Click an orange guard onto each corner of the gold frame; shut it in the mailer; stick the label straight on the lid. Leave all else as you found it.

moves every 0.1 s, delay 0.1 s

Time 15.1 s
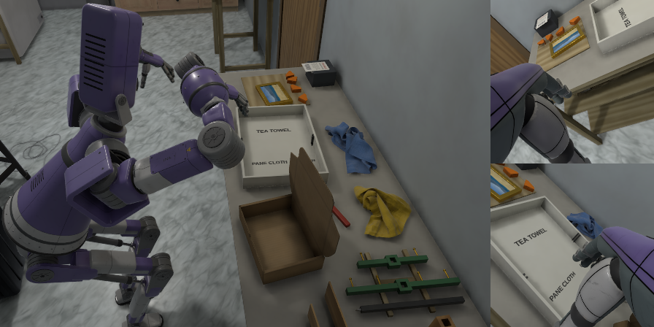C544 R481685498500600500592500539096t515488623i521606624m504606625r487607622e483651419 L410697568500600500408500461096t515512623i521394624m504394625r487393622e339704569

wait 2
B501502499
B503505499
B505508498
B507511498
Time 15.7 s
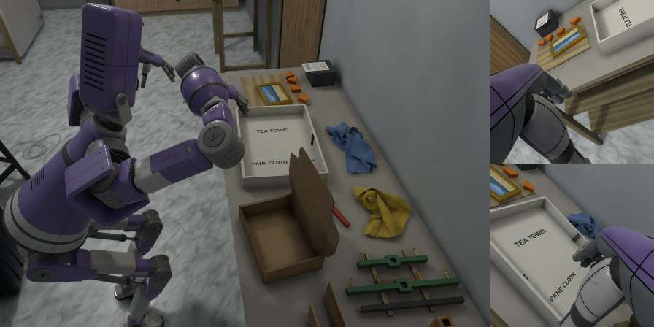C544 R481685499500600500592500539096t515488623i521606624m504606625r487607622e483651419 L410697569500600500408500461096t515512623i521394624m504394625r487393622e339704570

B508513497
B509516497
B511518496
B512520495
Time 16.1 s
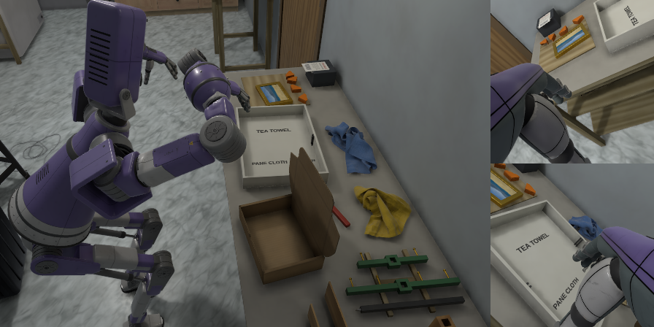C544 R483685506500600500593500538096t515488623i521606624m504606625r487607622e484651426 L413697576500600500407500462096t515512623i521394624m504394625r487393622e342704579

B514522495
B515524494
B517527494
B518529493
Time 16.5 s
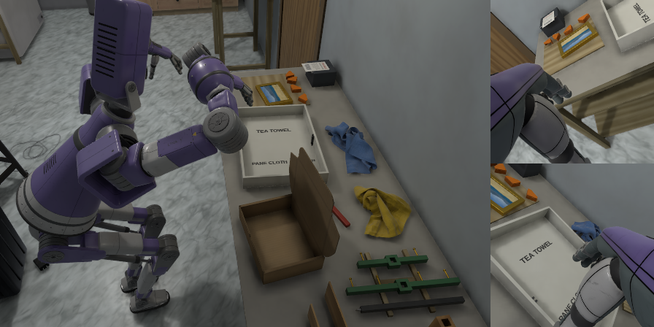C544 R485685514500600500593500536096t515488623i521606624m504606625r487607622e485651433 L416697585500600500407500464096t515512623i521394624m504394625r487393622e345704587

B518530493
B520532492
B521534492
B522536492
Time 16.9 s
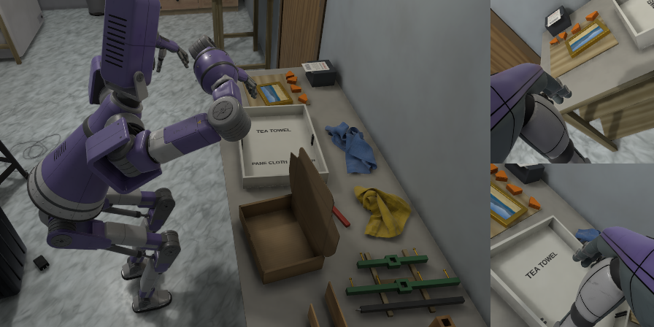C544 R489684528500600500594500534096t515488623i521606624m504606625r487607622e488651449 L422697601500600500406500466096t515512623i521394624m504394625r487393622e351704606

B522537492
B523538492
B524539491
B525541490
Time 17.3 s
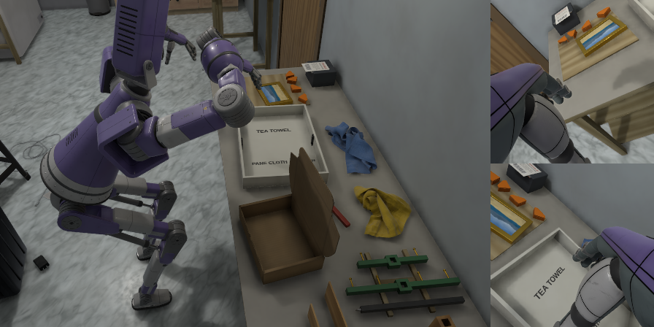C544 R494684543500600500595500532096t515488623i521606624m504606625r487607622e491651464 L428697618500600500405500468096t515512623i521394624m504394625r487393622e358704625

B525541490
B525541491
B526541491
B526541490
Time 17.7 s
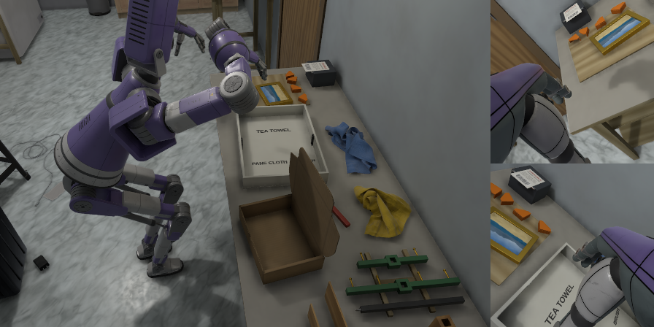C544 R499685558500600500596500530096t515488623i521606624m504606625r487607622e493651476 L435697634500600500405500470096t515512623i521394624m504394625r487393622e364704640

B527543490
B527543490
B526543491
B526542490
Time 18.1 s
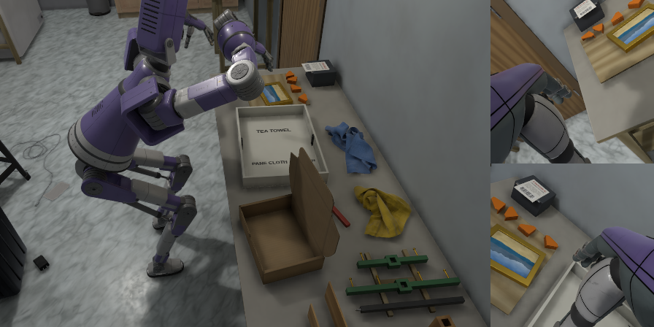C544 R506685577500600500596500527096t515488623i521606624m504606625r487607622e498651497 L445697655500600500404500473096t515512623i521394624m504394625r487393622e375704665

B525541490
B525540490
B524539491
B524539492
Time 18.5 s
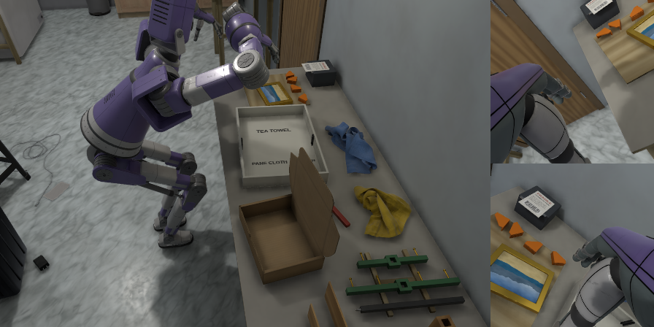C544 R513685592500600500597500524096t515488623i521606624m504606625r487607622e503651513 L454697672500600500403500476096t515512623i521394624m504394625r487393622e384704684

B523538492
B523537491
B521535492
B521534492
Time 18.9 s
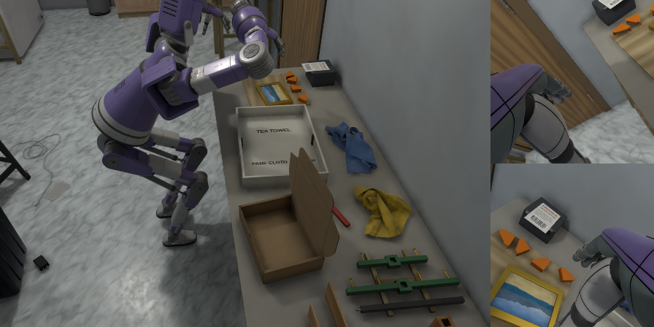C544 R519685607500600500598500522096t515488623i521606624m504606625r487607622e507651528 L462697688500600500402500478096t515512623i521394624m504394625r487393622e392704702

B520532493
B519530493
B517528494
B516526494
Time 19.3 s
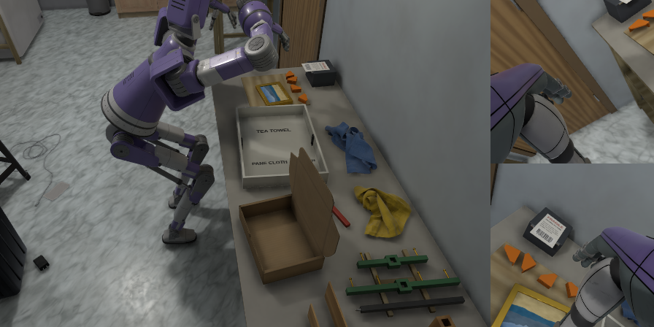C544 R524685617500600500598500520096t515488623i521606624m504606625r487607622e510651537 L468697699500600500402500480096t515512623i521394624m504394625r487393622e398704712

B515524494
B513522494
B512520495
B510517496
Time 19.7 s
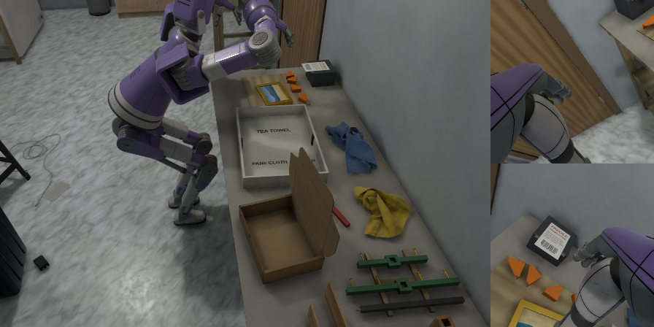C544 R529685626500600500598500518096t515488623i521606624m504606625r487607622e514651548 L474697709500600500402500482096t515512623i521394624m504394625r487393622e405704726

B509514497
B507512498
B506510498
B504507498
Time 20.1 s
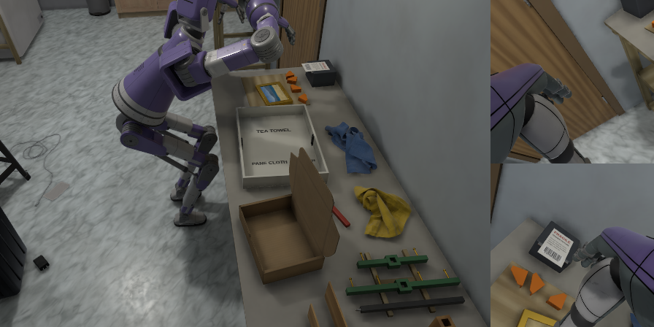C544 R531685631500600500598500517096t515488623i521606624m504606625r487607622e515651553 L477697715500600500402500483096t515512623i521394624m504394625r487393622e408704732

B503504499
hold
hold
hold
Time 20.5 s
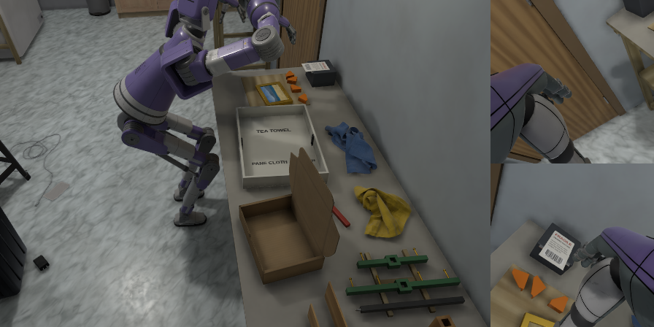C544 R532685632500600500599500517096t515488623i521606624m504606625r487607622e516651554 L478697716500600500401500483096t515512623i521394624m504394625r487393622e409704733

hold
Rr500499500
Ri501500500m501500500r500480501
Ri502500500m502500500r501448487
Rr502437457
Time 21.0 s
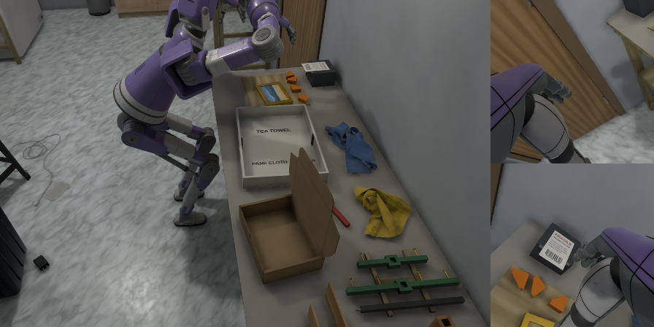C544 R531685632500600500599500517096t515488623i521606624m504606625r487602622e516651554 L478697716500600500401500483096t515512623i521394624m504394625r487393622e409704733

Ri502500500r502457447
Rr502485460
Rr501498486
Rr500500494
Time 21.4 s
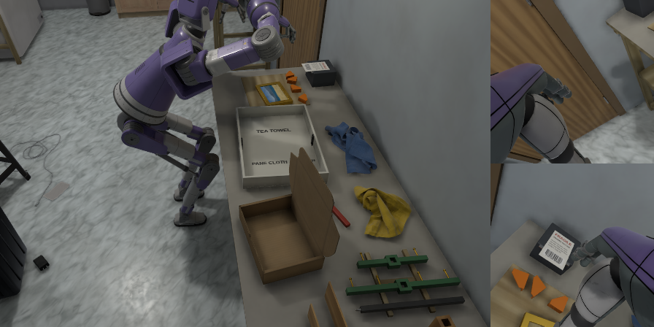C544 R531685632500600500599500517096t515488623i524605624m506606625r490540572e516651554 L478697716500600500401500483096t515512623i521394624m504394625r487393622e409704733

R501501499500498500500t500503501i500494501m500497500r500500497
R504504496500490500500t500508501i500489501m500492500
R507509493500480500500t500512501i500486501m500488500
R510513490500472500500t500511501i500488500m500488500
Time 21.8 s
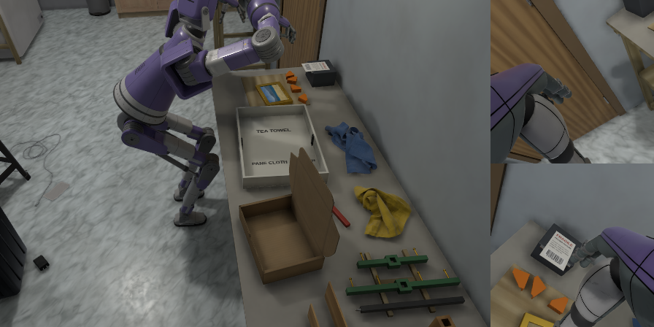C544 R532685632500600500597500522095t515491624i524599625m506603625r490540567e516652552 L478697716500600500401500483096t515512623i521394624m504394625r487393622e409704733

R512515488500467500500t500511500i500489500m500488500
R513515487500465500500t500512500i500496500m500488500
R513516487500464500500t500510500i500496500m500495500e495527469
R513516487500464500500t500504500i500496500m501495500
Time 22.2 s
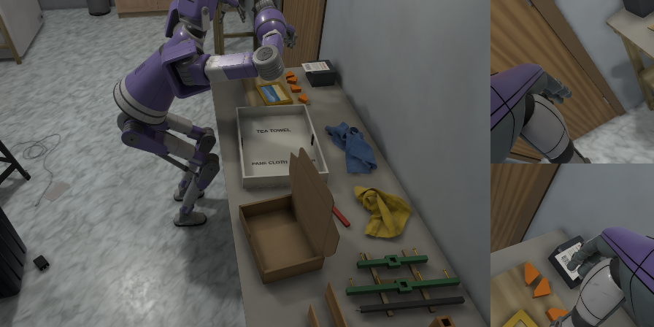C544 R537691627500600500578500562066t515506625i524585626m506588625r490540566e516664539 L478697716500600500401500483096t515512623i521394624m504394625r487393622e409705733

R513516488500465500500i500500499m500499500
R513516487500464500500t500509499i500496499m500494499r500500498
R513516487500464500500t500501500i500499500m500498500r500500499
R513516487499464499500t500506499i500495500m500496499
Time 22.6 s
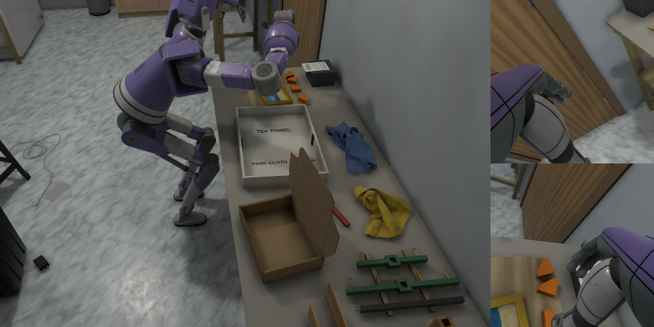C544 R543698621500600500533500594053t515514624i524582625m506582625r490540565e515676532 L478697716500600500401500483096t515512623i521394624m504394625r487393622e409704733

R513516488499464499500t500497500i500500501m500501500r500500501
R512515488499464499500i500501500
R512516488498465499500e508507518
R512516488498465498500e508503520
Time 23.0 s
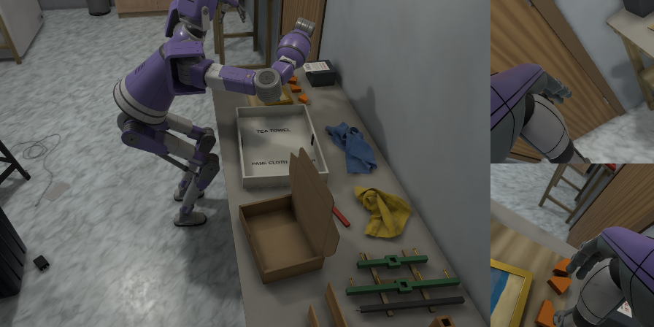C544 R548705616501600499483501598054t515513624i524581625m506581625r490540566e518682537 L478697716500600500401500483096t515512623i521394624m504394625r487393622e409704733

R513516488498464498500
R513515488498464498500
R512516488497464498500
R512516488497465497500
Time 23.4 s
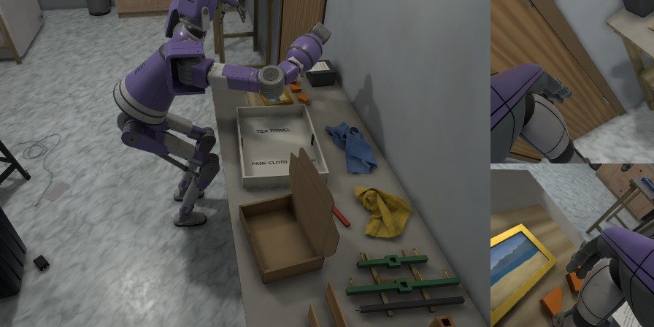C544 R553711611504600498437504578055t515512624i524582625m506582625r490540566e521683548 L478697716500600500401500483096t515512623i521394624m504394625r487393622e409704733

R512516488498464497500e505492528
R512515488498464497500e505484528
R512514488497465497500e503481527
R511513489497470498500e501484525
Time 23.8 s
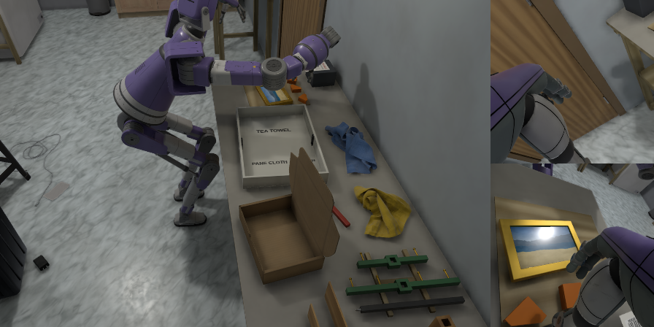C544 R558718606508600499407508537055t515512624i524582625m506582625r490540566e523678559 L478697716500600500401500483096t515512623i521394624m504394625r487393622e409704733

R509511491498476498500e500489518
R505505495499486499500e499493510
R502502498
hold
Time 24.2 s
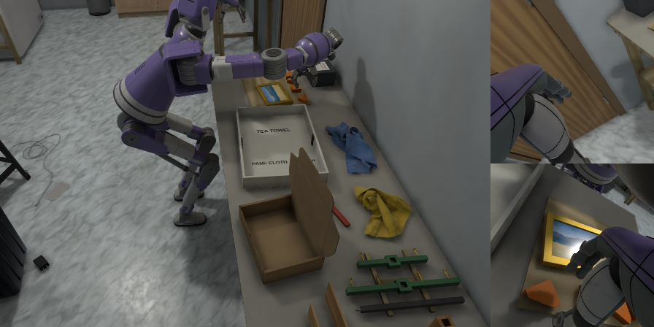C544 R561721603510600499401510509055t515512624i524582625m506582625r490540566e523675565 L478697716500600500401500483096t515512623i521394624m504394625r487393622e409705733

R500500500500500499500
hold
hold
R498509495500496500500t500503500i500497500m500498500e500501494
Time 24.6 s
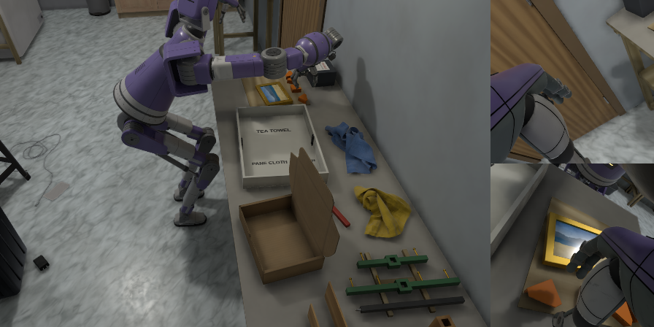C544 R561721603510599499401511509055t515512624i524582625m506582625r490540566e523675564 L478697716500600500401500483096t515512623i521394624m504394625r487393622e409704733

R496517491500492500500t500505500i500495500m500496500e500501490
R495523489500492500500t500505500i500495500e500505487
R496522492500494500500t500504500i500495500m500496500e500506491
R498522496t500504500i500495500m500496500e500510495
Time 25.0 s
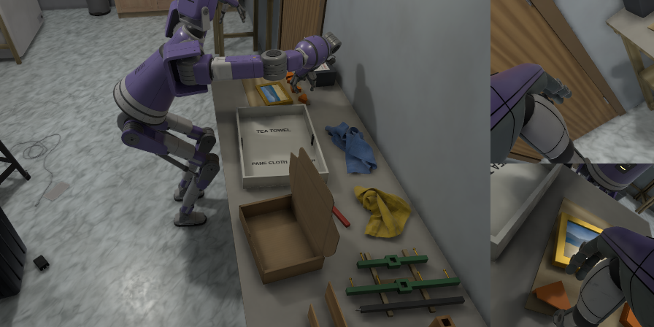C544 R560728600511599500401511500046t515516624i524577625m506578625r490540566e523677560 L478697716500600500401500483096t515512623i521394624m504394625r487393622e409705733

R499517499i500495500m500496500
R500511500t500504500i500496500m500496500
Rt500504500i500496500m500496500
Rt500504500i500496500m500496500
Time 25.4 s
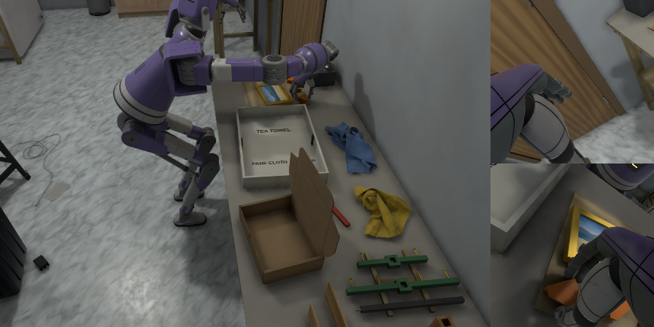C544 R560734599511599500401511498038t515520624i524572625m506574625r490540566e523679559 L478697716500600500401500483096t515512623i521394624m504394625r487393622e409705733

Rt500504500i500496500m500496500
Rt500504500i500496500m500496500
Rt500499500i500495500m500496500
Rt500502500i500499500m501500500
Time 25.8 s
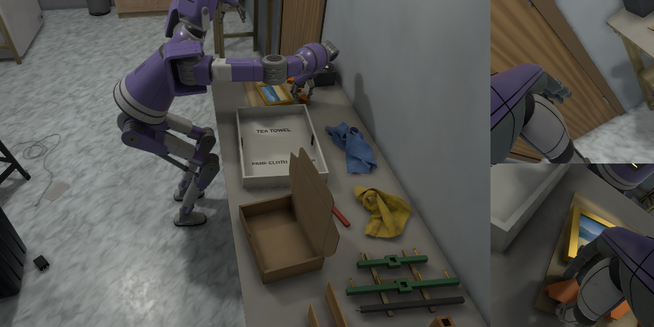C544 R560734599511599500401511498031t515523624i524568625m506570625r490540566e523679560 L478697716500600500401500483096t515512623i521394624m504394625r487393622e409704733

Rt500509498i499498499m500498499r500500498
Rt501516497i499497499m500497499r500500497
Rt501515496i499494498m500495498
Rt501510498i499495499m500496499
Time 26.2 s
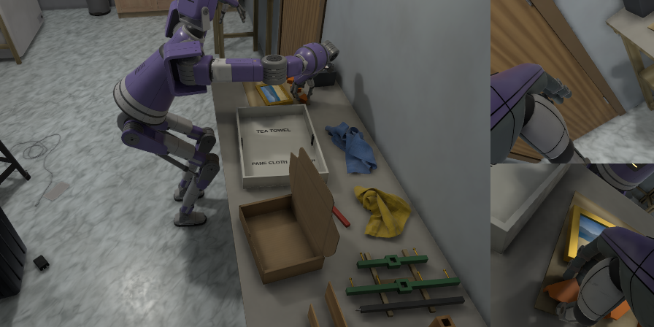C544 R560734599511599500401511498028t515525624i524568625m506569625r490540564e523679560 L478697716500600500401500483096t515512623i521394624m504394625r487393622e409704733

Rt500502500i500498500m500498500r500500501
Rt500498500i500501500m500501500r500500502
Rt500497500i500501500
R500500500t500497500i500502500m500502500
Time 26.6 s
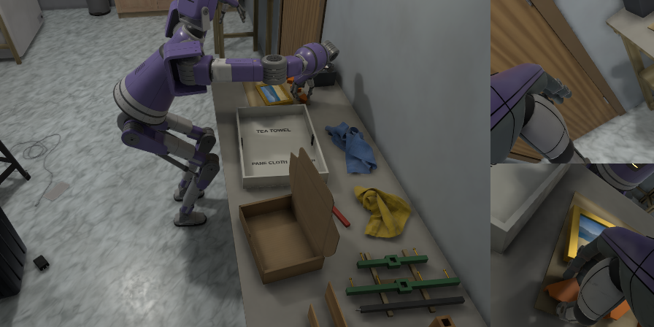C544 R560734599511599500401511498030t515524624i524568626m506570625r490540564e523679560 L478697716500600500401500483096t515512623i521394624m504394625r487393622e409704733

Rt500497500i500503500m500503500
hold
Ri500503500
hold
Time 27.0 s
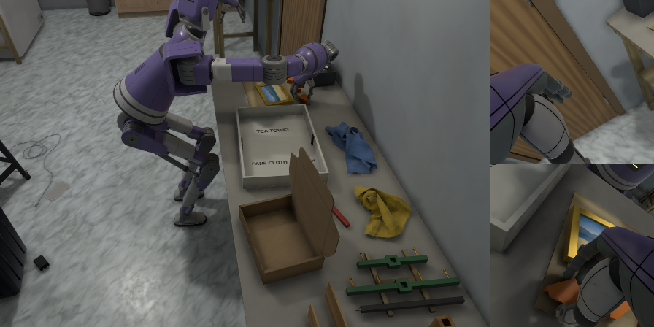C544 R560734599511599500401511498037t515521624i524572625m506573625r490540565e523679560 L478697716500600500401500483096t515512623i521394624m504394625r487393622e409704733

R500498500r500500501
hold
R500498500
hold
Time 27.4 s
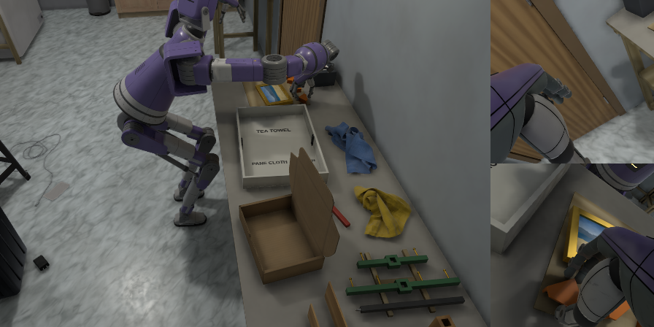C544 R560733599511599500401511498038t515520624i524573626m506573625r490540566e523679560 L478697716500600500401500483096t515512623i521394624m504394625r487393622e409704733

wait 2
Rt500505500i500494500m500495500
hold
Rt500505500i500494500m500495500
Rt500501500i500494500m500495500
Rt500503499i499498499m500499499
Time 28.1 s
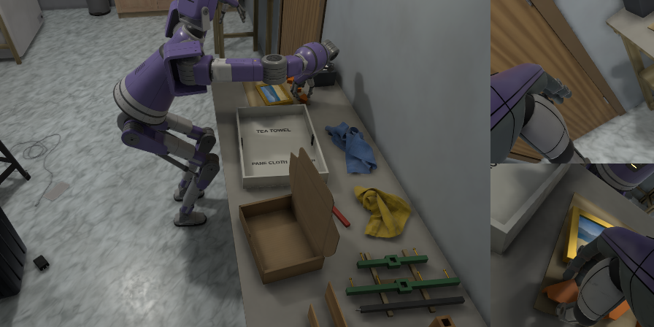C544 R560733599511599500401511498029t515524624i524568626m506569625r490540566e523679560 L478697716500600500401500483096t515512623i521394624m504394625r487393622e409704733

Rt501509498i499496499m500497499r500500498
Rt501515496i499496498m500496498r500500497
Rt501515496i499494498m500495498
Rt501514497i499493498m500494498r500500497
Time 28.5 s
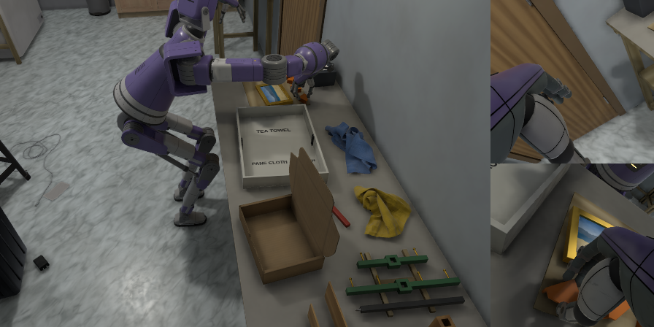C544 R560733599511599500401511498026t515526624i524566625m506568625r490540564e523679560 L478697716500600500401500483096t515512623i521394624m504394625r487393622e409704733

Rt501511498r500500497
hold
Rr500500497
hold
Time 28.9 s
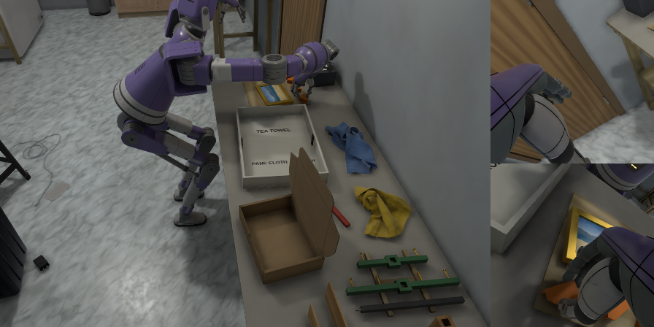C544 R560733599511599500401511498021t515529623i524564625m506566624r490540561e523679559 L478697716500600500401500483096t515512623i521394624m504394625r487393622e409704733

R500494500r500501497
R500481500
R491474504500502500500
R475479512500506500500t501510497r500501498
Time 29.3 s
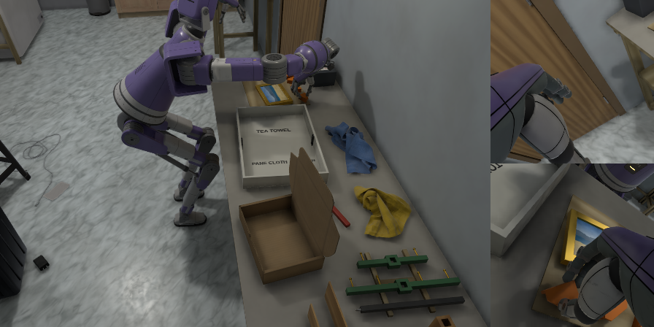C544 R560730599511599500401511498020t515529624i524564624m506566624r490541558e523677559 L478697716500600500401500483096t515512623i521394624m504394625r487393622e409705733

R462489519500510500500e495492475
R456496522500512500500e496494478
R453499523500513501500r500501499e495497479
R451500524501514501500e496500482
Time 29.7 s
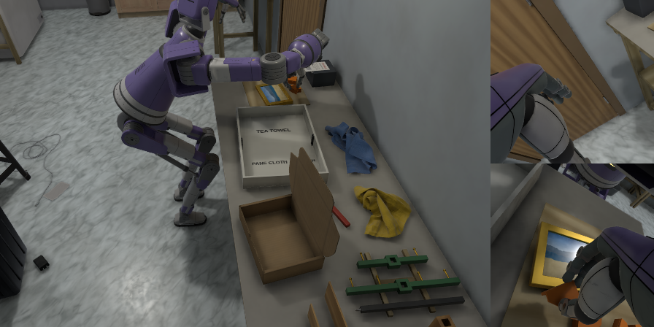C544 R547724606511599498401512510020t514530623i524563624m506566624r490542556e521674551 L478697716500600500401500483096t515512623i521394624m504394625r487393622e409704733

R452500524501514501500e496499485
R452500524501514501500e497497490
R453501523500513501500e498497494
R452501523500513501500e499496498
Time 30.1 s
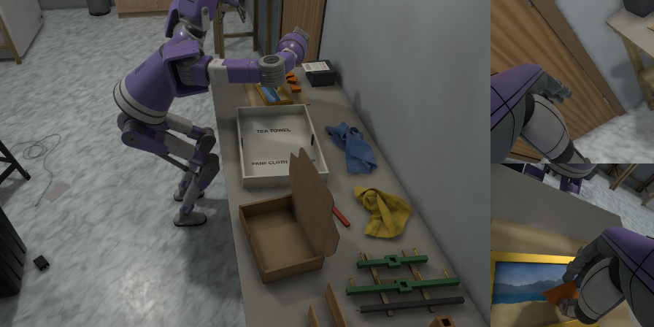C544 R524724616511599496406511531020t514530623i524563624m506566624r490543555e520672545 L478697716500600500401500483096t515512623i521394624m504394625r487393622e409704733

R459504520501512501500e500499501
R470509515501509501500e500500500
R483510509501505501500e501504502
R493506504e501504502
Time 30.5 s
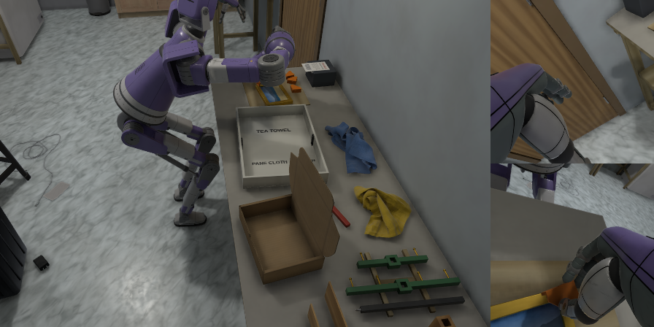C544 R510725623510599495411511543020t514530623i524563624m506566624r490543555e520672546 L478697716500600500401500483096t515512623i521394624m504394625r487393622e409704733

Re500501499
R500500500
hold
R500502500499503497500
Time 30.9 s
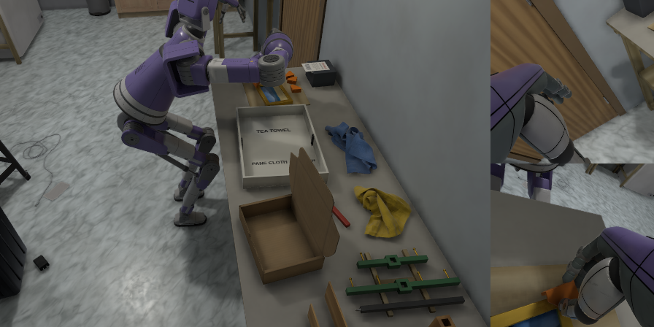C544 R508727624509599495411510545020t514530623i524563624m506566624r490543555e520672546 L478697716500600500401500483096t515512623i521394624m504394625r487393622e409704733

R500505501497508492500
R500508500497509491500
R501510499498505495500
R503510498
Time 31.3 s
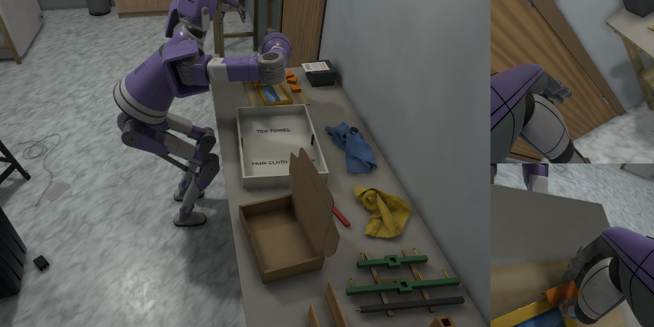C544 R508729624517598491416519551020t514530623i524563624m506566624r490543555e520670546 L478697716500600500401500483096t515512623i521394624m504394625r487393622e409704733

R504509498
R503506499
hold
hold
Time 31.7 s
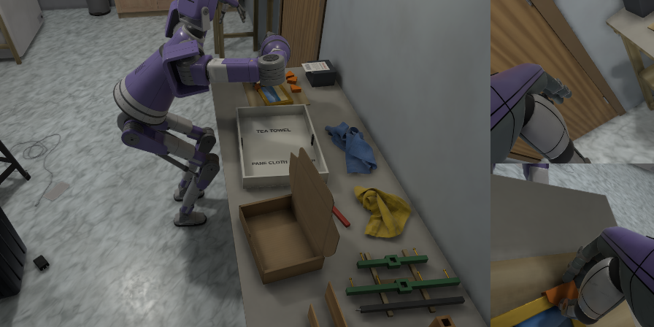C544 R510732623518598490417520552020t514530623i524564625m506566624r490543555e520671545 L478697716500600500401500483096t515512623i521394624m504394625r487393622e409704733

hold
Rt502507498i499498499m500497499r500500501
R500499500t501497500i500506500m500505500r500499505
Rt501486501i500515501m500513501r500497507
Rt500482501i500517501m500515501r500497507
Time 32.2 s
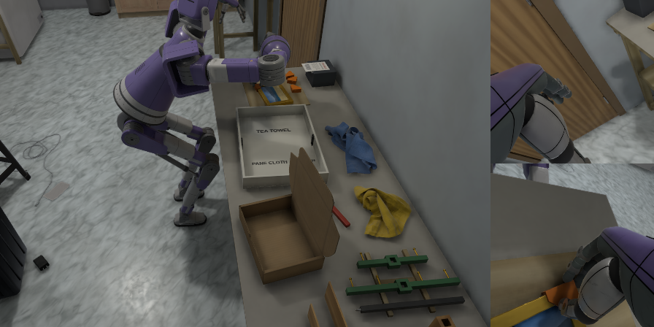C544 R510732623518598490417520552023t515529623i524567624m506568624r490542558e520671545 L478697716500600500401500483096t515512623i521394624m504394625r487393622e409705733

Rr500499506
R500499500r500500504
R501494499
R503489498500499501500
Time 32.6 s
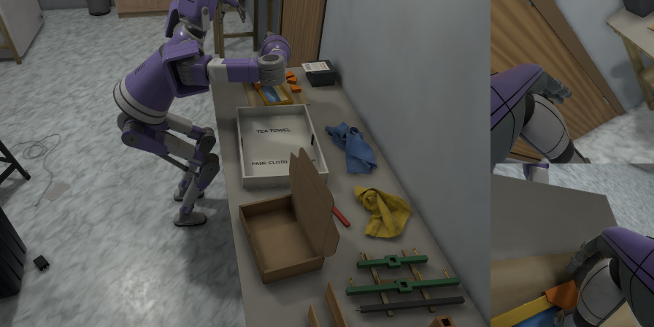C544 R510732623518598490417520552054t515512624i524582625m506582625r490540565e520671545 L478697716500600500401500483096t515512623i521394624m504394625r487393622e409705733

R508490496501497503500
R513495494502496505500
R515500493502496506500
R514502493502496505500
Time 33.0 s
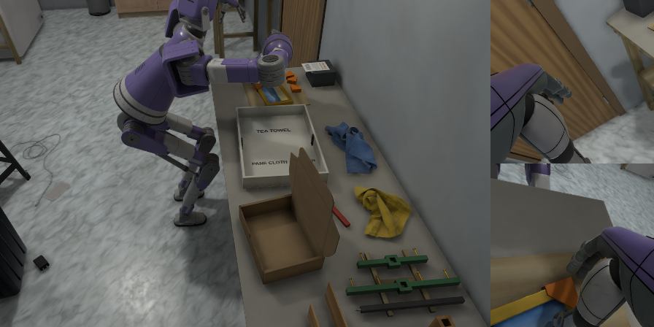C544 R513729621513599493414515549055t515512624i524582625m506582625r490540566e520673544 L478697716500600500401500483096t515512623i521394624m504394625r487393622e409704733

R509506495502497504500e500505498
R505510498
R501513500
R501515500
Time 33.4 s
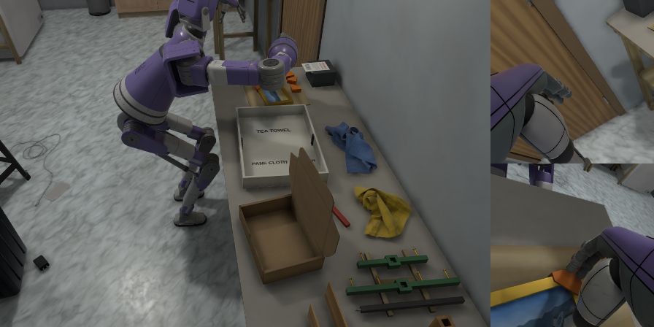C544 R516730620508600496412509547055t515512624i524582625m506581625r490540566e520675543 L478697716500600500401500483096t515512623i521394624m504394625r487393622e409705733

R502515499
R502514499498500498500
R502514499m500503501
hold
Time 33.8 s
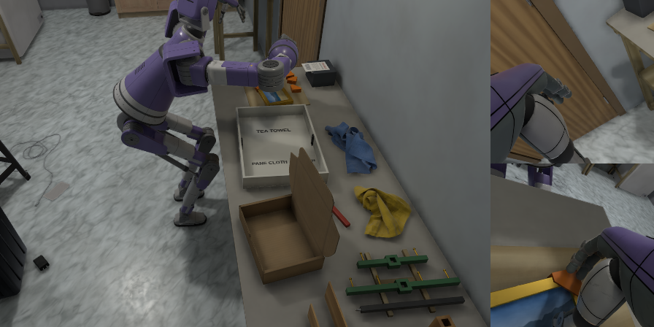C544 R516731620507600497412507546053t515512624i524580624m506580624r490540566e520676543 L478697716500600500401500483096t515512623i521394624m504394625r487393622e409705733

R502511499t500504500i500498501m500499501
R503499499498503497500t500506500i500495501m500497501
R504485500498507497500m500496501
R507479503499518497500t500505500m500496500e495483491
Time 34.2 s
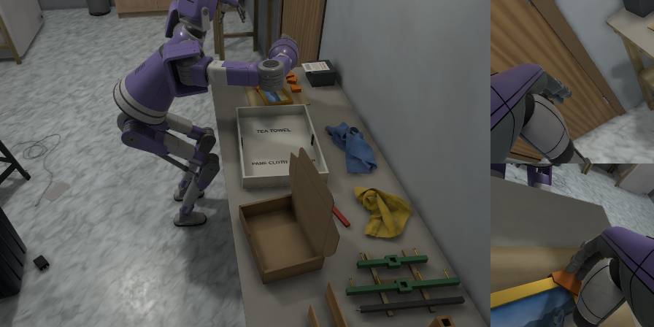C544 R517730620507600496413508548047t515516624i524578625m506578625r490540566e520676543 L478697716500600500401500483096t515512623i521394624m504394625r487393622e409705733

R508481505499529498500i500499500m500499500e493481487
R510490506500535499500t501507499i500497499m500497499r500500499e492486484
R511495506500535500500t501500500i500499500m500499500r500500501e493490486
R512497506500535500500t500505500i500497500m500497500r500500499e493489488
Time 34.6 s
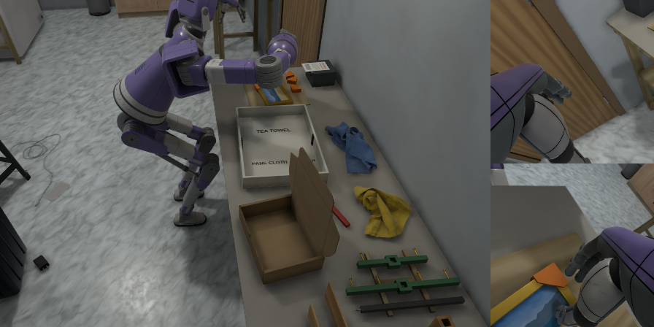C544 R520723622506599492439510578038t515521624i524574625m506575625r490540565e517670539 L478697716500600500401500483096t515512623i521394624m504394625r487393622e409705733

R511499505500535500500t499498501i500500501m500500501r500500501e493489489
R511499505500535500500e493485492
R510499505500535500500t500497500i500501500
R511499506500535499500
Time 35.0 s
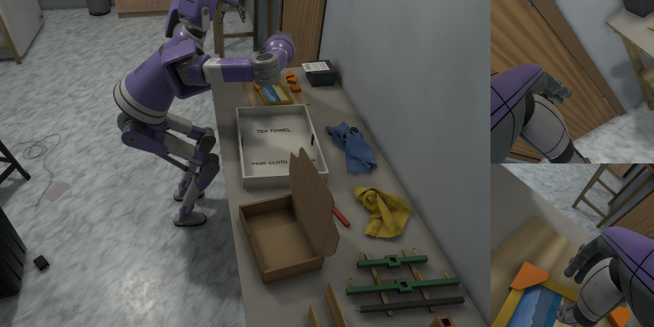C544 R525723624501599489484511598038t515521625i524574626m506574625r490540566e515665534 L478697716500600500401500483096t515512623i521394624m504394625r487393622e409705733

R511499505501535499500
R511499505501535500500
R510499505500535501500e500490508
R510499506500535500500e502492511
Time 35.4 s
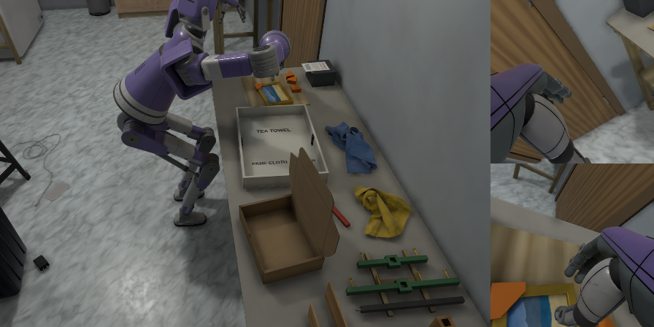C544 R529723626497599490532510594040t515519624i524574625m506574626r490540566e513657535 L478697716500600500401500483096t515512623i521394624m504394625r487393622e409704733

R511499506500536500500e505499512
R511499505500536500500e506499516
R511500505500535500500
R511499505500535499500
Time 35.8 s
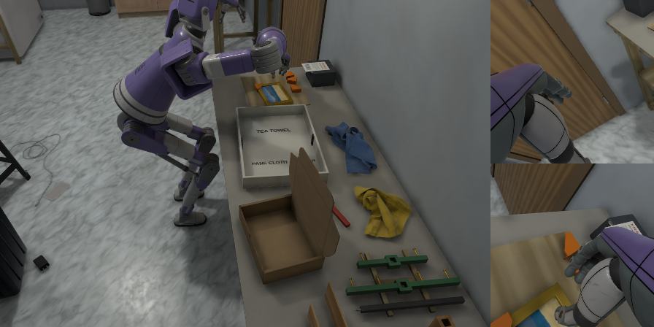C544 R533722628492599493573511567040t515519624i524574625m506574626r490540566e514656540 L478697716500600500401500483096t515512623i521394624m504394625r487393622e409704733

R510499505500536500500
R510499505500535500500e503489529
R510500505500535500500
R511499505500536499500
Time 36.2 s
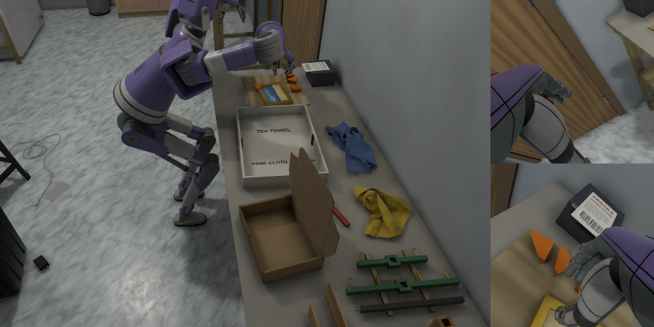C544 R537722630490599497597511523040t515519624i524574625m506574626r490540566e516653550 L478697716500600500401500483096t515512623i521394624m504394625r487393622e409704733

R510499505500536500500
R510499505500535500500e501497532
R510499505500535500500e503505530
R510499505500535499500e505513528
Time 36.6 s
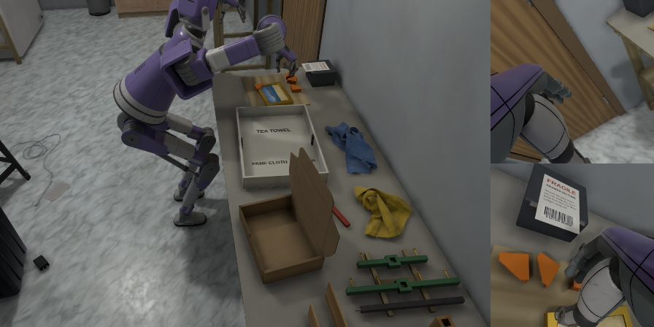C544 R542721633490599503594511467040t515519624i524574625m506574626r490540566e517652566 L478697716500600500401500483096t515512623i521394624m504394625r487393622e409704733

R510500505500534500500e503511528
R510500505500535500500
R510499505500534500500e497503529
R508500505500529500500e497504525
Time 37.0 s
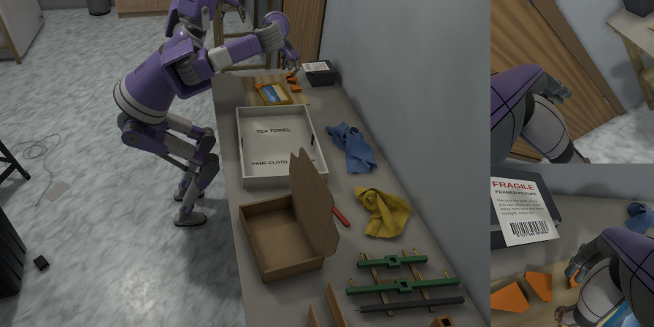C544 R546721635492599508571511431040t515519624i524574625m506574626r490540566e518655575 L478697716500600500401500483096t515512623i521394624m504394625r487393622e409704733

R507499504500524500500e497503522
R504499502500514499500
hold
R500501500500500500500
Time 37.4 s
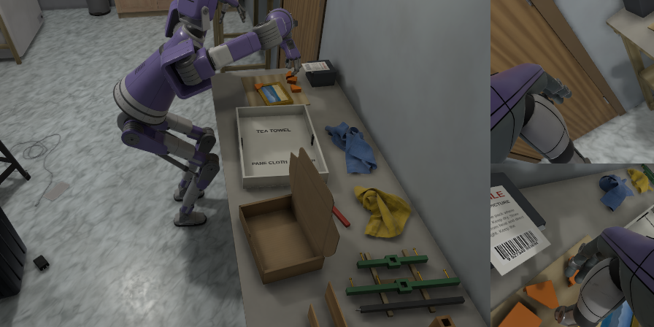C544 R548721636495599509549511413040t515519624i524574625m506574626r490540566e517656584 L478697716500600500401500483096t515512623i521394624m504394625r487393622e409704733

hold
R500502499500499500500t500498500i500502500m500502500
R499513498500495500500
R497526496500491500500
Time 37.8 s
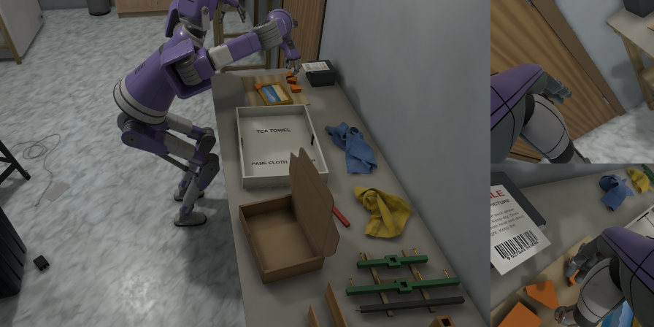C544 R548723636495599509551511415042t515518624i524575625m506576626r490540566e517657583 L478697716500600500401500483096t515512623i521394624m504394625r487393622e409704733

R497530496500492500500
R499527498500496500500
R505517501500501500500
R509508502500506500500
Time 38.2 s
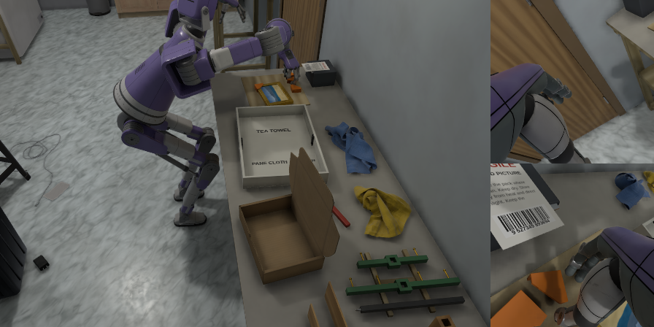C544 R548733635494599509556511418043t515518624i524576625m506576625r490540566e519663582 L478697716500600500401500483096t515512623i521394624m504394625r487393622e409704733

R512503503500507500500
R511501504500506500500
R507500504500504500500
hold
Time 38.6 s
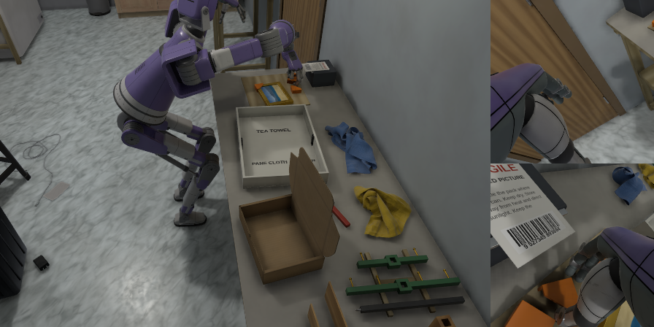C544 R552734636495599509550511414043t515518624i524576625m506576625r490540566e519665585 L478697716500600500401500483096t515512623i521394624m504394625r487393622e409704733

hold
hold
Rt500505500i500495500m500495500
R501500500
Rt500505500i500495500m500495500
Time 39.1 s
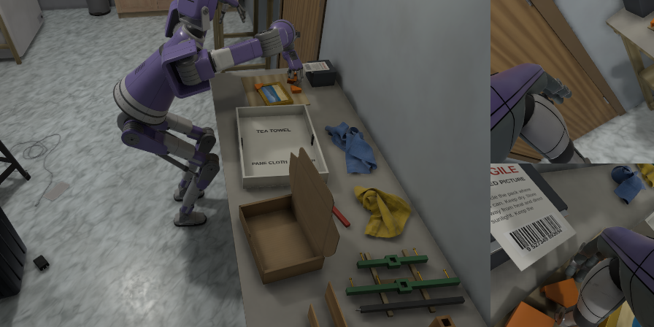C544 R552734637495599509549511413042t515518624i524575625m506575626r490540566e519665586 L478697716500600500401500483096t515512623i521394624m504394625r487393622e409704733

Rt500504500i500495500m500495500
Rt500504500i500495500m500495500
Rt500499500i500495500m500495500
Rt500501500i500499500m500499500
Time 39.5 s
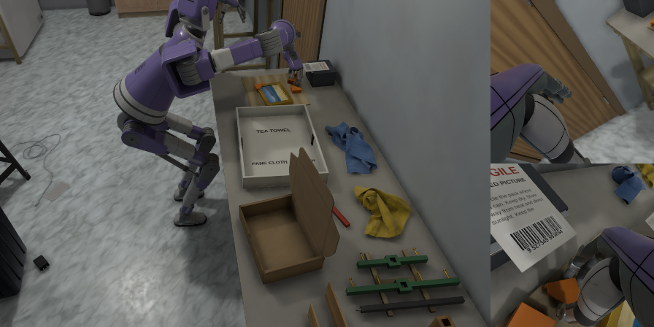C544 R552734637495599509549511413030t515523625i524569626m506568626r490540566e519665586 L478697716500600500401500483096t515512623i521394624m504394625r487393622e409704733

Rt500507499i499498499m500498499r500500499
Rt501514497i499496499m500497498r500500497
Rt501516496i499493498m500494497
Rr500500497
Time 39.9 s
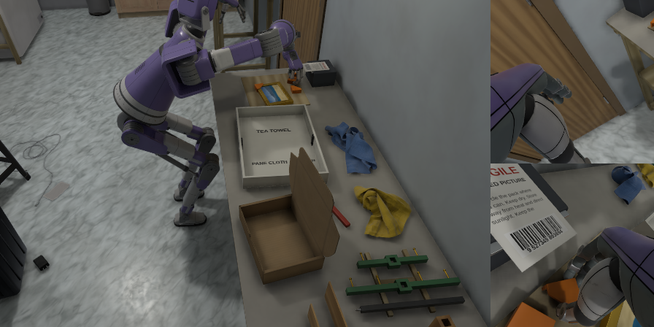C544 R552734637495599509549511413028t515525624i524569625m506567625r490540564e519665586 L478697716500600500401500483096t515512623i521394624m504394625r487393622e409704733

Ri499491498m500492498r500500497
Rr500500497
Rr500500497
hold
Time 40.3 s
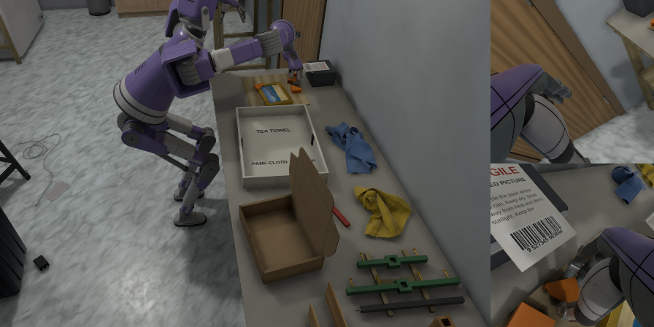C544 R552734637495599509549511413027t515525624i524568625m506567625r490540561e519665586 L478697716500600500401500483096t515512623i521394624m504394625r487393622e409704733

Rr500501497
hold
R500493500
R500481500t502514497r500501498e497487500
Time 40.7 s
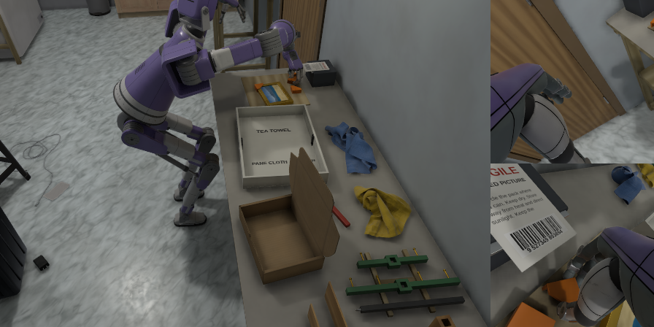C544 R552734637495599509549511413027t515525624i524568625m506567625r490541558e519665586 L478697716500600500401500483096t515512623i521394624m504394625r487393622e409704733

R499474491500497500500
R496479476500491500500
R495488461500485500500r500502499
R494495454500482500500
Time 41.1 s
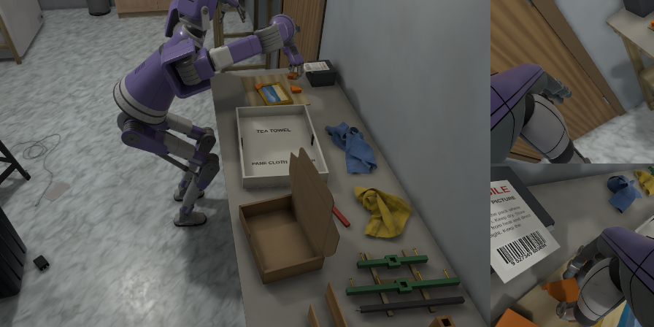C544 R551725630494599509556510418027t515525624i524567625m506566625r490542556e519657574 L478697716500600500401500483096t515512623i521394624m504394625r487393622e409704733

R494498452500481500500e496488441
R493500451500481500500e492491441
R493500451500481501500e488495441
R493500451500481501500e486505439
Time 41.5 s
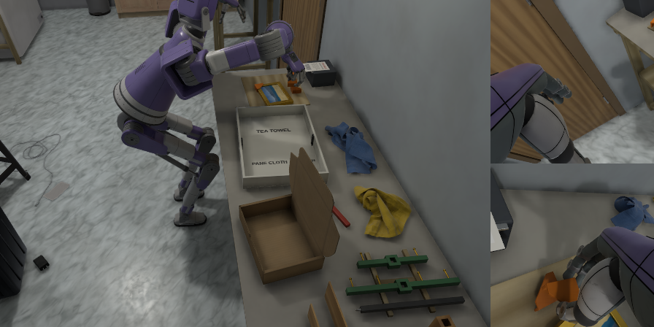C544 R549725611493599507576510436027t515525624i524567625m506566625r490544555e516654549 L478697716500600500401500483096t515512623i521394624m504394625r487393622e409705733

R494504458499484501500e487514445
R496509470499489500500
R498511484500494500500
R499506493500497500500
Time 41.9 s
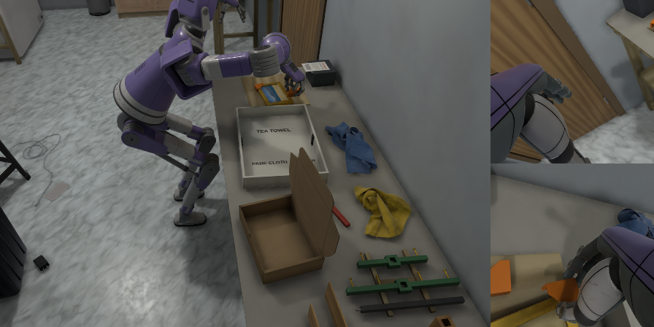C544 R547726596491599505587510452027t515525624i524567625m506566625r490544555e513658534 L478697716500600500401500483096t515512623i521394624m504394625r487393622e409705733

hold
hold
hold
R500508502500499500500
R500514503
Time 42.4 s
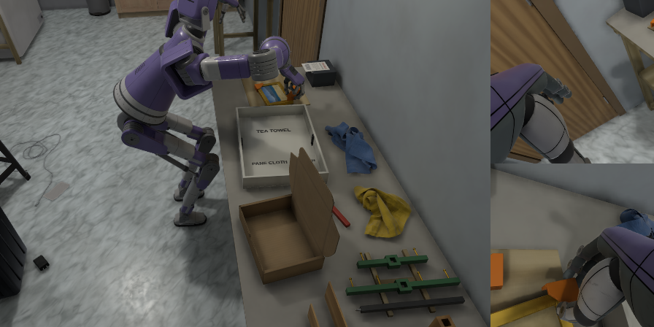C544 R547728594491599505588510454027t515525624i524567625m506566625r490544555e512659532 L478697716500600500401500483096t515512623i521394624m504394625r487393622e409704733

R498514503
R497509502
R496506502500499500500
R497505502
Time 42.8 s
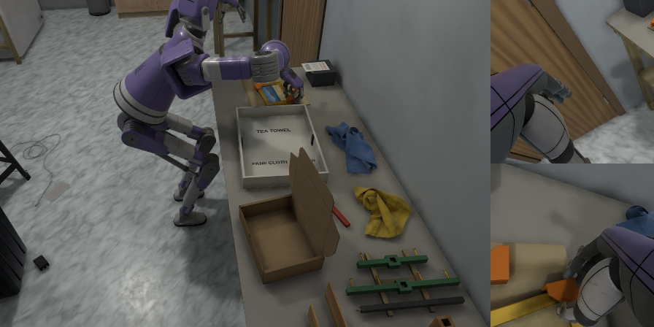C544 R546733595491599505589510455027t515525624i524567625m506566625r490544555e513661533 L478697716500600500401500483096t515512623i521394624m504394625r487393622e409704733

hold
hold
hold
Rt501507499i499496499m500497499
R500500500t501500500i500499500m500499500
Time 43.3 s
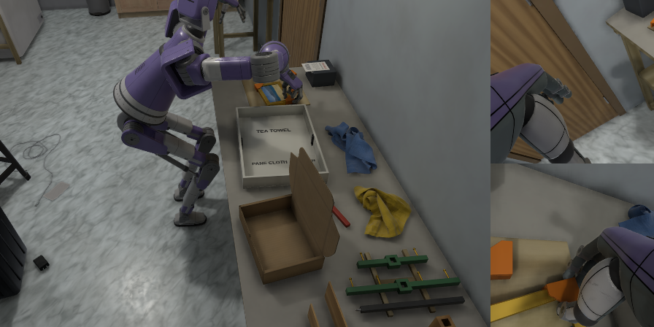C544 R545734596491599505589510456027t515525624i524567625m506566625r490544555e513662533 L478697716500600500401500483096t515512623i521394624m504394625r487393622e409704733

Rt500499500i500501500m500501500
Rt500499500i500502500m500502500
Rt500498500i500503500m500503500
R500499500t500498500i500503500m500503500
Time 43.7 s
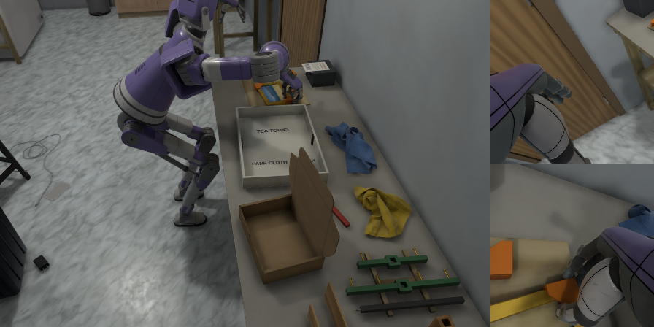C544 R545734596491599505589510456031t515523624i524569625m506568625r490544555e513662533 L478697716500600500401500483096t515512623i521394624m504394625r487393622e409704733

R500493500t500492500i500509500m500510500r500498504
R499486500t500489500i499511500m500513500r500499505
R495486503t500492500r500499505
R490491506m500505500r500499506
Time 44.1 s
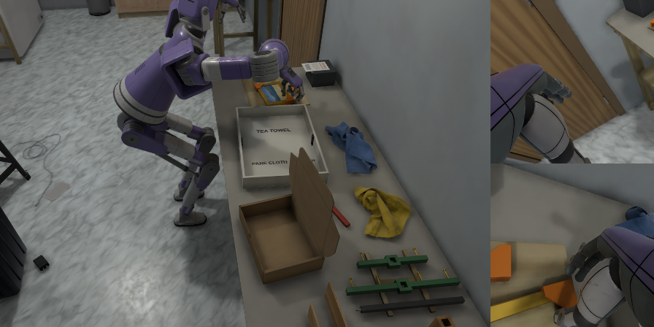C544 R545730596491599505589510456053t515513624i524580626m506581626r490542560e513660533 L478697716500600500401500483096t515512623i521394624m504394625r487393622e409704733

R487496508
R486500508r500499504
R490506506r500499502e503499508
R494512503e503501507
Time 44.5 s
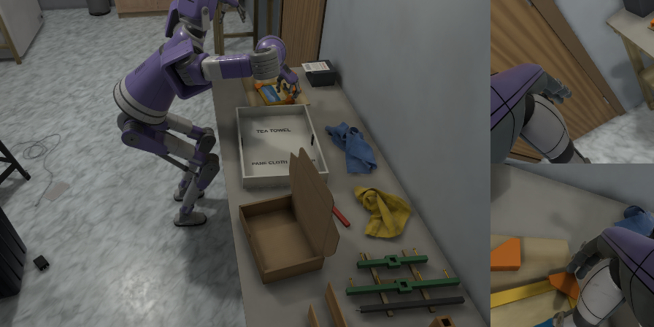C544 R540729599491599505589510456055t515512624i524581626m506582626r490541565e513659534 L478697716500600500401500483096t515512623i521394624m504394625r487393622e409704733

R498514501
R498515500500500501500
R498516500
Rm501501501
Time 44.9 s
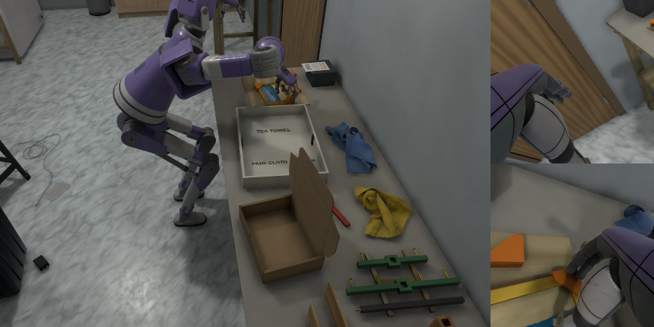C544 R540731599494600504589507455054t515512624i523580625m506581624r490540566e514659536 L478697716500600500401500483096t515512623i521394624m504394625r487393622e409704733

Ri501502501
Ri501503501
R498512500t500498500i501505501m501505502
R498498501t500492500i501513501m501512502
R498484506t500487500i501519500m501519501
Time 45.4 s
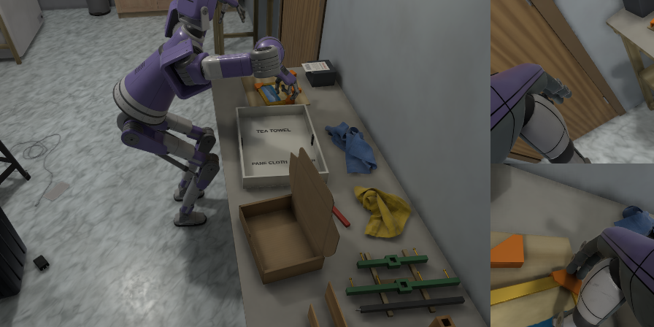C544 R540731599495600504589506455054t515512624i523580625m506581624r490540566e514659537 L478697716500600500401500483096t515512623i521394624m504394625r487393622e409705733

R500479523501497503500t500483500i501525498m501526499
R499481542500495501500t500484499i500513499m500515499e508486537
R498489555499494499500i499505499m499506499e511488550
R498494558500494498500i499498501m499498500e510495555
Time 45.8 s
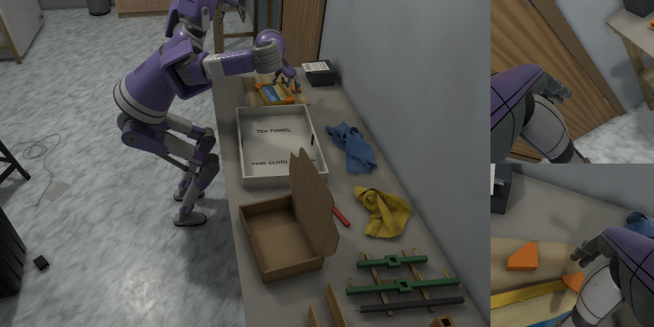C544 R539724607491600504590510458096t515494624i525606624m507606625r490540566e515656543 L478697716500600500402500483096t515512623i521394624m504394625r487393622e409704733

R498498557500494499500e507499553
R498498557500494499500
R498498557500494498500
R498498557500494498500
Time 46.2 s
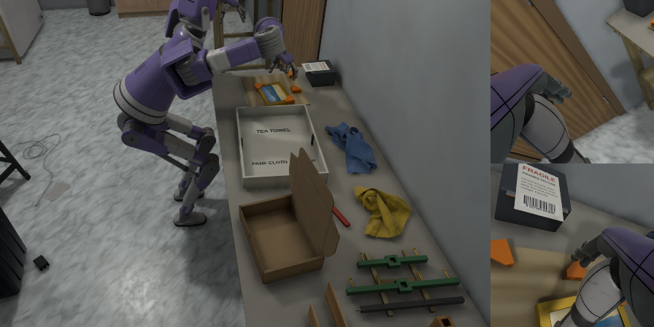C544 R538722631493600502594508466096t515489623i524604625m506604625r490540566e518654566 L478697716500600500401500483096t515512623i521394624m504394625r487393622e409704733

R498498550500495498500e495503543
R499499538500496499500e494502533
R499499521
R500500508
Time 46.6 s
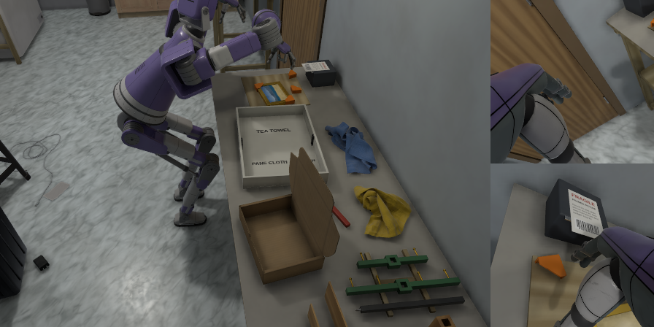C544 R537722653494600500596506473096t515489623i524604625m506604625r490540566e516656586 L478697716500600500401500483096t515512623i521394624m504394625r487393622e409704733

hold
hold
R506508502
R512515504501500499500
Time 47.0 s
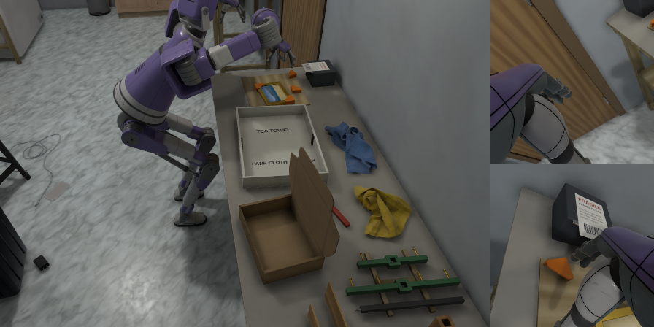C544 R537722654495600501596505473096t515489623i524604625m506604625r490540566e516657586 L478697716500600500401500483096t515512623i521394624m504394625r487393622e409704733

R515517503
R515514500
R513512498
R511510497
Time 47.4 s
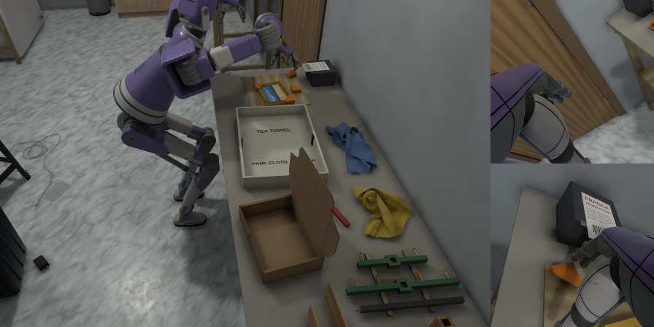C544 R543728655495600502596505473096t515489623i524604625m506604625r490540566e517661587 L478697716500600500401500483096t515512623i521394624m504394625r487393622e409704733

R507510498
R504510499
R502511500
R501510500
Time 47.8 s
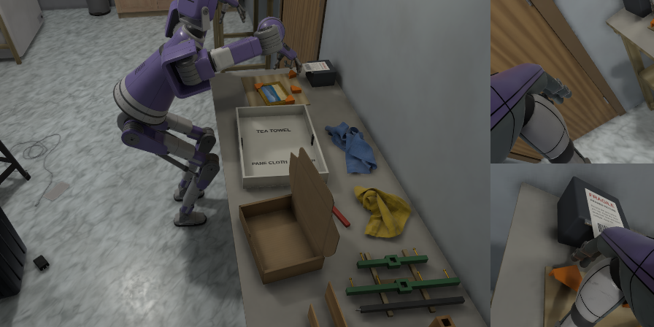C544 R546732654495600502596505473096t515489623i524604625m506604625r490540566e518664587 L478697716500600500401500483096t515512623i521394624m504394625r487393622e409704733

R500507500
hold
R500500500
Re498495501
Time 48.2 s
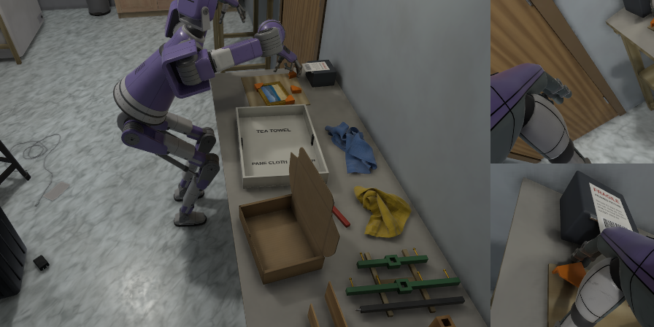C544 R546735654495600502596505473096t515489623i524604625m506604625r490540566e518665587 L478697716500600500401500483096t515512623i521394624m504394625r487393622e409704733

hold
hold
Rt500502500i500497500m500497500
R499500500t500507501i500491500m500491500
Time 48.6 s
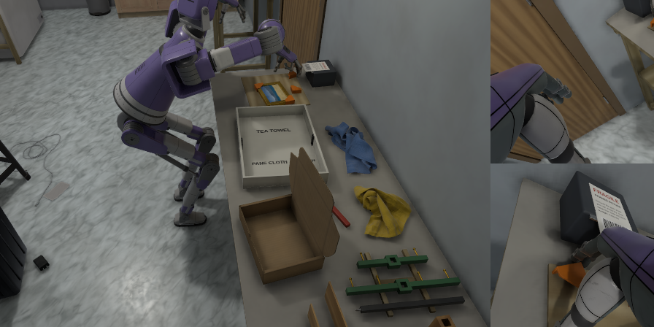C544 R546735654495600502596505473096t515489623i524604625m506604625r490540566e518664587 L478697716500600500401500483096t515512623i521394624m504394625r487393622e409704733

Rt500512501i500487500m500488500
Rt500514500i500488500m500488500
R500500500500500501500t500512500i500487500m500488500
Rt500511500i500487500m500488500
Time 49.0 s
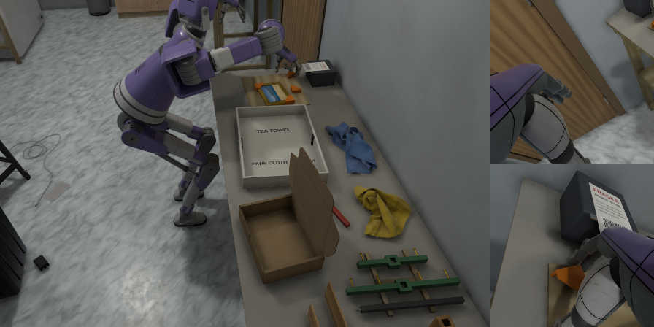C544 R545735654495600502596505473076t515501625i524591625m506592625r490540566e518664587 L478697716500600500401500483096t515512623i521394624m504394625r487393622e409704733

R501500500501501501500t500512500i500489500m500488500
R501500500501501501500t500505500i500499500m500499500
Rt501508500i500498500m500498500r500500499
R500499500500500501500t500501500i500498500m500497500r500500501
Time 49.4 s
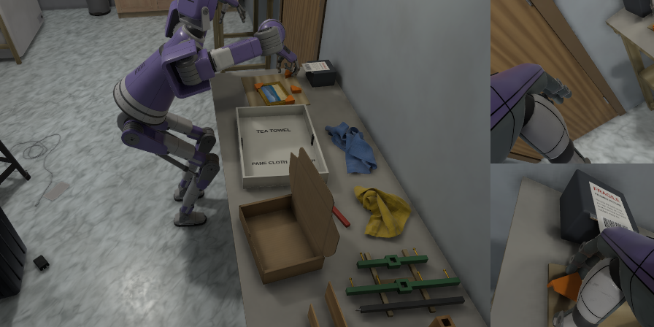C544 R546735654494600503596507473051t515514624i524579625m506581625r490540566e518664587 L478697716500600500401500483096t515512623i521394624m504394625r487393622e409704733

R500499500500500502500t500499500i500499500m500499500
Rt500505500i500496500m500497500r499500500
R501500499501500501500t500502500i500499500r499500500
R501500500501500501500t500504500i500498500m500497500r500500499
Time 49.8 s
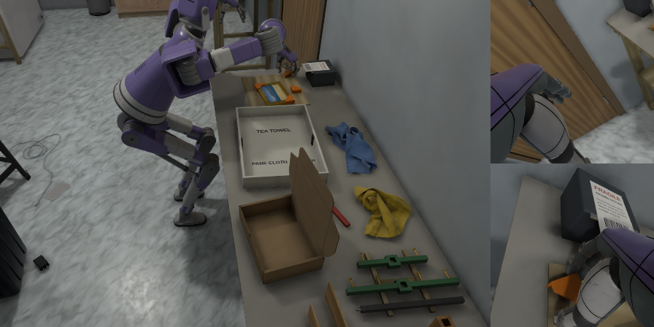C544 R546734654492600503596508473048t515515625i524577625m506579625r490540566e518665587 L478697716500600500401500483096t515512623i521394624m504394625r487393622e409704733

Rt500499500i500501500r501500500
R500500500500500501500
hold
hold
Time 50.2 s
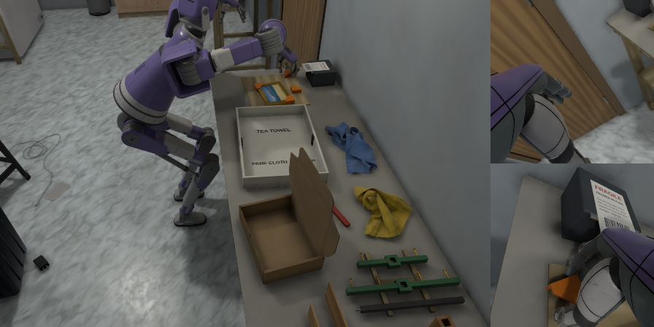C544 R546734654491600503596510473043t515518625i524576625m506576625r490540566e518665586 L478697716500600500401500483096t515512623i521394624m504394625r487393622e409704733

hold
Rt500505500i500495500m500495500
hold
Rt500505500i500495500m500495500
Rt500505500i500495500m500495500
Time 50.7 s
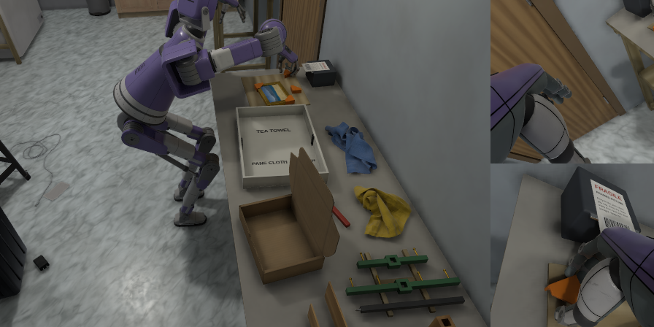C544 R546734654490599503596510473036t515521625i524572625m506572625r490540566e518665586 L478697716500600500401500483096t515512623i521394624m504394625r487393622e409704733

Rt500504500i500495500m500495500
Rt500505500i500495500m500495500
Rt500502500i500499500m500499500
Rt500507498i500498499m500498499
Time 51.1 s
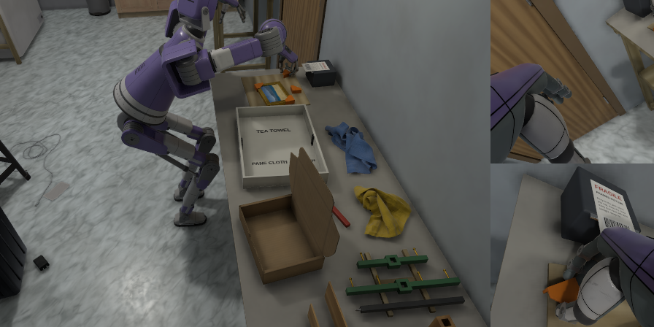C544 R546734654490599503596510473030t515523625i524568626m506568626r490540566e518665586 L478697716500600500401500483096t515512623i521394624m504394625r487393622e409704733

Rt501513497i499496499m500496498r500500497
Rt501516496i499494498m500493497
Rt501514496i499493498
Ri499492498m500492497r500500497
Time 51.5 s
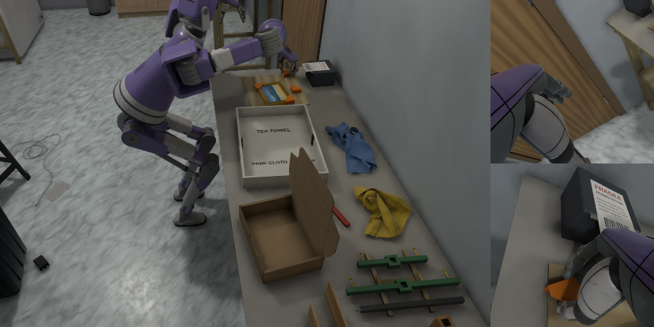C544 R546734654490599503596510473027t516526624i524568625m506568625r490540563e518665586 L478697716500600500401500483096t515512623i521394624m504394625r487393622e409704733

hold
Rr500500497
Rr500500497
hold
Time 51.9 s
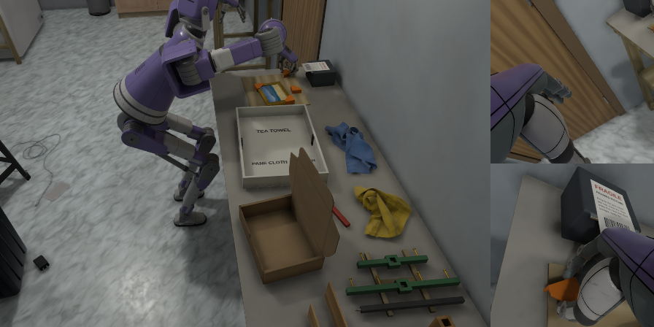C544 R546734654490599503596510473027t516526624i524568625m506568625r490540560e518665586 L478697716500600500401500483096t515512623i521394624m504394625r487393622e409704733

Rr500501497
R497492499500499500500
R492479498500498500500
R488473494500491500500r499501499
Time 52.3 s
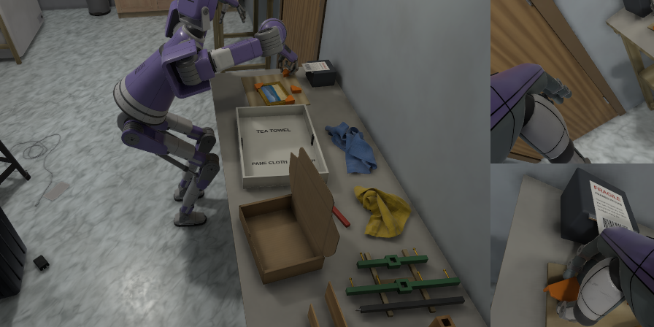C544 R545732654490599503596510473027t516526624i524568625m506568625r490541557e518664586 L478697716500600500401500483096t515512623i521394624m504394625r487393622e409704733

R488481488500479500500
R490491484500469500500
R492497482500465500500e503495457
R493499482500464500500e501497457
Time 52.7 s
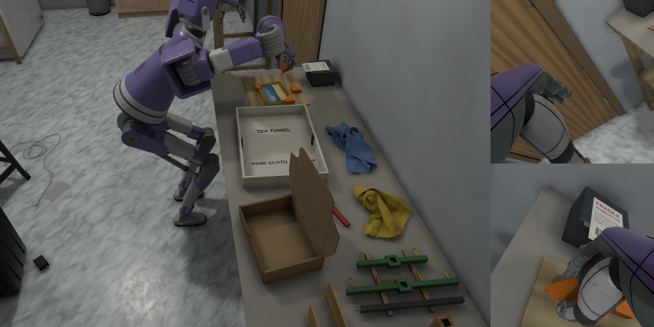C544 R540725649490600500599510505027t516526624i524568625m506568625r489542556e519659575 L478697716500600500401500483096t515512623i521394624m504394625r487393622e409705733

R493499483499465500500
R493500483499465501500
R493500482500465501500
R494501482500466500500
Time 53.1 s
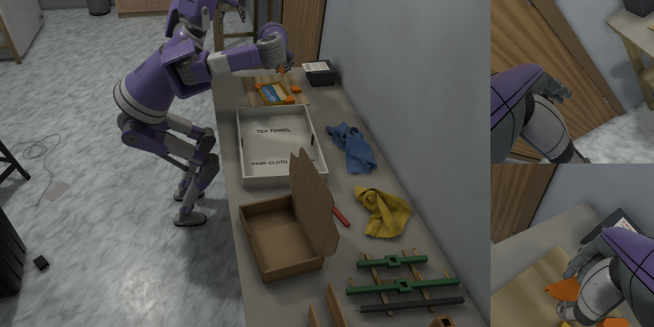C544 R538725641491599495584510553027t516526624i524568625m506568625r489542556e520660558 L478697716500600500401500483096t515512623i521394624m504394625r487393622e409705733

R493500483500466500500e495508469
R494503485500469500500e495508473
R495508488500475500500e497510481
R497510492500485500500e499510490
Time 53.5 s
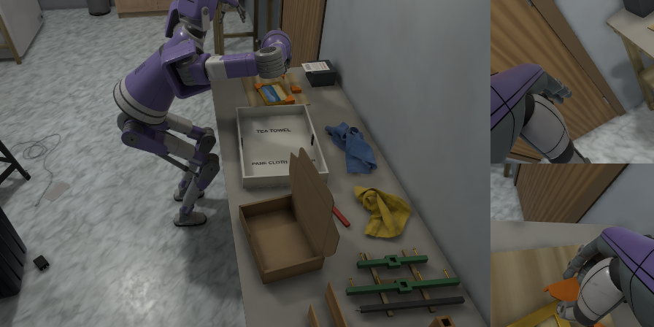C544 R535727634495600492550509586027t516526624i524568625m506568625r489542556e518665543 L478697716500600500401500483096t515512623i521394624m504394625r487393622e409704733

R499506496500493500500e500506497
R500502499e500502499
Re500499501
hold
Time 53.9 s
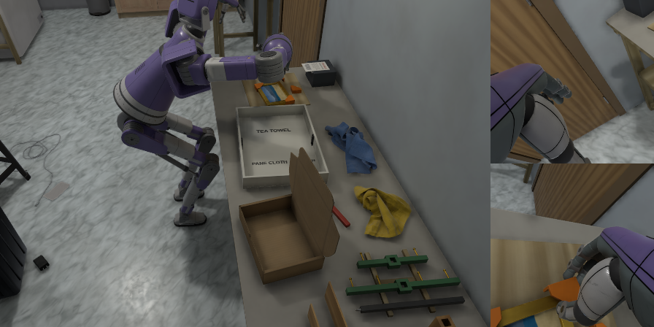C544 R535728633496600492544509589027t516526624i524568625m506568625r489542556e518666541 L478697716500600500401500483096t515512623i521394624m504394625r487393622e409704733

hold
R500507499499501500500
R500514497500502500500
R499514496
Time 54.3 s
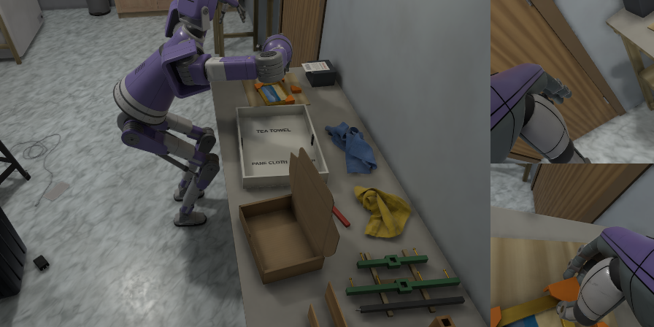C544 R535731632496600491546510588027t516526624i524568625m506568625r489542556e518667541 L478697716500600500401500483096t515512623i521394624m504394625r487393622e409704733

R499508495
R499505496
R499505497
R499504499
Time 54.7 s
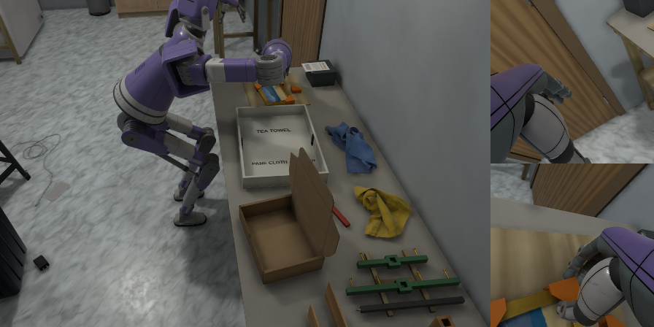C544 R534734631496600492546509588027t516526624i524568625m506568625r489542556e518669540 L478697716500600500401500483096t515512623i521394624m504394625r487393622e409704733

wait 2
Rt500507499i499496499m500496499
R500500500t501500500i500500501m500499500
Rt500499500i500501500m500501500
Rt500498500i500502500m500502500
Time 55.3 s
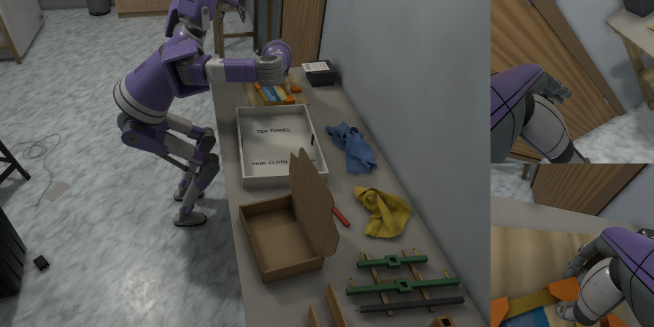C544 R534734631496600492546509588029t516524624i524569626m506568625r489542556e518669540 L478697716500600500401500483096t515512623i521394624m504394625r487393622e409704733

Rt499498500m500503500
R500499500t500498500i500503500m500503500
R500493500t499491500i500509500m500509500r500499504
R499486499t499489500i500511500m500511500r500499505
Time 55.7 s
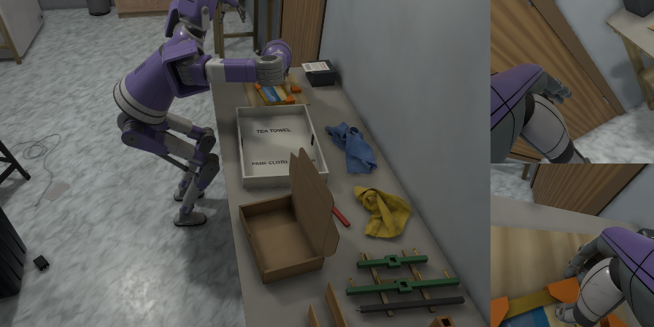C544 R534733631496600492546509588037t516521624i524573625m506573625r489542557e518669540 L478697716500600500401500483096t515512623i521394624m504394625r487393622e409704733

R497486495r500499505
R495491490r501499506
R494496486m501501500
R494500486r500500504e494498488
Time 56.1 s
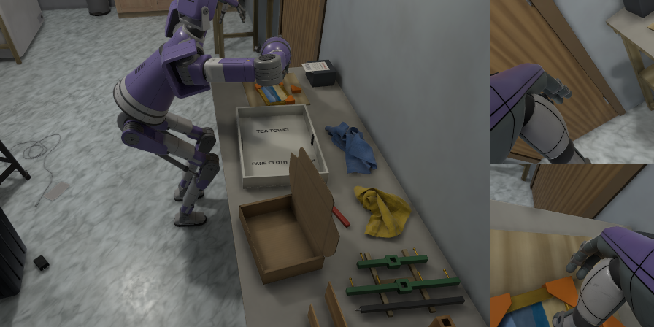C544 R533729628496600492546509588054t515512624i524581625m506582625r490540563e516667537 L478697716500600500401500483096t515512623i521394624m504394625r487393622e409704733

R495506489r500500502e496500492
R497511495
R499514498
R500515499499500501500
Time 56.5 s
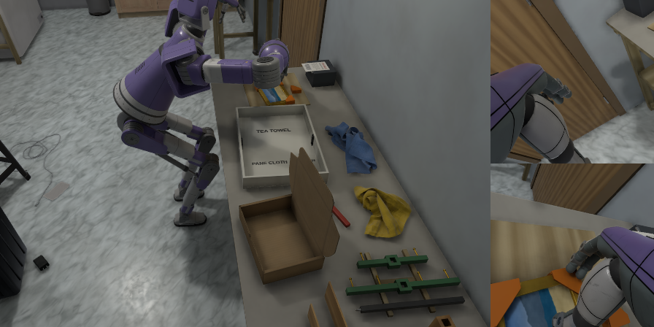C544 R531730625496600493546508588054t515512624i524581625m507581625r490540566e515667533 L478697716500600500401500483096t515512623i521394624m504394625r487393622e409704733

R499515498i499502501m500502501
R499515497
Rm500504501
Ri499504501
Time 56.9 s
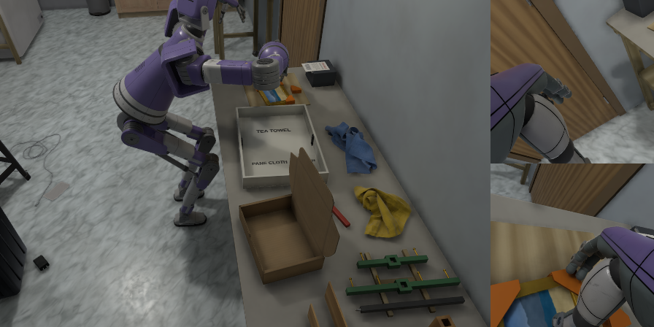C544 R531731625497600495546506589053t515512624i524580625m506579624r490540566e515668532 L478697716500600500401500483096t515512623i521394624m504394625r487393622e409704733

R499512497m500505501
R500500497495498502500i500505501
R501487498495493502500m500505501
R504481499497483501500m500503501
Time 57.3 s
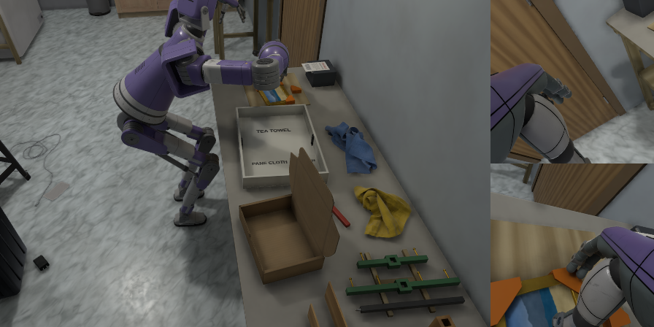C544 R532729624496600492542509590057t515512624i524584626m506584625r490540566e514667532 L478697716500600500401500483096t515512623i521394624m504394625r487393622e409704733

R506482500499473500500i500499500m500499500
R508490499499467500500i500498500m500497500
R508495499499466500500
R507497499500466499500i500498500e507509512
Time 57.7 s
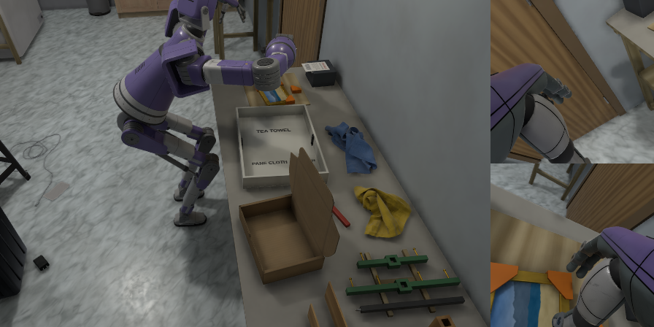C544 R534724624500599490502510599056t515512624i524583626m506582626r490540566e516670534 L478697716500600500401500483096t515512623i521394624m504394625r487393622e409704733

R507498499500465499500
R507498499500466500500
R508499499500465500500
R508500499500466499500
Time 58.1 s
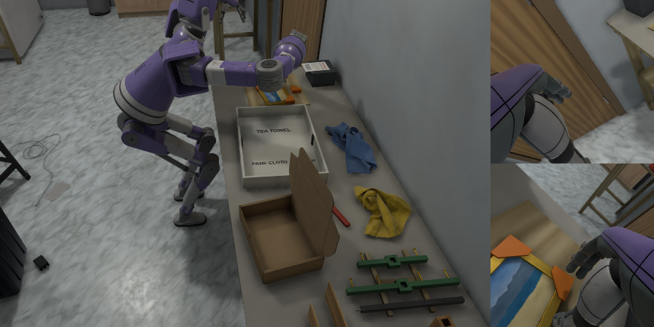C544 R537723624504600491461510591055t515512624i524582626m506582626r490540566e518673539 L478697716500600500402500483096t515512623i521394624m504394625r487393622e409705733

R507499499500466499500e508504526
R507499499499466500500e507500529
R508499499499466500500e506499531
R508500499500466499500
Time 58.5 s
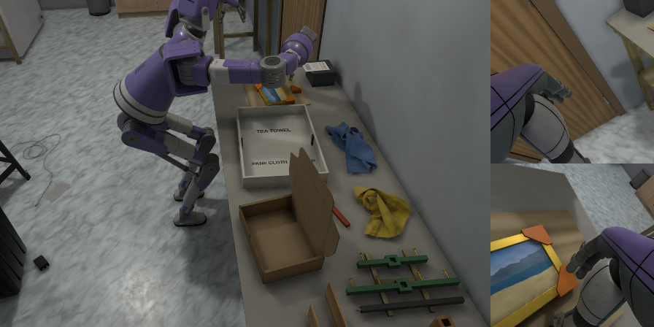C544 R540722623508600494422510562055t515512624i524582626m506582626r490540566e521676549 L478697716500600500401500483096t515512623i521394624m504394625r487393622e409704733

R508499499500467499500
R508499498499466499500
R508499499499466499500
R508500499499465499500e500494530
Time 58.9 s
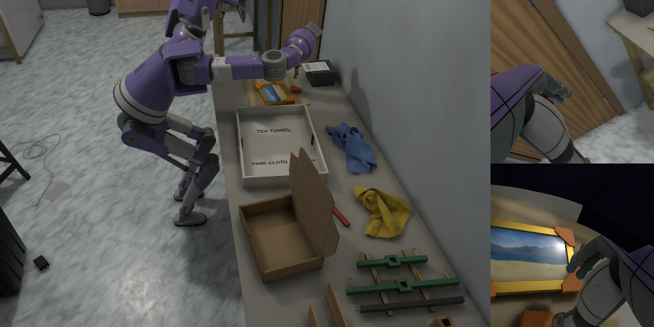C544 R544722623511599499401511514055t515512624i524582626m506582626r490540566e523676565 L478697716500600500401500483096t515512623i521394624m504394625r487393622e409704733

R507499499500466500500e498488526
R507499498500467500500e497482524
R508499498500466499500e496484521
R508499499500466499500e496488519
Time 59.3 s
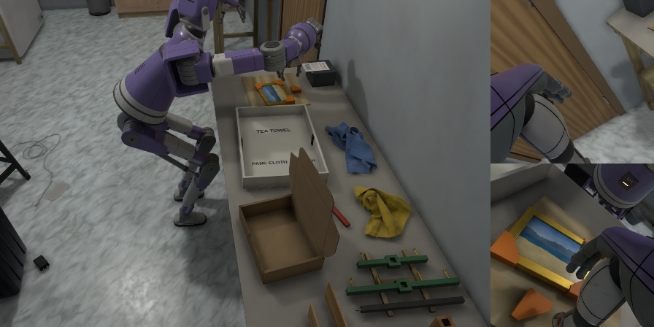C544 R547722622510599504407511466055t515512624i524582626m506582626r490540566e522671575 L478697716500600500402500483096t515512623i521394624m504394625r487393622e409704733

R508499499500467499500e497491516
R507499499499471500500e496492512
R506499499499477500500e497493509
R503500500500487500500e498494504
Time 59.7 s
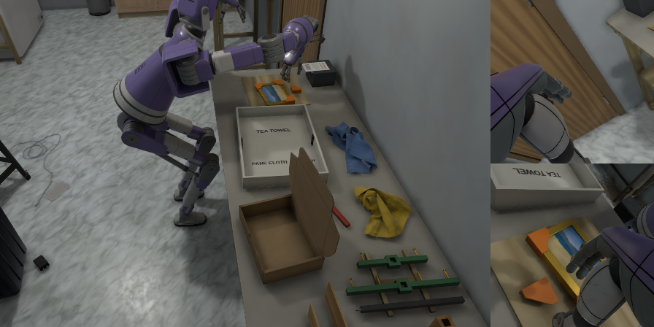C544 R550721622507599507429510431055t515512624i524582626m506582626r490540566e520667580 L478697716500600500401500483096t515512623i521394624m504394625r487393622e409704733

R501500500
hold
hold
R503508494500497500500t500503501i500497500m500497500
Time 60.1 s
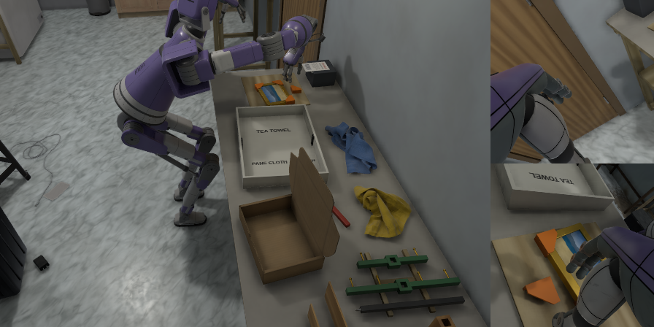C544 R550721622507599508431511428055t515512624i524582626m506582626r490540566e520666580 L478697716500600500401500483096t515512623i521394624m504394625r487393622e409704733

R505517489500495500500t500505501i500495500m500495500
R506523488500495500500t500505500m500495500
R504524491500496500500t500504500i500495500m500495500
R502522495t500504500i500494500m500494500
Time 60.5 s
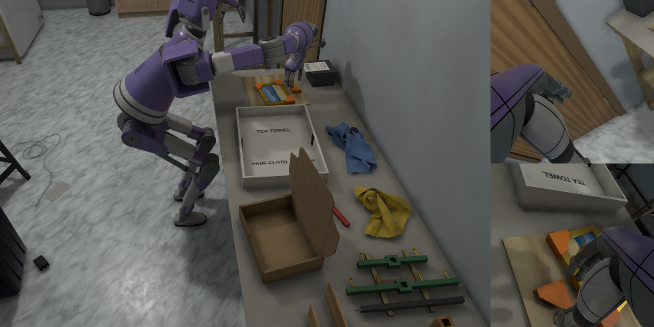C544 R552728618507599509436511424046t515516625i524577626m506577626r490540566e521669578 L478697716500600500401500483096t515512623i521394624m504394625r487393622e409704733

R501518498t500504500i500494500m500494500
R500511500t500504500i500494500m500494500
R500504500t500505500i500494500m500494500
Rt500505500i500494500m500495500
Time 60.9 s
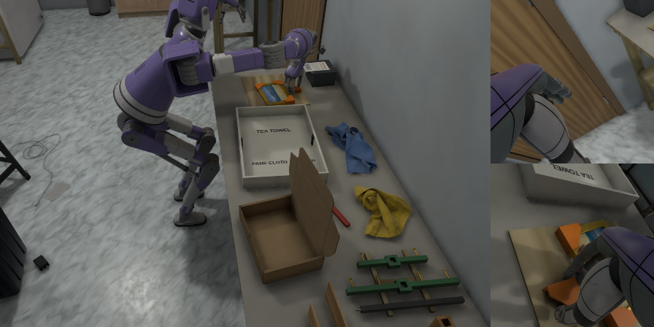C544 R552734618506599509437511423034t515521625i524570626m506570626r490540566e522673577 L478697716500600500401500483096t515512623i521394624m504394625r487393622e409704733

Rt500506500i500494500m500494500
Rt500503499i500498499m500498499
Rt500509498i499496498m500497498r500500499
Rt501515496i499494498m500495497r500500497
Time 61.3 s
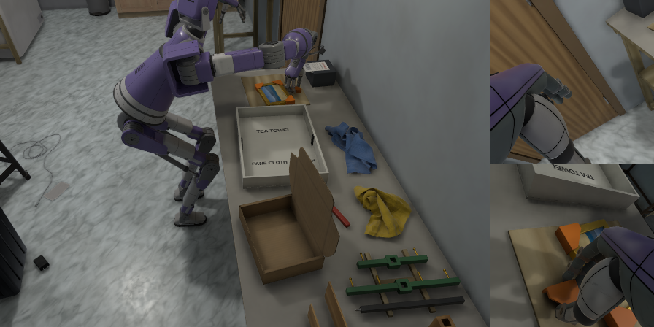C544 R552734617507599508437511423030t515522625i524566626m506567626r490540566e522673577 L478697716500600500401500483096t515512623i521394624m504394625r487393622e409704733

Rt501516496i499493498m500493497
Ri499492498r500500497
Rr500500497
R500498499
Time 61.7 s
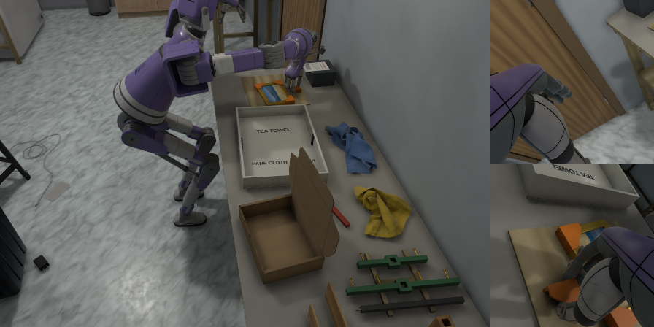C544 R552734617507599508437511423027t515524624i524566625m506567625r490540562e522673577 L478697716500600500401500483096t515512623i521394624m504394625r487393622e409704733

R498485497r500500497
R493472492500499500500e499481487
R480476480500496499500r500501497e499478467
R466487467500494500500e498481449
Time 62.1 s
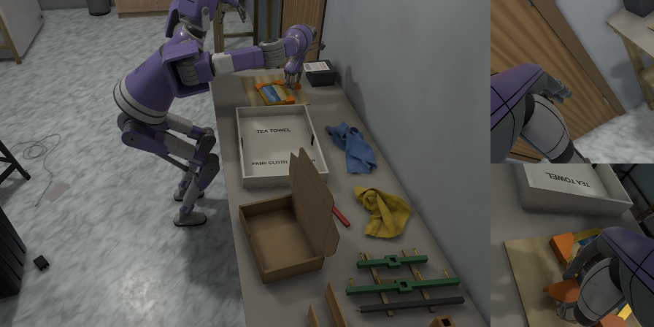C544 R549726614507599508438511422027t515524624i524566625m506567625r490540559e522667571 L478697716500600500401500483096t515512623i521394624m504394625r487393622e409705733

R459497459500492500500e495488443
R457500458500491501500r500501498e492492446
R458501460500491501500e489494450
R458501460500492501500e487496454
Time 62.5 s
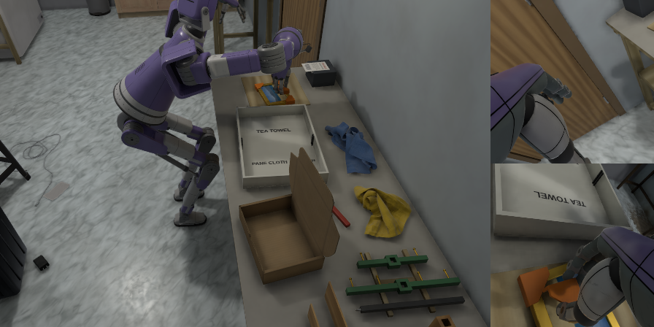C544 R532726597506599510448512415027t515524624i524566625m506567625r490542556e519663548 L478697716500600500401500483096t515512623i521394624m504394625r487393622e409705733

R466505467500494501500r500501499e488499462
R475510475499495501500
R487508487
R495504496
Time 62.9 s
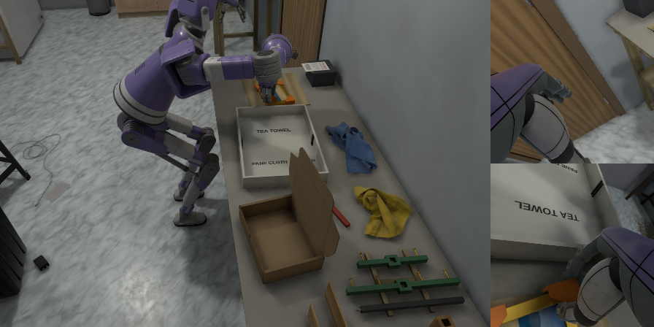C544 R522728586506599510455511412027t515524624i524566625m506567625r490543556e515663536 L478697716500600500401500483096t515512623i521394624m504394625r487393622e409704733

R499501500500500501500
hold
R500501500
R500506501500501501500
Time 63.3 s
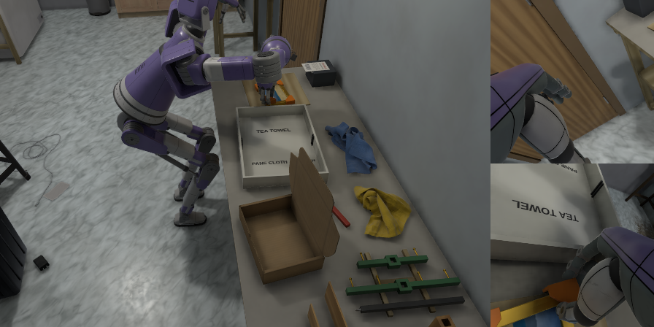C544 R521729586505599510455511412027t515524624i524566625m506567625r490543556e515664536 L478697716500600500401500483096t515512623i521394624m504394625r487393622e409704733

R501512503
R501512504
R502508504
R502505503
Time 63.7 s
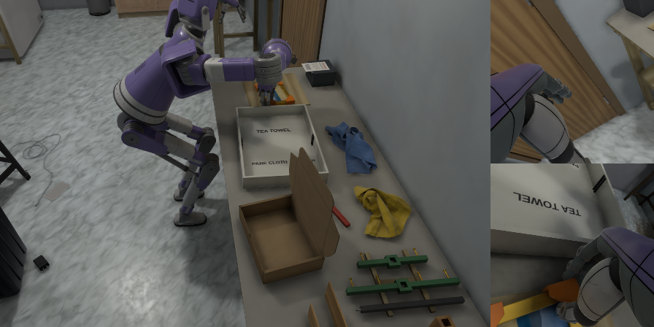C544 R522733588504599510454510412027t515524624i524566625m506567625r490543556e517666538 L478697716500600500401500483096t515512623i521394624m504394625r487393622e409704733

R501505502
hold
hold
hold
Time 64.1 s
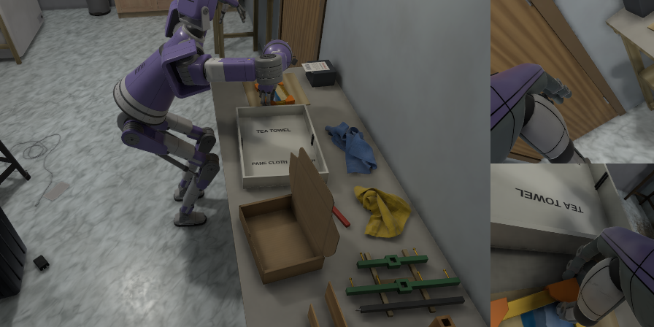C544 R522734588504599509454510412027t515524624i524566625m506567625r490543556e517667539 L478697716500600500401500483096t515512623i521394624m504394625r487393622e409704733

Rt501507499i499496499m500496499
R500499500t499500500i500499500m500499500
Rt500499500i500501500m500501500
Rt500499500i500502500m500502500
Rt500499500i500502500m500503500
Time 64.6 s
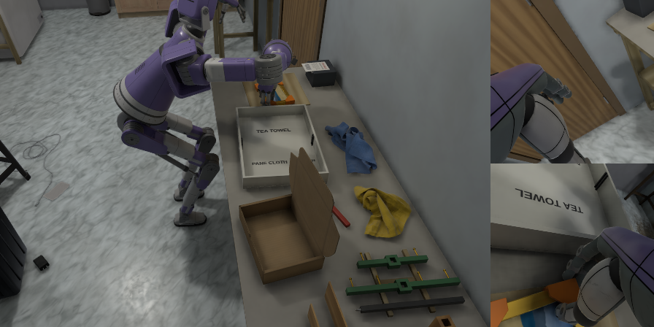C544 R522734588504599510454510412030t515522624i524568626m506568625r490543556e517667539 L478697716500600500401500483096t515512623i521394624m504394625r487393622e409704733

R500499500t500498500i500503500m500503500
R500493500t500492500i500510500m500510500r500499504
R501486501t500489500i500513500m500512500r500497506
R503486505t500492500r500498508
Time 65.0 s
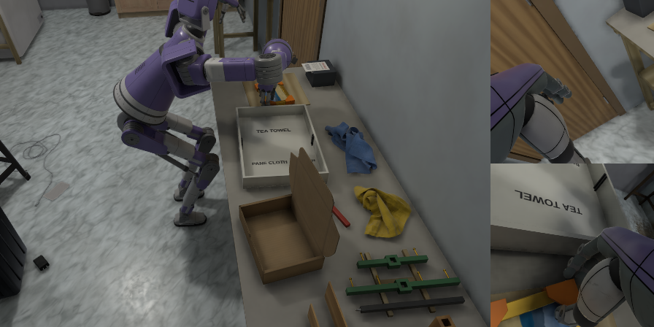C544 R522731588504599510454511412046t515516625i524577626m506577625r490541559e517666538 L478697716500600500401500483096t515512623i521394624m504394625r487393622e409704733

R506491511i499505500
R508497515r500500504e504494515
R508500515e505498517
R506505511r500500502e504502511
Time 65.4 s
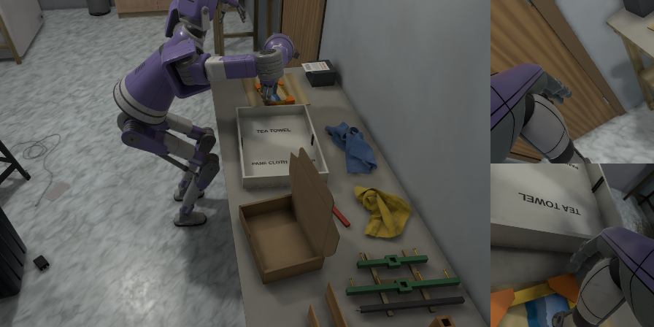C544 R525729593504599509454510412055t515512624i523582626m506582625r490540565e518664544 L478697716500600500401500483096t515512623i521394624m504394625r487393622e409704733

R503511506e503505506
R501514502
R501515501
R501516501
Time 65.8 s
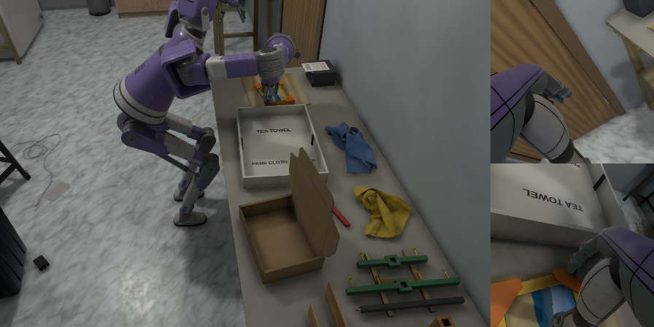C544 R525730595504600508454509412054t515512624i523582625m506581625r490540566e519665546 L478697716500600500401500483096t515512623i521394624m504394625r487393622e409705733

hold
hold
R501500501504503500500i501501501m501502501
R501487502504508500500
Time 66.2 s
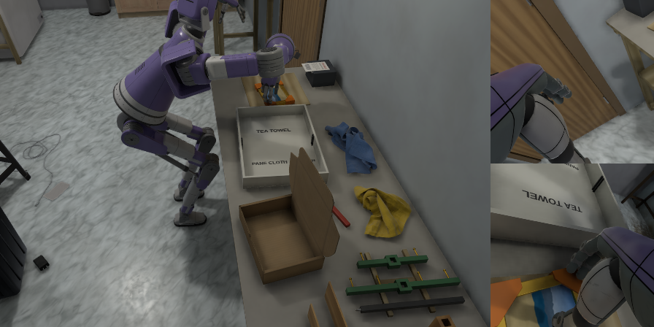C544 R525730595504600507452508412055t515512624i524582625m506582625r490540566e519665547 L478697716500600500401500483096t515512623i521394624m504394625r487393622e409705733

R501482503503519499500
R500484504502528499500e497492496
R500491505501533499500m499499500e497494495
R501495505500534500500i499499500e498498495
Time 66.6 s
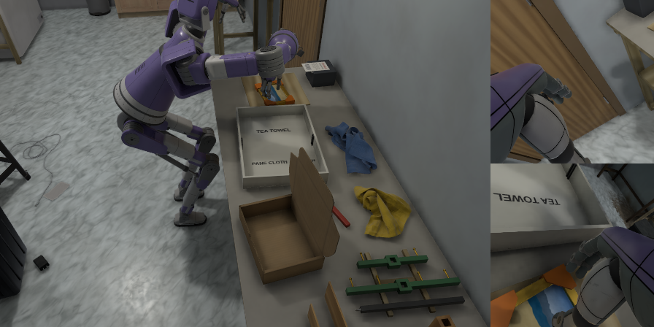C544 R526724597508599507425510434056t515512624i524582626m507582625r490540566e518662545 L478697716500600500401500483096t515512623i521394624m504394625r487393622e409704733

R501497505500535500500e498502492
R501497505500535500500e497501490
R501498505500534500500e496499489
R501499505500534500500e495499487
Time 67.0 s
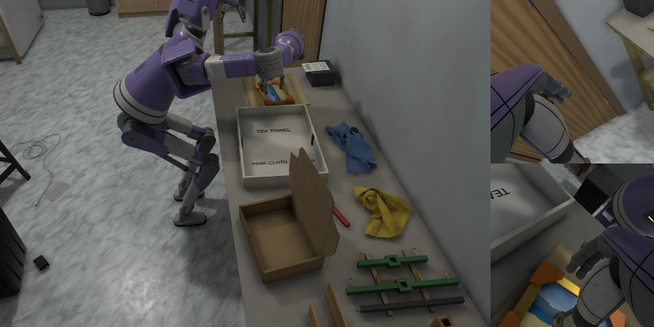C544 R526723598510599503405510472055t515512624i523582626m506582625r490540566e517663542 L478697716500600500401500483096t515512623i521394624m504394625r487393622e409704733

R501499506501534500500e494499485
R501500505501534501500
R501499505501534501500
R501500505500534500500e492499483
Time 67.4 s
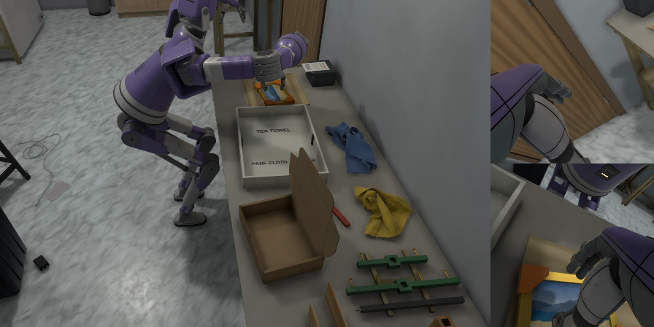C544 R527723601509600498404510527055t515512624i523582626m506582625r490540566e514663535 L478697716500600500401500483096t515512623i521394624m504394625r487393622e409705733

R501500505501534500500e490496482
R501499505501535500500
R501499505501535500500
R501499505501535500500
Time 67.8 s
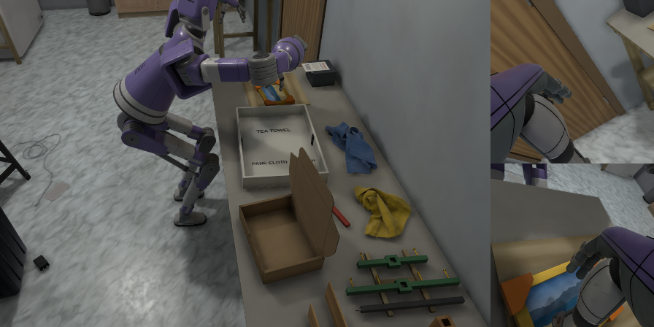C544 R527723603507600494429509570055t515512624i523582626m506582625r490540566e510662527 L478697716500600500401500483096t515512623i521394624m504394625r487393622e409704733

R501499505502534500500e488502481
R501500504502535500500
R501500504502534500500e488502483
R501499505502535500500e488502483
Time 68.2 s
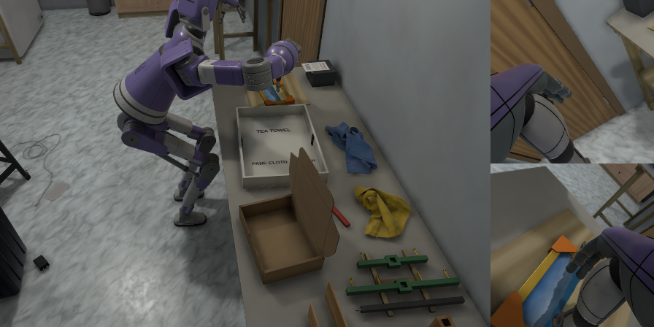C544 R527723604505600493464508593055t515512624i523582626m506582625r490540566e507662521 L478697716500600500401500483096t515512623i521394624m504394625r487393622e409705733

R501499505502534500500e490505485
R501500505502534500500e492507487
R501500505502535500500e494502492
R501499505503535499500e496502495
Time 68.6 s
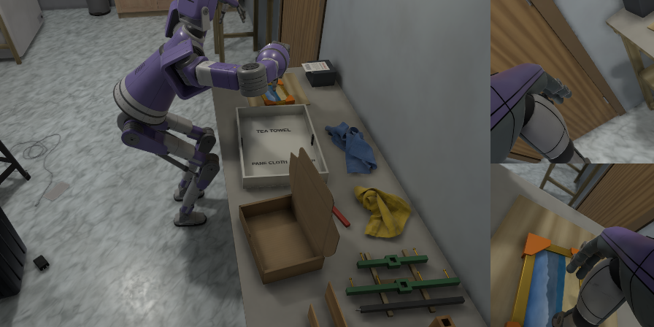C544 R528723607502600494518505598055t515512624i523582626m506582625r490540566e502664515 L478697716500600500401500483096t515512623i521394624m504394625r487393622e409704733

R501499504503535499500e499501500
R501500504503535499500e502497504
R501499505502535499500
R501499505502535499500
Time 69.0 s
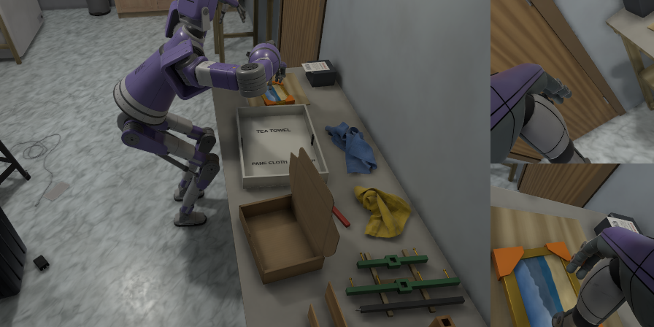C544 R528722608501600497563502578055t515512624i523582626m506582625r490540566e503662516 L478697716500600500401500483096t515512623i521394624m504394625r487393622e409704733

R501499505503535500500
R501500505503534500500
R501500504502530499500e514490524
R501500504502524499500
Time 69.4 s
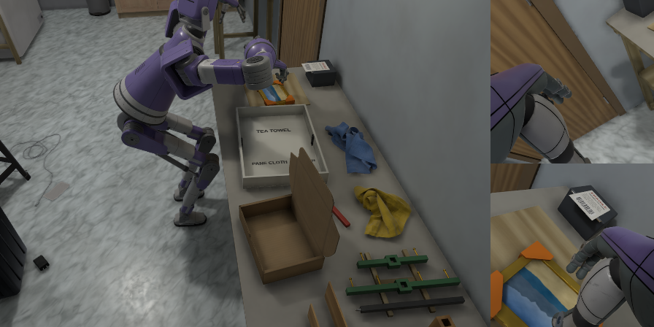C544 R528722610501600500589499546055t515512624i523582626m506582625r490540566e507661522 L478697716500600500401500483096t515512623i521394624m504394625r487393622e409704733

R500499502501515500500
hold
R500500500500501500500
hold
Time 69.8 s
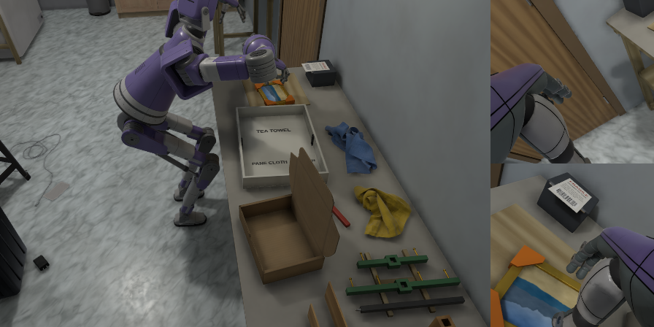C544 R528722611502600501596498529055t515512624i523582626m506582625r490540566e510658529 L478697716500600500401500483096t515512623i521394624m504394625r487393622e409704733

hold
Ri500501500
Rt500494501i500508499m500503500r500500501
Rt499479499i500524495m500516498r499502515
Rt499464492i499536489m499530493r497525542
Rt498462485i498535486m498539487r496561546
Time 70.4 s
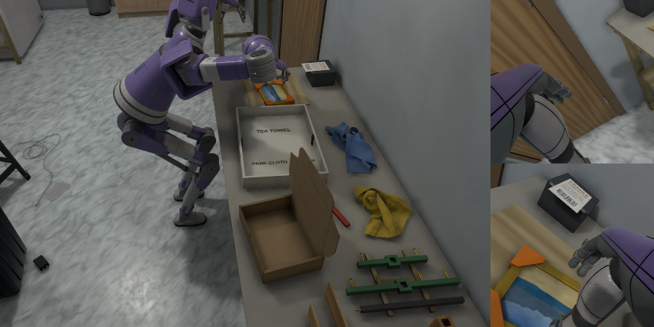C544 R528722611502600501596498529092t514493624i523604621m506597624r489542584e510659529 L478697716500600500401500483096t515512623i521394624m504394625r487393622e409704733

Rt500472484i498525487m498533485r497587521
Rt499486489i499514491m499520489r500568498
Rt502495494
Rt501498497m500503498r501510494
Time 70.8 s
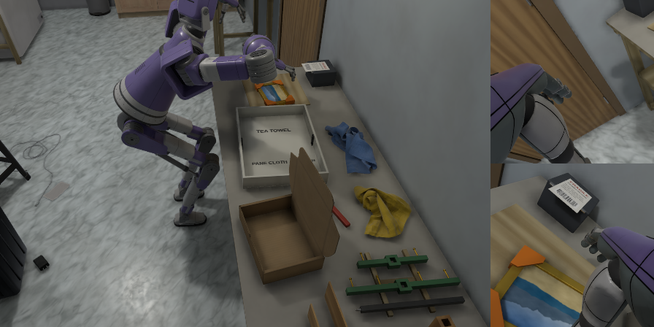C544 R528722611502600501596498529096t514465608i522629608m504629609r487628607e510659529 L478697716500600500401500483096t515512623i521394624m504394625r487393622e409705733

hold
Li499500500m500507500r500502500
Li497500500m500533494r500520501
Li495500500m501556473r501552487
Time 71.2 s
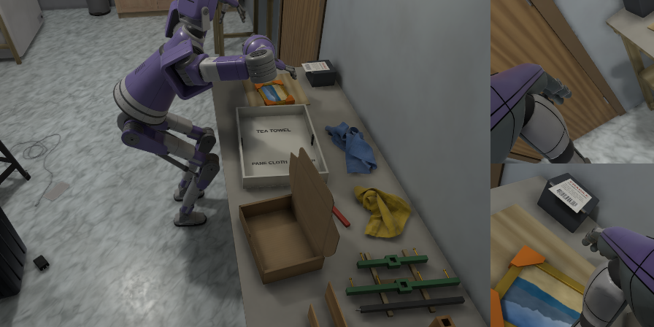C544 R528722611502600501596498529096t515464607i522630607m504630608r487631604e510659529 L478697716500600500401500483096t515512623i521394624m504398625r487395622e409705733

Li495500500m502552457r502563457
Lm502529460r502543447
Lm501509477r502515460
Lm501502491r501502486
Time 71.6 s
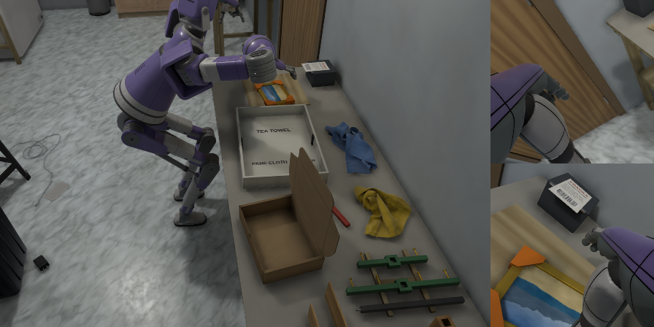C544 R528722611502600501596498529096t515464607i522630607m504630608r487631604e510659529 L478697716500600500401500483072t515512623i515395624m506456582r489460576e409705733

Lm500500494r500500494
hold
Lr500499497
hold
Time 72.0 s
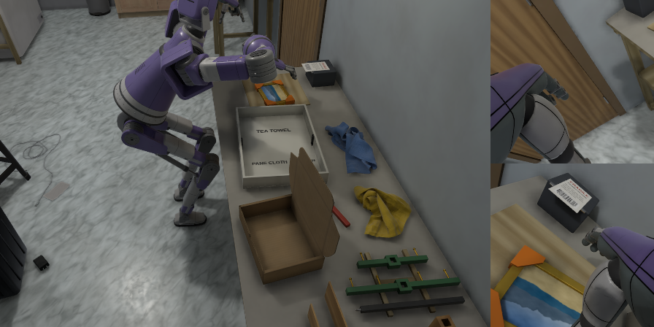C544 R528722611502600501596498529096t515464607i522630607m504630608r487631604e510659529 L478697716500600500401500483072t515512623i515395624m506456574r490460566e409704733

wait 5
R499511499t500504504i499494505m500495504r500496504
R498522498t500504504r500495504
R498528498500499500500t500504504i500493505m500495504r500495504
R499527499t500503503i500494505m500495504r500495504e505513503
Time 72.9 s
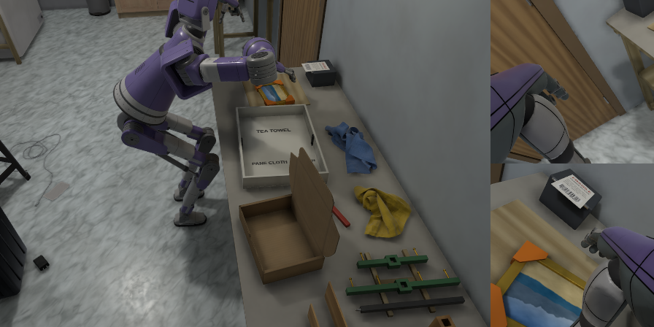C544 R528726611502600501596498530096t515467609i521626611m504627611r487628607e511661529 L478697716500600500401500483072t515512623i515395624m506456574r490460566e409704733

R499525499i500494504m500495504r500496504
R499520500t500503502i500495504m500495504r500496504
R500512500t500503502i500494504m500495504r500495504
R500504500t500503502i500495503m500495503r500494504
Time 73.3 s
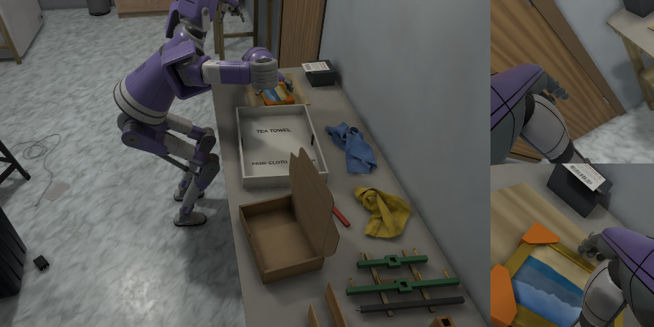C544 R528737610502600501595498530096t515470613i521618617m504620616r487622612e513667530 L478697716500600500402500483072t515512623i515395624m506456574r490460566e410705733

Rt500503502i500494504m500495504r500494504
Rt500504502i500499500m500495503r500494504
Rt500504502m500496503r500495503
Rt500504503m500495503r500494503
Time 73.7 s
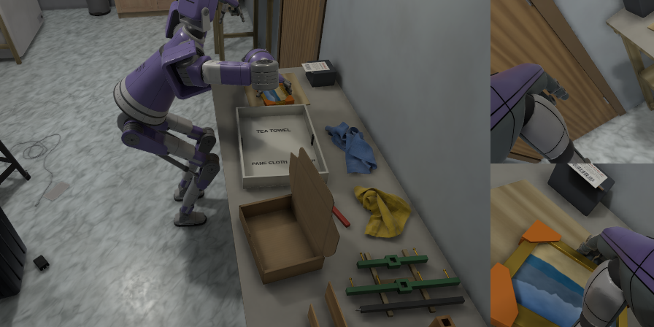C544 R528737610502600501595498530096t515475616i521614619m504614621r487614617e513667530 L478697716500600500401500483072t515512623i515395624m506456574r490460566e410705733

Rt500504503m500495503r500495503
Rt500504503i500502500m500494503r500499500
Rt500499499i500502499m500494502r500501499
Rm500496501r500501499
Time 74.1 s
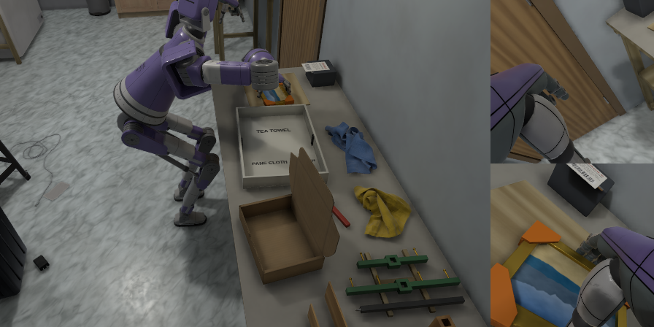C544 R528737610502600501595498530096t515478618i521615618m504612623r487611620e513667530 L478697716500600500401500483072t515512623i515395624m506456574r490460566e409705733

Rt500513504i500495502r500499500
Rt500524507i500490504m500493501r500498501
Rt500531508i500486505m500490502r500497501
Rt500527506m500488502r500496501
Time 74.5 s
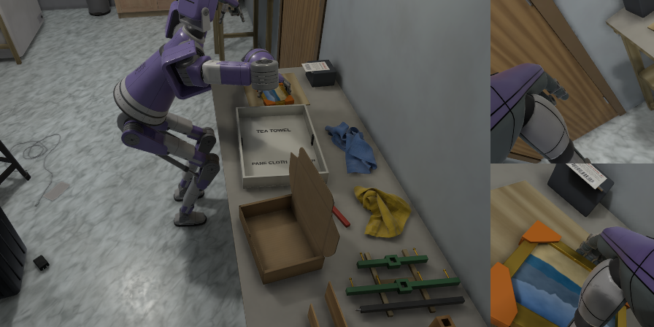C544 R528737610502600501595497530096t515481619i521613619m504612623r487612618e513667530 L478697716500600500401500483072t515512623i515395624m506456574r490460566e409705733

Rt500525506r500495502
hold
Rt499524505
hold
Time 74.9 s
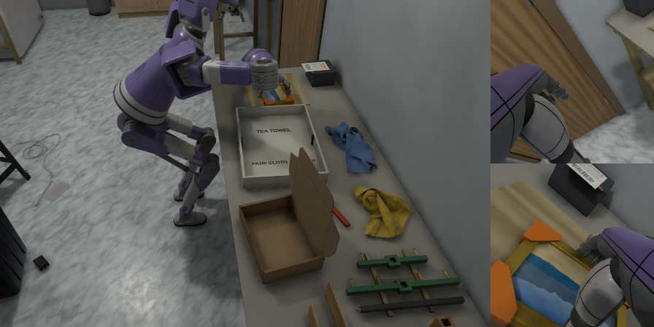C544 R528737610502600501595498530096t516482620i521613619m504612623r487612619e513667530 L478697716500600500401500483072t515512623i515395624m506456574r490460566e409705733

hold
R500502500t498524505m501487502r501494502
hold
Re501501501 Le499499499
R500497500e500515496 L500496500e500497499
R500489500e499530491 L500488500e502491499
R501480500e495534490 L499480500e504484500
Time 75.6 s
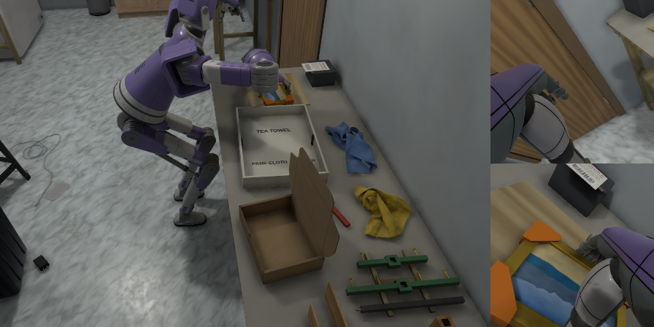C544 R527735610502600501595498530096t516482620i521613619m504612623r488612619e513673528 L478695716500600500401500483072t515512623i515395624m506456574r490460566e410703733

R501473500t497524505e493527494 L499474500500500499500e504478501
R501470500e492523498 L500471500e505475503
R500475500e492518500 L500476500e504477502
R500479500e492517503 L501479500e503479501
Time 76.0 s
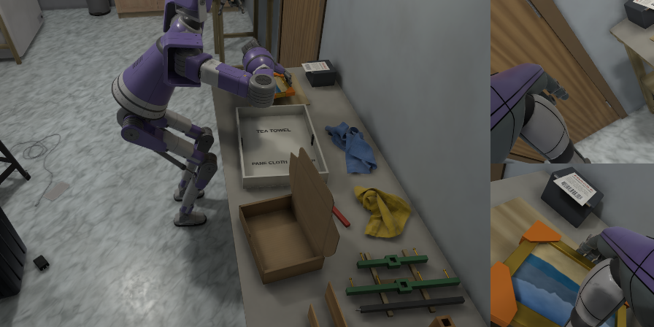C544 R528724610502600501595498530096t515482620i521613619m504612623r488612619e510683527 L478684716501600500401501483072t515512623i515395624m506456574r490460566e412693734

R500484500e491519505 L501484500500500501500e502484499
R500490500e489524507 L501490500e502490498
R500498500e491521506
hold
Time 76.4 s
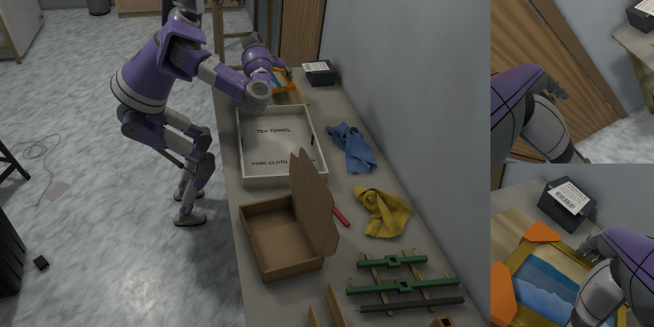C544 R528720610501600501595498530096t515482620i521613619m504612623r488612619e506691529 L478680716500600500401500483072t515512623i515395624m506456574r490460566e412689733

Rt498523505
hold
hold
hold
R508487503 Lt500498501i500508502
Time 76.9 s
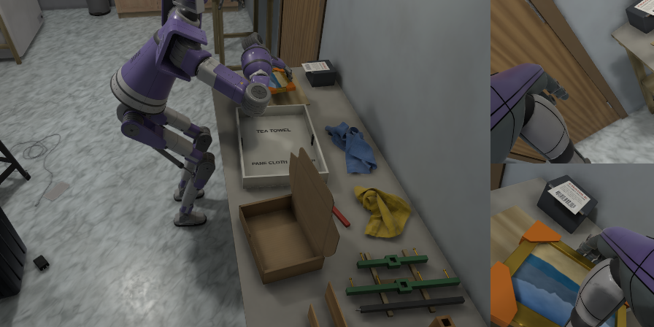C544 R528720610502600501595498530096t515482620i521613619m504612623r488612619e506692529 L478680716500600500401500483072t515512623i515395624m506456574r490460566e412689733

R517476507500501500500 Lt500493502i500513502
R523472517500503500500 Lt500488501i500516501
R523478526499505500500 Lt500487501i500512500
R521483534500506499500 Lt500490500i500511500
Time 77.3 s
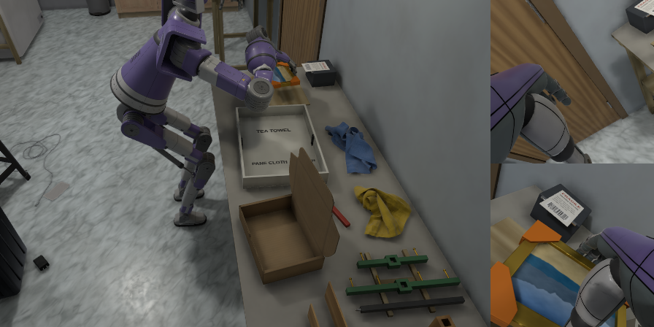C544 R535712615501600501596498528096t515482620i521613619m504612623r488612619e512687538 L478680716500600500401500483056t515504625i515410626m506456574r490460566e412689733

R519488538500506499500 Li500512500
R517491536500506499500e513490541 Lt500497498i500512500
R514493531500506499500t497522505i499488504m501486502 Lt500492499i500511500
R508495518 Lt500489500i500505500
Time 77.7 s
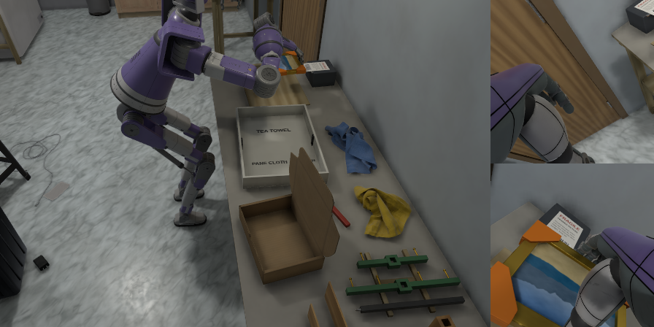C544 R542707630502600500598498519096t515482620i521613619m504612623r488612619e517684555 L478680716500600500401500483040t515495624i515424626m506456574r490460566e412689733

Lt500488500i500505500
R500499500 Lt500489500i500505500
Lt500490500
Lt500497500i500506499
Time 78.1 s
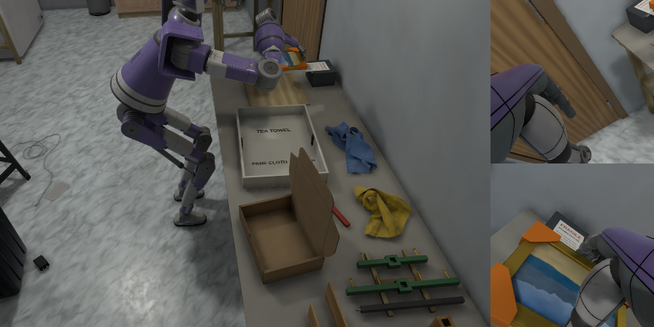C544 R544706633503600500598497517096t515482620i521612620m504612623r488612619e517684557 L478680716500600500401500483023t515481624i515430626m506456574r490460566e412689733

Lt501484497i502518495m500500498r500500498
Lt500497500i499500500m500500501r500501500
Rt499522505m500487502r500494502 L500500499t500493499i500504499m500501500r500500499
L503500498500502500500t499504501i498490502m500500501r500500501
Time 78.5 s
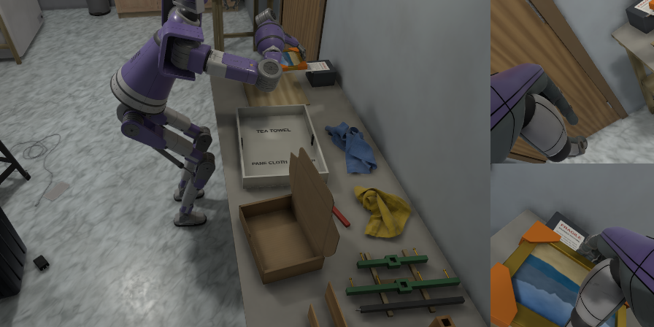C544 R544707633503600500598497517096t515482620i521612620m504612623r488612619e517684557 L478680716500600500401500483009t516472624i516439624m506456574r490460565e412689733

L506500496500504499500
L510499493499507499500e508498501
L512499491499509499500e510500502
L515499488499510499500i500499500e513498502
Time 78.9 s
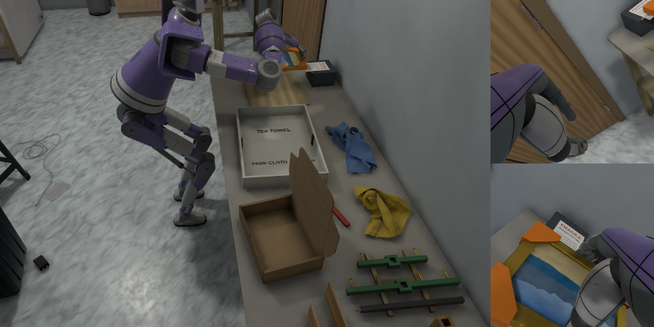C544 R543706633503600500598497517096t515482620i521612620m504612623r487612619e517684557 L480680714501600500401501488014t515474624i515433625m506456574r490460566e413688734

L517499486499512499500e512496503
L519498484499514498500e513494503
L520499483499515498500e513494503
L521498482499515498500e514493503
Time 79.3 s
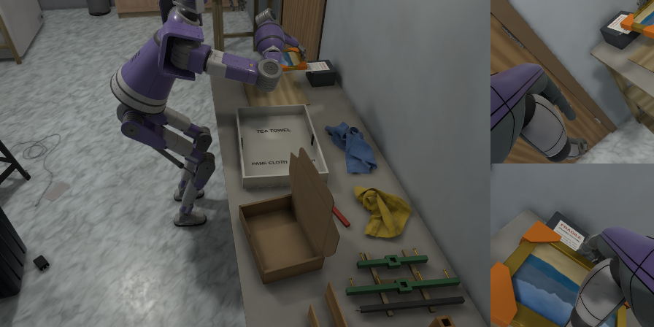C544 R544707633503600500598497517096t515482620i521612620m504612623r487612619e517684557 L488679708502600498400502508015t515475624i515432625m506456574r490460566e420686735

L521498481499515497500e515491502
Rt498521504m501486502r500493502 L521498481499515497500e514491502
L520498482499515497500e513490502
L520498483499514497500e512488502
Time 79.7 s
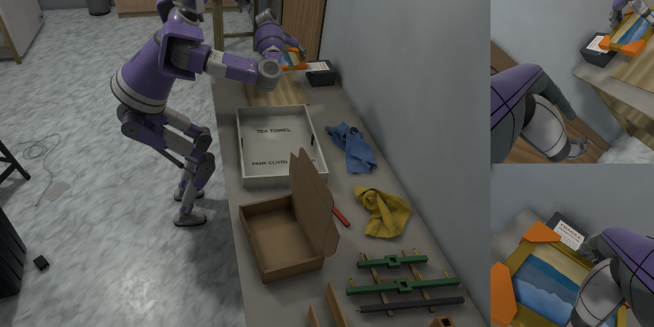C544 R544706633503600500598497517096t515482620i521613620m504612623r487612619e517684557 L497678700504600497405505529015t515475624i515432625m506456574r490460566e426681737

L519500484499513497500
L519500486498512497500e510488501
L518500488498510497500e508487501
Rt496520504r501493502 L517501491498508497500e505486501
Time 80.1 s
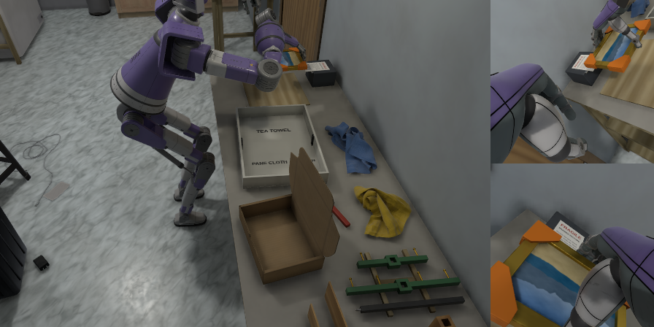C544 R544707633503600500598497517096t516482620i521613619m504612623r487612619e517684557 L504678694507600495411508544015t515475624i515432625m506456574r490460566e429677737

L515502493499507497500e503486501
L514502496499506497500e499487502
L513502499498505497500e499487501
L512502502498503497500e497489501
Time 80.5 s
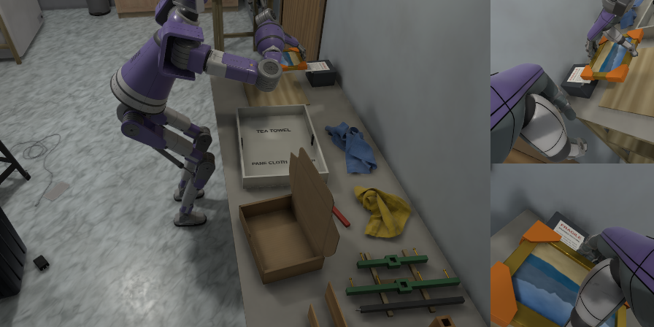C544 R544707633503600500598497517096t515482620i521613620m504612623r487612619e517684557 L511679691510599492416512554015t515475624i515432625m506456574r490460566e430671738

L511502503499502497500e497490501
L509503504499501497500e495492501
L508503505499501497500e495494501
L507503505499501497500e495495501
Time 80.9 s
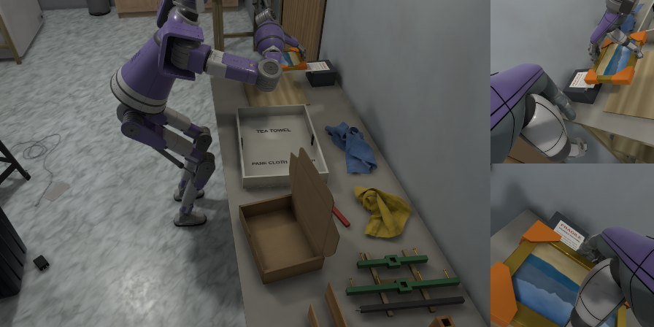C544 R544707633503600500598497517096t515482620i521613620m504612623r487612619e517684557 L516680693514599490419517556015t515475624i515432625m506456574r490460566e429667738

L506502504499500498500e497495501
L504501503499500498500
Rt495519504i501488503 L503501503
hold
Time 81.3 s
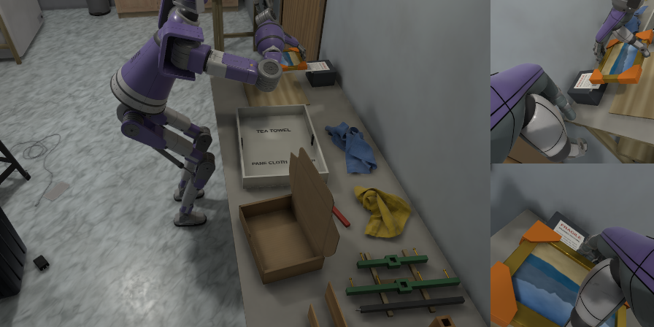C544 R544707633503600500598497517096t515482620i521613620m504612623r487612619e517684557 L519680694517598488420521557015t515475624i515432625m506456574r490460566e428666738

hold
hold
hold
B499498500
Rt498519505i499489504 B498496500
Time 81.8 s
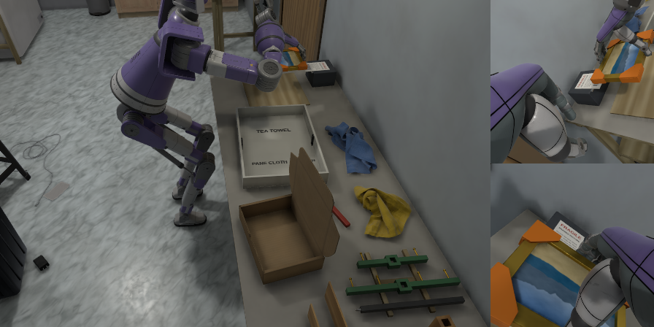C544 R544707633503600500598497517096t514482619i522612619m504612623r488612619e517684556 L519681695517598488420521557015t515475624i515432625m506456574r490460566e428666738

B496493501
B493490501
B491486502
B490484502
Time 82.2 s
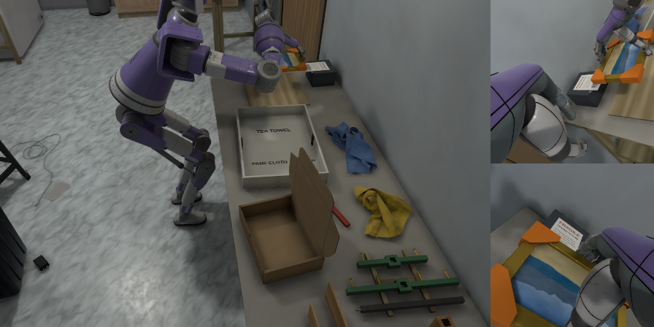C544 R542707630503600500598497517096t514480619i521611620m504611624r488611619e516684552 L517681691517598488420521556015t515475624i515432625m506456574r490460566e426666734

B489482502
B487479502
B485476502
Rt499520505i500491503m500487502r500494502 B483473503
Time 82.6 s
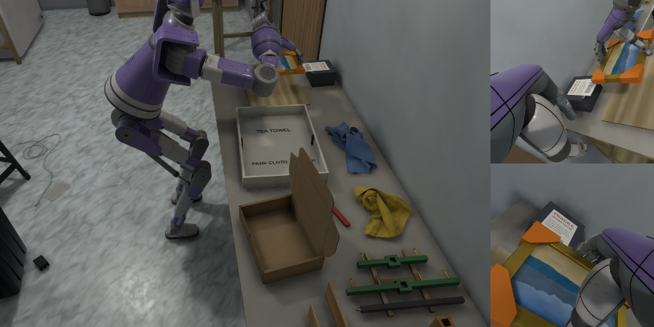C544 R539707622503600500598497518096t514480619i521611620m504611624r488611619e512684544 L513681683517598488420521556015t515475624i515432625m506456574r490460566e421666724

B482471503
B481469503
B480468503
B479466504
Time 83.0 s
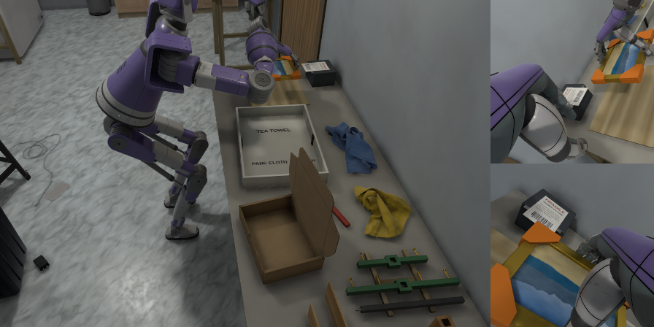C544 R533707609503600500598497519096t515480619i521612620m504611624r487611619e507684531 L507681671517598488419521555015t515475624i515432625m506456574r490460566e415666711

B478464504
B477463504
B476462504
B475460504
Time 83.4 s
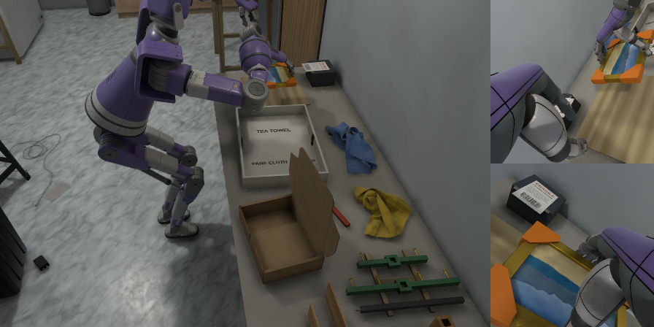C544 R527707596503600500598497520096t515480619i521612620m504611624r487611619e503684520 L501681657517598489419521555015t515475624i515432625m506456574r490460566e409666698

B475459504
B474458504
B473458504
B473457504
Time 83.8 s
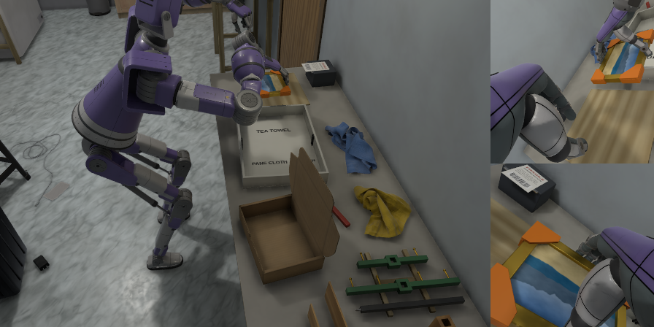C544 R519707577503600501598497521096t515480619i521612620m504611624r487611619e495684498 L492681638517598489418521553015t515475624i515432625m506456574r490460566e398666675

Rt500520505i499491503 B474458505
B474457505
B474458504
B474458504
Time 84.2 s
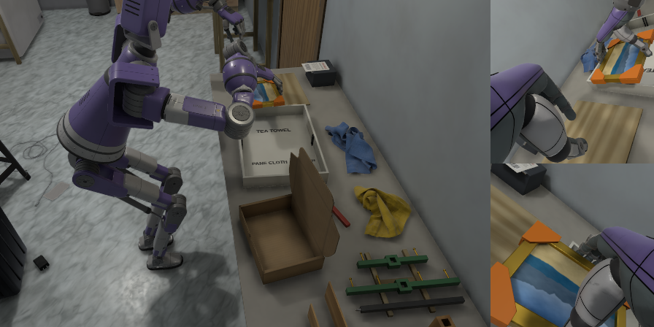C544 R512707560503600501597497522096t516481619i521612620m504611624r487611619e489684480 L484681620517598489417521552015t515475624i515432625m506456574r490460566e390666656

B475459504
Rt497520504i500490503 B476461504
B476462504
B477464504
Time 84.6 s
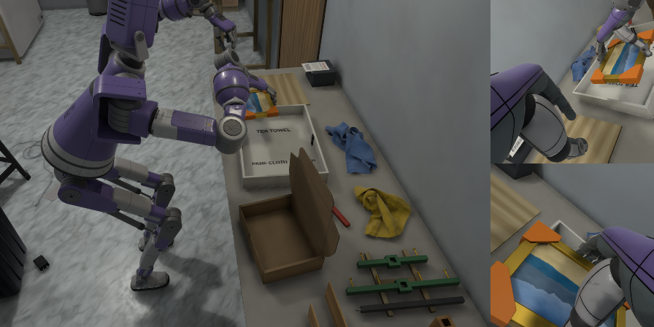C544 R505707542503600501597497523096t517481620i521612620m504611624r487611619e483684463 L477681602518598489417521551015t515475624i515432625m506456574r490460566e382666638

Rt496519504m501485502 B478465504
B479467503
B481468503
B482471503
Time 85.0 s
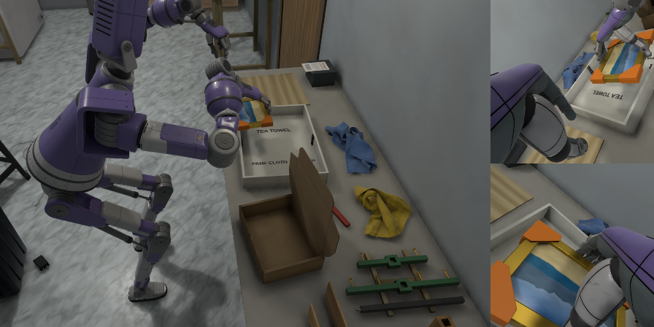C544 R500706530503600501597497524096t517482620i521612620m504611624r487611619e480684452 L471681589518598489416521551015t515475624i515432625m506456574r490460566e377666626

Rt495519504r501493502 B483473503
B485476503
B487478502
B488480502
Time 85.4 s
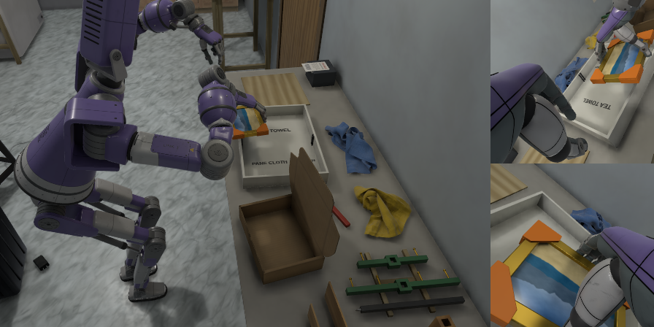C544 R496706518503600501597497525096t516482620i521612620m504611624r487611619e476684440 L466681577518598490416521550015t515475624i515432625m506456574r490460566e372666614

B490483502
B491486502
B493489501
Rt494519504i501489503 B495492500
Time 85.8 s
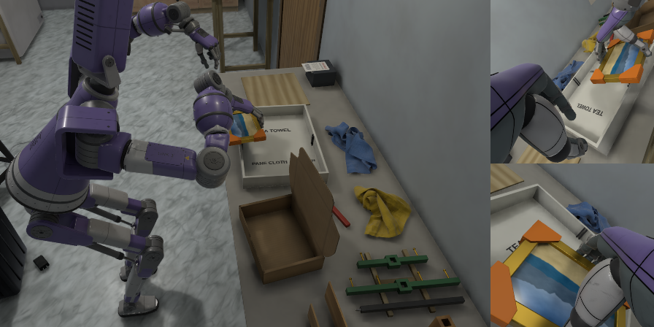C544 R493706511503600501597497526096t516482620i521612620m504611624r487611619e474684433 L463681570518598490416521549015t515475624i515432625m506456574r490460566e369666605

B497495500
hold
B499498501
B499496501
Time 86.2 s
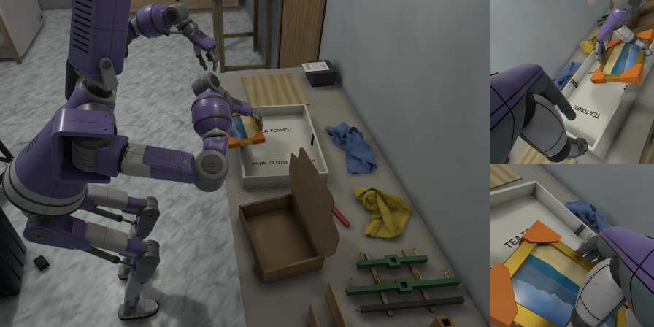C544 R492707508503600501597497526096t514481619i522612619m504611624r488611619e473684430 L462681567518598490416521549015t515475624i515432625m506456574r490460566e368666603

B499492501
Rt497519504 B499488500
B498484501
B497481501
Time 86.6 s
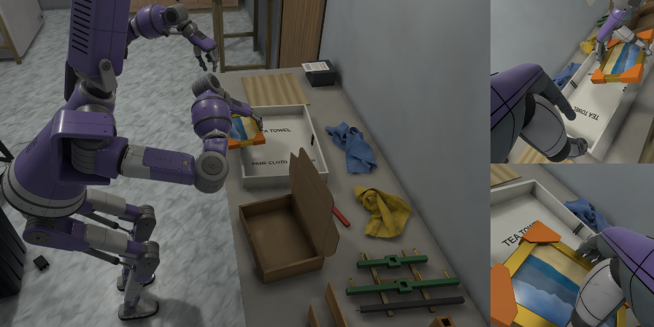C544 R493707506503600501597497526096t514481619i522612619m504611624r488611619e474684427 L463681565518598490415521549015t515475624i515432625m506456574r490460566e368666600

B497477502
B497475502
Rt498519505i499490504r500493502 B497472502
B496469502
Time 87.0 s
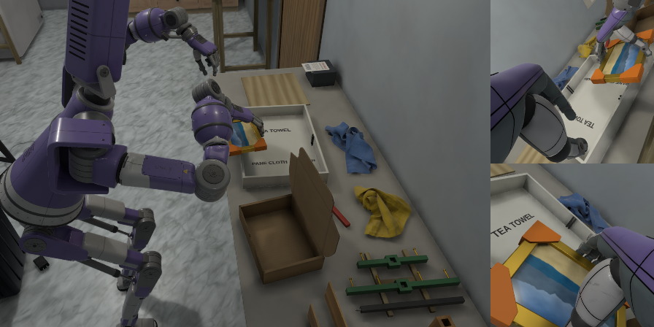C544 R494707496503600501596497527096t514481619i522612619m504611624r488611619e475684416 L464681555518598490415521549015t515475624i515432625m506456574r490460566e369666588

B496467502
B495465503
B495464503
B495461503
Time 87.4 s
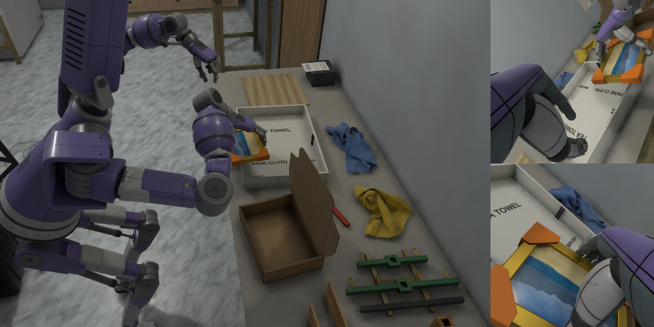C544 R496707483503600501596497527096t514480619i521612620m504610624r487611619e478684403 L465681542518598490415521548015t515475624i515432625m506456574r490460566e370666574

Rt499520505m501486502r500494502 B495461503
B495459503
B495459503
B495458503
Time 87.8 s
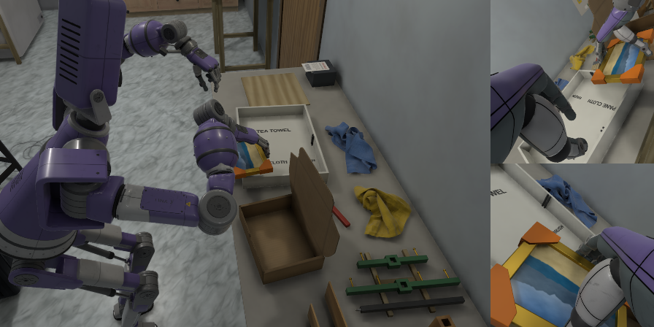C544 R498707470503600501596497528096t515480619i521612620m504610624r487611619e480684391 L466681528518598490414521548015t515475624i515432625m506456574r490460566e371666562

B495458503
B495460503
B495460503
B495461503
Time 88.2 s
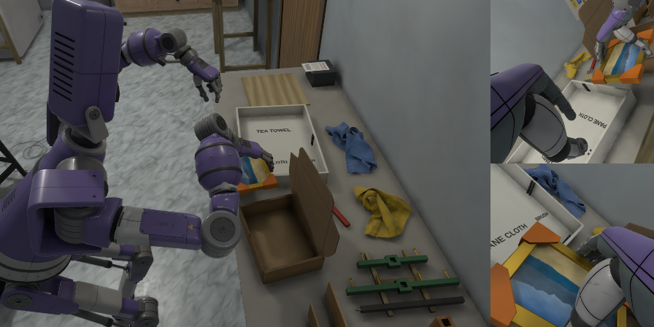C544 R500707452503600501596497529096t515480619i521612620m504610624r487611619e484684371 L468681510518598490414521547015t515475624i515432625m506456574r490460566e373666541

B495462503
B495464502
B496466502
B496467502
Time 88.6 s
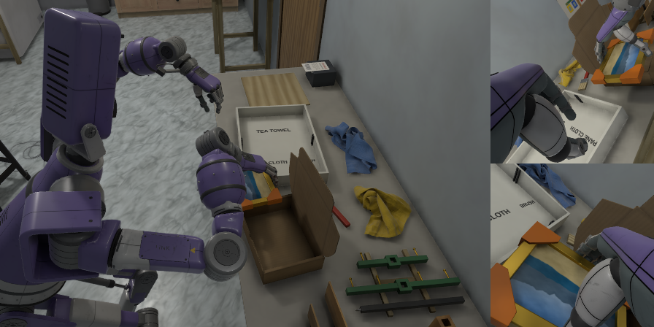C544 R503707438503600501595497530096t515480619i521612620m504610624r487611619e487684357 L470681496518598490414521546015t515475624i515432625m506456574r490460566e375666526

B496470502
B496472502
B497475502
B497479502
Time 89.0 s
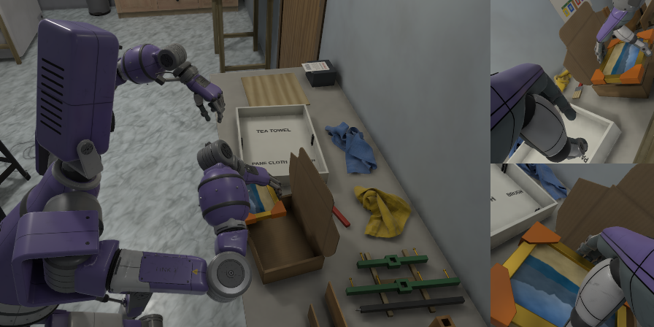C544 R504707427503600501595497530096t515480619i521612620m504610624r487611619e488684348 L472681485518598491413521546015t515475624i515432625m506456574r490460566e376666516

B498483501
B498485501
B499488501
B499492501
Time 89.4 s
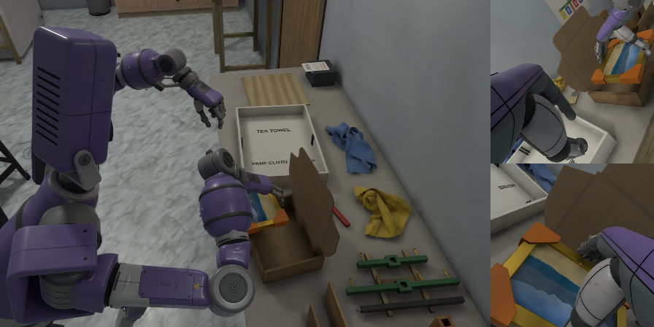C544 R506707420503600501595497531096t515480619i521612620m504610624r487611619e490684340 L473681477518598491413521545015t515475624i515432625m506456574r490460566e377666507

B499496500
hold
hold
hold
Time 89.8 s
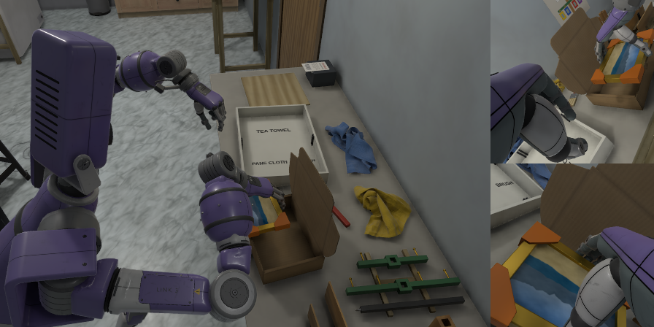C544 R506706418503600501595497531096t515480619i521612620m504610624r487611619e490684339 L473681476518598491413521545015t515475624i515432625m506456574r490460566e377666506

hold
R511505496 L513495496492495501500
R523510491500501500500i500491503r500493502 L528490492483490502500
R533516487 L541486488475487503500
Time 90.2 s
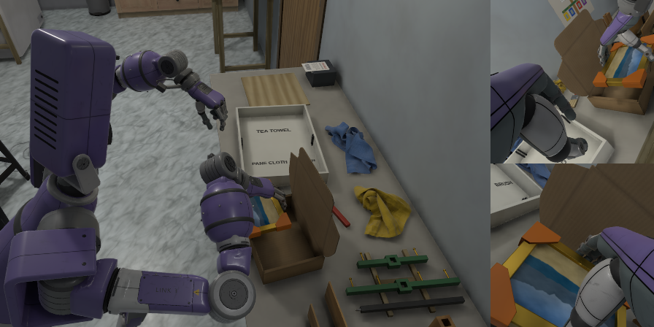C544 R508708417503600501595497530096t515480619i521612620m504610624r487611619e490684338 L476679475518597484411523540015t515475624i515432625m506456574r490460566e378666507

R533518487500501500500 L546484487472485503500
R525520490500501500500 L547484486470483503500
R515521494 L548484485469483503500
R506514498 L546485485471484503500
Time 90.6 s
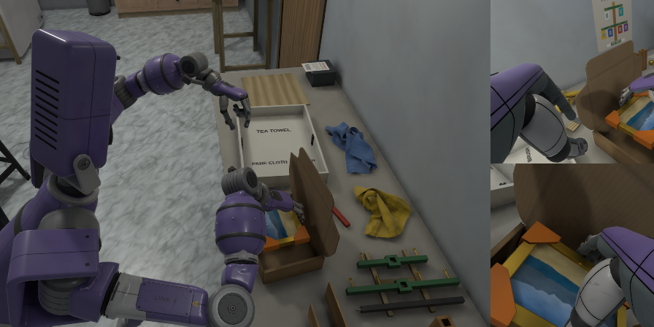C544 R520717413502600500596498529096t515480619i521612620m504610624r487610619e489688332 L497672467522582447404529505015t515475624i515432625m506456574r490460566e398672505

L546486484472484503500e530503493
L546488481475485503500e531503491
L544492479480488502500e532504489
L541498476487492501500e533504487
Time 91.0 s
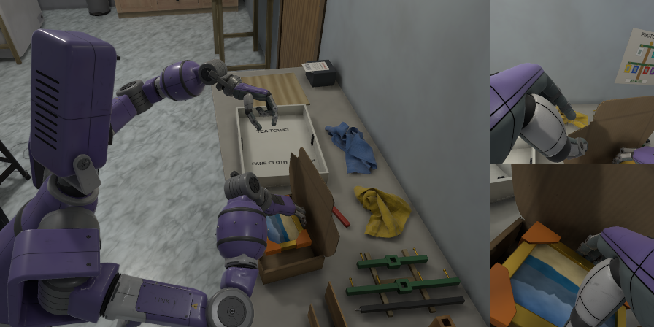C544 R521718413502600501596498529096t515480619i521612620m504610624r487610619e489689332 L516666459531561427405521477015t515475624i515432625m506456574r490460566e411674502

L538502474493496500500
L532503475
L527503478
L516503486500499500500
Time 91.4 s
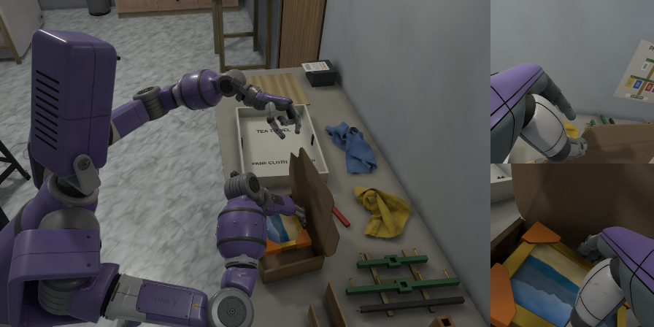C544 R521718413502600501596498529096t515480619i521612620m504610624r487610619e489689332 L530667449533556424406519473015t515475624i515432625m506456574r490460566e424674496

hold
hold
hold
R501511500t497525505i500489503m500484502r501493502 L503505493501500497500t500498500i500502500
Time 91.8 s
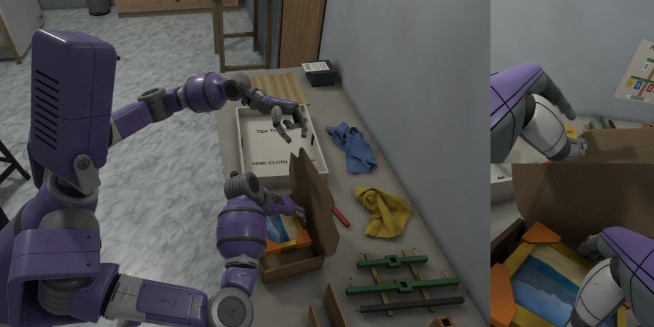C544 R521718413502600501596498529096t515480619i521612620m504610624r487610619e489689332 L532667448534556424406519472015t515475624i515432625m506456574r490460566e426674495

R501523500t498529505i500487503m500482502r501492503e497508497 L506511486501499496500t500495500i500504500
R500533500t498530505i500486503e495512496 L509515482501499497500
R500533500r501491503 L509514482t500496500i500504500
R500530500i500485504r501489503 L508513482t500496500i500504500
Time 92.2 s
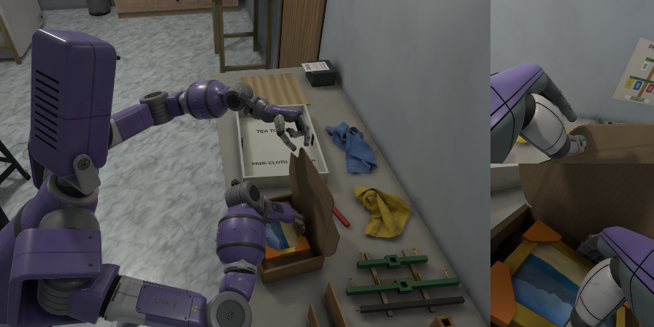C544 R521730413502600500596498529096t516482620i521612619m504611624r487611620e487693330 L535672442537555425407523471009t515470624i515436625m506456574r490460566e428677493

R500523500 L507512484i500504500
R500516500 L504507491t500496500i500504500
R499511500t495529505m501480503 Lt500496500i500504500
R500506500 L500500500t500496500i501504500
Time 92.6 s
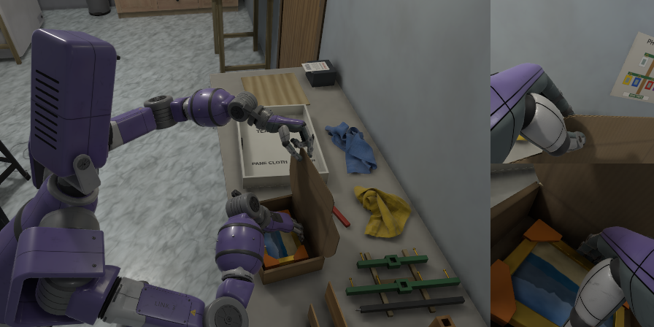C544 R521737413502600501596498529096t517482620i521612619m504611624r487611620e485697330 L537675437537555425407523471003t515466624i516440625m506456574r490460566e430678491

Lt500496500i501505500
Lt500496500i501505500
Lt500496500i500505500
Rt494529504 Lt500498500i500505500
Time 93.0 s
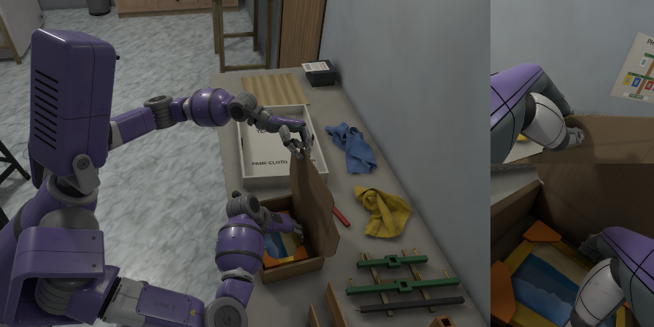C544 R521737413502600501596498529096t516481620i521612619m504611624r487611620e485697330 L537675437537555425407523471000t515462625i516445626m506456574r490460566e430679491

Lt501489496i502511495m500500499r500500499
Lt503477489i505523488m500500497r500500497
Lt504467482i507531480
L500500500501500498500i507530482m500500497r500500497
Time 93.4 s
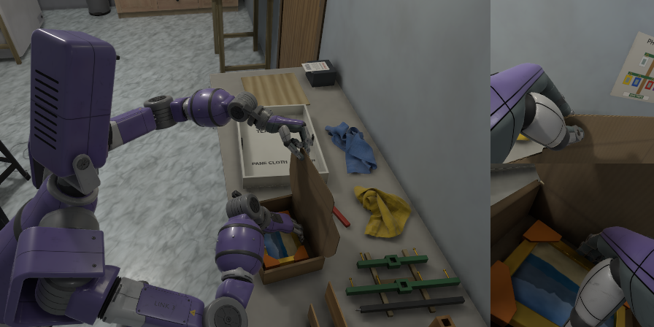C544 R521737413502600501596498529096t516482620i521612619m504611624r487611620e485697330 L537675437537556425407523471000t516460623i517448625m506456571r490460563e430679491

L497500500502500492500t503469484m500500497r500500497
L494501499504500485500i506531482m500500497
Rt493528504i500484505m501480502 L492502498506500479500i507531482m500500497r500500497
L490503497507500475500
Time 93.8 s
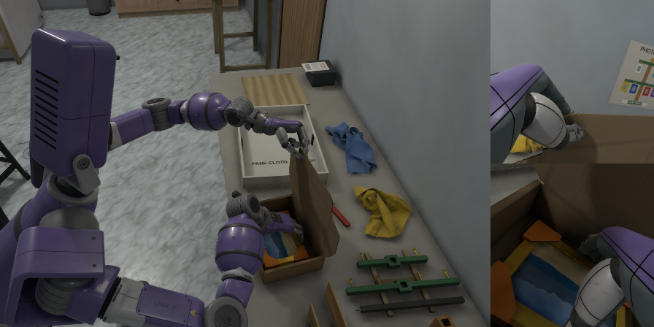C544 R521737413502600501596498529096t516482620i521612619m504611624r488611620e485697330 L536675437545553428411537473000t516459623i517447625m506456568r490460561e428681492

L489505496508501474500i507532481m500500497r500499497
L489506496508501474500
L489510496509501475500
L490513496510501475500t500471484m500499497r500499498
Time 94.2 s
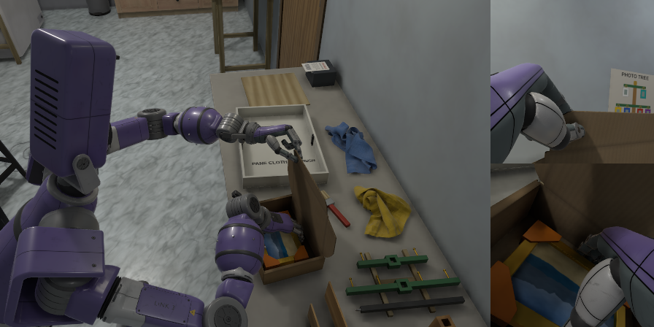C544 R521737413502600501596498529096t516482620i521612620m504611624r488611620e485697330 L531676436563540434434572481000t518458623i516447625m506456565r490459557e420694492

L492517496512501476500
L494522497513501477500
L497526498515501479500t498473486r500499499
L499529498517502480500t496476488i507534480
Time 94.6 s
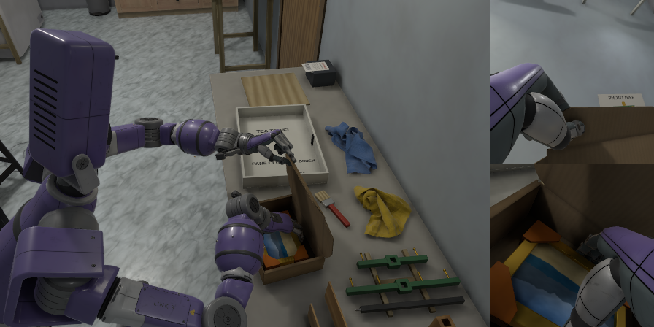C544 R521737413502600501596498529096t515482620i521612620m504611624r488611620e485697330 L527680435574528438463593497000t521453621i516444626m506455563r490458556e417700491

R500503499 L502530499516502484500t499477487
L505529500513502488500
L506525500508501495500
hold
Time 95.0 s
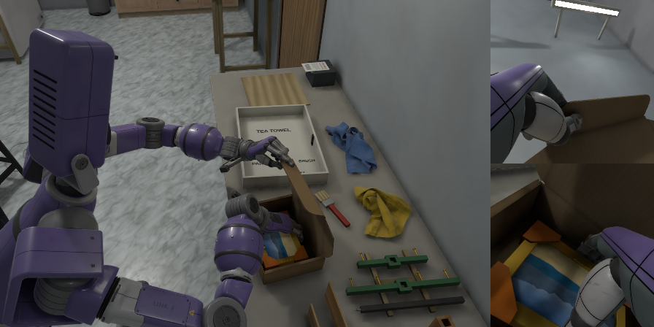C544 R521737413502600501596498529096t515482620i521612620m504611624r488611620e485697330 L527685435577522440483598514000t522446619i515436627m506455563r490457555e418699490

hold
hold
hold
hold
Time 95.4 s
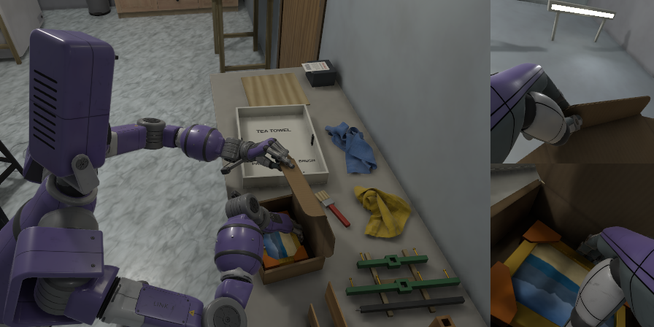C544 R521737413502600501596498529096t515482620i521612620m504611624r488611620e485697330 L527685435577522440484598515000t521447619i515436627m506455563r490457555e418699490

Rt496518504i500489504m501487502r501493502 L505509499500498506500t499489494i505530489
R501502500t499504501i500497501m500497501r500498501 L505506499498498509500t500497499i501508499
Rt500499500i500501500m500501500r500501500 L504502499495498511500t500500499i499499500
Rt500499499i500501499m500501499r500501499 L503497499493498512500t500501499i499499499
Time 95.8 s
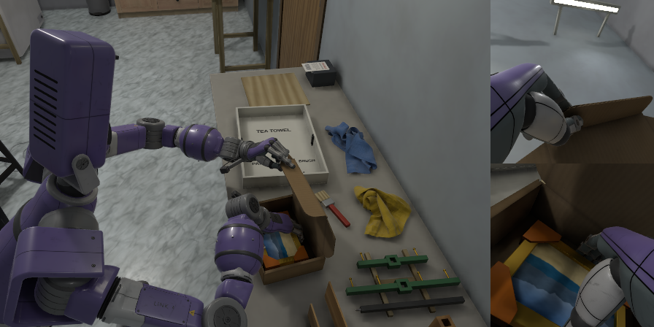C544 R521738413502600501596498529096t515480620i521614619m504613624r487613619e485697330 L527685435577525441477597511000t521447619i515433628m506455563r490457555e417700491

Rt500498499i500502499m500502499r500502499 L503494499493498512500t500503500i500500499
R500499500t500499498i500502498m500502498r500502498 L503493500493498511500t500504501i500500499
R500486500t499497497i500504496m500504497r500504497 L503492501493498510500t498511503i499497499m500500502r500501503
R500471499t500497498i500503498r500503498 L503492500494499509500t497519504i500495498m500500505r500502506
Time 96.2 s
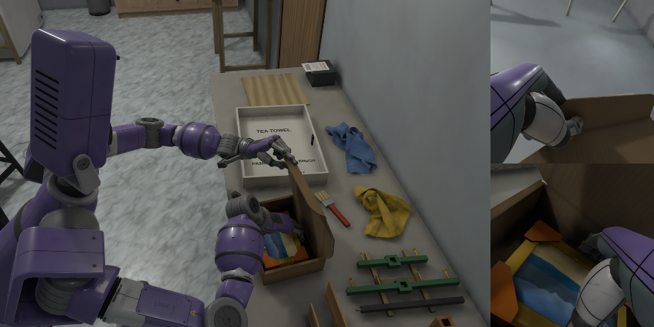C544 R521737413502600500596498529096t515478618i521616618m504615622r487614618e485697330 L528683434574530440464593501000t521450619i515432627m506455563r490457555e417700491

R498459498i500502499m500504496r500504497e508480500 L503492501496499509500t496520504i501498499m500501506r500502508
R497455495i500499501e509477498 L501493502497499509500t496515503i500501499m500501508r500502506
R492460490i500497502m500502498e506481492 L497493505497499508500t497508502i500503500m500501505r500501505
R487472485i500497502e502488488 L492492508497499506500t498504501m500500502
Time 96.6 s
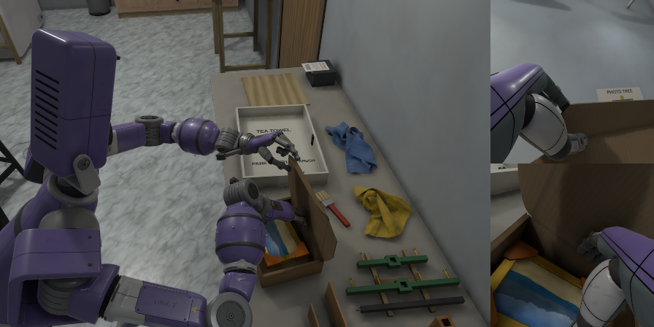C544 R520721411503600501596497529096t515476616i521618616m504619618r487619615e488691330 L528680435571535439452588495013t517471624i515430626m506456571r490460564e417698492

R490484489t500501500i500499501m500499500 L488490513497499505500t499502500m500500502
R496495495r500499500 L484489517496499506500m500500502
Ri500501500m500499501 L483488519497500505500
L483488518497500504500t500501500m500500502
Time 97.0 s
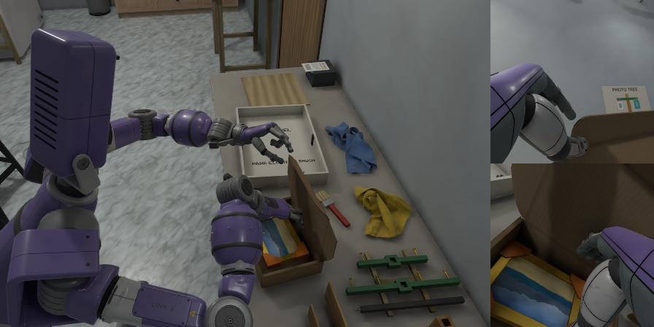C544 R517715407503600501596497529096t515477616i521616618m504618618r487618615e489687326 L522675442569538438445583490015t515474624i515431626m507457573r490460566e410692498

L489493511
Rm500499500
hold
L501500500
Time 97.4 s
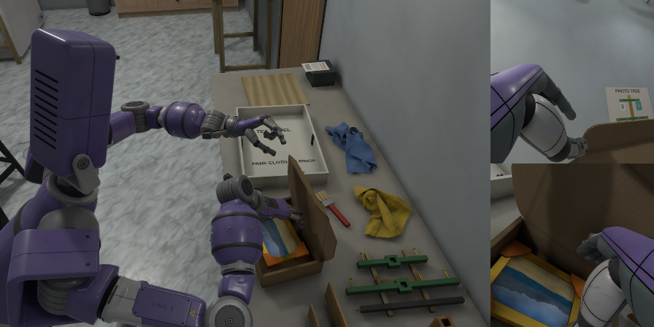C544 R517715407502600501596498529096t515477617i521617618m504617619r487618615e489687326 L519673444568538437444582489016t515475624i515431626m507457574r490460566e406689500

hold
hold
Rt500501501i499499501m500493501r500498501
Rt501504503i497495503m500467500r500482503
Rt502507505i495491505m501437479r501439492
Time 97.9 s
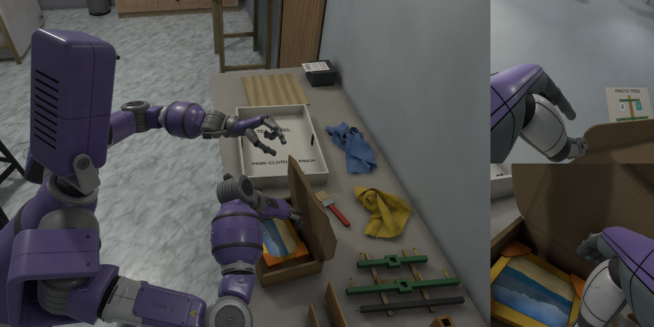C544 R517715407502600501596498529096t515477617i521617618m504616619r487618615e489687326 L519673444568538437444582489016t515475624i515431626m507457574r490460566e406689500

Rt501510506i495490505m502438459r502427464
Rt499508504r502447453
Rm501487475r502480460
hold
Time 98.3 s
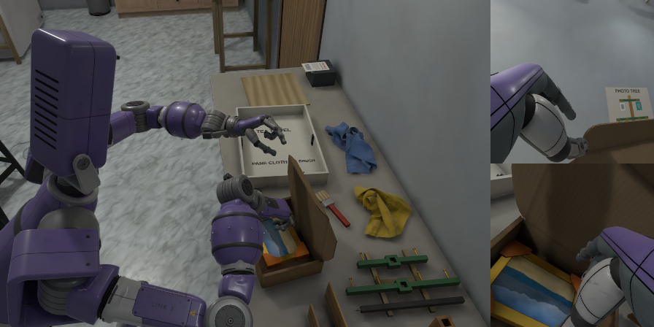C544 R517715407502600501596498529074t516487623i515606623m506546582r489541578e489687326 L519673444568538437444582489016t515475624i515431626m507457574r490460566e406689500

Rm500499495
R501499499501500500500t500503501i500498501r500500497 L500500500500499501500
R503494491504502501500t500508502i500492502 L501501504498497505500
R506489482508504501500t500511501i500489501r500500499 L502501507496495510500
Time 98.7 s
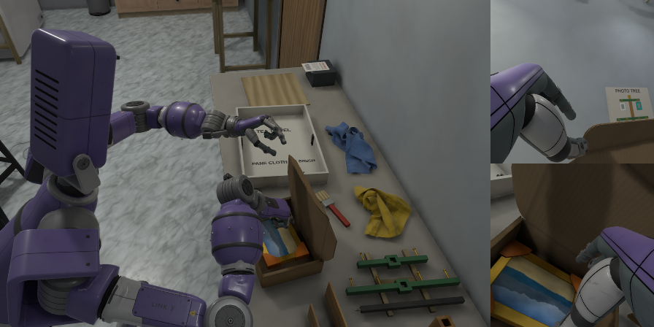C544 R517715407502600501596497529071t515488623i515605624m506544575r490540567e488687326 L519673444568538438443582488016t515475624i515431626m507457574r490460566e406690500

R509483472513507501500t500512500i500488500 L502501511494492516500
R510480467516508501500t500510499i500493499 L502502513492489519500
R510478464517509502500t500510500i500492500 L503502516492488520500e504501499
R510478465517509502500t500513500i500488500e483496457 L503502515492488520500
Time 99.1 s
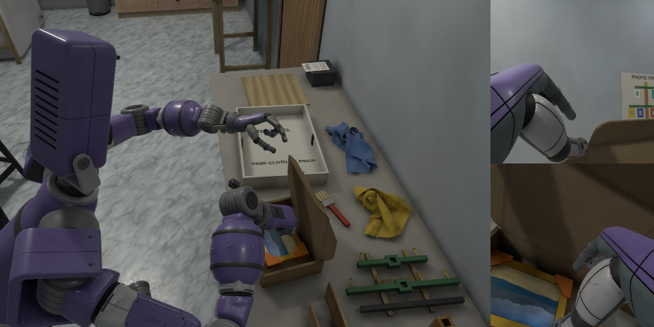C544 R520709398502599517598495520050t515502624i515591625m506544575r490540566e485688313 L520674449566547441430567475016t515475624i515431626m507457574r490460566e406693498

R511478465517509502500t500513500i500488500 L504501516492488521500
R511479464517509502500t500511500i500489500 L504501515492489521500
R511480464517509502500t500510500i500489500 L504503516492489521500
R511479465517509502500t500509500i500495500 L504503515492488521500
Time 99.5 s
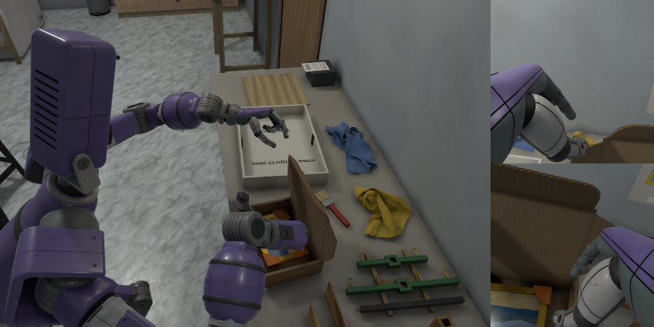C544 R525699382503590543600495504028t515517624i515576626m506544575r490540566e475686292 L521675456559559445419538454016t515475624i515431626m507457574r490460566e411688499

R511478466517508501500t500503500i500494500 L504504514492488521500
R513479467516508501500t500502500i500496500 L505506513493489520500
R516479471514508501500t500502499i500495499 L508509508494491517500
R520478478512506502500t501513497i502486496m500500497r500500498 L509511502496493512500
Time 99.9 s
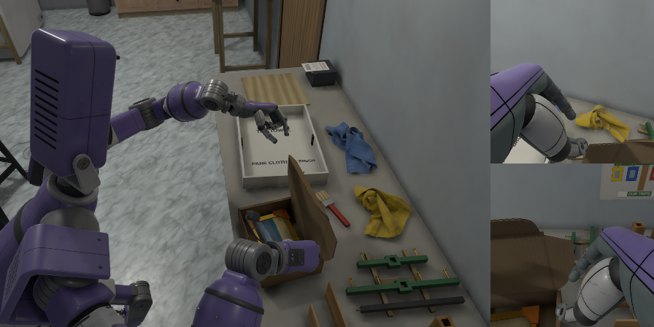C544 R531689369507578562600498492018t515523624i515569626m506544574r490540566e466682281 L523678462549569446422508438016t515475624i515431626m507457574r490460566e419684496

R524479487508504501500t500501500i500498500m501500500r500501500 L509513496498496507500
R527480493505503500500t501507499i501492499m500500499r500500499e511496509 L508513493
R528482500t499495502i498507502m500500502r500500501 L506508494500500500500
R528484504i499505501
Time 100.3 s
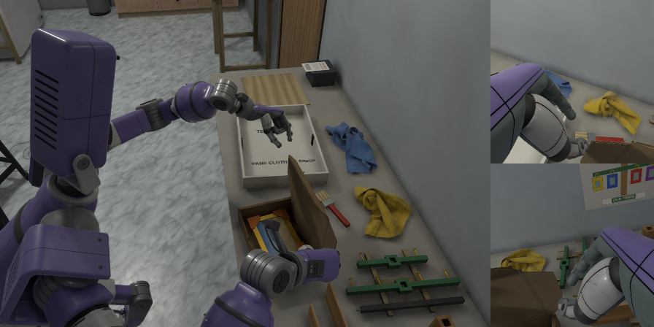C544 R541680365510571570599500486008t516530623i516562624m506544573r490540565e469681283 L526683460546571446424499435016t515475624i515431626m507457574r490460566e423685494

R525491509500500500500m500500501
R520499513t500498500
R513506515
R507512515
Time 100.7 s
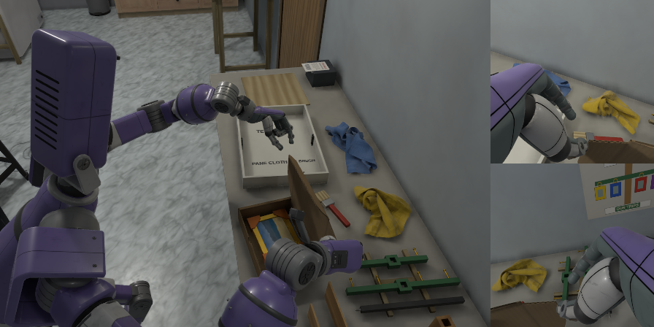C544 R550678369509571570599501486015t515526625i515568626m506544575r490540566e476682292 L526683460546571446424500435016t515475624i515431626m507457574r490460566e423685494

R503514514
R502513513
R501508509
hold
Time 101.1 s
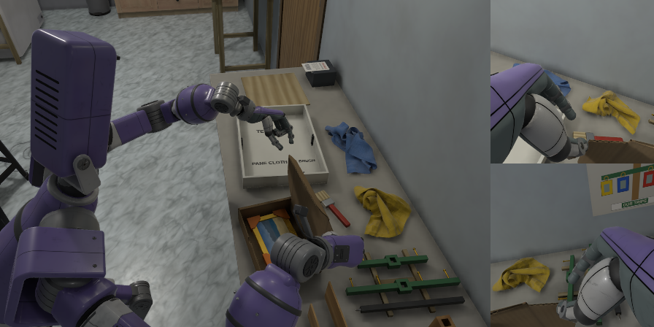C544 R552683375510571570599500486015t515525624i515568626m506544575r490540566e477685295 L526683460546571446424500435016t515475624i515431626m507457574r490460566e423685494

hold
hold
L497496494502505492500
L495492488504510484500e484507507
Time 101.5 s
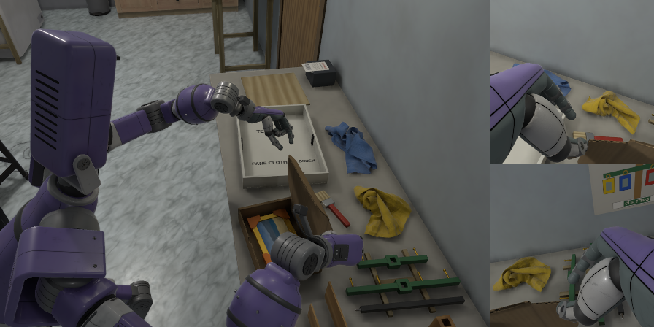C544 R552683375510571570599500486015t515525624i515568626m506544575r490540566e477685295 L526683459546571446424500435016t515475624i515431626m507457574r490460566e423685494

L493489484506514478500e479510508
L493486481507516475500e479512506
L492486479507517472500e480514504
L493486480507517472500
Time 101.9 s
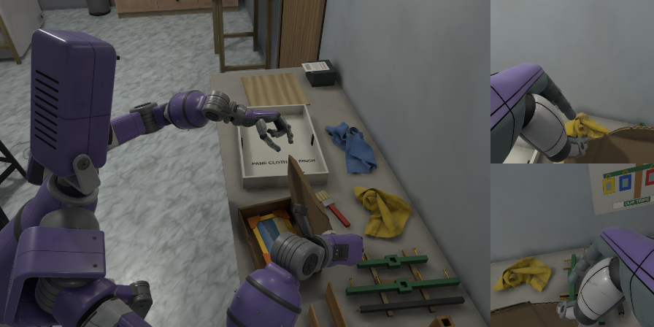C544 R552683375510571570599500486015t515525624i515568626m506544575r490540566e477685295 L524676451557557441418537456016t515475624i515431626m507457574r490460566e414690497

L493487480507517473500
R500500500 L495488479506516475500
L502495479504511482500
L510502480502506489500
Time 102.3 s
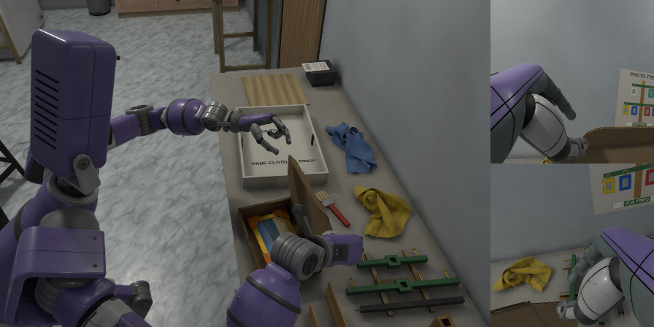C544 R552683375510571570599500486015t515525624i515568626m506544575r490540566e477685295 L522672442561543434428566478016t515475624i515431626m507457574r490460566e412692497

L514508481500503496500
L514509483
L513510485
L512509486500500500500
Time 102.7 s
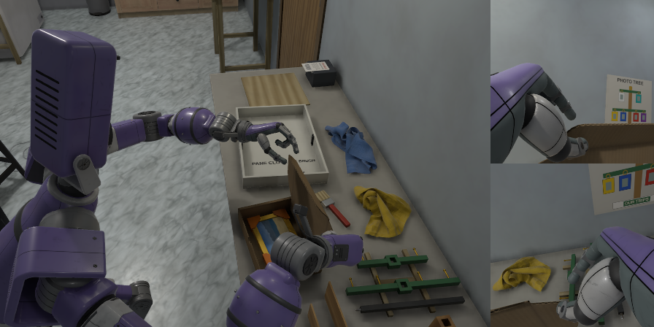C544 R552683375510571570599500486015t515525624i515568626m506544575r490540566e477685295 L527674436561541432430569480016t515475624i515431626m507457574r490460566e417695494

L508505491
hold
L500500500
hold
Lt500498500i500504500
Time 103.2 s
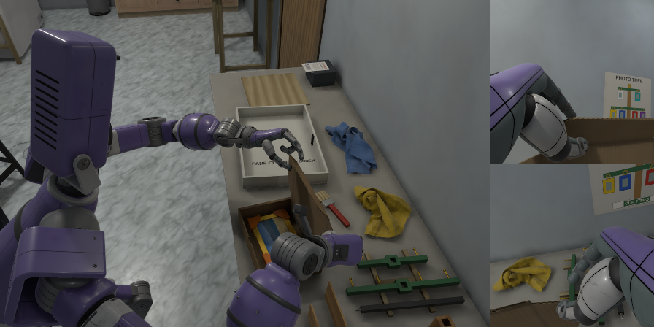C544 R552683375510571570599500486015t515525624i515568626m506544575r490540566e477685295 L530676433561541432430569480016t515475624i515431626m507457574r490460566e420698490

Lt500496500i501506500
Lt500496500
Lt500496500i501506500
Lt500496500i500506500
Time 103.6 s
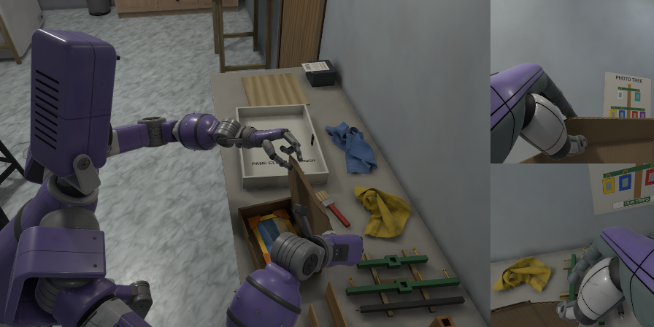C544 R552683375510571570599500486015t515525624i515568626m506544575r490540566e477685295 L530676433561541432430569480009t515471624i516437626m507457575r490460566e420698490

Li500506500
Lt499496500i500506500
Lt500496500i501506500
Lt500496500i501506499
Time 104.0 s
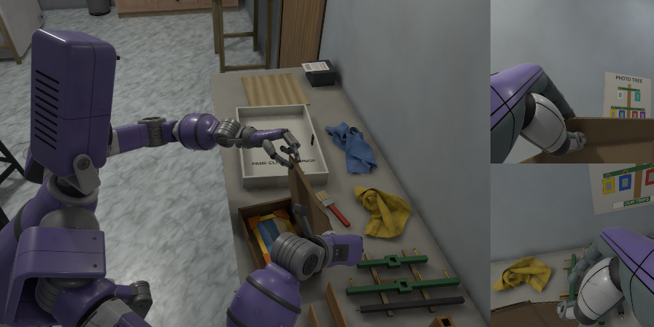C544 R552683375510571570599500486015t515525624i515568626m506544575r490540566e477685295 L530676433561541432430569480001t515466624i516445626m507457575r490460566e420698490

Lt500496500i501505499
Lt500496500
Lt500496500i499500500
Lt501489496i502512495m500500498r500500499
Lt503477490i505524488m500500497r500500497
Lt504468483i507533480m500500497
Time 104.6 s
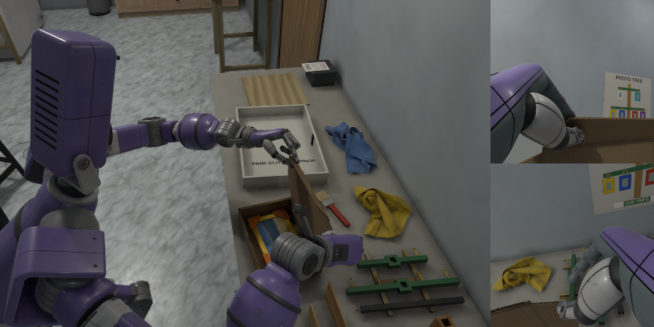C544 R552683375510571570599500486015t515525624i515568626m506544575r490540566e477685295 L530676433561541432430569480000t515462624i517448625m507457574r490460565e420698490

L499501500501500499500m500500497r500500497
L496504499503500492500i507532481m500500497r500500497
L492509498507500484500m500500497
L490514497510501479500m500500497r500500497
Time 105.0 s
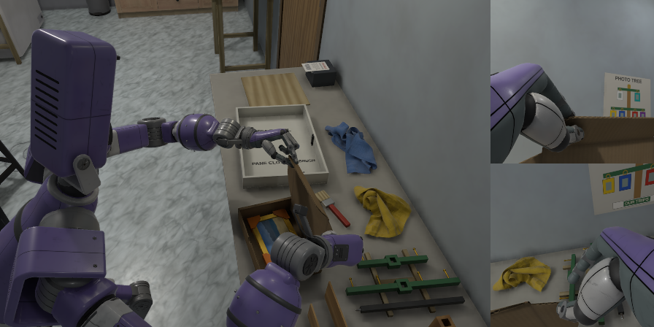C544 R552683375510571570599500486015t515525624i515568626m506544575r490540566e477685295 L530677433562540433433572481000t516460623i517449625m507457570r490460562e420699490

L490518497513502476500
L493523498516502476500t503471485m500500497r500499497
L496525499517502478500
L500526500516502482500m500500497r500499498
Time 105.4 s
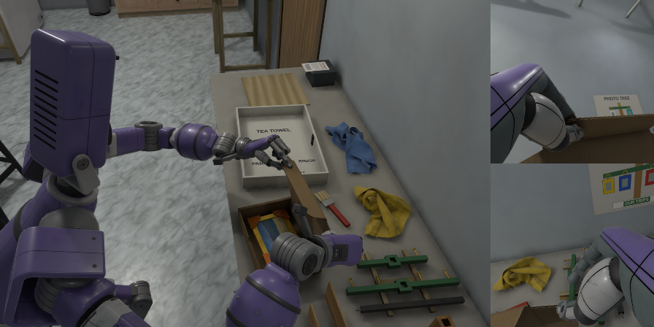C544 R551683375510571570599500486015t515525624i515568626m506544575r490540566e477685295 L526681432573528438461592496000t515460623i517448625m507456567r490460559e416702490

L502525501514503486500
L503520501510502493500
Li507535479m500499498r500499499
Lt506473487
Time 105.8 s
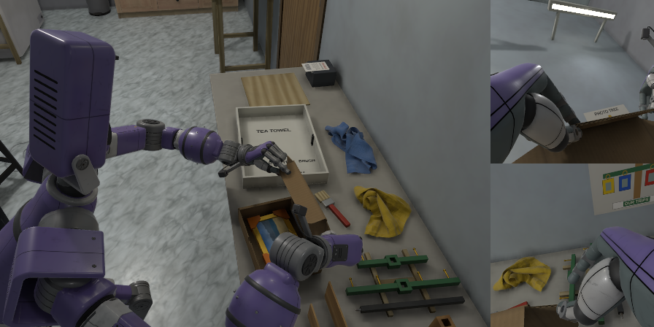C544 R551683375510571570599500486015t515525624i515568626m506544575r490540566e477685295 L525686431577522439483598514000t513459623i516446626m507456564r490459557e418701490

L503512500
L503511500t504479491i505529486r500499500
L502508500500499506500t501493497i501510496r500500501
L502504500499498509500t500501500i500499500m500500501
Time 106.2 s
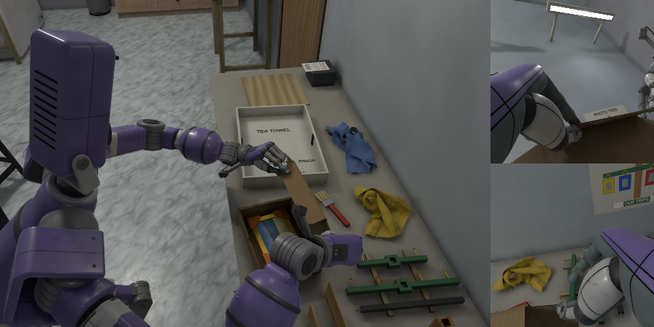C544 R551683375510571570599500486015t515525624i515568626m506544575r490540566e477685295 L525686432576522439483598514000t513459623i517445626m507455563r490458556e417701490

L501499499496498511500r500501500
L501494499494498511500t501503500i501500499
L500492500493498511500t500503500i500501499
L501491501493498510500t500507500i499497498m500501501r500500501
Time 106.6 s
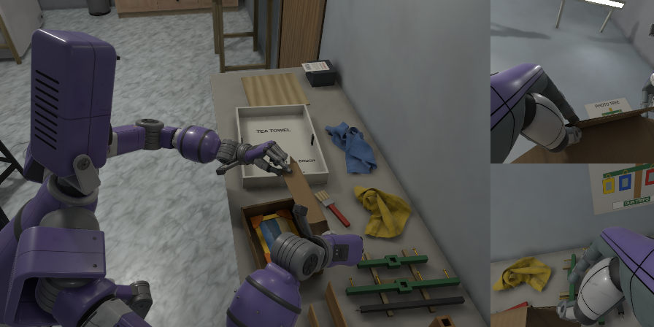C544 R552683375510571570599500486015t515525624i515568626m506544575r490540566e477685295 L525685431575527439471595507000t513460623i516440627m507455564r490458556e416701491

L501492501494498509500t501513501i499491498m500499504r500501505
L502492501495499509500i499490498m500501506r500502506
L502492500496499509500t501508501i499491498m500501504r500502506
L501492501497499509500i500497500m500500502r500500505
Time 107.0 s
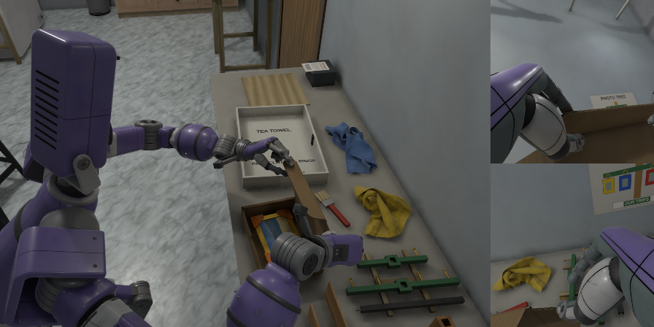C544 R552683375510571570599500486015t515525624i515568626m506544575r490540566e477685295 L526681432572532438458591498014t514472624i515430625m507456568r490460561e416701491

L497494504497499508500i500502501m499500505
L492492509497499506500r500499502
L487490514497499506500m500501504r500500501
L484488517497499505500i500502500m500500502
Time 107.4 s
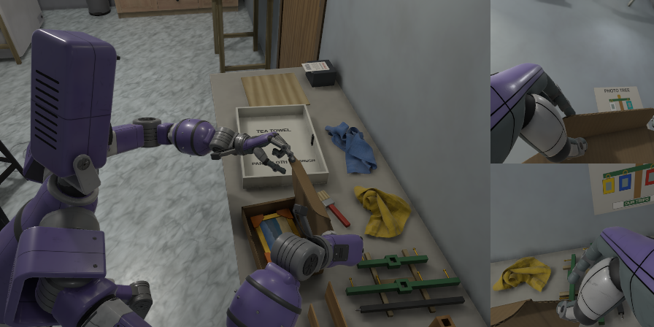C544 R552683375510571570599500486015t515525624i515568626m506544575r490540566e477685295 L524678434569536438449586493016t514474624i515430625m506457573r490460565e413698494

L483487519497500505500
L484489518497499505500
L491493516495496509500
L498498515493491516500
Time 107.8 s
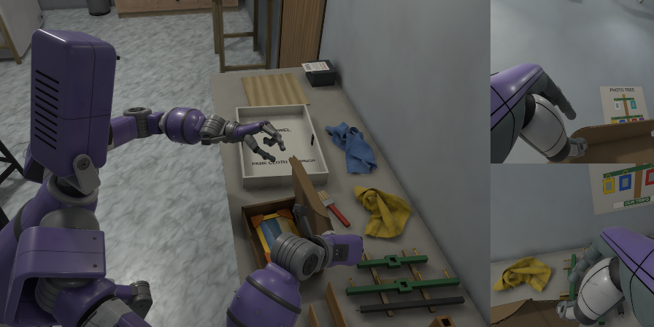C544 R552683375510571570599500486015t515525624i515568626m506544575r490540566e477685295 L517674441567539437443581489015t514474624i515431625m506457574r490460566e405694498

L503502516491487522500
L504503519490485525500e507508494
L504503521489484526500e512496498
L505502521489484527500e516488500
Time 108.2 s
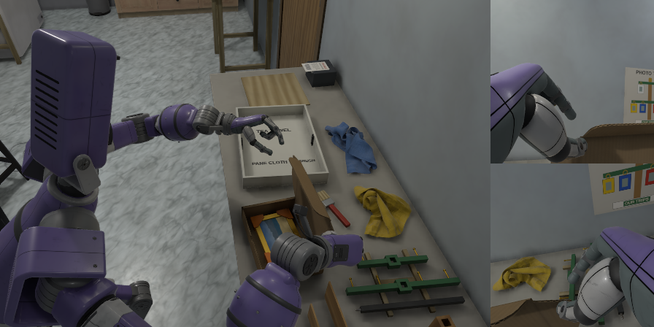C544 R552683375510571570599500486015t515525624i515568626m506544575r490540566e477685295 L518675449564551443425557467015t514474624i515431625m506457574r490460566e408697496

L505503520489484527500
L506504520490484527500
L507508515491485525500
L509511510492487522500
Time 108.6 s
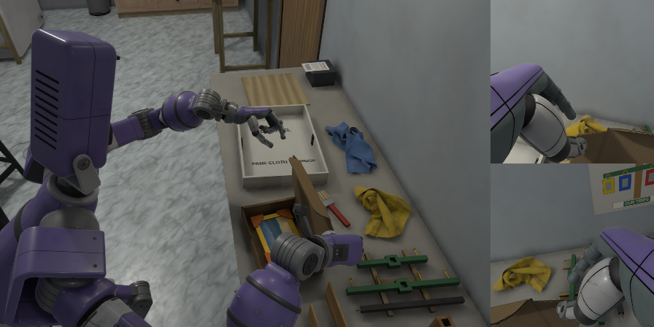C544 R552683375510571570599500486015t515525624i515568626m506544575r490540566e477685295 L519676456556563446420524445015t514474624i515431625m506457574r490460566e414693496

L511515501495491515500
L511516493
L508511493
L503504497500500500500
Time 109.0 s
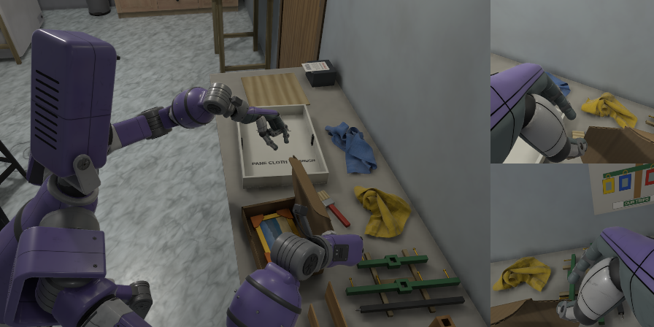C544 R552683375510571570599500486015t515525624i515568626m506544575r490540566e477685295 L523682457548570447425502434015t514474624i515431625m506457574r490460566e423691492

hold
hold
R496510501500503498500t500503500i500497500 L508505496500501500500t501499500i500503500
R493520504501505497500t500505500i500495500 L515510492t501496500i500505500
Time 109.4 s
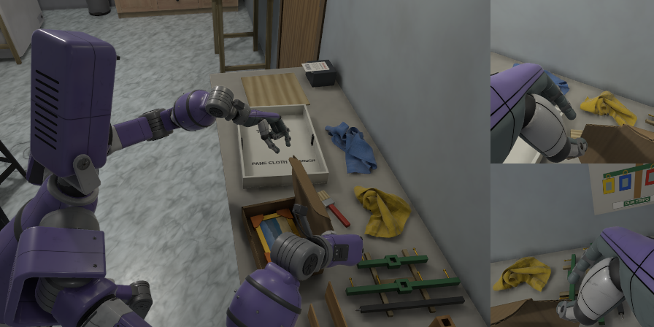C544 R551684375511571570599499484015t515526624i515567626m506544575r490540566e477685294 L525684456548570447425502434015t514474624i515432625m506457574r490460566e424691491

R496524511501504498500t500505500i500494500 L518514489500501500500i500505500
R501520516t500505500i500494500 L515515488500501499500i500505500
R502512513t500504500i500494500 L512517488t500497501i500506500
Rt500504500i501494500 L510516488i500501500
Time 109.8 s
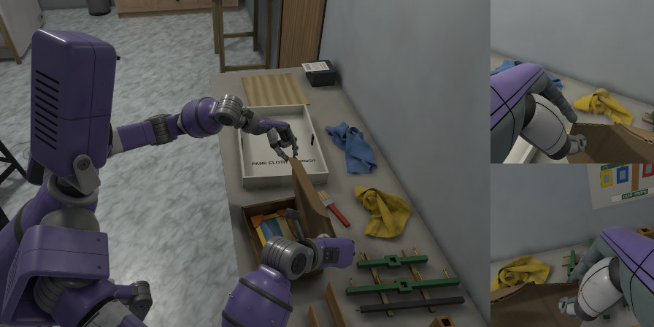C544 R551692379515570570598498481006t515531624i515561626m506544574r490540566e476689295 L531689452548570446424502435009t515471624i515437626m506457574r490460566e428693488

Rt500504500i501494500 L506509493t500496500
R500500499t500504500i501494500 L502503497t500494500
Rt500504500i501494499 Lt500494500
Rt500504500 L500500500t500495500
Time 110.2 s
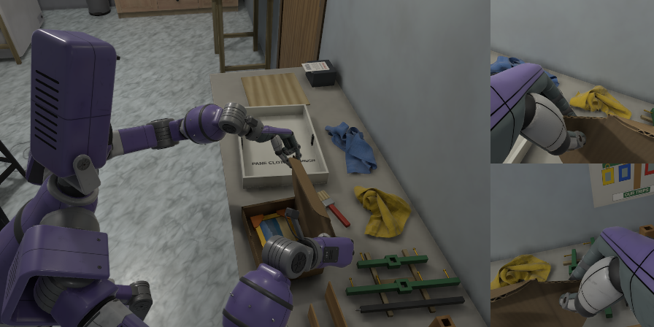C544 R551692380515570570598498481000t515536624i516555626m506544574r490540566e476690296 L533692449548570446424502435003t515466625i516438626m506456575r490460566e429696485

Ri500499500 Lt500495500
Rt501506498i501493498m500500499 Lt500495500
Rt501512496i502486495m500500497r500500497 Lt500495500
Rt501516493i503481491 Lt500496498i501506499m500500499
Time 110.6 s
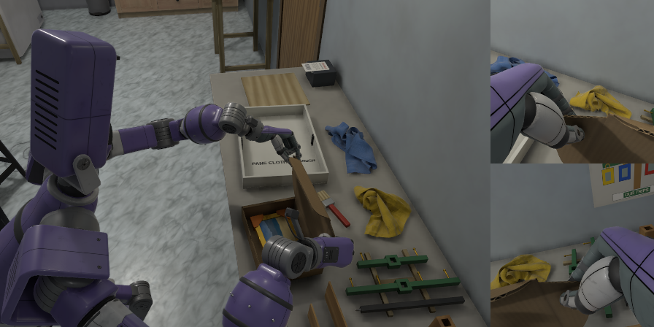C544 R551692380515570570598498481000t515538624i517552626m506544573r490540565e476690296 L533692449548570446424502435000t516459625i516438626m506456575r490460566e429696485

Ri503483492m500500497r500500497 Lt501491496i502512497m500500497r500500498
Rt502517493i503483493m500500497r500500497 Lt501486493i502517494r500500497
Rt502517494m500500497 Lt501485494i502515494m500500497
Ri503483493m500500497r500500497 Lm500500497r500500497
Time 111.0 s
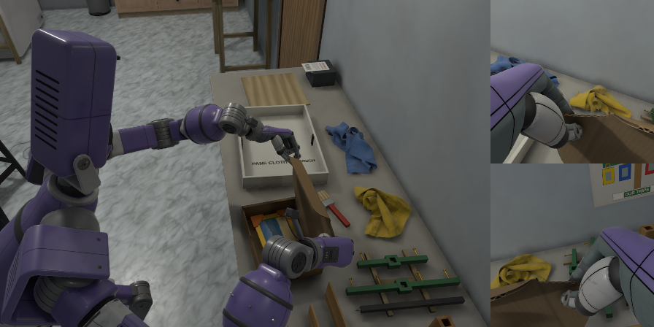C544 R551692380515570570598498481000t515538624i517551625m506544570r490540562e476690296 L533692449548570446424502435000t515457623i516443625m506456572r490460563e429696485

Lt502486494m500500497r500500497
Rm500500497r500501497 Lm500500497
R499500500500501499500 L499500500500499500500m500500497r500500497
R494500499500507499500m500500497r500501498e498499497 L494501498500494499500e498500501
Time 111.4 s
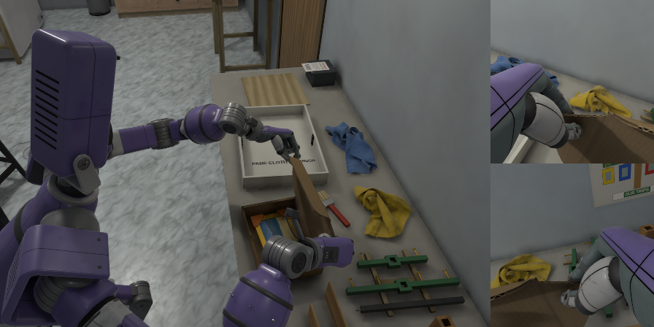C544 R551692380516570570598498481000t515538624i518551626m506544566r490541558e476690296 L533692449548570446424502435000t515456623i516443624m506456568r490460560e429696485

R488501499501512499500 L489501495500488499500m500500497r500499497
R484502500501516498500m500501498r500501498 L486502493500485498500
R483503501501517498500 L486502492500484497500t503487495m500500497
R484503502501516498500 L487503491500485497500r500499499
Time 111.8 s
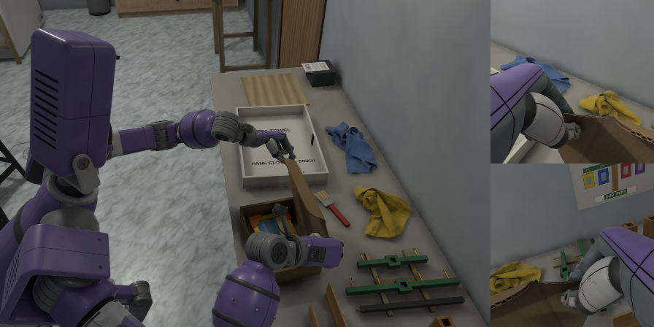C544 R546693379531568566592496461000t515539624i518551626m506545564r490542556e475692296 L528693448559568457438505422000t514455623i516442625m506456565r490459557e428699484

R484503504502515498500 L488504489500486498500
R484504505502513497500t504516494m500500499r500501500 L489505488499487498500i503515494m500499498r500499499
R484505507502512497500 L489505487499488497500
R485506508501510498500 L490506486500490497500t506491496m500499499r500499499
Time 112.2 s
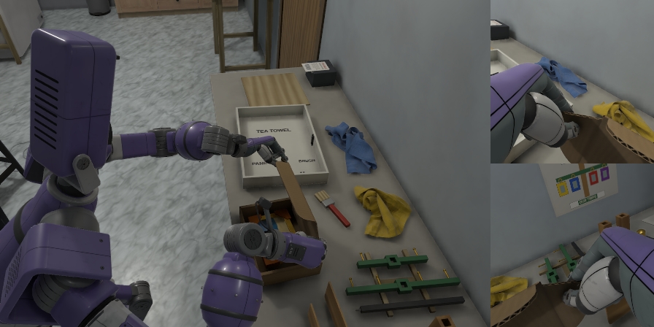C544 R541693379545566561584494446000t513541623i518552626m506545563r490543556e475695298 L524693446568565468453506412000t513453622i516440625m506455563r490458556e429702481

R485506510501509498500t507513495 L491506484500492498500e507506489
R486506513501509498500 L494505482499492498500t507495499
R488505516502509499500t508510497e508508524 L497504481499492498500
R490505519502508499500e509507526 L499505479499493499500t507498500i502519493
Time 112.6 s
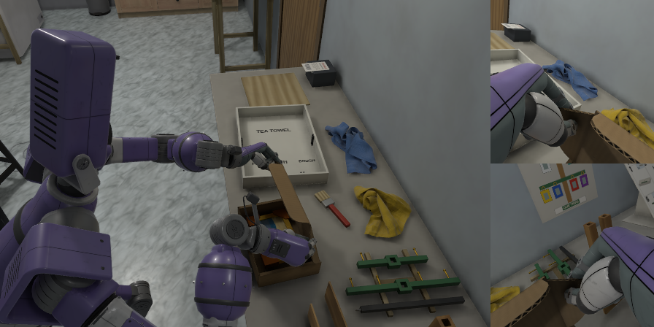C544 R536695381557562554573493432000t513546622i518556627m506545563r490543556e477700306 L521695442576562479468508406000t513449621i517437626m506455563r490457555e433705476

R491505519501506499500t507506498i502477490 L500505478499495499500t504494497
R493505516t501508496i502474490 L502505482t502494497
hold
L503504490500502501500
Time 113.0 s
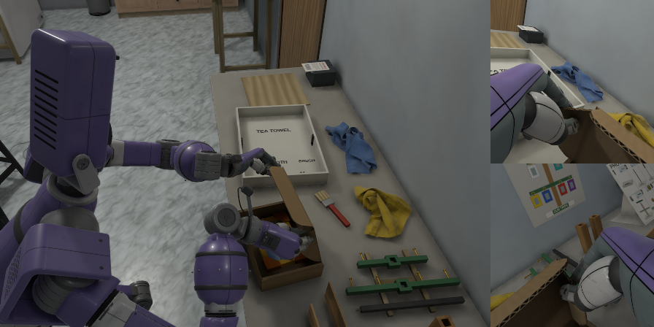C544 R534695384562561550567492426000t519546622i515562628m506545563r490543556e479701312 L520695438578560484475508404000t515448620i517436626m507455563r490457555e436706472

R498505508500497501500
hold
hold
R500504506t498506497i504477493 L504503494500506501500t501496498i501516495
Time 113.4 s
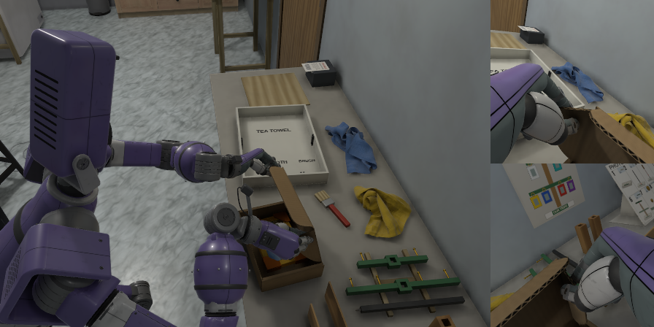C544 R534695384562560550567492426000t519546622i515563628m506545563r490543556e479701312 L520695438578560485475508403000t515448620i517436626m507455563r490457555e436706471

R502503503500495502500t499502499i501492498 L505502497500508502500t500499500i500506499
R503503501500494502500t500499500i500501500 L505501500500510502500t500501500i500499500
R503502499t500499500 L505501502501510502500t500501500i500499500
R504502497500496501500t500498500i500501500 L504501504501509502500t500502500i500499500
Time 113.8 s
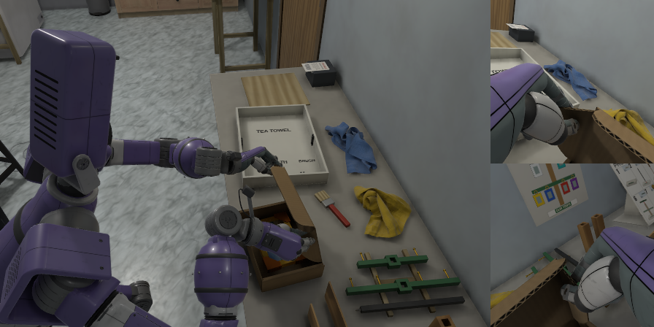C544 R535695383560561552570492429000t519545622i515566628m506545563r490543556e478701310 L521694439576561477465508407000t514449620i517433626m506455563r490457555e433706475

R504501496499496501500t500497500i500501499 L503500506501508502500t500503500i500499499
R504501495499496502500t499493501i499503499m500500502r500499502 L502499508501508502500t500509501i500496499m500500502r500501502
R504499494t498485502i500506497r500499505 L502498508501508502500t500517503i499495499r500501505
R504499493500498501500t497486502i500503497m500499507r500497507 L503498508501508501500t500517503i498495499m500502508r500503506e492492513
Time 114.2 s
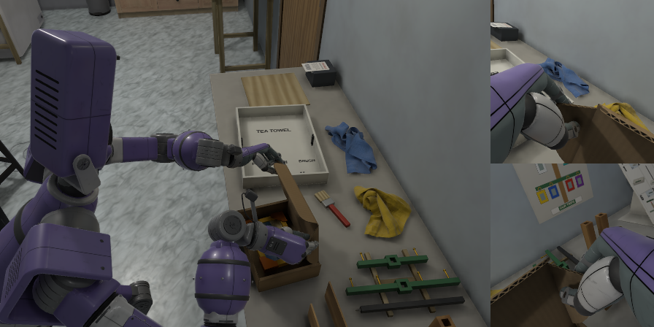C544 R536695381556562554573493432003t518538623i514569627m506545564r490542558e477700306 L522694441571564470454508411001t514458622i517430626m506455564r490458557e430704479

R503499492500497501500i500499499m500499504r500498507 L503498508500508501500t500513503i498498500m500502508r500502507
R503499493499496501500i500497500m500499508r500499505 L503498508500509502500t501508501i499502500m500501508r500501505
R503498493499496502500r500500503 L503498508500509502500i500505500r500500504
R503498493499497502500t499499501i500497500m500500505 L503498508501509502500i500506500
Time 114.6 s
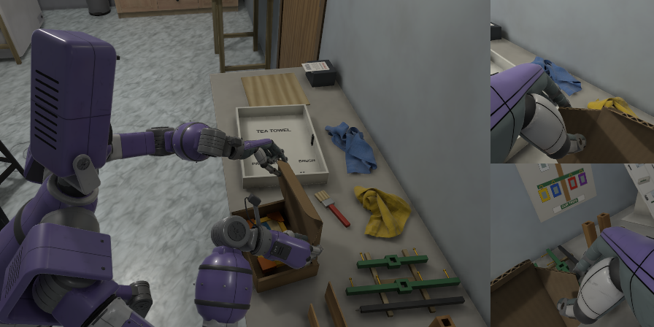C544 R537695378552564556576494436012t516529624i515568626m506543572r490540565e476698302 L523693444565566462444508418013t515471624i515429625m506457573r490460565e427701484

R502498493499497502500t499499501 L503499507500509502500m500500501
R501499495 L502499505500506501500
hold
hold
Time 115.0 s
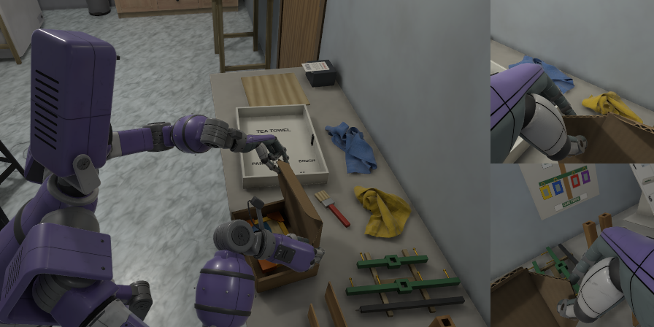C544 R538694376550565557578495438012t515528625i515566626m507543574r490540565e475697300 L524693446560567457437507423012t515472624i515433625m507457574r490460566e425700486

hold
R502499501500498502500t500506500i501493500 L498499501500498501500t500497500i500505500
R504497503499496503500e503493498 L496498502499497503500
R505496503499495504500t500506500i501493500 L495497502499496504500i501505500
R504496503499495503500t500506500i501493500 L496498501499497504500t500497500i501505500
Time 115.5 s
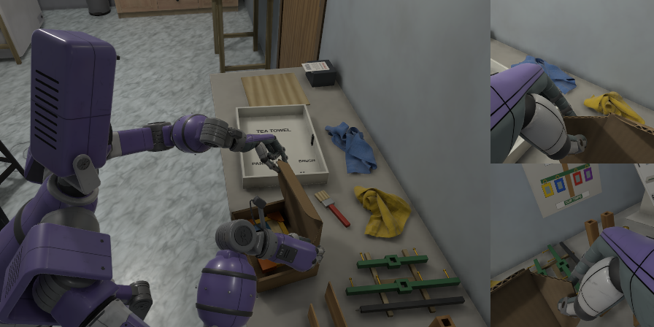C544 R538694377547567558580496440006t515531625i516562626m507543574r490540566e476696299 L523693446560568458438506421008t515470624i515437626m507457574r490460566e425699486

R502497502499497502500t500505500i501494500 L497499500499498502500i501505500
Rt500505500i501493500 Lt499497500i500505500
Rt499506499i500494499 Lt499497500i500505500
Rt500506499i500497499 Lt500497501i500501500
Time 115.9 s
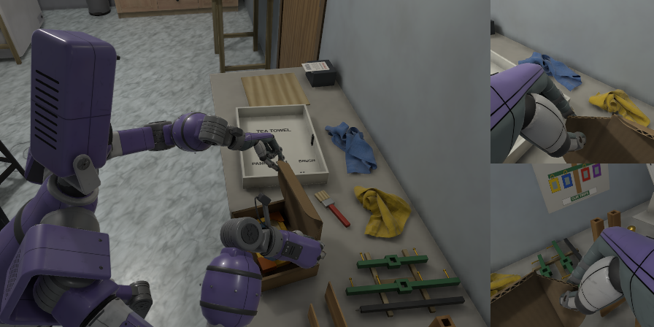C544 R539693378542569559583498444000t515537625i517555626m506543574r490540566e477694300 L522692447559569459441502419003t515467624i516442626m507457574r490460566e426698486

Rt501509496i502490496m500500499 Lt500497501i500499500
Rt502518492i504481491m500500497r500500497 Lt500496500
Rt503524489i505473487 Lt500494500
Ri505475488m500500497r500500497 Lt500494500
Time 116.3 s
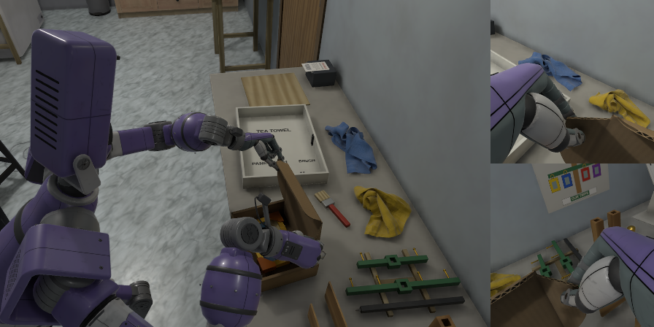C544 R539693378542569559583498444000t515540624i517552625m506543572r490540564e477694300 L522692447559569459441502419000t515463625i516442626m507457574r490460566e426698486

Rm500500497r500500497 Lt500495500
Rt503524489m500500497 Lt501493497i502510497
Rm500500497r500500497 Lt502485493i503519493m500500497r500500497
Lt503477489i505527488
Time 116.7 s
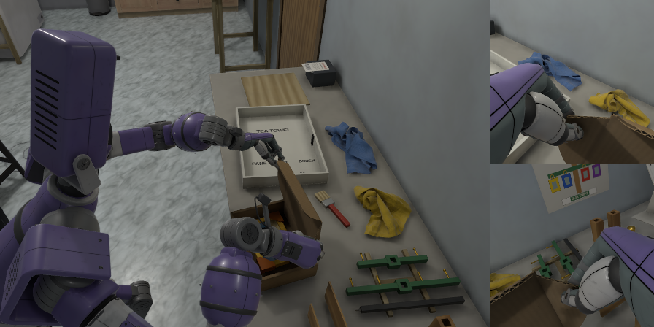C544 R539693378542569559583498444000t515540624i517551625m507543569r490541561e477694300 L522692447559569459441503419000t515458625i516442626m507457574r490460566e426698486

Rm500500497r500501497 Lt503476489m500500497r500500497
Lm500500497r500500497
Lt504477489m500500497
Rm500501498r500501498 Lm500500497r500500497
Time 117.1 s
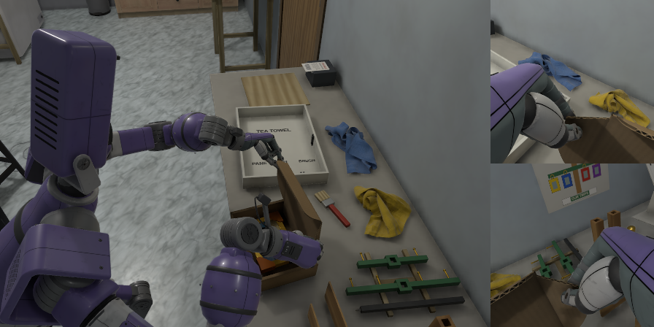C544 R539693378542569559583498444000t515540624i517552625m507543565r490541557e477694300 L522692447559569459441502419000t514458624i516446625m507456569r490460561e426698486

hold
Lm500500497r500499497
L500500500500499500500
R500500500500499500500 L499500499500494500500
L498500498500488500500t505477489m500500497r500499498
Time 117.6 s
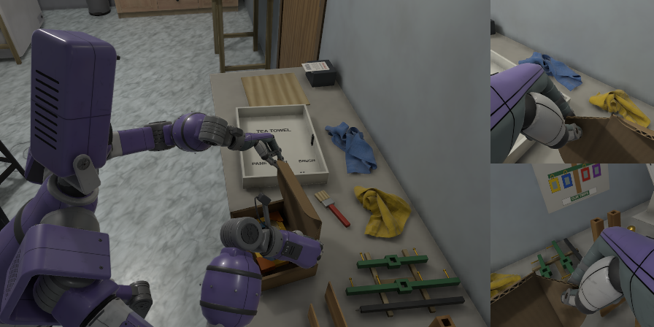C544 R539693378542569559583498444000t515540624i517552625m507544564r490542556e477694300 L522692447560569459442502419000t514458624i516446625m507456566r490459558e426698486

R501501500500499500500 L498500496500484500500
R501501500500498500500 L498501495500482500500e518500484
R501501501500498499500 L498501494500481499500m500499499r500499499e519500482
L498501494500481499500e519500481
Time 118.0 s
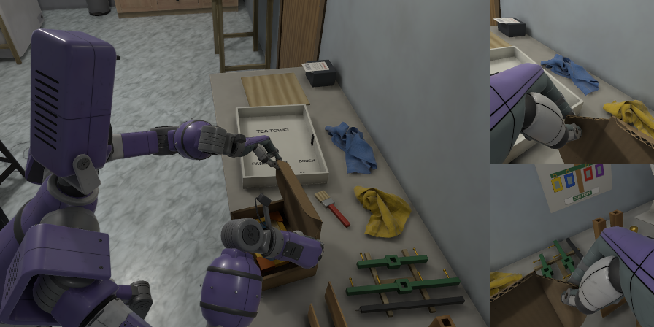C544 R539693378541569560584498446000t515540624i517552625m507544564r490542556e476694299 L521692446568569473461502408000t514457623i516445625m507456563r490458556e432699481

R500502502501499499500 L498501494499483499500
R500502503 L498501495499486500500
R500502503 L498502493500486500500e515496484
R499503504500499499500 L500501489500486499500e518476494
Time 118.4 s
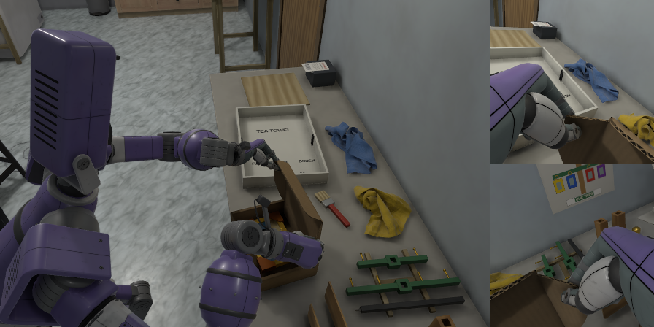C544 R540693378541568561584497446000t515540624i517552626m507544564r490542556e476694299 L520692444573568488483501401000t513457623i516445625m507455563r490457555e438700474

R499503504 L500501485500488498500e520441510
L499503491500489499500t507479490e516427515
R499502504 L498503498500491500500e511444505
L499502499500494501500
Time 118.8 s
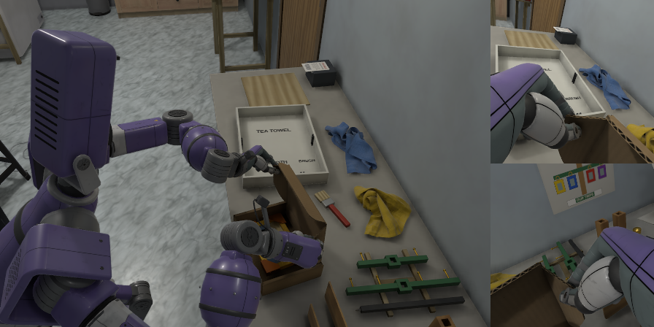C544 R539693379542567561584496446000t517540624i516552626m507544564r490542556e476695299 L520693441575566501500502400000t514457623i516445625m507455563r490457555e445681476

hold
L501502499
hold
R498502503500500499500t500523490i505476488m500501499r500501500 L501502499t506480491i505523489e500498501
R495503507501501498500t500521491i505477489 L499504495500501499500t506481492i504522490e501496500
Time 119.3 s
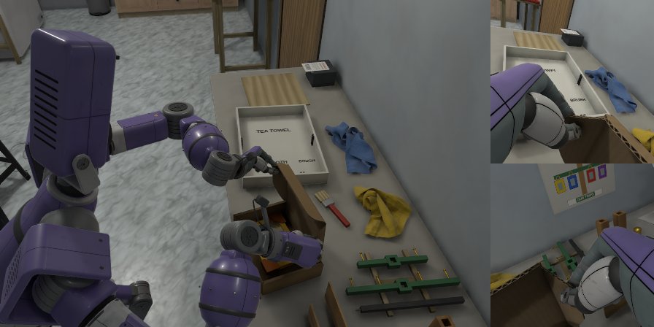C544 R539693379542567561584496446000t517540624i516552626m507545564r490542556e476695299 L519693441575566504504502400000t514457623i516445625m507455563r490457555e447674475

R491505512501503498500t499520492i504478490 L497506492500501497500t506483493i504521491e502496498
R489507514502504497500t499520492i504479490 L497507489501502496500i504520491e502500497
R489508515502504497500t498519492i504479490 L498508489501504497500t504485494e501503498
R490508515502505497500 L499507489501505497500e500503499
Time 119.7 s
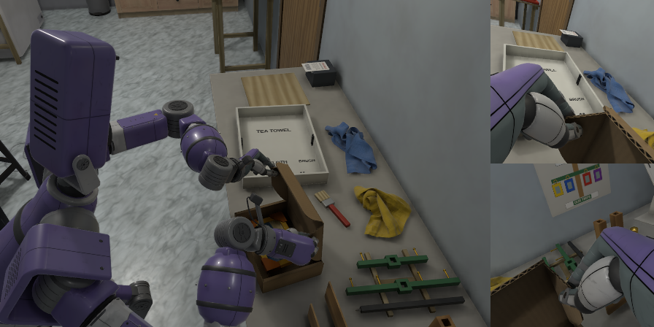C544 R537694382548565559581493442000t517539624i516553626m507545563r490543556e476698302 L518694439578563504503503400000t516457623i516445626m507455563r490457555e447673475

R491507515502505498500i504480491 L501506490501505498500i503518492
R494505512501503499500t498518493 L502504493501504499500t500483493
L502503495500503500500
Lt496484493i502520491
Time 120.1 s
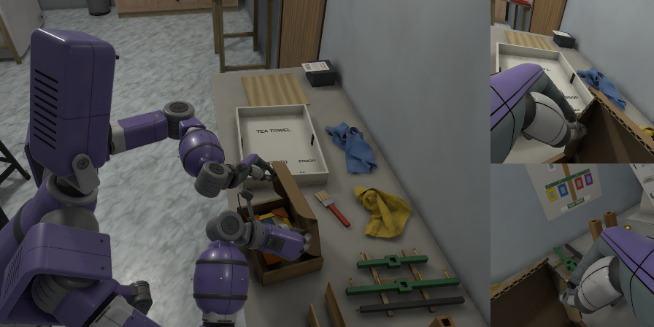C544 R534695385555561557576491435000t518539624i516554626m507545563r490543556e477701308 L518696436580560502499506400000t521458624i519444626m507455563r490457555e447674475

hold
R498504505501499501500 L501502496500503500500
R496504504502504500500t497517493 L498503496500507500500
R492506504502507500500 L495505495501511499500t497485494
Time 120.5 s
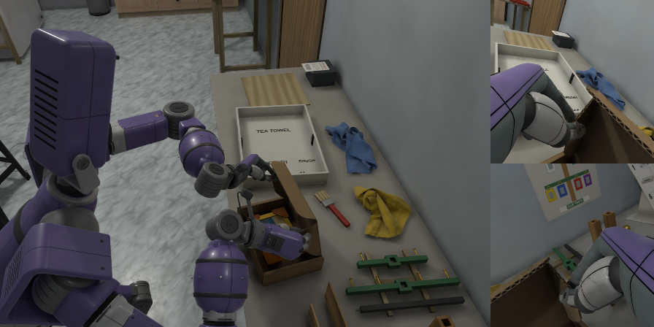C544 R534695385556561556575492434000t517539624i516554626m507545563r490543556e477702309 L518696436580560501497506400000t519458624i516443625m507455563r490457555e446674476

R488510503502506497500 L491510494502510496500
R485515501503504495500 L487514493502507494500
R484519499503501493500 L486518491502505493500t496485494
R485521499503499492500e486511486 L487520492503504492500e493526501
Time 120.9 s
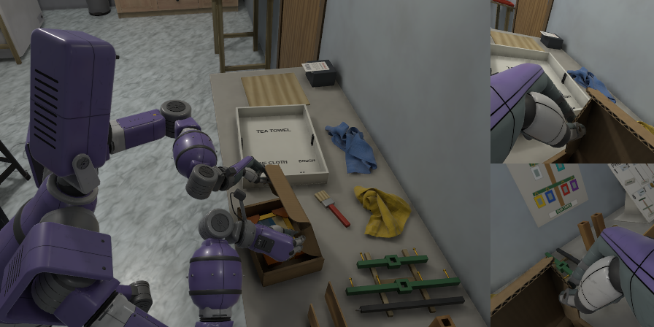C544 R530698385564556552568490427000t517539624i516554626m507545563r490543556e476705310 L514698435583556496489509401000t519458624i516443625m507455563r490457555e443677479

R487522500502497492500t496517493 L488522493503503492500e491532500
R488522500502496492500 L489522495503504492500e488531501
R488523500502496491500 L489523496503504492500e486530502
R488524499502496491500 L490523497503505492500e484529503
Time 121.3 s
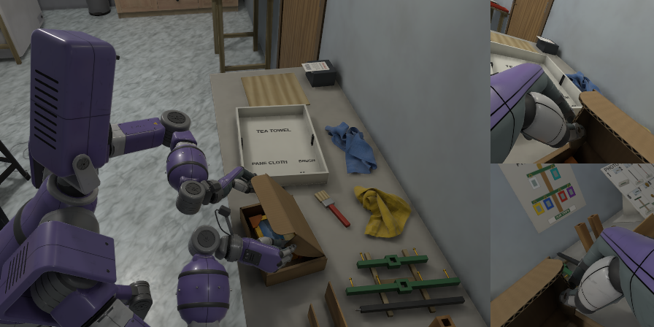C544 R525705383570546555567484427000t516539624i516554626m507545563r490543556e470709304 L509705433589545497488516402000t518458624i516443625m507455563r490457555e440687479

R491524499501494491500 L492523498504506492500t496485493i504521491e482525505
R493524498500492491500 L494523500505508493500e478523507
R496524497499492492500 L494522502505508493500e476520509
R497521496499493493500 L495520504505507494500e477517509
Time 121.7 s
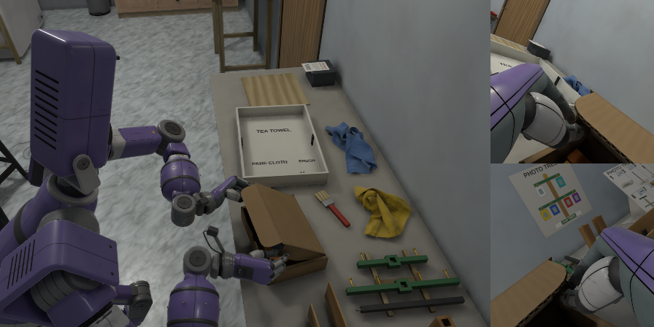C544 R521714381572533560569475432000t516539624i516554626m507545563r490543556e462711295 L505714433594534493484524404000t517459624i516444625m507455563r490457555e430700482

R499514497 L497513502503505497500
R499507499500497499500
hold
hold
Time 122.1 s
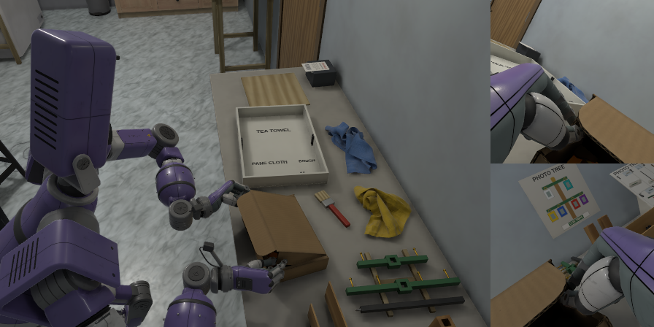C544 R521718380571529564570471435000t516538624i516553626m507545563r490543556e460711293 L503718434595530489481529406000t516460624i516445625m507455563r490457555e427702483

Rt497518493i504480491 L500501500t498488496i502514495
Rt496516494i503482492 Lt500497499i501504499e495505501
Rt496515495i503483493 Lt500501500i500499500
R500502501t496514495i502484494 Lt500501500i500499500
Ri498486494 Lt500502500i500499500
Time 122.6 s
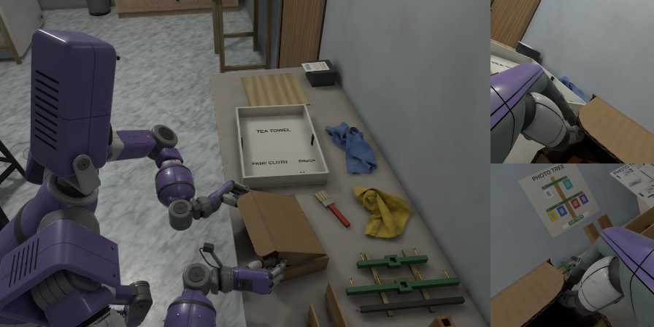C544 R521718380571530563570471435000t517537625i520553626m507545563r490543556e460711293 L503718434595530489480529406000t516461624i516443625m507455563r490457555e426704483

Rt495514495 Lt500502500i500498500
L500500500t499507500i499494500m500500502r500501502
Rt497513495 Lt499512500i499486499m500501505r500501505
Lt499517500i499481499m500501504r500501505
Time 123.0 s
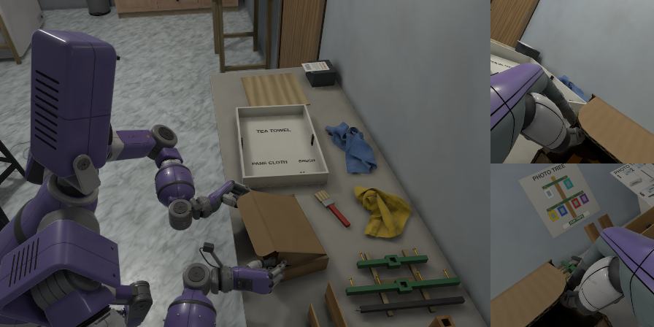C544 R521718380571530564570471435000t515537625i516553626m507545563r490543556e460711293 L503718434595530489480529406001t516464624i516440625m507455563r490457556e426704483

L498500500t500518500i500482500m500501507r500501505
L488500497t500513500i500490501m499500506r500501505e491510499
L477500495m499500506r500501505e481520498
L470499500t500503500e471522502
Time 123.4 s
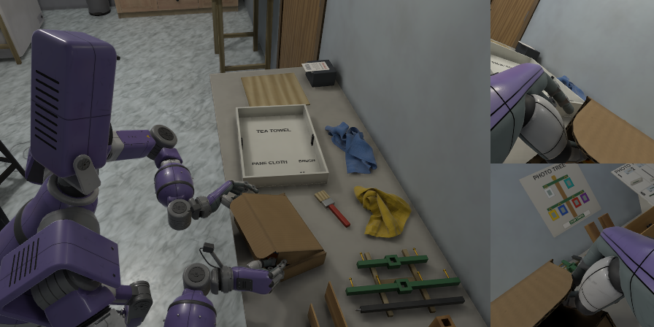C544 R521718380571530564571471435000t515538624i516553625m507545563r490543556e460711293 L500718433595531489480528406031t515485625i515420626m506457572r490459563e422707483

L471497509m500500502e465515509
L481494524502502502500e460501520
L494489535504505505500e459485529
L514476531509512511500e476464533
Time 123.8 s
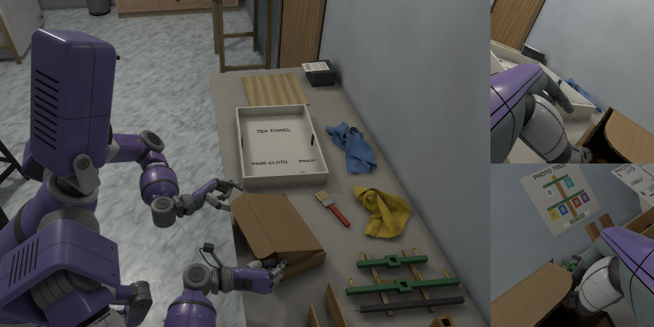C544 R521718380571530564571471436000t515538624i516553625m507545563r490543556e460711293 L490716439594533488477530407033t515487625i515420626m506457574r490460565e407708490

L529464517514518518500e497449530
L530456503517521521500e510444523
L522457492518522522500e516447515
L515467479517522522500
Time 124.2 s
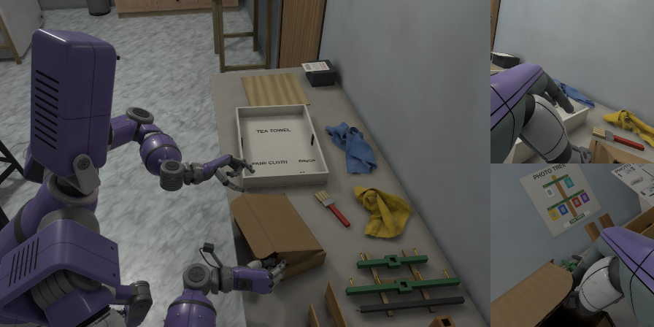C544 R521718380571530564571471436000t515537624i516553625m507545563r490543556e460711293 L499703445578558475448537423033t515487625i515420626m506457574r490459566e408688500

L514476468518523523500
L512488458518523523500
L511496452517522523500e550471478
L512500448517522523500e555470467
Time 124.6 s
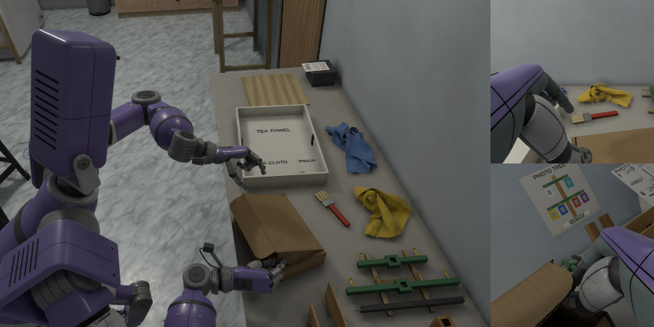C544 R521718380571530564571471435000t515537624i516553625m507545563r490543556e460711293 L503696433550582473420532449033t515487625i515420626m506457574r490459566e420678497

L513500447518522523500e555471459
L513500446518523523500e552472452
L513502447517522522500e548475445
Rt498512496i502488496 L510508457514518518500e535484452
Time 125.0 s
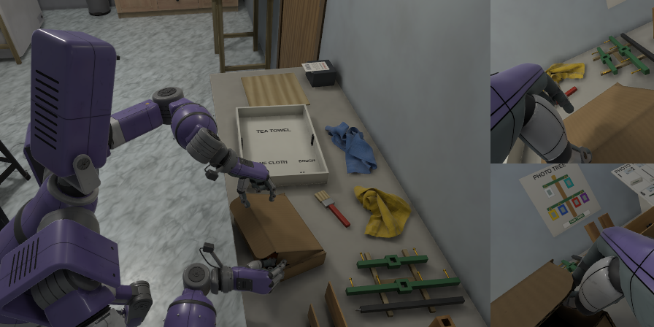C544 R521718380571530564571471435000t515537624i516553625m507545563r490543556e460711293 L508696410509599488401507488033t515487625i515420626m506457574r490459566e447663476

L507515467510514513500e524494462
L504519483506507507500
L502520494
L501513500500500500500
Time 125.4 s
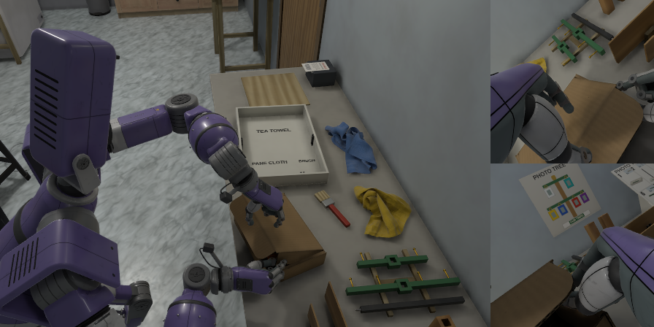C544 R521718380571530564571471435000t515537625i516552626m507545563r490543556e460711293 L510701399491600500400491504033t515487625i515420626m506457574r490459566e454662466

L500505501
hold
hold
Rt499510497i502491497 L499500499500497500500
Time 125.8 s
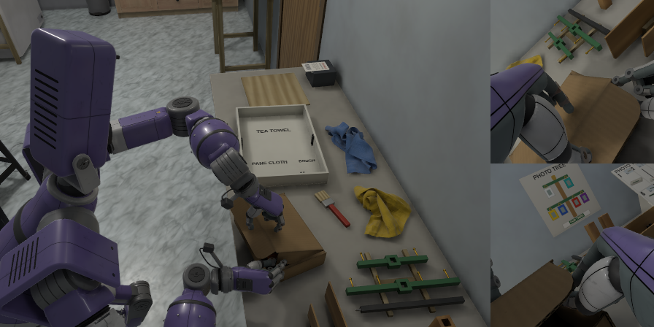C544 R521718380571530564571471435000t515537625i516553626m507545563r490543556e460711293 L510705399491600500400491504033t515487625i515420626m506457574r490459566e454664466

R499500500t500503499i501497499 L497500498500494500500
Rt500499500i500501500 L495500496500492500500
L495500497500492499500
Rt499498500i499502500 L497500498500495499500
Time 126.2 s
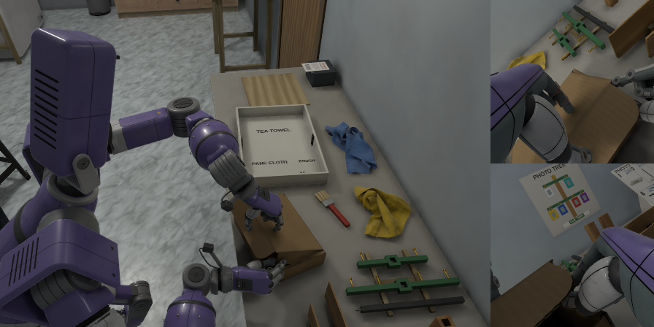C544 R521718380571530564571471436000t515536625i517554626m507545563r490543556e460711292 L509705398491600499401491495033t515487625i515420626m506457574r490459566e455664464

Rt499498500i499502500 L499500499500498500500
Rt499494499i499507499m500500502r500499502
Rt500490499i499512499m500501504r500499505
Rt500493500i499510500m500499505r500497507
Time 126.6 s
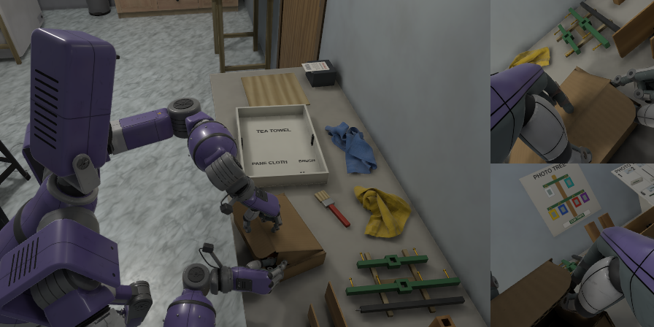C544 R521718380570530564571471436004t514532624i516558625m507545564r490543557e460711292 L508705397492600499401492492033t515487625i515420626m506457574r490459566e455664464

R498500499t501497500m500498508r500498507 Li500500499
R489500494m500497505r500499505
R479500488m500499504r500500503
R477498480m500500502
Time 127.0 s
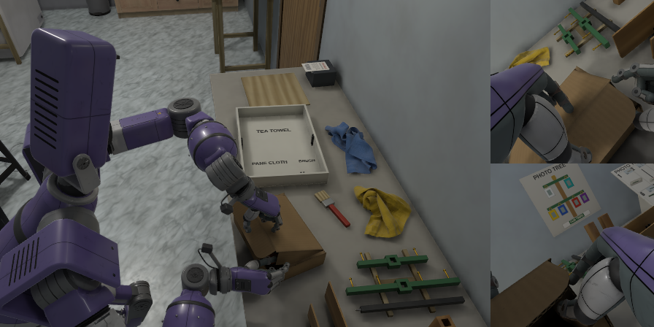C544 R519718379570530564571471436013t515527624i515566626m507543571r490540564e459711291 L508705397492600499401492492033t515487625i515419625m506457574r490459566e455664464

R485497473m500500502
R503495467497497499500e491466467
R519493467493493498500m499500501e494454465
R533492481487485496500
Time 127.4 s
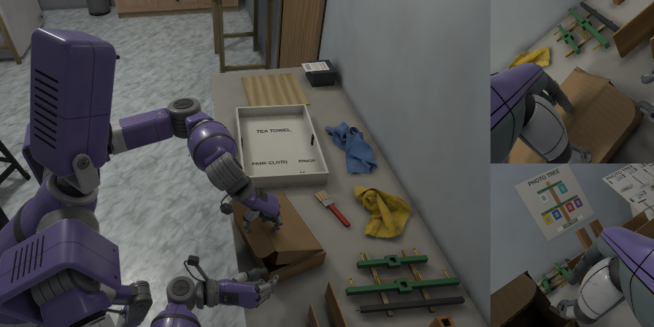C544 R513717369570531565572470437012t515527624i515566626m507543573r490540566e454703281 L508705397492600499401492492034t515487625i515419625m506457574r490459566e455664464

R539492499481478495500 Li500501501
R542491509477474493500
R542491512476474493500
R542491514476474493500 Li500501500
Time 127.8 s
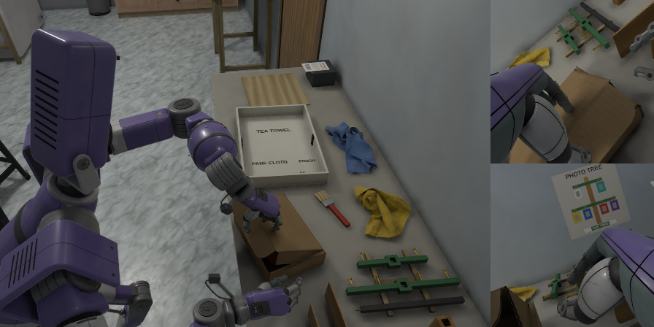C544 R528715366553543573582453468012t515527624i515566626m506543574r490540566e454688273 L508704397492600499401492492034t515487625i515419626m506457574r490459566e455664464

R540491516476473493500
R534494517478475494500
R529495519480477494500
R524497524481477493500 Li501501500
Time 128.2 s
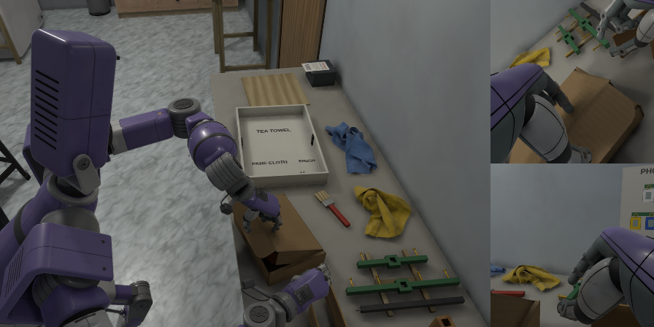C544 R544713373529565570579442521012t515527624i515566626m506543574r490540566e466681280 L508704397492600499401492492034t515487625i515420626m506457574r490459566e455664464

R521499529479476493500
R519502534477475493500
R517504537476475493500e537471550
R513507540476474493500 Li500501500
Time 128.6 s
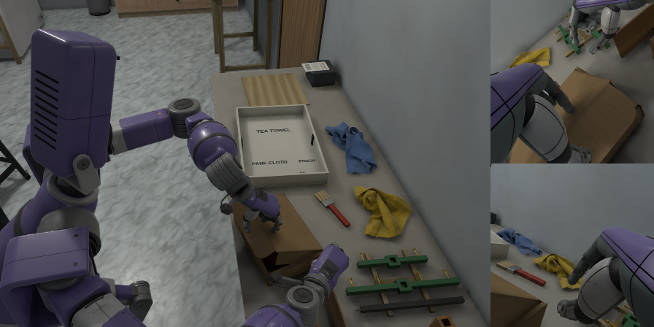C544 R551713383517579558562445557012t515527624i515566626m506543574r490540566e478670291 L508704397492600499401492492033t515487625i515420626m506457574r490459566e455664464

R512508542476474493500
R509510543477476493500
R504516544481480494500
R498521541487485496500
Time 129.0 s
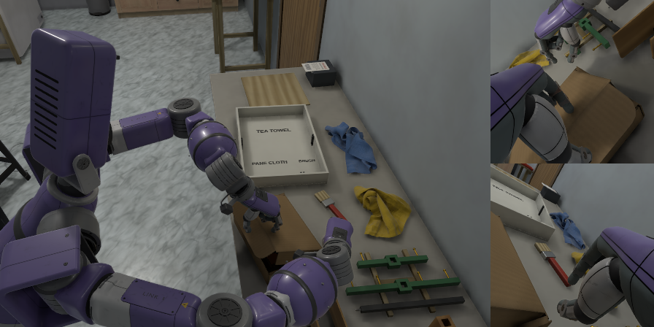C544 R556717399508594533529466589012t515527624i515566626m506543574r490540566e490664317 L508704397492600499401492492033t515487625i515420625m506457574r490459566e455664464

R493525534493493498500
R492521523
R495512511
Li499501500
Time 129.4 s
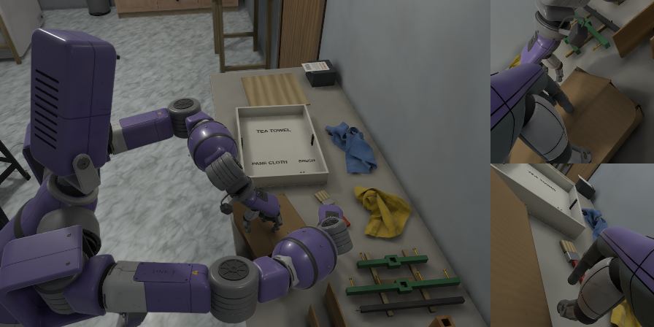C544 R553726413508597522516477596012t515527624i515566626m506543574r490540566e492668335 L508704397492600499401492492033t515487625i515420626m506457574r490459566e455664464

hold
hold
R497502499t500504500i501494499 L500502501501500493500
R494504497 L500503501501500485500
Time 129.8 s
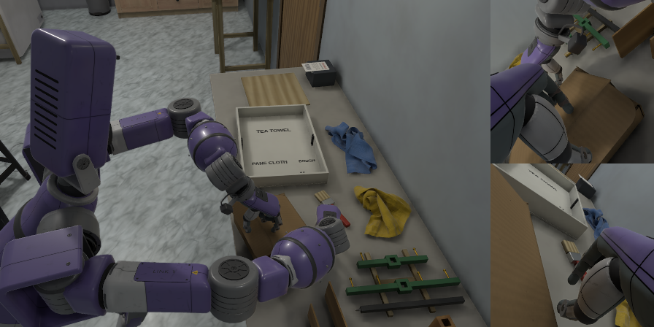C544 R553727414509597523516476596012t515527624i515566626m506543574r490540566e492668335 L508705397492600499401492492033t515487625i514420626m506457574r490459566e455664464

R492505496t500504500i500494500 L501505502501500482500
R493505496t500504500i500496500 L502506502501500483500i501500500
R496504498t500503500i500497500 L503508502501500484500i501499500e496506507
R497503499t501503501 L504508503501500486500
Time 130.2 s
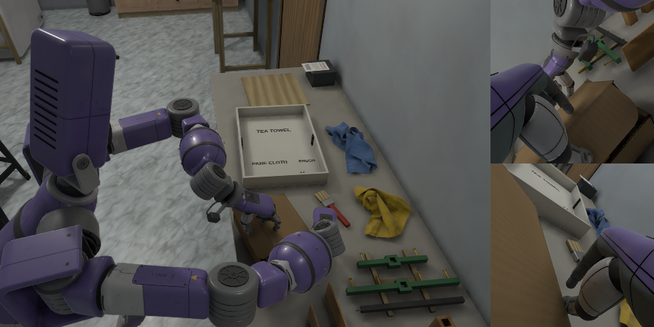C544 R550728412509597523516476596001t513535624i516559625m506543574r490540566e492667331 L510707398519598501402519493035t515489625i515420626m506457574r490459566e452667468

Rt502501500i500496499 L505507503501500489500t500497500i500499500
Rt503506499i501492498m500500498r500500498 L505507503500500492500
Rt504509497i502489497m501500497r500500497 L507507504500500494500t500495500
Rt503499501i500503501m500500501r500500501 L508507504500500495500t500494500
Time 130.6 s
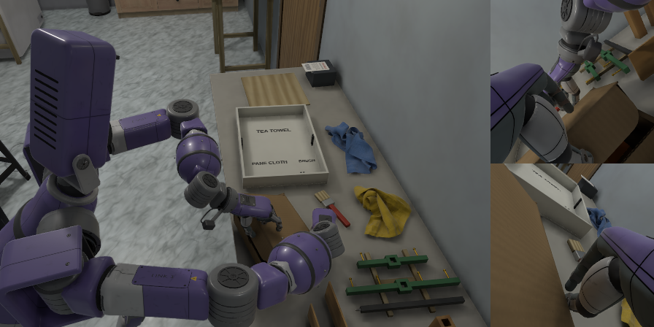C544 R550729412509597523516476596000t513540623i517552624m506543572r490540564e492667331 L512709399531595502405531493037t515490625i515420626m506457574r490459566e451670469

Rt503495502i499506502 L508507504501500495500t500493500
L506509504501500494500t500492499
Rt504495502 L502512503501499492500t500491499
Rt505495501 L499514501501499490500t500491499
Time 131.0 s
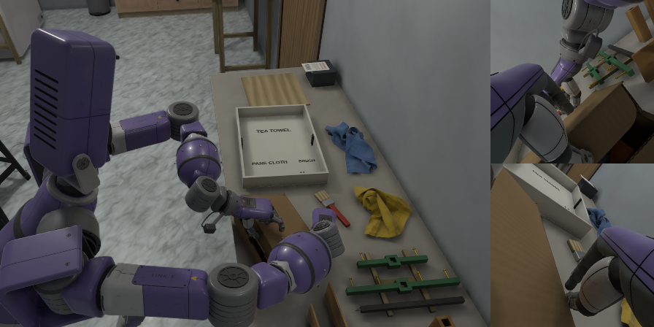C544 R550728412509597523516476596000t512537624i516557626m506543574r490540566e492668331 L513712400539592503408539493036t516489624i515420626m506457574r490459566e451673470

L499511500501500492500
Rt506495501 Lt499492500
hold
hold
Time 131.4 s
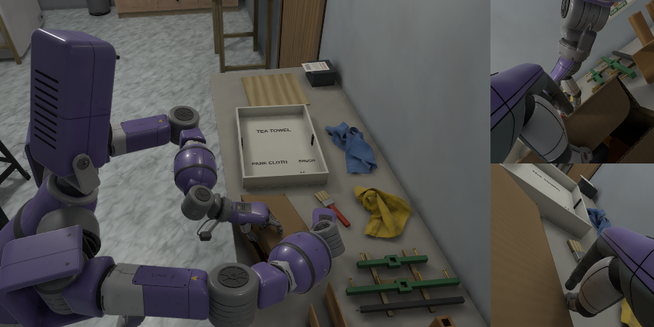C544 R550728412509597523516476596000t514536624i516557626m506543574r490540566e492667331 L513714400545589503411545494032t515486624i515420626m506457574r490459566e450676470

Rt505496501
Lt499495500
Lt499496500
Rt505497501 L500505502500500496500
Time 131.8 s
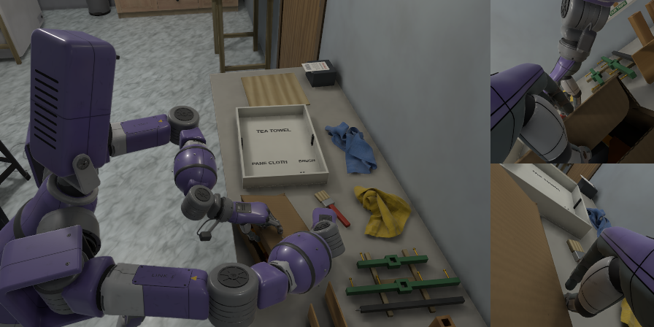C544 R550728412509597523516476596000t515535624i516557626m506543574r490540566e492667331 L513714400545589503411545494032t515485624i515420626m506457574r490459566e450676470

L497511502500500491500e497511502
L496514501500500495500t499496500e498508501
L497511499500500508500
Rt504498500 L500507498500500518500t499497500
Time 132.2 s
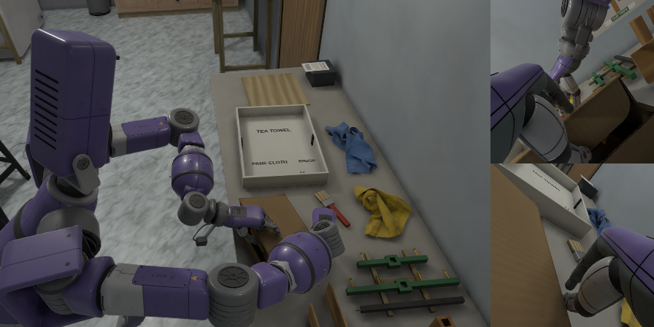C544 R550728412509597523516476596001t516534625i516557626m506543574r490540566e492667331 L511718400547588503412547494033t515486624i515418625m506456574r490459566e450678470

Rt503499500 L500506498499500523500
L500505498499500519500i500503500
Li501502500
L501502500500500504500t500492499i501507500m500500499
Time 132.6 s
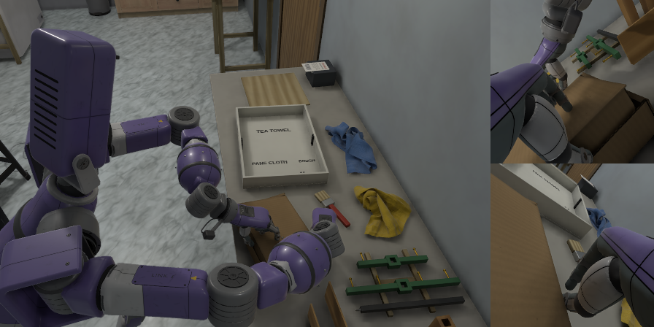C544 R550728412509597523516476596000t516535624i516557626m506543574r490540566e492667331 L510719399526597501404526493037t515489625i514416625m506456574r490459566e451675469

Rt502499501 Lt500488499i502511500m500500497r500500497
Lt500487499i502513500
L501503500500501505500t500489499i502511500
Rt502500500 L502505500500501511500t500494500i502507500m500500501r500500501e503492497
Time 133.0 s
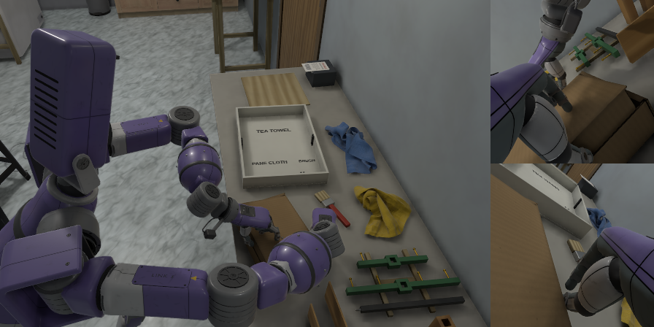C544 R550728412509597523516476596001t516535625i516557626m506543574r490540566e492667331 L510719399525597501403525493036t516488625i514417626m506456572r490459563e451675469

L503506500500500518500t499500500i501502500m500500502r500500503
Rt501500500 L503506500499500523500t499502500i501500500m500500503
Rt501500500 L504506500499501524500t498501500
L503506500499501520500i501499500m500500501
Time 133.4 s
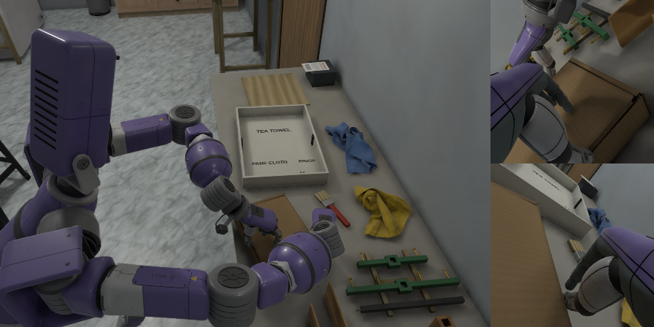C544 R550729412508597523516476596000t516535625i516557626m506543574r490540566e492667331 L510722399497600500400497494037t515489625i515418625m506457574r490459566e453672466

Rt500500499 L502505500499500513500
L500505500499500507500
hold
Rt500499500
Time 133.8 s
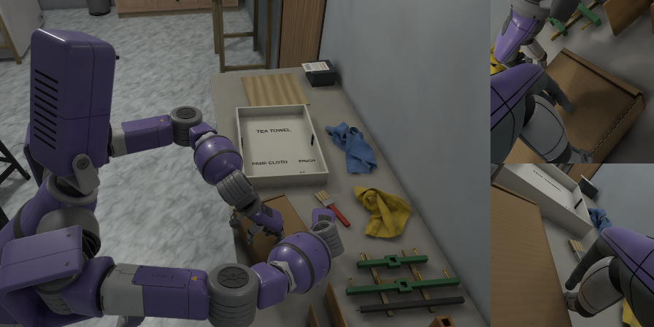C544 R550729412508597523516476596000t516536624i516557626m506543574r490540566e492668331 L511721399486599499401486494037t515490625i515418625m506456575r490459566e455671464

hold
R503493501t499492501i499506500 L498498502t500496499i500503500
R506480502t500485501i499512500 L498484506
R507467499500500501500t499487500 L497475519501498500500t500499500i500503500e493484515
R505461491501499502500t500494500 L494479537501497497500t501495500i501507500m500500498r500500499e484486529
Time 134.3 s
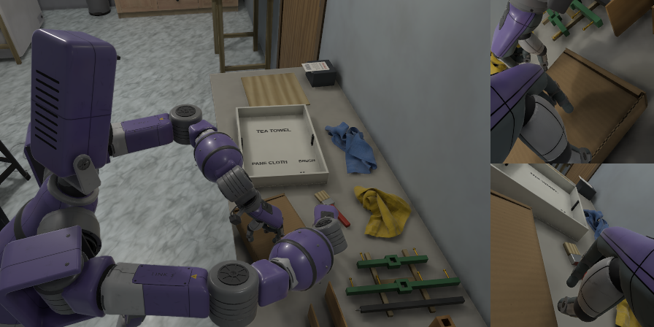C544 R552722412508597523516476596015t515525625i515567626m506543574r490540566e492664331 L510716402485599499401485493033t515486624i515420625m506456575r490459566e453668466

R500466477502498505500 L492489551501496496500t500499500i500501500m500500499r500500501e474494541
R496475462502497508500t500501500 L492494558500495496500t500496500i500504500r500501500e468499544
R491484452502496510500 L492496558500495496500t500501500i500498500m500500501r500500501e467500539
R490487448503495510500 L492497558501495496500i500498500e465500536
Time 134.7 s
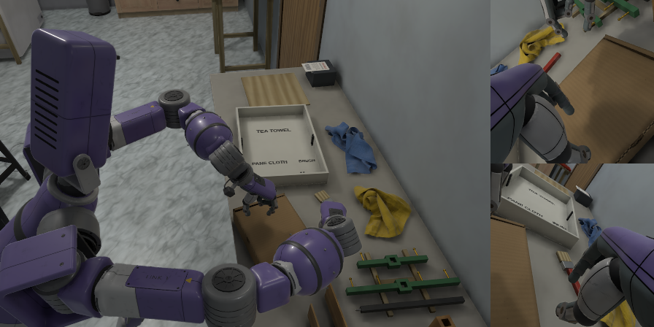C544 R550710399498597525515475596017t515524624i515569626m506543574r490540566e491660322 L506713424491600499401491487028t515484624i515424625m506457573r490460566e441667483

R489487448503495510500 L492497558501495496500e463500533
R489488448503496511500 L491497558501495496500e461500531
R490488453503496510500 L492497558501495496500e460500528
R492490459502497509500 L491497558501495496500e460501524
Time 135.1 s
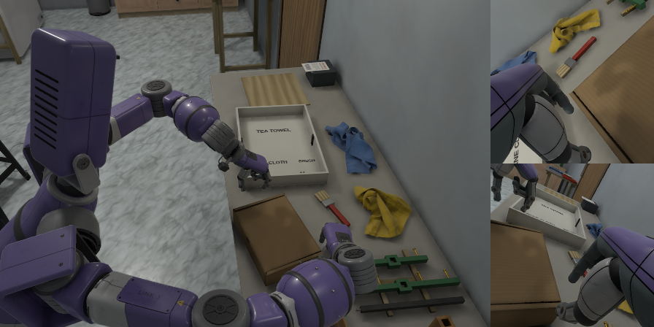C544 R545705378483594529513473595017t515524624i515569626m506543574r490540566e488660310 L503712448497600500402497480031t515485624i515421625m506456574r490460566e425667496

R495492473501497506500 L492496558501496496500e459500521
R497498487 L492498558501496496500e460500518
L492498557501495496500e463501514
R500501500 L492497558501495496500e463500512
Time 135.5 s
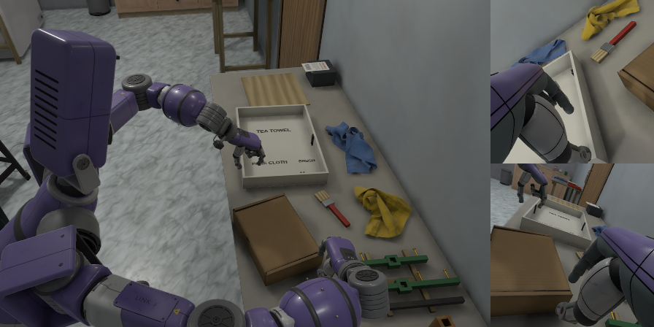C544 R544703371477593529512473595017t515524624i515569626m506543574r490540566e487660308 L499710472503600501404504474031t515485624i515421625m506456574r490460566e409667503

L492496557501495495500
L491497557501495495500
L491497558501495496500
L492497558501495496500
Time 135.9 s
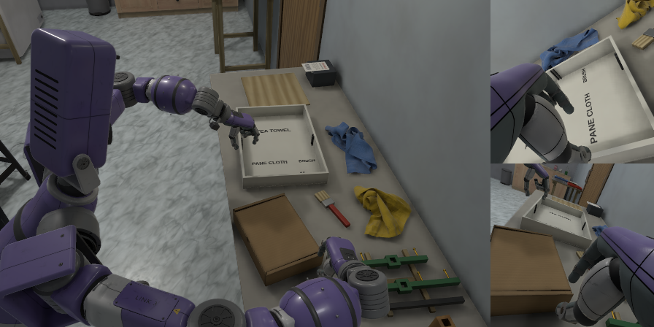C544 R544703371477593529512473595017t515524624i515569626m506543574r490540566e487660309 L496709493509600502406510468031t515485624i515421625m506456574r490460566e398667506

L492497557501495495500
L492497557501495495500
L491498557501495496500
L492497558501495496500
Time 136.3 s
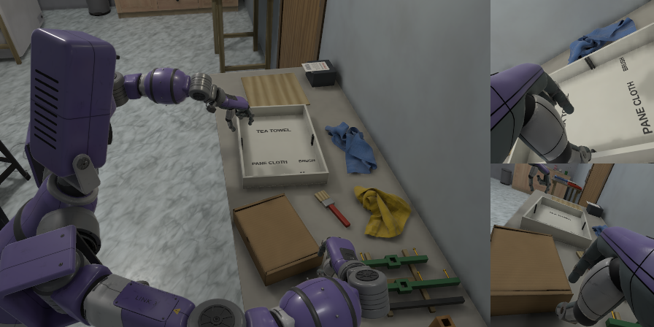C544 R544703371477593529512473595017t515524624i515569626m506543574r490540566e487660309 L493708516515599504409516462031t515485624i515421625m506456574r490460566e389667507

L492497558501495495500e494497501
L492497557501496495500
L491496558501495495500
L491497558501495496500
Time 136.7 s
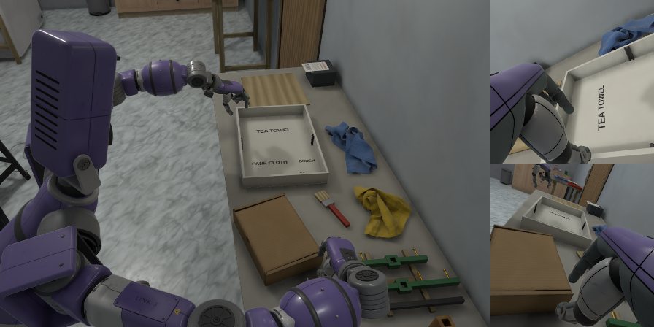C544 R544703371477593529512473595017t515524624i515569626m506543574r490540566e487660309 L489706540521598506413521456031t515485624i515421625m506456574r490460566e386667507

L492497553501495496500
L494498544501496496500
L496498531
L498500515
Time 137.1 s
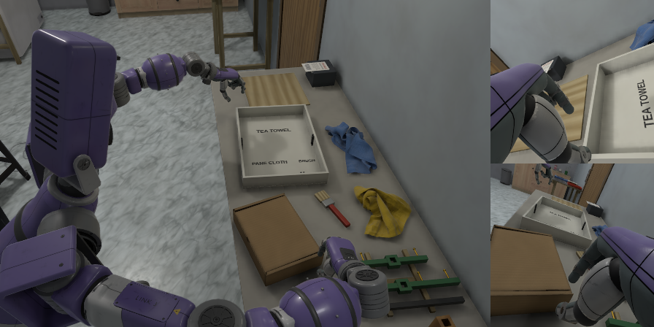C544 R544703371478593529512473595017t515524624i515569626m506543574r490540566e487660308 L486705561526596508417526451031t515485624i515421625m506456574r490460566e390668507

L500500504
L500500500
hold
B501501500
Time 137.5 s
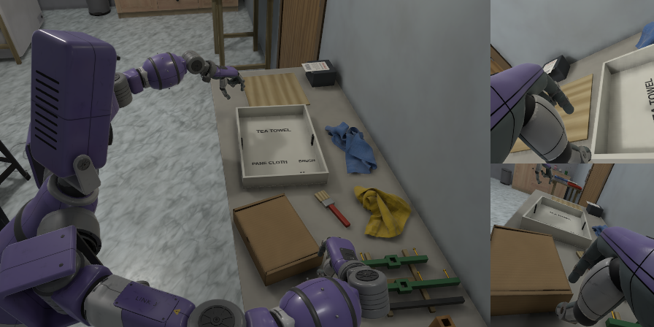C544 R544703371477593529512473595017t515524624i515569626m506543574r490540566e487660308 L486705563526596509417527451031t515485624i515421625m506456574r490460566e391668507

B502503499
B505507498
B508511497
B511515496
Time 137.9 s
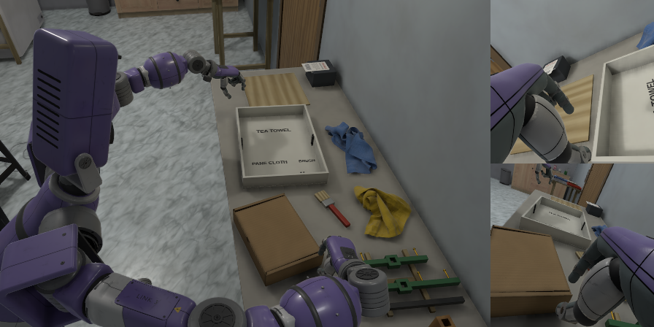C544 R545703373478593530512473595017t515524624i515569626m506543574r490540566e488660311 L488705565526596509417527451031t515485624i515421625m506456574r490460566e393668509

B513518495
B515522493
B517525492
B520528492
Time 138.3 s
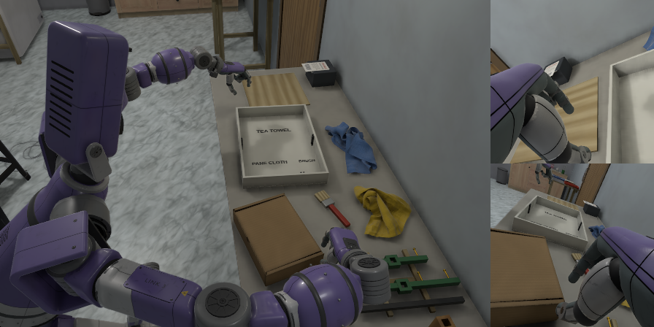C544 R548703380478593530514473595017t515524624i515569626m506543574r490540566e490660319 L494705573526596508416527453031t515485624i515421625m506456574r490460566e398668519

B522530492
B523532491
B525535489
B527537489
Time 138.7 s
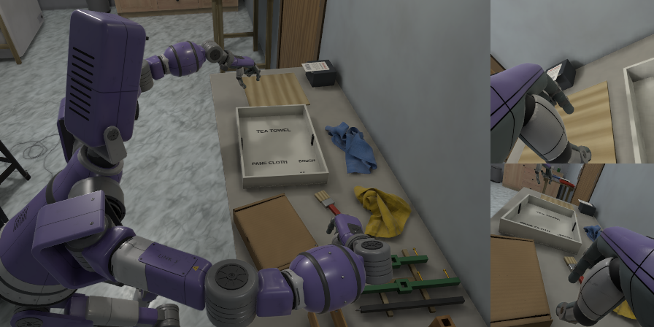C544 R553703391479593531516473595017t515524624i515569626m506543574r490540566e493660331 L505705585526596508415527455031t515485624i515421625m506456574r490460566e407668534

B527538489
B528539489
B529540488
B529540488
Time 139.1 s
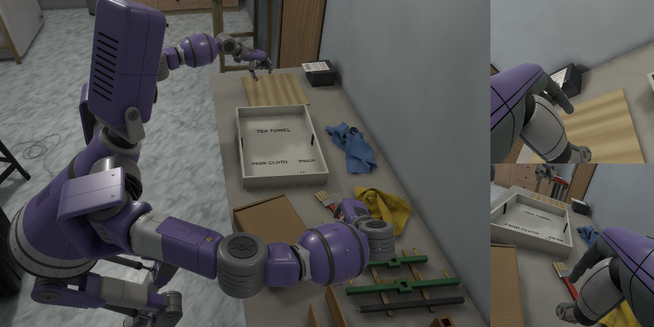C544 R559703405480593531520473594017t515524624i515569626m506543574r490540566e498660347 L518705600527596507413527458031t515485624i515421625m506456574r490460566e419668552

B529541488
B529541488
B529540488
B529539488
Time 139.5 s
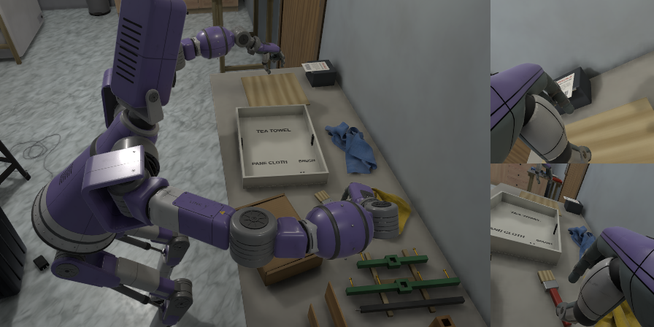C544 R567703418481593532523473593017t515524624i515569626m506543574r490540566e503660362 L532705615527596506412527461031t515485624i515421625m506456574r490460566e431668570

B527537489
B526537490
B524534490
B523532491
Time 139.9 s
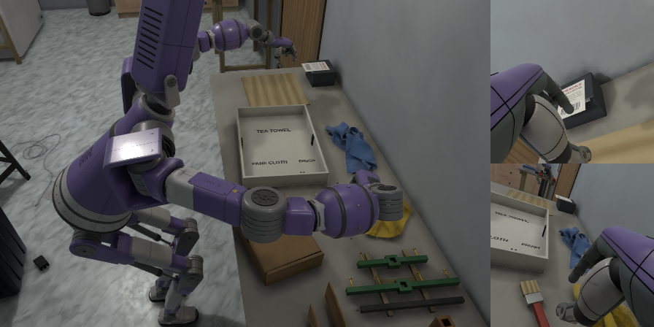C544 R573703429482593532525473593017t515524624i515569626m506543574r490540566e507660373 L543705626527596505411527463031t515485624i515421625m506456574r490460566e440668582

B522529491
B519527492
B517524493
B514520494
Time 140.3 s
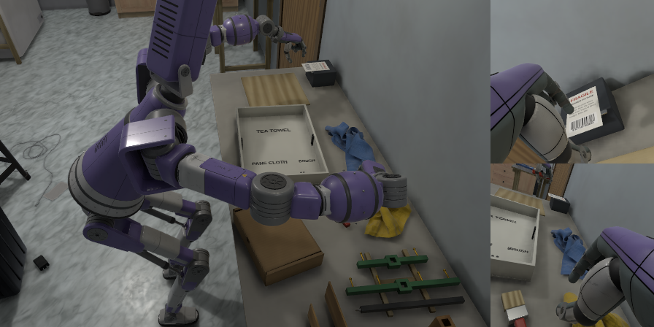C544 R579703438483593533528473592017t515524624i515569626m506543574r490540566e512660384 L554705636527596504410527466031t515485624i515421625m506456574r490460566e450668595

B512517495
B509513496
B507510497
B505506498
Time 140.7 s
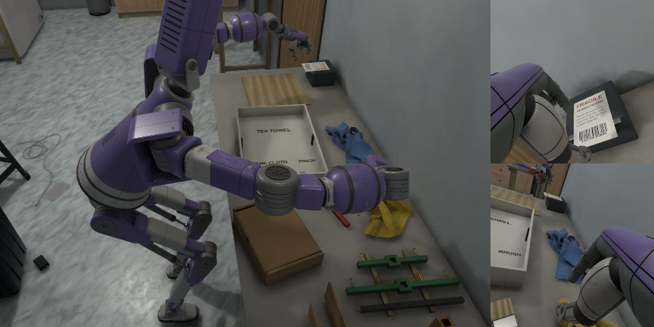C544 R582703443483593533529473592017t515524624i515569626m506543574r490540566e515660392 L560705642527596504409527467031t515485624i515421625m506456574r490460566e457668604

hold
hold
hold
hold
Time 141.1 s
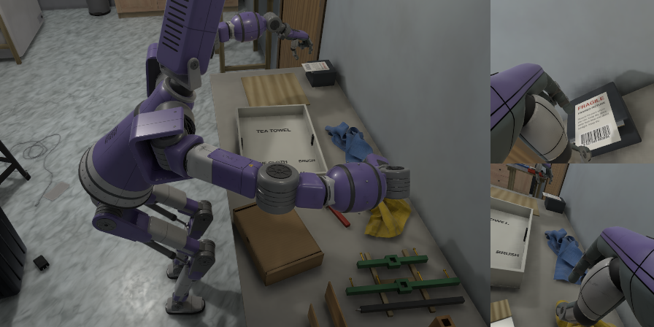C544 R583703443483593533529473592017t515524624i515569626m506543574r490540566e516660392 L561705642527596504409527467031t515485624i515421625m506456574r490460566e458668604

hold
hold
hold
L494506500501500492500t500496500i500503500
L489511499502499484500t500495500i500505500
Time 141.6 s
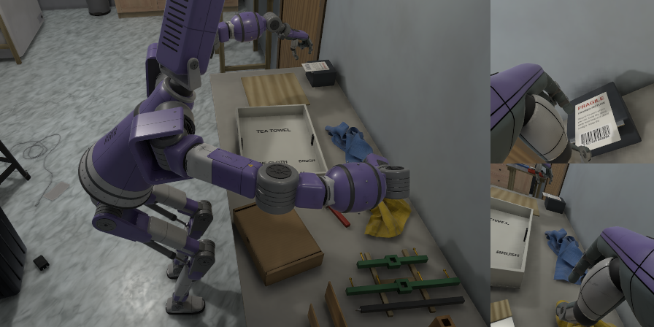C544 R583703443483593533529473592017t515524624i515569626m506543574r490540566e516660392 L561705642528596504410528467031t515485624i515421625m506456574r490460566e456669605

L488511499502499484500t500495500
L492507498502500488500t500496500i500505500
L496506498501500491500t500496500i500504500
L495507499501500492500i500504500
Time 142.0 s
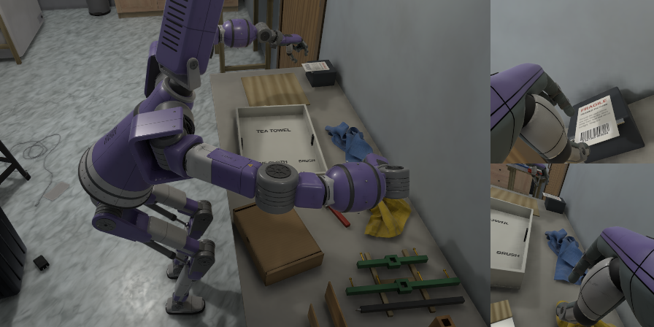C544 R583703443483593533529473592017t515524624i515569626m506543574r490540566e516660392 L558708642545589507417545468024t515480624i515426625m506456574r490460566e447670606

L495507500501500492500t500496500i500504500
L494507500501500492500t500496500i500504500
L495506499501500492500t500496500i500504500
L498505497501500492500t500496500i500504500
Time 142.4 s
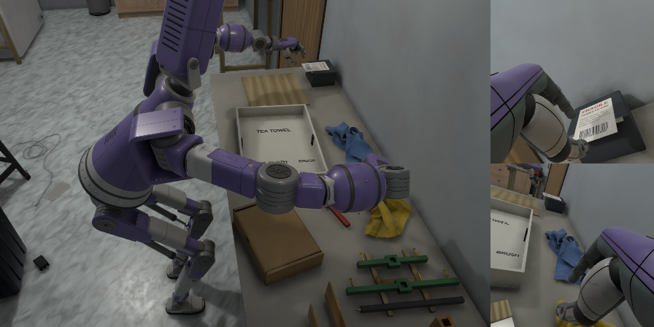C544 R583703443483593533529473592017t515524624i515569626m506543574r490540566e516660392 L556711641556582509423556468016t515475624i515431625m506457574r490460566e442670607

L501505495501501494500t500496500i500504500
L500504496501500495500t500496500i500505500
L497503500501499495500t500496500i500505500
L496504501501498495500t500496500i500505500e497506499
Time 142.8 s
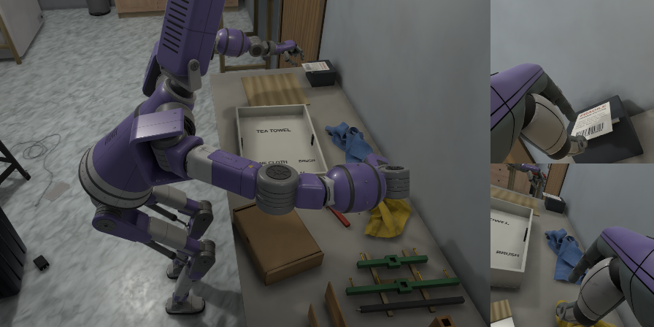C544 R583703443483593533529473592017t515524624i515569626m506543574r490540566e516660392 L556712640563577509427562470010t515471624i516435625m506457574r490460566e441671607

L498505500501499496500t499496500i500505500e494516498
L497505501501499496500t499496500i500505500e487546494
L496505502501499495500t500496500i501505500e488547491
L493507505500499494500t500496500i500505500e488536493
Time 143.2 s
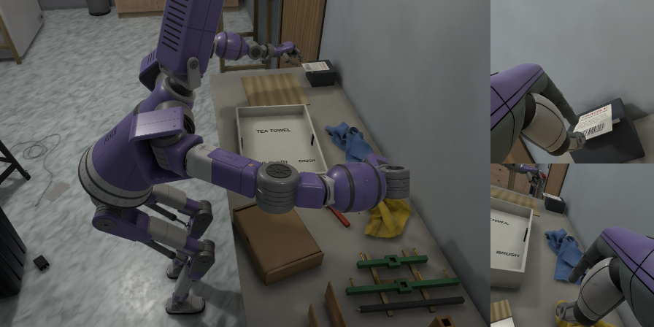C544 R583703443483593533529473592017t515524624i515569626m506543574r490540566e516660392 L557714639567573510431567471001t515466624i516442626m506456574r490460566e440680606

L489503510501498493500t500495500i500505500e487533491
L491503506501499493500t500495500i501505500
L494505504501499493500t500495500
L496508502501499495500t500498500
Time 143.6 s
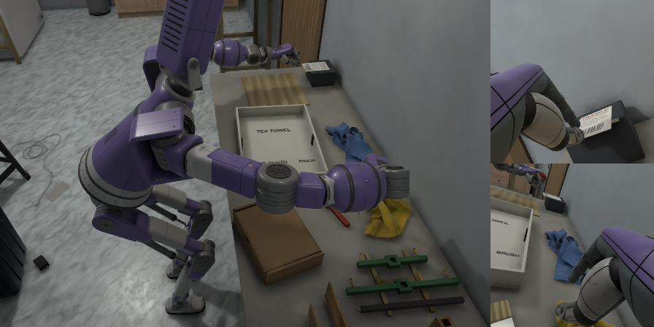C544 R583703443483593533529473592017t515524624i515569626m506543574r490540566e516660392 L555714640572569511436571471000t515461624i516447626m506456574r490460566e437687604

L499508501501500492500t501494498i501508498m500500499r500500499
L504513501503500483500t501489496i502513495m500500497r500500497
L509519502503500479500t501487495i502514494
L516515502502500484500t500495499i500505499m500500497r500500497
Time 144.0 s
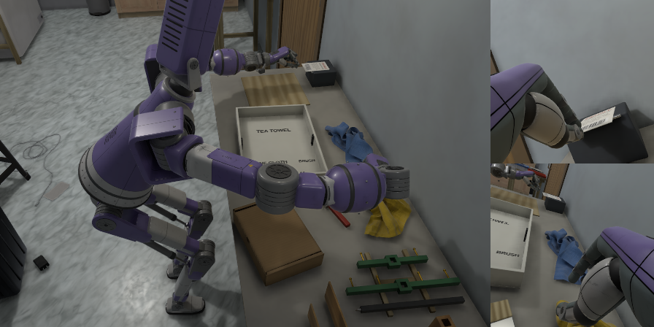C544 R583703443483593533529473592017t515524624i515569626m506543574r490540566e516660392 L555718641581557513447580472000t515460624i517449625m506456573r490459565e437699600

L521506502502500491500t500496499i500504499m500500497r500500497
L522501502501499495500i501504499m500500497r500500497
L518500502t501496498i501503499m500500497r500499498
L512502501500500499500t501495498i501505498m500500499
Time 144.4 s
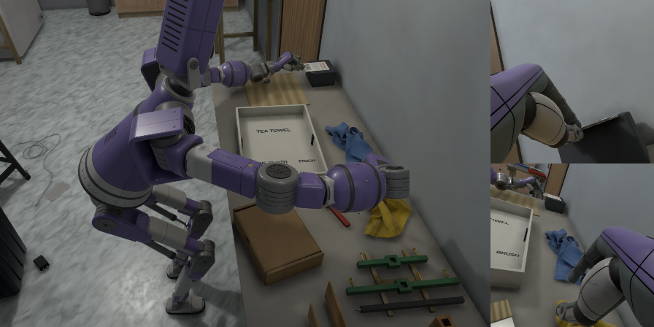C544 R583703443483593533529473592017t515524624i515569626m506543574r490540566e516660392 L562721643589542515462589474000t514460625i517450625m506456569r490459561e450706594

Lt502490496i501507497
Lt503486496i501506498m500500499r500500499
Lt503484495i501507498m500499498r500500498
Lt503482495i501508497r500499498
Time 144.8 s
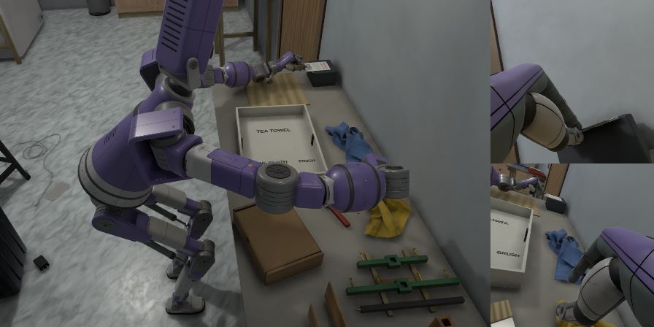C544 R583703443483593533529473592017t515524624i515569626m506543574r490540566e516660392 L565721643590541515463589475000t514462625i517452625m506456567r490459560e452706594

Lt503483494i501511495m500499498r500499498
Lt503483494i502514494m500500498r500499498
hold
Lt504484494m500500498
hold
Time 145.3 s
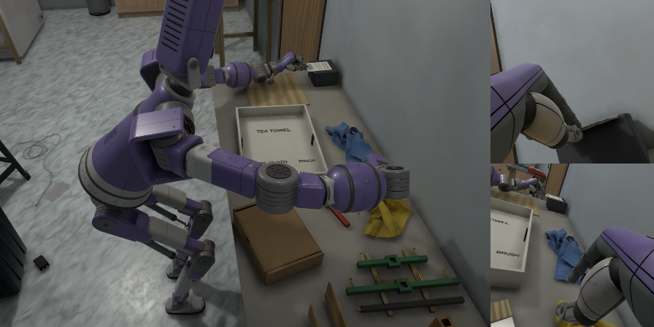C544 R583703443483593533529473592017t515524624i515569626m506543574r490540566e516660392 L565721643590541515463589475000t514460625i517450625m506455564r490457557e453706594

L501497500
L502486500
L504475501
L505469501r500499499
L502467501
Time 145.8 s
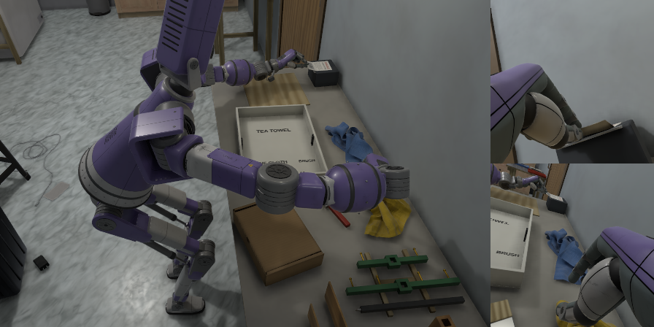C544 R583703443483593533529473592017t515524624i515569626m506543574r490540566e516660392 L566714643590542515462589475000t514460624i517450625m506455563r490457557e451704596

L495464500
L489464498
L483468497
L483476497
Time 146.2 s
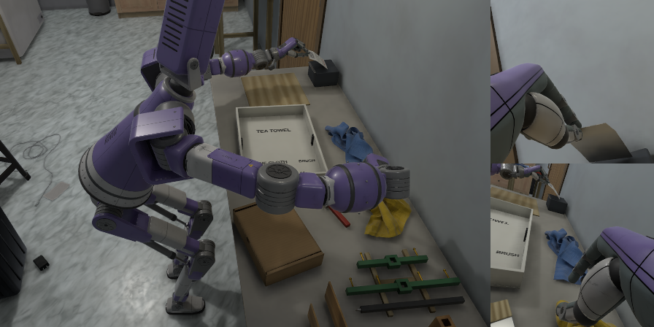C544 R583703443483593533529473592017t515524624i515569626m506543574r490540566e516660392 L564700642590542515462589474000t514460624i517450625m506455563r490456556e444699599

L490488498
hold
hold
hold
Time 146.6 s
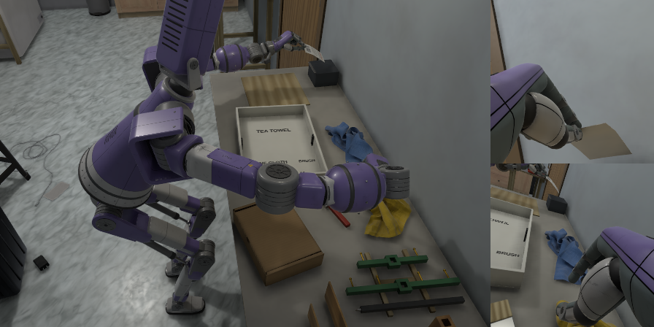C544 R583703443483593533529473592017t515524624i515569626m506543574r490540566e516660392 L560695642590542515462589475000t514460624i517450625m506455563r490456556e441698600

hold
B497497502
B494493504
B490488506
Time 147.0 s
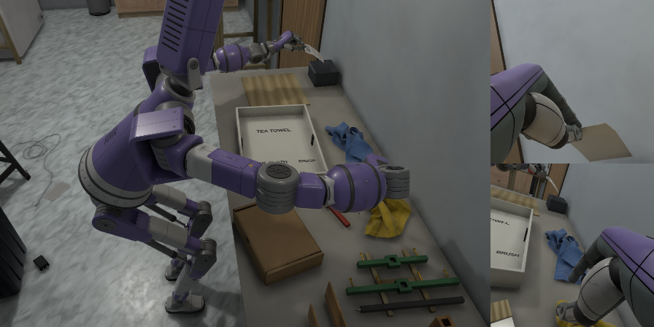C544 R583703443483593533529473592017t515524624i515569626m506543574r490540566e515660392 L560696642590542515462589474000t514460624i517450625m506455563r490456556e440698599

B486484507
B482480509
B479476511
B476473514
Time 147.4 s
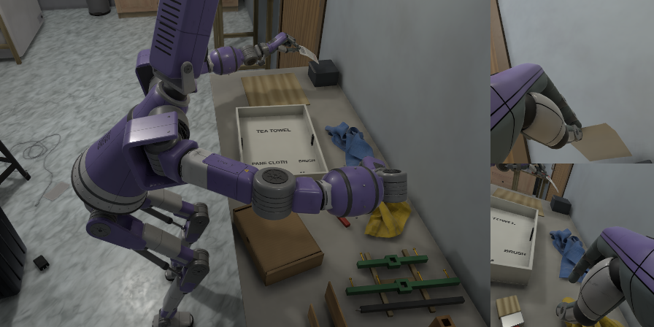C544 R579703440482593532527473592017t515524624i515569626m506543574r490540566e513660387 L552696638589542516463589474000t514460624i517450625m506455563r490456556e434698593

B474470515
B471467516
B469464518
B468462519
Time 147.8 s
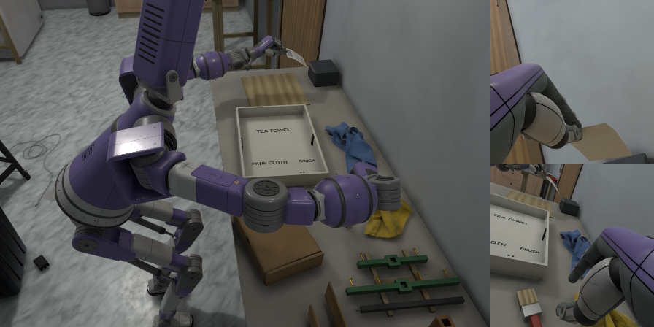C544 R570703432481593532523473594017t515524624i515569626m506543574r490540566e506660375 L534696628588542521464589472000t514460624i517450625m506455563r490456556e416698576

B466460520
B465459519
B464459520
B465459520
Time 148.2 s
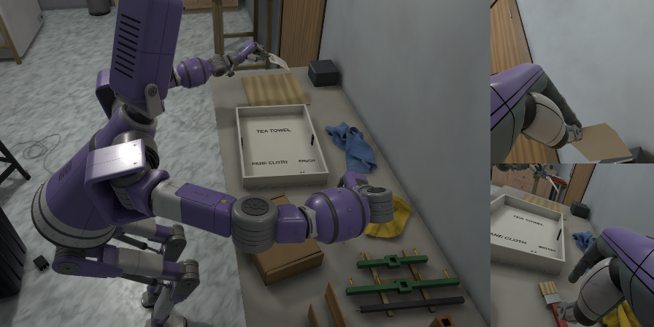C544 R562703424479593531518473595017t515524624i515569626m506543574r490540566e502660365 L516696618587542525466589470000t514460624i517450625m506455563r490456556e403698562

B465459521
Lt505484494 B466460520
B466461519
B468462518
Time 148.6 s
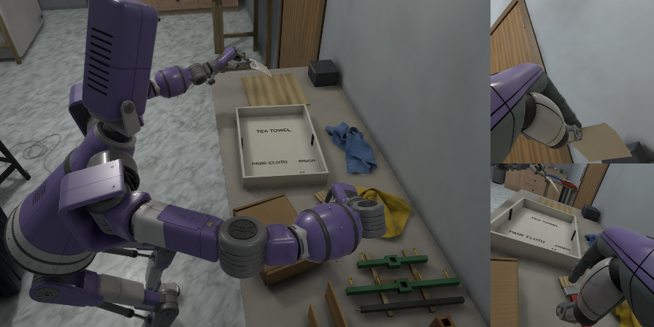C544 R552703412477593529512473595017t515524624i515569626m506543574r490540566e495660348 L494695603585542531468589468000t514460624i517450625m506455563r490456556e382698538

B469464517
B472468516
B475471514
B478474513
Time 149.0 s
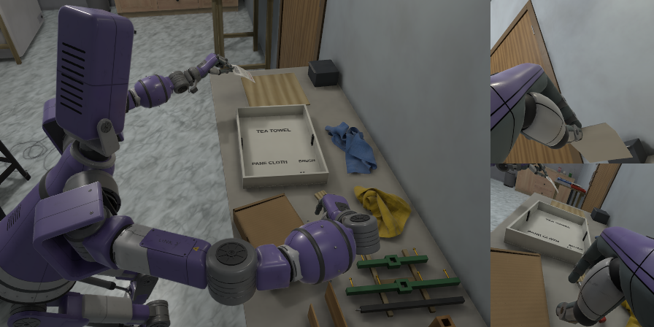C544 R545703402476593528507473596017t515524624i515569626m506543574r490540566e491660336 L477695590584542535469589467000t514460624i517450625m506455563r490456556e370698520

B480478511
B483482509
B487485507
B491489506
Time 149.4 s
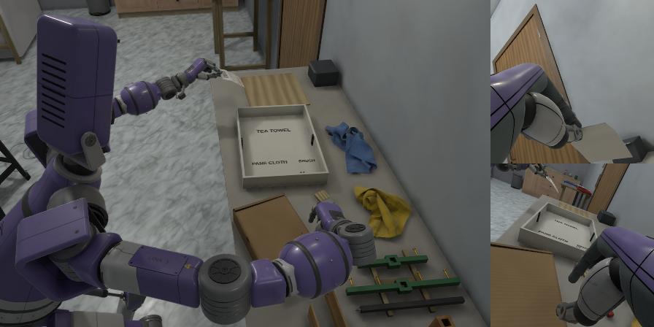C544 R541703397475593528505473596017t515524624i515569626m506543574r490540566e489660330 L468695583583542537470589466000t514460624i517450625m506455563r490456556e364698512

B495493503
hold
hold
hold
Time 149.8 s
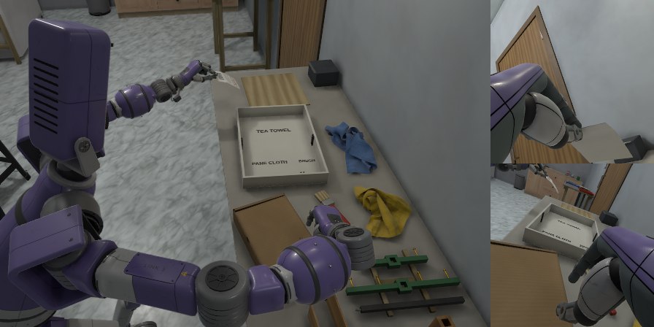C544 R540703394475593527504473596017t515524624i515569626m506543574r490540566e488660327 L465695580582542538471589466000t514460624i517450625m506455563r490456556e361698508

hold
hold
R502500489500501500500 L505500484
R503500478500502500500 L510501468
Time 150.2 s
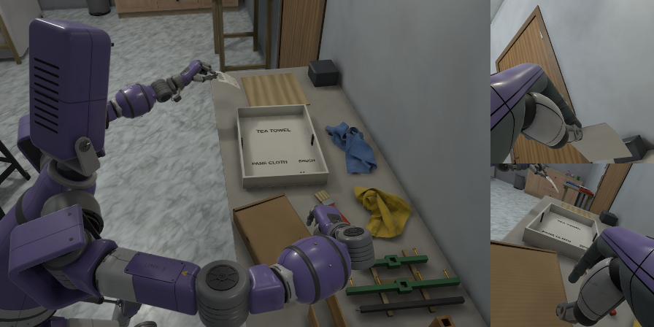C544 R540703395475593527504473596017t515524624i515569626m506543574r490540566e488660327 L465696580582542538471589466000t514460624i517450625m506455563r490456556e361698508

R505500469500503500500 L513502453
R504500469500503500500 L514500448
R505500469500503500500 L515501445500501500500
R504500470500503500500 L516500445
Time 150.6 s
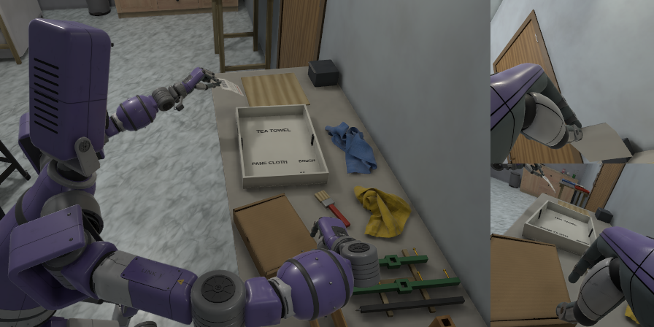C544 R542703382476593528508473596017t515524624i515569626m506543574r490540566e486661320 L471696561582542538470589465000t514460624i517450625m506455563r490456556e364718495

R504500471500503500500 L516500444
R504500474500502500500 L516500445
R503500484500501500500 L516500446t506484494
L516500445
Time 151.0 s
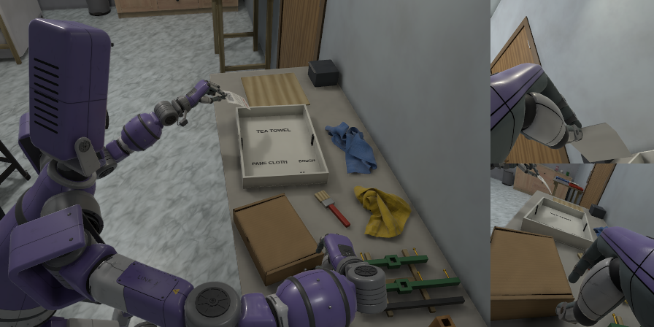C544 R543703372477593529511472596017t515524624i515569626m506543574r490540566e485661317 L476696541582542538470589466000t514460624i517450625m506455563r490456556e370729483

L516500445
L516501444
L516501446500501500500
L516500446e514510464
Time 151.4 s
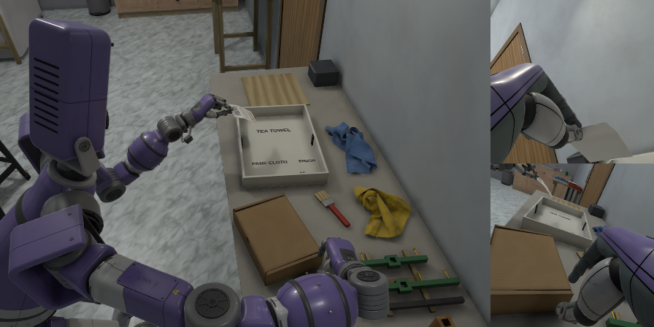C544 R544703371477593529511473596017t515524624i515569626m506543574r490540566e485661317 L483696518583542538470589466000t514460624i517450625m506455563r490456556e380739465

L516500445e509506471
L516501444e506505474
L515501445500501500500e507503475
L515501445e507502477
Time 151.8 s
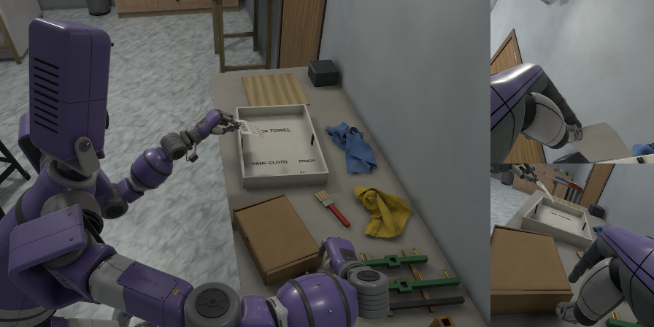C544 R544703371477593529511473596017t515524624i515569626m506543574r490540566e485661317 L491697492583542537470589466000t514460624i517450625m506455563r490456556e386742448

L515500446e508501480
L516501446e509500483
L516501446e511499486
L515500446e513498491
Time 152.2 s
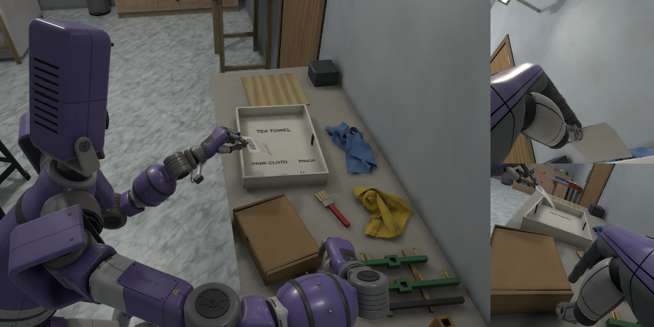C544 R544703371477593529511473596017t515524624i515569626m506543574r490540566e485661317 L497697470583542537470589466000t514460624i517450625m506455563r490456556e390743440

L516500445e516497495
L516500444500501500500e520495499
L516501445e524494502
L515501445e528492504
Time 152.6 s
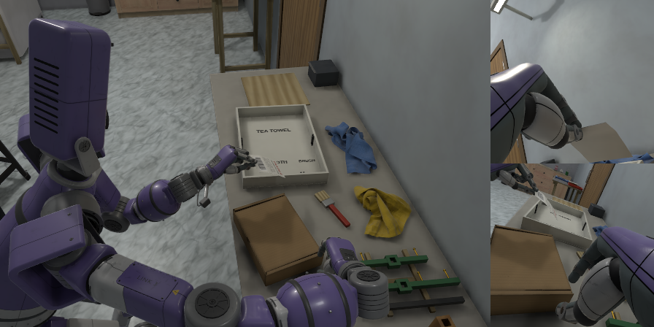C544 R544703371478593529511473596017t515524624i515569626m506543574r490540566e485661317 L503697450583542536470589466000t514460624i517450625m506455563r490456556e395741439

L515501446e532489503
L515501446e536485500
L516501446e538482497
L515502449e538481494
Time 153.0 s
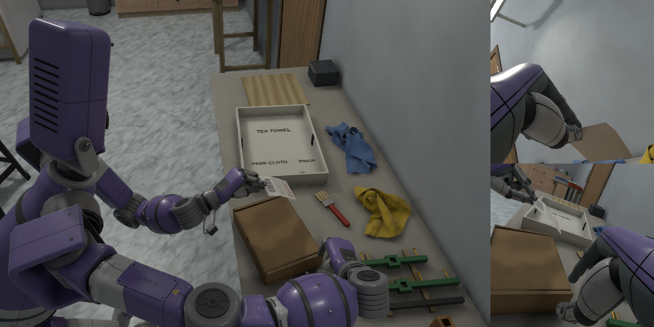C544 R544703371478593529511473596017t515524624i515569626m506543574r490540566e485661317 L511697425583542536470589466000t514460624i517450625m506455563r490456556e412735439

L511507459500501501500e529484495
L508512472e518489498
L504509486e508494500
hold
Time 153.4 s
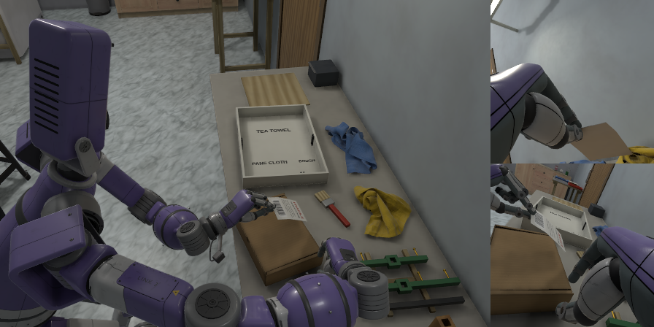C544 R544703371478593529511473596017t515524624i515569626m506543574r490540566e485661317 L515701410583542536470589466000t514460624i517450625m506455563r490456556e421730437

hold
hold
R496503516497500501500 L495511499494498498500e498501499
R491507534494500502500 L491520498490495496500e498501499
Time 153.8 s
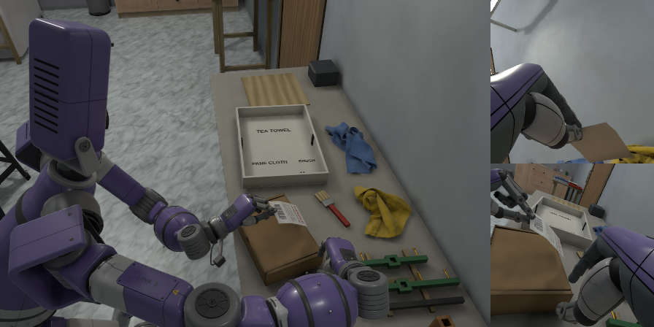C544 R544703371477593529511473596017t515524624i515569626m506543574r490540566e485661317 L515701409583542536470589466000t514460624i517450625m506455563r490456556e421730437

R487510550491500503500 L491522498491496498500e501500502
R487511554489500503500 L495518499495498502500e504497507
R486512559489500504500 L496516499497500505500e506496508
R486512559489500503500 L496514499498500506500e506495508
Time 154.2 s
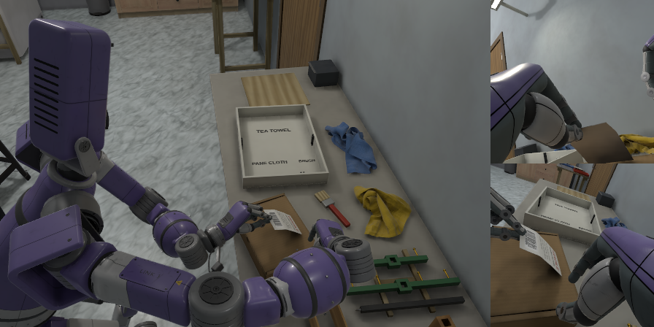C544 R538707391473595516512486598017t515524624i515569626m506543574r490540566e488658326 L512709408582545535472585455000t514460624i517450625m506455563r490456556e422729440

R485515553490500503500 L495513498497500508500e506496506
R486517546493500502500 L494512498496500510500e507495504
R487522533496500501500 L494512498495500512500e507494504
R488524523 L495511498495500512500e508493503
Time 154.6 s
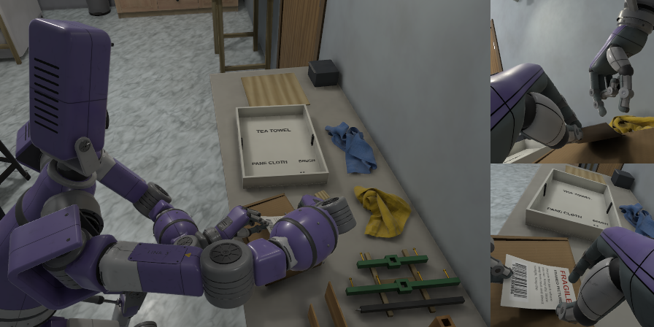C544 R532714411469595504512499599017t515524624i515569626m506543574r490540566e491657340 L510715408576556532463579451000t514460624i517450625m506455563r490456556e425727442

R492523512 L498507498497500509500e506496501
R496519504 Le502499500
R499511500
hold
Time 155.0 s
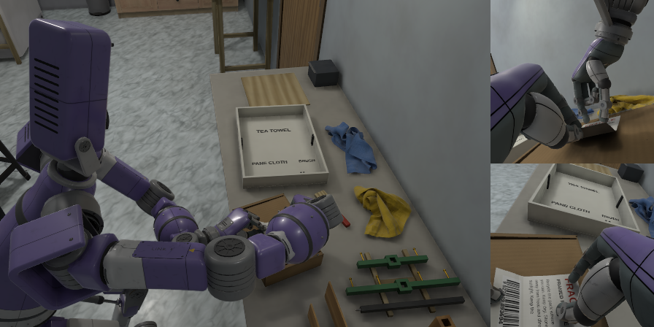C544 R529722415469595504512500599017t515524624i515569626m506543574r490540566e491660341 L509718407570565530455573448000t514460624i517450625m506455563r490456556e426726442

hold
L500500500
Rt499501500
Lt503492498i501507498
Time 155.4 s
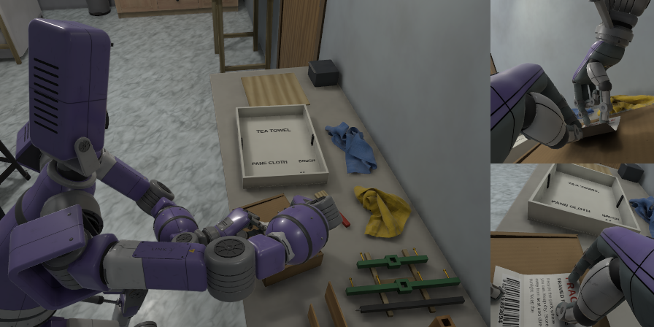C544 R529722415470595504512500599017t515524624i515569626m506543574r490540566e491660341 L509718407570565530455573448000t514460624i517450625m506455563r490456556e426726442

Lt499500500i500501500
Lt500501500i500499500
Lt500502500i500498500
Ri499500499 Lt501502500i500498500
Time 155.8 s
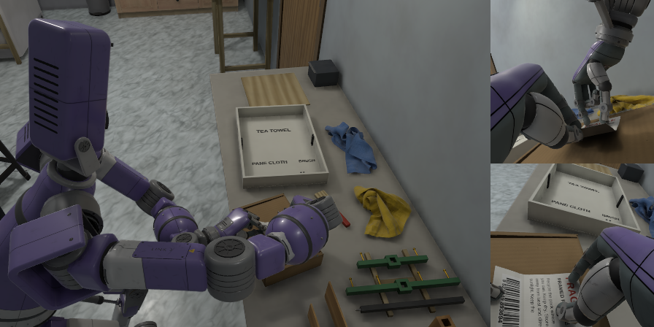C544 R529722415470595504512500599017t515524624i515569626m506543574r490540566e491660341 L508718407570565530455573448000t513461625i517449625m506455563r490456556e426726442

Lt501503500i500497500
Lt501509500i498490500m500500502r500502504
Ri500501500 Lt502510499m500501507r500503506
Rt500504499i501499500 Lt502510499i498492500m500500505r500503507
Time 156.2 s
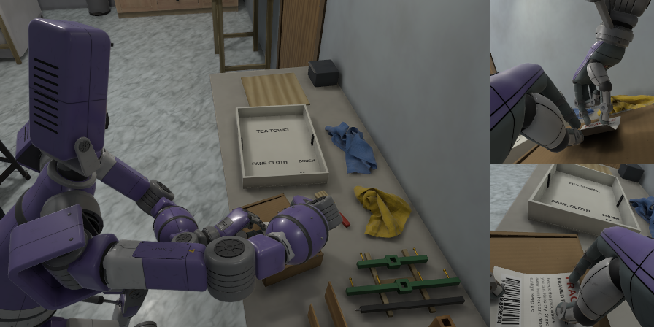C544 R529722415470595504512500599017t515524624i515569625m506543574r490540566e491660341 L508718407570565530455573448000t513464625i517446625m506455564r490457557e426726442

Rt500508498i501494499m500500497r500500498 Lt503507499m500500503r500501505
Rt500512497i501490498r500500497 Li500498500m500501504r500500504
Rt500509498m500500497
Rt500504499m500500497r500500497 Lt501500501m500501504r500500502
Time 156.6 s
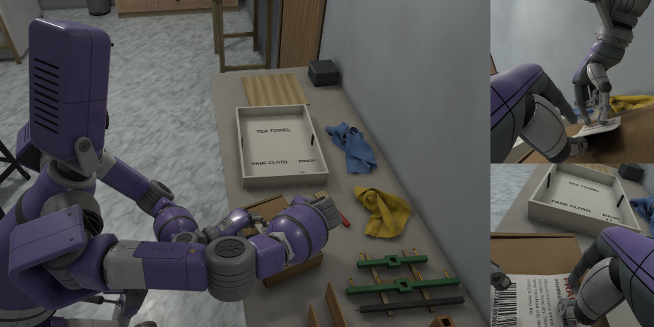C544 R529723416470595504512500599005t516533622i516562624m506543572r490540564e491661341 L509718407570565530455573448012t516474623i515438625m506456571r490460565e426726442

Rt500498501i500500501m500500497r500500497 Lt500499501
Rt499495501i499504501m500500497 Lt500498501m500499502
Rt499494502i499505502m500500497r500500497 Lt500497500
Rt499494501i499506501m500501498r500501498 Lt499497500
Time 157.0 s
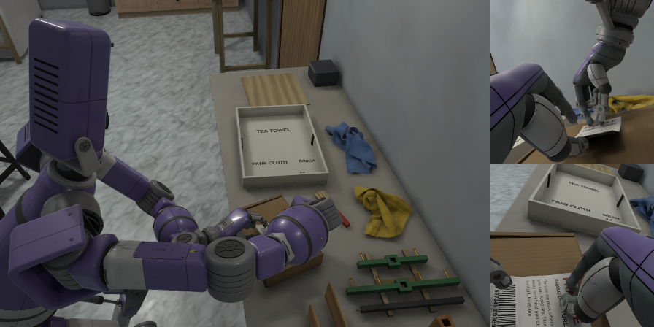C544 R529723415470595504512500599005t516532622i516561624m506543568r490540561e491661341 L508718407570565530455573448012t516474624i516437625m506457574r490460566e426726442

Rm500501500r500501500 Lt499497500
Rt500496501i500504501m500500502r500500502
Ri500504501m500500503r500500503 L500501501t498498500
Rm500500503 Lt498498500
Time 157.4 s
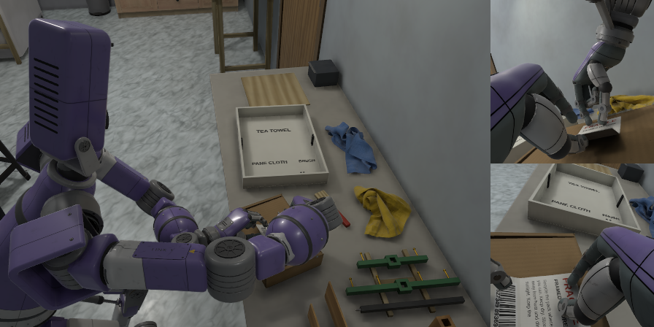C544 R529723415470595504512500599010t515529623i516564624m506544568r490541560e491661341 L508718407570565530455573448009t516471624i516437625m506456574r490460566e426726442

R500502500t499497501m500500503r500500502
Ri499502500 L501500501t498499500
Rm500500502r500499502
L499500501
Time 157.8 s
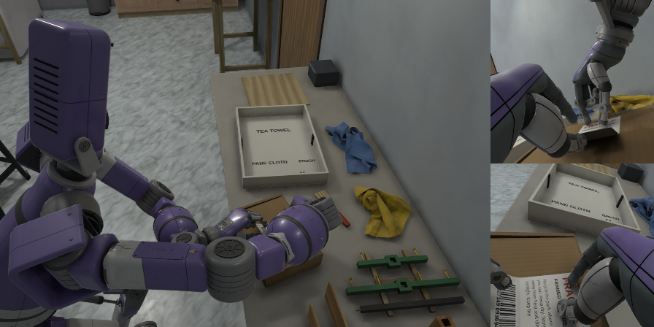C544 R529722415470595504512500599012t516528624i516567625m506544571r490541563e491660341 L508718407570565530455573448008t515469624i516437625m506456574r490460566e426726442

L493500498t498500500e503497503
L486499495t498500500e505495507
Rm500500501 L481499495502504502500t500499500e505495514
L477500497504509505500
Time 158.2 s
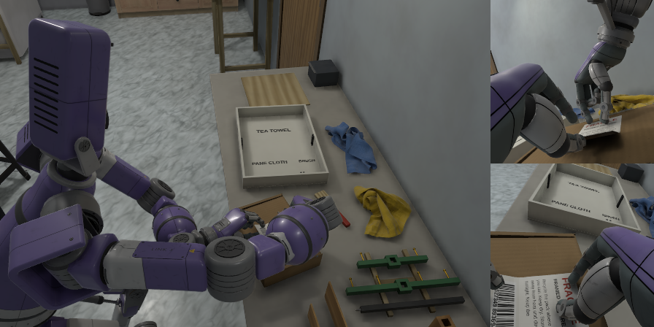C544 R529722416470595504512500599013t516527624i515567625m506544572r490540564e491660341 L505718406570565530455573448008t514470625i516437625m506456574r490460566e427725445

L472502502507516509500e483509528
Ri500501501r500500501 L468503505509522511500t501500500e476510537
L469508507510523511500e478505542
L475515506509520509500e482500539
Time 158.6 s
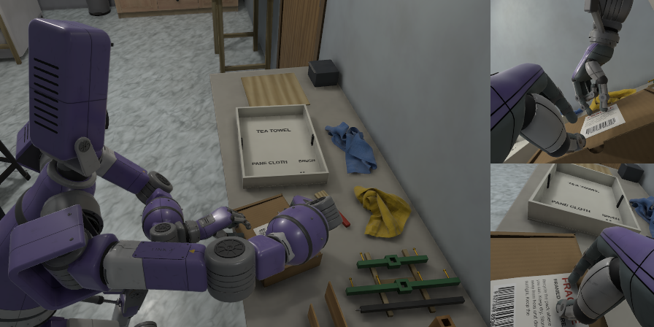C544 R529722415470595504512500599013t516527624i516567625m506543573r490540565e491661341 L493719406568571520436570469007t515469625i516437625m506456574r490460566e420727459

L487524504505512506500e484500526
L498528502e487503512
L505524502e492503504
L508515503e497501503
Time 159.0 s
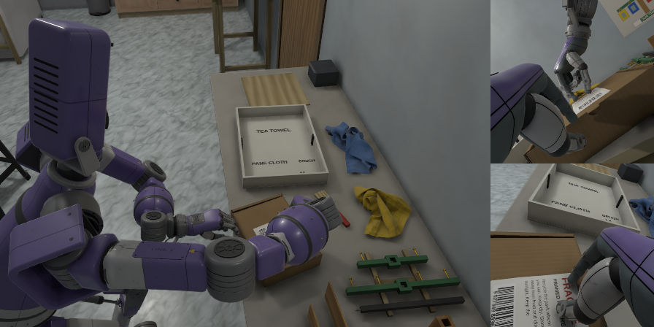C544 R529722415470595504512500599013t516527624i516567625m506543573r490540565e491660341 L488727407565574514427567484007t515469625i516437625m506456574r490460566e415728466

L506507503
hold
hold
L501500500
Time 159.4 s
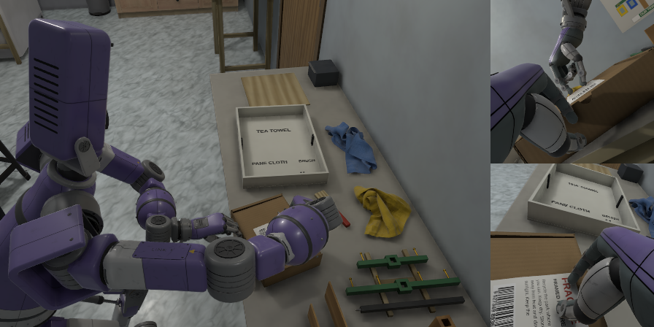C544 R529722415470595504512500599014t516527624i516567625m506543573r490540565e491661341 L490731408565574514428567484007t515469625i516438625m506456574r490460566e414728467

hold
Li499499501
L501500500
hold
L501500500i499498500
hold
Li499497500
L501500500
R497503498
R491504495 Li499496501
R487504493
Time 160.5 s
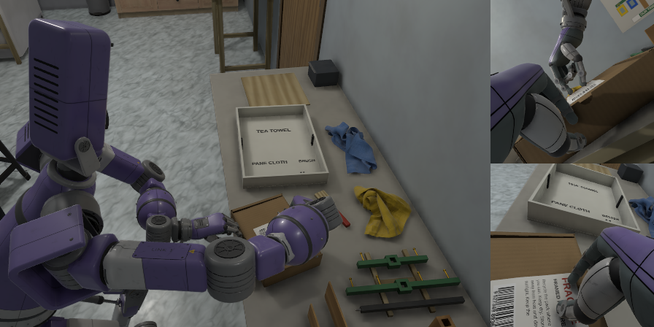C544 R528722415470595504512499599014t515527624i516568625m506543573r490540565e491660339 L490731408565574514428567483006t515469625i515439625m506456574r490460566e414728467

R485503492
R485503492
R485502492 Li499495501
R485502492
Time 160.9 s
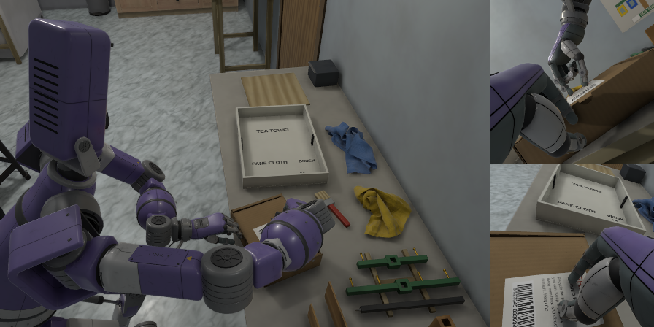C544 R523722412470595504512500599014t514527624i515568626m506544573r490540565e490658332 L490731408565574514428567484007t515469625i515438625m506456574r490460566e414728467

R485502492
R485501492
R485501492
R486501492 Li499496500
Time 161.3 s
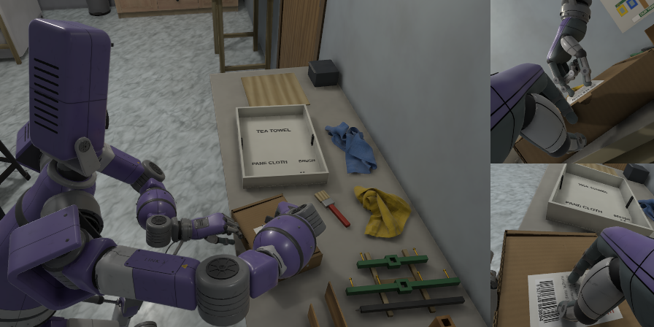C544 R517723409470595504512500599015t515526624i515568626m506544573r490540565e488656326 L490731408565574514428567484008t515469625i515436626m506456575r490460566e414728467

R486501492
R486501493
R486501493
R488501495 Li499498501
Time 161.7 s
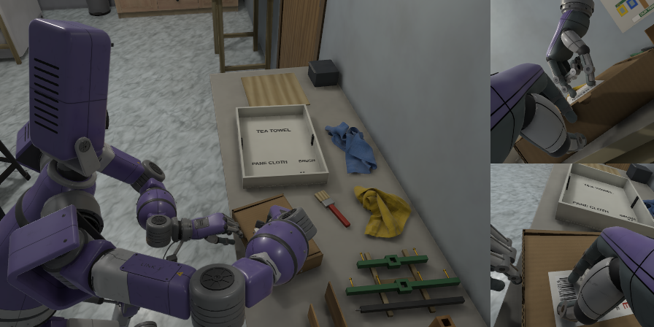C544 R512723406470595504512500599015t515526624i515568626m506544573r490540565e486655322 L490731408565574514428567484008t515469625i515436625m506456575r490460566e414728467

hold
Rt500499500i499501500m500500501r500500501 Li499499501
Li500499500
R500500500m500500501 Li500500499
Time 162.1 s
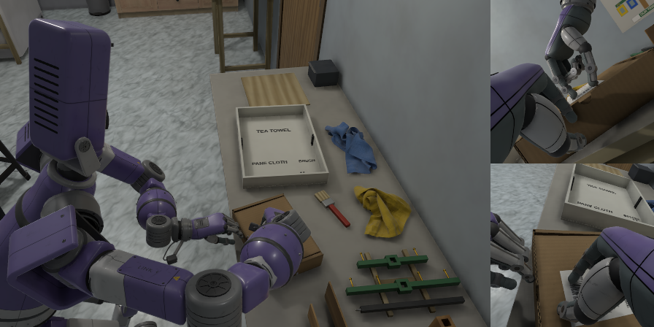C544 R509723405470595504512500599016t514525624i515569626m506543574r490540566e485655320 L490731408565574514428567484008t515469625i515435626m506456574r490460566e414728467

hold
R500494499t501495500i500506500 L496498502t500505500i500497500
R501484499t501489500i500513499 L487494505t500510500i500491500
R503474496t500485500i500516499 L484484511499498504500t500515500i500486500
R507469488t500484500i500515500 L487471518498494509500t500518500i500483500e507495502
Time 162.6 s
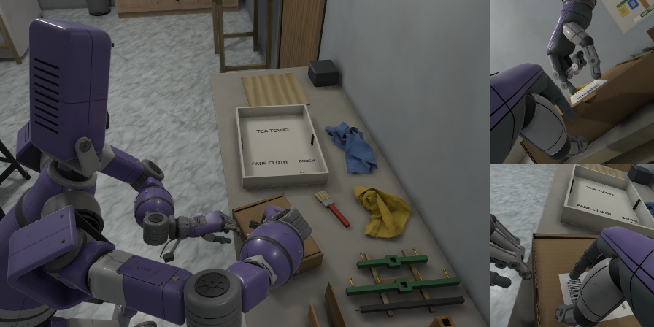C544 R509719404470595504512500599027t515518625i515577625m506543574r490540566e485654319 L487729409565575514427567483017t515475625i515430625m506456575r490460566e413728468

R513469479 L494462525497492513500t500518500i500483500e517490498
R517471471 L500460529496491515500e523486495
R517475471 L504465529496491514500e524486494
R515479475t500499500 L506470526496492512500
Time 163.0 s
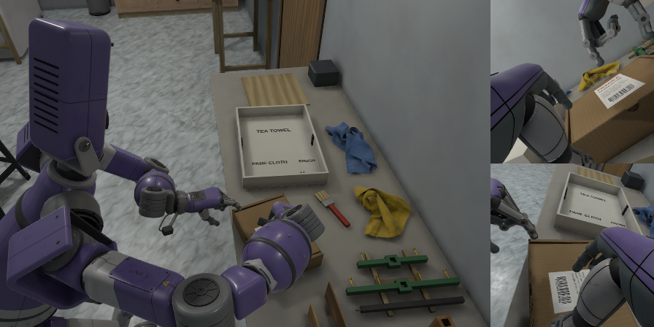C544 R515706395470595504512500599046t515505625i515589625m506543574r490540566e482650315 L484715420549586516419551472045t515494625i515412625m506456574r490460566e418725468

R510486484 L505481518498495509500
R505494492 L503491509
R501499498 L501498503500499501500
hold
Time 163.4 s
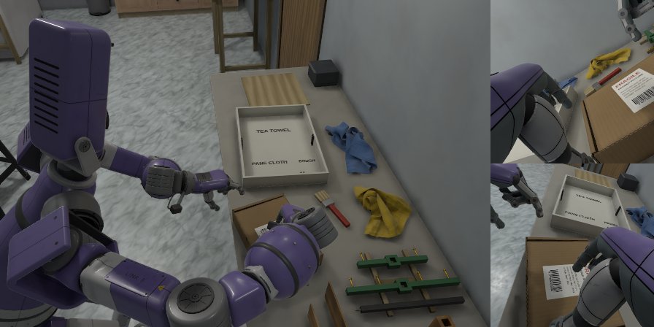C544 R518702390470595504512500599047t515504625i515589625m506543574r490540566e481649312 L485708426539591516416542465047t515496625i515411625m506456574r490460566e425721466

hold
hold
hold
hold
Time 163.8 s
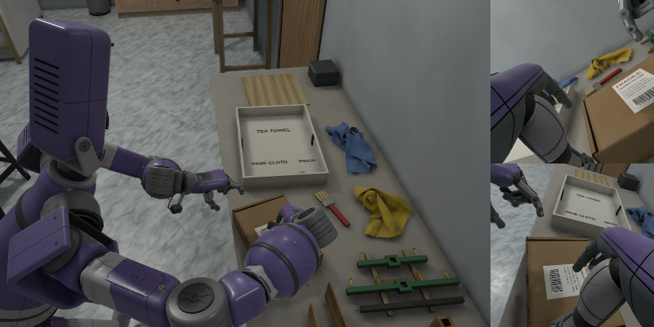C544 R518702390470595504512500599047t515504625i515589625m506543574r490540566e481649312 L485708426539591516416542465047t515496625i515411625m506456574r490460566e425721466

hold
hold
hold
hold
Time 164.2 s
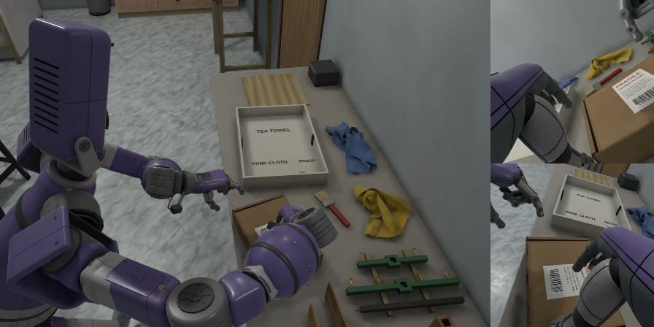C544 R518702390470595504512500599047t515504625i515589625m506543574r490540566e481649312 L485708426539591516416542465047t515496625i515411625m506456574r490460566e425721466

done
